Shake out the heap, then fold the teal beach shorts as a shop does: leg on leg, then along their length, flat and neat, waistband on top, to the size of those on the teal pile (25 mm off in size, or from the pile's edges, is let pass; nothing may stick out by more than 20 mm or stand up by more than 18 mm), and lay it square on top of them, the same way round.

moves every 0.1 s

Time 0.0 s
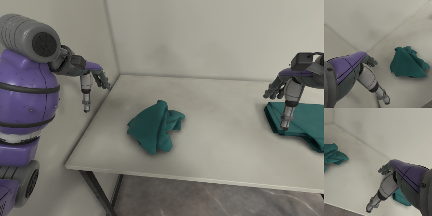C540 R571561323500600500523500597096t515488623i521606624m504606625r487607622e611547250 L451568347500600500478500403096t515512623i521394624m504394625r487393622e420578287 E512540

hold
E490500
E465500
E431500
E401500
E386499
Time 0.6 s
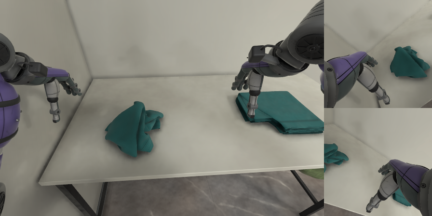C540 R548561337500600500501500600096t515488623i521606624m504606625r487607622e604547274 L426568334500600500499500400096t515512623i521394624m504394625r487393622e409578269 E500540

E390499
E412499
E445500
hold
hold
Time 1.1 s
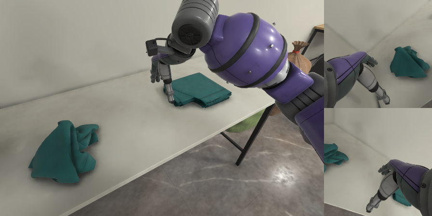C540 R499561347500600500460500591096t515488623i521606624m504606625r487607622e575547313 L389568295500600500541500409096t515512623i521394624m504394625r487393622e400578228 E476540

hold
hold
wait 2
B502499501
B510494508
B524485518
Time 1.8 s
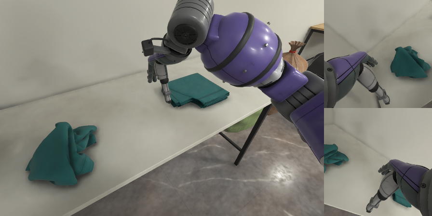C540 R498560348500600501459499591096t515488623i521606624m504606625r487607622e575547313 L389568294500600500541500409096t515512623i521394624m504394625r487393622e400578228 E475540

B537477527
B545473532
B544474532
B537478527
B524486518
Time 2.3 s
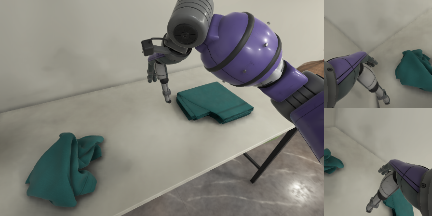C540 R498561347500600500459500591096t515488623i521606624m504606625r487607622e574547313 L389568294500600500541500409096t515512623i521394624m504394625r487393622e400578226 E475540

hold
hold
hold
hold
hold
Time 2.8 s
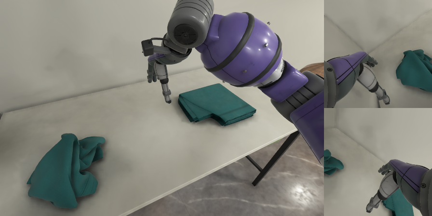C540 R498561347500600500459500591096t515488623i521606624m504606625r487607622e574547314 L388568294500600500541500409096t515512623i521394624m504394625r487393622e400578227 E475540

hold
hold
hold
hold
hold
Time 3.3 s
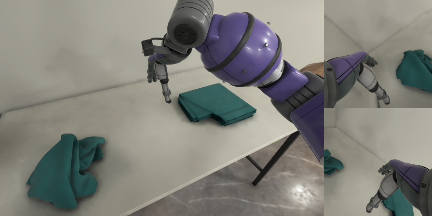C540 R498561347500600500459500591096t515488623i521606624m504606625r487607622e574547314 L389568294500600500541500409096t515512623i521394624m504394625r487393622e400578227 E475540

E504501
E524505
E554511
E581516
E591518
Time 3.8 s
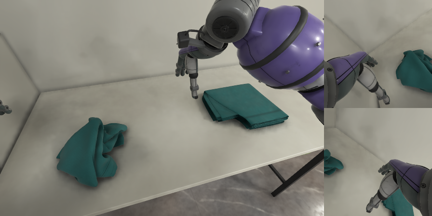C543 R524560345500600500479500598096t515488623i521606624m504606625r487607622e591546296 L405567317500600500521500402096t515512623i521394624m504394625r487393622e402577249 E487543

E577515
hold
hold
hold
hold
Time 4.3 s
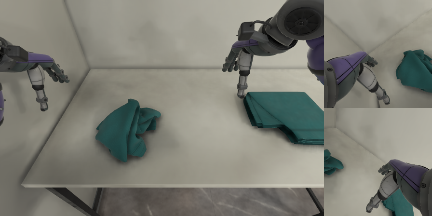C545 R548559338500600500501500600096t515488623i521606624m504606625r487607622e604545275 L427566335500600500499500400096t515512623i521394624m504394625r487393622e409576270 E500545

hold
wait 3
R498502499499500501500
R494506498497499503500
R489511496495499506500
R485516493493499508500e500504499
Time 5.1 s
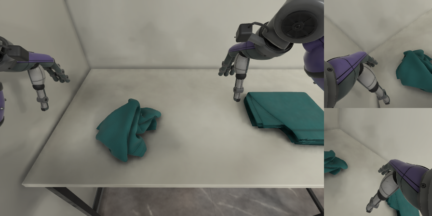C545 R545562336494600495500505600096t515488623i521606624m504606625r487607622e603546275 L427566335500600500499500400096t515512623i521394624m504394625r487393622e409576270 E500545

R480520490490499511500e501504498
R475523487487499514500e500506498
R471526483484499517500e498509498
R468527480482500519500e498511497
R464526475478502522500e498513497
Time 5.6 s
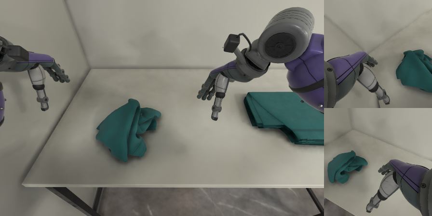C545 R530574327467589470494530595096t515488623i521606624m504606625r487607622e603550274 L427566335500600500499500400096t515512623i521394624m504394625r487393622e409576270 E500545

R461523472475505524500e498514496
R459521470471507525500e497515496
R460515470468509526500e497515495
R460511471463513527500e497517493
R461503475459516528500e497517492
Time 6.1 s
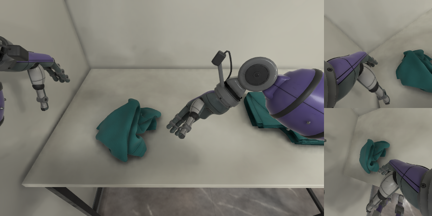C545 R507580311428536442483573566096t515488623i521606624m504606625r487607622e601558272 L427566335500600500499500400096t515512623i521394624m504394625r487393622e409576270 E500545

R464494483458518527500e496517493
R467484493456520527500e496516493
R469473504454522529500e495516494
R475464517454523529500e494514495
R483461527453523529500e493514496
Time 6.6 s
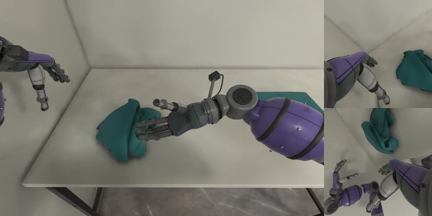C545 R491565314413457477454588510096t515488623i521606624m504606625r487607622e598566269 L427566335500600500499500400096t515512623i521394624m504394625r487393622e409576270 E500545

R491462536451522529500e493513496
R498471543447522528500e492513496
R505484547445520526500e492513496
R509500548442518525500e492513496
R511517545441516524500e492513496
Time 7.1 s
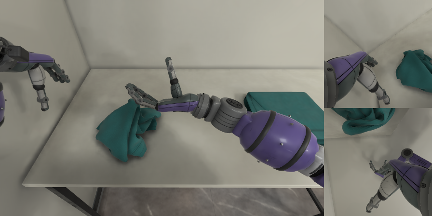C545 R493556340448441562415540467096t515488623i521606624m504606625r487607622e594573267 L427566335500600500499500400096t515512623i521394624m504394625r487393622e409576270 E500545

R511530540440515522500e492512496
R511541537440516520500e490512498
R512545536442517516500e488509502
R511543532449517510500e487505507
R511538528454516505500e485501512
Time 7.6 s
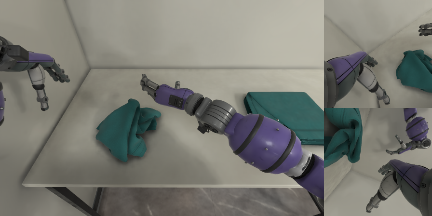C545 R500580360482517597403483485096t515488623i521606624m504606625r487607622e589577268 L427566335500600500499500400096t515512623i521394624m504394625r487393622e409576270 E500545

R510532521459514502500e485498515
R507527512463511500500e486496515
R504524503465508499500e486496515
R501520494467505499500e486495514
R499516487468503499500e487495513
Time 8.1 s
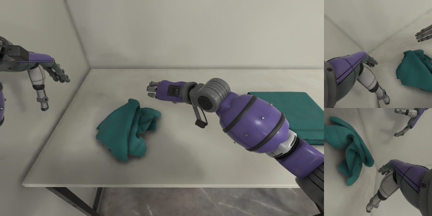C545 R503595361495572569402482512096t515488623i521606624m504606625r487607622e582576275 L427566335500600500499500400096t515512623i521394624m504394625r487393622e409576270 E500545

R500511485470501499500e488493513
R502509483472501499500e490493512
R505504484474502499500e492492511
R508502485475503498500
R510499488478503499500
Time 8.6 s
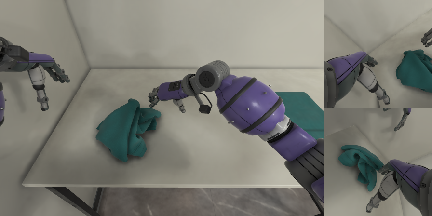C545 R505599352498596528403492522096t515488623i521606624m504606625r487607622e577572281 L427566335500600500499500400096t515512623i521394624m504394625r487393622e409576270 E500545

R511498490480504499500
R512497492482504499500
R510496494486504499500
R508497496490503499500
R505497497493502500500
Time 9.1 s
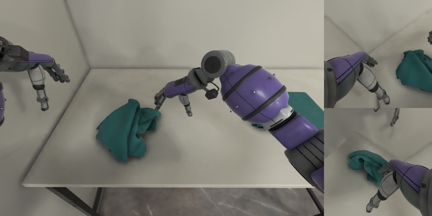C545 R511597347500600503404499529096t515488623i521606624m504606625r487607622e577568284 L427566335500600500499500400096t515512623i521394624m504394625r487393622e409576270 E500545

R503498498496502500500
R501499499498501500500
hold
hold
R500503501t500501500i500499500m500499500r500499500
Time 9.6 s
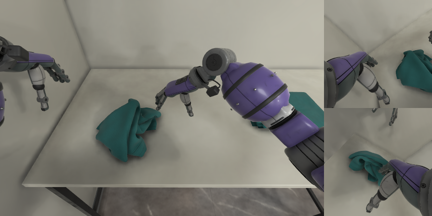C545 R511597347500600500405500530096t515488623i521606624m504606625r487607622e577567285 L427566335500600500499500400096t515512623i521394624m504394625r487393622e409576270 E500545

R500506501500499500500t500506501i500494501m500493500r500493500
R499508501t500511501i500489501m500488500r500488500
R499509501500498500500t500515501i500486501m500488500r500488500
R499510501t500513500i500488500m500488500r500488500
R498510501501498500500t500512500i500489500m500488500r500488500
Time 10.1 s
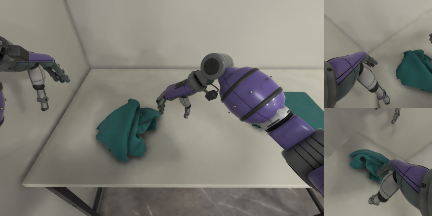C545 R511601347500600500404500528070t515505624i521589625m504591625r488591622e575568284 L427566335500600500499500400096t515512623i521394624m504394625r487393622e409576270 E500545

R498510501t500513500i500489500m500488500r500488500
R497511502500498500500t500513500i500488500m500488500r500488500
R497512502500498500500t500511500i500488500m500488500r500488500
R497513502500498499500t500509500i500493500m500489500r500489500
R497513501500498499500t500506499i500496499m500498499r500494500
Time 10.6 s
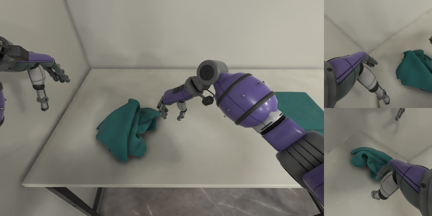C545 R509607348501600500403501525037t515521624i521573626m504572625r488572622e573570284 L427566335500600500499500400096t515512623i521394624m504394625r487393622e409576270 E500545

R496512502500498500500t500499500i500498500m500499500r500498500
R496512502500498500500t500501500i500497500m500498500r500499500
R496512502500498500500t501509498i500494499m500495499
R495512501500498500500t500501500i500498500m500499500
R495511502500498500500t500505500i500497500m500499500
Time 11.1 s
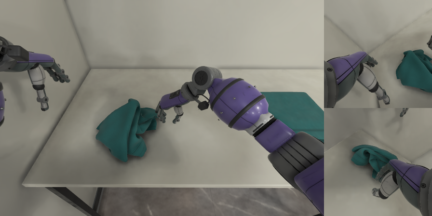C545 R507614349500600500402500521029t516526623i521568625m504570625r488570622e570571285 L427566335500600500499500400096t515512623i521394624m504394625r487393622e409576270 E500545

R494511502500498500500t501512497i500493498m500496499
R494510502501498500500t500498500i500501500m500499500
R494510502t499495501
R494509502500499500500t499491502m500502501
R494508501500498500500
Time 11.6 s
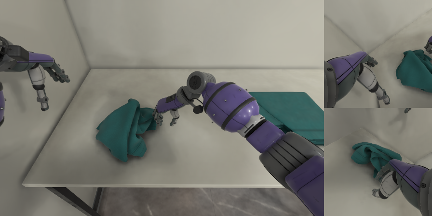C545 R504619350500600500402500518030t515525624i521569625m504569625r488570622e566572286 L427566335500600500499500400096t515512623i521394624m504394625r487393622e409576270 E500545

R494507501
R496506502500499500500
R496505501
hold
hold
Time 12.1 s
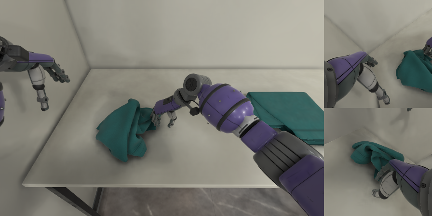C545 R502621350500600500401500517031t515524624i521569625m504570625r488570622e563573286 L427566335500600500499500400096t515512623i521394624m504394625r487393622e409576270 E500545

hold
R499500501
R496500501
R494500501
R493500501
R492500501
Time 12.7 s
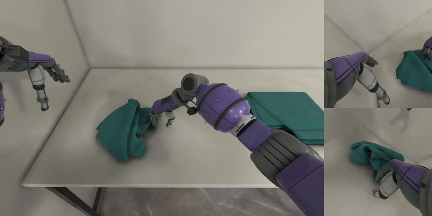C545 R500621351500600500401500517031t515524624i521569625m504570625r488570622e561572287 L427566335500600500499500400096t515512623i521394624m504394625r487393622e409576270 E500545

R491501501
R492501501
R491501502
R491501502
R492502502
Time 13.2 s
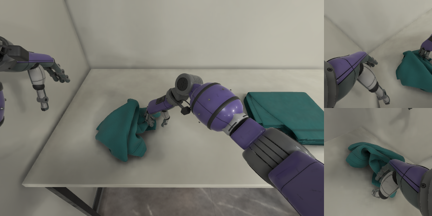C545 R495622352500600500401500517031t515524624i521569625m504569625r488570622e557572288 L427566335500600500499500400096t515512623i521394624m504394625r487393622e409576270 E500545

R493503501
R493504501m500501500
R495504501
R496503501
hold
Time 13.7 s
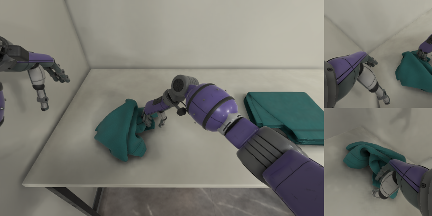C545 R492623352500600500401500517031t515524624i521569625m504570625r488570622e554571288 L427566335500600500499500400096t515512623i521394624m504394625r487393622e409576270 E500545

Rr500501500
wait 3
R499501500
R499503500
R499503500m500501501
R500503500
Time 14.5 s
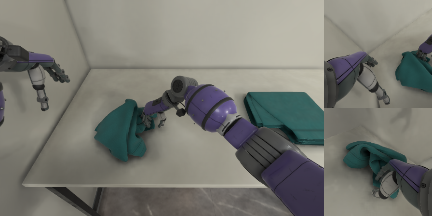C545 R492624352500600500401500517031t515524624i521569625m504570626r488570622e553572288 L427566335500600500499500400096t515512623i521394624m504394625r487393622e409576270 E500545

R500503500
R500504500
R500503500
R500503500
R500504500m500500499
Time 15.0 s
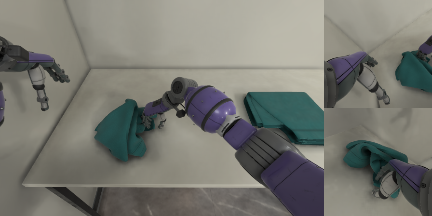C545 R492626352500600500401500517031t515524624i521569625m504571626r488570621e553572288 L427566335500600500499500400096t515512623i521394624m504394625r487393622e409576270 E500545

R500505500m500499499r499500500
R500504500
R500500500500500500500r499501500
Ri500502500
Ri500502501
Rm500500501
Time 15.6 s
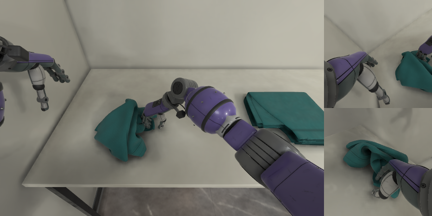C545 R492626352500600501401499517031t515524624i521569625m504570625r487570621e553572288 L427566335500600500499500400096t515512623i521394624m504394625r487393622e409576270 E500545

hold
Rr500501501
Rr501501501
hold
Rt500501500i500498500m500498500r500499500
Rt500505500i500494500m500494500r500494500
Ri500494500
Rt500504500i500493499m500494499r500494500
Rt500504500i500493499m500494499r500494500
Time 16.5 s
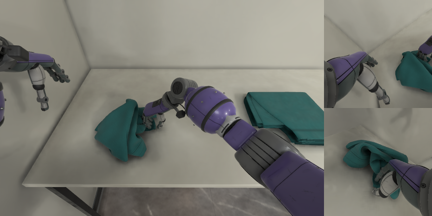C545 R492626352500600501401499517021t515529624i521564626m504564626r488564622e553572288 L427566335500600500499500400096t515512623i521394624m504394625r487393622e409576270 E500545

Rt500504500i500494500m500494500r500494500
Rm500495500r500494500
Rt500504500i500495500m500495500r500494500
R501502500t500504500i500494500m500494500r500494500
Rt500505500i500493500m500495500r500494500
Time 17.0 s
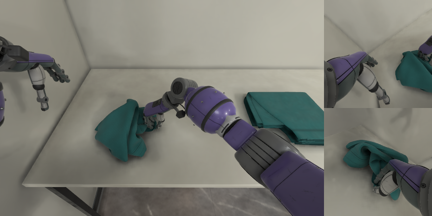C545 R492626352500600501401500517009t515533624i521557626m504556626r488555622e553572288 L427566335500600500499500400096t515512623i521394624m504394625r487393622e409576270 E500545

Rt500505500i500493499m500494500r500494499
Rt500505500i500492499m500494500r500494499
Rt499506500i500493498m500494500r500495499
Rt499507499m500494499r500497500
R501503500t500507498m500497498
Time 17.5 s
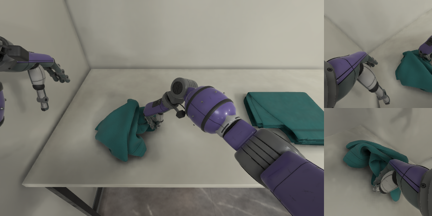C545 R492626352500600501401500517000t515535626i521550625m504550626r487548621e553572288 L427566335500600500499500400096t515512623i521394624m504394625r487393622e409576270 E500545

Rt502521493i499489496m501493497
R501502500t503533486i498482492m501490495
Rt504539481i497479489m501488494
R501502500
hold
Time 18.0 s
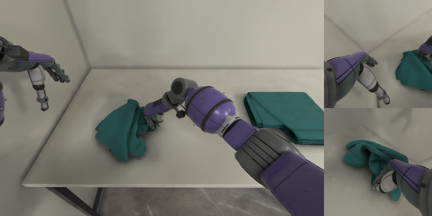C545 R492626352500600501401500517000t516537625i521550625m506548626r488547622e553572288 L427566335500600500499500400096t515512623i521394624m504394625r487393622e409576270 E500545

Ri497478489
R500503499
hold
Rt504538481
hold
hold
hold
R501502499
hold
hold
R500503500
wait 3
R500502499
hold
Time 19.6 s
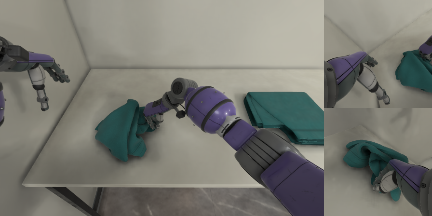C545 R492626352500600501401500517000t516537625i522549625m506548626r488547622e553572288 L427566335500600500499500400096t515512623i521394624m504394625r487393622e409576270 E500545

hold
R501499500
R502497500
R503494500
R504492500
R504491500
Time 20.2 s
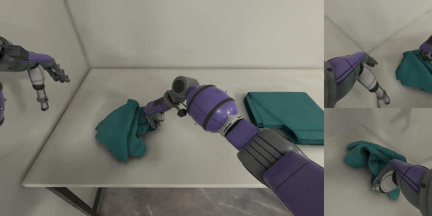C545 R493624352500600501401500517000t516537625i522549625m507548626r488547622e555572288 L427566335500600500499500400096t515512623i521394624m504394625r487393622e409576270 E500545

R505491500
R507492500
R508493500
R509493500
R510493499
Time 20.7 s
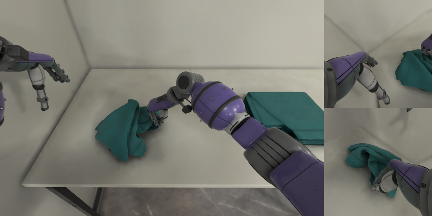C545 R497620352500600501401500517000t516537625i522549625m507548626r488547622e558571288 L427566335500600500499500400096t515512623i521394624m504394625r487393622e409576270 E500545

R510495499
R509496499
R509497500
R507498500
R504499500
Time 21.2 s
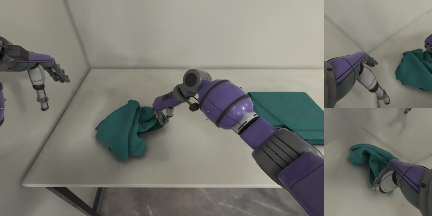C545 R501618352500600501401500517000t516537625i522549625m507548626r488547622e562571287 L427566335500600500499500400096t515512623i521394624m504394625r487393622e409576270 E500545

hold
hold
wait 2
R502500500500501499500 L503502498500501500500t500497501i500503501m500503500r500503500
R505499499500502499500 L507504497500502500500t500492501i500508501m500509500r500509500e496501495
R507498499500503500500 L510506495500503500500t500488501i500511501m500512500r500512500e493500493
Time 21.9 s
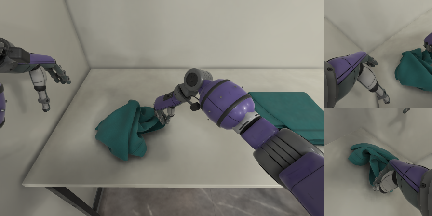C545 R503617352501600501402501518000t516537625i522549625m507548626r488547622e563571287 L428567335500600500498500400096t515509624i521398625m504397625r488397622e408577269 E500545

R508498500500503500500 L511506494500503500500t500488500i500512500m500512500r500512500e493500492
R509499500499504500500 L512508494500504500500t500489500i500511500m500512500r500512500e492500492
R510498500500505500500 L514508494500505500500t500488500i500511500m500512500r500512500e490499491
R511498499500505500500 L515509493500505500500t500497500i500501500m500501500r500506500e488498490
R511497500500505500500 L516509492500505499500t500489500i500505500m500502500r500505500e488496490
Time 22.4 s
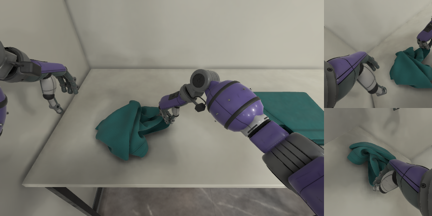C545 R507616351500600500403500525000t516537625i522549625m507549626r488547622e568572285 L434570331499600500490500400062t515491624i521415626m504415625r488415622e404576265 E500545

R512498500500505500500 L516510492500505499500t500499500i500502500m500502500r500502500e489496490
R512497500500506500500 L517511492500505500500t500496500i500504500m500505500r500504500e489495491
R513497500500506500500 L518511492500505500500t500499500i500504500m500505500e490495492
R513498499500506500500 L518511491500506500500t500490499i500505499m500502499e491495493
R513497500500506500500 L518510491500506499500t501478497i500512499m500505499e496499495
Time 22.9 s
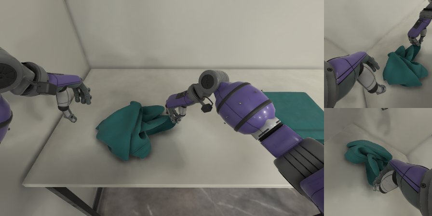C545 R513615351500600500406500534000t516537625i522549625m507549626r488547622e573573282 L442575328500600500482500402054t515487624i521419626m504418625r488419622e398574260 E500545

R513497500500506500500 L518511491500506499500t500498500i500502500m500502500
R512497500500506500500 L518511492500506500500t500508501i500497501m500500501
R513498499499506500500 L518510492500506500500
R512497499499505500500 L517510492500505500500i500497500m500499500
R512497500500505500500 L516510492499505500500
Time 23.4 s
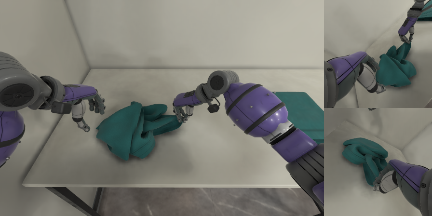C545 R520613351500600499410501544000t516537625i522549625m507549626r488547622e578573279 L452581323500600500471500404051t515486625i521420626m504419625r488419622e400577259 E500545

R511497500500505500500 L515509492499505500500
R511498500500505500500 L514508493500504500500
R510499500500504500500 L513508494500504500500
R508499500500504500500 L512507494500504499500
R507498500500503500500 L511506495500503499500
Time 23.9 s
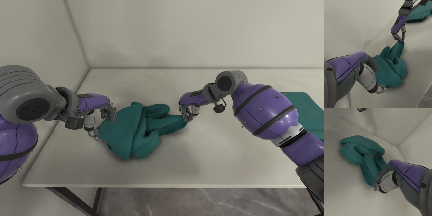C545 R525612351500600500414500551000t516537625i522549625m507549626r488547622e582574277 L459585319500600500464500407052t515487625i521420625m504419625r488419622e402579258 E500545

R506498500500503500500 L509505496500502500500
R504499500 L505503498
L501501499500501500500
hold
hold
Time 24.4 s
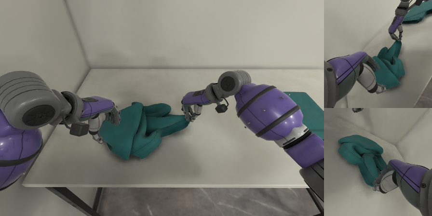C545 R527612351500600500416500554000t516537625i522549625m507549626r488547622e583574276 L462587318500600500462500408052t515487625i521420625m504419625r488419622e403580258 E500545

hold
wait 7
L503503500501500499500t500496500i500503500m500504500r500503500
L505506499503501499500t500492499i500504500m500502500
L507509499504501498500t500497500i500502500r500502500
L507510499505501498500t500494499i500503500m500502500r500501500
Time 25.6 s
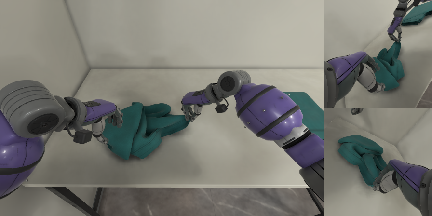C545 R527612351500600500416500553000t516537625i522549625m507549626r488547622e583574276 L464590318502600504461505408044t515482624i521423625m504422625r488422622e403582255 E500545

L507511499505501498500t500502500i500501500r500501500
L508511499506501498500m500501500
L508512499506501497500i500499500
L509513499506501497500
L509514498507501497500
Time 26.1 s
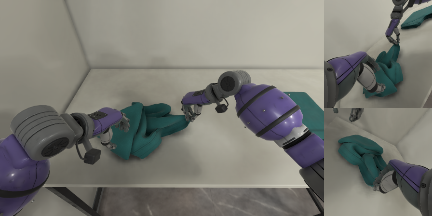C545 R527612351500600500416500554000t516537625i522549625m507549626r488547622e583574276 L468596318507599514460516410044t515483624i521423625m504423625r488423622e403586248 E500545

L509514498507501497500
L509515499507501496500
L508514500508501496500
L507515499508502496500
L507515499508502497500
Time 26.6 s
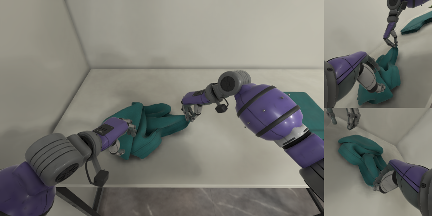C545 R527612351500600500416500554000t516537625i522549625m507549626r488547622e583574276 L473603318514595527459530414045t515483624i521423625m504423625r488423622e404590237 E500545

L506516500508501497500
L506516500509501496500
L505515500509501496500
L504516500508502496500
L503515501507502496500
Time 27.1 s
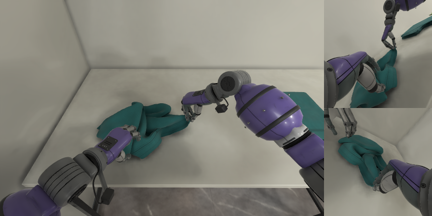C545 R527612351500600500416500554000t516537625i522549625m507549626r488547622e583574276 L476611318521589540459545421045t515483624i521423625m504423625r488423622e406592226 E500545

L501515501506501497500
L501516501504500498500
L501517501
L501516501
L501514501
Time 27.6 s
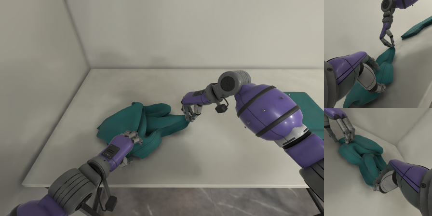C545 R527612351500600500416500554000t516537625i522549625m507549626r488547622e583574276 L476619319523586544460550423045t515483624i521423625m504423625r488423622e408594221 E500545

L501513502
L501510502
L501506503
L502503504
L503502505
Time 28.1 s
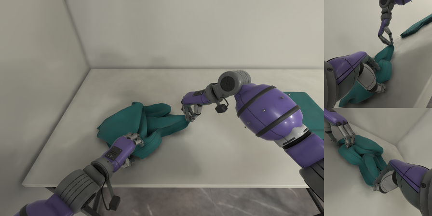C545 R527612351500600500416500554000t516537625i522549625m507549626r488547622e583574276 L477623320523587544460550423045t515483624i521423625m504423625r488423622e410595221 E500545

L503501506
L503500506
L504500507
L504500507
L504500507
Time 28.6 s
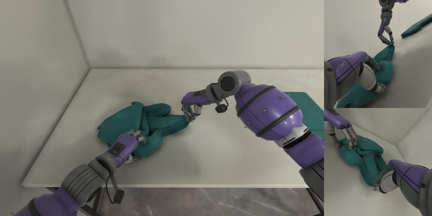C545 R527612351500600500416500554000t516537625i522549625m507549626r488547622e583574276 L479623324523587544460550423045t515483624i521423625m504423625r488423622e412596224 E500545

L503501506
L503500506
hold
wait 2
Lt500499500i500501500m500501500r500501500
Lt500495500i500505500m500505500r500505500
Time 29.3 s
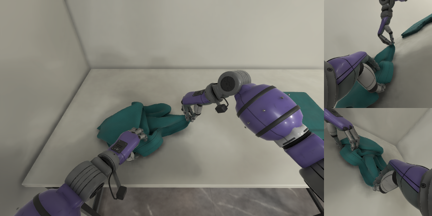C545 R527612351500600500416500554000t516537625i522549625m507549626r488547622e583574276 L480623326523587544460550423044t515483624i521424625m504424625r488423622e413597227 E500545

hold
Li500505500m500505500r500505500
Lt500496500i500505500m500505500r500505500
Li500505500m500505500r500505500
Lt500496500i500505500m500505500r500505500
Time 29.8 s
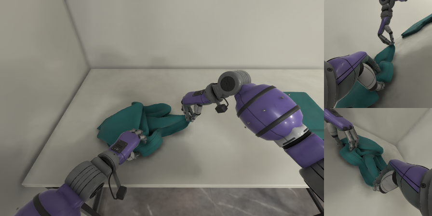C545 R527612351500600500416500554000t516537625i522549625m507549626r488547622e583574276 L480623326523587544460550423030t515477624i521432625m504432625r488431622e413597227 E500545

Lt500496500i500505500m500505500r500505500
Lt500496500i500505500m500505500r500505500
Lt500495500i500506500m500505500r500505500
Lt500495500i500506500m500505500r500505500
Lt500495500i500506500m500505500r500505500
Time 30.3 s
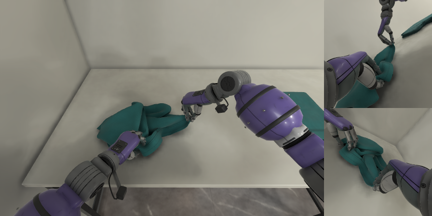C545 R527612351500600500416500554000t516537625i522549625m507549626r488547622e583574276 L480623326523587544460550423016t515471625i521440626m504439625r488439622e413597227 E500545

Lt500495500i500506500m500505500r500505500
Lt500495500i500506500m500505500r500506500
Lt500494500i500507500m500505500r500506500
Lt500494500i500507499m500505500r500506500
Lt500494500i500508498m500505500r500506500
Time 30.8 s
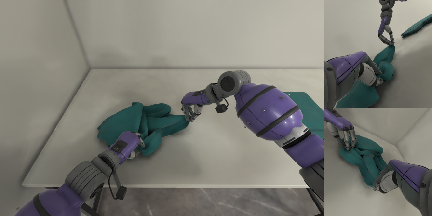C545 R527612351500600500416500554000t516537625i522549625m507549626r488547622e583574276 L480623326523587544460550423004t515466625i521447626m504446626r488447622e413597227 E500545

Lt500493499m500506499r500506499
Lm500506499r500505499
Lt500492498m500502499
Lt502478492i498512495m500505497
Lt504466486i497519492m501508495
Lt505461481i497523489m501510494
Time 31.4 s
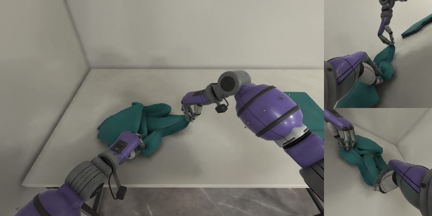C545 R527612351500600500416500554000t516537625i522549625m507549626r488547622e583574276 L480623326523587544460550423000t515464625i521448626m504449625r487452622e413597227 E500545

L500501500
Lm500511494
L501502500
hold
L502502499m503509495
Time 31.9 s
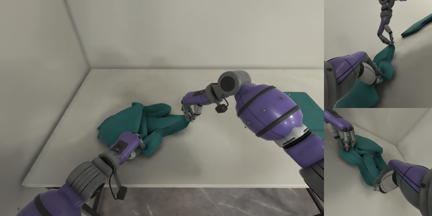C545 R527612351500600500416500554000t516537625i522549625m507549626r488547622e583574276 L480623326523587544460550423000t515463625i522448626m502451625r487453621e414597226 E500545

hold
L501502500
L501501500
L502502500
hold
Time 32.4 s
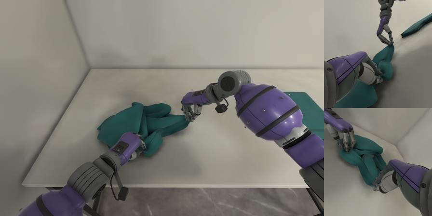C545 R527612351500600500416500554000t516537625i522549625m507549626r488547622e583574276 L481624326523587544460550423000t515463625i522448626m503450625r487453621e414597226 E500545

L501502499
L501502499
hold
L501502500
L501502500
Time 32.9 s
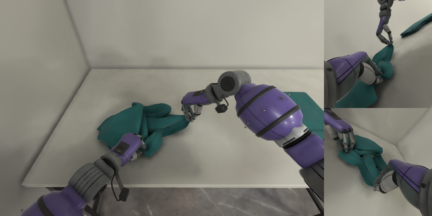C545 R527612351500600500416500554000t516537625i522549625m507549626r488547622e583574276 L481625325523587544460550423000t515463625i522448626m503450625r487453621e415598226 E500545

hold
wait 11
R502496500501502500500 L502496500
R504492500501503501500 L504490500
R507490500502503502500 L505485500500499500500
R508489500502504503500 L505482500
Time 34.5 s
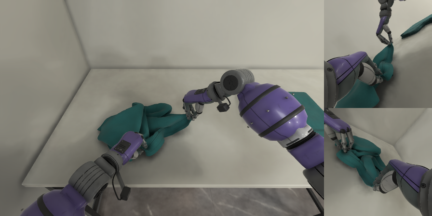C545 R528609351499600501417498556000t516537625i522549625m507549626r488547622e585573275 L483621325523587544460550423000t515463625i522448626m503450625r487453621e416598226 E500545

R508487500502505503500 L505479501
R508486500502505503500 L505478501500499500500
R508485499502505503500 L505477502
R508483499503506504500 L504476502500499500500
R507482499503506504500 L503475502500499500500
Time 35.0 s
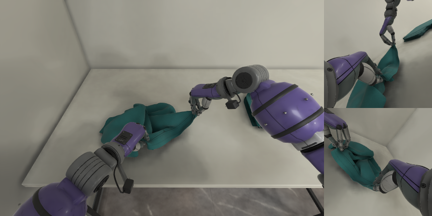C545 R532602351493600506423491563000t516537625i522549625m507549626r488547622e590573272 L485610326522587545462550422000t515463625i522448626m503450625r487453621e417599230 E500545

R506481499503506504500 L502474502
R504480499504506504500 L501473503500499500500
R503479499504506503500 L500472503500498500500
R503479498504506503500 L499472504
R504477499505506503500 L498472505
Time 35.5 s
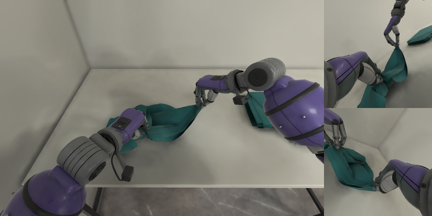C545 R534591350488598514431482570000t515537625i522549625m507549626r488547622e594572268 L485596327521587545464550421000t515463625i522448626m503450625r488453621e419598237 E500545

R503477498505506504500 L497471507500499501500
R502477498505506504500e509495495 L496471507500498501500
R502477497504506503500 L495470508
R502476497504505503500 L494472508500499500500
R502475497505505503500 L493472509500499500500
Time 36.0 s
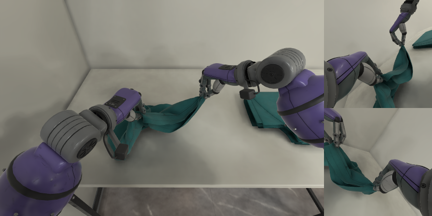C545 R535579350484596523440472575000t515538625i522549625m507549626r488547622e598570266 L483582331520587545465550421000t515463625i522448626m503450625r488453621e420596249 E500545

R502476497505506504500 L493471510500498500500
R502477497504506503500 L492472510
R502477497504506503500 L491473511
R501476496505505503500 L489474511501499500500
R501478496504505503500 L489476511
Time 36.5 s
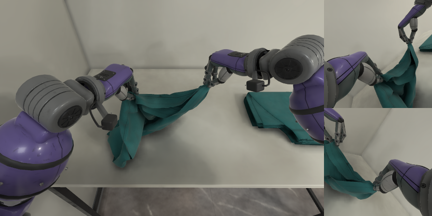C545 R536568348482593532449463578000t515538625i522549625m507549626r488547622e600569265 L479569336519587546466550420000t515463625i522448626m503450625r488453621e419590261 E500545

R501478496504505503500 L489477511500498500500
R500479496504505503500 L489478511
R500480496504505503500 L489479511
R500481496503504502500 L488480511500499500500
R500483497503504502500 L488483510
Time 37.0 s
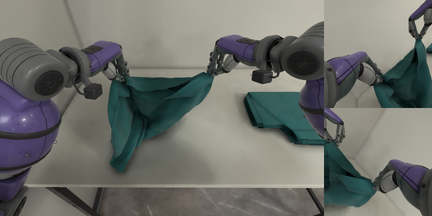C545 R536557347480589541458455579000t515538625i522549625m507549626r488547622e600567266 L474557342518587546468550419000t515463625i522448626m503450625r488453621e418583270 E500545

R500485497503503502500 L489484509
R500487497502503502500 L491486508501499500500
R500488497502503501500 L492488507
L495493504
R500497500
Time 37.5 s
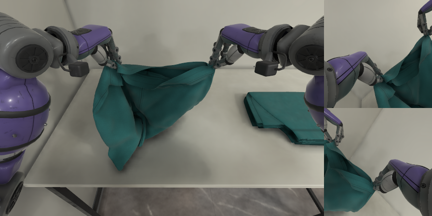C545 R536549345480587546464450579000t515539625i522549625m507548626r488547622e599567267 L469550346518586547469550419000t515463625i522448626m503450625r488453621e416578274 E500545

hold
hold
hold
hold
hold
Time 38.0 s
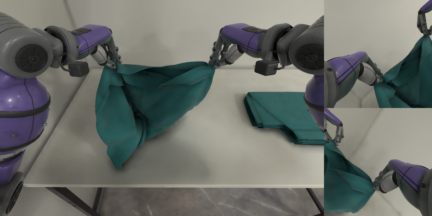C545 R536549346480587546464450579000t515539625i522549625m507548626r488547622e599567267 L469550346518586547469550419000t515463625i522448626m503450625r488453621e416578274 E500545

hold
hold
hold
hold
hold
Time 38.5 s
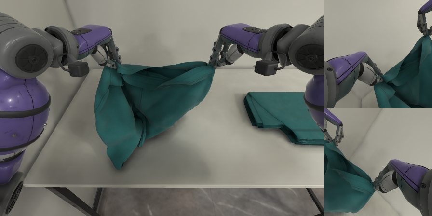C545 R536549346480587546464450579000t515539625i522549625m507548626r488547622e599567267 L469550346518586547469550419000t515463625i522448626m503450625r488453621e416578274 E500545

hold
hold
hold
hold
hold
hold
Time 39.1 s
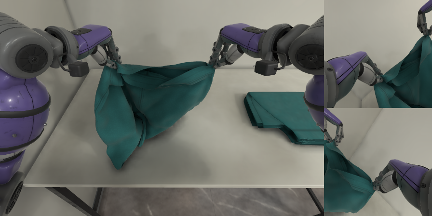C545 R536549346480587546464450579000t515539625i522549625m507548626r488547622e599567267 L469550346518586547469550419000t515463625i522448626m503450625r488453621e416578274 E500545

hold
R499496500 L500502500498500499500
R498492500501500501500 L500504500497500498500
R496488500501501501500 L501506499496500497500
R495486500 L503507498495500497500
R494484501501501500500 L504507498494501496500
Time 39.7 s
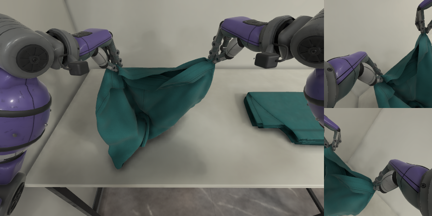C545 R534545346480586547465449579000t515539625i522549625m507548626r488547622e598565270 L469552346521588542471547416000t515463625i522448626m503450625r488453621e417579273 E500545

R495484501502501501500 L505508498494501496500
R494482501502501501500 L506509498494500495500
R494481500502501501500 L507510498493500495500
R493480501502501501500 L508510498492501495500
R493480501502501501500 L509510499492501495500
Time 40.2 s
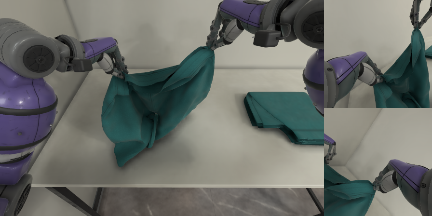C545 R531536346479584550467446578000t515539625i522549625m507548626r488547622e595561276 L473557344529591531474539412000t515463625i522448626m503450625r488453621e420581273 E500545

R493478501502501501500 L510510499493501494500
R493478500502502501500 L511510499493500493500
R492478500 L513510499493500492500
R492478501502501501500 L514509499493500493500
R493478501502501501500 L515510499494500493500
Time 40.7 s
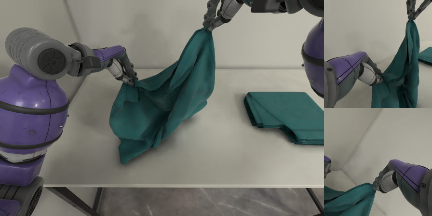C545 R527525347479582553470443577000t515539625i522549625m507548626r488547622e590555283 L479562343540590519477530407000t515463625i522449626m503450625r488453621e425583273 E500545

R494479501502501501500 L516509498494500493500
R494480501502501500500 L518509498494500493500
R493480500502501501500 L519508499495500493500
R494482500502502501500 L518508499495500493500
R494483501 L518507498495500494500
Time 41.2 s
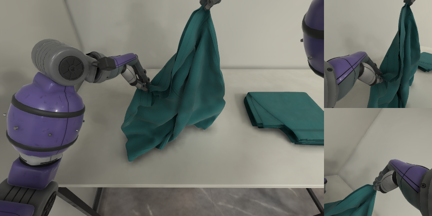C545 R524515348479580556472441576000t515539625i522549625m506548626r488547622e586549288 L489567342551585510480523405000t515463625i522449626m503450625r488453621e431587272 E500545

R494484501502501500500 L517507498495500494500
R495485500 L516506499496500495500
R496487500501501501500 L514505499497500496500
R497489500501501501500 L512503499497500497500
R498494500 L507502499498500498500
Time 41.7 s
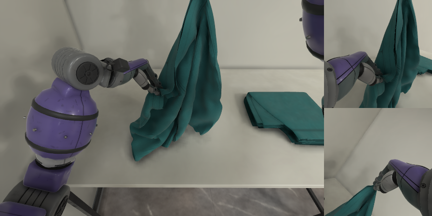C545 R521508348480579558474439575000t515539625i522549625m506548626r488547622e582544292 L497569341558581504482517403000t515463625i522449626m503450625r488453621e436589272 E500545

hold
hold
hold
Lt504464482i497522489m502509495
Lt502479491i498509496m501497499r499489503
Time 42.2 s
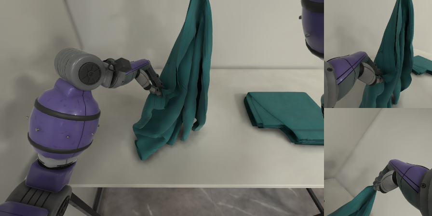C545 R521507348480579558474439575000t515539625i522549625m506548626r488547622e582544292 L498570341559581503482517403000t515462625i522448626m503450625r488453621e437589272 E500545

Lt500510500i500482502m500478502r498474503
Lt500532500i500463500m500466501r497459500
Lt501539500i500464499m501464500r500471499
Lm501478498r502485498
Lt500512499r503492498
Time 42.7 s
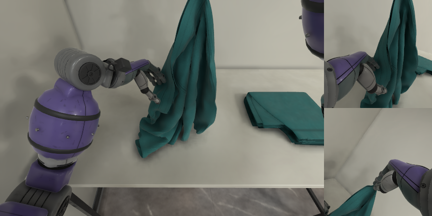C545 R521507348480579558474439575000t515539625i522549625m506548626r488547622e582544292 L498570341559581503482517403069t515496625i521411626m504411626r486414623e437589272 E500545

Lt500502499
Lt500499500
Lr500499500
hold
hold
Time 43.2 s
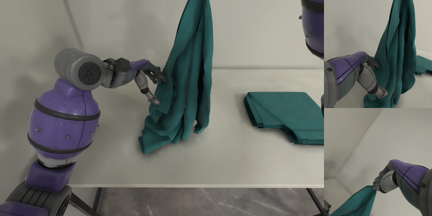C545 R521507348480579558474439575000t515539625i522549625m506548626r488547622e582544292 L498570341559581503482517403073t515497624i521409626m504409625r488409622e437589272 E500545

hold
hold
hold
hold
L499500500
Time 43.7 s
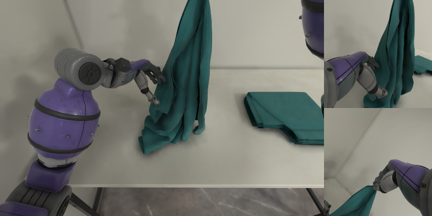C545 R521507348480579558474439575000t515539625i522549625m506548626r488547622e582544292 L498570341559581503482517403073t515497624i521409626m504409625r488409622e437589272 E500545

L496501500500500499500
L491502500499499497500
L487503500498499496500
L485503500497498496500
L484504500497498496500
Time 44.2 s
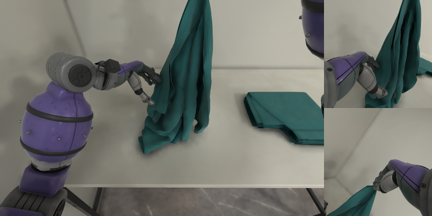C545 R521507348480579558474439575000t515539625i522549625m506548626r488547622e582544292 L493570341562578502484515402073t515497624i521409626m504409625r488409622e435590269 E500545

L482505500497498496500
L480505500497498495500
L480504500497498494500
L479505500497498494500
L478505501497497494500
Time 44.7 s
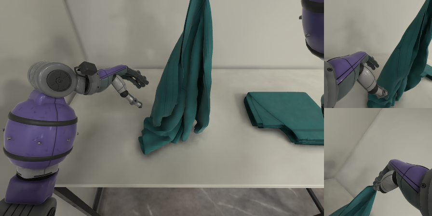C545 R521507348480579558474439575000t515539625i522549625m506548626r488547622e582544292 L483573341569572501489511401073t515497624i521409626m504409625r488409622e430592265 E500545

L478505500496497495500
L479505500496498495500
L479506500496498494500
L479506500497498494500
L480505500497497495500
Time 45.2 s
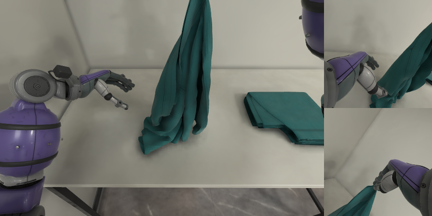C545 R521507348480579558474439575000t515539625i522549625m506548626r488547622e582544292 L472575342576565499494505400073t515497624i521409626m504409625r488409622e426593260 E500545

L481504500497498495500
L483504500497498495500
L485504500498498496500
L487503500498498497500
L490502500498499497500
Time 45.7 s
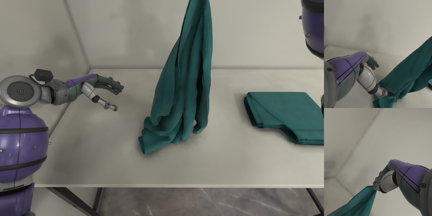C545 R521507348480579558474439575000t515539625i522549625m506548626r488547622e582544292 L464577342581558499498501400073t515497624i521409626m504409625r488409622e424594257 E500545

L493502500
hold
hold
hold
hold
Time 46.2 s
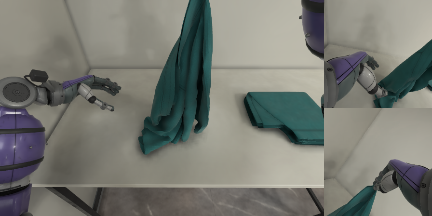C545 R521507348480579558474439575000t515539625i522549625m506548626r488547622e582544292 L462577342582557499499500400073t515497624i521409626m504409625r488409622e423594257 E500545

hold
hold
hold
hold
hold
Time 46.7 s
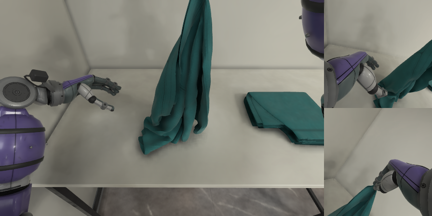C545 R521507348480579558474439575000t515539625i522549625m506548626r488547622e582544292 L462577342582557499499500400073t515497624i521409626m504409625r488409622e423594257 E500545

hold
hold
hold
hold
hold
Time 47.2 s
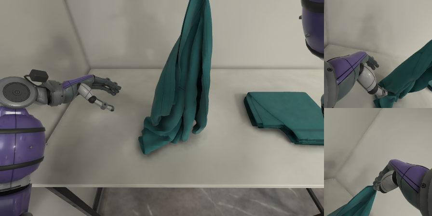C545 R521507348480579558474439575000t515539625i522549625m506548626r488547622e582544292 L462577342582557499499500400073t515497624i521409626m504409625r488409622e423594257 E500545

hold
L501500498502501503500t500495500i500503500m500505501r500504500
L502499495503501506500t500489500i500509500m500510501r500510500
L503499493504502507500t500488500i500511500m500512500r500512500
L504500492504502508500t500495500i500510500m500505500r500505500
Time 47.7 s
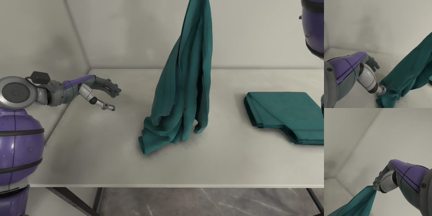C545 R521507348480579558474439575000t515539625i522549625m506548626r488547622e582544292 L463577340578562500497504400056t515489624i521417626m504418626r488417622e422594256 E500545

L504500491505502509500t500497500i500504500m500504500r500504500
L504499490506503510500m500501500
L505500490506503510500t500488499i500506499m500505499
L506500490506503511500t500498500i500501500m500501500
L506499490506503512500t500492499i500506499m500503499
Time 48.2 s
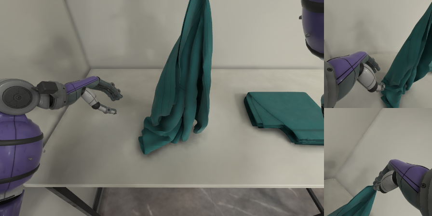C545 R521507348480579558474439575000t515539625i522549625m506548626r488547622e582544292 L465578335564576505490514401042t515481624i521424625m504423625r488421622e419594253 E500545

L507499489507504512500t500504500i500498500m500499500
L507500489507504513500
L508501488508504514500
L508500489508503514500e499500498
L509500489508504514500
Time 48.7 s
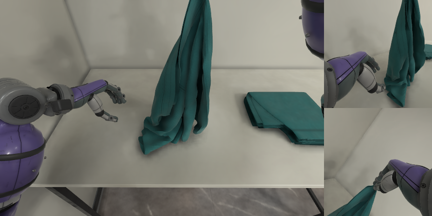C545 R521507348480579558474439575000t515539625i522549625m506548626r488547622e582544292 L468578329545589513480524405046t515484624i521423625m504422625r488421622e417593252 E500545

L511500489508504514500
L511500489508504515500
L512500490509504515500
L512500491509504516500
L513501491509505516500
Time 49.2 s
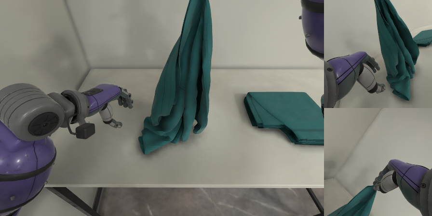C545 R521507348480579558474439575000t515539625i522549625m506548626r488547622e582544292 L473578325523594523467530411046t515484624i521423625m504422625r488421622e416592253 E500545

L513501491509505516500
L513502493509504516500
L514502494509504516500
L514502495509504516500
L515502495509505516500
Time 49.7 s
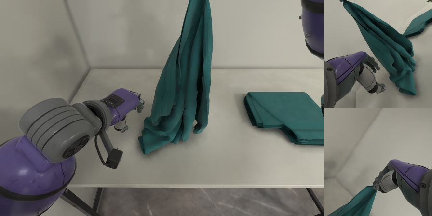C545 R521507348480579558474439575000t515539625i522549625m506548626r488547622e582544292 L479579322496592540450533420046t515484624i521423625m504422625r488421622e418591257 E500545

L515502496509505516500
L516502497509505516500
L516502497509504516500
L516503497509504516500
L516503497509504516500
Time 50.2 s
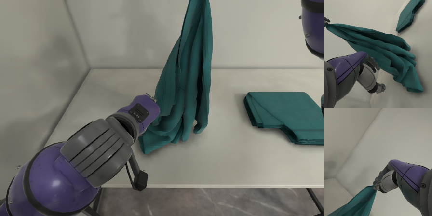C545 R521507348480579558474439575000t515539625i522549625m506548626r488547622e582544292 L486580321475579556435528430046t515484624i521423625m504422625r488421622e423591262 E500545

L516503497508504515500
L516503498508504515500
L516503498508504514500
L516503499508504514500
L516503499507504513500
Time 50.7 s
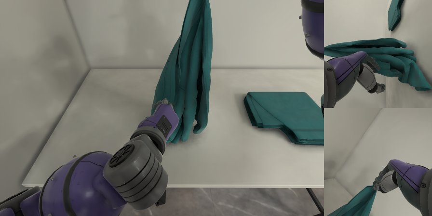C545 R521507348480579558474439575000t515539625i522549625m506548626r488547622e582544292 L494581320460561568424520438046t515484624i521423625m504422625r488421622e429591266 E500545

L516503499507503513500
L516503499507503513500
L515504500507503512500
L514503501507504511500
L513503501506503511500e507496508
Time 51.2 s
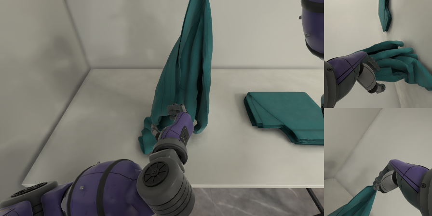C545 R521507348480579558474439575000t515539625i522549625m506548626r488547622e582544292 L502582321453542578417510445046t515484624i521423625m504422625r488421622e435590269 E500545

L512502501505503510500
L512502501505503509500
L511503501505502508500
L510502501505502508500
L508501501503502507500
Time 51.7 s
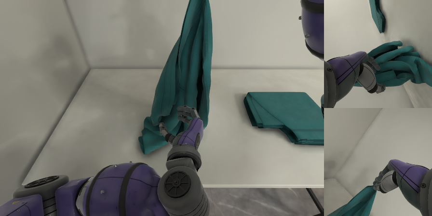C545 R521507348480579558474439575000t515539625i522549625m506548626r488547622e582544292 L507582321451527583414501449046t515484624i521423625m504422625r488421622e439589272 E500545

L505501500502501504500
hold
hold
hold
L500502502
L500505504500499500500
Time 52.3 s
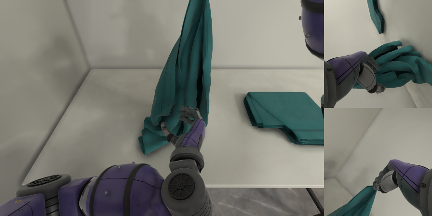C545 R521507348480579558474439575000t515539625i522549625m506548626r488547622e582544292 L508583322451525583414500449046t515484624i521423625m504422625r488421622e440589273 E500545

L500507505500498500500
L501507505500497500500
L501508505500497501500
L501509506501497501500
L501509507501497500500
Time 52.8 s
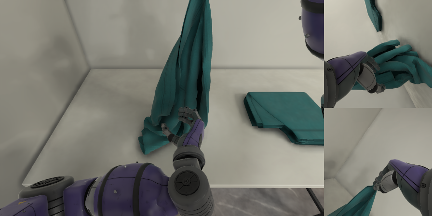C545 R521507348480579558474439575000t515539625i522549625m506548626r488547622e582544292 L508587324446524581417499445046t515484624i521423625m504422625r488421622e442590272 E500545

L501509508501497500500
L501509508501497501500
L501509508501497501500
L501508508500497500500
L500507509500496500500e505498503
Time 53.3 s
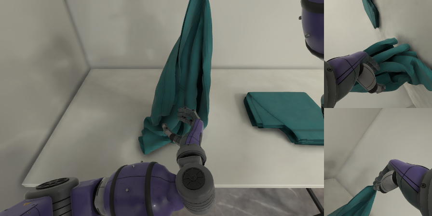C545 R521507348480579558474439575000t515539625i522549625m506548626r488547622e582544292 L509591328442523578420500440046t515484624i521423625m504422625r488421622e445590272 E500545

L500506510501496500500
L501505510501496501500
L501505510501496501500
L501503510500496500500
L501502511500496500500
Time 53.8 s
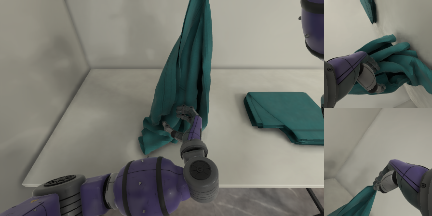C545 R521507348480579558474439575000t515539625i522549625m506548626r488547622e582544292 L509594333436521574424500435046t515484624i521423625m504422625r488421622e449589273 E500545

L501502512500496500500
L500502512500497500500
L500501512500497500500
L500501511500497500500
L500501510500496500500
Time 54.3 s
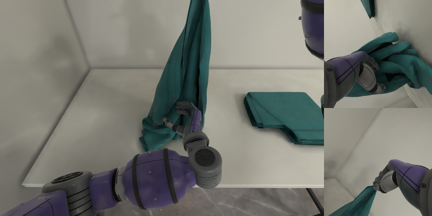C545 R521507348480579558474439575000t515539625i522549625m506548626r488547622e582544292 L509595340431521569429500429046t515484624i521423625m504422625r488421622e453588274 E500545

L500501508500497500500
L500500507500497500500
L498500507
L497500506
L496501504
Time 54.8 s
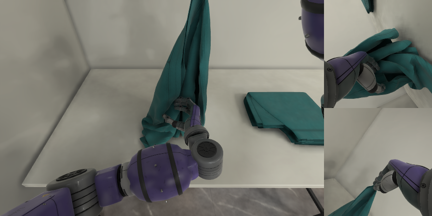C545 R521507348480579558474439575000t515539625i522549625m506548626r488547622e582544292 L508595343428521566432500426046t515484624i521423625m504422625r488421622e455587275 E500545

L496500503
L496500503
L496500503
L495500502
L496500502
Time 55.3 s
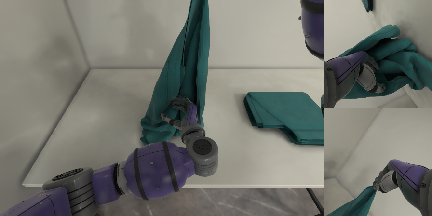C545 R521507348480579558474439575000t515539625i522549625m506548626r488547622e582544292 L506595345428521566432500427046t515484624i521423625m504422625r488421622e453587276 E500545

L498500501
hold
hold
hold
hold
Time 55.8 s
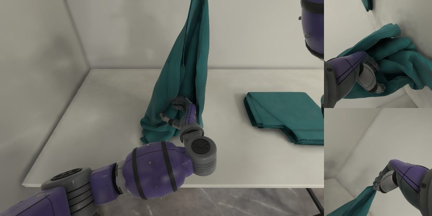C545 R521507348480579558474439575000t515539625i522549625m506548626r488547622e582544292 L506595345428521566432500427046t515484624i521423625m504422625r488421622e452587276 E500545

hold
hold
hold
hold
hold
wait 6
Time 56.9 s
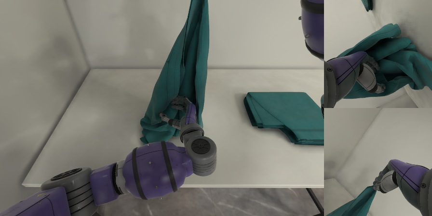C545 R521507348480579558474439575000t515539625i522549625m506548626r488547622e582544292 L506595345428521566432500427046t515484624i521423625m504422625r488421622e452587276 E500545

R500499497 Lt500503500i500497500m500497500r500498500
R499499495 L501500499t500509500i500491500m500491500r500492500
R498499493 L502500499t500514500i500486500m500486500r500487500
R498500492 L502500499t500514500i500486500m500486500r500486500
R498499491 L502500499
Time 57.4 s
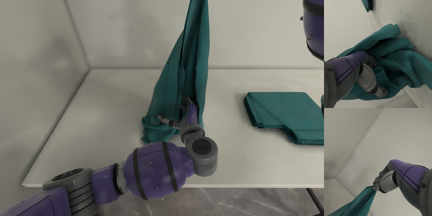C545 R520508345480579558474439575000t515539625i522549625m506548626r488547622e582544292 L506595345428521566432500427075t515498624i521408625m504408625r488407622e453587276 E500545

R497499490 L503501498
R497499489 L503501498
R497499488 L503501498
R497499488 L503501498
R497499488 L503501498e502498503
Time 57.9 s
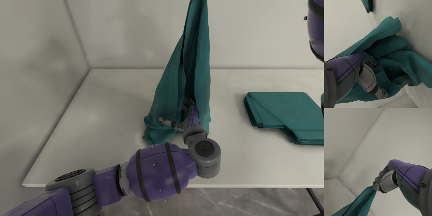C545 R519507340480579558474438574000t515539625i522549625m506548626r488547622e582543292 L508596344428521566432500427080t515501624i521406625m504406625r488405622e454588275 E500545

R497500488 L502501498
R497499489 L502500499
R497499489 L503500499
R497499489 L503500499
R498500490 L503500499
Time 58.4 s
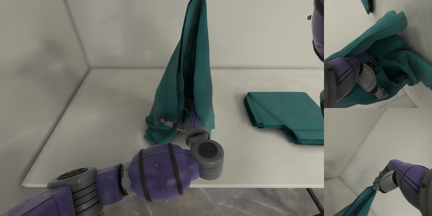C545 R517507334480579558474438574000t515539625i522549625m506548626r488547622e581542293 L509596343428521566432500427080t515501624i521406625m504406625r488405622e455587276 E500545

R498500491 L502500499
R498499493 L502500499
R498499494 L502500499
L501500499
hold
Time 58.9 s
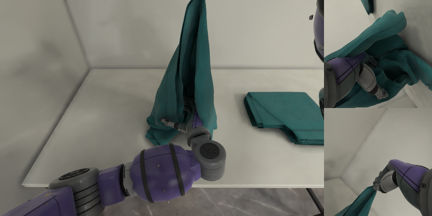C545 R516507331480579558474439575000t515539625i522549625m506548626r488547622e581542293 L510596343428521566432500427080t515501624i521406625m504406625r488405622e456587276 E500545

hold
hold
hold
hold
hold
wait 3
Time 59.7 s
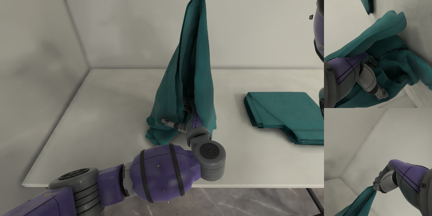C545 R516507331480579558474439575000t515539625i522549625m506548626r488547622e581542293 L510596342428521566432500427080t515501624i521406625m504406625r488405622e456587276 E500545

hold
hold
hold
hold
L500500499t500496500i500502500m500502500r500501500
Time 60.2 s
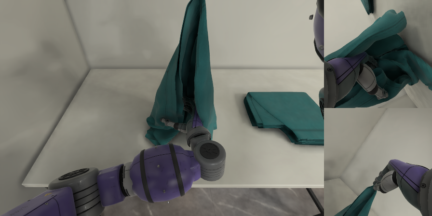C545 R516507331480579558474439575000t515539625i522549625m506548626r488547622e581542293 L510596342428521566432500427080t515501624i521406625m504406625r488405622e456587276 E500545

Lt500493500i500506500m500505500r500504500
L499500498m500505500
L499500498t500494500i500506500m500505500r500504500
L499501498t500494500i500506500m500505500r500505500
L499501498t500494500i500506500m500505500
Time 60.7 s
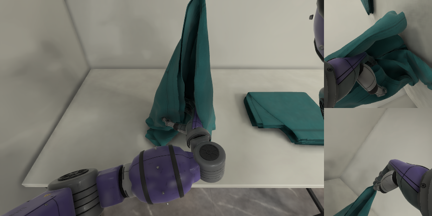C545 R516507331480579558474439575000t515539625i522549625m506548626r488547622e581542293 L509596342428521566432500427062t515491624i521415625m504413625r488412622e456587275 E500545

L499500498t500495500i500505500m500505500r500505500
L499500498t500495500i500505500m500505500r500505500
L499500498t500496500i500505500m500505500r500505500
L499500498t500496500i500505500m500505500r500505500
L499500498t500496500i500505500m500505500r500505500
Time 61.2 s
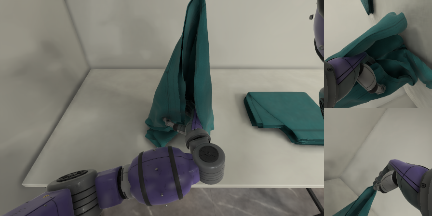C545 R516507331480579558474439575000t515539625i522549625m506548626r488547622e580542293 L509596341428521566432500427048t515485624i521422625m504421625r488419622e455588275 E500545

Lt500496500i500505500m500505500r500505500
L499500498i500505500m500505500r500505500
L499500498t500497500i500505500m500505500r500505500
L499500498t500497500i500505500m500504500r500505500
L499500499t500496500i500505500m500504500r500505500
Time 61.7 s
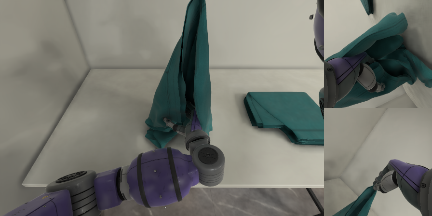C545 R516507331480579558474439575000t515539625i522549625m506548626r488547622e580542293 L509596340428521566432500427036t515480624i521430625m504428625r488427622e454588275 E500545

L499500498i500505500m500504500r500505500
L499500498t500496500i500505500m500504500r500505500
L499500498i500505500m500504500r500505500
L499500499t499496500i500505500m500504500r500505500
L499500498t499496500i500505500m500504500r500505500
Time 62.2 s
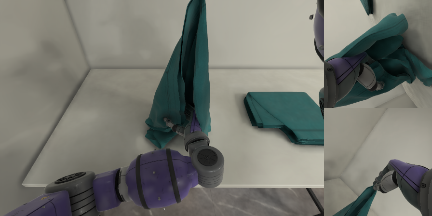C545 R516507331480579558474439575000t515539625i522549625m506548626r488547622e580542293 L508596339428521566432500427024t515475624i521438625m504434625r488435622e454588274 E500545

L499500498t500496500i500505500m500504500r500505500
L499500498t500496500i500505500m500504500r500505500
L499500498t500496500i500505500m500504500r500506500
Lt500496500i500505500m500504500r500506500
L499500499t500496500i500505500m500505500r500506500
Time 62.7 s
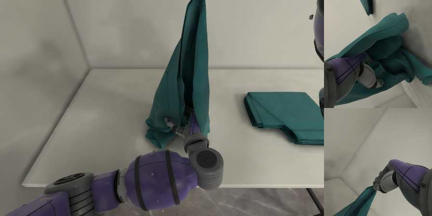C545 R516507331480579558474439575000t515539625i522549625m506548626r488547622e580542293 L508596338428521566432500427012t515470624i521445626m504440625r488443622e453589274 E500545

Lt500495500i500506500m500505500r500506500
L500500499t500495500i500506499m500505500r500506500
Lt500495500i500506498m500505500r500506500
Lt500495500m500505500r500505499
Lt500494500i500503499m500505500
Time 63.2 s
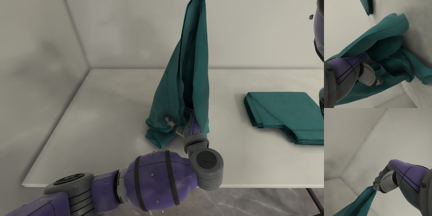C545 R516507331480579558474439575000t515539625i522549625m506548626r488547622e580542293 L507596338428521566432500427000t515465625i521450625m504448625r488452622e453589274 E500545

Lt500493500m500505500
Lt500492499m500505500
Lt500494499i499501500m500501500
Lt502482494i498509497m501505497
Lt503470487i498517493m501509495
Lt505462480i498522489m501512493
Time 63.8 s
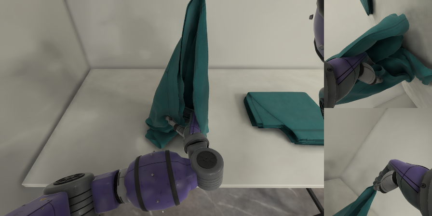C545 R516507331480579558474439575000t515539625i522549625m506548626r488547622e580542293 L507596338428521566432500427000t514462625i519450626m504451626r488452621e453589274 E500545

Lt505463481
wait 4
B498499500
B492495500
B483487500
L501499498 B472480500
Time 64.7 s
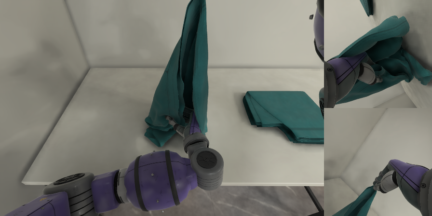C545 R516507331480579558474439575000t515539625i522549625m506548626r488547622e581542292 L508596337428522566432500427000t514461625i521450626m505451626r488452621e454589273 E500545

B463473500
B456469500
B453466500
B452466500
B453466501
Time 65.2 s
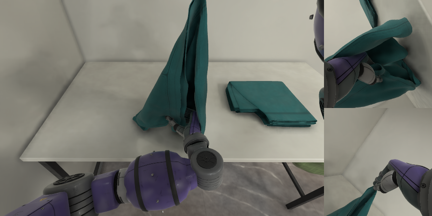C545 R516507331480579558474439575000t515539625i522549625m506548626r488547622e581542293 L507596338428521566432500427000t514461625i521450626m505451626r488452621e453589273 E500545

B457469501
B464474500
B473481500
B483488500
B492494500
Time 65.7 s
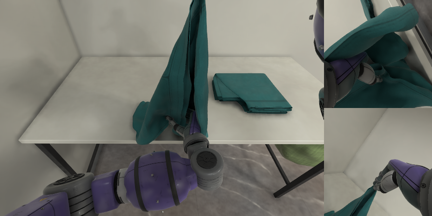C545 R516507331479579558474438574000t515539625i522549625m506548626r488547622e580542294 L507596338428521566432500427000t514461625i521450626m505451626r488452621e453589274 E500545

hold
hold
hold
R500499499
hold
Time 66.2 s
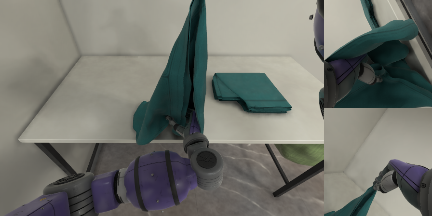C545 R516507331480579558474439575000t515539625i522549625m506548626r488547622e581542293 L507596338428521566432500427000t514461625i521450626m505451626r488452621e453589274 E500545

hold
hold
hold
hold
hold
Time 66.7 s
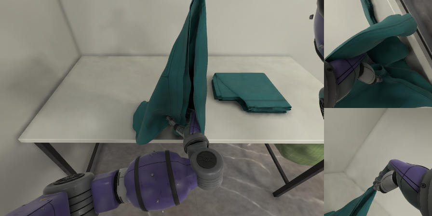C545 R516507331480579558474439575000t515539625i522549625m506548626r488547622e580542293 L507596338428521566432500427000t514461625i521450626m505451626r488452621e453589274 E500545

hold
hold
hold
hold
hold
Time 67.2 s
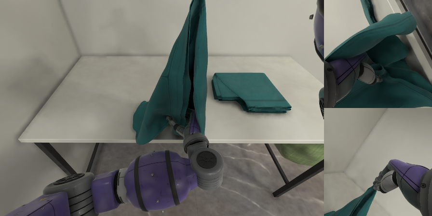C545 R516507331480579558474439575000t515539625i522549625m506548626r488547622e580542293 L507596338428521566432500427000t514461625i521450626m505451626r488452621e453589274 E500545

hold
hold
hold
hold
hold
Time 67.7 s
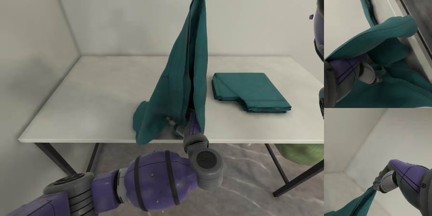C545 R516507331480579558474439575000t515539625i522549625m506548626r488547622e580542293 L507596338428521566432500427000t514461625i521450626m505451626r488452621e453589274 E500545

hold
hold
hold
hold
hold
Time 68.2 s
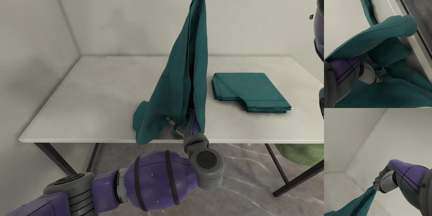C545 R516507331480579558474439575000t515539625i522549625m506548626r488547622e580542293 L507596338428521566432500427000t514461625i521450626m505451626r488452621e453589274 E500545

hold
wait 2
R501499500 L497499499500502500500
R502498500 L494497497499504499500
R503498501 L492496496498505499500
R504498501 L491496496498506499500
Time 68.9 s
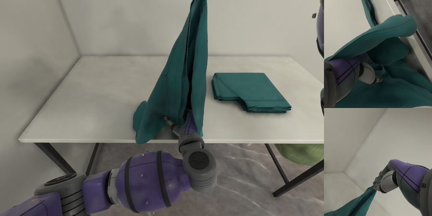C545 R517507331480579558474439575000t515539625i522549625m506548626r488547622e581542293 L505595337432523570428499431000t514461625i521450626m505451626r488452621e449589274 E500545

R504498501 L490496497498506499500
R504497501 L490495497498506499500
R504497501501500500500 L489494496498507499500
R505497501 L489493496498507498500
R505497501 L488492496498508498500
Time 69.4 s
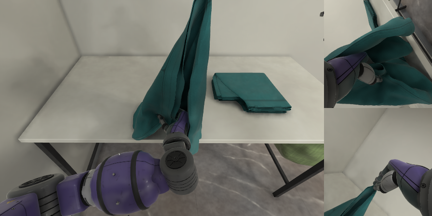C545 R519506332480578559474438574000t515539625i522549625m506548626r488547622e582542292 L501592335441527576421499439000t514461625i521450626m505451626r488452621e438588273 E500545

R506497502 L487491496498508498500
R506497502 L487490496498509499500
R505497501 L487489497498509499500
R506497501 L486488498498509498500
R506496501501500501500 L485487498497509498500
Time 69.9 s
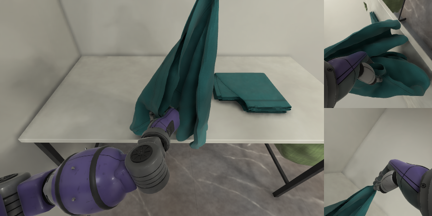C545 R523504333479578559474438574000t515539625i522549625m506548626r488547622e584541291 L494587334456532584411499454000t514461625i521450626m505451626r488452621e423584272 E500545

R506496502 L485486498497510498500e468481500
R506497502 L485486499497510498500
R507497502 L484485500497510498500
R507496502 L484484501497510498500
R507496502501500500500 L484483501497509499500
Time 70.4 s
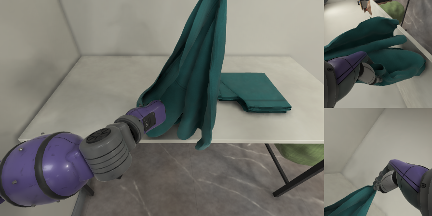C545 R526502334479578559475437573000t515539625i522549625m506548626r488547622e586541290 L486579334473538588404500471000t514461625i521450625m505451626r488452621e407574270 E500545

R507496502 L483481502497509500500
R507496502 L483479503497508500500
R507496502 L481478504497508499500
R507496502 L481475504497508499500
R507496502501500500500 L481474504497508500500
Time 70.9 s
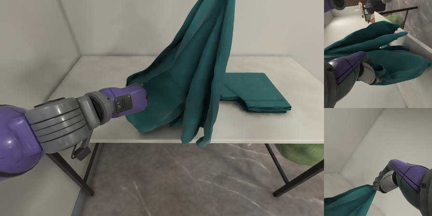C545 R529501335479577560474436573000t515539625i522549625m506548626r488547622e588541289 L478568335486543589401499485000t514461625i521450625m505451626r488452621e392558267 E500545

R507496502 L481473505497508500500
R508496502 L481472505497508499500
R508496502 L483471505497508499500
R507496502 L485471504497508499500
R507496502501500500500 L487471504497508500500
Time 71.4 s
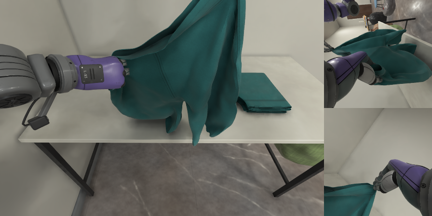C545 R533499336479577561474436572000t515539625i522549625m506548626r488547622e590541288 L470553338499547588400500499000t514461625i521450625m505451626r488452621e383542261 E500545

R507496502 L489472504497508500500r500501500
R508496502 L491471503497507499500
R508496502 L493472502497506499500e498483499
R507496502501500501500 L495472502498505500500
R507496502 L496473502498504500500
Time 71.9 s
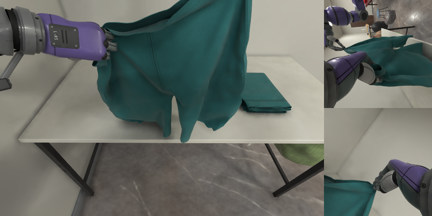C545 R537497337478576561475435571000t515539625i522549625m506548626r488547622e591541287 L466540339508550586400500510000t514461625i521450625m505451626r488452622e381533260 E500545

R507497502 L497474502498503500500
R507496502 L496473502499503500500
R506496502 L497474501499503500500
R507496502 L497473501499503500500
R507497501501500500500 L497475501498503501500
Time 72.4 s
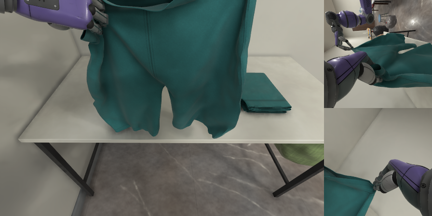C545 R540495339478576562475435571000t515539625i522549625m506548626r488547622e593540286 L465527340513553584401500515000t514461625i521450625m505451626r488452622e383529263 E500545

R507497501 L497475502499503500500
R506497502 L498476501499503500500
R506497502 L497475501499502500500
R505497501 L498477501499502500500e505488507
R506497501 L498478501499502500500
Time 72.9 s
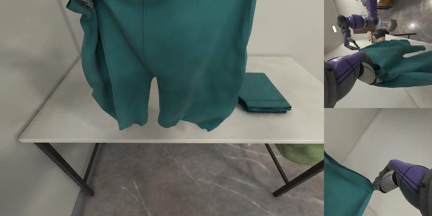C545 R543494339478575562475434571000t515540625i522550626m506545624r488547622e594540285 L464514341517555582402500520000t514461625i521450625m505451626r487452622e385524268 E500545

R505497501501500500500 L499479501499503500500
R505497502 L499479501
R505498502 L499480501499502500500
R505497501 L499481501499502500500
R504498501 L499483501499502500500
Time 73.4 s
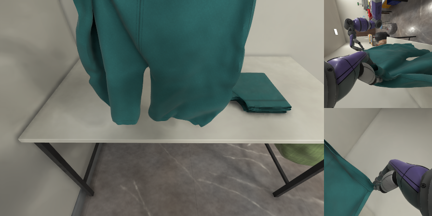C545 R546493340478575563475433570000t515540625i522550626m506545624r488547622e595540285 L463503341521557580403500525000t514461625i521450625m505451626r487451622e389520272 E500545

R504498501 L499483501
R504498501 L499485500500501500500
R504498500 L499487500500501500500r501507497
L499492500
hold
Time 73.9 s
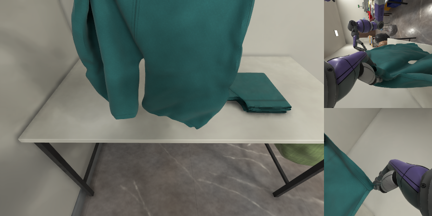C545 R547492341477575563475433570000t515541624i522550626m506545624r488547622e595539284 L463497341522557579404500527000t514461625i521450625m505451626r487451622e392517275 E500545

hold
hold
hold
hold
hold
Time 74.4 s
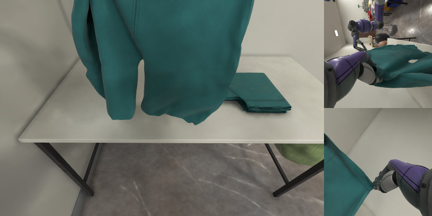C545 R547492341477575563475433570000t515541624i522550626m506545624r488547622e595539284 L463497341522557579404500527000t514461625i521450625m505451626r487452622e392517275 E500545

E500496
E500478
E500455
E500439
E500445
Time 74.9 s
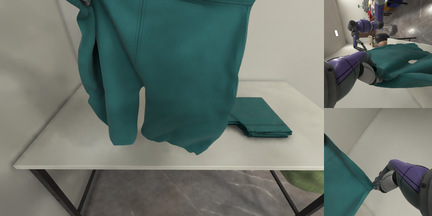C535 R547496339477575563475433570000t515541624i522550626m506545624r488547622e595543282 L463501339522557579404500527000t514461625i521450625m505451626r487452622e392520273 E500535

hold
hold
hold
hold
hold
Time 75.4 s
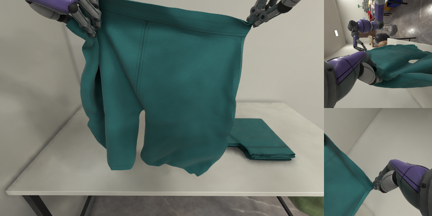C530 R547498338477575563475433570000t515541624i522550626m506545624r488547622e595545281 L463503338522557579404500527000t514461625i521450625m505451626r487452622e392522272 E500530

hold
hold
hold
hold
hold
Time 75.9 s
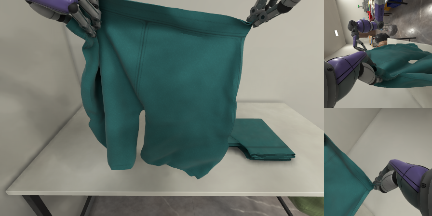C530 R547498338477575563475433570000t515541624i522550626m506545624r488547622e595545281 L463503338522557579404500527000t514461625i521450625m505451626r487452622e392522272 E500530

hold
hold
hold
hold
hold
hold
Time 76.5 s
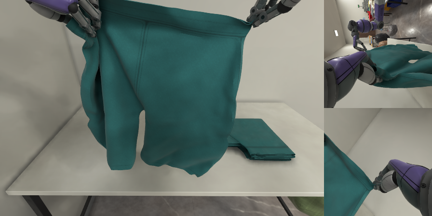C530 R547498338477575563475433570000t515541624i522550626m506545624r488547622e595545281 L463503338522557579404500527000t514461625i521450625m505451626r487452622e392522272 E500530

hold
hold
hold
hold
L498500500500500500500
R501500499 L498500499500501502500
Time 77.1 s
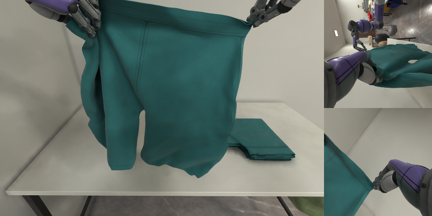C530 R547498338477575563475433570000t515541624i522550626m506545624r488547622e595545281 L463503338522557579404499527000t514461625i521450625m505451626r487452622e392522272 E500530

R501501498 L498501498500503504500
R501502497501501500500 L498502497501504505500
R501502497 L497502497501505506500
R501502496 L497502497501505507500
R500502496 L498503496501505509500
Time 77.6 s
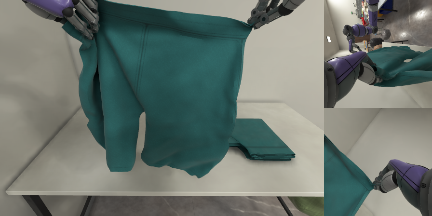C530 R547499337478574564475433570000t515541624i522550626m506545624r488547622e596546281 L462504337522559578407489534000t514461625i521450625m505451626r487452622e393521273 E500530

R500503495 L498503495501506510500
R500503495 L497503495501507510500
R500503495 L497504495501507510500e504493501
R500503495 L498504495501508511500e504490501
R500503494 L498503495501508512500e505490502
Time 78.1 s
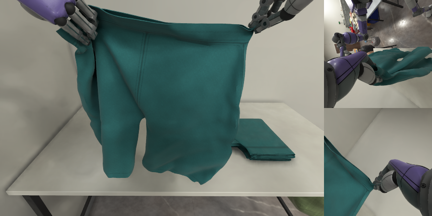C530 R546500334478574564475433570000t515541624i522550626m506545624r488547622e597548280 L461507334520562576417470546000t514461625i521450625m505450626r487454622e395518275 E500530

R500503494 L498504495501508512500e505494503
R500503495 L498503494501508511500e506496505
R499503494 L498503494501508512500e506495504
R499504495 L498504495501508512500e506492503
R500503495 L498504495501508512500e506492503
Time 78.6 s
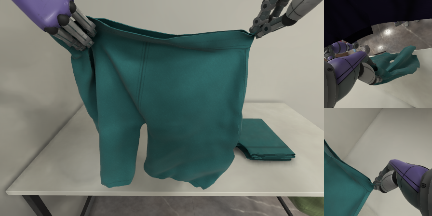C530 R546502331478574563475433570000t515541624i522550626m506545624r488547622e597549279 L460508332518564575432453557000t514461625i521450625m505450626r488454621e398514276 E500530

R500502494 L498503494501508512500
R499502494 L498503494502508512500
R499504495 L498504495501508512500
R499503495 L498504495501508511500
R500503495 L498504495501507511500e503491499
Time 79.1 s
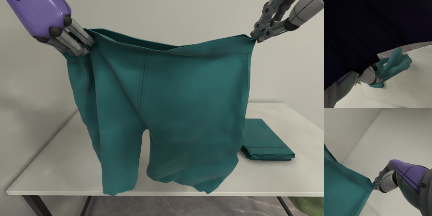C530 R546504329478574564475433570000t515541624i522550626m506545624r488547622e598550277 L459511329515566574453439564000t514461625i521451625m505450626r488455621e401511278 E500530

R500502495 L498503495501507510500e501488496
R500502495 L498502495501507510500e500487494
R499502495 L498502495501506509500e500487494
R499503496 L498503496501505508500e500490495
R500501496 L499502497501505507500e501491496
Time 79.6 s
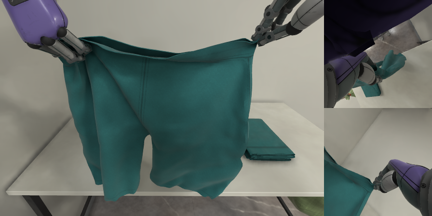C530 R545505326478574564475433570000t515541624i522550626m506545624r488547622e599551277 L458513327512566574471431567000t514461625i521451625m505450626r488455621e401506276 E500530

R500502497 L499502497500505507500
R500501498 L499501497500504506500e502493498
hold
R500500499
hold
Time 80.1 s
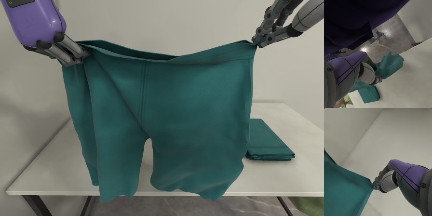C530 R545506325478574563475433570000t515541624i522550626m506545624r488547622e599551276 L458513326511567573478430568000t514461625i521451625m505450626r488455621e402503275 E500530

hold
hold
hold
hold
hold
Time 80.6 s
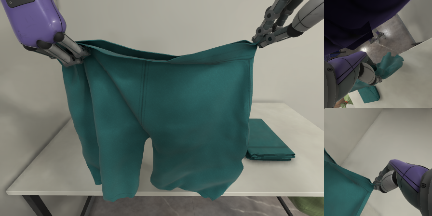C530 R545506325478574563475433570000t515541624i522550626m506545624r488547622e599551276 L458513326511567573478430568000t514461625i521451625m505450626r488455621e402503275 E500530

hold
hold
hold
hold
hold
hold
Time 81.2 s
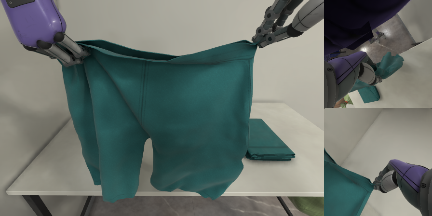C530 R545506325478574563475433570000t515541624i522550626m506545624r488547622e599551276 L458513326511567573478430568000t514461625i521451625m505450626r488455621e402503275 E500530

hold
hold
hold
hold
hold
hold
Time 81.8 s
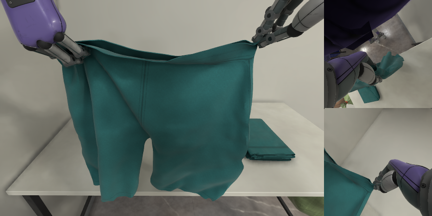C530 R545506325478574563475433570000t515541624i522550626m506545624r488547622e599551276 L458513326511567573478430568000t514461625i521451625m505450626r488455621e402503275 E500530

hold
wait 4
R502498500 L499499499
R504497500 L497497499
R505497500 L496496500
R504497499 L495497500
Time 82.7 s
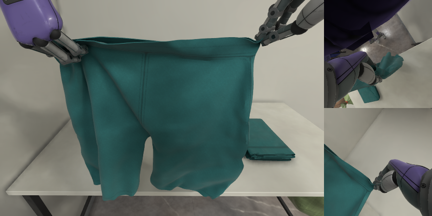C530 R547505325478574563475433570000t515541624i522550626m506545624r488547622e600551276 L457512326511567573478430568000t513461625i521451625m505450626r488455621e402503274 E500530

R503498500 L497498500
R502495502 L498495502
R501478512 L500478512e513481500
R501458523 L500458523e527468502
R501446529 L500445529e541463507
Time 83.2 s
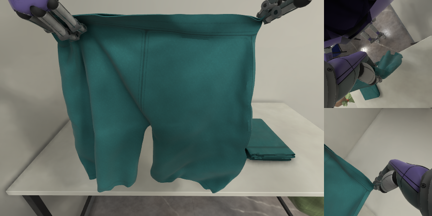C530 R547493332478574563475433570000t515541624i522550626m506545624r488547622e597544280 L456501332511567573478430568000t513461625i521451625m505450626r487454621e407496275 E500530

R501448529 L499448529e547466507
R501467518 L499467518e532477502
R500489505 L500489504
R500518488501501501500 L499519489
R500541477 L499542477
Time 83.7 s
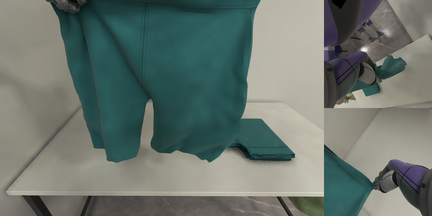C530 R547485336478574563475433570000t515541624i522550626m506545624r488547622e593534284 L456492337511567573478430568000t513461625i521451625m505450626r488455621e417489276 E500530

R500553471 L498554470e452532488
R500551471 L499552470e459528485
R501534479 L500535479
R501510493 L500510493
R501480511 L499480510
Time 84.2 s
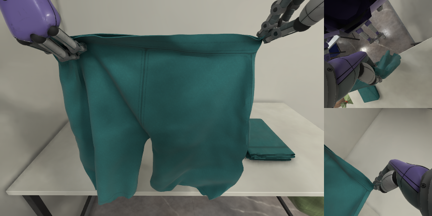C530 R547503326477574564476432570000t515541624i522550626m506545624r488547622e600550276 L456510327511567574478429567000t513461625i521451625m505450626r488454621e401499272 E500530

R501459524 L499459523
R501446530 L500447530
R501449529 L500450528e547468509
R501465518 L500466518
R500489504 L499490504
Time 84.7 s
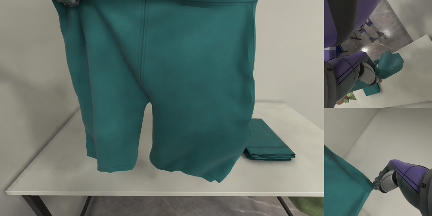C530 R547482338477574563476433570000t515541624i522550626m506545624r488547622e592532284 L456490338511568573479430568000t513461625i521451625m505450626r488454621e420487276 E500530

R500519489 L498519489
R500541477 L498541477
R500553470 L498554470e451531487
R501550471 L499551470e459527485
R501534480 L500535479
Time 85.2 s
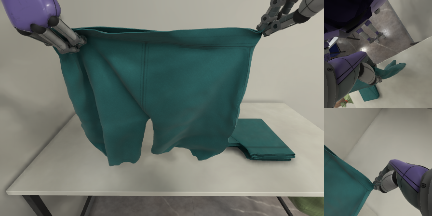C530 R547503326478574564476432570000t515541624i522550626m506545624r488547622e600548277 L456510327511567574479429567000t513461625i521451625m505450626r488455621e403498272 E500530

R500509494 L500511493
R500480511 L499481511
R501459524 L499459524
R501446530 L500447530
R501448529 L500449528e546468508
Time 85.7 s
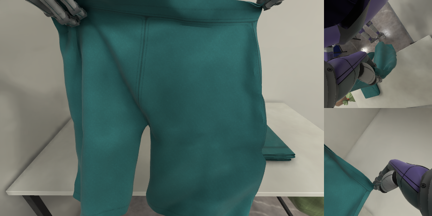C530 R547488335477574563476433570000t515541624i522550626m506545624r488547622e596539281 L456495335512568573479430568000t513461625i521451625m505450626r488454621e412492276 E500530

R501466518 L499467517
R501489504 L498490504
R500519489 L498520490
R500541477e514536488 L498541477
R500553470 L498554470
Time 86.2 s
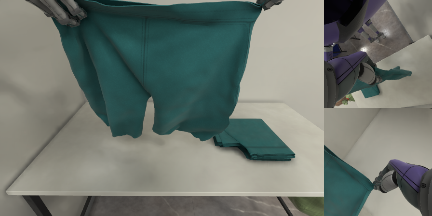C530 R547491333477574563476433570000t515541624i522550626m506545624r488547622e596539282 L456498334511567573479429568000t513461625i521451625m505450626r488455621e412492275 E500530

R500550470 L499551470e460528486
R500532481 L499533480
R501513492 L499514490
R501502499 L499503498
hold
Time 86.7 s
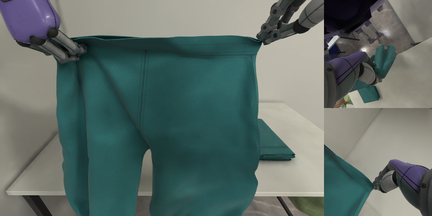C530 R547504325477574564476432570000t515541624i522550626m506545624r488547622e601551275 L456512326511567574479429567000t513461625i521451625m505450626r488455621e401500272 E500530

hold
hold
hold
hold
hold
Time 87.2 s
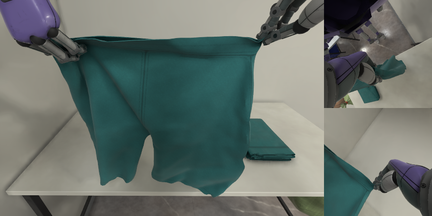C530 R547504325477574563476433570000t515541624i522550626m506545624r488547622e601551275 L456512326511567573479430568000t513461625i521451625m505450626r488455621e401500272 E500530

hold
hold
hold
hold
hold
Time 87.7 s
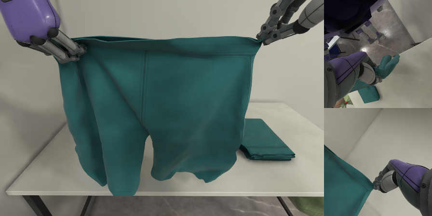C530 R547504325477574563476433570000t515541624i522550626m506545624r488547622e601551275 L456512326511567573479430568000t513461625i521451625m505450626r488455621e401500272 E500530

hold
hold
hold
R500499498 L499501498
R499499497 L498501497
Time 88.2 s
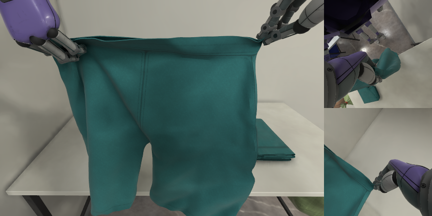C530 R547504325477574563476433570000t515541624i522550626m506545624r488547622e601550275 L456512326511567573479430568000t513461625i521451625m505450626r488455621e401500272 E500530

R499499496500500499500 L497500495
R498500495499500499500 L497500494
R498500494 L497501494
R498499494 L497502493
R498499494 L497503493
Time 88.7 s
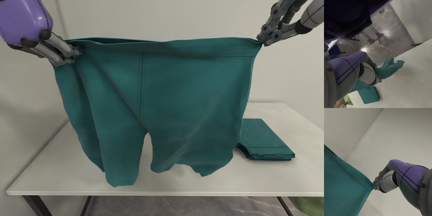C530 R546504323478575563475433570000t515541624i522550626m506545624r488547622e601549275 L455512323511567573479429568000t513461625i521451625m505450626r488455621e399500270 E500530

R498499493499500499500 L497503493
R498499493 L497503493
R497499493 L497503493
R497499494499500500500 L497504493
R497499495 L497504494
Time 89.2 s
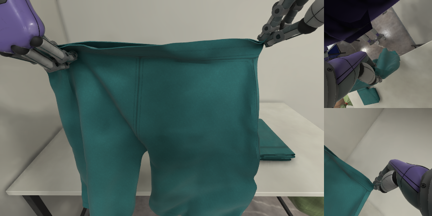C530 R544504319478576562475435572000t515541624i522550626m506545624r488547622e601547276 L454514320511567573479430568000t513461625i521451625m505450626r488455621e397502269 E500530

R497500495 L497505495
R497500496499500499500 L497505496
R498500497 L498505497500500501500
R498499498499499499500 L499505498500501501500
R498500498 L499506498500501502500
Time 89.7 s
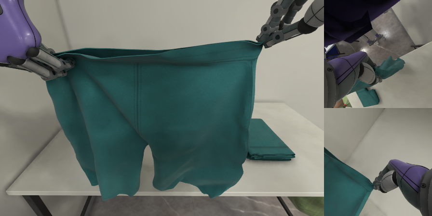C530 R543504318479577560474436572000t515541624i522550626m506545624r488547622e600546277 L453517318511567573480429568000t513461625i521451625m505450626r488455621e395503267 E500530

R497501498 L498507498499502502500
R497502498499499500500 L498509498499502502500
R497502498 L499510499499502502500
R498502499 L499510499499502502500
R498502499e505498495 L499510499499502502500e498501497
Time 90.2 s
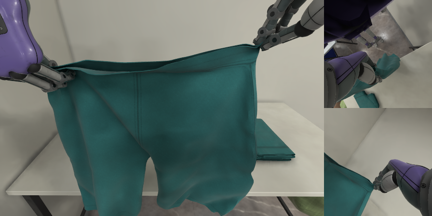C530 R542505317478577559473437573000t515541624i522550626m506545624r488547622e600546277 L452521318510569572484430569000t513461625i521451625m505450626r488456621e394505268 E500530

R498503499499499500500e508497493 L499511499
R498503499e508497493 L499511499500502501500
R498503499 L499511499499502502500
R498503500 L499511500499502502500
R499503500499500499500 L500511500
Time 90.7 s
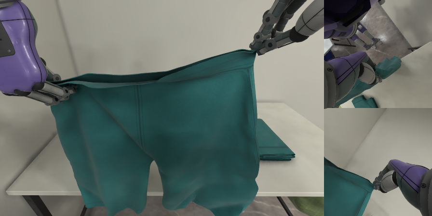C530 R540507317478578558472438573000t515541624i522550626m506545624r488547622e602545275 L452528317511570571489430571000t513461625i521451625m505450626r488456620e393507267 E500530

R499503500499499499500 L500511499500501501500
R499502499 L499510499500501502500
R499503499 L499509500499501502500
R499502500 L500508500499501501500
R499502500 L500507500500501501500
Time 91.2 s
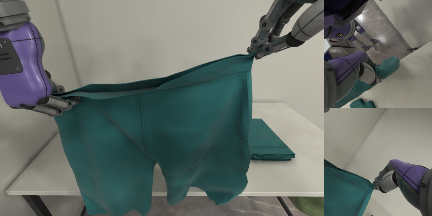C530 R540509317478579558471438573000t515541624i522550626m506545624r488547622e602546275 L452533317510571570492430571000t513461625i521451625m505450626r488456620e392509267 E500530

hold
hold
hold
hold
hold
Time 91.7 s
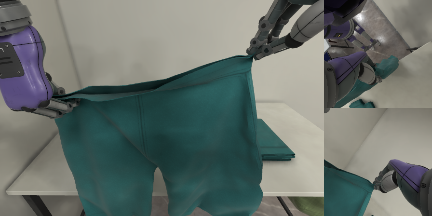C530 R540509317478579558471438573000t515541624i522550626m506545624r488547622e602546275 L452533317510570570493430571000t513461625i521451625m505450626r488456620e392509267 E500530

hold
hold
hold
hold
hold
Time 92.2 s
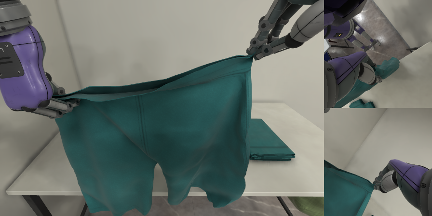C530 R540509317478579558471438573000t515541624i522550626m506545624r488547622e602546275 L452533317510570570492430571000t513461625i521451625m505450626r488456620e392509267 E500530

hold
hold
hold
hold
hold
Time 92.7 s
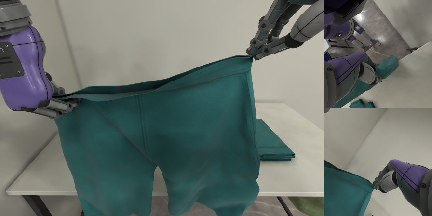C530 R540509317478579558471438573000t515541624i522550626m506545624r488547622e602546275 L452533317510570570492430571000t513461625i521451625m505450626r488456620e392509267 E500530

hold
hold
hold
hold
hold
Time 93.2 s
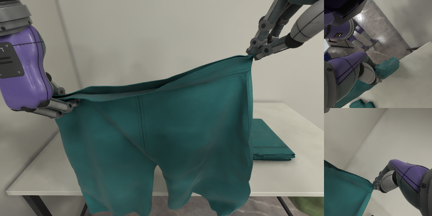C530 R540509317478579558471438573000t515541624i522550626m506545624r488547622e602546275 L452533317510570570492430571000t513461625i521451625m505450626r488456620e392509267 E500530

hold
E500505
E500521
E500541
E500551
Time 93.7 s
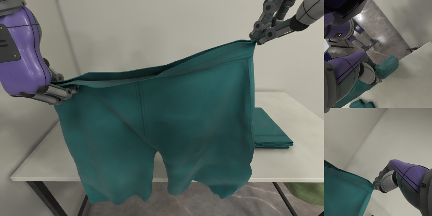C536 R540507317478579558471438573000t515541624i522550626m506545624r488547622e602544275 L452531318510570570492430571000t513461625i521451625m505450626r488456620e392507268 E500535

E500541
hold
hold
hold
hold
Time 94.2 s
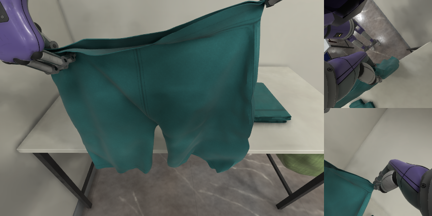C542 R540504319478579558471438573000t515541624i522550626m506545624r488547622e602542277 L452528319510570570492430571000t513461625i521451625m505450626r488456620e392505269 E500542

hold
hold
hold
hold
hold
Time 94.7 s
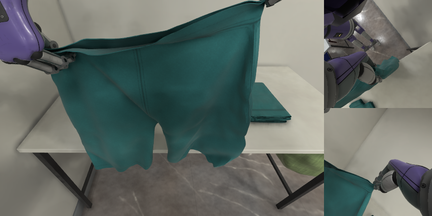C542 R540504319478579558471438573000t515541624i522550626m506545624r488547622e602542277 L452528319510570570492430571000t513461625i521451625m505450626r488456620e392505269 E500542

hold
hold
hold
hold
hold
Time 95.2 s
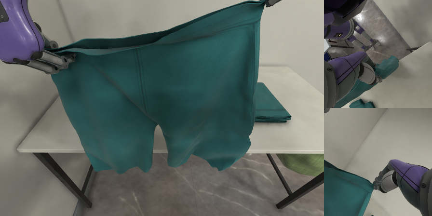C542 R540504319478579558471438573000t515541624i522550626m506545624r488547622e602542277 L452528319510570570492430571000t513461625i521451625m505450626r488456620e392505269 E500542

hold
hold
hold
hold
hold
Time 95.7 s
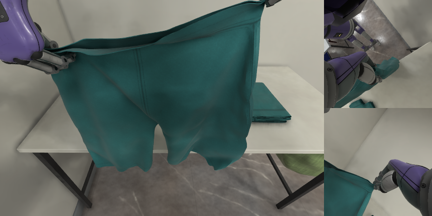C542 R540504319478579558471438573000t515541624i522550626m506545624r488547622e602542277 L452528319510570570492430571000t513461625i521451625m505450626r488456620e392505269 E500542

hold
hold
hold
hold
hold
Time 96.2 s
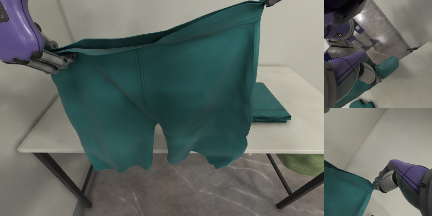C542 R540504319478579558471438573000t515541624i522550626m506545624r488547622e602542277 L452528319510570570492430571000t513461625i521451625m505450626r488456620e392505269 E500542

hold
hold
hold
hold
hold
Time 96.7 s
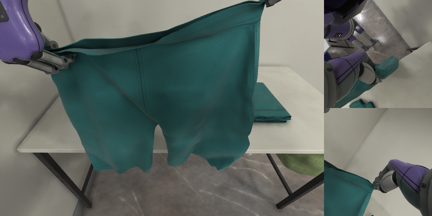C542 R540504319478579558471438573000t515541624i522550626m506545624r488547622e602542277 L452528319510570570492430571000t513461625i521451625m505450626r488456620e392505269 E500542

hold
hold
hold
hold
hold
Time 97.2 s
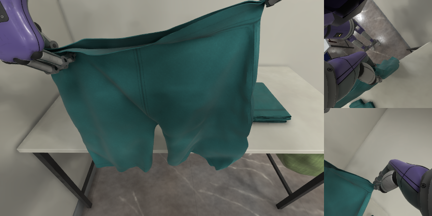C542 R540504319478579558471438573000t515541624i522550626m506545624r488547622e602542277 L452528319510570570492430571000t513461625i521451625m505450626r488456620e392505269 E500542

hold
hold
hold
hold
R499502500 L498502500
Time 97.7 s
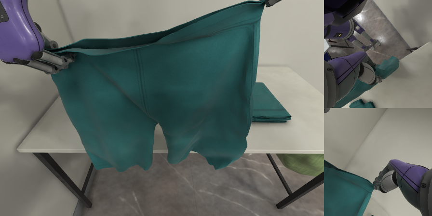C542 R540504319478579558471438573000t515541624i522550626m506545624r488547622e602542277 L452528319510570570492430571000t513461625i521451625m505450626r488456620e392505269 E500542

R497504500499499500500 L497505500
R495506501498499499500 L496507500
R495507501 L495507500
R495507501 L494508500
R495508501499500500500 L494508500
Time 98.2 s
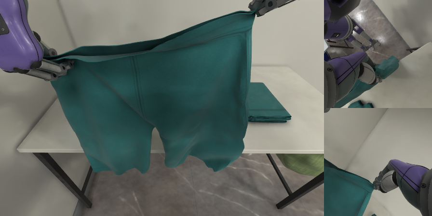C542 R537508319478580556470440574000t515541624i522550626m506545624r488547622e602543277 L449532320510570570492430571000t513461625i521451625m505450626r488456620e390507268 E500542

R494509501498499500500 L494509500
R494510501498499499500 L494510501499501500500
R494511501498499499500 L493512501
R494512501 L493512501
R493513502498499499500 L492512500
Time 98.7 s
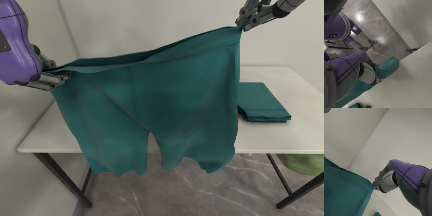C542 R534514320478582553468443576000t515541624i522550626m506545624r488547622e601546277 L446538320511571570493431572000t513461625i521451625m505450626r488456620e387510266 E500542

R493514502 L492514500
R493514502498500499500 L492515501e494506493
R492516502498500499500 L492516501e493505491
R492516502498499499500 L492515501
R492517503498499499500 L491516501
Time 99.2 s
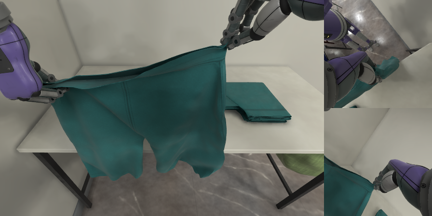C542 R530522321479584550466446577000t515541624i522550626m506545624r488547622e599550277 L442546321511571570493431572000t513461625i521451625m505450626r488456620e384514263 E500542

R492517504498500499500 L492517502
R491519505498500500500 L491520503499499500500
R491520508498500500500 L491521505
R491522511 L491522508499498499500
R491523515499501499500 L491523511499498499500
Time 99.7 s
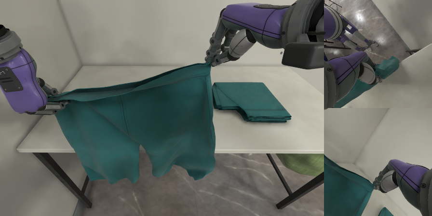C542 R525533325479586547466449579000t515541624i522550626m506545624r488547622e597556277 L437557323510572569491432572000t513461625i521451625m505450626r488456620e382518261 E500542

R492524518499501499500 L491524514499498500500
R492524520499501499500 L491525516499499500500
R493525521499501499500 L492525517499499500500
R493525523499501500500 L492524518499498500500
R493525524499501500500 L493524518499498500500e505504509
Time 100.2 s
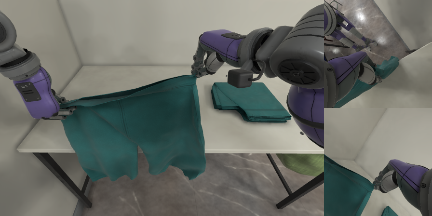C542 R522544335481587545467451580000t515541624i522550626m506545624r488547622e593564276 L433568331508573568489433574000t513461625i521451625m505450626r488456620e383523263 E500542

R494526525499501499500 L494524518499498499500
R495526524499501499500 L495524518
R496525523 L495522517499498500500
R496525523499501500500 L496521517499498500500
R497525522498502499500 L497520516499497499500
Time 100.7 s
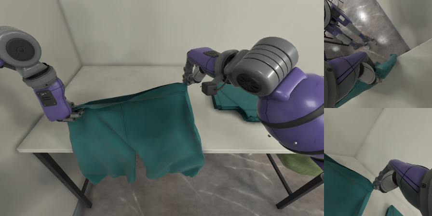C542 R519558347483588544467453582000t515541624i522550626m506545624r488547622e589570275 L431581341506575566486435575000t513461625i521451625m505450626r488456620e386526269 E500542

R497523521498502499500 L498519514499497499500
R497524521498502499500 L498518514499497499500
R498524522497502499500 L498517514499497499500
R499523521497503499500 L498516514499497498500
R498522521498503499500 L499516514499497498500
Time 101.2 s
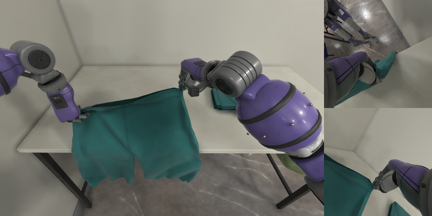C542 R518572359486591539470458586000t515541624i522551626m506545624r488547622e584573277 L430591349505576565480437575000t513461625i521451625m505450626r488456620e390530274 E500542

R499522521498502499500 L499516514499497499500e509503510
R499522521498502500500 L499515513499497499500
R500521520498502500500 L499513513499497499500
R499521520498502499500 L499513512499497499500
R500519519499502499500 L500512512499497499500
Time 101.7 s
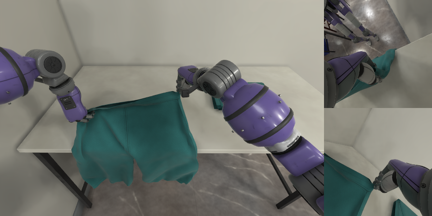C542 R517583370489593536473462588000t515541624i522551626m506545624r488547622e578574279 L429599355503578563475440576000t513461625i521451625m505450626r488456620e396533279 E500542

R500518519499502499500 L500511512
R501518518499502499500 L500510511499498499500
R501516517499502499500 L500510510499498499500
R501516515499502500500 L500509509500498499500
R501514515499502500500 L501508509500498500500
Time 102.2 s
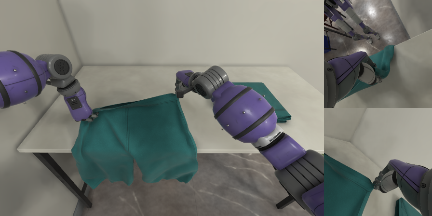C542 R518592379490594534475465590000t515541624i522551626m506545624r488547622e572575281 L430604361502578562472441576000t513461625i521451625m505450626r488455621e401536284 E500542

R501512513 L501507508499498500500
R501511512499501499500 L501506507499498499500
R501507507 L500503504
hold
L499500500
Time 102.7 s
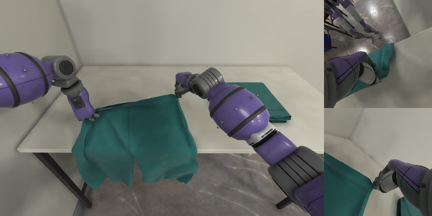C542 R518596383491594533476466591000t515541624i522551626m506545624r488547622e569574283 L430606363501579561470442576000t513461625i521451625m505450626r488455621e404538286 E500542

R501499500
hold
hold
hold
hold
B501500500
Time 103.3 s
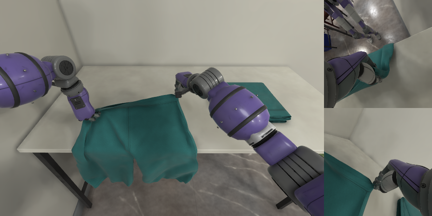C542 R518596383491594533476466591000t515541624i522551626m506545624r488547622e569574283 L430606363501579561470442576000t513461625i521451625m505450626r488455621e404538286 E500542

B507501500
B520502500
L499501502500500500500 B536503500
B550504501
B558505501
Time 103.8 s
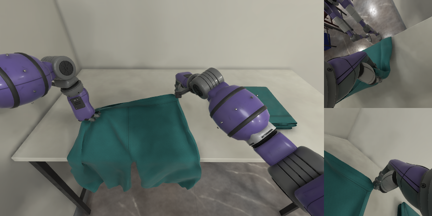C542 R518595383491594533476466591000t515541624i522551626m506545624r488547622e569574287 L430606364501579562470442575000t513461625i521451625m505450626r488455621e404538290 E500542

B561506501
B559506501
B551505501
L500500500 B538503500
B524502500
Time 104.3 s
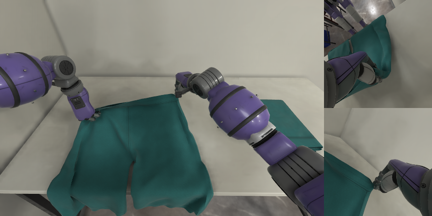C542 R518596382492594533476466591000t515541624i522551626m506545624r488547622e569574282 L430607363501579561470442576000t513461625i521451625m505450626r488455621e404538285 E500542

hold
hold
hold
hold
hold
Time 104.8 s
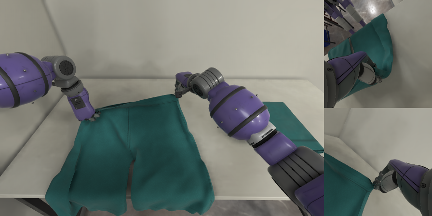C542 R518596383491594533476466591000t515541624i522551626m506545624r488547622e569574284 L430606363501579561470442575000t513461625i521451625m505450626r488455621e404538287 E500542

hold
hold
hold
hold
hold
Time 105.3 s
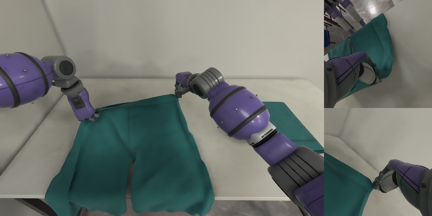C542 R518596383491594533476466591000t515541624i522551626m506545624r488547622e569574283 L430606363501579561470442575000t513461625i521451625m505450626r488455621e404538286 E500542

L500500500
R500499500
B502500500
B511501500
B526502500
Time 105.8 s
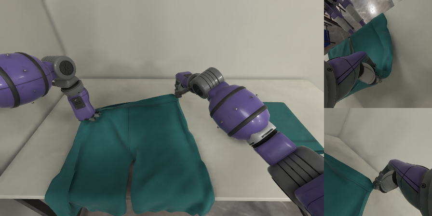C542 R518595383491594533476466591000t515541624i522551626m506545624r488547622e569574284 L430606364501579562470442575000t513461625i521451625m505450626r488455621e404538287 E500542

B541503499
B552503499
B558504499
B555504500
B548503500
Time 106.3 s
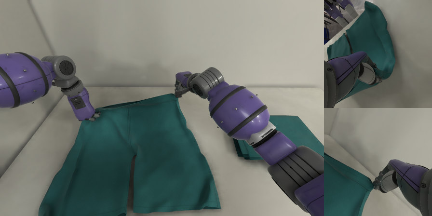C542 R518596383491594533476466591000t515541624i522551626m506545624r488547622e569574286 L430606363501579561470442576000t513461625i521451625m505450626r488455621e404538289 E500542

B535502500
B518501500
hold
hold
hold
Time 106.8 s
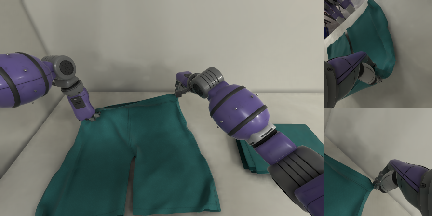C542 R518596383491594533476466591000t515541624i522551626m506545624r488547622e569574283 L430606363501579561470442576000t513461625i521451625m505450626r488455621e404538286 E500542

hold
hold
hold
hold
E501502
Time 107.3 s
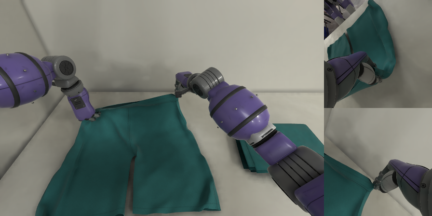C542 R518596383491594533476466591000t515541624i522551626m506545624r488547622e569574283 L430606363501579561470442575000t513461625i521451625m505450626r488455621e404538286 E500542

E505516
E511541
R500499500 E518565
E520572
L500500500 E515556
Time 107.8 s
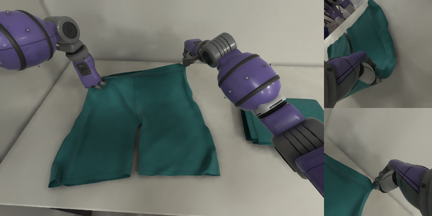C554 R527591384493594533481466592000t515541624i522551626m506545624r488547622e572570282 L438602370504579561474442577000t513461625i521451625m505450626r488455621e408534295 E503554

hold
hold
hold
hold
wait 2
R501503501501500500500 L500501501
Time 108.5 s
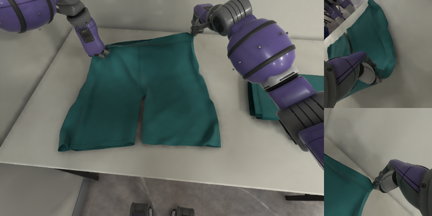C560 R531589386494594534484466593000t515541624i522551626m506545624r488547622e573568282 L442600374506579561476442578000t513461625i521451625m505450626r488455621e409532299 E505560

R501505503502500500500 L500503502
R501508504502500500500 L500504503
R501508505503500501500 L499504503
R501509505503500501500 L500505504500499499500
R502510505504501501500 L500505504
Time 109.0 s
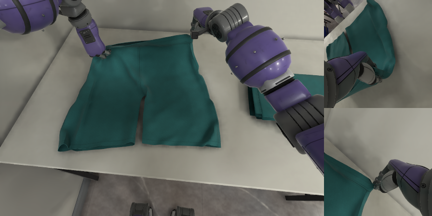C560 R531593387493593537484462591000t515541624i522551626m506545624r488547622e572569281 L442602375506579561476442578000t513461625i521451625m505450626r488455621e411533300 E505560

R502512506504501500500 L500506504
R502513506504501500500 L499506504
R501512506504500500500 L499507504500499499500
R501514505504500501500 L499508504
R502514505505500501500 L499508504
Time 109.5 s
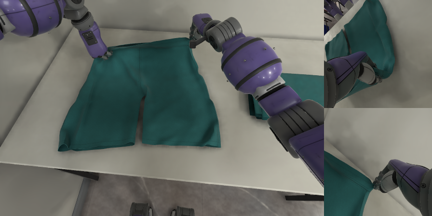C560 R532599391493590544485456588000t515541624i522551626m506545624r488547622e570572280 L442606377506579561474442578000t513461625i521451625m505450626r488455621e414535301 E505560

R502515505505501501500 L499507504501499500500
R502514505505501501500 L499507504
R501515504505500500500 L499508504500499499500
R502515503505500500500 L499508504
R502514503504500501500 L499508503500499499500
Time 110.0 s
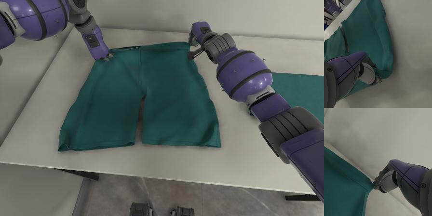C560 R532607393491585551486448584000t515541624i522551626m506545624r488547622e566576278 L442610380506579561473442577000t513461625i521451625m505450626r488455621e418538303 E505560

R501515503504501501500 L498508503
R501514503504501500500 L498507503500499499500
R501514502504500500500 L499507502
R501513502504500500500 L499507502500498500500
R502512501504500500500 L499506502
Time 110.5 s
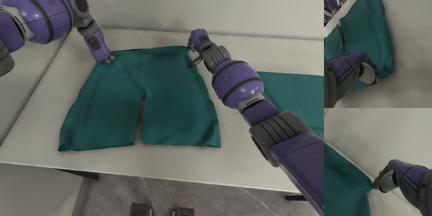C560 R532614395490582557487442580000t515541624i522551626m506545624r488547622e562578277 L442613381506579561471443577000t513461625i521451625m505450626r487454621e421540304 E505560

R501511501503501501500 L498505502500499499500
R501509501503501501500 L498505501
R501508501 L498504501
R502505500501500499500 L499503500
L499501500
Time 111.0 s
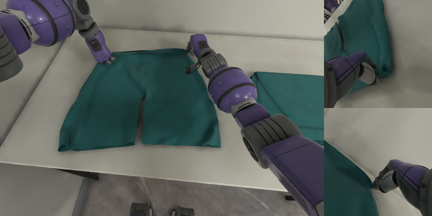C560 R532618395490579561487439578000t515541624i522551626m506545624r488547622e558580277 L442616382506579561470443577000t513461625i521451625m505450626r487454621e423542304 E505560

R501501500
hold
hold
hold
B501500500
B509500500
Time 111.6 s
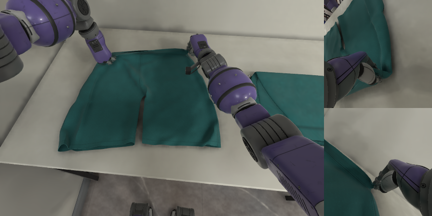C560 R532618395490579561487439578000t515541624i522551626m506545624r488547622e558580277 L442616382506579561470443577000t513461625i521451625m505450626r487454621e423542304 E505560

B519500500
R502501502500500500500 L499501502 B523500500
R502502503 B515500500
hold
hold
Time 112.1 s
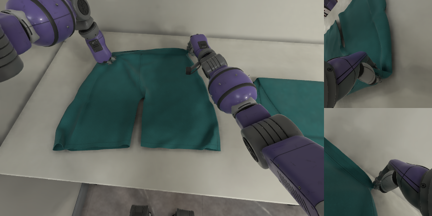C560 R532618395490579561487438578000t515541624i522551626m506545624r488547622e558580276 L442616381506579561470443577000t513461625i521451625m505450626r487454621e423542304 E505560

hold
hold
hold
hold
hold
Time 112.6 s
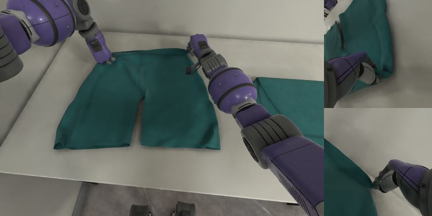C560 R532618395490579561487438578000t515541624i522551626m506545624r488547622e558580277 L442616382506579561470443577000t513461625i521451625m505450626r487454621e423542304 E505560

R500499500 L501500500t505468484i498517492m500509494r501501499
L503500500t503487494i500501499m499496498r499489501
L504500500t502514500i500479502m499483501r498474502
L503499499t502525500i500473500m500471501r499470501
L503500500t502529501i499473499m500477500r501479500
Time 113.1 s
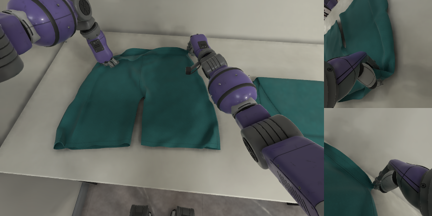C560 R532618395490579561487438578000t515541624i522551626m506545624r488547622e558580277 L443616381506579561470443577031t515475625i521430626m504428627r486428623e423542304 E505560

R500500500 Lt500516500i499486499m500487499r501489499
L501500500t500505500i500496500m500498499
Lt500499500
Li500501500
hold
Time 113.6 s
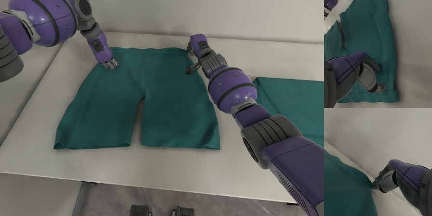C560 R532618395490579561487438578000t515541624i522551626m506545624r488547622e558580276 L444616381506579561470443577047t515484625i521422626m504422626r487421622e423542304 E505560

L500500502501500500500
L500500504502500500500
L501500505502500499500
L501499506503499499500
L500499508504499499500
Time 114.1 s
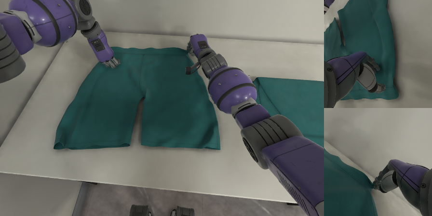C560 R532618395490579561487438578000t515541624i522551626m506545624r488547622e558580276 L444615384506576564469440574047t515484625i521422626m504422626r487421622e424542304 E505560

L499498508504499499500
L500498508504499499500
L500498509504499499500
L500499509504499499500
L500498510505499499500
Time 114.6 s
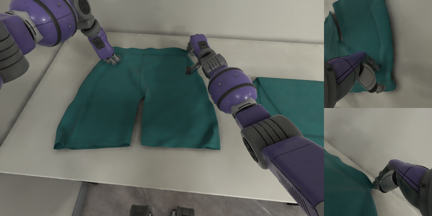C560 R532618395490579561487438578000t515541624i522551626m506545624r488547622e558580276 L444615388507572569467437570047t515484625i521422626m504422626r487421622e425543305 E505560

L499498510506499499500
L499497511506499498500
L499498512507499497500
L499498513508498497500
L498498512508498497500
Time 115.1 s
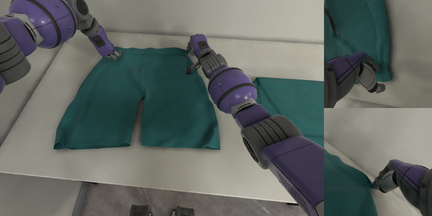C560 R532618395490579561487438578000t515541624i522551626m506545624r488547622e558580276 L443613395508562578462430560047t515484625i521422626m504422626r487421622e425544304 E505560

L497496511508498497500
L497495508507498497500
L497494504505498497500
L497491501503498497500
L496488500501498497500
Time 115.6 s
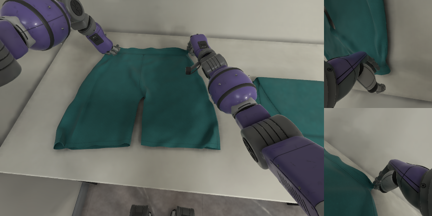C560 R532618395490579561487438578000t515541624i522551626m506545624r488547622e558580276 L442609398508554584456427552047t515484625i521422626m504422626r487421622e421544302 E505560

L497485499500498496500
L497484498500498496500
L497483497500498497500
L496483496500498498500e486489496
L497483496499499498500e488488496
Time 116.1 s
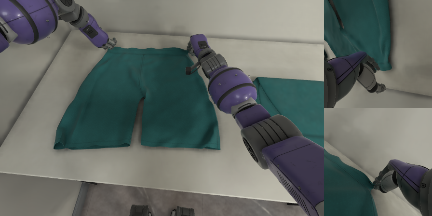C560 R532618395490579561487438578000t515541624i522551626m506545624r488547622e558580276 L440601397508554584450429550047t515484625i521422626m504422626r487421622e414540300 E505560

L497484495499499498500
L498485495500499498500
L498488495500499498500
L498493497
hold
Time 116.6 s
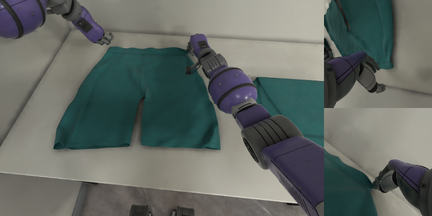C560 R532617395490579561487438578000t515541624i522551626m506545624r488547622e558580276 L439595394508554584447431550047t515484625i521422626m504422626r487421622e409537298 E505560

L500500500
hold
L501500499
L503499497499498498500
L505498495497496497500
L507497494496495496500
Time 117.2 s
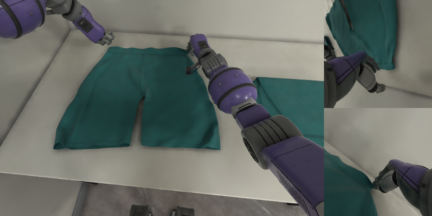C560 R532617395490579561487438578000t515541624i522551626m506545624r488547622e558580276 L440594393507556582444434550047t515484625i521422626m504422626r487421622e408536298 E505560

R500500500499500500500 L508497493496495496500
L509497492496495495500
R500500500499500500500 L509496491495494495500
R500501500499500500500 L510496490494493494500
R500500500499500500500 L510495490494493494500
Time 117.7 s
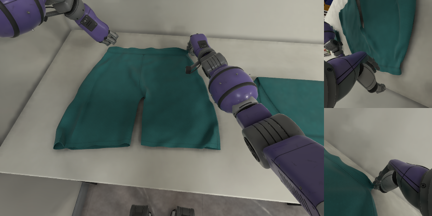C560 R532618395490580560487440579000t515542624i522551626m506545624r488547622e559580277 L445592388503563578433444548047t515484625i521422626m504422626r487421622e406535297 E505560

R501500500499500500500 L510495490494493494500
R500500500499500500500 L511495489494492494500
R500500501499500499500 L512495489494492493500
R500500501498500499500 L512496489493491493500
L512496489493491492500
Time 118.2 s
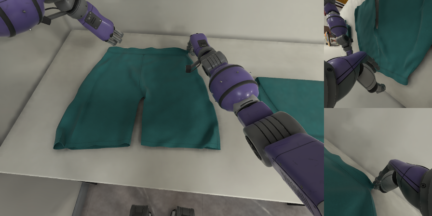C560 R532618395491581557486442580000t515542624i522551626m506545624r488547622e559579278 L451590382500571570420458543047t515484625i521422626m504422626r487421622e404535295 E505560

L512495488493491492500e496495498
R500500499499500500500 L512495488492491492500
R500500500498500500500 L512495489492490492500
L512497489492490492500
R500500500499500500500 L511496489492490492500
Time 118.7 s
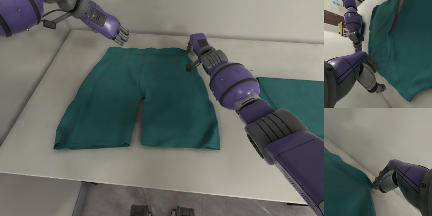C560 R532618395491582556486443581000t515542624i522551626m506545624r488547622e560578278 L457589376499580560409475533047t515484625i521422626m504422626r487421622e402533294 E505560

R500500500498500500500 L511496489492490492500
L511497489492490491500
L510498489492490491500
R500500500499500499500 L509498489492490491500
R500500500498500499500 L509498490492489491500
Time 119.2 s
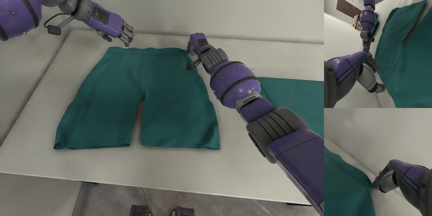C560 R532618395491584554486446583000t515542624i522551626m506545624r488547622e560577279 L462587370502588547402493517047t515484625i521422626m504422626r487421622e400534292 E505560

L510498491492489492500
R500501500498500500500 L510499491492488494500
R500500500498500500500 L509500491493486496500
L509500490494484496500e495492497
R500500500499500500500 L509499491494484497500
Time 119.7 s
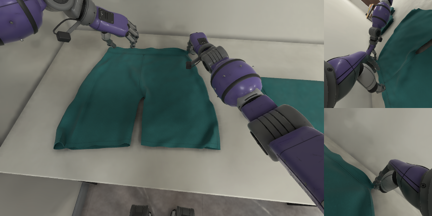C560 R532618395491585551486448584000t515542624i522551626m506545624r488547622e561576280 L467587364501593537400504492047t515484625i521422626m504422626r487421622e398533291 E505560

R500500500498500500500 L509499491494485497500
L509500492494485497500
R500500501498500499500 L508500492494485497500
L507500492494485497500
R499500500499500500500 L507499492494485497500
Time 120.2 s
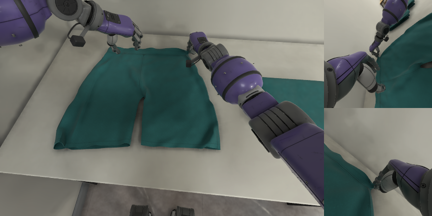C560 R532618395492587549486451586000t515542624i522551626m506545624r488547622e562575281 L471587360497597526406506466047t515484625i521422626m504422626r487421622e397530290 E505560

R500500500499500500500 L507500493494486497500
R500500500498500500500 L507500493495486497500
L506500494495486497500e502497502
R500500500499500500500 L506499494495487497500e502496502
R500500500499500499500 L506500494495487498500
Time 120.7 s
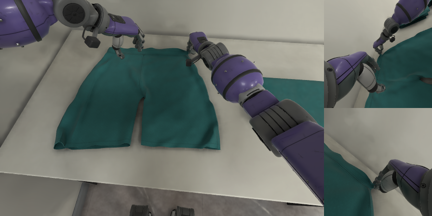C560 R532618395492588547486452587000t515542624i522551626m506545624r488547622e562574282 L474587356496599516418506443047t515484625i521422626m504422626r487421622e398528291 E505560

L505500495495487498500
R500500500499500500500 L504500495495488498500
R500500500499500500500 L504500496495489498500
R500500500498500500500 L504500496496490498500
L503500496496490498500
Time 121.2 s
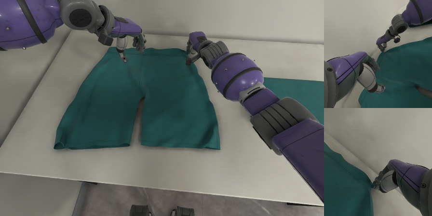C560 R532618395492589545485455588000t515542624i522551626m506545624r488547622e562573282 L476587353497600507431503427047t515484625i521422626m504422626r487421622e399529292 E505560

L503500496496490498500
R500501500499500500500 L503500497497491498500
L502500498497492498500
R500500501 L502500498497493499500
L501500498497494499500
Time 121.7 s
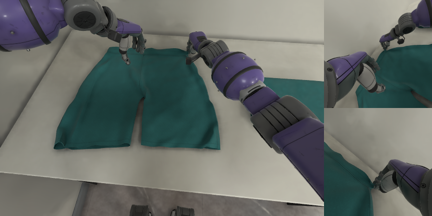C560 R532619395492590544485455588000t515542624i522551626m506545624r488547622e562572283 L478587352500600501443501418047t515484625i521422626m504422626r487421622e400529292 E505560

hold
hold
L500500500
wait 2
R501500500499501500500 B500500501
R503500500 B500499503
R504499500500501500500 B499498505
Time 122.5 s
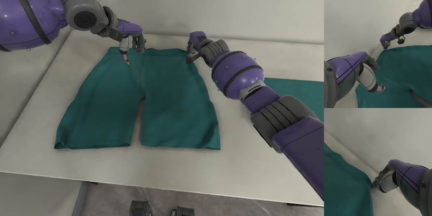C560 R533618395493590543486456589000t515542624i522551626m506545624r488547622e562572283 L478587352500600500444500417047t515484625i521422626m504422626r487421622e400529293 E505560

R506500499 B499496506
R507500499500502500500 B499495508
R509500499 B498495510
R510501499500503500500 B498494513
R511501499500503499500 B498493514
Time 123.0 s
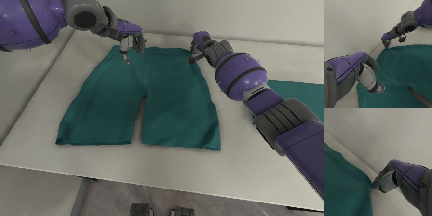C560 R537618395494590544489456589000t515542624i522551626m506545624r488547622e564573282 L478587352500600500444500417047t515484625i521422626m504422626r487421622e400529292 E505560

R511500499500503500500 B498493516
R514500499500504500500 B497492517
R514500498500504500500 B497491519
R515500497500504500500 B497490519
R517500497500504500500 B497490521
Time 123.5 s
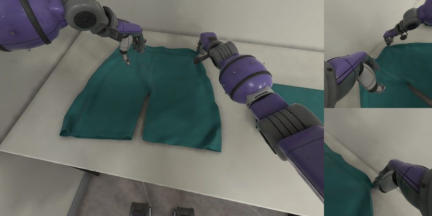C560 R544619394497590544495456590000t515542624i522551626m506545624r488547622e565575280 L478587352500600500444500417047t515484625i521422626m504422626r487421622e400529294 E505560

R517501498500504500500 B497489522
R517500498500505500500 B497489523
R518500496500505500500 B497489524
R519500495500505500500 B497488524
R519500496500505500500 B497488525
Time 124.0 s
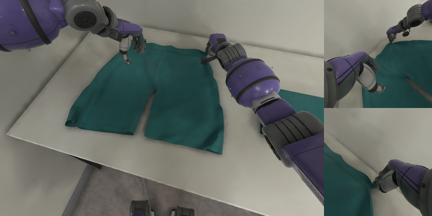C560 R554618392501590544503456590000t515542624i522551626m506545624r488547622e569577276 L478587352500600500444500417047t515484625i521422626m504422626r487421622e400529294 E505560

R519501495500505500500 B496488525
R519500495500505500500 B496488526
R518499494500505499500 B496487526
R519500494500505499500 B497487525
R518501494500505500500e509503494 B497487525
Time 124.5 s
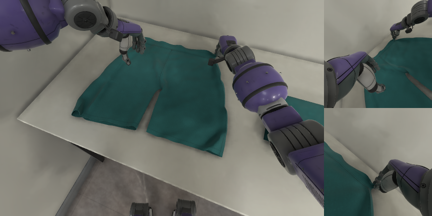C560 R564618389505590544511456589000t515542624i522551626m506545624r488547622e571579273 L478587352500600500444500417047t515484625i521422626m504422626r487421622e400529294 E505560

R518500494500505500500 B497488524
R517500493500505500500 B496489524
R516500493500505500500 B496489523
R515500494500504500500 B497489523
R516501494500504500500 B497489522
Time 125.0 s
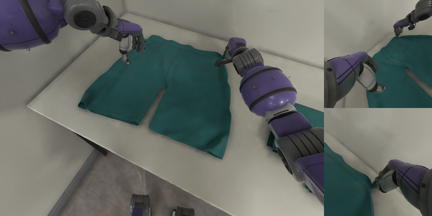C560 R572618385509590543518456588000t515542624i522551626m506545624r488547622e575580269 L478587352500600500444500417047t515484625i521422626m504422626r487421622e400529294 E505560

R515501494500504500500 B497490521
R513500494500504500500 B497491519
R511499494500504500500 B498492518
R511501494500503500500 B498492516
R510501495500503500500 B498493514
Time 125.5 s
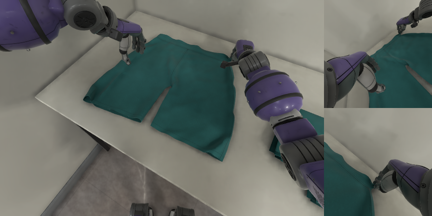C560 R579618382511590543523456587000t515542624i522551626m506545624r488547622e577581266 L478587351500600500444500417047t515484625i521422626m504422626r487421622e400529293 E505560

R509500496 B498494513
R507499496500502500500 B498495511
R506500497500502500500 B499495509
R505501498 B499496507
R504501498500501500500 B499497506
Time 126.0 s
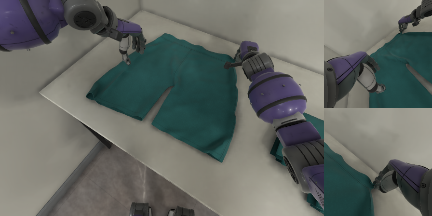C560 R582618380512590542526456586000t515542624i522551626m506545624r488547622e578582264 L477587351500600500444500417047t515484625i521422626m504422626r487421622e400529293 E505560

B499499504
R500499499
hold
hold
hold
hold
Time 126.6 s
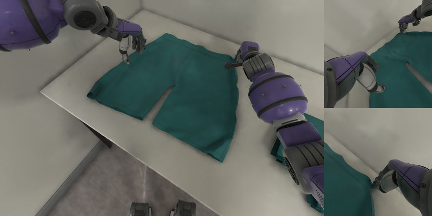C560 R582618380513590542527456586000t515542624i522551626m506545624r488547622e579582264 L478587352500600500444500417047t515484625i521422626m504422626r487421622e400529293 E505560

hold
R500499500 L495501499500497500500
L490502499500494500500
L486503498500492500500
L484504498500491500500
L483505498500489500500
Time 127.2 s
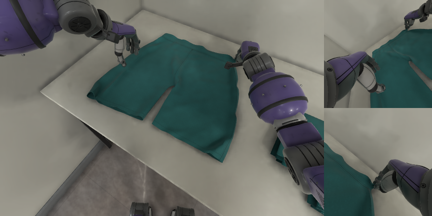C560 R583618380513590542527456586000t515542624i522551626m506545624r488547622e579582264 L472588351500600500453500412047t515484625i521422626m504422626r487421622e397530290 E505560

L481505498500488500500
L481506497500488500500
L480506497500487500500
L480507497500486500500
L479508497500485500500
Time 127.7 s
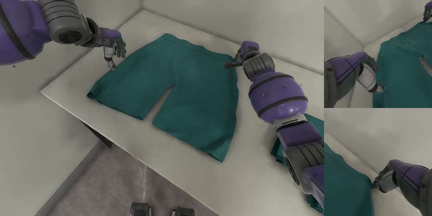C560 R583618380513590543527456586000t515542624i522551626m506545624r488547622e579582264 L462591350501600500475500403047t515484625i521422626m504422626r487421622e392532285 E505560

L480509497500485501500
L479510497500484501500
L480510497500484500500e496501495
L481511496500484500500
L482511496500483500500
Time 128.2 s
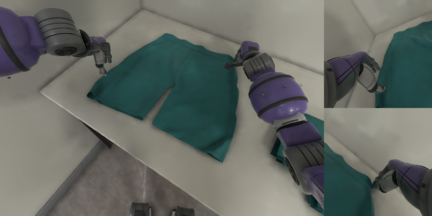C560 R582618380513590542527456586000t515542624i522551626m506545624r488547622e579582264 L452596348500600500503500400047t515484625i521422626m504422626r487421622e390533282 E505560

R500500500 L483511496500483500500
L483512497500484500500
L484512497499484501500
L485512496499483501500
L488512496500484500500
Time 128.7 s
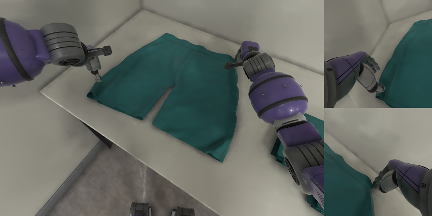C560 R583618380513590542527456586000t515542624i522551626m506545624r488547622e579582264 L443602346500600500533500406047t515484625i521422626m504422626r487421622e390536281 E505560

L489513496500486500500
L490512497500488500500
L490512497500489500500
L491513497500489501500e502503502
L493513497500490501500e503503503
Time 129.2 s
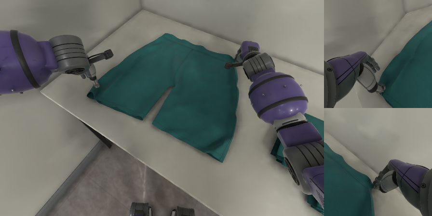C560 R582618380513590542527456586000t515542624i522551626m506545624r488547622e579582264 L438609344500600500553500415047t515484625i521422626m504422626r487421622e391539281 E505560

L494512498500491500500e504504503
L494512497500492500500
L495510498500493500500
L496509498500494500500
L497508498500494500500
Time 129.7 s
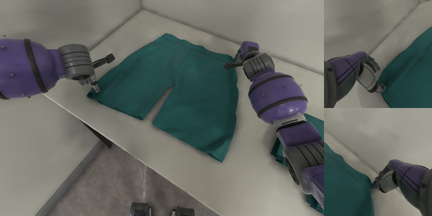C560 R582618380513590542527456586000t515542624i522551626m506545624r488547622e579582264 L435615343500600500565500424047t515484625i521422626m504422626r487421622e393542282 E505560

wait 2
L500500500
hold
L500501500
L500502500
L501504501
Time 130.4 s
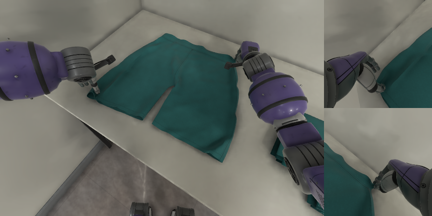C560 R582618380513590542527456586000t515542624i522551626m506545624r488547622e579582264 L435616343500600500567500426047t515484625i521422626m504422626r487421622e393543283 E505560

L501506501
L501507500
L501506500
L502505500
L501503501
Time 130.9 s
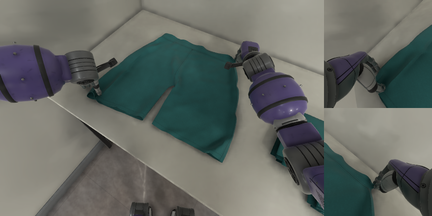C560 R582618380513590542527456586000t515542624i522551626m506545624r488547622e579582264 L435619343500600500567500426047t515484625i521422626m504422626r487421622e394544283 E505560

hold
L500500500
hold
hold
L500502500
L500505500
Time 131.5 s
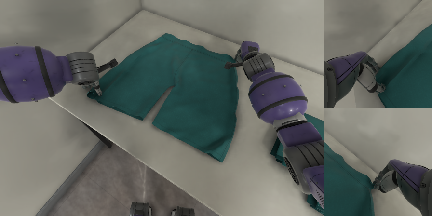C560 R582618380513590542527456586000t515542624i522551626m506545624r488547622e579582264 L435620343500600500567500426047t515484625i521422626m504422626r487421622e394545283 E505560

L500506500
L500507500
L500506500
L500506500
R500500500 L500500500
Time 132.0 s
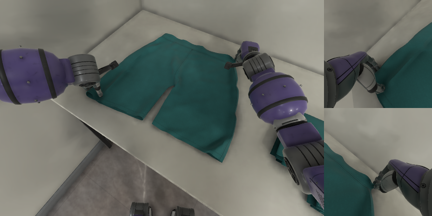C560 R582618380513590543527456586000t515542624i522551626m506545624r488547622e578582264 L435622344500600500567500426047t514484624i521422626m504422626r487421622e395546284 E505560

hold
hold
Lt501500500
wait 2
Lt501495500i500506500m500506500r500506500
L500501499t500495500
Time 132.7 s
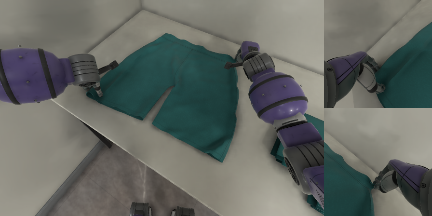C560 R583618380513590542527456586000t515542624i522551626m506545624r488547622e579582264 L435621343500600500567500426045t515484624i521423626m504424626r487422622e395546283 E505560

L500502500i500506500m500506500
L499502500t500495500i500506500m500506500r500506500
Li500506500m500506500r500506500
Li500506500m500506500r500506500
Lt500494500i500507500m500506500r500506500
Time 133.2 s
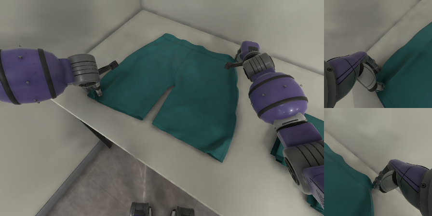C560 R583618380513590543527456586000t515542624i522551626m506545624r488547622e579582264 L435621343500600500567500426031t515480625i521433626m504434626r487432622e395546283 E505560

Li500507500m500506500r500506500
Lt500494500i500507500m500506500r500506500
L499503500t500493499i500507499m500506499r500506500
Lt501492499i500507499m500506499r500506500
L499502500i500507500m500506500r500506500
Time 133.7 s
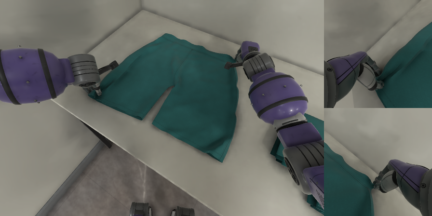C560 R582618380513590543527456586000t515542624i522551626m506545624r488547622e579582264 L435621343500600500567500426016t514474624i521443625m504443625r487441622e395546283 E505560

Lt501494500i500505500m500505500r500506499
Lt500494500i500506499m500505500r500506499
Lt500494500i500507499m500505500r500506500
Lt500492500i500506499m500505500r501505500
Lt500492500m500505500r501504500
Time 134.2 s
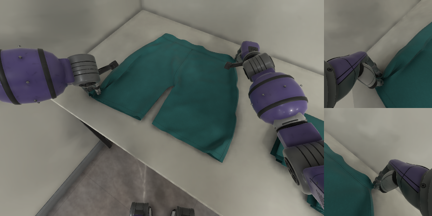C560 R582618380513590543527456586000t515542624i522551626m506545624r488547622e579582264 L435621343500600500567500426004t515470625i521450625m504450626r487450622e395546283 E505560

Lt501490498m500503499
Lt502476492i499512495m501507496
Lt504465485i498519491m502511494
Lt504463482i497521489m502512493
hold
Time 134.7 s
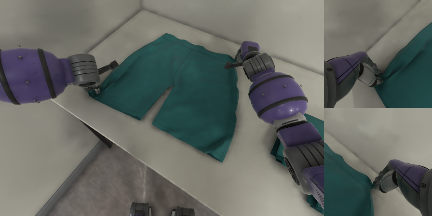C560 R583618380513590542527456586000t515542624i522551626m506545624r488547622e579582264 L435621344500600500567500426000t515466625i521451625m503451626r488453622e395546283 E505560

hold
Lm503512494
hold
hold
L500503500
Lm501512493
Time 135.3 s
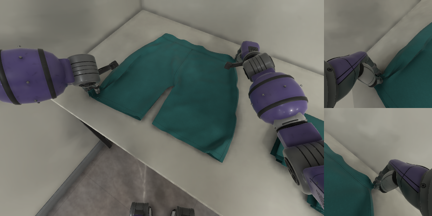C560 R583618380513590543527456586000t515542624i522551626m506545624r488547622e579582264 L435621344500600500567500426000t515465625i521451625m504451626r488453622e395546283 E505560

hold
L500502499
L500502499
hold
hold
hold
L500503500
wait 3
L499500500
L498499500
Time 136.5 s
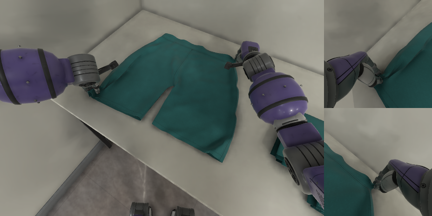C560 R583618380513590542527456586000t515542624i522551626m506545624r488547622e579582264 L435621343500600500567500426000t515465625i521451625m503452626r488453622e395546283 E505560

L497497501
L497495501
L497495502
L496495502
L495497503
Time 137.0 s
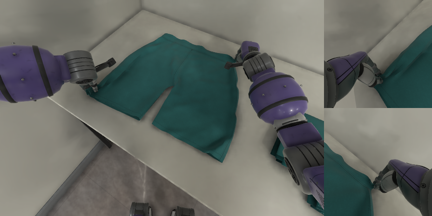C560 R582618380513590543527456586000t515542624i522551626m506545624r488547622e579582264 L434619344500600500567500426000t515465625i521451625m503452626r488453622e394545283 E505560

L495498503
L495499503
L494499503
L494500503
L494501503
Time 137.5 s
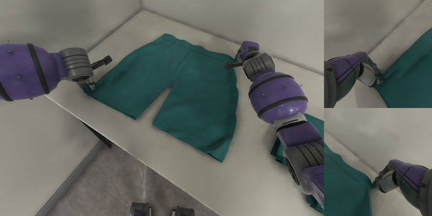C560 R583618380513590542527456586000t515542624i522551626m506545624r488547622e579582264 L431619346500600500567500426000t515465625i521451625m503452626r488453622e393544282 E505560

L494501503
L493501503
L494501503
L495502503
L495502503
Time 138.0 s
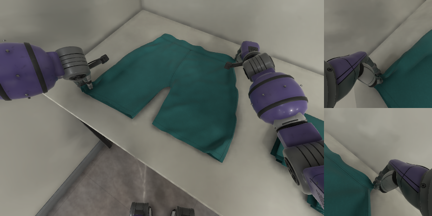C560 R582618380513590542527456586000t515542624i522551626m506545624r488547622e579582264 L428619348500600500567500426000t515465625i521451625m503452626r488453622e392544281 E505560

L495501502
L497500501
hold
hold
L500501500t504465484
L499501501t503475489i499512494m502504496r499495501
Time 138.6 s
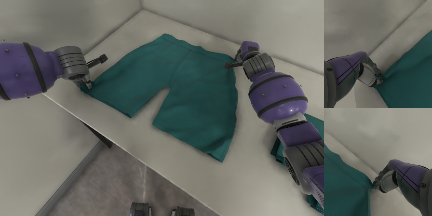C560 R582618380513590542527456586000t515542624i522551626m506545624r488547622e579582264 L427620348500600500567500426000t515465625i521450625m503452626r488453622e392544281 E505560

Lt501496497i500494500m501490499r499484501
L499501502t500510500i499481500m500478502r500481500
L498501502t499513501i499482501m500482500
L498501502t499515501i499483499m500486499r501491499
L498500502t500506500i500494499m501496498r500495500
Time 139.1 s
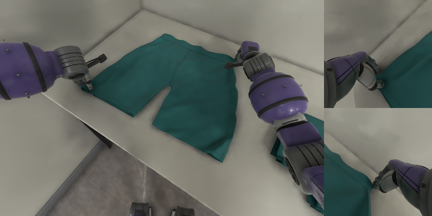C560 R583618380513590542527456586000t515542624i522551626m506545624r488547622e579582264 L426620349500600500567500426032t515477625i521430625m504430625r488432621e392544281 E505560

L498500503
L498500503t500499500i500501500
L498501503r500499500
L498501503
L498500503
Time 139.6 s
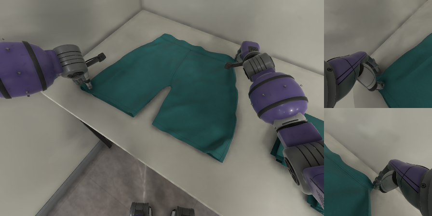C560 R583618380513590542527456586000t515542624i522551626m506545624r488547622e579582264 L425620351500600500567500426032t515477624i521430625m504430625r488430622e392544281 E505560

L497500503
L497500503
L496500503
L495500504
L494499505
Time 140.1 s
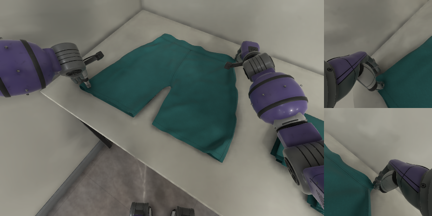C560 R582618380513590542527456586000t515542624i522551626m506545624r488547622e579582264 L423620352500600500567500426032t515477624i521430625m504430625r488430622e392544281 E505560

L495499505
L495499505
L495500505
L494500505
L494500505
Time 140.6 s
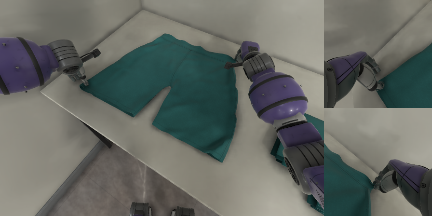C560 R582618380513590542527456586000t515542624i522551626m506545624r488547622e579582264 L420620355500600500567500426032t515477624i521430625m504430625r488430622e392544281 E505560

L493499505
L492498506
L492498506
L493498506e500495502
L494498506
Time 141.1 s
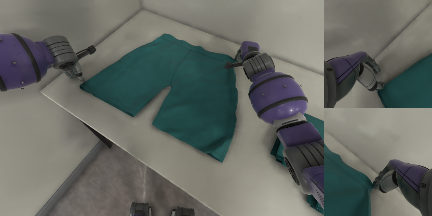C560 R583618380513590542527456586000t515542624i522551626m506545624r488547622e579582264 L417619358500600500567500426032t515477624i521430625m504430625r488430622e392543282 E505560

L495497505
L497497502
L498494501
L500492500
L501489500
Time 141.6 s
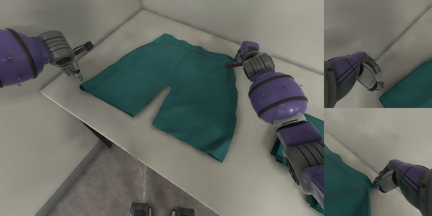C560 R583618380513590542527456586000t515542624i522551626m506545624r488547622e579582264 L416616359500600500567500426032t515477624i521430625m504430625r488430622e392541282 E505560

L502487499
L502484499
L503484498500502500500
L504484498500504500500
L506485497500507500500
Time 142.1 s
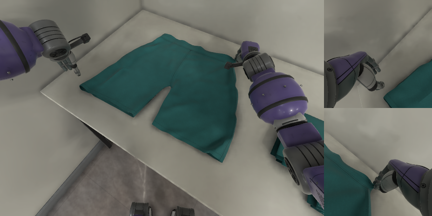C560 R583618380513590542527456586000t515542624i522551626m506545624r488547622e579582264 L417608358500600500564500423032t515477624i521430625m504430625r488430622e390538280 E505560

L510485495500509500500
L514485493499511500500
L517484492499511500500
L520483491500511500500
L523483490500511500500
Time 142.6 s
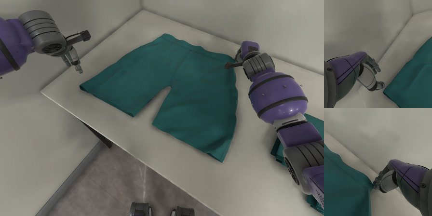C560 R583618380513590542527456586000t515542624i522551626m506545624r488547622e579582264 L425600354500600500548500412032t515477624i521430625m504430625r488430622e387535278 E505560

L525483489500511500500e498492499
L525484489500510500500
L516490492500506500500
hold
hold
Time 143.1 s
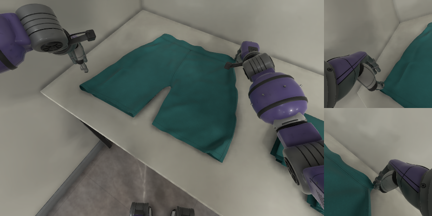C560 R582618380513590542527456586000t515542624i522551626m506545624r488547622e579582264 L433595350499600500538501407032t515477624i521430625m504430625r488430622e387533277 E505560

hold
L500500500
L501500500499501500500
L506502499499503500500
L517505498497508501500
L532510495494515503500
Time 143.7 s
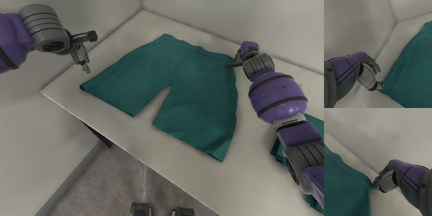C560 R583618380513590542527456586000t515542624i522551626m506545624r488547622e579582264 L437596350499600498533499406032t515477624i521430625m504430625r488430622e388534279 E505560

L547514491492522504500e518514520
L560518485491529505500e524521523
L573520477489535505500e531527525
L581519469489540504500e538530525
L588518461489545502500e543534523
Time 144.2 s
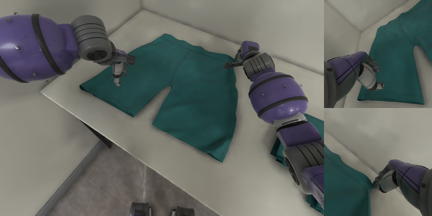C560 R583618380513590543527456586000t515542624i522551626m506545624r488547622e579582264 L468604340486598485481483403032t515477624i521430625m504430625r488430622e402544291 E505560

L592515452490549500500e549537519
L591508447492550498500e552538513
L588501442494550495500e555539507
L582496439496548492500e554538501
L574489440498544490500e552534496
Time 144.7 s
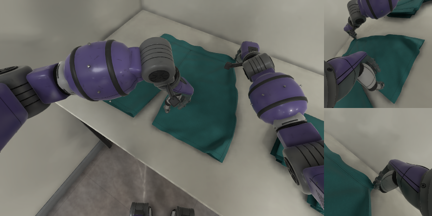C560 R582618380513590542527456586000t515542624i522551626m506545624r488547622e579582264 L509608315477597489418474449032t515477624i521430625m504430625r488430622e429564296 E505560

L566483443499541488500e550530491
L555481450500535487500e544525488
L544480458501529488500e537520487
L534482466501523489500e531515489
L525485475501517491500e522510491
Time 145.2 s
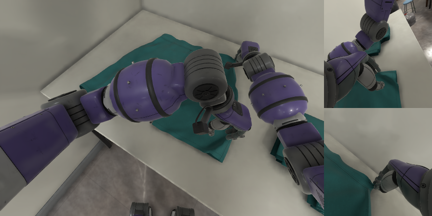C560 R582618380513590542527456586000t515542624i522551626m506545624r488547622e579582264 L541598287495600499401495514032t515477624i521430625m504430625r488430622e451576291 E505560

L514491486501510495500e513506494
L506496494500504498500
hold
hold
hold
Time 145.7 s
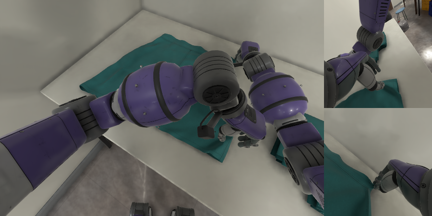C560 R583618380513590542527456586000t515542624i522551626m506545624r488547622e579582264 L545596283500600500403500523032t515477624i521430625m504430625r488430622e455577289 E505560

L500503500
L501506499
L502509498500499500500
L503510498
L504512498
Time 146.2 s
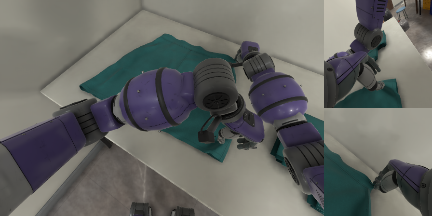C560 R582618380513590542527456586000t515542624i522551626m506545624r488547622e579582264 L546600282500600500402500522032t515477624i521430625m504430625r488430622e455579288 E505560

L504513498500499500500
L503515498
L503515498500499499500
L503516498500499499500
L502515498500498500500
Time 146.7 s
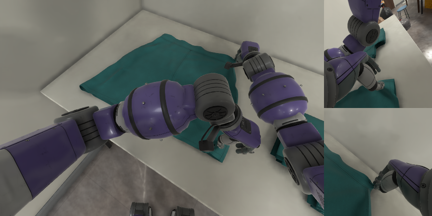C560 R583618380513590542527456586000t515542624i522551626m506545624r488547622e579582264 L548608281500600500402500520032t515477624i521430625m504430625r488430622e454582285 E505560

L501516499
L501516499
L501515499
L501514499
L501513500
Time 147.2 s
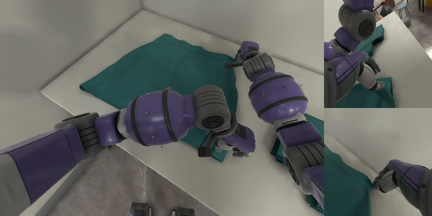C560 R583618380513590542527456586000t515542624i522551626m506545624r488547622e579582264 L548615281500600500402500519032t515477624i521430625m504430625r488430622e454584282 E505560

L500512500
L500510500
L500508500
L500505500
hold
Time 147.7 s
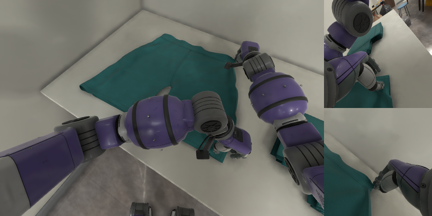C560 R583618380513590542527456586000t515542624i522551626m506545624r488547622e579582264 L548619281500600500402500519032t515477624i521430625m504430625r488430622e453585281 E505560

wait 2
L500501500
L500503500
L500505500
L500506500
L500506500
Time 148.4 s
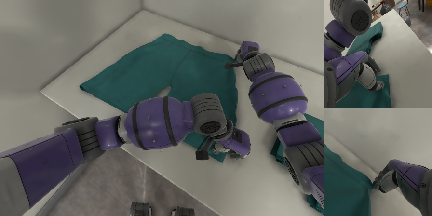C560 R583618380513590542527456586000t515542624i522551626m506545624r488547622e579582264 L548621281500600500402500519032t515477624i521430625m504430625r488430622e453586280 E505560

L500506500
L500500500
R500500500
hold
hold
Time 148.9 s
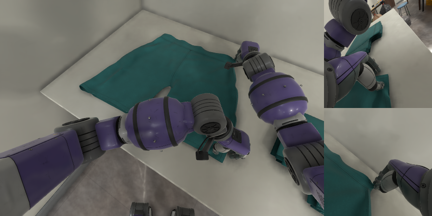C560 R582618380513590542527456586000t515542624i522551626m506545624r488547622e579582264 L548621281500600500402500519032t515477624i521430625m504430625r488430622e453586280 E505560

Lt500499500
hold
Li500499500r500501500
Lt500495500i500503500m500504500r500505500
hold
Lt500495500m500504501r500505500
Lt500495500i500503501m500504501r500505500
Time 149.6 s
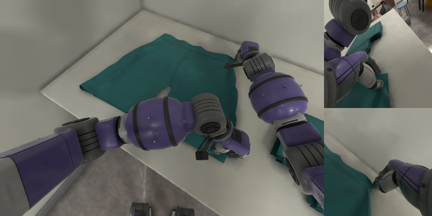C560 R582618380513590542527456586000t515542624i522551626m506545624r488547622e579582264 L548621281500600500402500519024t515472625i521433625m504434625r488435622e453586280 E505560

L500501500t500495500i500503500m500504500r500505500
L500502500t500495500i500504500m500506500r500505500
Lt500495500i500506500m500506500r500505500
Lt500494500m500505500r500506500
Li500505500m500506499r500506500
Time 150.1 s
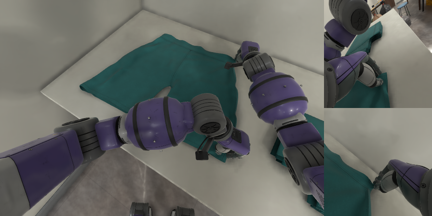C560 R582618380513590542527456586000t515542624i522551626m506545624r488547622e579582264 L548621281500600500402500519011t514467625i521440626m504441626r488443622e453586280 E505560

Lt501493500i500506500m500506500r500506500
L500503500t501493500i500506500m500506500r500506500
Lt501492499i500506499m500506499r500506500
L500502500t501496499i500507500m500507499r500506499
Li500506499m500507499
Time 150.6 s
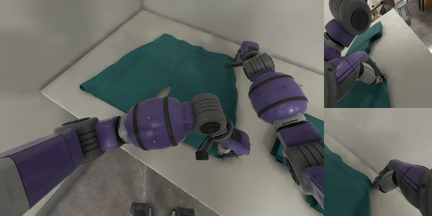C560 R582618380513590542527456586000t515542624i522551626m506545624r488547622e579582264 L548621281500600500402500519000t514463625i521447626m504448626r487452622e453586280 E505560

Lt501498499i500506499m500506499
Lt501494499i500502499m500502499
Lt503481494i499508497m500504497
L499503500t504469487i498515493m501508495
Lt505463481i497520490m501510494
hold
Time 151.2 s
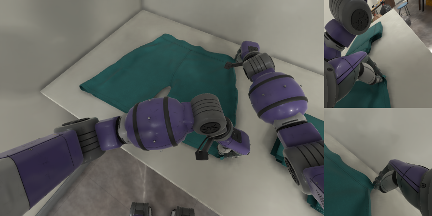C560 R582618380513590542527456586000t515542624i522551626m506545624r488547622e579582264 L548621281500600500402500519000t514461625i521448626m505451625r488453621e453586280 E505560

hold
L500502500
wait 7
L499503499
hold
hold
L500502500
hold
hold
R500498501 L498499500
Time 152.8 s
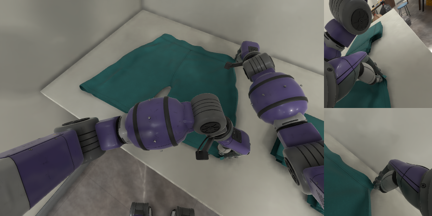C560 R582618380513590542527456586000t515542624i522551626m506545624r488547622e579582264 L548621281500600500402500519000t515461625i522449626m506451625r488453621e453586280 E505560

R499497501 L497496501
R499495501 L496492502
R499495501 L496490502
R499495502 L496489502
R498495502 L495488502
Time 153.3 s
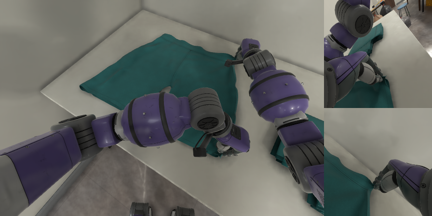C560 R582615381513590543527456586000t515542624i522551626m506545624r488547622e579582264 L546617282500600500402500519000t515460625i522448626m506452625r488453621e452585281 E505560

R497494502501500499500 L495487503
R497493501 L494485503
R497493501 L493485503
R497491502 L493484503
R497491503 L492483504500499499500
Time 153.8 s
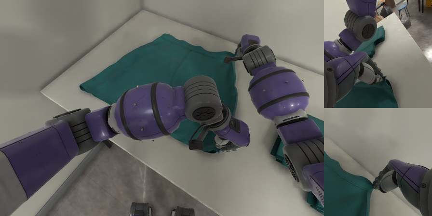C560 R580611382513589543526455585000t515542624i522551626m506545624r488547622e579581265 L543609283500600500402500519000t515460625i522448626m506452625r488453621e450583284 E505560

R496491503500499500500 L491482504500499497500
R496490503 L491482505500499496500
R496488503501499500500 L490481505499498497500
R495488503 L490480505499498497500
R495489503 L489480506499498496500
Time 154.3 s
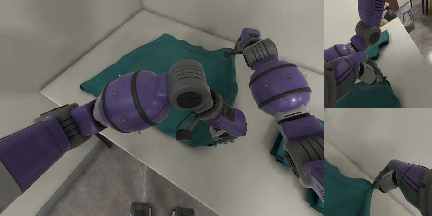C560 R578606383513589544525454585000t515542624i522551626m506545624r488547622e579580267 L538599286507600499401507516000t515460625i522448626m506452625r488453621e444581286 E505560

R494488504500499500500 L488479506499499496500
R494488504 L487480507499499496500
R493487504501499500500 L488479507500499496500
R493488503 L487480507500498496500
R494489503 L487480506499498496500
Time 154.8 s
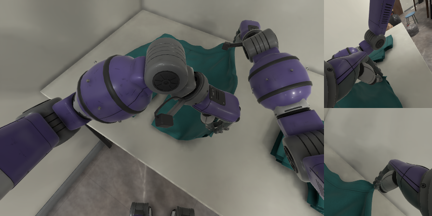C560 R575600385512588545524453585000t515542624i522551626m506545624r488547622e578579269 L532588289514599499402514513000t515460625i522448626m506452625r488453621e438578287 E505560

R494489504500499499500 L486481507499498496500
R493489504 L487482507499498496500
R493490504501498500500 L486482507499498496500
R493491503 L486483507500498495500
R494491504501499500500 L486483507500498495500
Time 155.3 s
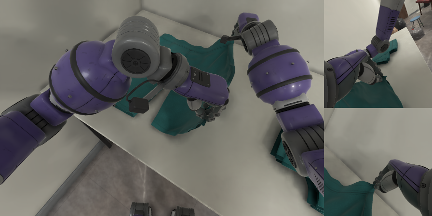C560 R571595387512588546522452585000t515542624i522551626m506545624r488547622e577577271 L525579293522597498403522509000t515460625i522448626m506452625r488453621e430576287 E505560

R494491504501499500500 L486485507500498495500
R494491504501498500500 L486485508500498496500
R493491504 L485485508499499496500
R493492504 L485485507499499496500
R493493504500499500500 L486487507500498495500t505465482
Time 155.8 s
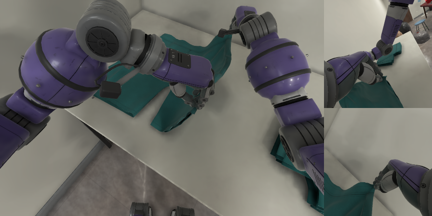C560 R568590389511588547520452585000t515542624i522551626m506545624r488547622e576576274 L518571297530595498405530506000t515460625i523448626m506452625r488453621e422573286 E505560

R494493503 L487488507500498496500
R495493503501499500500 L487489507500498496500
R494494503501499500500 L487489507500498496500
R494494503501499499500 L487490506499499497500
R494494503501499499500 L488490505499499497500
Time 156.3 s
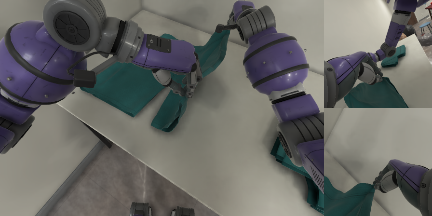C560 R565587391511587548518451585000t515542624i522551626m506545624r488547622e575575276 L511565300536593499407536503000t515460625i523448626m506452625r488453621e415572284 E505560

R495495503 L489491505500499497500
R496496503500499500500 L490493505500499497500
R496496503500499500500 L491494505500499498500
R497497502 L493494504500499498500
R498498501 L496496502
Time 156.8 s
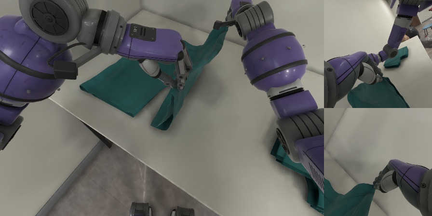C560 R563585392510587549517450585000t515542624i522551626m506545624r488547622e574574277 L507562303541591500409541502000t515460625i523448626m506452625r488453621e411570282 E505560

Re504498500
hold
L500500500
hold
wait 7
B502503500
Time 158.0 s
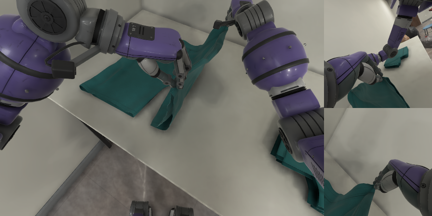C560 R563585392510587549517450585000t515542624i522551626m506545624r488547622e574573277 L507561303541591500409541502000t515460625i523448626m506452625r488453621e411570281 E505560

B505508500
B509515500
B512522500
B516528500
B519532500
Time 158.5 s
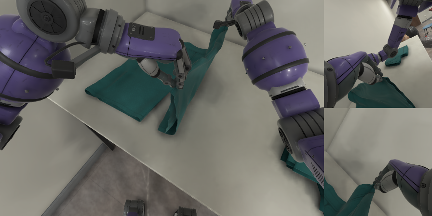C560 R563585392510587549517450585000t515542624i522551626m506545624r488547622e574573278 L507561303541591500409541502000t515460625i523448626m506452625r488453621e410570282 E505560

B520534500
B520535500
B521536500
B519534500
B517530500
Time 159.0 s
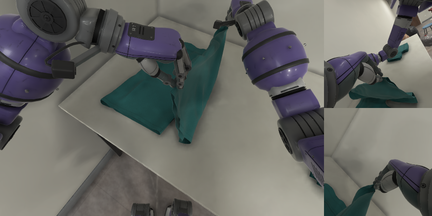C560 R563585392510587549517450585000t515542624i522551626m506545624r488547622e575573277 L507561303541591500409541502000t515460625i523448626m506452625r488453621e411570281 E505560

B514524500
B512519500
B508513500
hold
hold
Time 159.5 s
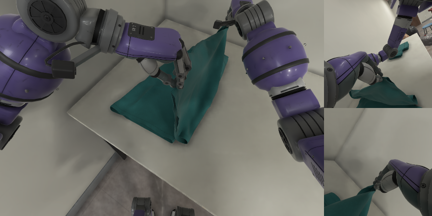C560 R563585392510587549517450585000t515542624i522551626m506545624r488547622e575573277 L507562303541591499409541501000t515460625i523448626m506452625r488453621e411570281 E505560

hold
hold
hold
hold
hold
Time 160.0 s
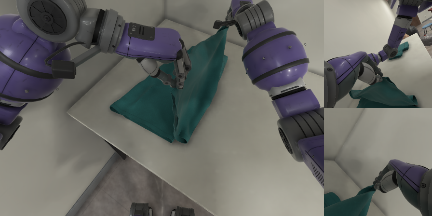C560 R563585392510587549517450585000t515542624i522551626m506545624r488547622e575573277 L507561303541591500409541502000t515460625i523448626m506452625r488453621e411570281 E505560

hold
hold
hold
hold
hold
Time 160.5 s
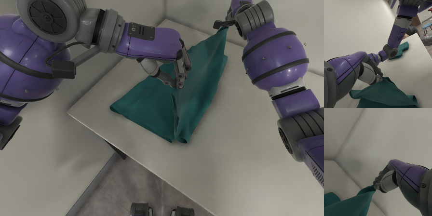C560 R563585392510587549517450585000t515542624i522551626m506545624r488547622e574573277 L507561303541591500409541502000t515460625i523448626m506452625r488453621e411570281 E505560

R500499500
hold
hold
hold
hold
hold
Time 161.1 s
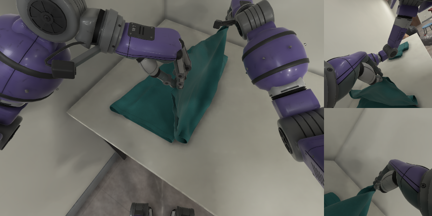C560 R563584392510587549517450585000t515542624i522551626m506545624r488547622e574573277 L507561303541591500409541502000t515460625i523448626m506452625r488453621e411570281 E505560

hold
hold
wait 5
Le509510498
Le519518496
Le524522495
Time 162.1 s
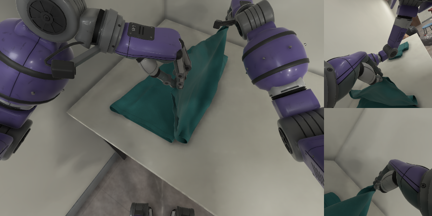C560 R563584392510587549517450585000t515542624i522551626m506545624r488547622e575573277 L507561303541591500409541501000t515460625i523448626m506452625r488453621e414574281 E505560

Le518515496
hold
hold
hold
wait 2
R498501501 L496501502500498500500
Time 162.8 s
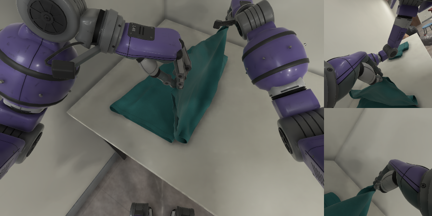C560 R563585392510587549517450585000t515542624i522551626m506545624r488547622e574573277 L507562303541591500409541501000t515460625i523448626m506452625r488453621e419578280 E505560

R496503502501499500500 L491502504500496499500
R494504503501498500500 L486503507500495499500
R494504503501498500500 L484504507500494498500
R493504504501497500500 L482505509500493498500
R492505504501497500500 L481505509501492498500
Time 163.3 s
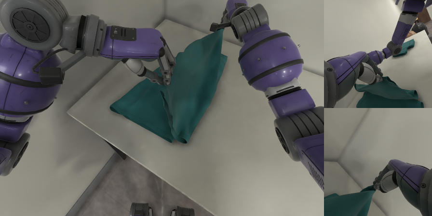C560 R559587394508586550513449585000t515542624i522551626m506545624r488547622e573573278 L499563307543590504410543492000t515460625i523448626m506452625r488453621e413579273 E505560

R492505504501498500500 L481505510501492499500
R492505504501498500500 L481505509500492499500
R492505504501497500500 L482505509500493498500t504473485
R493505504501497500500 L483504508500493498500i497518491
R494504503501498500500 L486504507500494499500
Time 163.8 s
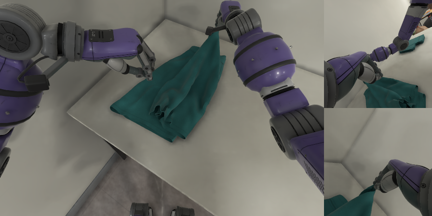C560 R555589396506585552510447585000t515542624i522551626m506545624r488547622e571573279 L490566312545589511414546480000t514452622i522450625m505451625r488453621e406579265 E505560

R495503502 L489503506500495499500t504478488i497515492m499507496r500496500e497503490
L493502504i498516492
R499501501 Lt505479489m500506496
Lt504483492i497512495m501505498
Lt502490495i498507497m501503499
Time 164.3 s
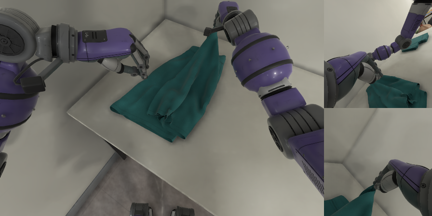C560 R554590397506585552509447584000t515542624i522551626m506545624r488547622e570573279 L488566313545588512415547477000t513451622i522450625m504451625r488450621e405580262 E505560

R500500500500499500500 Lt501498499i499503499m500501500
Lt501504501i501501500m499499501
Lt500503500
Lt500503500
hold
Li501501500m499499500
L501503501500501501500t500505501i500497501m499496501r500496501
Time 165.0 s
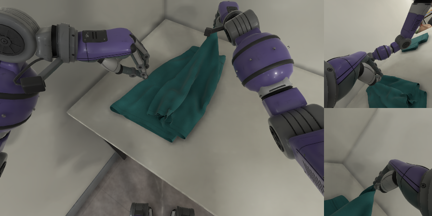C560 R554590397505585552509447585000t515542624i522551626m506545624r488547622e570573279 L488566313545588512415547477000t513455622i523449626m503450625r488450621e405580262 E505560

L501508502500502502500t500514501i501488502m499486502r499488501
L502513502500502503500t500523501i500480501m500482501r500484501
L502516503500503505500t500520501i500481501m501485500r500482500
L503517503499503505500i499486499m501488499r501489499
L503519504499504506500t501505500i499493498m501494499r500494499
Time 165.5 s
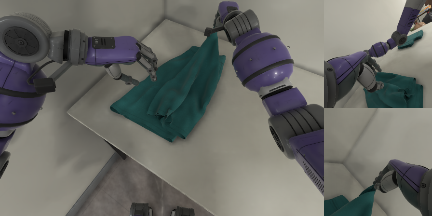C560 R554590397505585552509447585000t515542624i522551626m506545624r488547622e570573279 L488573314540591510411541481033t513478624i523429628m503431626r487430622e406580263 E505560

L503521504499504506500t501501500i499499498
L503522504499504506500i499500499r500499500
L503523504499505507500
L503524504499505507500t501499501i499501500m501500500
L504524505500505507500
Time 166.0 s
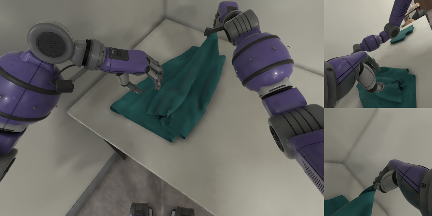C560 R554590397505585552509447585000t515542624i522551626m506545624r488547622e570573279 L490585316530595505405530488037t514479624i522427626m503428626r488428621e408580266 E505560

L504525505499505507500
L503524505499504507500
L503523504499504507500
L503522503500504506500
L503521504500504506500
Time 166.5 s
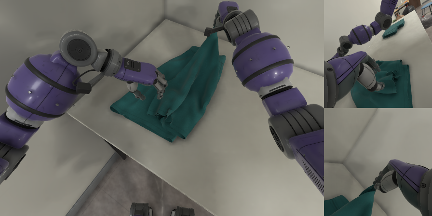C560 R554590397505585552509447585000t515542624i522551626m506545624r488547622e570573279 L491597318518598502402518495035t515478624i521428626m504427626r488428621e412581269 E505560

L503520504499504506500
L503517504499504505500
L503516503500503505500
L502513502500502504500
L501508501
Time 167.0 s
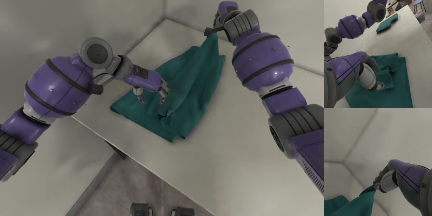C560 R554590397505585552509447585000t515542624i522551626m506545624r488547622e570573279 L492606320509600500400509501035t515478624i521428626m504427626r488428621e415581272 E505560

L500503500500501501500
L500501500
L500500500500500500500
hold
hold
L499503500
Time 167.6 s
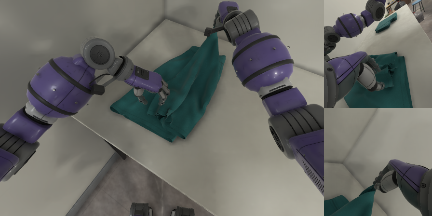C560 R554590397505585552509447585000t515542624i522551626m506545624r488547622e570573279 L492607320508600500400508502035t515478624i521428626m504427626r488428621e416581273 E505560

L499507501500501501500
L498510501500501503500
L498511501500502503500
L497512501500502503500
L497512502500501503500
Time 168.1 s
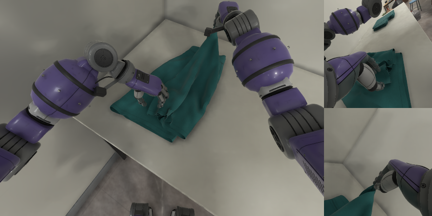C560 R554590397505585552509447585000t515542624i522551626m506545624r488547622e570573279 L491612320505600500400505504035t515478624i521428626m504427626r488428621e416581273 E505560

L498510502500501502500
L498509501500501502500
hold
hold
L500500500
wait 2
L500501500
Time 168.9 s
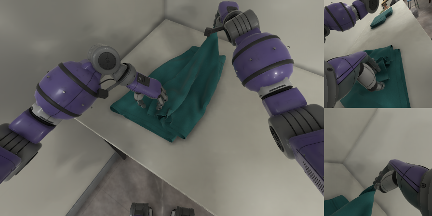C560 R554590397505585552509447585000t515542624i522551626m506545624r488547622e570573279 L490615321502600500400502505035t515478624i521428626m504427626r488428621e417581273 E505560

L500503500
L500504500
L500504500
L500503500
L500504500
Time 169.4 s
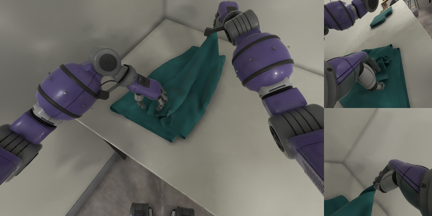C560 R554590397505585552509447585000t515542624i522551626m506545624r488547622e570573279 L490617321502600500400502505035t515478624i521428626m504427626r488428621e417582272 E505560

L500504500
L500504500
L500503500
L500503500
L500503500
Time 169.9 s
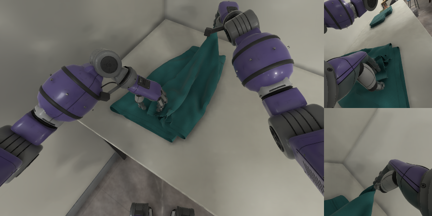C560 R554590397505585552509447585000t515542624i522551626m506545624r488547622e570573279 L490619321502600500400502505035t515478624i521428626m504427626r488428621e417582272 E505560

L500504500
L500504500
L500503500
L500502500
Li500500499
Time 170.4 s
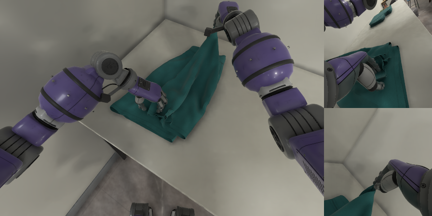C560 R554590397505585552509447585000t515542624i522551626m506545624r488547622e570573279 L490620321502600500400502505035t515478624i521428626m504427626r488428621e417583271 E505560

hold
Lm500501500
hold
L500500500t500495500i500503500m500505500r500504500
L501498500m500505500
Lt500495500i500503501m500505500r500504500
L502498500t500495500i500503501m500506500r500504500
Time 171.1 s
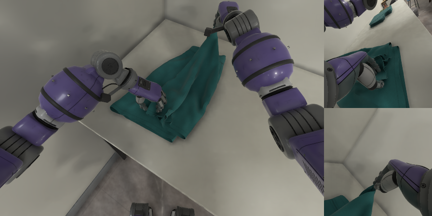C560 R554590397505585552509447585000t515542624i522551626m506545624r488547622e570573279 L490620321502600500400502505026t515473625i521431626m504433626r488432621e417583272 E505560

L503499500t500495500i500504500m500505500r500504500
L503500500t500495500i500506500m500506500r500504500
L503500500t500496500i500506500m500506500r500504500
L503500500t500496500i500506500m500506500r500504500
L503500500t500495500i500506500m500506500r500504500
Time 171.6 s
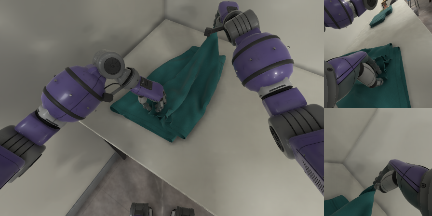C560 R554590397505585552509447585000t515542624i522551626m506545624r488547622e570573279 L492620321502600500400502505011t515467625i521439626m504442626r488438621e418583272 E505560

L503501499t500495500i500506500m500506500r500504500
L503500500t500495500i500506500m500506500r500504500
L503500500t500495500i500507500m500506500r500505500
L502500500t500494499i500507499m500506499r500505500
Lt500494500i500507499m500505500r500505500
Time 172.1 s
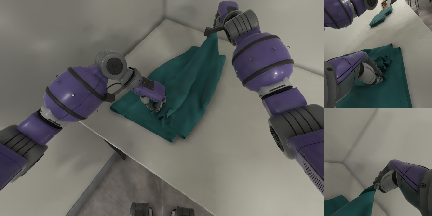C560 R554590397505585552509447585000t515542624i522551626m506545624r488547622e570573279 L493620321502600500400502505000t515462625i521447626m504450626r488445621e419583272 E505560

Lt500493499i500507498m500504499r500505500
Lt500492497i499505498r500507500
Lt502478492i498513495m501507496
Lt503467484i497519491m501511493
Lt504462481i498522489m501512493
Lt504463481
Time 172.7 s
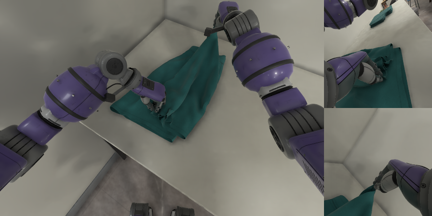C560 R554590397505585552509447585000t515542624i522551626m506545624r488547622e570573279 L493620321502600500400502505000t515460625i521448626m504451626r488453622e419583272 E505560

hold
hold
L499497500
L497494501
L494490501
L493488501
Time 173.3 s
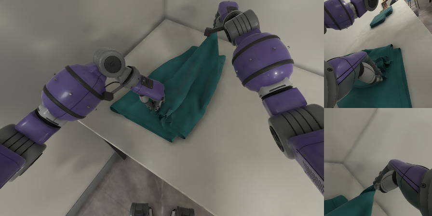C560 R554590397505585552509447585000t515542624i522551626m506545624r488547622e570573279 L492618321502600500400502505000t515460625i521448626m504451626r488453622e418582273 E505560

L492486501
L493487502
L493489502
L495491501
L497494500
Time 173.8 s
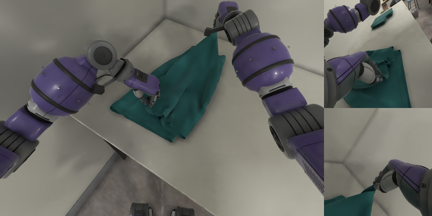C560 R554590397505585552509447585000t515542624i522551626m506545624r488547622e570573279 L488612322502600500400502505000t515460625i521448626m504451626r488453622e415580274 E505560

hold
hold
hold
R498501501 L497497500500499499500
R496503502501499500500 L494494501501497498500
R494505502501498500500 L492492501501495498500
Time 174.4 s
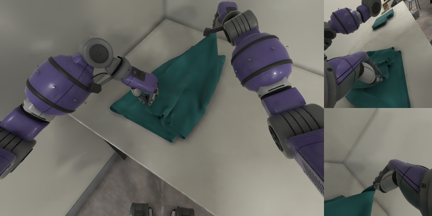C560 R553590397505585553508447584000t515542624i522551626m506545624r488547622e570573279 L487610322503600500400503503000t515460625i521448626m504451626r488453622e414580273 E505560

R494506502501498500500 L491492501501495498500
R493506503501498500500 L490491502501495498500e492500491
R493507504501498500500 L488491502502494497500e491500490
R493508504502497500500 L486492502502493497500
R493509504502497500500 L485493502502493497500
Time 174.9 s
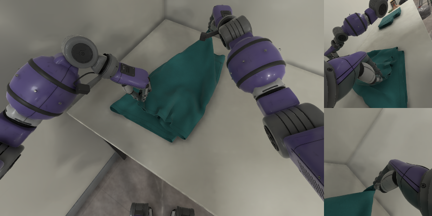C560 R550594399503584555505445584000t515542624i522551626m506545624r488547622e568574280 L482605323507600504401508493000t515460625i521448626m504451626r488453622e409579269 E505560

R492509504501497500500 L485494503502493497500
R491509504501497500500 L485496503502492496500
R492510504501497500500 L484498503502492496500
R493510504501498500500 L483499502502493497500
R493510504501498500500 L483500503502493497500
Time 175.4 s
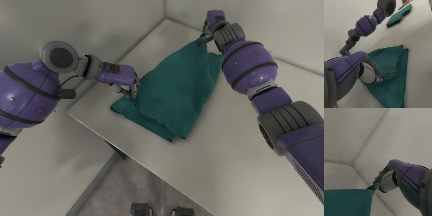C560 R546599401500583556501444583000t515542624i522551626m506545624r488547622e565573281 L474603325513599508403514481000t515460625i521448626m504451626r488453622e402578261 E505560

R493510503 L483502503502492498500
R495510503501499500500 L484504502503493498500
R495509503501499500500 L485505502503494498500
R495509503501498500500 L485505502502494499500
R496508503 L486506503502494499500
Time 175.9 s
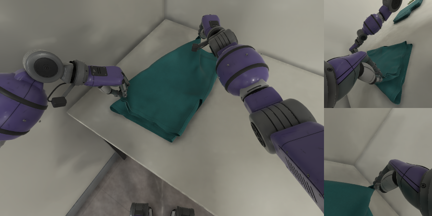C560 R543604403499582558499442582000t515542624i522551626m506545624r488547622e561573283 L466605326515598514407519470000t515460625i521448626m504451626r487452622e398577253 E505560

R497507502500499500500 L488506502502495499500
R498506501500499500500 L490505501502496499500
R499503501 L494503500
L498501500500499500500
hold
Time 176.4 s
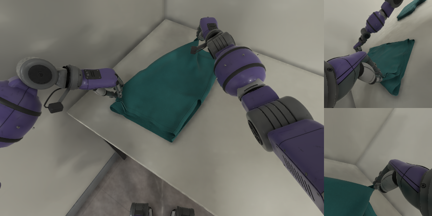C560 R542606403498582558497442582000t515542624i522551626m506545624r488547622e559573283 L462607327516597517409521465000t515460625i521448626m504451626r488453622e396577250 E505560

hold
hold
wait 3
R498502501 L500501500
R496504501 L499503500
R495504502 L499505500
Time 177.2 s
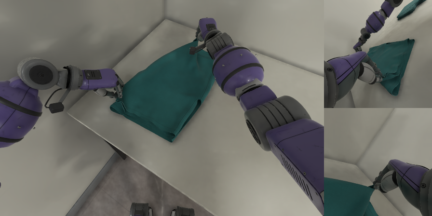C560 R541607404498582558497442582000t515542624i522551626m506545624r488547622e558572284 L462608327516597517409521465000t515460625i521448626m504451626r488453622e396577250 E505560

R495505503501500500500 L499507500500501500500
R494505503 L499507499
R493508503 L499508499500501500500
R493507503501500500500 L499507499
R494507503 L499508500500501500500
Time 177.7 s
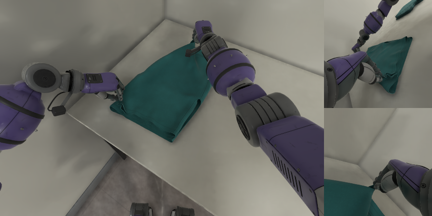C560 R538611405498581559497441581000t515542624i522551626m506545624r488547622e553571285 L461612327516597517408521466000t515460625i521448626m504451626r488453622e397578249 E505560

R495508503501500500500 L498508500
R495508503 L499508499
R495508503501500500500 L499507499500501500500
R495507503 L499507499
R498506503501500499500 L499506500
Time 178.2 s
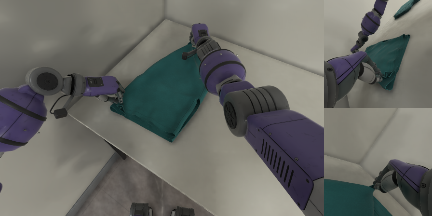C560 R535614407498580560497440580000t515542624i522551626m506545624r488547622e545568288 L461616327516597517408521468000t515460625i521448626m504451626r488453622e397579248 E505560

R497506501 L500505499
R497504500
R498503499
hold
R500500500500500501500
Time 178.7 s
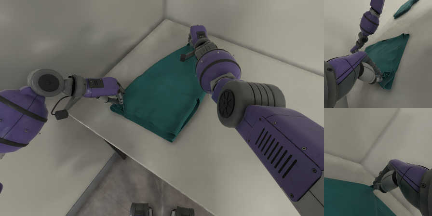C560 R534616407499580560497440580000t515542624i522551626m506545624r488547622e542565290 L461617326516597517408521468000t515460625i521448626m504451626r488453622e398579248 E505560

hold
hold
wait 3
L497500501501500501500
L494501502502499501500
L492501502503498502500
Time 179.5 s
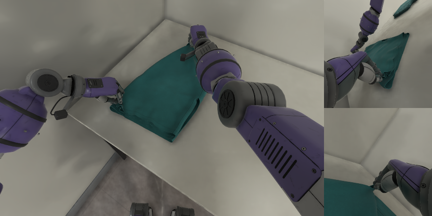C560 R534616407498580560497440580000t515542624i522551626m506545624r488547622e542565290 L460617327515597518408520468000t515460625i521448626m504451626r488453622e397579247 E505560

L492501502503497502500
L493500503503497502500
L493500502502498502500
hold
L498500501501499501500
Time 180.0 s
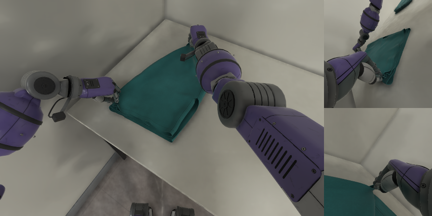C560 R534616407498580560497440580000t515542624i522551626m506545624r488547622e542565290 L456617328512597522408519465000t515459625i521448626m504451626r488453622e396578246 E505560

hold
L500500500500500500500
hold
hold
Rt504531484m499493496 L499500500500499500500t504465482i498522490
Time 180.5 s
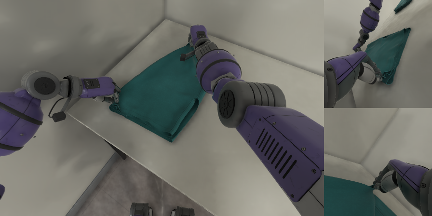C560 R534616407498580560497440580000t515542624i522551626m506545624r488547622e542565290 L456617328511597523408519465000t515459625i521448626m504451626r488453622e396578246 E505560

R500499500t503521490i497487494m499500498r499505501 Lt503476489i499514494m501504496r499495501
R500498500t501499498i499504499m499513501r500510501 L498500499501498501500t501498497i500497499m500489500r500490500
R500498501t501485500i500515500m499522501r499520500 L498500499t500514500i500485500m500482500r499477502
R499497501t502481501i501517500m499521503r500515500 L498499499500498501500t500518500i500484500m500486499r500484500
Rt501481501i501516499m499513501r501508499 L498499500500498501500t500518501i500485499m500488499
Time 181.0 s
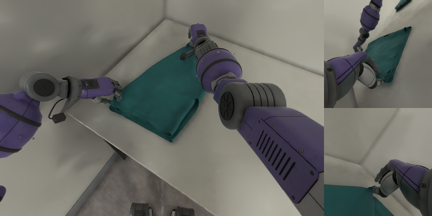C560 R534615407498580560497440580017t515532624i521563626m504564625r487564622e542565290 L456617328510597524409518463017t515469624i521436626m504436626r487434623e395578245 E505560

R499498500t500486500i500507499r501505500 L497500500t500508500i500494499m500495499r501497499
R499498500t500491500i500501500 L497500499500499501500t500501500
R499498501 L496500500501498502500i500501500
R499498501 L495500500501496503500
R498497501t500499501 L494500500501496504500
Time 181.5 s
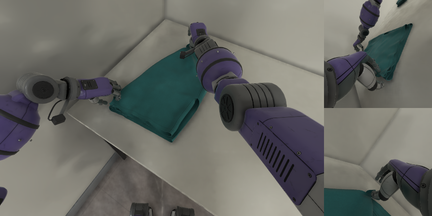C560 R533613408498580560497440580035t515519624i521569626m504569625r488569622e543565290 L453617328505597525410515459029t515475624i521431625m504431625r488431622e395577243 E505560

R498497501 L493500500501496504500
R498496501t501501501 L491500500501497504500e500500496
R498496501t501502500e505501500 L491500500500497504500
Rt500503500 L494500500
Rt500504500 L498500500500499501500
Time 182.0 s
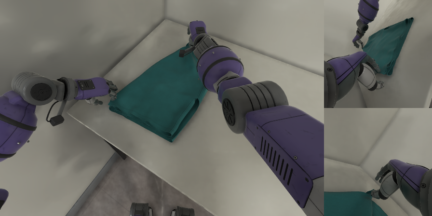C560 R533612408498580560497440580032t515522625i521569626m504569625r488569622e544566290 L449616328498597526411510455029t515475624i521431625m504431625r488431622e394577242 E505560

hold
L500500500
hold
R503495501 L500498500
R503487500 L501494500499500499500
R502483497499500500500 L502490500
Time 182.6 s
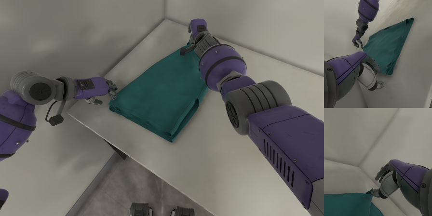C560 R534609408498580560498440580030t516524625i521569626m504569625r488569622e547567289 L449615328498597526412511455029t515475624i521431625m504431625r488431622e394576242 E505560

R500481493497500500500 L503487501498501499500
R502478492497500500500 L504484502497501499500
R505478490496501500500 L505481503497500498500
R507480487495502500500 L507481502497499498500
R509479484495503500500 L509480502497498498500
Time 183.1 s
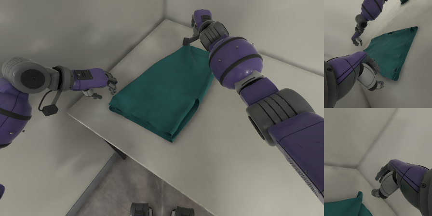C560 R535599403499583555499445583030t516524625i521569626m504569625r488569622e560570285 L452607329501598521412511454029t515475624i521431625m504431625r488431622e393575247 E505560

R512479481495503500500 L511480503497498497500
R515479478495504501500 L513480504498497497500
R517480475495504501500 L514480505498496497500
R519481472495504501500 L516480505498496497500
R522481469494504500500 L518480506499496497500
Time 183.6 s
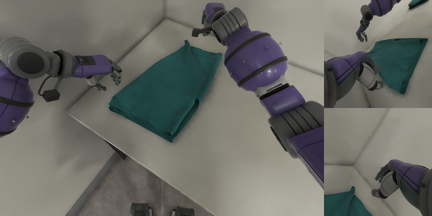C560 R543589391502588548505452588030t516524625i521569626m504569625r488569622e572573279 L459597330505598517415513449029t515475624i521431625m504431625r488431622e396575254 E505560

R525482466494504500500 L520480507499496497500
R527484464494504501500 L521481507498496498500
R530485461494505501500 L523482507498496498500
R531487459494505500500e532497478 L524484507498496497500
R532489457494504500500 L525485508499496497500
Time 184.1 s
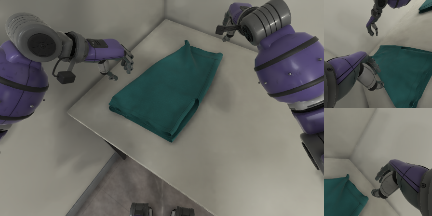C560 R556581371504592538512461591030t516524625i521569626m504569625r488569622e587573269 L470587334508599515420515442029t515475624i521431625m504431625r488431622e403577265 E505560

R533491456494504501500 L526486509499496497500
R533493457495504501500 L526488508498496498500
R534494457495504500500 L525490509498497498500
R532495459495504500500 L524491508499497498500
R530496461496504501500 L522493508499497498500
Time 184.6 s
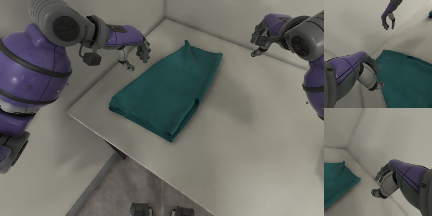C560 R572577348506595530518470594030t516524625i521569626m504569625r488569622e602570252 L483581338511599512424516437029t515475624i521431625m504431625r488431622e414578275 E505560

R528498465496503501500 L521494507499497498500
R524499470497502500500 L518496506
R516499480498501500500e516486478 L512498504500499499500
R507499491499501500500
hold
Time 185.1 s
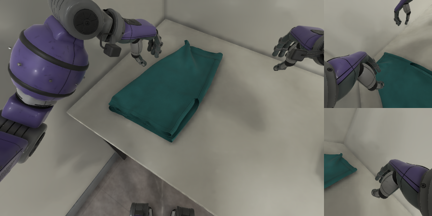C560 R582577335506596526521474594030t516524625i521569626m504569625r488569622e612564239 L491579341513598512427517434029t515475624i521431625m504431625r488431622e420578280 E505560

hold
L500500500
hold
hold
R501501500
hold
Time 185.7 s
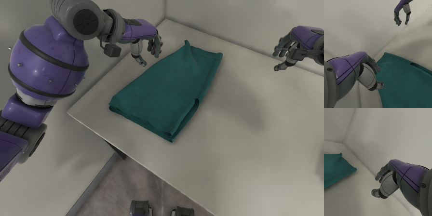C560 R582577335506597525522474594030t516524625i521569626m504569625r488569622e612564239 L491579340513598512427517434029t515475624i521431625m504431625r488431622e420578280 E505560

hold
hold
B500500498
B503502489
B507505473
B511509456
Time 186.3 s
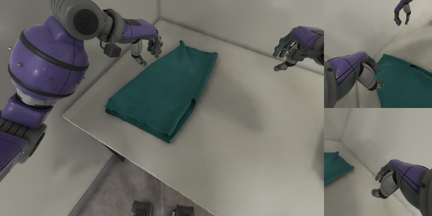C560 R583577335506596525522474594030t516524625i521569626m504569625r488569622e611564241 L491579341513598512427517434029t515475624i521431625m504431625r488431622e419578278 E505560

B515512442
B517513433
B518513429
B518513430
B517512435
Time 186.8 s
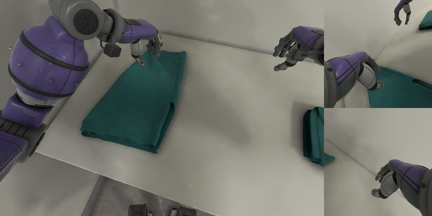C560 R583577335506597525522474594030t516524625i521569626m504569625r488569622e612564241 L491579340513598512427517434029t515475624i521431625m504431625r488431622e419578277 E505560

B514510445
B510508461
B505505478
hold
hold
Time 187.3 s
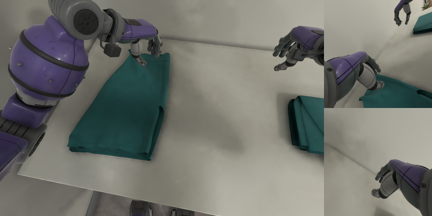C560 R583577335506597525522474594030t516524625i521569626m504569625r488569622e612564239 L491579340513598512427517434029t515475624i521431625m504431625r488431622e420578280 E505560

hold
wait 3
R500500500
hold
hold
E508494
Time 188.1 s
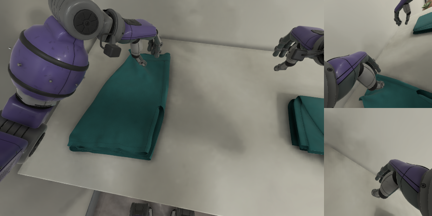C560 R583577335506597525522474594030t516524625i521569626m504569625r488569622e612564239 L491579340513598512427517434029t515475624i521431625m504431625r488431622e420578280 E505560

E527479
E548463
E555458
E542468
hold
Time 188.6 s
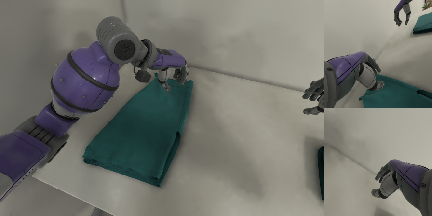C552 R601579314511597524540474588030t516524625i521569626m504569625r488569622e610566214 L512582337515598509415517450029t515475624i521431625m504431625r488431622e431581292 E516551

hold
hold
hold
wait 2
R494502506500499500500t499498500i500502500m500503500r500503500 L499502505500499500500t500503500i500497501m500497501r500496500
R488505513499497500500t499497500i500503500r500504500 L497504511500498500500
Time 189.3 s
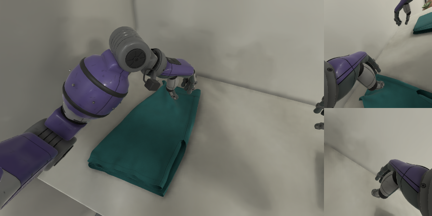C550 R603580311512597523542474587030t515524625i521569626m504569625r488569622e610567211 L515583337515598509414517453030t515476624i521431625m504430625r488430622e433581294 E518550

R483507519499496500500m500503500 L495506516500498500500i500497500
R482508521499496500500t500499500 L495506518500498500500m500499500
R480509523498495501500 L495507520500497499500
R477510525498495501500 L495508522501496499500
R475511528498494500500 L494509524501496500500
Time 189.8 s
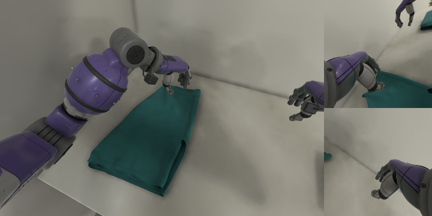C550 R593585322509597521535477591035t515522625i521572626m504572625r488573622e604573224 L513586347515598509416518448035t515478624i521428625m504428626r488427622e432581294 E518550

R474512529498494500500 L493508525500496500500
R472512532498493501500 L493509527500496499500
R471512532499493501500 L493509527501496499500
R470513533499493501500 L493510528501495500500
R470513533498493500500 L493510528501495500500
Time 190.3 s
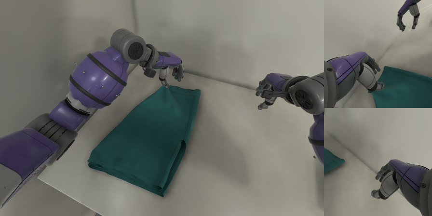C550 R580590336506598519526480595035t515522625i521572626m504572625r488573622e595577240 L510590359515598511420519443035t515478624i521428625m504428626r488427622e434579296 E518550

R469513534498493500500 L492511529501495499500
R470513534498494501500 L492510529501496499500
R470513533498493501500 L492510528500496500500
R471513532498493501500 L493509527500496500500
R472513531499494500500 L494509526501495500500
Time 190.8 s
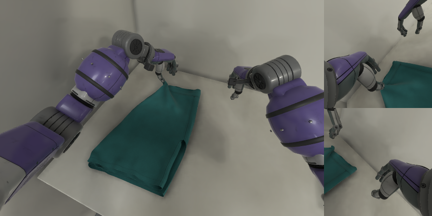C550 R563598355503599514513485598035t515522625i521572626m504572625r488573622e583576256 L506596375515598512425519437035t515478624i521428625m504428626r488427622e437577299 E518550

R473512530499494500500 L493509526501495499500
R474511529499494501500 L493509525501496499500
R476510527499494501500 L494508522501497500500
R478509525499495501500 L495507521501497500500
R481508522499496500500 L495506519500497500500
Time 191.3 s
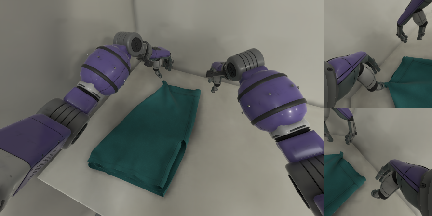C550 R551603369501599512503488599035t515522625i521572626m504572625r488573622e570570269 L503600387515598514429520432035t515478624i521428625m504428626r488427622e442573303 E518550

R483507518499496500500 L496505516500497500500
R485506516 L497505513
R492504509500498500500 L498504508501498500500
L499501503
R501500500
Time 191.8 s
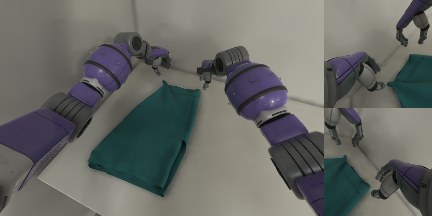C550 R544606376500599510498490599035t515522625i521572626m504572625r488573622e563566274 L501603393515598515432521430035t515478624i521428625m504428626r488427622e444571305 E518550

hold
R500500501
R498502502499501500500
R496504503499502500500
R495506504499503500500
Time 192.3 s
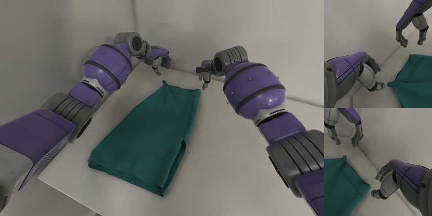C550 R544607377500600510499490600035t515522625i521572626m504572625r488573622e562566275 L501603393514598515432521429035t515478624i521428625m504428626r488427622e444571305 E518550

R494507505498503501500
R494508506498503501500e490489508
R493509506498503500500e490488509
R494510505498504500500e488489509
R495512504497504500500e486490508
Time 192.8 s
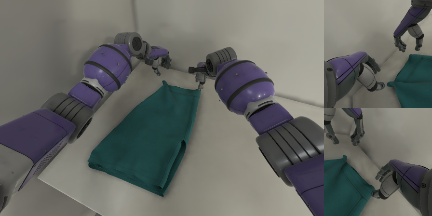C550 R540612379500600506505494600035t515522625i521572626m504572625r488573622e556561279 L501603393514598515432521429035t515478624i521428625m504428626r488427622e444571305 E518550

R496511504498504500500e486489507
R497512503498503500500e487491506
R498511502e488492505
R498512501499501500500e487493504
R498510501499501500500e486492504
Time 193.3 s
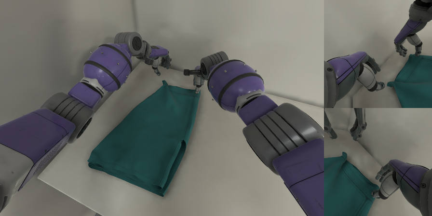C550 R539618381500600503510497600035t515522625i521572626m504572625r488573622e549556282 L501603393514598515432521429035t515478624i521428625m504428626r488427622e444571305 E518550

R498511500e485491505
R499510501
R500507500e478485505
R499504499500501500500e485491503
Re495496501
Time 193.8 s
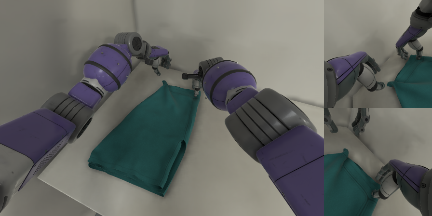C550 R538622381500600502511498599035t515522625i521572626m504572625r488573622e541550285 L501603393514598515432521429035t515478624i521428625m504428626r488427622e444571305 E518550

hold
hold
hold
hold
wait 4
R500499500499500500500t500495500i500505500m500505500r500504500e507506499
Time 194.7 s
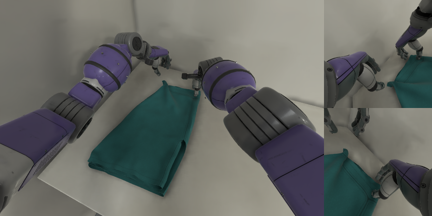C550 R538622381500600502511498599036t515522625i521572626m504572625r488573622e540550285 L501603393514598515432521429035t515478624i521428625m504428626r488427622e444571305 E518550

R500497499t500490500i500510500m500510500r500510500e515510497
R500496498499500500500t500485500i500515500m500515500r500513500e518510496
R500495497499500500500t500485500i500514500m500514500r500514500e516507497
R499497495498501500500r500510499e513506498
R499497496498501500500e510503499
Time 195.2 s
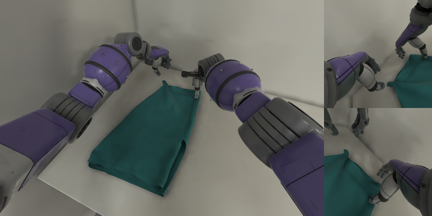C550 R538620379500600500512500599070t515505625i521589626m504589626r488589622e548554283 L501603393514598515432521429035t515478624i521428625m504428626r488427622e444571305 E518550

R500499496498501500500e507500500
R500500496497500500500
R500500496497500500500
R499501496498501501500
R500503497498501501500
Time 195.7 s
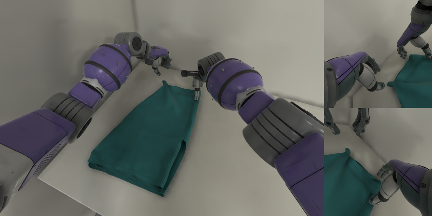C550 R538620377499600495513505599073t515503625i521590626m504590625r488591621e550554283 L501603393514598515432521429035t515478624i521428625m504428626r488427622e444571305 E518550

R500504498498501500500
R499503498498500500500
R500503498
R500502499499500500500
hold
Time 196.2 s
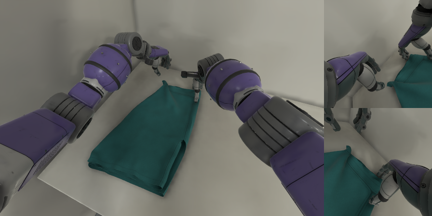C550 R538622376499600492513508599073t515503625i521590626m504590625r488591621e548554284 L501603393514598515432521429035t515478624i521428625m504428626r488427622e444571305 E518550

hold
hold
hold
R501501500e506498500
R502502499e507499500
R503503498e506500499
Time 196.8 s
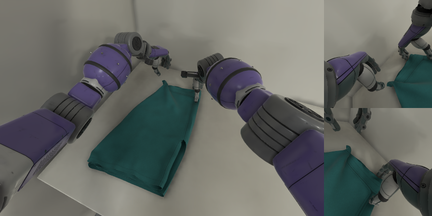C550 R538621376500600493513507599073t515503625i521590626m504590625r488591621e549553284 L501603393514598515432521429035t515478624i521428625m504428626r488427622e444571305 E518550

R502503498e504501499
Re502501499
hold
hold
hold
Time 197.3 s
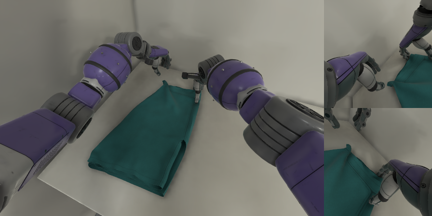C550 R539623375499600493513507599072t515503625i521590626m504590625r488591621e550553284 L501603393514598515432521429035t515478624i521428625m504428626r488427622e444571305 E518550

R499500499t500501500i500499500m500497500r500497500
R498500498t500504500i500496500m500495500r500494500
R498501498
R498501498i500496500m500495500r500494500e506499499
R499501498t500503500i500496500m500495500r500495500e507498500
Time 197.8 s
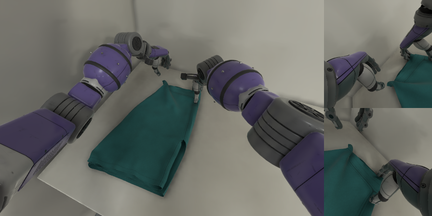C550 R538623375499600493513507599065t515506625i521586626m504585625r488585621e551554283 L501603393514598515432521429035t515478624i521428625m504428626r488427622e444571305 E518550

R499500498t500503500i500496500m500495500r500495500e506499499
Rt500503500i500496500m500495500r500495500
R498500499t500503500i500496500m500495500r500495500
Rt500504500i500495500m500495500r500495500
R499500499t500504500m500495500r500495500
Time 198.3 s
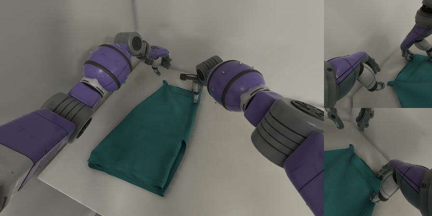C550 R537623374499600493513507599052t515511625i521580626m504577626r488577621e553554283 L501603393514598515432521429035t515478624i521428625m504428626r488427622e444571305 E518550

Rt500504500i500495500m500495500r500495500
R500500500t500504500i500495500m500495500r500496500
Rt500505500i500494500m500494500r500495500
R499500501t500505500i500494500m500494500r500496500
Rt500505500i500494500m500494500r500496500
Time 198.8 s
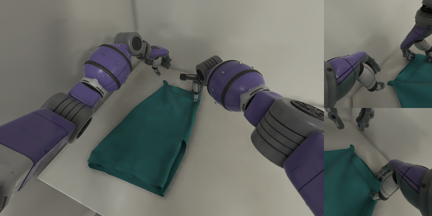C550 R537623374499600493513508599039t515517625i521573626m504569626r488570621e553554283 L501603393514598515432521429035t515478624i521428625m504428626r488427622e444571305 E518550

Rt500505500i500493500m500494500r500496500
Rt500506500i500493500m500494500r500496500
R499500501t500506500i500493500m500494500r500496500
Rt500506500i500493500m500494500r500496500
R500500501t500507499i500493499m500494499r500496500
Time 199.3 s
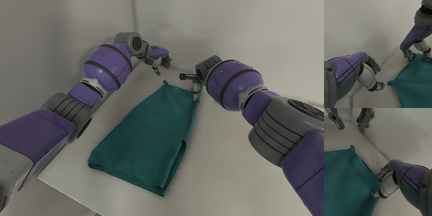C550 R537623374499600493513507599023t515524625i521563626m504560626r488564621e552553283 L501603393514598515432521429035t515478624i521428625m504428626r488427622e444571305 E518550

R501500501t500507499i500492499m500493499r500495500
R500500502t500507499i500493499m500494499r500495500
R500500502m500495500r500495500
R501500502t500506500i500495500m500495500r500495500
R501500502t500506500i500495500m500495500r500495500
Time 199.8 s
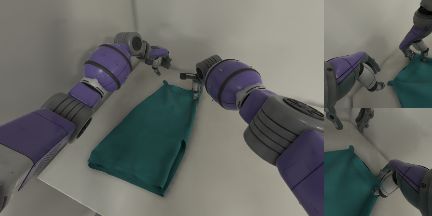C550 R537623375499600492513508599011t515529625i521556626m504552626r488557622e549553284 L501603393514598515432521429035t515478624i521428625m504428626r488427622e444571305 E518550

R501500502t500507500i500494500m500494500r500495500
Rt500503499i500493499m500495499r500495500
Ri500493498r500494500
Rt500513497m501496498r500493500
Rt502527492i499488495m501494497
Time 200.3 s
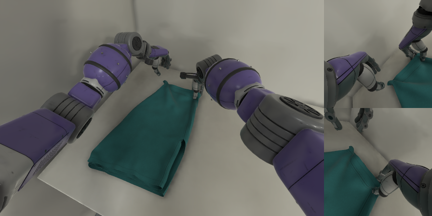C550 R537623376499600493513507599004t516530625i521550625m504547625r487550623e548552284 L501603393514598515432521429035t515478624i521428625m504428626r488427622e444571305 E518550

Rt503537485i498483492m501491495
Rt503537483i497481490m501490494
Rt503536483
R500501501
Ri497480491
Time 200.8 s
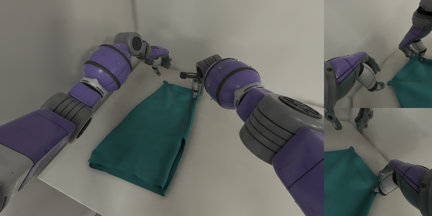C550 R537623376499600492513508599000t517535624i522551625m504546625r487548622e547552284 L501603393514598515432521429035t515478624i521428625m504428626r488427622e444571305 E518550

Rm501491495
hold
R500501500t503536483i497479490
R500499500501501500500
R501497500502501500500
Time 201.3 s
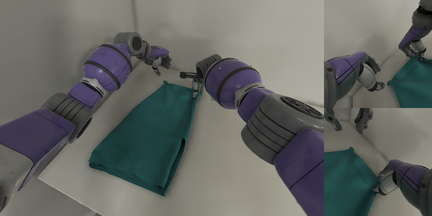C550 R537622376499600493514507599000t517535624i521551626m504546625r487548622e548552284 L501603393514598515432521429035t515478624i521428625m504428626r488427622e444571305 E518550

R502494499503500500500
R502491498504500500500
R504491497504500500500
R504493496504500500500
R506495495504501499500
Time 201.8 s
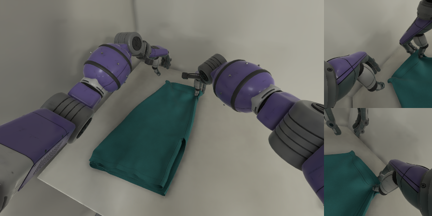C550 R539618374500600500514500599000t517536624i521551626m504546625r487548622e560554282 L501603393514598515432521429035t515478624i521428625m504428626r488427622e444571305 E518550

R507497494504501499500
R508499494504501500500
R509500494503501500500
R509500493502500500500
R509500493502500500500e515499494
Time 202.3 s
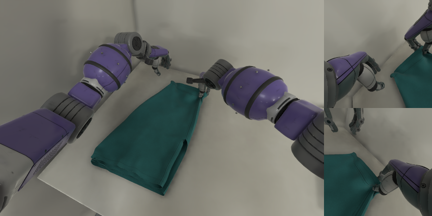C550 R543618371501600506515494599000t517536624i521551626m504546625r487548622e570556278 L501603393514598515432521429035t515478624i521428625m504428626r488427622e444571305 E518550

R507500495502500500500e511498496
Re505499499
hold
hold
hold
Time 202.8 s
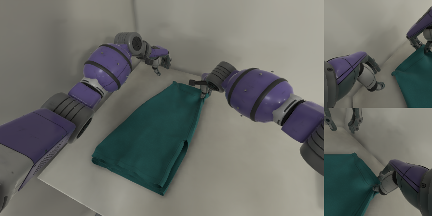C550 R544618371501600507516493599000t517536624i521551626m504546625r487548622e573555277 L501603393514598515432521429035t515478624i521428625m504428626r488427622e444571305 E518550

hold
R501495499500501500500 L500498502500501500500
R502489498501501499500 L500495503500502500500
R502484497 L500492505499503500500
R502482495501501500500 L500492505499503501500
R502480494501501500500 L500490506500503501500
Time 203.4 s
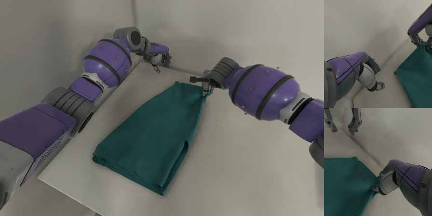C550 R545612369501600509517491598000t517536624i521551626m504546625r487548622e577553276 L501600395515598514430520432035t515478624i521428625m504428626r488427622e446568307 E518550

R502479493501501500500 L500490506500503500500
R501478492502501500500 L500489507499503500500
R501477491 L500489508499504501500
R500477489501501499500e513489496 L501488508500504501500
R499478488501501499500e512488497 L500488508500504501500
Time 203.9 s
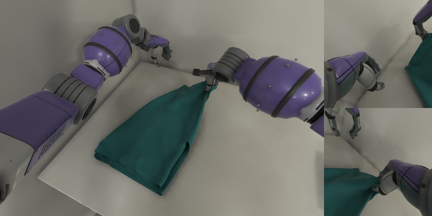C550 R545601365502599511518488598000t517536624i521551626m504546625r487547622e583549273 L501594399514598512425519436035t515478624i521428625m504428626r488427622e449561311 E518550

R497480487501501500500 L500489507499504500500
R497480487501501500500 L500489507499503500500
R497482487 L500490506500503500500
R497485487500501500500 L500491505500503501500
R497487488500501500500 L500492505
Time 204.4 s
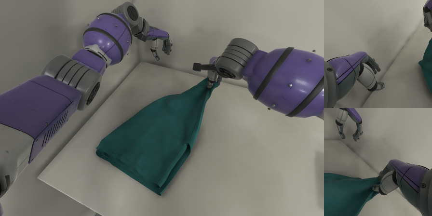C550 R544591358503599513520487597000t517536624i521551626m504546625r487547622e588546271 L501589402514598511421518441035t515478624i521428625m504428626r488427622e453553315 E518550

R497489490501501500500 L500493504500502500500
R498494495
R499498498
hold
hold
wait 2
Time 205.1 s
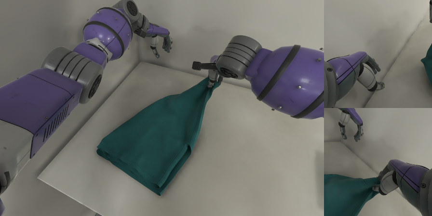C550 R543589355503599514521486597000t517536624i521551626m504545625r487547622e590545270 L501587403515598510420518442035t515478624i521428625m504428626r488427622e454550316 E518550

hold
R504500499500501502500 L502500499
R508500497501502504500 L505502497
R512501495501502505500 L508503495500501501500
R514502495502502506500 L509504494
R515503495502503507500 L509503494500501500500
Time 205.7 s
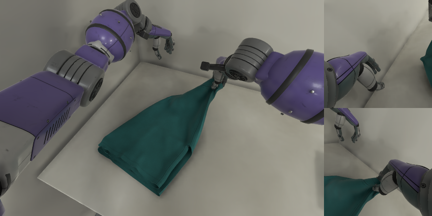C550 R546589354498599515524486596000t517536624i521551626m504545625r487547622e594547266 L503588401514599510420517443035t515478624i521428625m504428626r488427622e454552315 E518550

R516504494502503508500 L510504494
R516504494502503509500e516503483 L511504493500501500500
R518505494502504509500e515503482 L511505493
R518507493503504510500e515505480 L512505492500501500500
R518508493503504510500 L512504492500502500500
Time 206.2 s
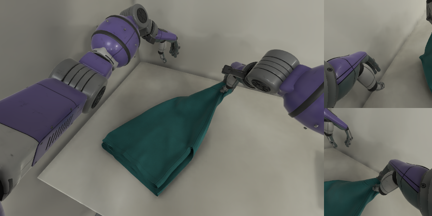C550 R555591351483596520533486594000t517536624i521551626m504545625r487547622e601549257 L509590398514598510419517444035t515478624i521428625m504428626r488427622e455556314 E518550

R518511494503504510500 L513506491
R517511495503504510500 L513505492
R517514495503504511500 L513506492500501500500
R517515495503504511500 L513505492
R517517495503504510500 L513505492500502500500
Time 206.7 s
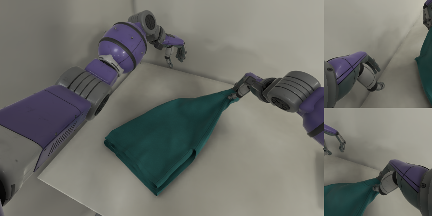C550 R563598348467590527541488590000t517536624i521551626m504545625r487547622e606554247 L516593393514599510418517446035t515478624i521428625m504428626r488427622e457559312 E518550

R516517495503503510500 L512505492
R516518495503503510500 L512505492
R515517494503503509500 L512505492500501500500
R515518494503504508500 L511504493
R514517494503503508500 L511504493500501500500
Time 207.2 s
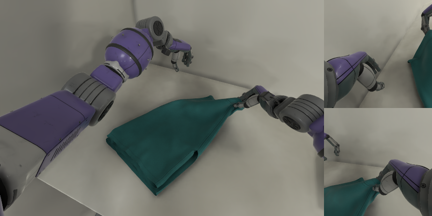C550 R571607346454582534548491587000t517536624i521551626m504545625r487547622e608559238 L522596389514599510416517448035t515478624i521428625m504428626r488427622e459562310 E518550

R513517494503503508500 L509504494
R512515494502502507500 L508504494499501500500
R511514495502502506500 L507503495
R509511496502502504500 L507502496500501500500
R506507497
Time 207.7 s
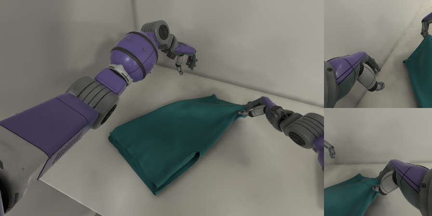C550 R576614343447575539553493585000t517536624i521551626m504545625r487547622e608563233 L526598386514599509416517449035t515478624i521428625m504428626r488427622e460564309 E518550

R502502499500500501500
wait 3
L500500500
hold
hold
R501502499500502500500
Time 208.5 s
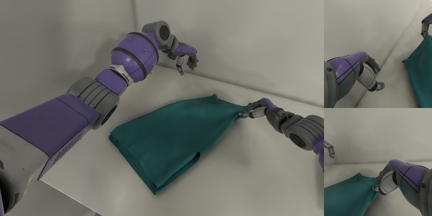C550 R577615343446574539553493585000t517536624i521551626m504545625r487547622e608563233 L527598386514599509416517449035t515478624i521428625m504428626r488427622e461564309 E518550

R502504498500503500500
R503506497500503501500
R503506498500504501500
R503507497499504501500
R503506498499503500500
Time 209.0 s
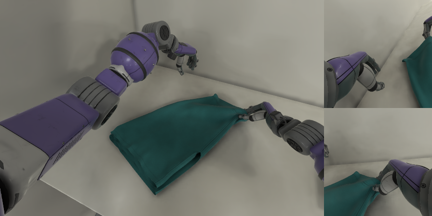C550 R578618342448574542558495581000t517536624i521551626m504545625r487547622e607566231 L527598386514599509416517449035t515478624i521428625m504428626r488427622e461564309 E518550

R502503499
hold
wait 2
R501500501t501525489i498486494m500499498r499505501
Rt499502498i500507500m499517501r499516501
R501500502t498481500i500525500m500527501r500526501e501497502
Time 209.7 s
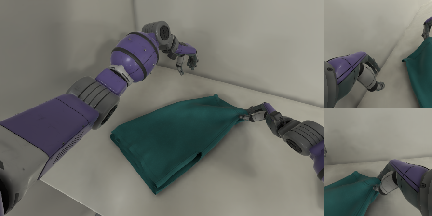C550 R579618342448574542559495581003t517537623i520555626m504554625r486557623e607566231 L527598386514599509416517449035t515478624i521428625m504428626r488427622e461564309 E518550

R502500502t498475501i502525500m500529501r500525500e501497502
Rt498473500i501520499m501518500r501515499e501497502
R502500501t499489500i500511499m500511500r501509498
Rt500498500i500504500r501505499
R502499502i500502500m500503500
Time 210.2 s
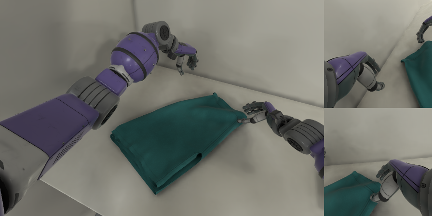C550 R579618343448574542559495581054t515512624i521581626m504580626r488580622e607565232 L527598386514599509416517449035t515478624i521428625m504428626r488427622e461564309 E518550

R502500501r500502500
R502500502
R502500501
R502499502
R503500501
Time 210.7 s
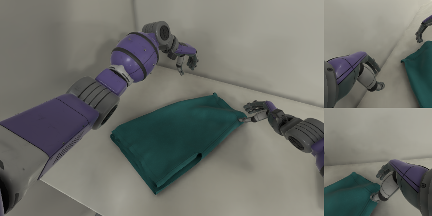C550 R581618344448574542559495581053t515513625i521580626m504580626r488581622e607565233 L527598386514599509416517449035t515478624i521428625m504428626r488427622e461564309 E518550

R503500501
R503499501
R504498502
R506497501
R507495500
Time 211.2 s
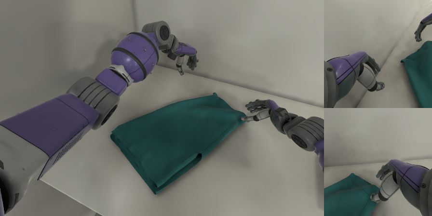C550 R583617344448574542559495581053t515513625i521580626m504580626r488581622e608563233 L527598386514599509416517449035t515478624i521428625m504428626r488427622e461564309 E518550

R508494499
R508493499
R508492499500500499500
R506490498497500495500
R504489497494500490500
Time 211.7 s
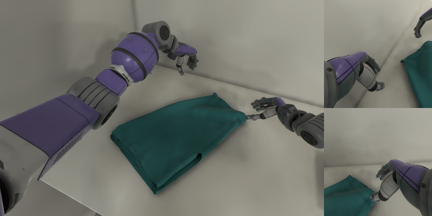C550 R587613343452578540559494581053t515513625i521580626m504580626r488581622e610560232 L527598386514599509416517449035t515478624i521428625m504428626r488427622e460564309 E518550

R503488497493499487500
R503489496492499486500
R503487496492499487500
R502485496492499487500
R501484495492499486500
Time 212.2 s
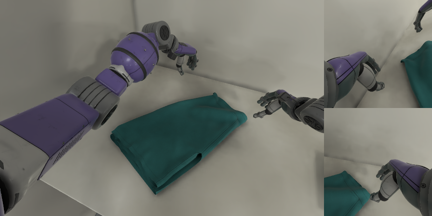C550 R589607341472592528556492583053t515513625i521580626m504580626r488581622e612554235 L527598386514599509416517449035t515478624i521428625m504428626r488427622e461564309 E518550

R500484494492499486500e502486509
R500483493492499487500e502485509
R501484493493499488500
R501490495495499492500
R500497498
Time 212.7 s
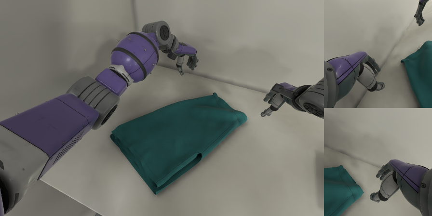C550 R590600337490598517553491584053t515513625i521580626m504580626r488581622e613548239 L527598386514599509416517449035t515478624i521428625m504428626r488427622e461564309 E518550

hold
hold
B500500499
B500499490
B500497473
R501500500 B500495454
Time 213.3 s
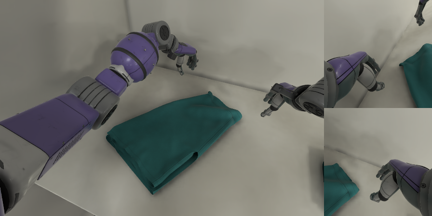C550 R590600337490598517553491584053t515513625i521580626m504580626r488581622e613548239 L527598386514599509416517449035t515478624i521428625m504428626r488427622e461564309 E518550

B500494441
B501494437
B501494440
B500495449
B500497465
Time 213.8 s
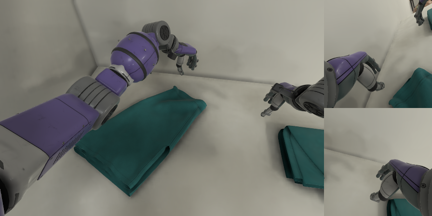C550 R590600337489598517553491585053t515513625i521580626m504580626r488581622e612548240 L526598386514599509416516449035t515478624i521428625m504428626r488427622e459564309 E518550

B500499484
hold
hold
hold
hold
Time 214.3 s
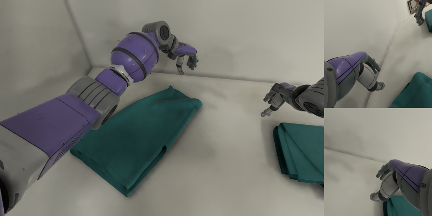C550 R590600337489598517553491584053t515513625i521580626m504580626r488581622e613548239 L527598386514599509416517449035t515478624i521428625m504428626r488427622e461564309 E518550

R491500503t500503500i500497500m500497500r500497500 L497501498499499500500t500502500i500499500m500499500r500499499
R482500508500499500500t500505500i500495500m500495500r500495500 L493502497
R474500511499498500500t500505500i500495500m500495500r500495500 L490504497498498500500m500499500r500499500
R471501512499498500500t500505500i500496500m500496500r500496500 L490505496497498500500
R468501514499498501500t500504499m500499499 L489506495496498501500
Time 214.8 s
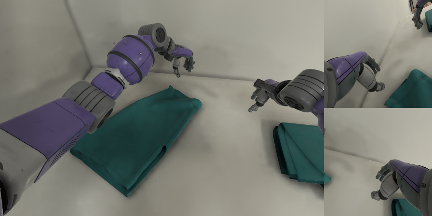C550 R579600342489598516551492586041t515519625i521575626m504575625r488575622e609550245 L523599384514599506417515446038t515480624i521427625m504427626r488426622e458566308 E518550

R467501514499498501500t501512498i500493499m500496499r500498500e485503523 L489505495497498501500
R466501515499498500500t500502500i500498500m500499500e483502525 L489507495497497501500
R465502516499497500500t500498500i500501500e481503525 L490508495496497500500
R465503516499497500500e479505524 L491508496496497500500
R466504516499497500500e478504523 L494509497496497500500
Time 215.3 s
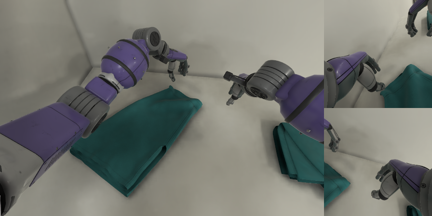C550 R561601350487598513547494588038t515521624i521574625m504573625r488574622e600552258 L517603382513599500420510441038t515480624i521427625m504427626r488426622e454568307 E518550

R467505517499497501500 L495510497496497501500
R468505517 L497510498496497501500
R470505515500498501500 L499510498496498501500
R472506514499497500500 L500511498496499500500
R475506514499497500500 L501511499497499500500
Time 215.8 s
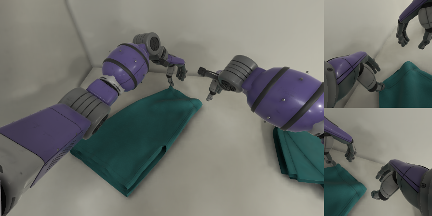C550 R546604358486598510543497590039t515520624i521574625m504573625r488574622e588555268 L516608381512599494422505438038t515480624i521427625m504427626r488426622e454569307 E518550

R477508513 L502511500497499500500
R481513511500499501500e481502511 L503511500
R484517509 L503510499498500500500
R488518508499500500500 L503509498498500501500
R490518506 L503507499498499501500
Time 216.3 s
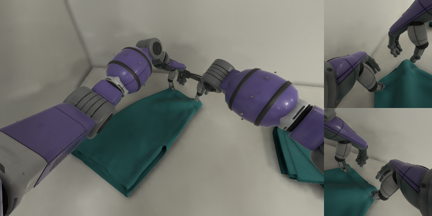C550 R537612363485599509542498591039t515520624i521574625m504573625r488574622e577557274 L518614380511599490422502437038t515480624i521427625m504427626r488426622e457569307 E518550

R495510504 L502504500
R498504501
hold
hold
hold
R500503501 L500503500
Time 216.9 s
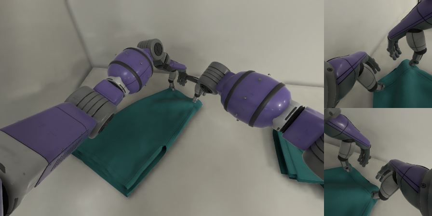C550 R536614364485599509542498591039t515520624i521574625m504573625r488574622e575558274 L518614380511599489423502436038t515480624i521427625m504427626r488426622e458568307 E518550

R501506501 L500506500
R500509501 L501509501
R500511501 L501510501
R500512501 L501511501
R501512501 L500511501
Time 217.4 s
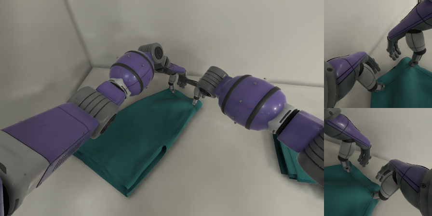C550 R536618364485599509542498591039t515520624i521574625m504573625r488574622e573560274 L518619380511599489423502436038t515480624i521427625m504427626r488426622e460569307 E518550

R501510502 L500509501
R500508501 L500507500
R500505500 L500504500
R500502500
hold
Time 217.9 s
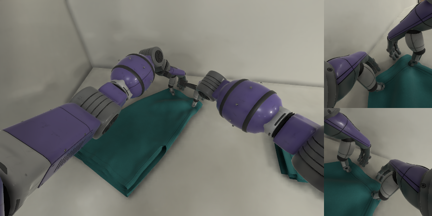C550 R536622365485599509542498591039t515520624i521574625m504573625r488574622e572561274 L518622381511599489423502436038t515480624i521427625m504427626r488426622e461569306 E518550

hold
hold
R500501500 L500502500
R500503500 L501503500
R500505500 L501504500
R500505500 L500504501
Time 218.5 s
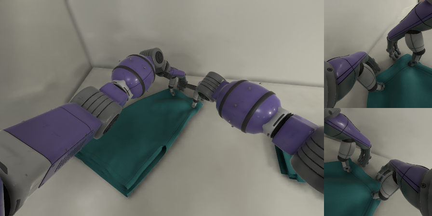C550 R536623365485598509542498591039t515520624i521574625m504573625r488574622e572562274 L519623381511599489423502436038t515480624i521427625m504427626r488426622e461568306 E518550

R500505500 L500504500
R500504500t500500501 L500504500
R500505500 L500506500
R500500500 L500500500
L500500500
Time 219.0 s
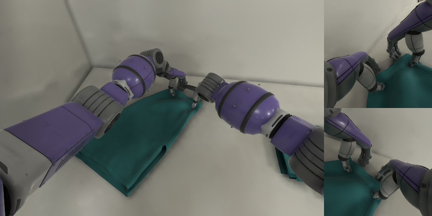C550 R536624365485598509542498591038t515521625i521574625m504573625r488574622e571562274 L519623381511599489423501436038t515480624i521427625m504427626r488426622e462568307 E518550

Lt501500500
Rt499499500
hold
Rt499499500
hold
R500501500499500500500t500498500 L500501500499500501500
R500502500497500500500 L500501500499500502500
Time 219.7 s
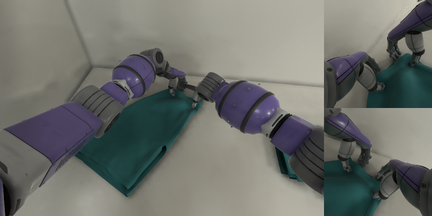C550 R536624365485599508542499591038t515521625i521574625m504573625r488574622e571562274 L519624381510599488423500436038t515480624i521427625m504427626r488426622e462568307 E518550

R500502501496500501500 L501502500499501503500
R500502501495500501500t499498500 L500503500499501504500
R499502500495500500500 L500502500498500504500
R499502500496500500500 L500502500498500504500
hold
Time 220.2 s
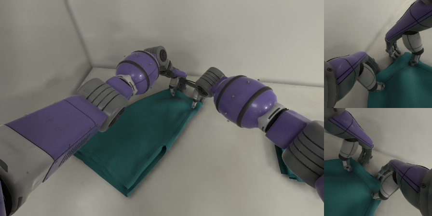C550 R536624365484599500542507591040t515519624i521574625m504573625r488574622e568561276 L518624381503599486422494437037t515479624i521427625m504427625r488426622e465564308 E518550

R500502500499500500500
hold
hold
Rt500504500i500495500m500496501r500495500 Lt500497500i500504500m500505500r500505500
Rt500505500m500496500 Lt500496500
Rt500505500i500495500m500495500r500494500 Li500505500m500505500r500506500
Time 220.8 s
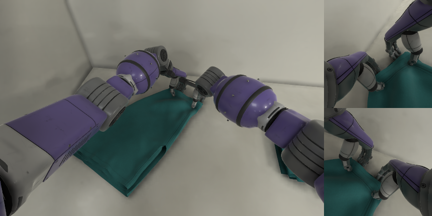C550 R536624365484599500542507591035t515521625i521571625m504571625r488570622e568560276 L518624381503599486422493437033t515478624i521430625m504430625r488430622e466564309 E518550

Rt500505500i500495500m500495500r500494500 Lt500496500i500505500m500505500r500506500
Rt500505500i500495500r500494500 Lt500496500i500505500m500505500r500506500
Rt500506500i500495500m500496501r500494500 Lt500496500i500505500m500505500r500506500
Rt500506500i500494500m500495500r500494500 L501502501t500495500i500505500m500505500r500506500
Rt500507500i500494500m500495500r500494500 Lt500494500i500505500m500505500r500506500
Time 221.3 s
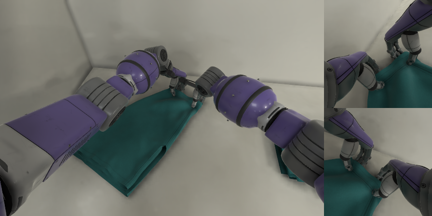C550 R536624365484599500542507591024t515525625i521564626m504565626r488562622e568561277 L518624381503599486422493437024t515476625i521436626m504437626r488438622e466564309 E518550

Rt500508500i500494500m500494500r500494500 Li500505500m500506500r500506500
R500503501t500503499i500494500m500495500r500494500 L500503500t500498500i500506500m500506500r500506500
Ri500493500m500494500r500494500 Lt500499499i500506499m500506499r500506500
R501502500i500493499m500494499r500494499 Li500507499m500506499r500506499
R501502500i500492499m500494500r500494499 Li500506499m500506499r500506499
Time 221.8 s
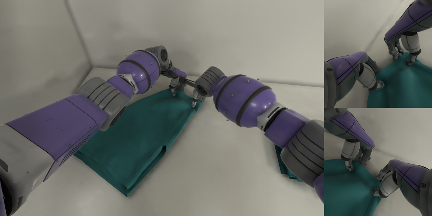C550 R536624365484599499541507591017t515526625i521556626m504557626r488553622e568561277 L519624381503599486422493437017t515476625i521443625m504445625r488447622e466563309 E518550

Ri500492499m500494500r500494499 L499502500m500505500r500506500
Ri500492499m500495500 Li499505500m500505500
Ri499493498m500494499r500497500 Li499504500m500505500r500503500
R500503500m500494499 L499503501i500505500m500504500
Rt500510499m500498499 Lt500493499i500503499m500501499
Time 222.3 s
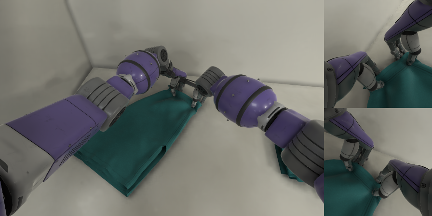C550 R536624365484599500542507591012t516524625i521551626m504551626r487548622e568560277 L519624381503599486422493437010t515476624i521449626m504452626r487453622e466564309 E518550

Rt501523494i499488495m500495497 Lt501479495i499510496m501504497
Rt503535488i498482492m501491495 Lt503467490i498515493m501508496
R501502500t503539484i497479489m501489494 Lt504463485i498516491m501510495
Lm501510495
Rt503537484i497480490m500490495 Lt504464485i497517491
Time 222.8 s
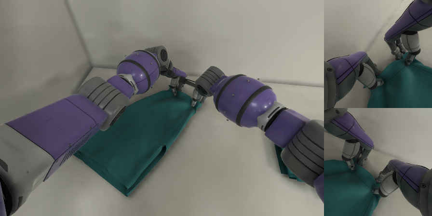C550 R536624365484599499541507591004t516530625i521548625m505549625r487547622e568560277 L519624381503599486422493437001t516469624i521454624m506453625r487453622e466563309 E518550

L500503500
hold
Rt503538484m501489495 Lt503465485
hold
hold
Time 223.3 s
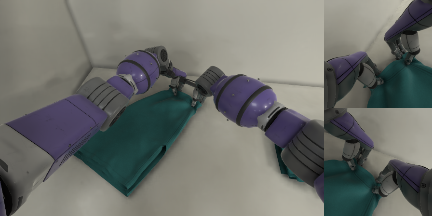C550 R536624365484599499541507591003t516530625i521548625m502547625r487547622e568560277 L519624381503599486422493437001t516468624i521453625m505453625r487453622e466564309 E518550

Rt503539483m503490495 L500502501m500511494
hold
R501502500 L500503500
Lt503465484
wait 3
L500502501
hold
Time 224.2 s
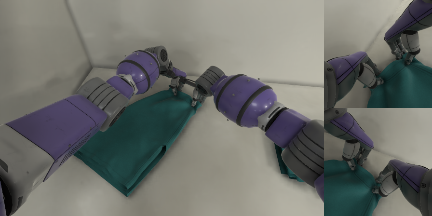C550 R536624365484599499541507591003t516530625i521548625m502547625r487547622e568560277 L519624381503599486422493437001t516468624i521453625m505452626r487453622e466564309 E518550

hold
hold
R501498500 L499498500
R501494499501500499500 L499493499501499499500
R500489499502500499500 L498489499
R499486498502500499500 L498486498501500499500
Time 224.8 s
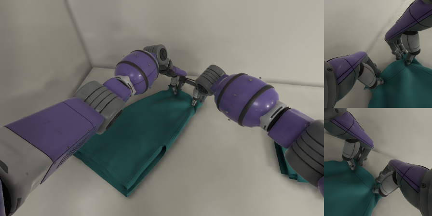C550 R536621364485599500541506591003t516530625i521548625m502547625r487547622e569560276 L518622380504599487423494437000t516468624i521453625m505452626r487453622e463566308 E518550

R499483496502501499500 L497483498502500498500
R498483495502500499500 L497483497
R497482495503500499500 L496483496502500498500
R497482494503500498500 L496481495502500498500
R496481493503501498500 L495481494502500498500
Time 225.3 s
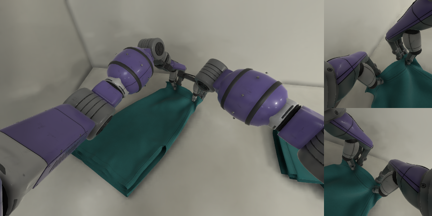C550 R534612362487599505542501591003t516531625i521549625m502547625r487547622e574558275 L517613378507599490423499436000t516468624i521453625m505452626r487453622e456570306 E518550

R495480492503502498500 L494479494502501497500
R494479491504502498500e508493499 L492480492503502496500
R493479489505502498500e508493499 L492479491503501496500
R492480488505501498500 L491480489503501496500
R492481487504501498500 L491479489503501496500
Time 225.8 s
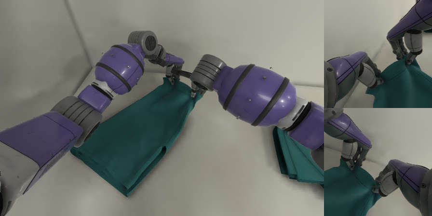C550 R532603358491599513545493589002t516531625i521549625m502547625r487547622e578556274 L514603375512599495422506438000t516468624i522453625m505452626r487453622e448574303 E518550

R491481488504502497500 L489481488503502496500
R491482488504502497500 L490481488503502496500
R490483487504502498500 L490483488503502495500
R491484487504502498500 L490484488503502495500
R490485486504502498500 L490485488503502496500
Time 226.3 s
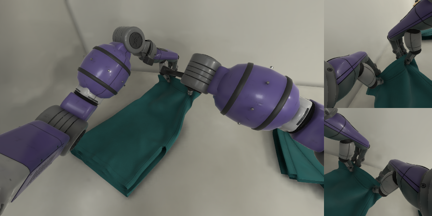C550 R527593352495598521547484587002t516531625i521549625m502547625r487547622e578555274 L509594369520598500421516440000t516468624i522453625m505452626r487453622e439577299 E518550

R490487487504501497500e498495503 L489486489502502496500
R490488487504501498500 L490487488502502496500
R491488488504502498500 L490488488502502497500
R492491488503502498500i497478489 L491490489502501497500
R492491489502501498500 L491491491502501497500
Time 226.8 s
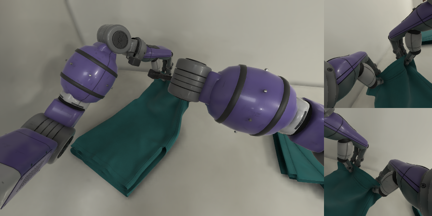C550 R522586345500596529549475584002t516531625i521549625m502548626r487547622e576554276 L504586362526596504421524444000t516468624i522453625m505452626r487453622e432579295 E518550

R493493490502501499500 L493493491502501497500
R494494492502501499500 L494494493501501498500
R497497495 L496496496
L498498499500501500500
hold
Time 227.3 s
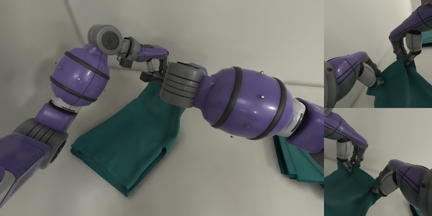C550 R519584342502595531549472582002t516531625i521549625m502548626r487547622e575554276 L502584359529595506421528445000t516468624i522453625m505452626r487453622e429580293 E518550

R500500500
L500500500
hold
B492499505
B477497514
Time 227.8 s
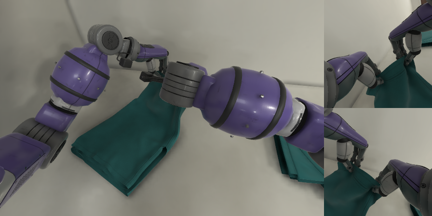C550 R519584342502595530549473583002t516531625i521549625m502548626r487547622e575553276 L502584359529596505421527445000t516468624i522453625m505452626r487453622e429580293 E518550

B461495523
B450493529
B448493530
B456494525
B470496518
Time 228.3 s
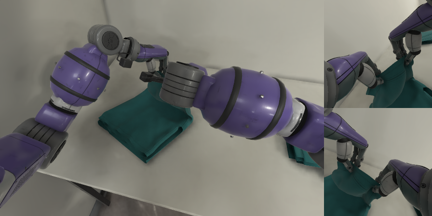C550 R519584342502595531549472582002t516531625i521549625m502548626r487547622e575554277 L502583359529595506421528446000t516468624i522453625m505452626r487453622e429580294 E518550

B488498508
hold
hold
hold
hold
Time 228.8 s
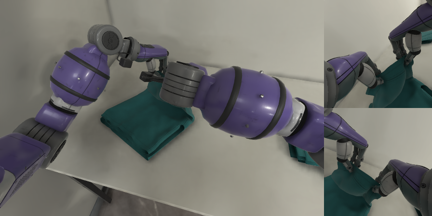C550 R519584342502595531549472582002t516531625i521549625m502548626r487547622e575554276 L502584359529595505421527446000t516468624i522453625m505452626r487453622e428580293 E518550

hold
hold
hold
R500500500
hold
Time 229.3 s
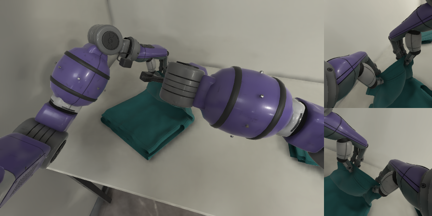C550 R519584342502595531549472582002t516531625i521549625m502548626r487547622e575554277 L502584359529595505421527446000t516468624i522453625m505452626r487453622e429580293 E518550

hold
hold
L500500500
hold
B494500503
B481501511
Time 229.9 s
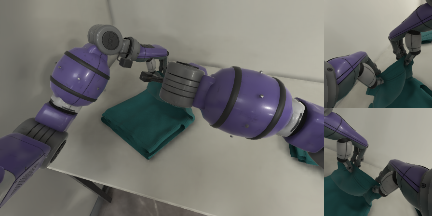C550 R519584342502595531549472583002t516531625i521549625m502548626r487547622e575554276 L502584359529595505421527446000t516468624i522453625m505452626r487453622e428580293 E518550

B464501521
B451501529
B445501532
B449501530
B460501523
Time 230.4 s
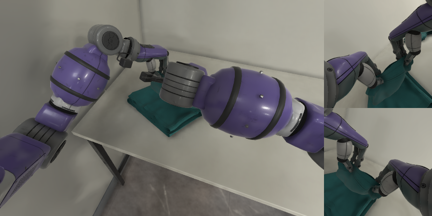C550 R519584342502595531549472582002t517531625i521550625m502548626r487547622e577554279 L502583359529595506421528446000t516468624i522453625m505452626r487453622e431580297 E518550

B478500513
hold
hold
hold
hold
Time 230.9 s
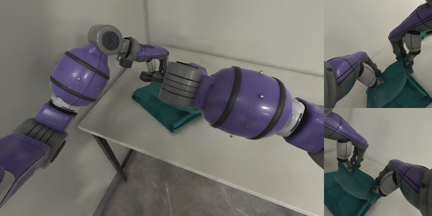C550 R519584342502595531549472582002t517531625i521550625m502548626r487547622e575554276 L502584359529595505421527446000t516467624i522453625m505452626r487453622e428580293 E518550

hold
hold
hold
hold
hold
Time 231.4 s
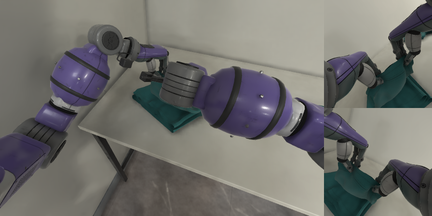C550 R519584342502595531549472582002t517531625i521550625m502548626r487547622e575554276 L502584359529595505421527446000t516467624i522453625m505452626r487453622e429580293 E518550

hold
R497502497 L497503497
R493505494 L494505495501499500500
R490507491500499500500 L491508492501499499500
R489508490 L489509491501499499500
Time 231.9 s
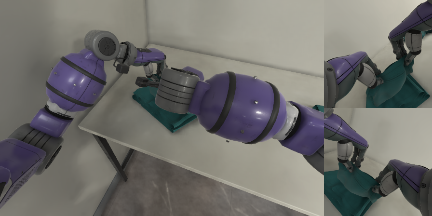C550 R516586340502595531549472583002t517531625i521550625m502548626r487547622e573555277 L499586357530595507421529445000t516467624i522453625m505452626r487453622e426581291 E518550

R489510490500499500500 L489511491501499499500
R487512489500499500500 L488512490501498499500
R487513489500499500500 L488513490501498499500
R487514488500499500500 L487514490501498499500
R487515488500498500500e493507499 L488516490501499499500
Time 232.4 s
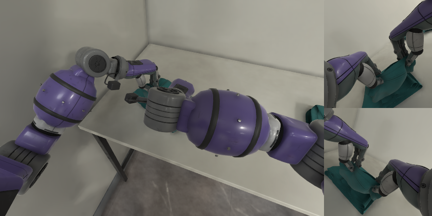C550 R509593334501595531547472584002t517532625i521550625m502548625r487547622e570560276 L493593352531594510424531443000t516467624i522453625m505452626r487453622e420585282 E518550

R487516488e493507499 L488517490501499499500
R488517489 L489518490
R488518490 L489519491501500499500
R489518491 L490518492
R490519491 L491518493500501500500
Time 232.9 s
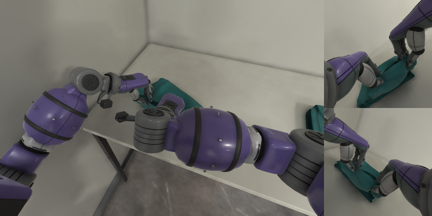C550 R504601329501595531546472584002t517532625i521550625m502548625r487547622e565565275 L488601347533594511425533443000t516467624i522453625m505452626r487453622e414588272 E518550

R491519492501501500500 L492518493500502500500
R492518493 L493519493
R493516494e493506498 L494517495
R494516495e493505499 L495515496501501500500
R495513496500500500500e494505498 L496513496
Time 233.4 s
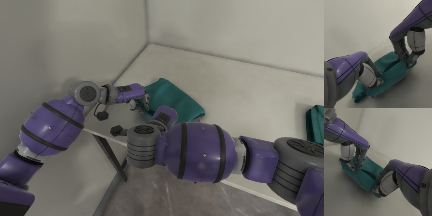C550 R499611326502595532547471583002t517532625i521550625m502548626r487547622e561569273 L484611344533594511423534446000t516467624i522453625m505452626r487453622e412589266 E518550

R496512496e495506497 L497511497
L498506498
R499503499500500500500 L499503499
hold
hold
R499501499501500499500 L499501499501500499500
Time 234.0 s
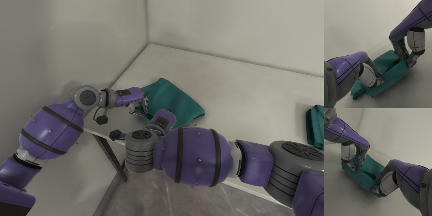C550 R499613325502595532547471583002t517532625i521550625m502548626r487547622e559571273 L484613344533594511423534446000t516467624i522453625m505452626r487453622e412589264 E518550

R497503497503500498500 L497503498502499497500
R495505496504500496500 L496505496503499496500
R494506495504500496500 L495506495504499496500
R494507495505500496500 L495507495504499496500
R494507495505500496500e489509495 L494507495504498496500
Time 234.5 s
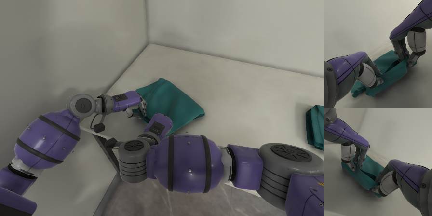C550 R497616324508592538546463581002t517532625i521550626m502548626r487547622e556573272 L482615342539591517426542447000t516467624i522453625m505452626r487453622e411591258 E518550

R494506495505500495500e488511494 L495507495504498496500
R495506494504500495500e489511493 L495507495504498496500
R495505495504500496500e491509494 L495506496503499496500
R496504496503500497500e492508494 L495504497503499497500
R498502498502500499500
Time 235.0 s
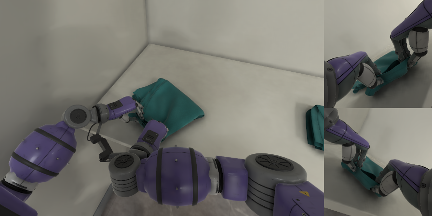C550 R494618322514589544543454578002t517532625i521550626m502548626r487547622e550578269 L479618340544587523431549447000t516467624i522452625m505452626r487453622e410592251 E518550

R499501499 L500502499
hold
hold
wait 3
Rt503536484i497478489 Lt503466485i497519490m500511493r500499500
Rt501525491i499489495m502498498r499507501 Lt502477491i498508495m499502496r499493501
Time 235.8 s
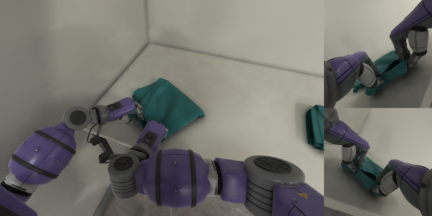C550 R494619321515588545542453577002t517532625i521550626m502548626r487547622e550578269 L479619340544586524431550448000t516467624i521452625m504452626r487453622e410592250 E518550

Rt499505498i500508500m501511500r498516501e499505496 Lt500497498i500488501m499487499r499480502
Rt498492499i499518500m501522500r499521500 L499499500t499510500i500479501m500482500r500481500
Rt498488500i499518500m501519499r500516499 Lt500514501i500480500m501479500
R500500500t498486500i498517498m502517499r502511499 L500500500t499514501i500485499r501492498
Rt500494500i500507499m501506499 Lt500506501i500495500m500494500r500494499
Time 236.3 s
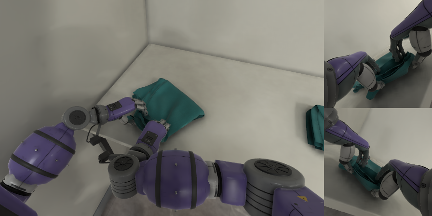C550 R494618321514588545542453577035t515522624i521572625m504572625r487570622e550579268 L479618340544586524431550448033t515477624i521429625m504429625r487431622e410592250 E518550

Rt500499500i500501499m500501500 Lt500501500i500499500r500496500
Ri500498501
R499500499t500507499i500500501m500501500r500498500e498503497 L499500499t500499500
R498500499t501512499i500498500m500499500e497506495 L498500498
R498500498t501516497i500494498m500498499r500497500e497506494 L498499498
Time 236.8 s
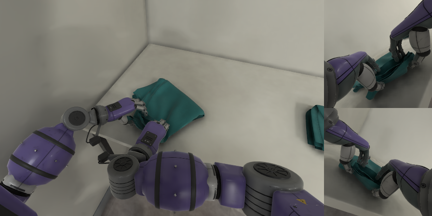C550 R493619321515588545543453577027t515529623i521571625m504572625r488570622e550580266 L479619339544586524431550448033t515478624i521429625m504429625r487428622e410592250 E518550

R497499498t501511498i500495499e497506494 L497499498
R497499497t500504499m500498500r500497500e496506494 L497499497
R497500497t500498501i500501501r500497500e496507494 L496500497
R496500496t500496502e495507493 L496499497
R496500496t500496501r500498500e495506493 L496499497
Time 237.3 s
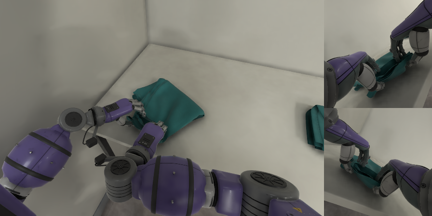C550 R492618319515588545542453577021t516533623i521568625m504569625r488566622e548584263 L477618338544586524431550448033t515477624i521429625m504429625r487428622e409591248 E518550

R496499496t500497501r500498500e495506494 L496500496
R496499496r500498500e495506494 L495500496
R495499495t500499501i500501500e495507493 L494500495
R494499494499499500500t500499500e494506492 L493499495499499501500
R493500493t500499500e494506493 L493499493499499502500
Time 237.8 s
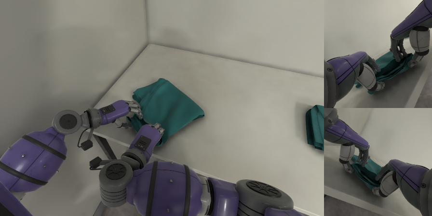C550 R489618317514588544542454578024t515531624i521569625m504569625r488564622e546587260 L474618336543587524431549447033t515477624i521429625m504429625r487428622e407590246 E518550

R491499493499499501500m500500501e493506492 L492499492499499502500
R491500492e493507492 L490499492499499502500
R492499491499499500500t500493500i500502500m500502500r500507500e493506492 L490499493499498501500
R493499492499499500500m500502500e495506492 L492499494499498501500
R494498493499498501500e496506492 L494498496499499502500
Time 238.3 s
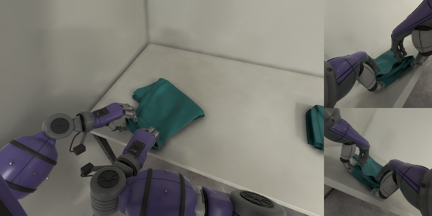C550 R485618313513589543541455580030t515525624i521570625m504571625r488569622e543590256 L470617332541588524431547444033t515477624i521429625m504429625r487428622e404588241 E518550

R496497494499498501500e499506492 L495496497498499502500
R498495494499497500500e501505493 L495495498498499502500
R499491495499497500500e502503494 L496491499498499502500
R500488495499497501500e502503494 L497488500498499503500
R501485494499497501500e502505492 L498485500498499503500
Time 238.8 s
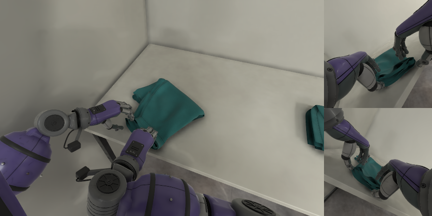C550 R484613310509590542537458583033t515523624i521571625m504571625r488571622e543592252 L467613331536591521430541441033t515477624i521429625m504429625r487428622e401586242 E518550

R502483495499497500500e501506492 L498483500498499502500
R503481495499497500500 L498481500498499502500
R503482496499498500500 L498481501498499502500
R503489498499499500500 L499488500
L500496500
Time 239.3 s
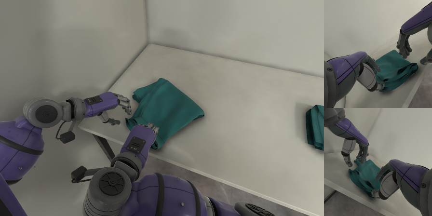C550 R485606308508591541534459585033t515523624i521571625m504571625r488571622e544593251 L466605331533592519430538439033t515477624i521429625m504429625r487428622e398583245 E518550

R500500500
hold
R501499500 L500500501500499500500
R508495500499500500500 L500499503
R516491499497500501500e509503494 L501497506500499501500
R522488499496500501500e509507486 L501496509
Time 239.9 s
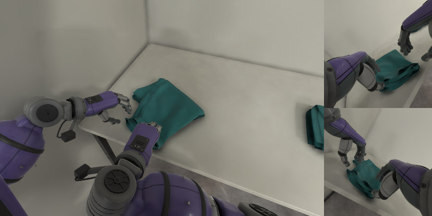C550 R488604307507592539535461585033t515523624i521571625m504571625r488571622e546594250 L466605332532593519430537439033t515477624i521429625m504429625r487428622e398583246 E518550

R526487500495500500500e507509483 L501496511499499502500
R529486501495500500500 L501496512499498502500
R532486502495501500500 L501495513500498502500
R534488503494501500500 L502494514500498502500
R537490504494501500500 L501494515499498502500
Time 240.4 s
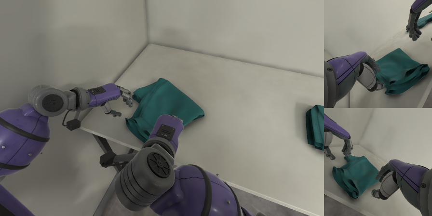C550 R504597307507595530535470589033t515523624i521571625m504571625r488571622e553596246 L467603339529594520431534436033t515477624i521429625m504429625r487428622e399583253 E518550

R538494505495501500500 L501494515499498502500
R539498507496502500500e527495497 L501494515500498503500
R539500508496503500500e527494496 L502494516500498503500
R539500510497503500500e526494495 L502494516499498502500
R538500511497503500500e524495494 L502494515499498502500
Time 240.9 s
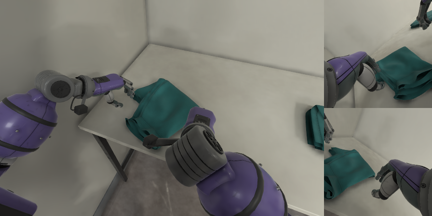C550 R523596311507597522538477589033t515523624i521571625m504571625r488571622e566594243 L467600347524595519432531433033t515477624i521429625m504429625r487428622e401582262 E518550

R538500512498503500500e523494495 L501494515500498502500
R535500513498503500500 L501494514500498502500
R534500513498503500500 L501495513499498502500
R531499513498502500500 L501495512500499502500
R528500512498502500500 L501496511500499502500
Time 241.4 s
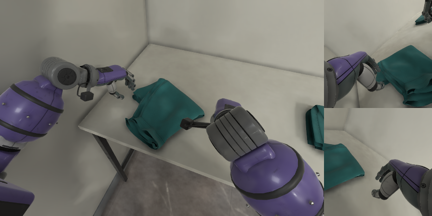C550 R542596317507598518543481588033t515523624i521571625m504571625r488571622e576590241 L468597354520596519433527431033t515477624i521429625m504429625r487428622e404581270 E518550

R523500511 L501496509
R519500509499501500500 L501497508500499501500
R511500505
hold
hold
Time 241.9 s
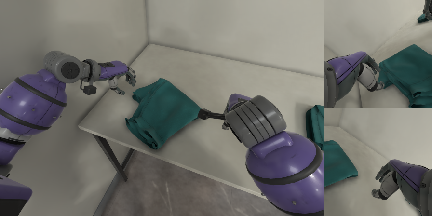C550 R550596320507598516544483588033t515523624i521571625m504571625r488571622e579588241 L468596357518596519433526430033t515477624i521429625m504429625r487428622e405580273 E518550

hold
B502500499
B510497495
B524493487
B539488479
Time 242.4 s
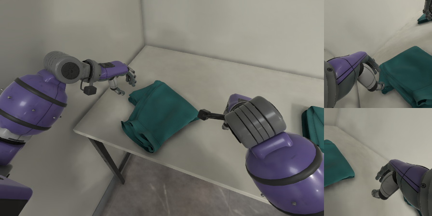C550 R550595321508598516544482588033t515523624i521571625m504571625r488571622e579589241 L468595357518596520433527431033t515477624i521429625m504429625r487428622e404581272 E518550

B550484472
B555483470
B554483470
B546486475
B533489481
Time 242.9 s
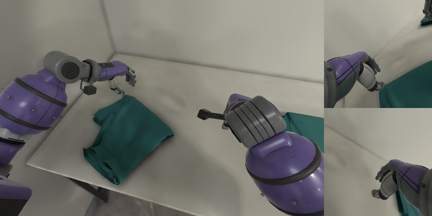C550 R550596320507598516544483588033t515523624i521571625m504571625r488571622e578588239 L468596357518597519433526430033t515477624i521429625m504429625r487428622e403580270 E518550

L498498498500500500500 B518494489
hold
L498498497
hold
hold
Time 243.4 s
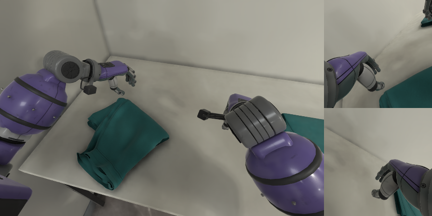C550 R550596320508598516544482588033t515523624i521571625m504571625r488571622e580589241 L468595357518597519433526430033t515477624i521429625m504429625r487428622e405580274 E518550

hold
hold
hold
R491500500t500495500i500504500m500504500r500504500 L499502501499500501500t500504500i500496500m500496500r500496500
R481500501499501501500t500490500i500509500m500509500r500510500 L499505502498501501500t500509500i500491500m500491500r500491500
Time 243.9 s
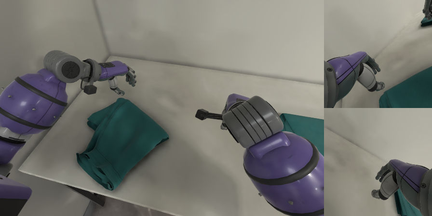C550 R547596320507598516544483588037t515521624i521573625m504573625r488573622e578589241 L468596357517597518433525430037t515479624i521427625m504427625r487426622e405580274 E518550

R472501502498502502500i500509500 L499507503498501502500t500509500
R469502502498503502500 L499508503497501502500
R467503502498503502500 L499508504497501502500m500498500
R466504503498503502500 L498510504496501502500
R464506505498503502500e472500515 L498510504496501502500
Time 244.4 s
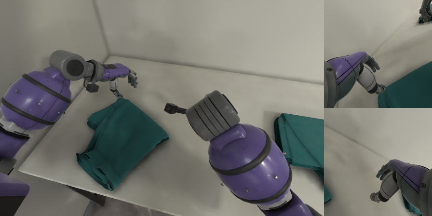C550 R531597322504599512549487586052t515513624i521580625m504580625r488581622e565591249 L467601359514598512431518430051t515487624i521420625m504420625r487420622e406579277 E518550

R463507506498503503500e471499514 L498511504496501503500
R464508507498503503500e471499512 L498511505496501503500
R465510507498503503500 L498512505496501503500
R468511507498503503500e475497510 L499512505496501503500
R470511508498503503500e483492514 L499511504496501503500
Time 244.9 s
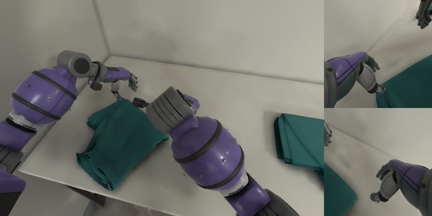C550 R513602325500600508555493583052t515513624i521580625m504580625r488581622e551590255 L466607361509600505429509431052t515487624i521420625m504420625r487420622e409579280 E518550

R473511509498503502500e488489516 L499511504496501503500
R476512509498503502500e490489515 L498510504496501502500
R479515508498502503500e492491512 L499509504496501502500
R483517508498502502500e495492510 L499508504497501502500
R486518508498501502500e497491510 L499507503498501502500
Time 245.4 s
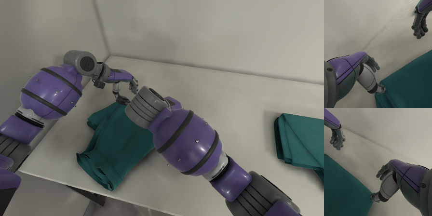C550 R501610330497600504559498581052t515513624i521580625m504580625r488581622e546585262 L465612363505600498427502431052t515487624i521420625m504420625r487420622e411578284 E518550

R489515507e499492509 L499506502498501502500
R494509504499500501500e500495505 L499503501
hold
L500500500
hold
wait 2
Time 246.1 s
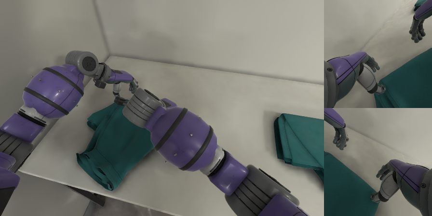C550 R499613331496600503559500581052t515513624i521580625m504580625r488581622e545583265 L465613363503600496427500432052t515487624i521420625m504420625r487420622e412578285 E518550

R500503500 L500503500499500500500
R500506500499500501500e504498502 L500506500498499501500
R501510500498500502500e506497503 L500509500498499502500
R501510501497501502500e505497503 L501510501498499503500
R501511500497501503500e504498502 L501512501497499503500
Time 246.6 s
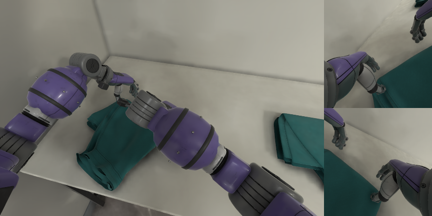C550 R499617331493600500559504580052t515513624i521580625m504580625r488581622e547582266 L465617363500600493428495431052t515487624i521420625m504420625r487420622e414578286 E518550

R500510500497500502500e504497502 L501511500497499502500
R501509500497500502500e504497502 L500509500498500502500
R500508501e504497503 L500508500499500502500
R500505501499500501500
L500502500
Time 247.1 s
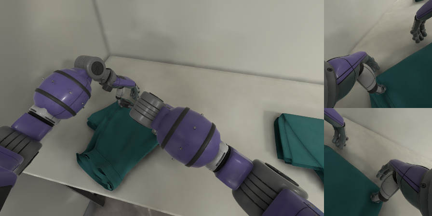C550 R499621331491599496559509580052t515513624i521580625m504580625r488581622e549580267 L465621363498600490428492431052t515487624i521420625m504420625r487420622e416579287 E518550

hold
hold
hold
hold
R500500499
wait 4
R500502500e502498502 L500502500
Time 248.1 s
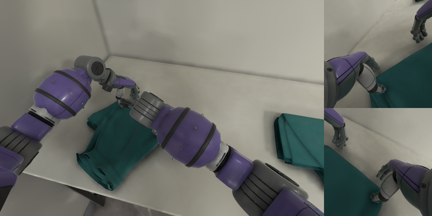C550 R499621331491599496559509580052t515513624i521580625m504580625r488581622e549580267 L465621363498600491428492431052t515487624i521420625m504420625r487420622e416579287 E518550

R500503500e503496503 L500503500
R500504500t500500501e504496503 L500504500
R500504500e504496503 L500504500
R500504500e504496504 L500504500
R500503500e503495504 L500503500
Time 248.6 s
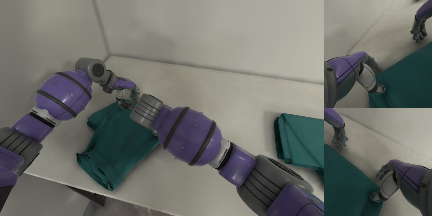C550 R499622331491599496559508580052t515513625i521580625m504580625r488581622e550578268 L465622363498600490428492431052t515487624i521420625m504420625r487420622e416579286 E518550

R500504500e503496503 L500504500
R500503501e503496503 L500504500
R500504500e503496503 L500504500
R501504500e503496503 L500503500
L500503500
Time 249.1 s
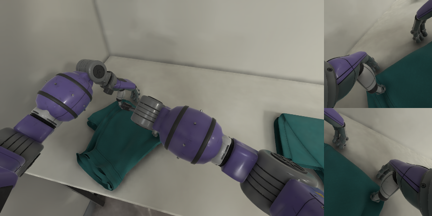C550 R499624331490599496559509580052t516513625i521580625m504580625r488581622e552576270 L465624363498600491428492431052t515487624i521420625m504420625r487420622e416580286 E518550

Rt499500499
R500500500 L500500500
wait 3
Lt501500501
hold
R500501500t499504501i500497500m500497500r500497500 L499501500t500496500i500503500m500503500r500504500
R499501499t499506500i500495500m500495500r500495500 L498501499t500495500i500505500m500505500r500505500
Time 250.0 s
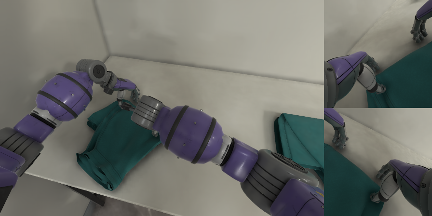C550 R499624331490599496559509580052t515513624i521580625m504580625r488581622e552576270 L465624363498600490428492431051t515486625i521421625m504420625r487420622e416579286 E518550

R499501498t500505500m500495500 L498501498m500505500r500505500
R499501498t500505500i500495500m500495500r500495500 L498501498t500495500i500505500m500505500r500505500
R499501498t500504500i500495500m500495500r500495500 L498501498t500495500i500505500m500505500r500505500
R498501498t499504500m500495500r500495500 L498501498i500505500m500505500r500506500
R498501498t499504500i500496500m500495500r500495500 L498501498t500495500i500505500m500505500r500506500
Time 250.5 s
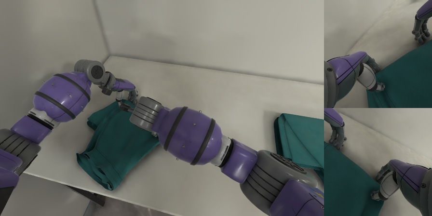C550 R498624330490599496559509580038t516518624i521572625m504571625r488573622e552576270 L464624362497600490428491431036t515480625i521429625m504429625r487429622e415579285 E518550

R498501498t499504500i500496500m500495500r500495500 L498501498t500495500i500505500m500505500r500506500
R498501498t500504500i500496500m500495500r500495500 L498501498t500495500i500505500m500505500r500506500
R498501497t500504500i500496500m500495500r500495500 L498502498t500494500i500505500m500505500r500506500
Rt500504500i500496500m500495500r500495500 L498502498t500494500i500505500m500505500r500506500
R499501498t499504500i500496500m500495500r500495500 L497501498t501493500i500505500m500505500r500506500
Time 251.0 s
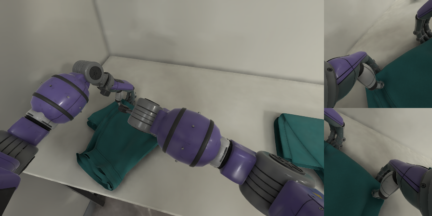C550 R498624329490599496559509580028t516523624i521567625m504565625r488566622e551577270 L463623361498600490428492431026t514476625i521434626m504435625r487437622e414579285 E518550

R498502497t499504500i500495500m500495500r500495500 L497502498t501493500i500506500m500506500r500506500
R498502497t499505500i500495500m500494500r500495500 L497502498t500493499i500507499m500506499r500506500
R498502497t499505500i500495500m500494500r500495500 L498502498t500492499i500508499m500506499r500506500
Rt499505500i500495500m500494499r500495500 L498502498t500492499i500508499m500507499r500506500
Rt499506500i500494500m500493499r500495500 Lt500497499i500502499r500506500
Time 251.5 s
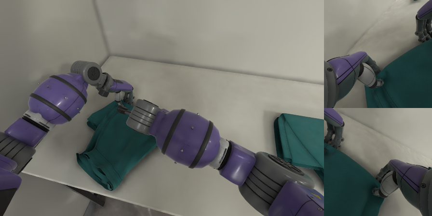C550 R497623328490599497559508580016t515528625i521560626m504558626r488557622e551577270 L462623360498600491428492431014t515470625i521440626m504441626r487447622e413579284 E518550

Rt500506500i500494500m500493499r500495500 Li500501499m500506499r500506499
R500502499t500503499i500493499m500493499r500494500 Lm500507499
Ri500492499m500498499r500494500
R500502499i500492499r500494499 Lt500495499m500502499r501496500
Ri500493499 Lt501481495i500509497m501505497
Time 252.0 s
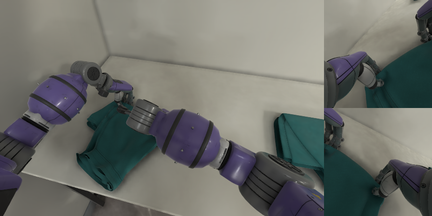C550 R497623328490599497559508580013t516527625i521554627m504554626r488550622e551577270 L462623360498600491428492431014t515471625i521440626m504445626r487452621e413579284 E518550

Rt499506499i499496498m500497499 Lt503469489i499516494m501508495r500497500
Rt501519495i499489495m501494497 L499501500t504464484i499519492m501511494
Rt502532489i498483492m501490496
Rt503539484i498481490m501489495 L499502500i499517493
Rt503538484i498482491m500490496
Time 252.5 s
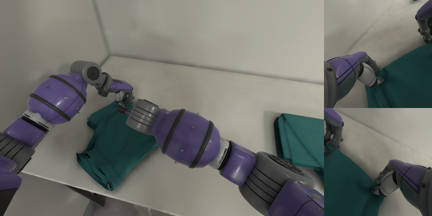C550 R497623328490599497559508580005t516529625i521549625m504550625r488549622e551577270 L462623360498600491428492431004t518464624i521443624m504446625r487449622e413579284 E518550

Ri497481490m500490495 Lt502469485m501511495r500501500
Rt503536484
Rt503536484i498477489m502489495 Li500518492
Rt503537484
hold
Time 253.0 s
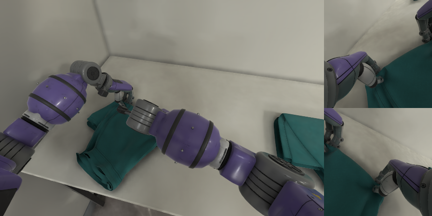C550 R497623328490599497559508580004t516532625i521551626m502550625r488548622e551577270 L462623360498600491428492431004t519464624i523443625m505446625r487449622e413579284 E518550

Rt503537483i497476488m503488494 Lr500501500
Li496517493m499512495
Rt503537483
hold
R499502500 Lt501468485i498518492r501501500
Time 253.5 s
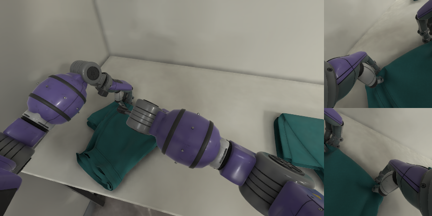C550 R497623328491599497559508580004t518532625i522551626m508550626r488548622e551577270 L462623360498600491428492431004t518464624i522444625m503447625r487450622e412579284 E518550

Li498519492
Lt501467485r500501500
Lm502511494r500501500
Lm502512494
Li499520491r500501500
hold
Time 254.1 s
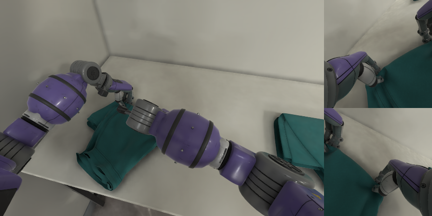C550 R497623328491599497559508580004t518532625i522551626m508550626r488548622e551577270 L462623360498600491428492431003t520464624i525444625m504447626r487451622e413579284 E518550

Lt501467484
Li492517492r500502499
Li491516493
Li493518492
Lt500467484i499520491
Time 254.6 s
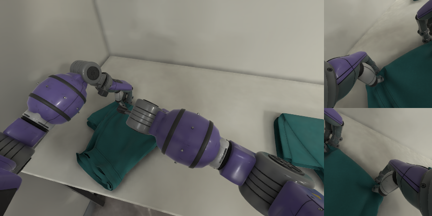C550 R497623328491599497559508580004t518532625i522551626m508550626r488548622e551577270 L462623360498600491428492431002t520462624i517443625m504448625r487453621e412579284 E518550

Li501521491
hold
hold
hold
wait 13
R499498500 L499499501
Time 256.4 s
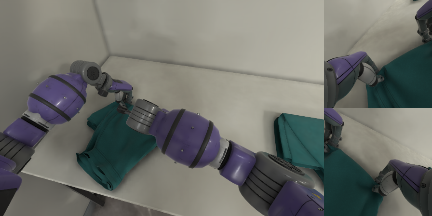C550 R497623328491599497559508580004t518532625i522551626m508550626r488548622e551577270 L462623360498600491428492431001t521462624i517443625m504449625r487453621e413579284 E518550

R498494499e502493505 L499494500
R497489499501499499500e502490508 L500490500501499499500
R497486500e502488509 L500486500m501510495
R498484499502500499500e502487510 L500484500501500498500
R498482499502500499500e503483512 L500481501502500498500
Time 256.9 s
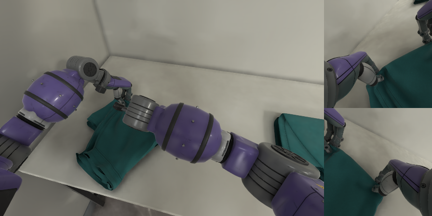C550 R496618328492600498559506581003t518532625i522551626m508549626r488548622e552572273 L462617360499600492428494431000t521461624i517442626m503450625r487453621e411578284 E518550

R498481499502500498500e503480513 L500481500502500498500i503522491m502510495
R499479499502500498500e503479513 L500480499502500498500
R499478498503499498500e504478512 L500479498503499497500
R500478497503498497500e504478511 L500478498503499497500
R500478497504498497500e503482509 L500478497504499496500
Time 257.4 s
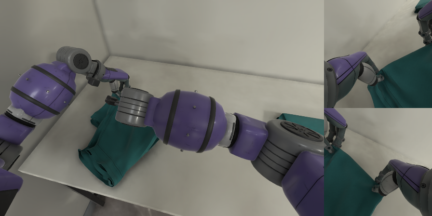C550 R496607327496600503558500582003t518532625i522551626m508549626r488548622e554562279 L462607359504600496429500430000t522460624i516443626m505450625r487453621e408576283 E518550

R499478497504498497500 L499478496504499496500
R500478496504498497500 L499479495504498496500
R500477496505498497500e502484506 L500478496504498496500
R501479496505498497500e503478508 L500479495503499496500
R502480496504498497500e502480507 L499480495503499497500
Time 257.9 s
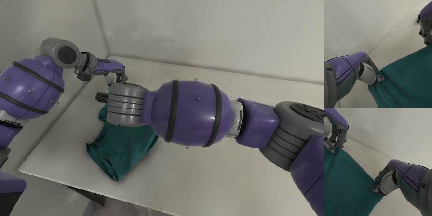C550 R496596325501599512554490583003t518532625i522551626m508549626r488548622e555554283 L462595358511599504431510429000t522460624i516443626m505450625r487453621e404575280 E518550

R502481496504498497500e502487505 L499481494503499497500
R502482497504499497500e501490503 L500482494504499497500
R502483497503499497500 L500483494503499497500
R502484497503499498500 L499486495502499497500
R502487496503498498500e502491503 L499488496502499498500
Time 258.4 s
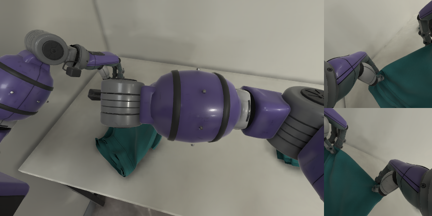C550 R497586324505598518551482584003t519532625i522551626m508549626r488548622e556548285 L462587355516598509433518428000t522460624i516443626m505450625r487453621e401574277 E518550

R502490497e502489503 L500490497502499498500
R501494498501500499500e501491502 L500494497
L500498499
R500500500
hold
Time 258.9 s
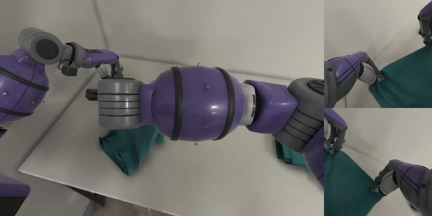C550 R497584323506598520551480584003t519532625i522551626m508549626r488548622e556545285 L462584354518598511434520428000t522460624i516443626m505450625r487453621e400573276 E518550

hold
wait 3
R503496502501499500500 L502496501501499500500
R506492505502498499500e508487502 L504492502502498499500
R509489507503497499500e510478503 L507489503502498498500
R510488508503497498500e511474502 L507488504502498498500
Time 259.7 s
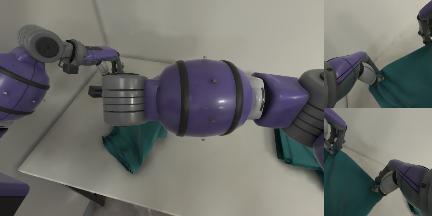C550 R499581325507597522548477585003t519532625i522551626m508549626r488548622e559540286 L464581355519597513435523427000t522460623i516443626m505450625r487453621e401573277 E518550

R512487509503497498500e512474501 L508486504503497498500
R512486510504497499500e514479499 L509486504503496498500
R514485510504496499500e516484497 L511486504503496498500
R515483511504496498500 L512483505503496498500
R517483512504496498500 L513483505504496497500
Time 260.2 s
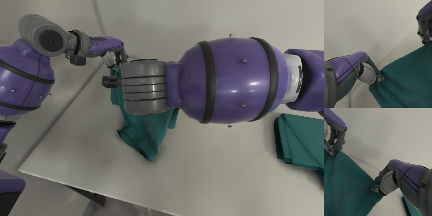C550 R506574330508595529542470586003t519533625i522551626m508549626r488548622e567530285 L469574357521596519441528425000t522460623i516443626m505450625r487453621e404574281 E518550

R517483512505496498500 L514483505504496497500
R518483512505496498500 L514483505504496497500
R519483512504495498500 L515483504504495498500
R520483512504495499500 L516483504504495498500
R520482512504495499500 L516483504503495498500
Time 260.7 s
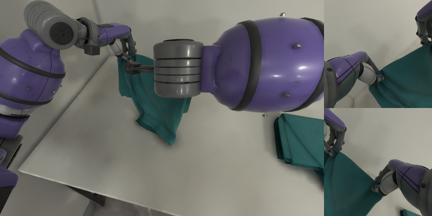C550 R516565337509593537534463586003t519533625i522551626m508549626r488548621e577525281 L477565360524593528448536423000t522460623i516442626m505450625r487453621e410574287 E518550

R520483512504495499500 L516483504503495498500
R521483512504495499500 L517483504504495498500
R521484512503496499500 L517484504504496498500
R521485511503496499500 L517485503504496498500
R520485510504496499500 L516486503503496498500
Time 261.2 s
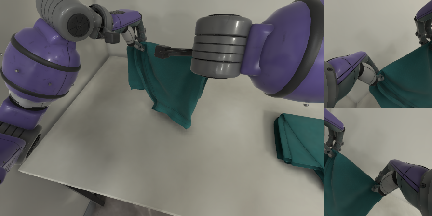C550 R526557343507590543526457586003t519533625i522551626m508549626r488548621e588521274 L485557362525590535456543421000t522460623i516442626m505450625r487453621e418574293 E518550

R520486509504495499500 L516486503503496498500
R519487509503496499500 L516487503503496499500
R518488509503496500500 L516488502503496499500
R516489508503497500500 L513489502503496498500
R515490507503497499500 L512490502503497498500
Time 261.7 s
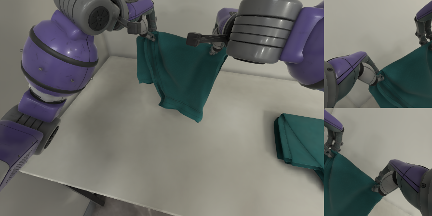C550 R536550348505587548519452585003t519533625i522551626m508549626r488548621e596520268 L493550364525588541463548420000t522460623i516442626m505450625r487453621e426573298 E518550

R512492505502497499500 L511492501502497499500
R511493504502498500500 L509494501
R507495503501499500500 L505496500501499499500
L502498500
hold
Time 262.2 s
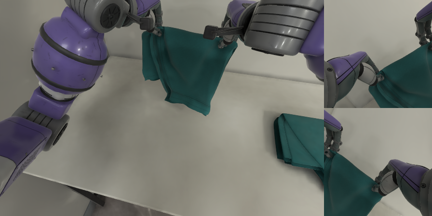C550 R540547350504586550517450585003t519533625i522551626m508549626r488548621e599520265 L497547364525586544466550421000t522460623i516442626m505450625r487453621e430573300 E518550

hold
R500500499
hold
hold
hold
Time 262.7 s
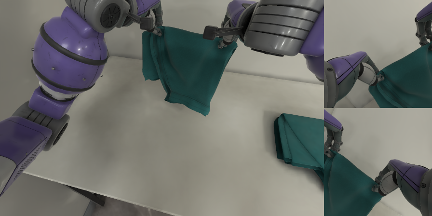C550 R540547350504586550517450585003t519533625i522551626m508549626r488548621e599520265 L497547364525586544466550421000t522460623i516442626m505450625r487453621e430573300 E518550

hold
hold
hold
B500498500
B499496500
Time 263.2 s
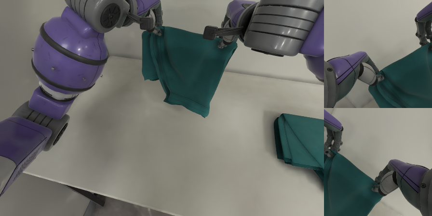C550 R540547350504586550517450585003t519533625i522551626m508549626r488548621e599520265 L497547364525586544466550421000t522460623i516442626m505450625r487453621e430573300 E518550

B498494501
B497491501
B496488501
B495486501
B495484502
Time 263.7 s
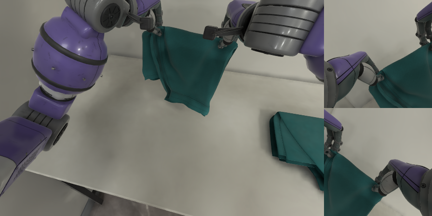C550 R540547350504586550517450585003t519533625i522551626m508549626r488548621e599520265 L497547364525586544466550421000t522460623i516442626m505450625r487453621e430573300 E518550

B494481502
B494479503
B493477503
B492475503
B491473502
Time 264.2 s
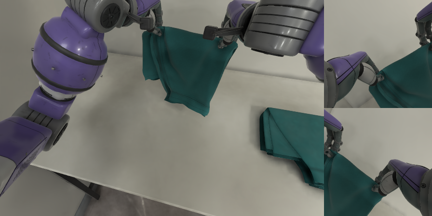C550 R540547350504586550517450585003t519533625i522551626m508549626r488548621e599520264 L497547364525586544466550421000t522460623i516442626m505450625r487453621e430573300 E518550

B491471503
B491469503
B490467504
B489466504
B489464504
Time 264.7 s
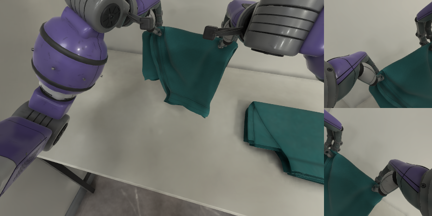C550 R540548350504586550517450585003t519533625i522551626m508549626r488548621e599520264 L497548364525586544466550421000t522460623i516442626m505450625r487453621e430573300 E518550

B489463504
B488461504
B488461504
B487460504
B487459504
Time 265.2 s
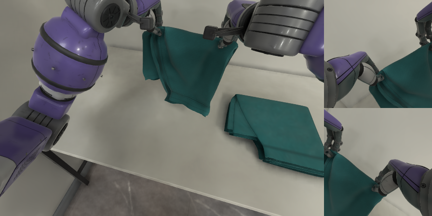C550 R540547350504586550517450585003t519533625i522551626m508549626r488548621e599520265 L497547364525586544466550421000t522460623i516442626m505450625r487453621e430573300 E518550

B487459504
B487458504
B487458505
B487457505
B487458505
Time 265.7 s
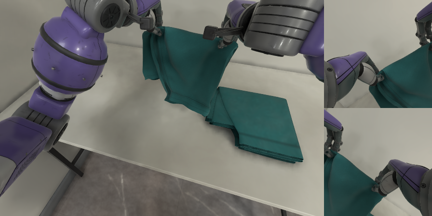C550 R540547350504586550517450585003t519533625i522551626m508549626r488548621e599520265 L497547364525586544466550421000t522460623i516442626m505450625r487453621e430573301 E518550

B487457504
B487457504
B487459504
B487459505
B487460505
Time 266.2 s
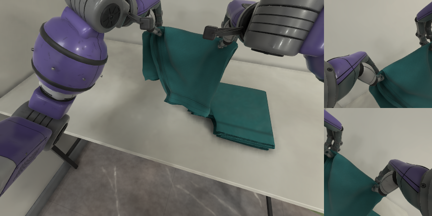C550 R540547350504586550517450585003t520533625i522551626m508549626r488548621e599520265 L497547364525586544466550421000t522460623i516442626m505450625r487453621e430573300 E518550

B488460504
B488461504
B489463504
B489464504
B489465503
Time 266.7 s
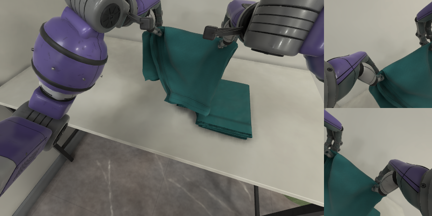C550 R540547350504586550517450585003t520533625i522551626m508549626r488547621e599520265 L497547364525586544466550421000t522460623i516442626m505450625r487453621e430573300 E518550

B490467503
B490469503
B491470504
B491472503
B492474503
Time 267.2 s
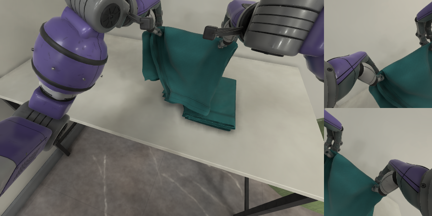C550 R540547350504586550517450585003t520533625i522551626m508549626r488547621e599520265 L497547364525586544466550421000t522460623i516442626m505450625r487453621e430573300 E518550

B493476502
B493478502
B494481502
B495483502
B496486502
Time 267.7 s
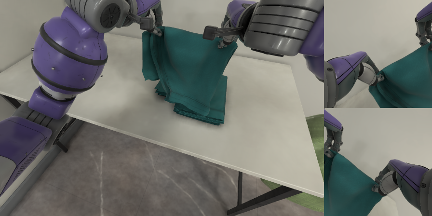C550 R540547350504586550517450585003t520533625i522551626m508549626r488547621e599520265 L497547364525586544466550421000t522460623i516442626m505450625r487453621e430573301 E518550

B496488502
B497490501
B497493500
B498495500
hold
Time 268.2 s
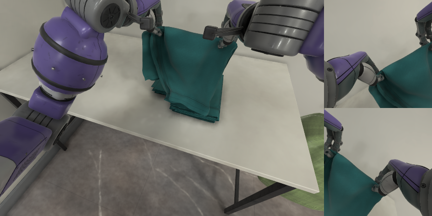C550 R540547350504586550517450585003t520533625i522551626m508549626r488547621e599520265 L497547364525586544466550421000t522460623i516442626m505450625r487453621e430573301 E518550

hold
hold
hold
hold
hold
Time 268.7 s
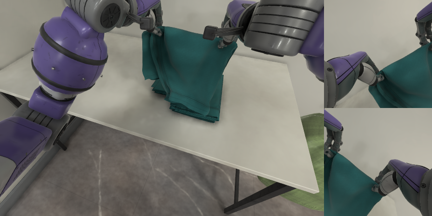C550 R540547350504586550517450585003t520533625i522551626m508549626r488547621e599520265 L497547364525586544466550421000t522460623i516442626m505450625r487453621e430573300 E518550

E498499
E482495
E457488
E434482
E430481
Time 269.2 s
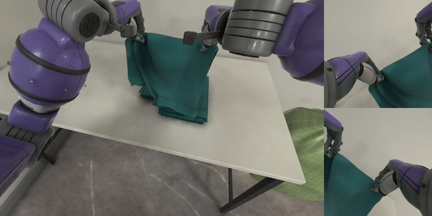C548 R524548354498586550505450586003t520533625i522551626m508549626r488547621e594520277 L479548362519586547477550417000t522460623i516442626m505450625r487453621e422573290 E510548

E448486
hold
hold
hold
hold
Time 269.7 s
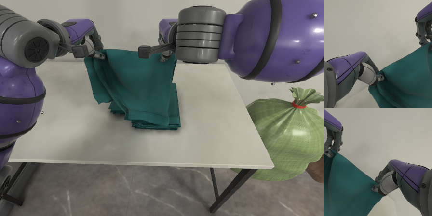C545 R501549356489586549490450586003t520533625i522551626m508549626r488547621e584521293 L456549356510586550492550414000t522460623i516442626m505450625r487453621e412574275 E500545

hold
hold
hold
hold
hold
hold
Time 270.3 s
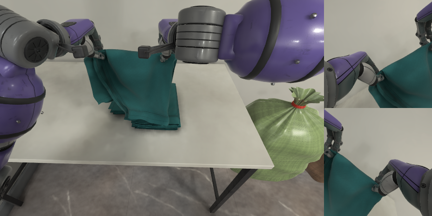C545 R501549356489586549490450586003t520533625i522551626m508549626r488547621e584521293 L456549356510586550492550414000t522460623i516442626m505450625r487453621e412574275 E500545

hold
R502502496 L502502496
R504504492500501500500 L505504493
R507506489 L507506490500501500500
R508506488500501500500 L507506490
R508507488500501500500 L507508490500501500500
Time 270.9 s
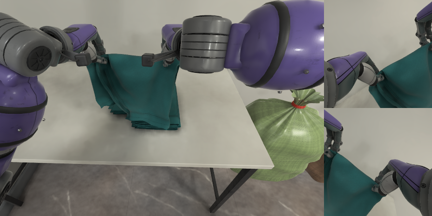C545 R504551352489586549491450586003t520533625i522551626m508549626r488547621e586523291 L458551353510586550491550414000t522460623i516442626m505450625r487453621e412576273 E500545

R506508489500501500500 L507509491500501500500
R506509491500502500500 L507510492499502500500
R505510493 L506511494
R504511495499501500500 L503511498
R502512499 L501513501499500500500
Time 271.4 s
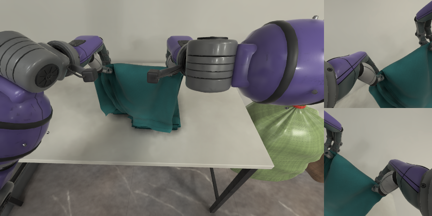C545 R507556347490586549493450586003t520533625i522551626m508549626r488547621e588526290 L461557349511587549489550414000t522460623i516442626m505450625r487453621e412580269 E500545

R501513503499500499500e498503501 L500514504
R500515506498500499500e496503502 L500515507498500500500
R500516510498500500500e496505502 L500516510498500500500
R500517512498500500500 L501516512498500501500
R501517514498500500500 L501517514498500501500
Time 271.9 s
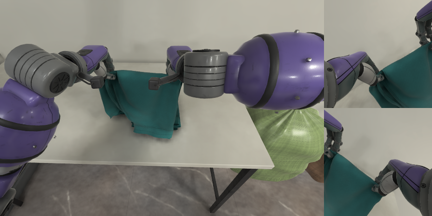C545 R507564351491588547493453588003t520533625i522551626m508549626r488547621e588529291 L461565353511588546489547412000t522460623i516442626m505450625r487453621e413582267 E500545

R500517515498500500500 L501516516498500500500
R500517516498500500500 L500516516
R500516516 L500516515499500500500
R501516515498500500500 L500516515498500500500
R501515514498500500500 L501515514497500500500
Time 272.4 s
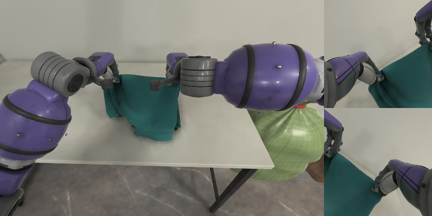C545 R507573359491590543493456590003t520533625i522551626m508549626r488547621e585533292 L462573361511590543489544411000t522460623i516442626m505450625r487453621e416583269 E500545

R501514514498500500500e494502503 L501514514497500500500
R500514513497500500500 L500513513498500501500
R500512513497500500500 L500512513498500501500
R500512513498500500500 L500512513498500500500
R501511513498500500500 L501511513498500500500
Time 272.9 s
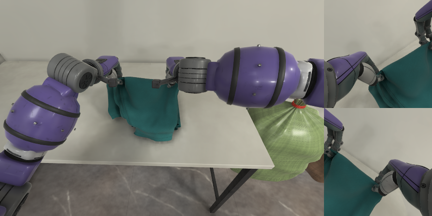C545 R507580366492592539493460592003t520533625i522551626m508549626r488547621e582535293 L462580368510592539488540409000t522460623i516443626m505450625r487453621e419582272 E500545

R501511513498500500500 L501511513498499500500
R500510513498500499500 L500510512498499500500
R500509512498500500500 L500509512498500500500
R500508510498500500500 L500508511498500500500
R501507509 L500507510498500500500
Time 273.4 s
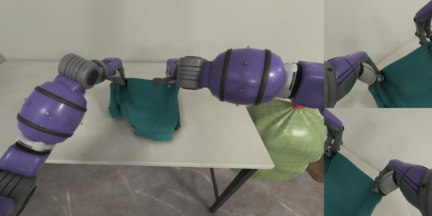C545 R508585372492593535493464593003t519533625i522551626m508549626r488547621e579537295 L462586374510593535488536407000t522460623i516443626m505450625r487453621e422581275 E500545

R500506509499499500500 L500506508
R500505508499500500500 L500505507499500501500
R500503505499500500500
hold
hold
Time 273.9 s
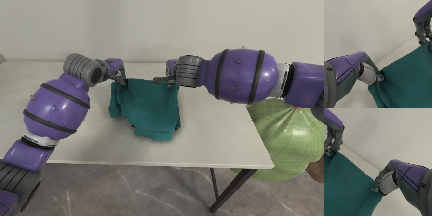C545 R508588375492594533492466594003t519533625i522551626m508549626r488547621e577538295 L462588377509594533488534407000t522460623i516443626m505450625r487453621e423580277 E500545

R500499499 L500500500
hold
R500500499 L500500499
R501500498e501496500 L501500498 B502501500
R501500497 L501500497 B503501500
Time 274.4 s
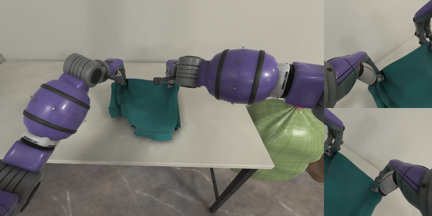C545 R508588375492594534492466594003t519533625i522551626m508549626r488547621e577537296 L462588377509594533488534407000t522460623i516443626m505450625r487453621e423580276 E500545

R501499496 L501500496 B505502500
R501501494 L501501494 B506502499
R502500493 L501500492 B507502499
R502500492 L502500492 B508503499
R502500490 L502499491 B509503499
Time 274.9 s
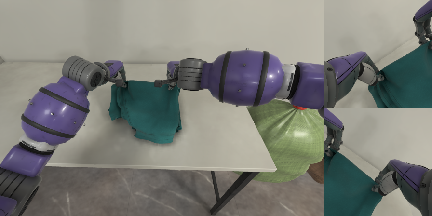C545 R509588372492594534492466594003t519533625i522551626m508549626r488547621e579537295 L463588373509594533488534407000t522460623i516443626m505450625r487453621e422581275 E500545

R502500490 L502500489 B510503499
R503500489 L502501488 B512504499
R504500488500499500500 L503500487500499500500 B513505499
R503500487 L503500487 B514505499
R503500486 L503500486 B514504499
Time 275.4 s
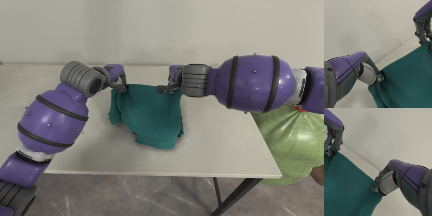C545 R510588366492594534492466594003t519533625i522551626m508549626r488547621e583538293 L464588368509594534488534407000t522460623i516443626m505450625r487453621e421584272 E500545

R503500485 L504500485 B514504499
R504500484e508497496 L504500484 B515505499
R503500484 L503500484 B516506499
R503500485 L503500484 B516506499
R504500484 L504500483 B516506498
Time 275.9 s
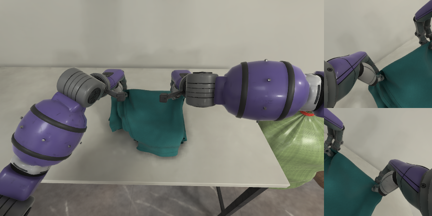C545 R512588358492594534492465593003t519533625i522551626m508549626r488547621e588538290 L466588359509594534489535407000t522460623i516443626m505450625r487453621e420587266 E500545

R504499483499499500500 L505500482499499500500 B517505498
R504500483 L504500483 B517505499
R504500483 L504500483 B517506499
R504501483500500500500 L504500483e495502491 B517506499
R503500484 L503500483 B516505498
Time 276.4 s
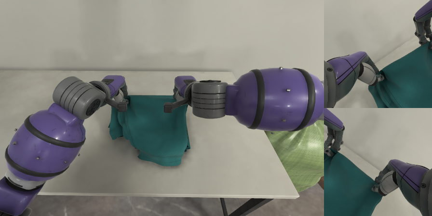C545 R514588349491594533491466594003t519533625i522551626m508549626r488547621e592538287 L468588350509594533490534406000t522460623i516443626m505450625r487453621e419589262 E500545

R504500484 L504500483 B516505499
R505500485e508498495 L505501484 B515505499
R504499485500499500500e507497495 L504500485500499500500 B515505499
R503500486e505498496 L503499485 B515505498
R504500486 L504499485 B514505498
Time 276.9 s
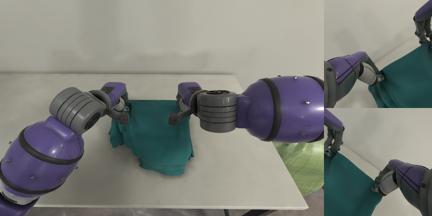C545 R516588341491594533490466593003t519533625i522551626m508549626r488547621e596538284 L470588342508594533490534406000t522460623i516443626m505450625r487453621e418591258 E500545

R503500487 L504500487 B513505499
R503499488 L503500488 B512504499
R503500488 L503500488 B512504499
R503500490 L502500490 B510503499
R502500491 L502500491 B509503500
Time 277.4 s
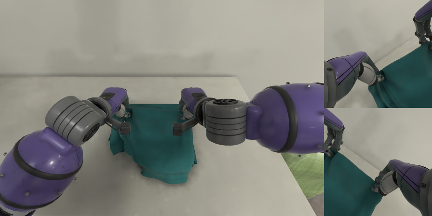C545 R517588335491594533490466593003t519533625i522551626m508549626r488547621e598539283 L471588336508594533490534407000t522460623i516443626m505450625r487453621e418592255 E500545

R501500492 L502500492 B508503500
R502500493 L502499493 B507503499
R502500495 L501500494 B505502499
R501500496 L501500495 B504501500
R501500496 B503501500
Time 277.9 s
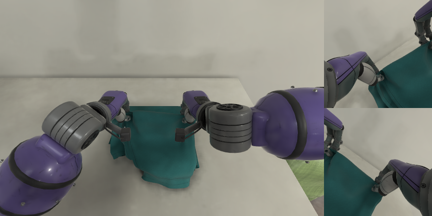C545 R518588332491594533490466593003t519533625i522551626m508549626r488547621e599539281 L472588332508594533490534406000t522460623i516443626m505450625r487453621e418593253 E500545

L501500499
hold
hold
hold
hold
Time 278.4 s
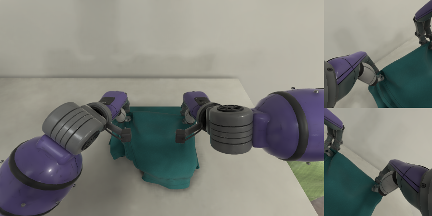C545 R518588331491594533490466593003t519533625i522551626m508549626r488547621e599539281 L472588332508594533490534406000t522460623i516443626m505450625r487453621e418593253 E500545

hold
R500502504499500500500 L500502504499500500500
R501504508498500500500 L501504507498500500500
R501507511497500500500 L501506511497500500500
R500508512496500500500 L501508513497500500500
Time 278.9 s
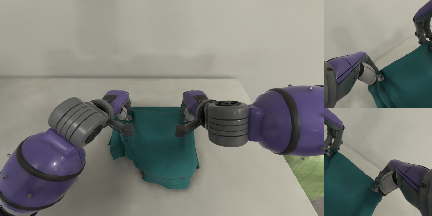C545 R518590334491595530490469595003t519533625i522551626m508549626r488547621e599539281 L473590335508595530490531405000t522460623i516443626m505450625r487453621e419593255 E500545

R500508514496500499500 L500508514496500500500
R501509516496500499500 L500509515496500500500
R501510517496500500500 L501509517496500501500
R500511517495500500500 L502511518496500501500
R500511519495500500500e492497507 L501511519495500500500
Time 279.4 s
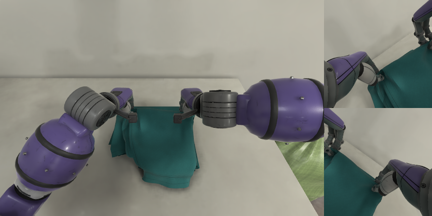C545 R518596343492597522490477597003t519533625i522551626m508549626r488547621e596540284 L473595343507597523490523403000t522460623i516443626m505450625r487453621e422592260 E500545

R501511519495500499500 L500512519495499500500
R501511519495500499500 L500511520495499500500
R501512520495500499500 L501512520495500500500
R500512520494500500500 L500512520494500500500
R500512520493500500500 L500512520493500501500
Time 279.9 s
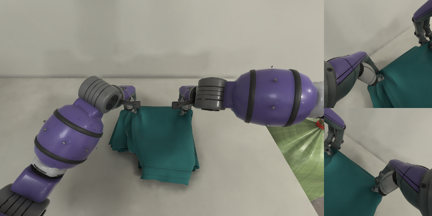C545 R519602352493599512489487599003t519533625i522551626m508549626r488547621e591539287 L473602353507599512490513401000t522460623i516443626m505450625r487453621e426589267 E500545

R500511519493500499500 L500511519493500501500
R500511519493500499500 L501511519493500501500
R500511518494500499500e485497509 L501511518494500500500
R500510517494500499500 L500510517494500500500
R500509515495500499500 L500509515495500500500
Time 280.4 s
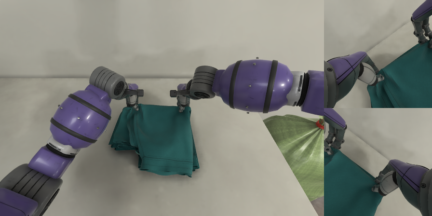C545 R519607360495600501489498599003t519532625i522551626m508549626r488547621e583539292 L474607361506600501490501401000t522460623i516443626m505450625r487453621e432584276 E500545

R500509513495500500500 L500508514496500501500
R500507512496500500500 L500507512496499501500
R500506510497500500500 L500506509497499500500
R500503506 L499503505
R499501502 L500502502500500500500
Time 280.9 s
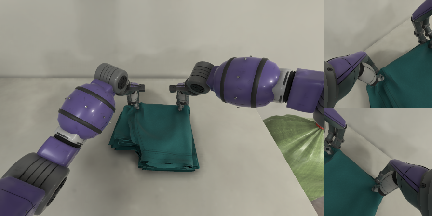C545 R519611366495600494489505599003t519532625i522551626m508549626r488547621e578540295 L474610366505600495490495401000t522460623i516443626m505450625r487453621e435581280 E500545

hold
R500500500
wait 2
R501501500
R501501501
hold
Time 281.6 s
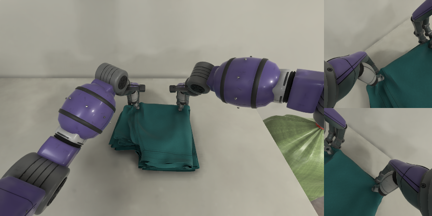C545 R519611366495600495489505599003t519532625i522551626m508549626r488547621e578540295 L474610366505600495490495401000t522460623i516443626m505450625r487453621e435581280 E500545

R500500501499500500500
R500500500
hold
hold
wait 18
R500502503 L500502502499500500500
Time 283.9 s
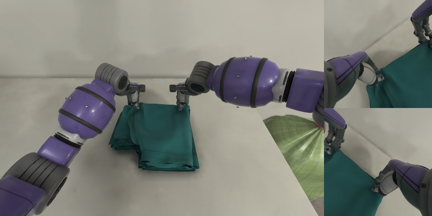C545 R519611366495600494489505599003t519532625i522551626m508549626r488547621e578540295 L474610366505600495490495401000t522460623i516443626m505450625r487453621e435581280 E500545

R500504505499500499500 L500503504
R500505507498500499500 L500505506498500500500
R500506508498500499500 L500506507498500500500
R500507509498500500500 L500507508497500500500
R500507509498500500500 L500507508
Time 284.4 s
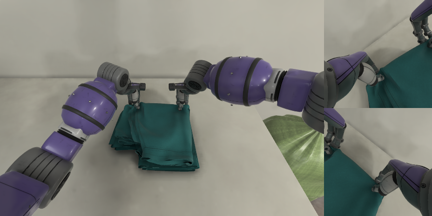C545 R519613369496600491489508599003t519532625i522551626m508549626r488547621e574542296 L474613369505599491490492401000t523460623i516443626m505450625r487453621e437579283 E500545

R500506508498500500500 L499507507498500501500
R500507507 L499507505
R500507505499500499500 L499506504
hold
hold
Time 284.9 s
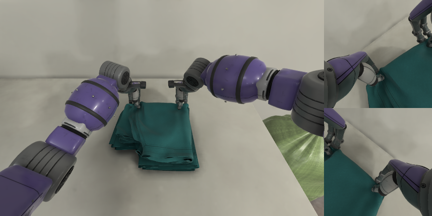C545 R519614372496599488489511599003t519532625i522550626m508549626r488547621e570543298 L474614371504599489489490401000t523460623i516442626m505450625r487453621e439577286 E500545

hold
R501506503t500537484i497479490 L500505503
R501507504t499529489i498486494m497494496r499504501 L499505504499499500500t496478490i504517493m500504497r500495501
R501507505t497509496i500503499m497507499r499514502 L499505505t493499498i504501498m499490500r499486502
R501507505t496491499i500520500m498522500r499527502 Lt492517501i502486500m499477502r499477501
Rt495487500i498523500m498523500r500521500 L500504504t491521501i502484499m500482500r500476501
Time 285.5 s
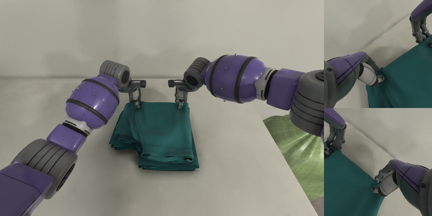C545 R519614372496599488489511599012t519529624i523556626m505557625r487561623e570543298 L474614372505599488490489401009t521463623i520438626m504440626r487440623e440576286 E500545

R501505504t495487500i498520499m498518500r501511499 L500503503t492522501i502485499m500485499r501485499
R502505502t495490499i498510499r501505498 Lt494519500i502492499
Rt495493499i499502499 L500502500t495515500i500499500
R502504500t495494499i500499500 L500502501m500499500
R502504501t495496500
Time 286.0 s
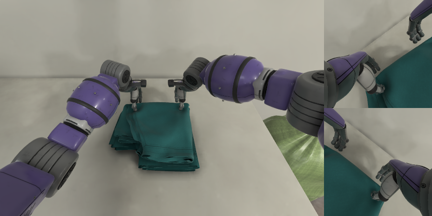C545 R519614373496599488489511599042t516518623i521574625m503574625r488575621e569543298 L474614373505599488490489401045t513486624i521425625m504426625r487425622e440576286 E500545

Rm501500500 L500502501t499503500
Rt496498501 Lt500501500
R502503500t496500501 Lt500500501
Rt496500501 L500501500t500498501
R502502500t496501501 L500500500t501497501
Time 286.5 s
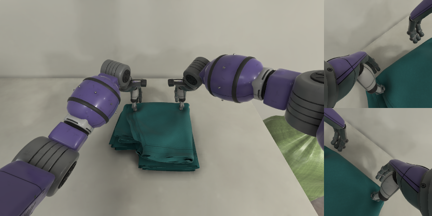C545 R519614374496599488489511599043t515517624i521574625m504574625r488575621e568543298 L474614373504599488490489401045t513486624i521426625m504426625r487425622e441575287 E500545

R501500500 L500498500t501497501
R501496500t496502500 L500494500t501496500
R501493500t496502500 L500491501t501496500
R502489500e505490500 L500488501t501496500
R501487499t499502500 L500487500t501498500
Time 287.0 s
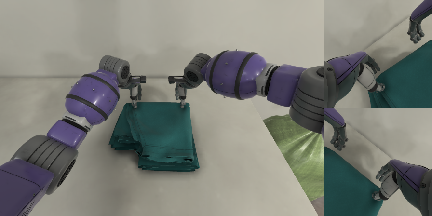C545 R520611374497599489489511599041t511519625i521574625m504574625r488575621e569541298 L474610373504599488490489401040t514481625i521426625m504426625r487425622e440574287 E500545

R500486499t501501500 L500487500
R499487500t503501500 L500487500
R501488499502499500500t503500500 L499488499502502500500
R503488498504498500500t503500500 L497489496505503500500
R506489496505498500500 L494490492506503501500
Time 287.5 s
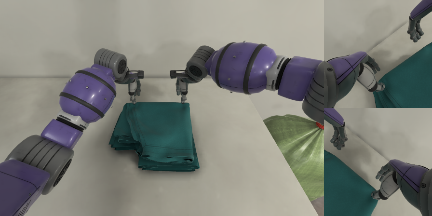C545 R520604373497600492488508599040t514519625i521574625m504574625r488575621e573537297 L473604372504600492488492401040t515480625i521426625m504426625r487425622e438574287 E500545

R508489494505497500500 L492489490505503501500
R512489493505497500500 L489489487505503500500
R515488492505497500500 L486488484505504500500
R517488490505498500500 L483489481505504500500
R519488489505497500500 L482488480505503500500e473507481
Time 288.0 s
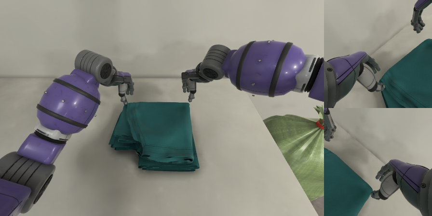C545 R527598369497600502483498598040t515519625i521574625m504574625r488575621e584534292 L466598365503600503481503402040t515480625i521426625m504426625r487425622e429579280 E500545

R521489488505497500500 L479489477505503500500
R523489487505497500500e527492483 L478488476505503500500
R525488486505498500500 L476488473505503500500
R527487485504498500500 L475487471505504500500
R527488485504497500500 L474488470505504500500
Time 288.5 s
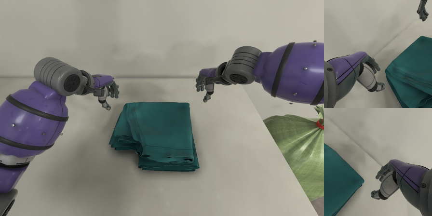C545 R540591362497599511478489597040t515519625i521574625m504574625r488575621e598531283 L454591352504599512476513404040t515480625i521426625m504426625r487425622e413582268 E500545

R527488486504497500500 L474488472505503500500
R517493490503498500500 L484492482503502500500
hold
hold
hold
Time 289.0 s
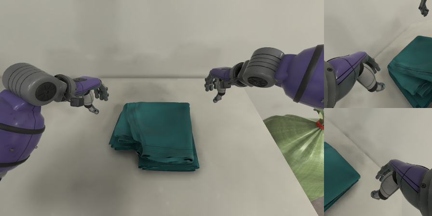C545 R546589359497599514476485596040t515519625i521574625m504574625r488575621e605530276 L448588346504599516473517405040t515480625i521426625m504426625r487425622e405582259 E500545

hold
hold
hold
R500499500
hold
hold
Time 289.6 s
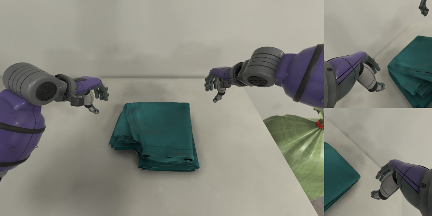C545 R546589359497599514476485596040t515519625i521574625m504574625r488575621e605530276 L448588346504599516473517405040t515480625i521426625m504426625r487425622e406582260 E500545

hold
hold
Lt500503500i499496501m500504498r500501499
Lt500513501i498485502m500519487r500514494
Lt500524500i496477500m501527471r502530476
Lt500527499i495477498m502525456r502532457
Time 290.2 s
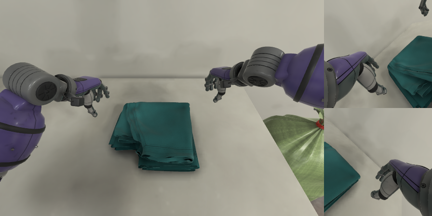C545 R546589359497599514476485596040t515519625i521574625m504574625r488575621e605530276 L448588346504599516473517405054t515497626i518407627m505449604r486449607e406582260 E500545

Lt500520497i496483496m502513467r504519454
Li498491498m501501482r501505470
Lm500500492r500501489
Lr500500495
Lt501498501i500503501
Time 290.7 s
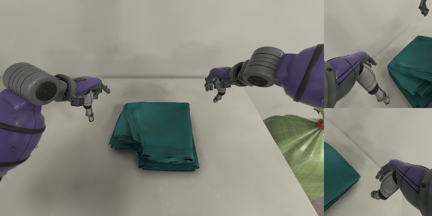C545 R546589359497599514476485596040t515519625i521574625m504574625r488575621e605530276 L448588346504599516473517405071t515512623i515394624m506456575r490460567e406582260 E500545

L501501498500501500500t501488502i500512502
L503502496501502499500t500483502i500517502
L504503494501504499500i500514501
L506504493501505499500t500490500i500511500
L507505492501505499500t500491499i500510499
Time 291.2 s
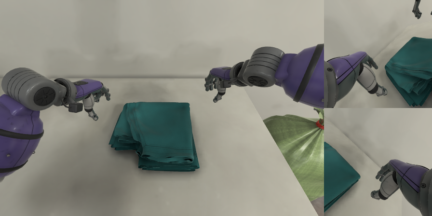C545 R546589359497599514476485596040t515519625i521574625m504574625r488575621e605530276 L450590343506598517468518407043t515494625i515414626m506456574r490460566e405582257 E500545

L508505491501506499500t500489500i500510500
L509505490501507499500t500489500i500511500
L509506489501507499500t500490500i500512500
L510506488502507499500t500491500i500505500
L510506488502508498500t500492500i500506500
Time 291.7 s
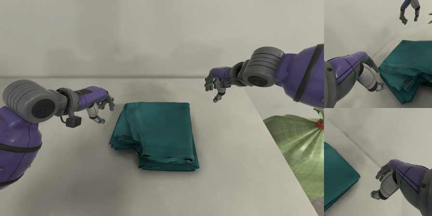C545 R546589359497599514476485596040t515519625i521574625m504574625r488575621e605530276 L455593338510598519457521412021t515478625i515429626m506457574r490460566e403584252 E500545

L510506488502508498500t500498499i500506499
L511506488502508498500t501487497i502518496m500500498r500499498
L511507487501509499500t500498499i500502499m501500500r500500501
L511507487501509499500t501489498i501508498m500500499r500500499
L512507487502509498500t499504501i498492502m500500501r500500501
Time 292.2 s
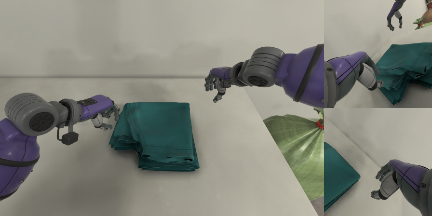C545 R546589359497599514476485596040t515519625i521574625m504574625r488575621e605530276 L461596331516597520445525420005t516468623i516439624m506457573r490460565e402585247 E500545

L512507487502509498500
L511507487502509499500m500500501r500500501
L511507487502509499500t500503501
L511506487502508498500
L511506487501508498500i500499500
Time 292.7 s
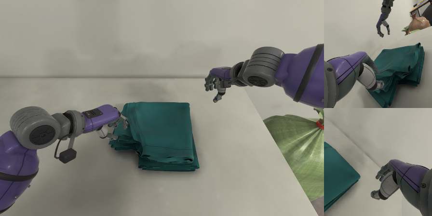C545 R546589359497599514476485596040t515519625i521574625m504574625r488575621e605530276 L467599324521595521434530431014t515474624i515433625m506457574r490460566e400585242 E500545

L510506488501508499500
L510507489501508499500
L509506490502507499500
L508505490502507499500
L508505491501506499500
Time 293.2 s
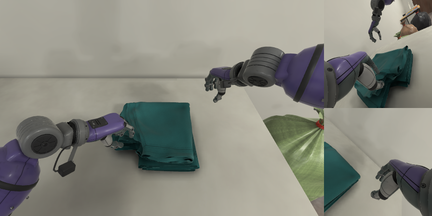C545 R546589359497599514476485596040t515519625i521574625m504574625r488575621e605530276 L472602319526595520426533441015t515474624i515432625m506457574r490460566e399585239 E500545

L508505492501506499500
L507504493501505499500
L505503493501505499500
L504502495
hold
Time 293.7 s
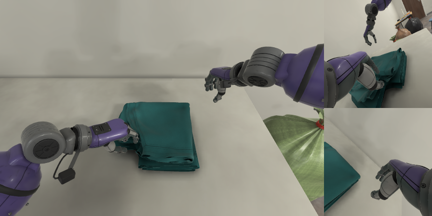C545 R546589359497599514476485596040t515519625i521574625m504574625r488575621e605530276 L475604315528594520423534447015t515474624i515432625m506457574r490460566e399585238 E500545

hold
hold
L500502501500502499500
L500504501501503498500
L500506501502504497500
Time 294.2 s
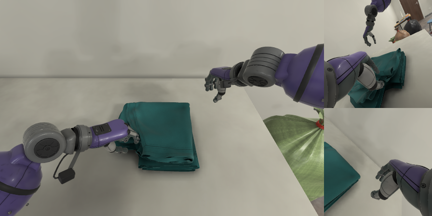C545 R546589359497599514476485596040t515519625i521574625m504574625r488575621e605530276 L475605316531593519422536449015t515474624i515432625m506457574r490460566e399585238 E500545

L500506501502505496500
L500507501502506496500
L500508502502506496500
L500508502502507496500
L500508502502507495500
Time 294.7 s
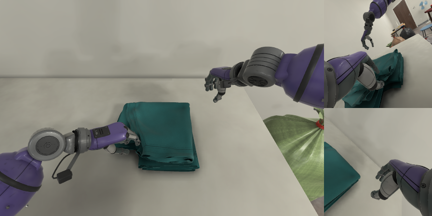C545 R546589359497599514476485596040t515519625i521574625m504574625r488575621e605530276 L475608316539590519420543459015t515474624i515432625m506457574r490460566e399585237 E500545

L501508502502507495500
L501509501503507495500
L500508501503507495500
L500508501502507495500
L501507501
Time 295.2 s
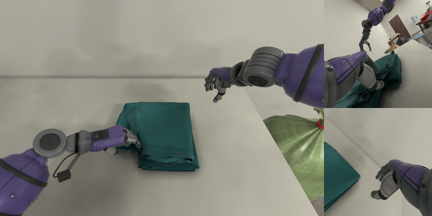C545 R546589359497599514476485596040t515519625i521574625m504574625r488575621e605530276 L476612317550585517420553472014t515474624i515432625m506457574r490460566e402588238 E500545

L501507500501502499500
L501508500
L501508500
L502508500t499505501
L502508500
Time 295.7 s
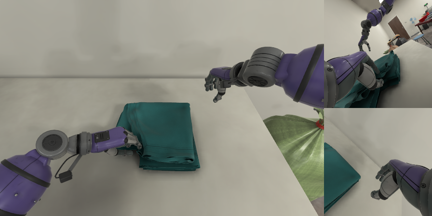C545 R546589359497599514476485596040t515519625i521574625m504574625r488575621e605530276 L476614317550585517420553473009t516469623i515432625m506457574r490460566e403589238 E500545

L502509499t499508502
L502509499t499510502
Lt499512502
Lt499514503
Lt499516503
Lt499517503
Lt499519503
L501506500498500502500t499520503
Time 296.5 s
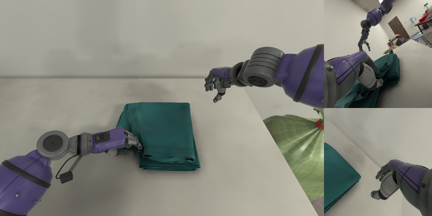C545 R546589359497599514476485596040t515519625i521574625m504574625r488575621e605530276 L476615317550585518420553473008t515467623i515432625m506457574r490460566e403589238 E500545

L501504500498500504500t499521503
L501502500497500507500t499522503
L501500500497500509500t499523503
L500500500497500509500t499523502
L499501500496499510500
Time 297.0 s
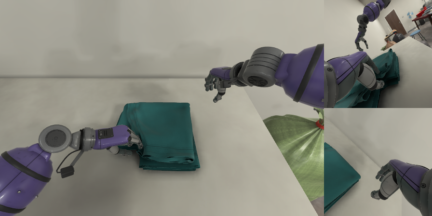C545 R546589359497599514476485596040t515519625i521574625m504574625r488575621e605530276 L477613317541590514415543471015t515475625i515432625m506457574r490460566e401586242 E500545

L499502500496499511500t499518501
L500503500496500510500
L501503500496500510500t499510501
L502501501497500509500t500497500
L502499501497500509500t501486499
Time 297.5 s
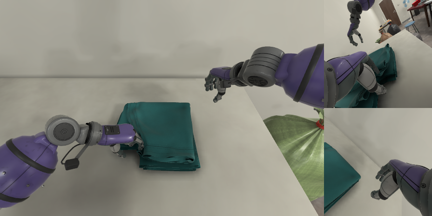C545 R546589359497599514476485596040t515519625i521574625m504574625r488575621e605530276 L477614317524597508408525469031t514491626i515432625m506457574r490460566e401584248 E500545

L501500500497500508500t501484498
L501501500498500507500
L501501501499500505500t500491499
L501501501499500503500t499492499
hold
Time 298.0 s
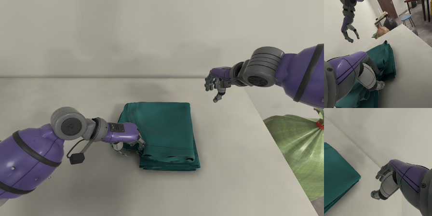C545 R546589359497599514476485596040t515519625i521574625m504574625r488575621e605530276 L477614317513599505406514468015t515474624i515432625m506457574r490460566e402583253 E500545

Lt500499500
Lt500502500
hold
Lt500503500
hold
L501501499t500502501
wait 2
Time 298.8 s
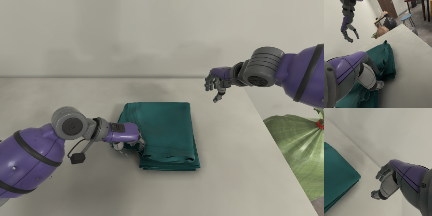C545 R546589359497599514476485596040t515519625i521574625m504574625r488575621e605530276 L477614317513599505406514468015t515475625i515432625m506457574r490460566e402583253 E500545

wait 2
L500500500
L501499500499500501500t501500500
L502498500499500503500
L504497500499500504500
L504497500499499504500
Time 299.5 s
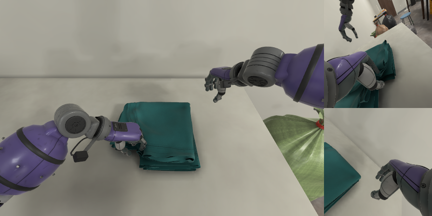C545 R546589359497599514476485596040t515519625i521574625m504574625r488575621e605530276 L478613317509600503406510468015t515475625i515432625m506457574r490460566e403583255 E500545

L504499500499500504500
L504500500499500504500
L504501500498500504500
L503501500498500503500
L502502499499500503500
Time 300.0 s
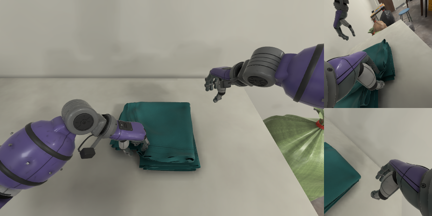C545 R546589359497599514476485596040t515519625i521574625m504574625r488575621e605530276 L479614317503600500406503467015t515475625i515432625m506457574r490460566e406583258 E500545

L501502500499500502500
L501502500
L500501500500500501500
hold
hold
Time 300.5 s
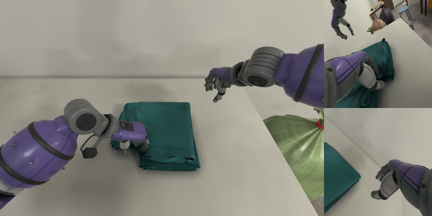C545 R546589359497599514476485596040t515519625i521574625m504574625r488575621e605530276 L479614317500600500406500467015t515475625i515432625m506457574r490460566e406583259 E500545

hold
L501501500t500494499i500504500
hold
L501501500500500499500i500505500
Lt500497500i501505500
L501501500500500499500t500498500i501505500
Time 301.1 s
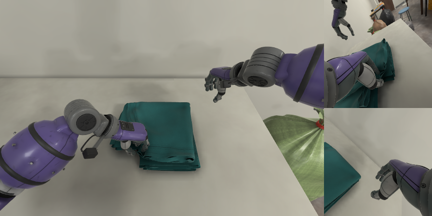C545 R546589359497599514476485596040t515519625i521574625m504574625r488575621e605530276 L480614317502600500406502467007t516469624i515436626m506457574r490460566e406583259 E500545

Lt500498501i501506500
L501501501t499497501i500506500
L501501501500500499500t499496500i500507499
Lt500494500i501508500
L500501500t500494499i501507499
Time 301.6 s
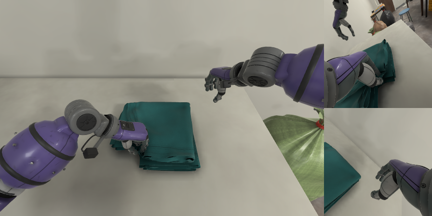C545 R546589359497599514476485596040t515519625i521574625m504574625r488575621e605530276 L481614317503600500406503467000t515464625i516443627m506457574r490460566e407583259 E500545

Lt500494500i501508499
Lt500494499i501510497
Lt501495498
Lt502487496i503515495m500500498r500500498
Lt503481493i504521492m500500497r500500497
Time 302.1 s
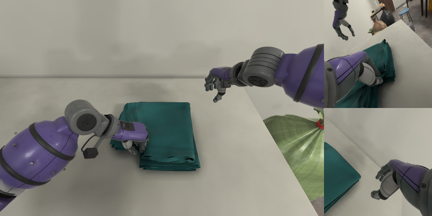C545 R546589359497599514476485596040t515519625i521574625m504574625r488575621e605530276 L481614317503600500406503467000t514463625i517447626m506457573r490460565e407583259 E500545

Lt503479493i504523491m500500497
Lt503481493m500500497r500500497
Lm500500497r500500497
Lm500500497
Lm500500497r500500497
Lm500500497
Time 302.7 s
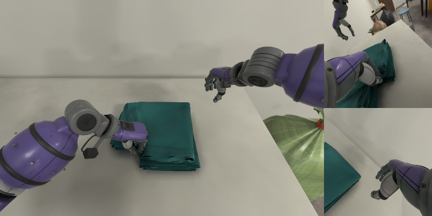C545 R546589359497599514476485596040t515519625i521574625m504574625r488575621e605530276 L481614317503600500406503467000t513462625i517449625m506457567r490460560e407583259 E500545

L499500500501500499500m500500497r500499497
L499499499501500498500m500500497
L498498497502500497500r500499498
L498498496502501497500m500499498r500499498
L498499495502501496500
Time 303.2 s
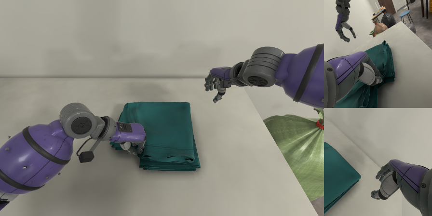C545 R546589359497599514476485596040t515519625i521574625m504574625r488575621e605530276 L480614316507600503406508468000t513462625i517449625m506456563r490458556e405583256 E500545

L499499496501501496500m500499499r500499499
L499500495501500497500r500499500
L499500494501501497500
L499500494501501497500
L499500494501501496500
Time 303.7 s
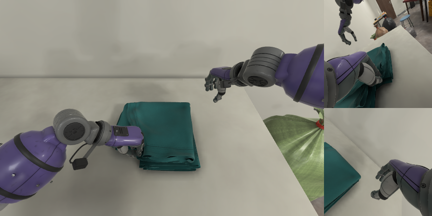C545 R546589359497599514476485596040t515519625i521574625m504574625r488575621e605530276 L480613313513599505406514469000t513462625i517449625m506455563r490457556e402583252 E500545

L499500494501501497500
L499501494501501497500
L499501494501501497500
L499500494501501497500
L500500495
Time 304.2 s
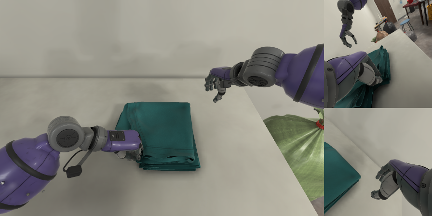C545 R546589359497599514476485596040t515519625i521574625m504574625r488575621e605530276 L479614310519598506406520471000t513462625i517449625m506455563r490457556e400583248 E500545

L500500496500500498500
hold
hold
hold
L500500499
L500501497501501499500
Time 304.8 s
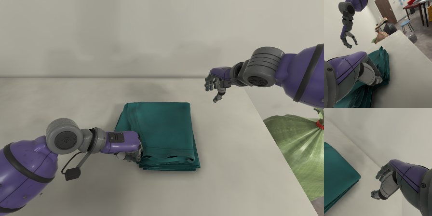C545 R546589359497599514476485596040t515519625i521574625m504574625r488575621e605530276 L480614309520598507407521471000t513462625i517449625m506455563r490457556e399583247 E500545

L500501497
L500500497500500498500
L500500497
L500501497500500499500
hold
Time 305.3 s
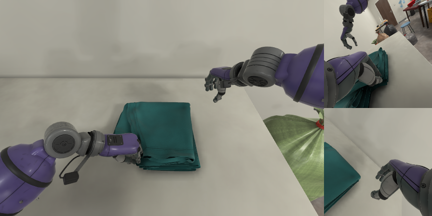C545 R546589359497599514476485596040t515519625i521574625m504574625r488575621e605530276 L480614308523597507407524472000t513462625i517449625m506455563r490457556e399583245 E500545

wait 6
Lt503482494i503517493
L499500499t503491497i501507497m500501504r500501504
L498500499t502502499i499493500m500502508r500502508
L498499499t502507500i499488500m500501507r500501507
Lt502509500i499489499m500500506r500501506
L499500500m500499505
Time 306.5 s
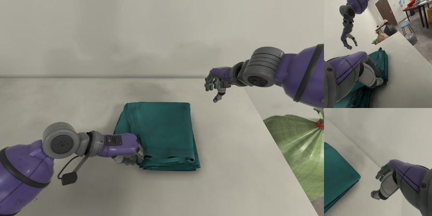C545 R546589359497599514476485596040t515519625i521574625m504574625r488575621e605530276 L479614307523597507407524472004t515467624i516440625m506457571r490459564e398583244 E500545

Lt500502500i499497500m500500502r500501502
L499500500m500500502
hold
Li500501500
hold
L500499499500500499500
L500497499501499499500
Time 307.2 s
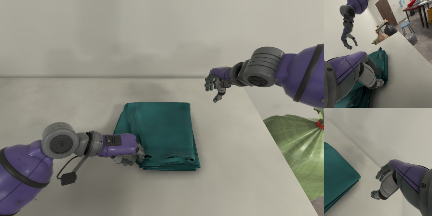C545 R546589359497599514476485596040t515519625i521574625m504574625r488575621e605530276 L479614307523597507407524472007t515469624i515437625m506457574r490460566e398582244 E500545

L499495499501499499500
L498494500500498498500
L497493500500498498500
L497493500501498498500
L496492500501496498500
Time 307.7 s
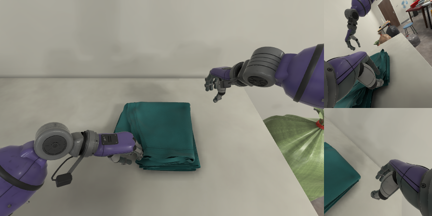C545 R546589359497599514476485596040t515519625i521574625m504574625r488575621e605530276 L478611307525596509409527470007t515469624i515437625m506457574r490460566e396581242 E500545

L494492500501494498500
L491491501501492498500
L487491502501491498500
L484491503501490498500
L481491504501490499500
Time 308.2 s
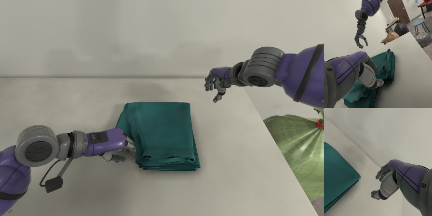C545 R546589359497599514476485596040t515519625i521574625m504574625r488575621e605530276 L472606308527595514415531457007t515469624i515437625m506457574r490460566e392578236 E500545

L480491505501490499500
L478492505501490498500
L478493505500491498500
L479493505500492499500
L481494505501494499500
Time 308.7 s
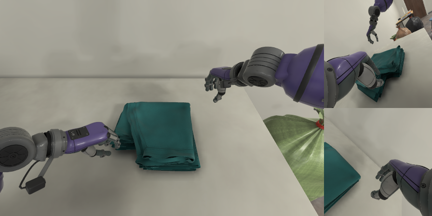C545 R546589359497599514476485596040t515519625i521574625m504574625r488575621e605530276 L462601311527594520424534444007t515469624i515437625m506457574r490460566e386573230 E500545

L484495504501495499500
L490497503
hold
hold
hold
Ri500501500
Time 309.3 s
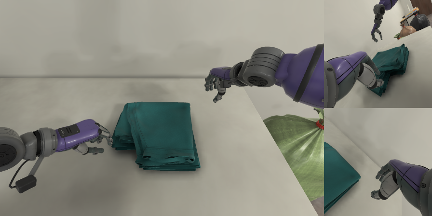C545 R546589359497599514476485596040t515519625i521574625m504574625r488575621e605530276 L457600312527594522427535441007t515469624i515437625m506457574r490460566e385570228 E500545

Rt515507500i500511501m500504501
Rt540526493i502532497m499521503r499513502
Rt551547477i504554483m499555495r497537498
Rt537562461i505552476m500568480r496554487
Rt503563454i504537476m501553475r496553476
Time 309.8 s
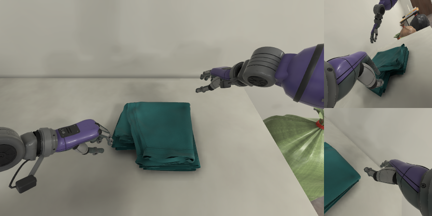C545 R546589359497599514476485596047t572572597i525631608m504636617r484620616e605530276 L457600312527594522427535441007t515469624i515437625m506457574r490460566e385570228 E500545

Rt489541469r498534479
Rt487521484i501508492m500509491
Rt493506497i500503497m500504496r500505495
Rt496502500
R498501500500499500500
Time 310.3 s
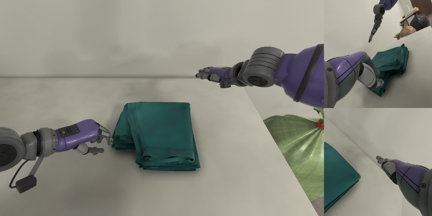C545 R546589359497599514476485596030t557603575i527644597m504653602r483644598e605530276 L457600312527594522427535441007t515469624i515437625m506457574r490460566e385570228 E500545

R495503499501497501500
R493504499502496501500
R493504499502495501500
R493504499502494502500
R492506499502494502500
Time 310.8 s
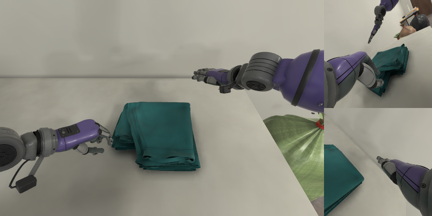C545 R542591359493598517468482593030t556604575i527644597m504653602r483644598e605532276 L457600312527594522427535441007t515469624i515437625m506457574r490460566e385570228 E500545

R492507499503494502500
R491507499503493502500
R491508499503492502500
R491509499503492502500
R491509500503492502500
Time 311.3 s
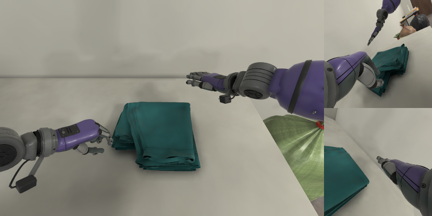C545 R537595359488597521457476587030t556604575i527644597m504653602r483644598e605535276 L457600312527594522427535441007t515469624i515437625m506457574r490460566e385570228 E500545

R491510500503492502500e497501503
R491511500503492502500
R492511500503491502500
R493512500503491502500
R493512500503491503500
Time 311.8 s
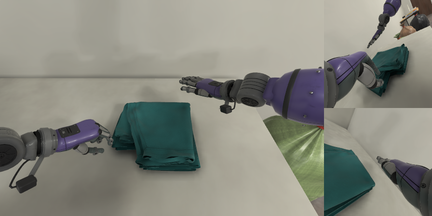C545 R533600359482595524446470579030t556604575i527644597m504653602r483644598e603536278 L457600312527594522427535441007t515469624i515437625m506457574r490460566e385570228 E500545

R493513500503491503500
R493513500503491502500
R494513501504491502500
R495513501504492502500
R496513501503492502500
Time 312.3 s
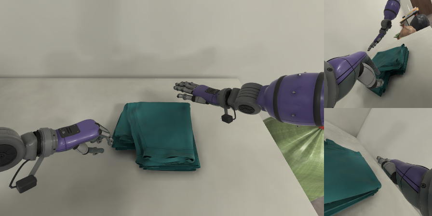C545 R529607359473593526435462566030t556604575i527644597m504653602r483644598e599533282 L457600312527594522427535441007t515469624i515437625m506457574r490460566e385570228 E500545

R497513501503492502500
R497513501502493502500
R497513500501495502500
R497513501501496501500e493509504
R498513502501497501500e494512503
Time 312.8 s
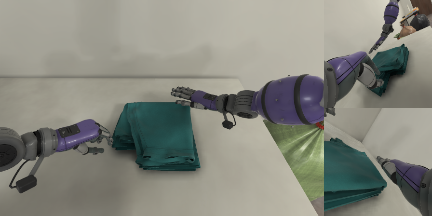C545 R528614360468591526430459558030t556604575i527644597m504653602r483644598e592532288 L457600312527594522427535441007t515469624i515437625m506457574r490460566e385570228 E500545

R499513502501497501500e494512503
R499513502501497501500e493512504
R498512502e494511503
R499511502500498500500e494511503
R499509502500498501500e495510501
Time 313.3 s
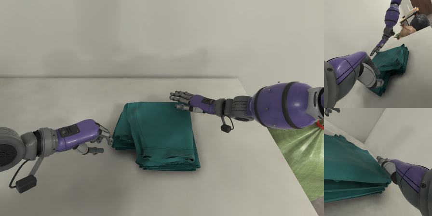C545 R527619361466590526428457554030t556604575i527644597m504653602r483644598e589538289 L457600312527594522427535441007t515469624i515437625m506457574r490460566e385570228 E500545

R500509502501498501500e496510501
Re498506500
R500503500
hold
hold
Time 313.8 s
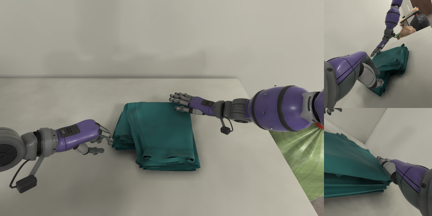C545 R527622361464590526427456553030t556604575i527644597m504653602r483644598e588541289 L457600312527594522427535441007t515469624i515437625m506457574r490460566e385570228 E500545

hold
R500502500
R500504500
R500506500e500507499
R500506500e500508498
R501506500e500507499
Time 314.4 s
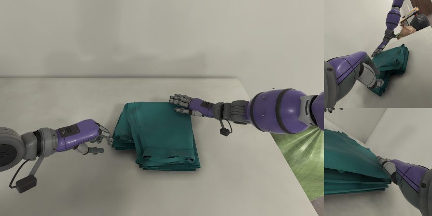C545 R527624361464590526427456553030t556604575i527644597m504653602r483644598e588543289 L457600312527594522427535441007t515469624i515437625m506457574r490460566e385570228 E500545

R501505501e498505500
R500507500e498505500
R499505500e497504500
R499506500e497505500
R500505500e498504500
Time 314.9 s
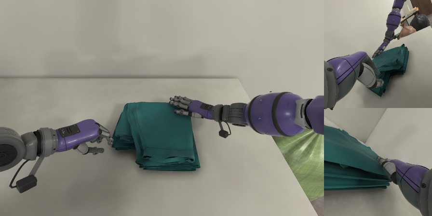C545 R527627361464590526427456553030t556604575i527644597m504653602r483644598e587546289 L457600313527594522427535441007t515469624i515437625m506457574r490460566e385570228 E500545

R500507499e498505500
R500506500e498505500
R500506501
R500507500i500499501
hold
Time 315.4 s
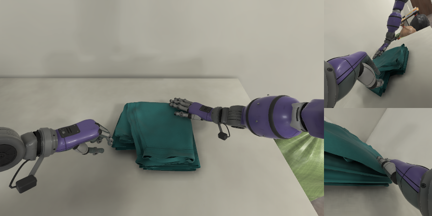C545 R527630361464590526428456553030t556604575i526645595m504653602r483645598e585548289 L457600312527594522427535441007t515469624i515437625m506457574r490460566e385570228 E500545

Ri500498502
hold
Rt500500499i501497502
hold
R501503500i501497503
R501504500
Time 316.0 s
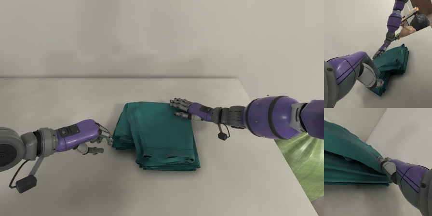C545 R527630361464589526428455553030t555604574i527644595m504653602r483645598e585549289 L457600312527594522427535441007t515469624i515437625m506457574r490460566e385570228 E500545

R500504500i500497504
R500505499t500500501
hold
Ri499496505
Rr500500499
hold
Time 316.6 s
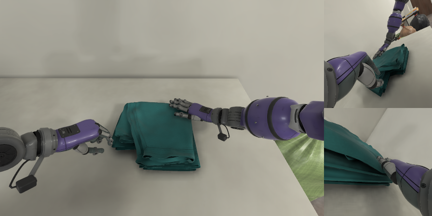C545 R526630361463589526428455552030t556604574i527645595m504653602r483645598e585549289 L457600312527594522427535441007t515469624i515437625m506457574r490460566e385570228 E500545

Ri500495506
hold
Rt499499501
Rr500500501
hold
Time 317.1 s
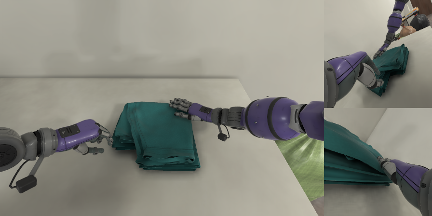C545 R526630361463589526428455552030t554604574i527644596m504653602r483645597e585549289 L457600312527594522427535441007t515469624i515437625m506457574r490460566e385570228 E500545

Rt501499501i500495506
Rt501500501
hold
Ri499494506
Ri499495505
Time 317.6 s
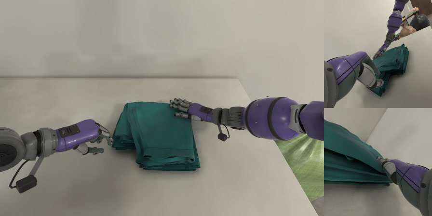C545 R526630361463589526428455552030t556604574i527644597m504653602r483645598e585549289 L457600312527594522427535441007t515469624i515437625m506457574r490460566e385570228 E500545

Rt500499501i499495505r499500500
R501503500
R501500500499500498500
R501498500
R501495500
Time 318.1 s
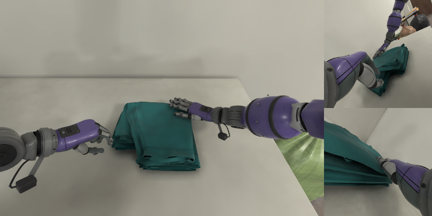C545 R526629361464590526427455552030t556603575i527642598m504653602r482645598e585548289 L457600312527594522427535441007t515469624i515437625m506457574r490460566e385570228 E500545

R501493500t500501500r501500500
R501491500499500498500
R500490500i500499501
R500489501t500500499
R500491500i501503497
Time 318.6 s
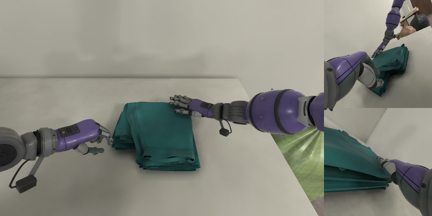C545 R527625361466590525427457553028t555604575i526640601m504653602r483645598e587544289 L457600312527594522427535441007t515469624i515437625m506457574r490460566e385570228 E500545

R500491500i501504496
R500492500499500500500
R500493501
R500495500
hold
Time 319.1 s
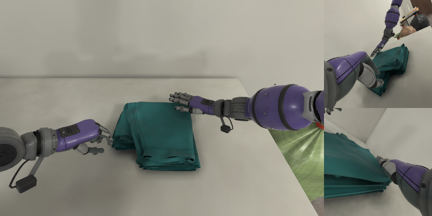C545 R527621361466591525427458553030t556603574i527643597m504653602r483645598e588541289 L457600312527594522427535441007t515469624i515437625m506457574r490460566e385570228 E500545

hold
hold
R501499497 L503500500t500503500i500497500
R502497494500499499500 L505500500499501501500
R504496491 L507500500499503502500
R504496489500498500500 L508500500499504502500
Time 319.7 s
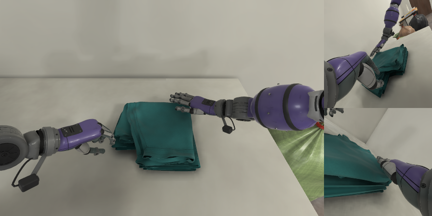C545 R528620359466591524426458553030t556603574i527643597m504653602r483645598e590539288 L459600312526594521426533442011t515472624i515435625m506456575r490460566e385571230 E500545

R505496487500498500500 L509500500499504502500
R505495487500498500500 L510500500499504502500
R505495486500498500500 L510500501499504502500
R505496484499498500500 L510500501499504502500
R504496483499497500500 L511500501498504502500
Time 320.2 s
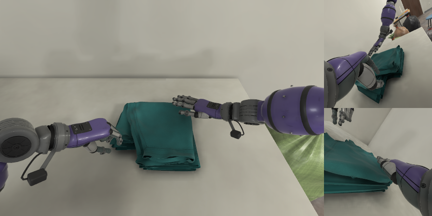C545 R530618352465591523424458550030t556603574i527643597m504653602r483645598e596537284 L464600312524596517420529447011t515472624i515435625m506456575r490460566e388573235 E500545

R505496482 L511500500498505502500
R505496481500497500500 L511501500498505502500
R504497481500497499500 L512501500499505503500
R504497480500497499500 L512500501499505503500
R504497479499497500500 L512500501498506503500
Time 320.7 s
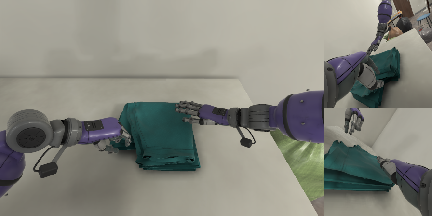C545 R532616342465591522421459546030t556603574i527643597m504653602r483645598e603534278 L470600312521597512415524454011t515472624i515435625m506456575r490460566e391576243 E500545

R503498479499497500500 L511501500498506503500
R503499478500497500500 L511501500498506503500
R502500478500497500500 L510501501498505502500
R502501477500497500500 L511500501499505502500
R502501478499496500500 L511501501499505503500
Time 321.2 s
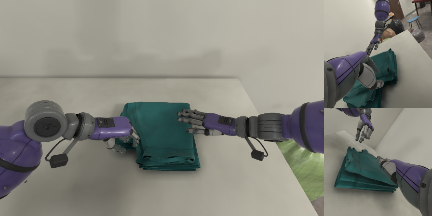C545 R534615330464591520419459542030t556603574i527643597m504653602r483645598e608533272 L475601312517598507409519462011t515472624i515435625m506456575r490460566e396578250 E500545

R502501478499496500500 L509501501499505503500
R501502478500496500500 L509502500499504502500
R501503478500496500500e509504487 L508502500499503502500
R501503479500496500500 L508504500499503502500
R501503479500497500500 L508503501499503502500
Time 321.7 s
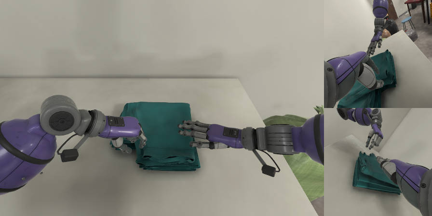C545 R534616319463591517416459536030t556603574i527643597m504653602r483645598e612533266 L480602313513599505406514468011t515472624i515435625m506456575r490460566e400579256 E500545

R500504480499497500500 L507504500499503502500
R500504480499497500500 L507504500500503502500
R500503481500497500500 L506504501500502502500
R500504483500497500500 L506504501499502501500
R499504484500497500500 L505503500499502501500
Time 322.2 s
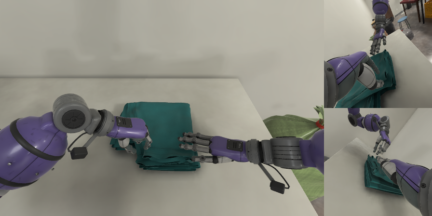C545 R534618309462591515414460532030t556603574i527643597m504653602r483645598e615534262 L483604313510599503404511472011t515472624i515435625m506456575r490460566e403580259 E500545

R499504486e504506492 L504503500500502501500
R499504487500498500500e504506492 L503503500500502501500
R499503489 L503502500500501501500
R500501493 L502501501500501501500
hold
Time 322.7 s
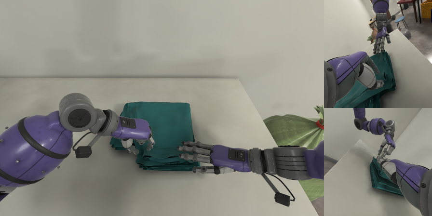C545 R534620303462591514413460530030t556603574i527643597m504653602r483645598e617536258 L485605313508600502404509475011t515472624i515435625m506456575r490460566e405580260 E500545

R500500500500499500500
hold
hold
hold
R501501500 L500501499
R502502500 L500502499
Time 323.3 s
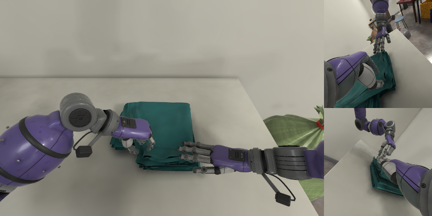C545 R534620303462591514413460529030t556603574i527643597m504653602r483645598e617536259 L485605313508600502403509475011t515472624i515435625m506456575r490460566e405581261 E500545

R503503500499500500500 L500503500
R504503500 L500503500
R504504500 L500503500
R504504500500501501500e501507495 L500504500
R502505500e501507496 L500504500
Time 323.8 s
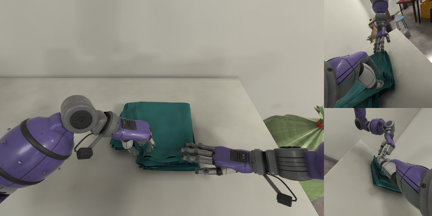C545 R536622303462591513414459530030t556603574i527643597m504653602r483645598e617537258 L485607313508600502403509475011t515472624i515435625m506456575r490460566e405581260 E500545

R501505500e500506498 L500504500
R500506501 L500505500
R500506501 L500504500
R500507500 L500504500
R500506500 L500504500
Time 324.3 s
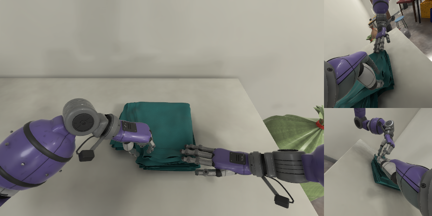C545 R536624303461591513414459530030t556603574i527643597m504653602r483645598e616540258 L485609313508600502403509475011t515472624i515435625m506456575r490460566e405582259 E500545

R500506499 L499504500
R500505500 L499503500
R500505500 L500503500
R500506500 L500503500
R500506499 L500504500
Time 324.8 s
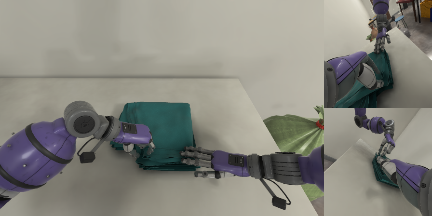C545 R536628303461591513414459530030t556603574i527643597m504653602r483645598e616542259 L485611313508600502403509475011t515472624i515435625m506456575r490460566e405582258 E500545

R500506499 L500503500
R500504500 L500502500
hold
hold
hold
Ri499500499m500499501
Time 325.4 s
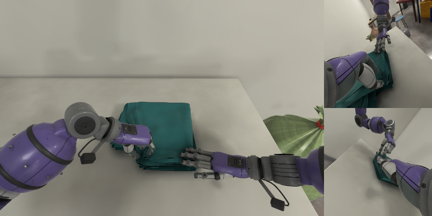C545 R536629303461591513414459530031t556603574i527644597m504654601r483645598e615543259 L484612313508600502403509475011t515472624i515435625m506456575r490460566e405582258 E500545

hold
hold
Rm500499502
L500499500
Ri500500501
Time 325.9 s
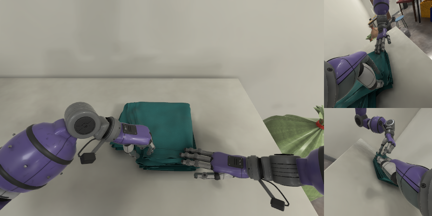C545 R536629303461591513414459530030t556603574i527644596m504654602r483645598e615543259 L484612313508600502403509475011t515472624i515435625m506456575r490460566e405582258 E500545

hold
Lt500496500i500502500
R500501500 L500501500t500495500i500504500
R500502500 Lt500495500
R500503500 Lt500496500i500504500
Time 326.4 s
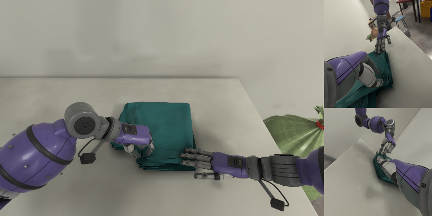C545 R536630303461591513414459530030t556603574i527644597m504653602r483645598e615543259 L484612313508600502403509475005t515467624i515438625m506456575r490460566e405582258 E500545

Rm500499500 L501501501t500496500i500504500
R500502500 Lt500496500i500504500
R500502500 Lt500496500i501504500
R500502500 Lt500496500i501505500
Lt500496500
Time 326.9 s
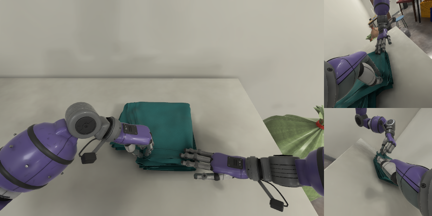C545 R536630303461591513414459530031t556603574i527644597m504654601r483645597e615544259 L485612313508600502403509475000t515462624i516443626m506456575r490460566e405582258 E500545

Ri499499500m500499502 Lt500496500i500505500
Lt500496500i500505500
Rr499500500 Lt500495500i501505499
Rm500498503 Lt500494499i501507498
Rr500499501 Lt500493499
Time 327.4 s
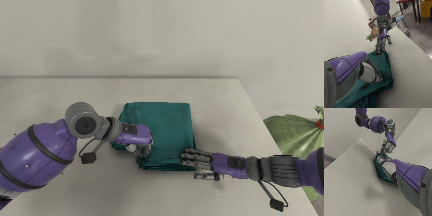C545 R536630303461591513414459530031t556603574i526643596m504654601r482645597e615544259 L485612313508600502403509475000t515458625i517448626m506456575r490460566e405582258 E500545

Rr500499501
Rm500498502
Rm500499501 L500501500
Rm500498501
Rm500497502
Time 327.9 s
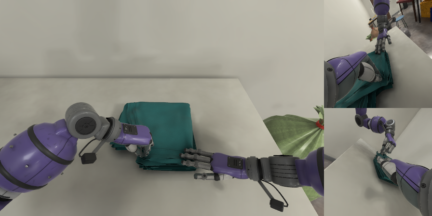C545 R536630303461591513414459530030t556603574i526643596m504654601r482645597e615544259 L485612313508600502403509475000t514458626i516447626m506456575r490460566e405582258 E500545

Ri500501500 Lt501493497i501506498m500500499
R500501500 L500501500t502487495i502512496m500500497r500500498
Rm500498503 L500502500t502481492i503518492r500500497
Ri500499501 L500503500i504519492m500500497
R500502500 L500503500t503482493m500500497r500500497
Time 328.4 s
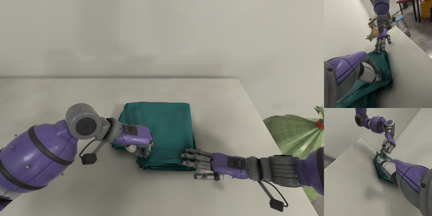C545 R536630303461591513414459530031t556603574i527644597m504654601r482645597e615544259 L485613313508600502403509475000t513456624i517448626m506456571r490460563e406583258 E500545

Li501518492m500500497r500500497
Lt504482493m500500497
Rm500497504r501499501 L499500500m500500497r500500497
R500502500 Lm500500497
L498500499m500500497r500499497
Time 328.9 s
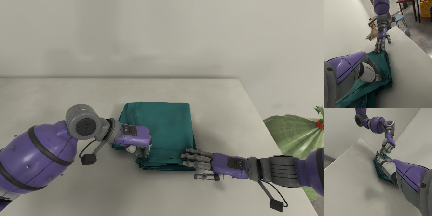C545 R536631303460591514414458530031t556603574i527644596m504654601r482645597e615544259 L484613313508600502403509475000t513456624i519448626m506456567r490460559e405583258 E500545

Rr500499502 L497500499m500500497
L497500498r500499498
R500502500m501496504 L497501498m500499498r500499499
Ri500499501 L496501498r500499499
L496500498m500499499r500499499
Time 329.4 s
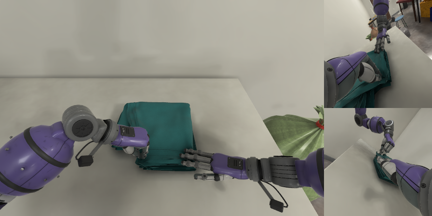C545 R536631303460591514414458530031t556603574i527643597m504654601r482645597e615545259 L483613312508600502403509475000t513456624i519448626m506455563r490458556e404582257 E500545

R500503500 L496500498r500499499
Rr501498501 L496501498
Ri500499501m500496505
Rm500495505 L499500499
hold
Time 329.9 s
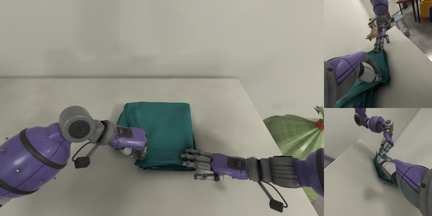C545 R536631303460591514414458530030t556603574i527643597m504654601r483645597e615545259 L481613311508600502403509475000t513456624i519448626m506455563r490457556e403582256 E500545

hold
hold
Rm501495506r500499502 Lt504486494i501516493m500500501r500500501
Lt503497498i500506497m500501505r500502504
Lt502511500i498492500m500501509r500503507
Ri500500501r500498502 Lt502515500i498486500m500499508r500501506
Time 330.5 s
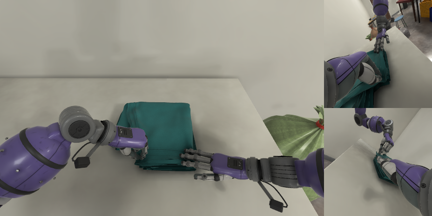C545 R536631303460591514414458530031t556603574i527643597m504654601r483645597e615545259 L481613311508600502403509475000t514459624i518445625m506456569r490460561e403582256 E500545

Lt501516500i498486500m500500506r500501506
Rm501494506 Lt501514500i497489499m500500504r500500504
Lt500510500i496493499m500501502
Ri499499500
Ri499500500m501494506 Lt500494500i500502500
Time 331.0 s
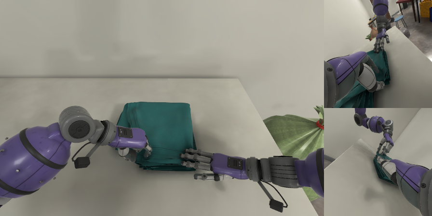C545 R536631303460591514414458530030t556603574i527643598m504653601r482645597e615545259 L481613311508600502403509475018t515476624i514431625m507456574r490460565e403582256 E500545

Ri499500499 L500499500t501485498i502511498m500500497r500500498
Ri499500499 Lt500496501i501502501m499500500r500500501
Ri499500498m501495507 L499498501t500501501i500499501m500500501r500500501
Ri499499498 L499497501t500497499i500503499m500500501r499500500
L499496501t501488496i502513496m500500497r500500497
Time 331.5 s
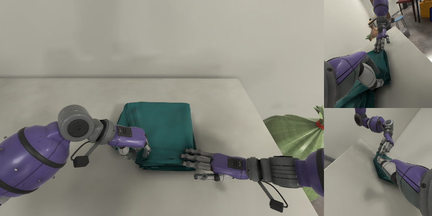C545 R536631303460591514414457530030t556603574i527642598m504654602r482645597e615545259 L481612311508600502403509475005t516467623i516437624m506456574r490460565e402581256 E500545

Ri500501495m501496504 L500496500500499499500t500502500i499500500m500500501r500500501
Ri500502496 L499494500500498498500r501500501
R500502500i500501500m500497503 L498492500501498498500m500500502r500500502
R500500500m500496503 L497490500501498498500t499504501
R500498500i500499503 L496490500501497497500
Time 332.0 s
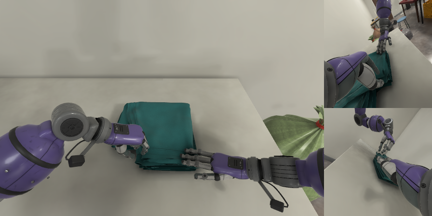C545 R536630303460591514414457530029t556603574i526643596m505652604r483644598e615544258 L480608311511599503405512472010t515471624i515435625m506456574r490460566e401580255 E500545

R500496500i500498503m500496503 L495490500501496496500
R500494500i500500502m500498501r500501500 L493491500501495495500
R500492500i500501500m500499499r500501499 L491491500502495495500
R500491500m500502496 L489492500502495495500
R500490500m499504493r500501498 L486492501502494495500
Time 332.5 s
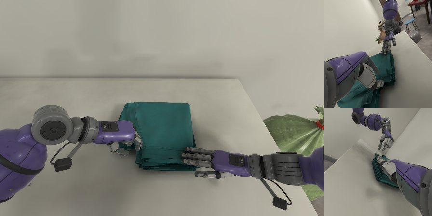C545 R536626303461591513414459530027t556603574i526642599m505648608r483643601e616541258 L476604311520598508409521465010t515471624i515435625m506456574r490460566e396579249 E500545

R501490501i500499500m499505493r500502497 L483493501502494495500
R505489502m500503496 L481493502503495495500
R510489503499499499500i500499500m500502498 L481494502502495496500
R515489503i501504495e505490492 L480494502502495496500
R519490505e506493489 L479495501502495496500
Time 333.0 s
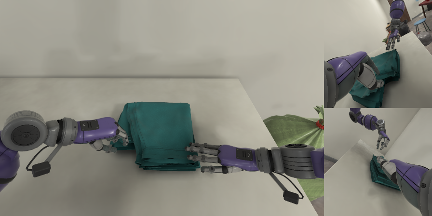C545 R540621304462592512413460530028t556603574i526639603m504653602r483642601e618536256 L468600312526596513414529458010t515471624i515435625m506456574r490460566e389574241 E500545

R522491505e507494486 L479496501502496496500
R523491506i500503496e506495487 L480496502502496496500
R524491506500500499500i500499500e505496488 L480496503502496497500
R521493505e505499487 L482498502501497497500
R519494505i500503496 L484498501501497498500
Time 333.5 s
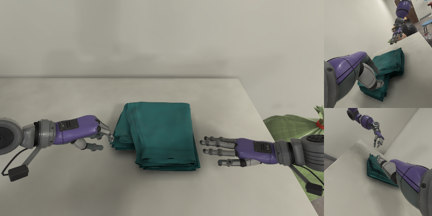C545 R551617306463592512413461530028t556603574i526638603m504653602r483642601e621534249 L457598314531593518419536453010t515471624i515435625m506456574r490460566e384568233 E500545

R513496503 L489498501501498498500
R507498502 L494499500
hold
hold
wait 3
Lt515495500i500491501m500501504r500500501
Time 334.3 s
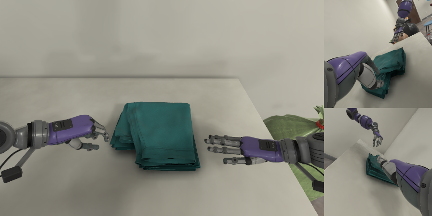C545 R555616307463592512413461530029t556603574i526640601m504653602r483642601e621534248 L454598314532593520421538452010t515471624i515435625m506456574r490460566e383567231 E500545

Lt538477492i500464498m498491530r500501516
Lt549459477i507436484m496449551r497475548
Lt537445462i507439477m497405533r494423547
Lt505443455i509460477m500405501r493402518
Li507482485m502442481r496424488
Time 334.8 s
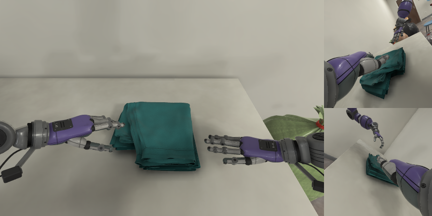C545 R555616307463592512413461530029t556603574i526640601m504653602r483642601e621534248 L455598314532593519421538452031t570416589i522366606m503372621r484394620e383567231 E500545

Lt487481485i505491491m502481487r499467482
Lt493495497m501491492r500490491
L500501500t497499500m500493494r500495495
L500503501t498500501m500495495r499496497
L499506502t499500501
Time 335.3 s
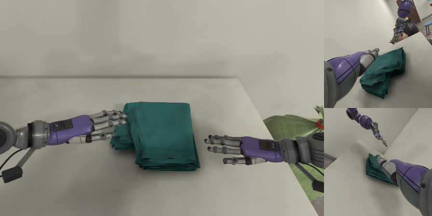C545 R555616307463592512413461530029t556603574i526641601m504653602r483642601e621534248 L455598314532593519421538452029t555396574i527357597m504346602r483358600e383567231 E500545

L498509502500499500500r500498498
L498510502m500501500r500498498
L499511502500499500500t500500499m500497496
L498512503
L498514504500499500500
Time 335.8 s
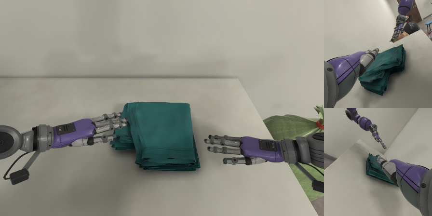C545 R555616307463592512413461530029t556603574i526641601m504653602r483642601e621534248 L454603315532593520421538451027t555396574i527357597m504350607r482355597e385570230 E500545

L498514504
L497515504500499500500
Ri500499500 L497514503500499500500
Ri501503496 L498515503500499500500
L498514503
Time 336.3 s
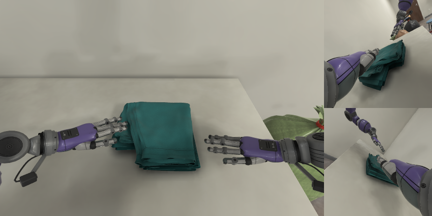C545 R555616307463592512413461530028t556603574i526639603m504653602r483642601e621534248 L452611317532593520422538450028t555396574i527357597m504350606r482355597e387574230 E500545

L498514504501499499500
L497513504
Ri500503496 L498512503500499500500
Ri500499500 L498510503
Ri500503496 L499508502500499500500
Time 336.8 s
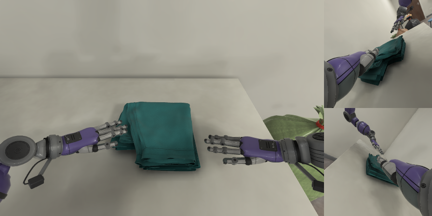C545 R555616307463592512413461530029t556603574i526640601m504653602r483642601e621534248 L451617319532592521423539449028t555396574i527357597m504350606r482355597e390577230 E500545

L498508502
hold
hold
Ri500499500
Ri500503496
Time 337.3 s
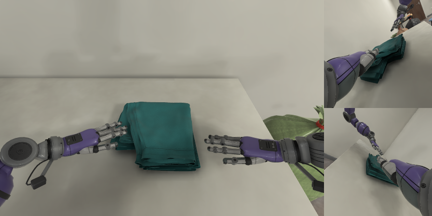C545 R555616307463592512413461530029t556603574i526641600m504653602r483642601e621534248 L451619319532592521424539448028t555396574i527357597m504350606r482355597e391578230 E500545

hold
L500502500m500501500
L500504500m500497496
L500506500m500496495
Ri500499500 L500506500
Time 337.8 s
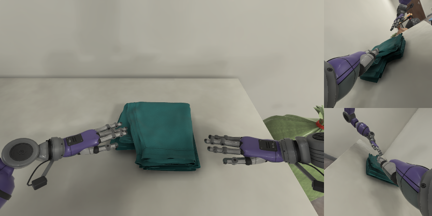C545 R555616307463592512413461530029t556603574i526641600m504653602r483643601e621534248 L451621319532592521424539448027t555396574i527357597m504351607r482355597e391579230 E500545

Ri501503496 L500505500
L501505500
L500505500m500501500
Ri500503496 L500505500m500497496
Ri500499500 L500505500
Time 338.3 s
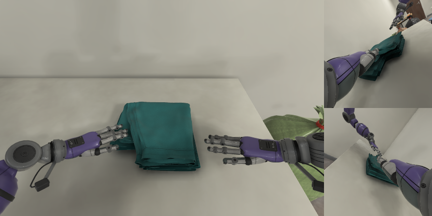C545 R555616307463592512413461530029t556603574i527641600m504653602r483643601e621534248 L451623319532592521424539448027t555396574i527357597m504352608r482355597e392580230 E500545

Ri500503496 L500505500
L500505500
L500505500
L500506500
Ri500499500 L500505500
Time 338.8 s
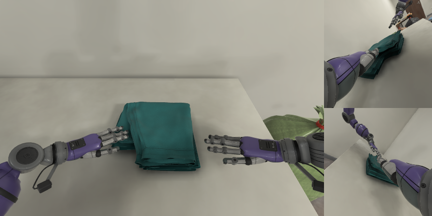C545 R555616307463592512413461530029t556603574i526641600m504653602r483643601e621534248 L451626319532592521424539448028t555396574i527357597m504350606r482355597e394581230 E500545

Ri500502497 L500505500
L500505500
Ri501505494 L500506500
L500505500
L500503500m500501500
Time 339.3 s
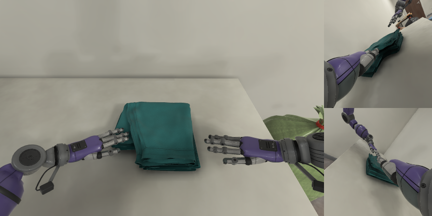C545 R555616307463592512413461530029t556603574i527641600m504653602r483643600e621534248 L451629319532592521424539448028t555396574i527357597m504350606r482355597e395582230 E500545

Ri500499500 Lm500497495
Lm500500498
Lm500495492
Ri500505494 Lm500495492
Lm500498496
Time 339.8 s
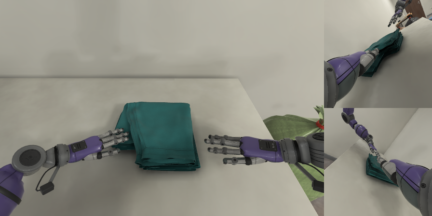C545 R555616307463592512413461530028t556603574i526638603m504653602r483643600e621534248 L451629319533592522424539448029t555396574i527357597m504348604r482355597e395583230 E500545

Lm500498496
L500500500m500500499
Ri500499500 Lm500500499
Ri501503496 L500502500501500500500m500500498
L501503500501499499500m500499497
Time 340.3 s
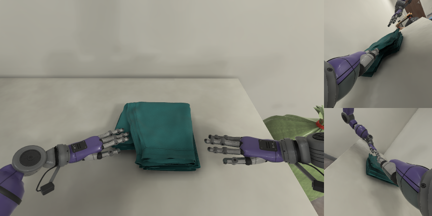C545 R555616307463592512413461530028t556603574i526640602m504653602r483643600e621534248 L451629320533592522424540448028t555396574i527357597m504349605r482355597e395583229 E500545

L501504501501499498500m500495492
L501504501501500498500m500499495
Ri500499500 L501505501501500499500m500498494
Ri500503497 L501504501502500499500m500498494
Lm500497498
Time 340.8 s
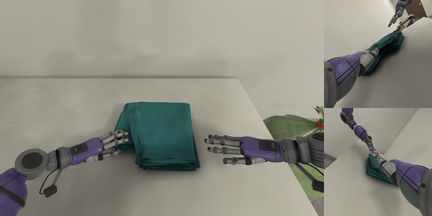C545 R555616307463592512413461530029t556603574i527640601m504653602r483643600e621534248 L452631320536590525426544449030t555396574i527357597m504346598r482355597e397585228 E500545

L500501500m500498499
Ri500500499 Lm500500502
Ri500500499 Lm500503504
hold
Ri500503496
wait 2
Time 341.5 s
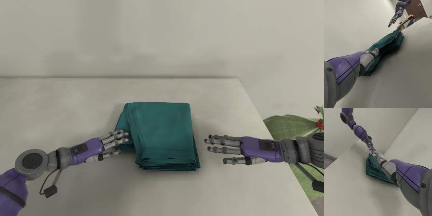C545 R555616307463592512413461530029t556603574i526640601m504653602r483643600e621534248 L452631320536590525426544449030t555396574i527357597m504346601r482355597e397585228 E500545

L499496500499500500500
L499492500
L499489501499500501500
L499488501
L499487501499500501500
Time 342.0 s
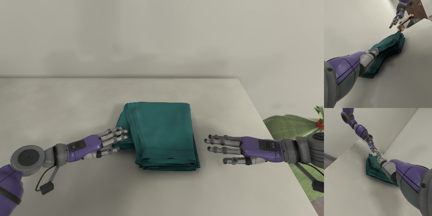C545 R555616307463592512413461530029t556603574i526640601m504653602r483643600e621534248 L451627320535591524425542449029t555396574i527357597m504347602r482355597e395583229 E500545

L499486501499501501500
L500487501499501502500
L500488502499500502500
L501490505
L502490509499500500500
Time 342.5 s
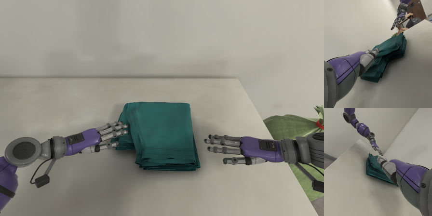C545 R555616307463592512413461530029t556603574i526640601m504653602r483643600e621534248 L451621321533592522424539448029t555396574i527357597m504347602r482355597e392580231 E500545

L504491517
L507492524
L509493530
L510494534
L510495534
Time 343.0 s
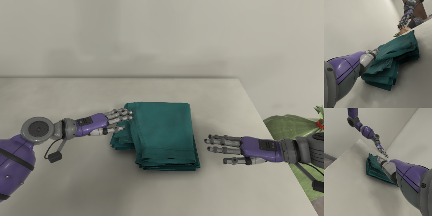C545 R555616307463592512413461530029t556603574i526641601m504653602r483643600e621534248 L455617336533592521424539448029t555396574i527357597m504347602r482355597e397582244 E500545

L510497531
L509498528501499500500
L508500524
L507501521501498499500
L507502520
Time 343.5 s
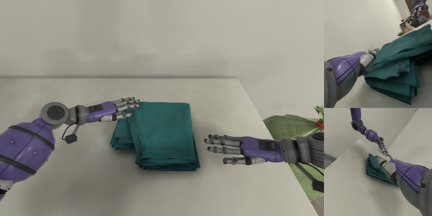C545 R555616307463592512413461530029t556603574i526641601m504653602r483643600e621534248 L460616349533592522425540447029t555396574i527357597m504347602r482355597e405584256 E500545

Ri500499500 L507503519501498499500
Ri501503496 L507503518
L507504516501499499500
L506504515501498499500
L506505513
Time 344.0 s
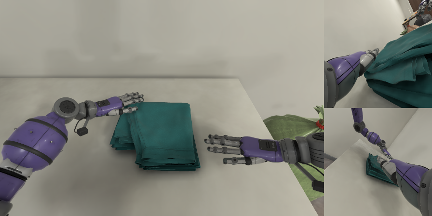C545 R555616307463592512413461530029t556603574i527641601m504653602r483643600e621534248 L463618358534591524427542446029t555396574i527357597m504347602r482355597e412584263 E500545

Ri500503496 L506505511501499499500
Rr499502497 L505505510
Ri500499500 L504504508501499500500
Ri500503496 L502503504
hold
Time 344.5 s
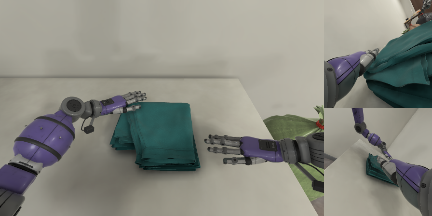C545 R555616307463592512413461530028t556603574i526639602m504653602r482643601e621534248 L465620361534590526428543445029t555396574i527357597m504347602r482355597e416585266 E500545

Rr500503497
hold
Ri500499500r500503497
Ri500503496r500502497 L500502500
L500504500
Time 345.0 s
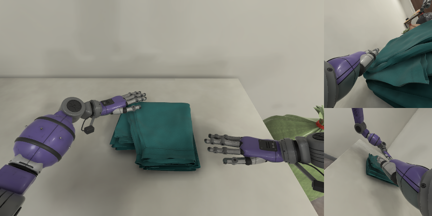C545 R555616307463592512413461530028t556603574i526639602m504653602r482645598e621534248 L465621361534590526428543445029t555396574i527357597m504347602r482355597e416585266 E500545

L500505500
Rr500501498 L500505500
Ri500499500r500501498 L500505500
Ri501503496r500502497 L500505500
Ri501503496r500502497 L500505500
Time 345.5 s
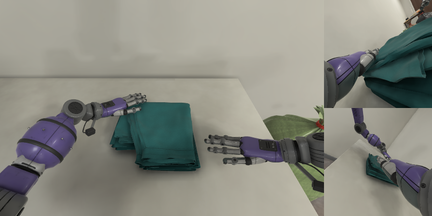C545 R555616307463592512413461530028t556603574i526639602m504653602r483643601e621534248 L466623362534590526428543445029t555396574i527357597m504347602r482355597e417585266 E500545

L500505500500500499500
L500505500
L500505500
L500505500
L500505500
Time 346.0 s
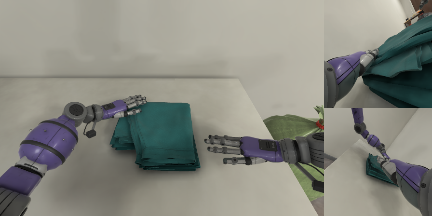C545 R555616307463592512413461530029t556603574i526640601m504653602r483642601e621534248 L466626361535590526428544445029t555396574i527357597m504347602r482355597e418586266 E500545

L500505500
L500505500
L500505500
L500505500
L500505500501500500500
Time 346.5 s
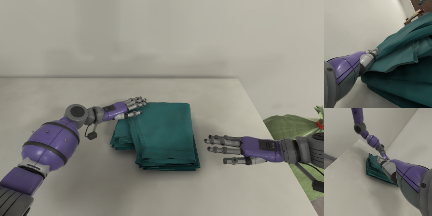C545 R555616307463592512413461530029t556603574i526640601m504653602r483642601e621534248 L466629362535590526428544446030t555396574i527357597m504347602r482355597e420586266 E500545

L500505500
L501506500
L501505500
hold
hold
Li500501502
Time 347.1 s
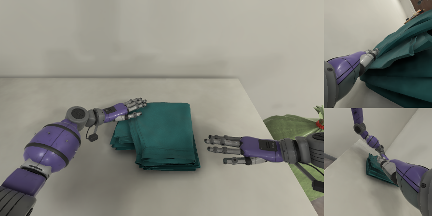C545 R555616307463592512413461530029t556603574i526640601m504653602r483642601e621534248 L466630362536590527429545446030t555396574i526356595m504347602r482355597e421587266 E500545

hold
Lt500500501i501502503
hold
hold
L500503500
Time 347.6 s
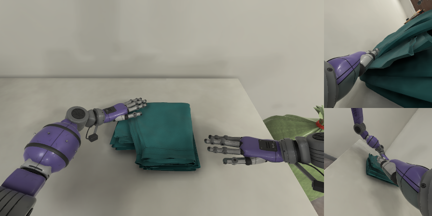C545 R555616307463592512413461530029t556603574i526640601m504653602r483642601e621534248 L466630362536589527429545446030t555396574i527356596m504347602r482355597e421587266 E500545

L500505500
L501505500
L501505500
L500505500
hold
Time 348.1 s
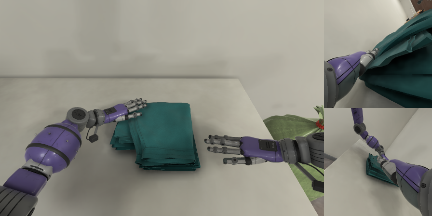C545 R555616307463592512413461530029t556603574i527641601m504653602r483642601e621534248 L466631362536589527429545446030t555396574i527355596m504347602r482355597e421587267 E500545

Li501503502
Lr500501501
Ri500499500 Li501504503
Ri500503496
Li500504504
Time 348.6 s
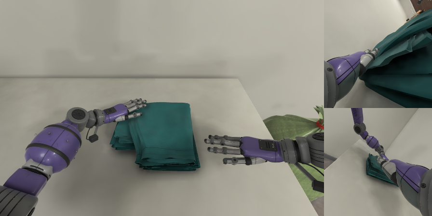C545 R555616307463592512413461530028t556603574i526639603m504653602r483642601e621534248 L466631362537589527429545446029t556396574i527356595m504347602r482356598e421587267 E500545

Li500504505
Lt499501502
Li500504505r500500499
hold
Ri500499500 Li500504505
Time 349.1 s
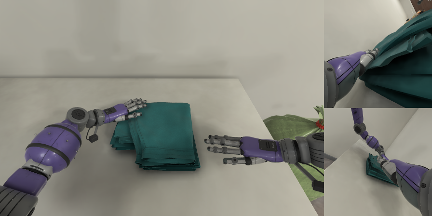C545 R555616307463592512413461530029t556603574i526641601m504653602r483642601e621534248 L466631362537589527429546446029t555396574i527356596m504347602r482356597e421587267 E500545

Ri500503496 Lt499501502r500499500
L500503499499500502500t498500502
L500499499
L500495499499500503500t497500501
Ri500499500 L501491499499500503500
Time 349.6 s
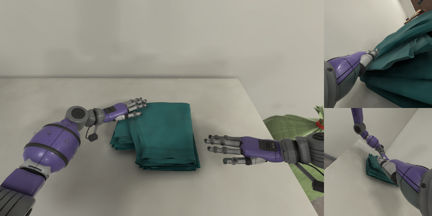C545 R555616307463592512413461530029t556603574i526641600m504653602r483642601e621534248 L466629361535590526428544446028t553396576i526358599m504347602r482355597e420587266 E500545

Ri501503496 L501488499498500503500t499500500
L502486499498500503500t502500499
L503486500t503500499i501500500
L506488500499500502500i500497497e494494502
L511489500i500497496
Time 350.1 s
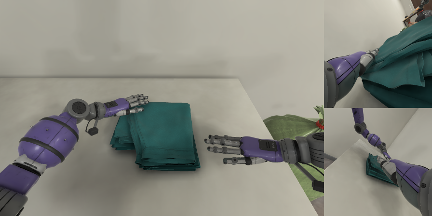C545 R555616307463592512413461530029t556603574i527641600m504653602r483642601e621534248 L468623361531592524427539444028t555396575i527358599m504347602r482355597e417585267 E500545

Ri500499500 L518491499499500501500
Ri500503496 L523493499499500501500
Ri500503496 L523496499i500499499
L520498499
L518502499
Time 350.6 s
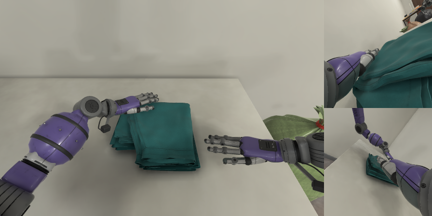C545 R555616307463592512413461530029t556603574i526640601m504653602r483642601e621534248 L478621360530593523426538444029t555396575i527356596m504347602r482355597e419585268 E500545

L515504500
L514506500
L512506500
L510506499
L506505499
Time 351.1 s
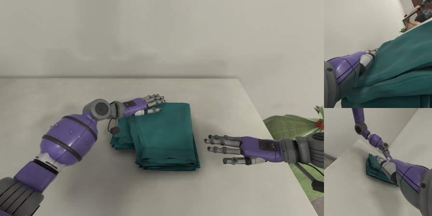C545 R555616307463592512413461530029t556603574i526640601m504653602r483642601e621534248 L484624360530593523426538444029t555396575i527356596m504347602r482355597e423586269 E500545

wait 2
L500500500
hold
L500501500
L500503500
L500504500
L500504501
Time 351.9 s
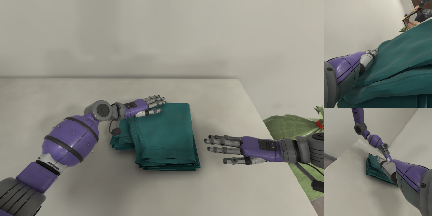C545 R555616307463592512413461530029t556603574i526641601m504653602r483642601e621534248 L485625360530593523426538444029t555396575i527356596m504347602r482355597e424587269 E500545

L500504501
L500504500
L500505500
L500505500
L500505500
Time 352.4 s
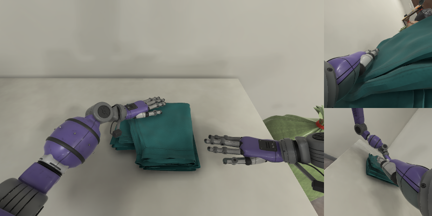C545 R555616307463592512413461530029t556603574i526641601m504653602r483642601e621534248 L485627360530592523426538444029t555396575i527356596m504347602r482355597e425587269 E500545

L500504500
L500504500i500501501
Ri500499500 L500505500
Ri501503496 L500506500
L500505500500501500500i499502502
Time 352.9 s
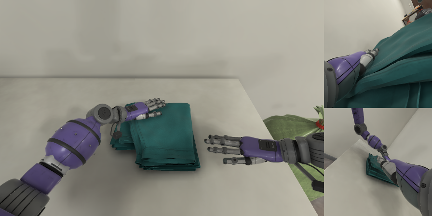C545 R555616307463592512413461530028t556603574i526639603m504653602r483643601e621534248 L485629360531592524427539444030t555396575i527355595m504347602r482355597e426588269 E500545

L500505500i499502503
L500506500i499503504
Ri500503496 L500506500t501500500
Li500504506
Ri500499500 L500504500499500501500i500505506
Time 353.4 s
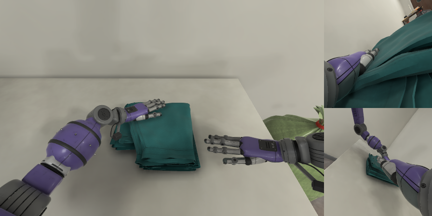C545 R555616307463592512413461530029t556603574i527641601m504653602r483643601e621534248 L485630361532592524427540445031t556396574i526354594m504346601r482355597e426588269 E500545

Ri500503496 Lt502501500i500506507
hold
Lt501500500i500506507
hold
Ri500499500 Li500506506
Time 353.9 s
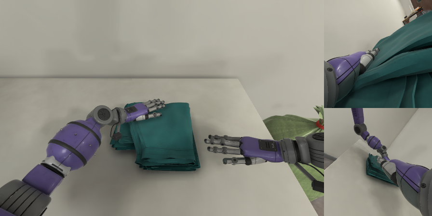C545 R555616307463592512413461530029t556603574i526641600m504653602r483643601e621534248 L485630361532592524427540445030t557396574i526356596m504347602r482355597e427588269 E500545

Ri500503496 Lt501501500
Li501506506
Lt499500501
Lt499500501
Ri500499500
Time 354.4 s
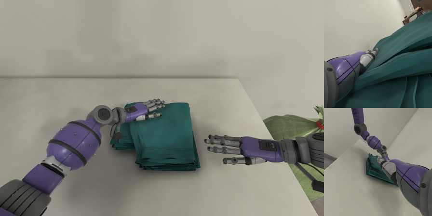C545 R555616307463592512413461530029t556603574i526641600m504653602r483643600e621534248 L485630361532592524427540445030t557396574i527357597m504347602r482355597e427588269 E500545

Ri501503496
Ri501503496 L500501500
L500497500t499500500
L500494500499500502500
L500492500i500504504
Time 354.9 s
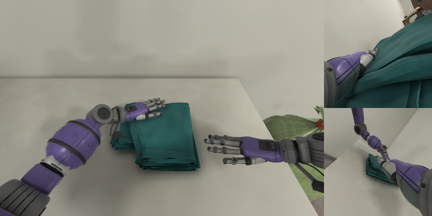C545 R555616307463592512413461530029t556603574i527640601m504653602r483643600e621534248 L485629360532592524427540445029t555396574i527358599m504347602r482355597e426588269 E500545

L500490500i500502503
L499489500i500501501
L499488500500500501500i500499500
L499488500i500497497
L499489500i500497496
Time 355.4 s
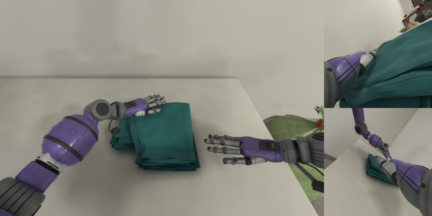C545 R555616307463592512413461530029t556603574i527640601m504653602r483643600e621534248 L485623360530592523426538444028t555396574i527359600m504347602r482355597e424586269 E500545

L498489500
L493489500i499500500
L488489500i499501500
L481490500i500497496
L476490500
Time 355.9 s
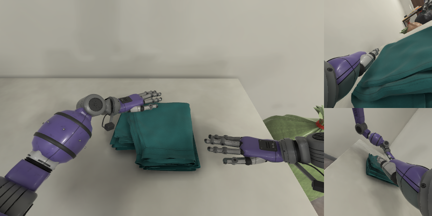C545 R555616307463592512413461530029t556603574i527640601m504653602r483643600e621534248 L480618360530592523426538444027t555396574i526361602m504347602r482355597e420585269 E500545

L471491501
L469493502
L469496502
Rr500503497 L471497502
L473499501
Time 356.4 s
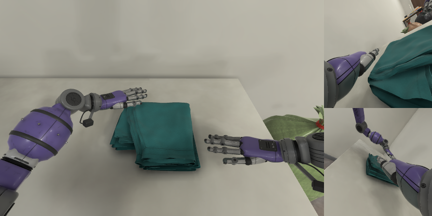C545 R555616307463592512413461530029t556603574i527640601m504653602r483644600e621534248 L465614361530592523426538444028t555396574i526359601m504347602r482355597e413582268 E500545

L473500502
Rr500501498 L474501501500500499500
Rr500500499 L475501502501500499500i500501500
Rr500499500 L475503502i500497496
L475504502
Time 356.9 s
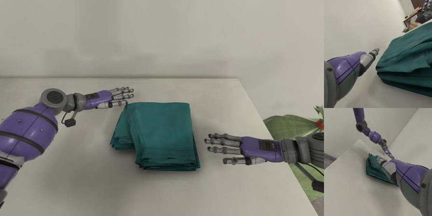C545 R555616307463592512413461530029t556603574i527641601m504653602r483645597e621534248 L451615362531592524427539445027t555396574i526361603m504347602r482355597e410580267 E500545

L477504502500500499500
L478505502
L479505502
Ri500499500 L480506501501500500500i500501500
Ri500503496 L481506501i501497496
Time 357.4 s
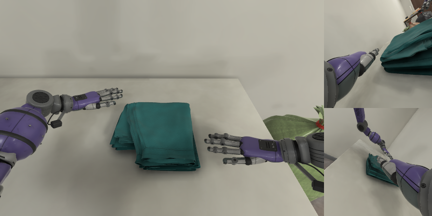C545 R555616307463592512413461530029t556603574i527640601m504653602r483645597e621534248 L440617363532591525427541445028t555396574i526360601m504347602r482355597e409578268 E500545

L483506501
L485505502
L488505502500500499500
L493504501i500501500
Ri500499500 L497501500i500497496
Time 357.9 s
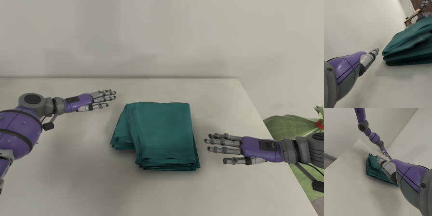C545 R555616307463592512413461530029t556603574i526641601m504653602r483645597e621534248 L433620364533591525427542445028t555396574i527360601m504347602r482355597e409577270 E500545

Ri500503496
hold
R500500501
R498500505500501500500
R495499509 Li500501500
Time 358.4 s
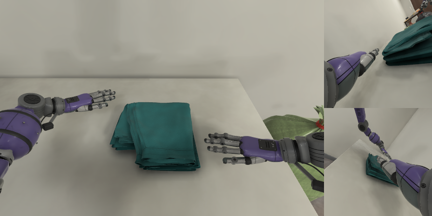C545 R555616308463592512413461530029t556603574i526641600m504653602r483645597e621534248 L433620364533591525427542445028t555396574i526359600m504347602r482355597e409577270 E500545

R492499513500502500500i500499500 Li500497496
R491499516500502500500i501503496
R491500518500503500500
R490500519501503500500
R489500521501503500500 Li500501500
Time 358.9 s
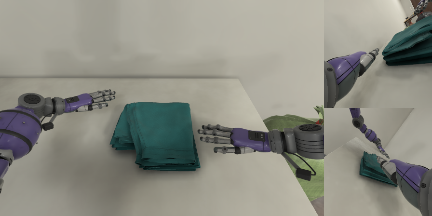C545 R551615315463592513414461533029t556603574i526640601m504653602r483645597e618535255 L433620364533591525427542445028t555396574i526359600m504347602r482355597e409577270 E500545

R488500521500503500500 Li501497497
R487499523500504501500i500499500
R487499523501504501500i500503496
R487500523501504500500i500503496 Li500500499
R486500524501504500500 Li500500499
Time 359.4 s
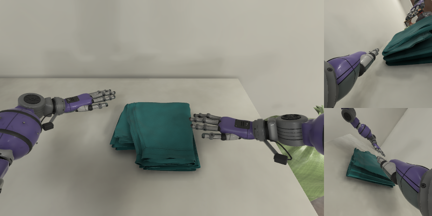C545 R544615328463592517417460538029t556603574i526640601m504653602r483645597e614537263 L433620364533591525427542445029t555396574i527358599m504347602r482355597e409577270 E500545

R486500524500504500500
R486500523500504500500 Li500497496
R486500523501504500500
R486501523501503501500
R487502521501503501500
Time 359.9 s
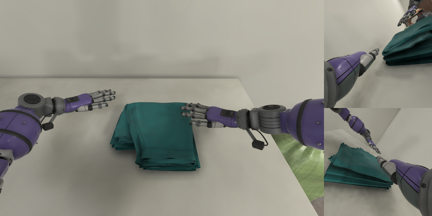C545 R537615339464591519420459543029t556603574i526640601m504653602r483645597e607540272 L433620364533591525427542445028t555396574i526360601m504347602r482355597e409577270 E500545

R487503521
R487504520501503500500
R487505519
R488506518500503501500
R489506518
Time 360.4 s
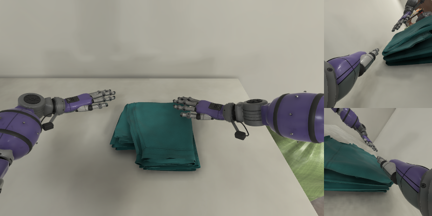C545 R530618351464591521422458547029t556603574i526640601m504653602r483645597e600544279 L433620364533591525427542445028t555396574i526360601m504347602r482355597e409577270 E500545

R490507516501502500500
R490505515501502500500
R491505513501502500500
R492505511500502501500
R493505510
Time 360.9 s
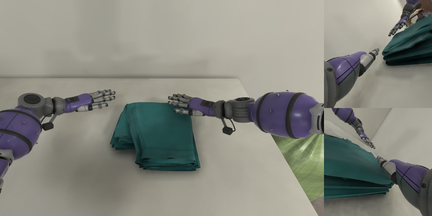C545 R526621358464591523424458549029t556603574i526641601m504653602r483645597e593548284 L433620364533591525427542445028t555396574i526360601m504347602r482355597e409577270 E500545

R494504509501502500500
R496502505
R499501502
hold
hold
hold
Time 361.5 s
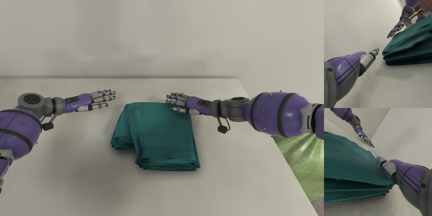C545 R523622361465590524425457550029t556603574i526641601m504653602r483645597e590550285 L433620364533591525427542445028t555396574i526360601m504347602r482355597e409577270 E500545

R500502500i500499500
R500504500i500503496
R500505500
R500505500
R500505499
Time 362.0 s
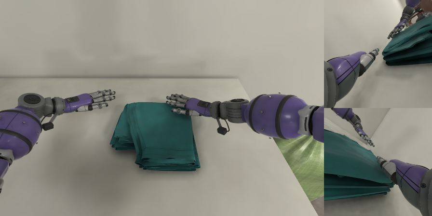C545 R524624361465590524425457550029t556603574i526641601m504653602r483645597e590551285 L433620364533591525427542445028t555396574i526359601m504347602r482355597e409577270 E500545

R500505499i501503496
R500505500
R500505500i500499500
R500506500i500503496
R500505500
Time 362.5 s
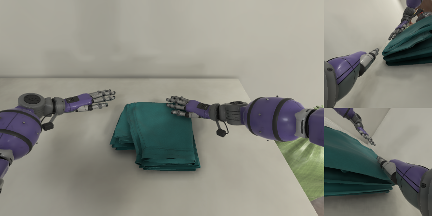C545 R524626361464590524425457550028t556603574i526639602m504653602r483645597e589553285 L433620364533591525427542445028t555396574i526359601m504347602r482355597e409577270 E500545

R500505500 Li500501500
R500505500499500500500 Li500497496
R500506500i500499500
R500505500i500500499
R500506500
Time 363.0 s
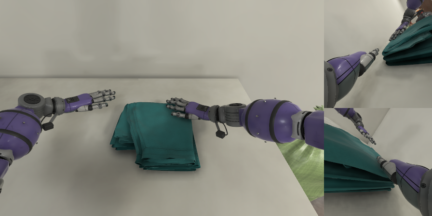C545 R523629361464590524425457550029t556603574i526640601m504653602r483645597e588555285 L433620364533591525427542445028t555396574i526359601m504347602r482355597e409577270 E500545

R500506500500500500500i501505493
R500507499i501505492
R500508499t499501500i501504493 Li500501500
R500507500i501501495 Li501497496
R500507500i501502494
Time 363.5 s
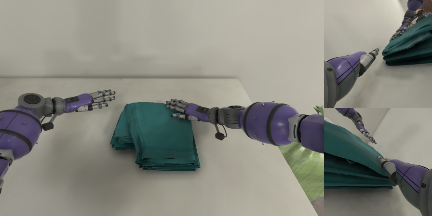C545 R523631361463590524426456550031t556604574i527646594m504654601r483645597e587557285 L433620364533591525427542445027t555396574i526361603m504347602r482355597e409577270 E500545

R501507500t499500501i501501495
Rt500499501i501501497m501499502r500500501
R501505499t500499502 Li500501500
R500500501500500500500i501499501 Li500497496
R500501500t499499502i500498504m501498502
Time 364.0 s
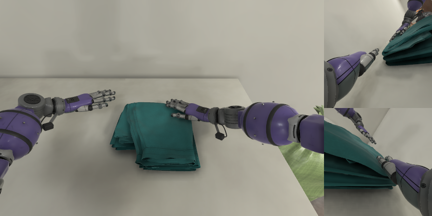C545 R523631361463590524426456550032t557604574i528647590m504654601r482645597e586557285 L433620364533591525427542445027t555396574i526361603m504347602r482355597e409577270 E500545

Ri499498505
Rt498500502i499498505m500498501
Ri499498505
Ri499497505 Li500501500
Li500497496
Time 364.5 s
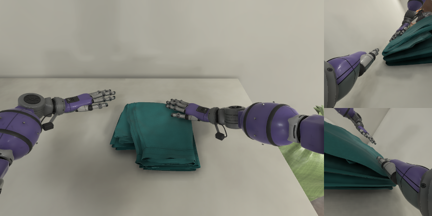C545 R523631361462589524426455550030t556604575i527644596m504653602r482645598e586557285 L433620364533591525427542445027t555396574i526361602m504347602r482355597e409577270 E500545

hold
Rm501500501
Rt499500500i500498502
R501504500 Li500501500
R501506500i500497502r499500500 Li501498497
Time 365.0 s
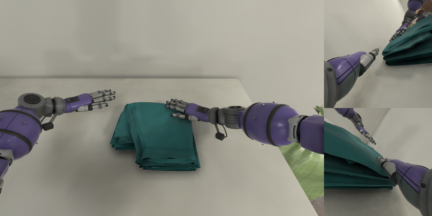C545 R523631361462589524426455550030t555604575i527644596m505653602r482645598e586558285 L433620364533591525427542445027t555396574i526361602m504347602r482355597e409577270 E500545

R501507500t499500500 Li501497496
R501507500
R501507499t499500501i499498503
hold
Ri499497504m500499501r501499500
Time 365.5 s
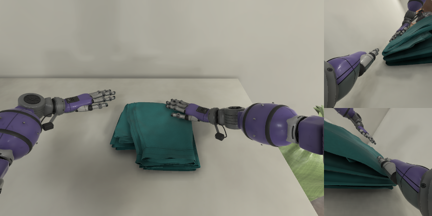C545 R523631361462589524426455550030t555604574i527644596m505653602r482645597e586558285 L433620364533591525427542445028t555396574i527360601m504347602r482355597e409577270 E500545

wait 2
Rm500499501
Rt500499502i500497504
hold
Ri500496504r500500501
Li500501500
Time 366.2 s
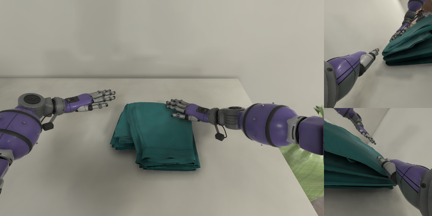C545 R523631361461589524426454550030t555604574i527644597m504653602r482644597e586558285 L433620364533591525427542445028t555396574i527359601m504347602r482355597e409577270 E500545

Li500497496
hold
hold
hold
Ri500496504r501500500
Li500501500
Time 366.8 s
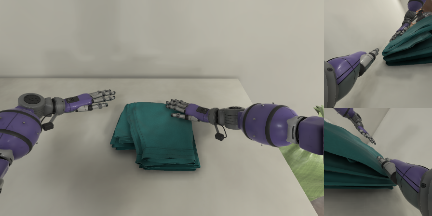C545 R523631361462589524426454550030t556604574i527643596m504653602r483645598e586558285 L433620364533591525427542445028t555396574i526359601m504347602r482355597e409577270 E500545

Ri500496505 Li500497496
hold
Rr499500500
hold
hold
R501503500 Li500501500
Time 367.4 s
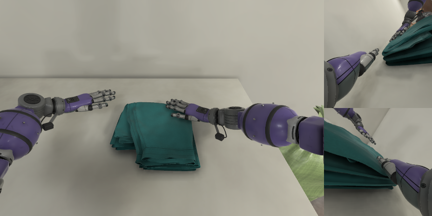C545 R523631361461589524427454550030t556604574i527643597m504653602r482645597e586558285 L433620364533591525427542445028t555396574i526359600m504347602r482355597e409577270 E500545

R501500500 Li501497496
R501497500499500497500
R501494500i500497503m500501500
R501491500
R501489500500500498500i500499501
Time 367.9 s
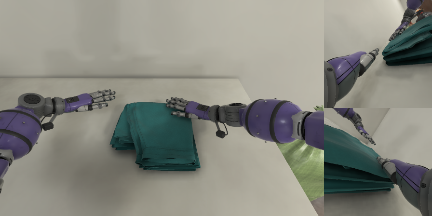C545 R523628361464590524425457551029t555603576i527640600m504654602r482645597e588555285 L433620364533591525427542445028t555396574i527359600m504347602r482355597e409577270 E500545

R502488500t500500499 Li500501500
R502487500500500499500i500502498m500500499 Li500497496
R503488500499500499500i500503497 Li500497496
R504488500499501499500t501500499m500500499
R509487499500502499500
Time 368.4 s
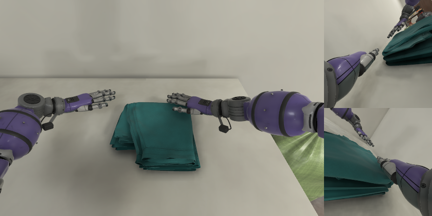C545 R525621361466591524425459552030t555603574i527644597m504654601r482645597e591549285 L433620364533591525427542445028t555396574i526360601m504347602r482355597e409577270 E500545

R516487498500503499500m500500501
R521487497499504499500
R524490497499504499500
R526492497499503499500m500499500
R526495497499503499500
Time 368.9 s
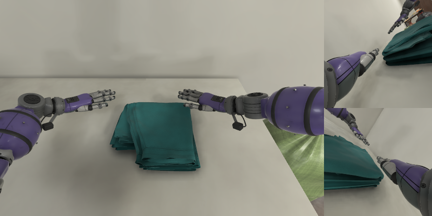C545 R537616359469592525428460556030t556604574i527644597m504653603r482645597e598542281 L433620364533591525427542445028t555396574i526360601m504347602r482355597e409577270 E500545

R524498498
R522499499
R522500500
R522501501
R521502501
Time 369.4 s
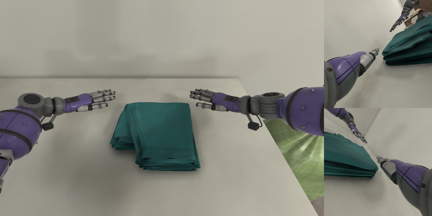C545 R547615359470592525428461558030t556604574i527644597m504653602r482645597e602541277 L433620364533591525427542445028t555396574i526360601m504347602r482355597e409577270 E500545

R520502502
R519502503
R518502503
R517503503
R515503502
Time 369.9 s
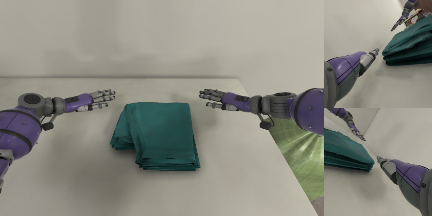C545 R558617360470592525428461558030t556604574i527644597m504653602r482645597e603542276 L433620364533591525427542445028t555396574i526359601m504347602r482355597e409577270 E500545

R512503502
R510503502
R506502502
hold
R501500500 Li500501500
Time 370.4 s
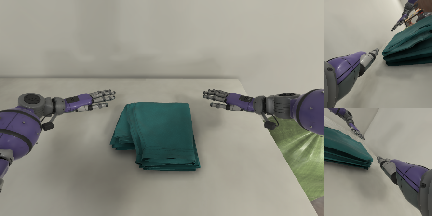C545 R561618361470592525428461558030t556604574i527644597m504653602r482645597e603543276 L433620364533591525427542445028t555396574i526359601m504347602r482355597e409577270 E500545

Li500497496
L500500499
L499500495500501500500
L498501490500502500500
L497502486500503500500
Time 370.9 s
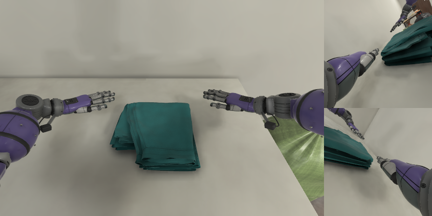C545 R561618361470592525428461558030t556604574i527644597m504653602r482645597e603543276 L433620362534591525427542446028t555396574i526359601m504347602r482355597e408577268 E500545

L496502484500503500500i500501500
L496501483500504499500i501497496
L497502482500504499500
L497503481500505500500
L497504480500505500500
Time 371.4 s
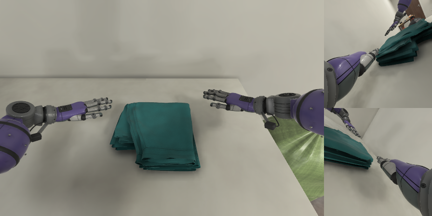C545 R562618361470592525428461558030t556604574i527644597m504653602r482645597e603543276 L431621352536591522423542453028t555396574i527359601m504347602r482355597e404579262 E500545

L497504481500505499500i500501500
L497504481500505499500i500497496
L497504483500506500500
L498504484500506500500
L498505485500505499500
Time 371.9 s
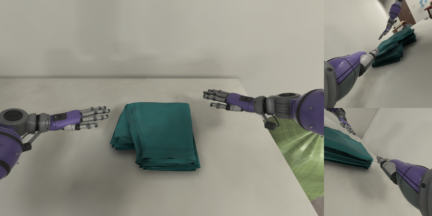C545 R562618361470592525428461558030t556604574i527644597m504653602r482645597e603543276 L429623343538590519419543460028t555396574i526359600m504347602r482355597e402580256 E500545

L499505487500504499500
L500506488500504500500i500501500
L501506489500504500500i500497496
L502507490500503500500
L503507491500503500500
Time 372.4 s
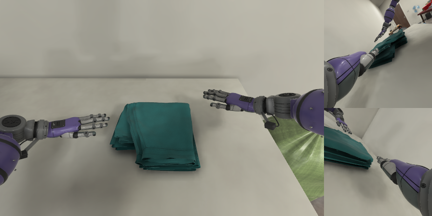C545 R562618361470592525428461558030t556604574i527644597m504653602r482645597e603543276 L430626337540590517417543465028t555396574i526359601m504347602r482355597e401581253 E500545

L504507492500503500500
L504506493500503500500i500501500
L504506494499502500500i501497497
L504506495500502499500
L504506496500502499500
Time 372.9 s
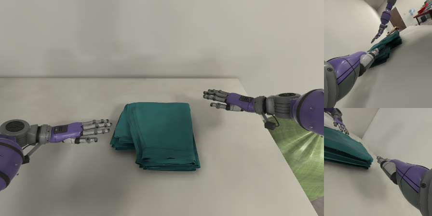C545 R562618361470592525428461558030t556604574i527644597m504653602r482645597e603543276 L432629333541590515416544469029t555396574i527358599m504347602r482355597e401583252 E500545

L503504497500502500500i500500499
L503502499i500500499
L501501500
Li500497496
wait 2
L502500500
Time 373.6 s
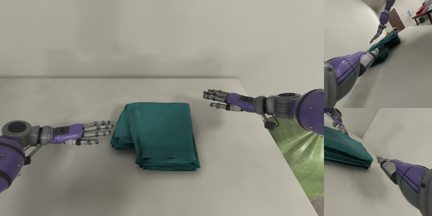C545 R562618361470592525428461558030t556604574i527644597m504653602r482645597e603543276 L432630333541590514415544471028t555396574i526360601m504347602r482355597e402583252 E500545

L503499500
L504499500
L504500500
L505501500
L505500500
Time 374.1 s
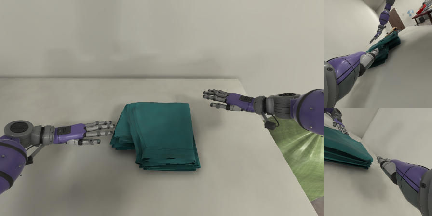C545 R562618361470592525428461558030t556604574i527644597m504653602r482645597e603543276 L434630333541590514415544470028t555396574i526360601m504347602r482355597e402584251 E500545

L505500500
L504500500
L504500500
L505500500
L505500500
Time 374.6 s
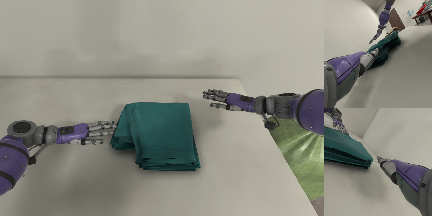C545 R562618361470592525428461558030t556604574i527644597m504653602r482645597e603543276 L437630333541590514415544471028t555396574i526360601m504347602r482355597e403584251 E500545

L505500500
L505500500
L505500499
hold
hold
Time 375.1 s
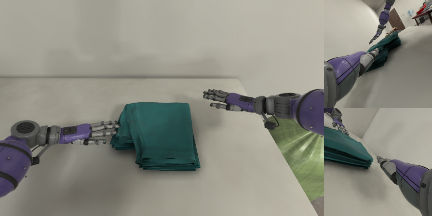C545 R561618361470592525428461558030t556604574i527644597m504653602r482645597e603543276 L439630332541590514415544470028t555396574i526360601m504347602r482355597e403585250 E500545

hold
L501500499
L502500498
L503500498
L502499498e497498498
L502499498e496498498
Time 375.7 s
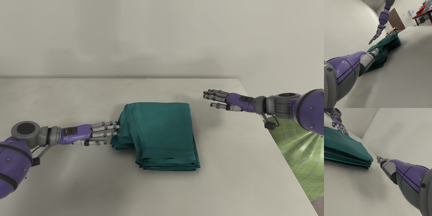C545 R562618361470592525428461558030t556604574i527644597m504653602r482645597e603543276 L440630332541590515415544470028t555396574i526359601m504347602r482355597e403585249 E500545

L502499498
L502500498
hold
hold
hold
Li500501500
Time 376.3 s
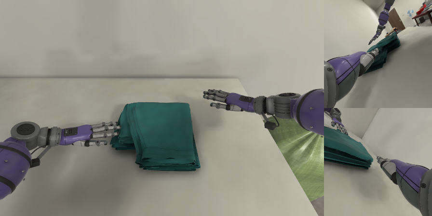C545 R562617361470592525428461558030t556604574i527644597m504653602r482645597e603543276 L441630331541590514415544470028t555396574i526359601m504347602r482355597e402585249 E500545

Li501497496
hold
hold
hold
L499500500i500497496
L497500500
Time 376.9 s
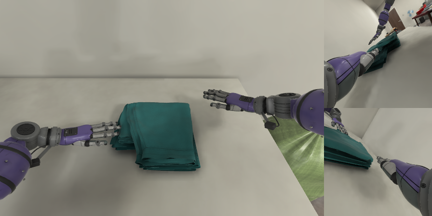C545 R562617361470592525428461558030t556604574i527644597m504653602r482645597e603543276 L440630331541590514415544470028t555396574i527359601m504347602r482355597e402585249 E500545

L495500499i500501500
L494500499i500497496
L493500499
L492499500
L492499501
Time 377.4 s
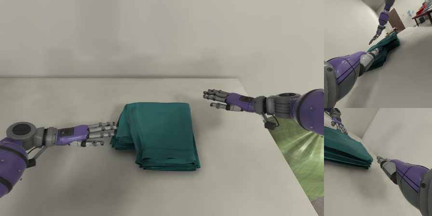C545 R562617361470592525428461558030t556604574i527644597m504653602r482645597e603543276 L437629331541590514415544471028t555396574i526359601m504347602r482355597e401584249 E500545

L492499501i500501500
L492498501500499500500i501497496
L491497501500498500500
L491496503499496500500
L491495505499495501500
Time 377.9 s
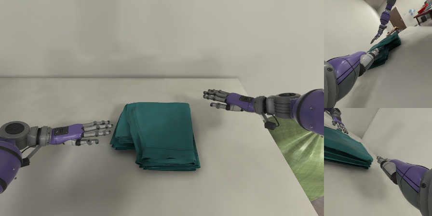C545 R562617361470592525428461558030t556604574i527644597m504653602r482645597e603543276 L433628332541590515416544468028t555396574i527359601m504347602r482355597e400583249 E500545

L492494507500494501500i500497496
L492492509500494501500i500501500
L492490511500494501500i500497496
L492488513500494501500i500497496
L493488514500495501500
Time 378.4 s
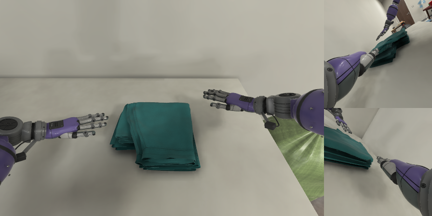C545 R562617361470592525428461558030t556604574i527644597m504653602r482645597e603543276 L429624337538591519419542459028t555396574i526360601m504347602r482355597e399581249 E500545

L494488514500495500500
L494488515499495500500
L494487515500495501500
L495487514500495501500
L496489512500496501500
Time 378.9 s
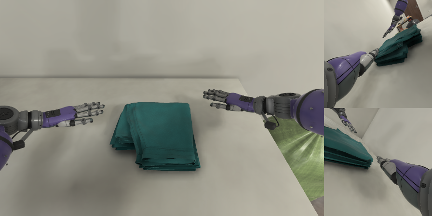C545 R562617361470592525428461558030t556604574i527644597m504653602r482645597e603543276 L425617344535591522423541452028t555396574i526360601m504347602r482355597e398579253 E500545

L496490512500497500500
L496492510500497500500
L498496506
hold
hold
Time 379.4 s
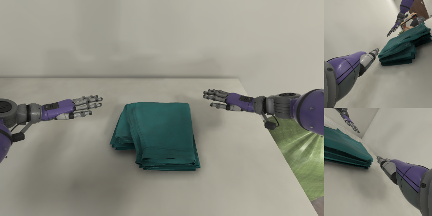C545 R562617361470592525428461558030t556604574i527644597m504653602r482645597e603543276 L424614348534591523425541448028t555396574i526360601m504347602r482355597e398577256 E500545

hold
hold
R499500500e502507495
Re503513492
Re503516491
Re502515492
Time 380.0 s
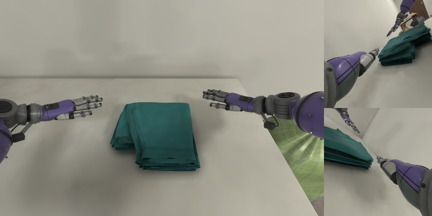C545 R561618361470592525428461558030t556604574i527644597m504653602r482645597e604547274 L424614348534591523425541449028t555396574i526360601m504347602r482355597e398577256 E500545

Re502515492
Re501515492
Re500516492
Re498516493
Re497517493
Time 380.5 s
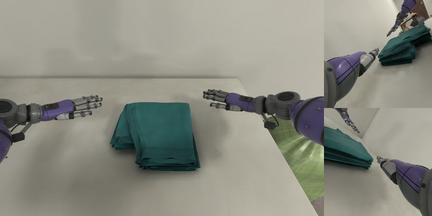C545 R561618361470592525428461558030t556604574i527644597m504653602r482645597e604555270 L424614348534591523425541449028t555396574i526359601m504347602r482355597e398577256 E500545

Re497517493
Re496518493
Re494518494
Re493518494
Re492519494
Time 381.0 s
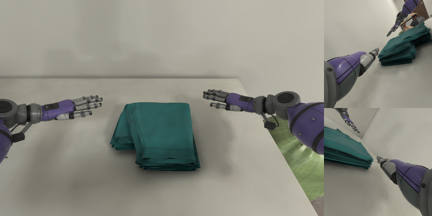C545 R561618361470592525428461558030t556604574i527644597m504653602r482645597e601564267 L424614348534591523425541449028t555396574i526359601m504347602r482355597e398577256 E500545

Re490520495
R500499501501500500500e488519496
Re486520496
R500500500e484520497 Li500501500
Re482520498 Li500497496
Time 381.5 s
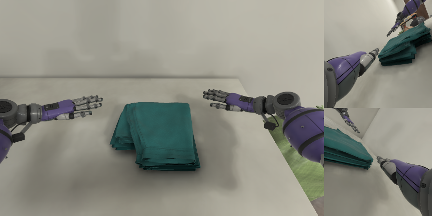C545 R561618361470592525428461557030t556604574i527644597m504653602r482645597e595575265 L424614348534591523425541449027t555396574i526361602m504347602r482355597e398577256 E500545

Re480519500
Re478518501
Re476517503
R501498499e481513501 L500498499i501497496
R502496496499502499500e492508496 L499496498500498500500
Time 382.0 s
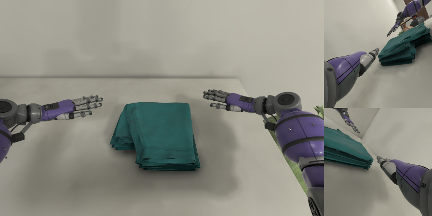C545 R562617360470592525428461558030t556604574i527644597m504653602r482645597e584583265 L424614348534591523425541448028t555396574i526359601m504347602r482355597e398577255 E500545

R504491494499503499500 L497492496499496501500i500501500
R505488491500504499500 L496490494499495501500i500497496
R505488490500504500500 L497489493499495501500
R505486489499505500500 L497487493499495500500
R506485488499506500500 L496486493499494500500
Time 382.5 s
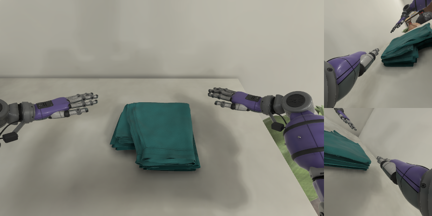C545 R564611355473593526433462564030t556604574i527644597m504653602r482645597e587585259 L422608345531592524429539441028t555396574i526359601m504347602r482355597e394576250 E500545

R507484487499506499500 L495486492499494501500
R507483486499506499500 L495484492499493501500i500501500e486489484
R507482486499506500500 L495484492499493501500i501497496e486488484
R508482486499506500500 L495484491499493501500e486488484
R508482485499506499500 L494483491499493501500e487487484
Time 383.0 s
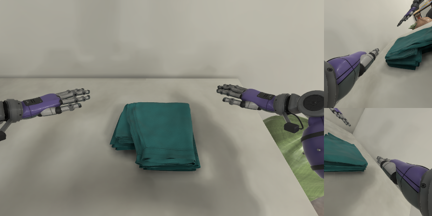C545 R568602348477593528440464572030t556604574i527644597m504653602r482645597e593586250 L419600341525593526436536432028t555396574i527359601m504347602r482355597e387570242 E500545

R508481485499507499500 L494482491499493501500
R508481485499507500500 L495483491499493501500
R508481485499506500500 L495484490499492501500i500501500
R508481485499506499500 L495483491499492501500i500497496
R508482485499507499500 L495483491499493501500i500497496
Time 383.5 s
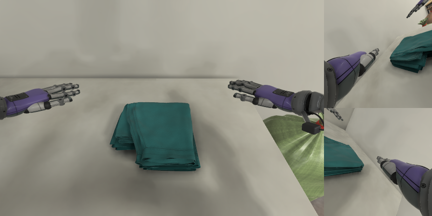C545 R572592340482594529449466579030t556604574i527644597m504653602r482645597e598584242 L416591336520594528446534423028t555396574i526360602m504347602r482355597e381562234 E500545

R507483486498507499500 L495484492499493501500
R507483487499506500500 L496485492499493500500
R507484488499505500500 L496486493499494500500
R507486488499505499500 L496487493499495501500
R506487489499505499500 L496487493499495501500
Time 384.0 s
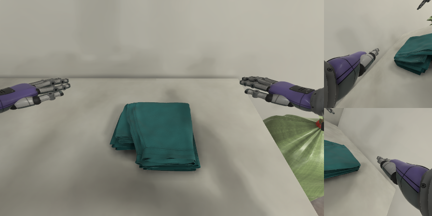C545 R576584334486595529457468584030t556604574i527644597m504653602r482645597e602582237 L414584332516595528454532417028t555396574i526360601m504347602r482355597e377555229 E500545

R505488491499504500500 L497489494499495501500
R504490492499503500500 L497491495499496501500
R503493494 L498494497499497500500
R501496497500501500500 L499497498
R500499499500501500500
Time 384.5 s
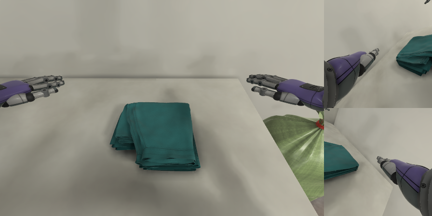C545 R578580331487595529461468586030t556604574i527644597m504653602r482645597e603581235 L413580330514595528459531414028t555396574i526360601m504347602r482355597e377554226 E500545

hold
hold
Lt503501500i500498497
Lt517516509i499505505m500505505r500502502
Lt523543527i497516514m500515513r502510509
Lt505572543i496525518m500529518r503517514
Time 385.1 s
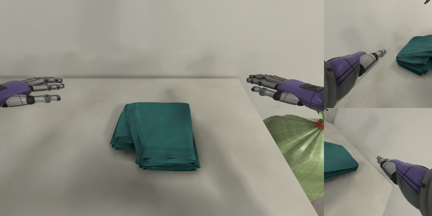C545 R578580330487595529461468587030t556604574i527644597m504653602r482645597e603581235 L413580330514595528459531414036t570410583i525367608m504352607r483358601e377554226 E500545

Lt464590542i496524515m500532516r504529519
Lt439578525m500527510r503527515
Lt454547507i499511505m500519505r502518509
Lt475521497r501510504
Lt490508497r501504501
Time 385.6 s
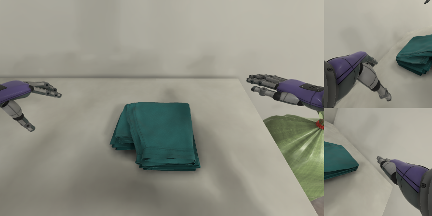C545 R578580331487595529461468587030t556604574i527644597m504653602r482645597e603581235 L413580330514595528459531414096t519509624i521394624m504393625r487392621e377554226 E500545

Rt502499501i500499502m500500501
Rt517484510i498491509m500495506r501498502 Lt497502500
Rt522456528i496478519m500483514r502490510
Rt503427543i495470522m500467520r504478518
Rt462410542i496473516m500465517r504471519
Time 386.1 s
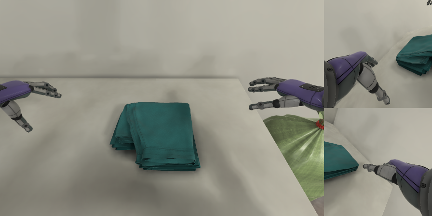C545 R578580331487595529461468587057t573551609i522617619m504629619r485630611e603581235 L413580330514595528459531414096t515512623i521394624m504393625r488393621e377554226 E500545

Rt441423524m500470510r503473514
Rt456454506i499493503m500484503r502482507
Rt475478497r501492503
Rt490492498
hold
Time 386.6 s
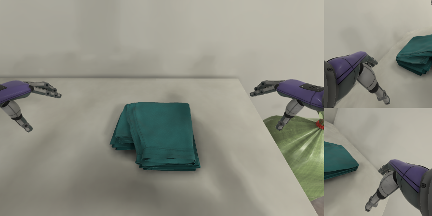C545 R578580331487595529461468587096t517489623i521606624m504607625r488607622e603581235 L413580330514595528459531414096t515512623i521394624m504393625r488393621e377554226 E500545

hold
hold
hold
hold
hold
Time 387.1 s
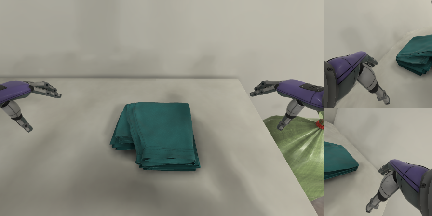C545 R578580331487595529461468587096t515488623i521606624m504607625r488607622e603581235 L413580330514595528459531414096t515512623i521394624m504393625r488393621e377554226 E500545

hold
hold
hold
hold
hold
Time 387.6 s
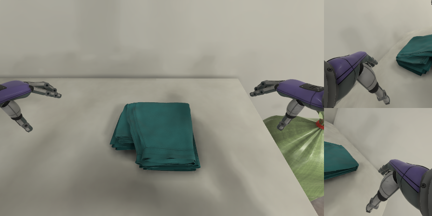C545 R578580331487595529461468587096t515488623i521606624m504607625r488607622e603581235 L413580330514595528459531414096t515512623i521394624m504393625r488393621e377554226 E500545

done
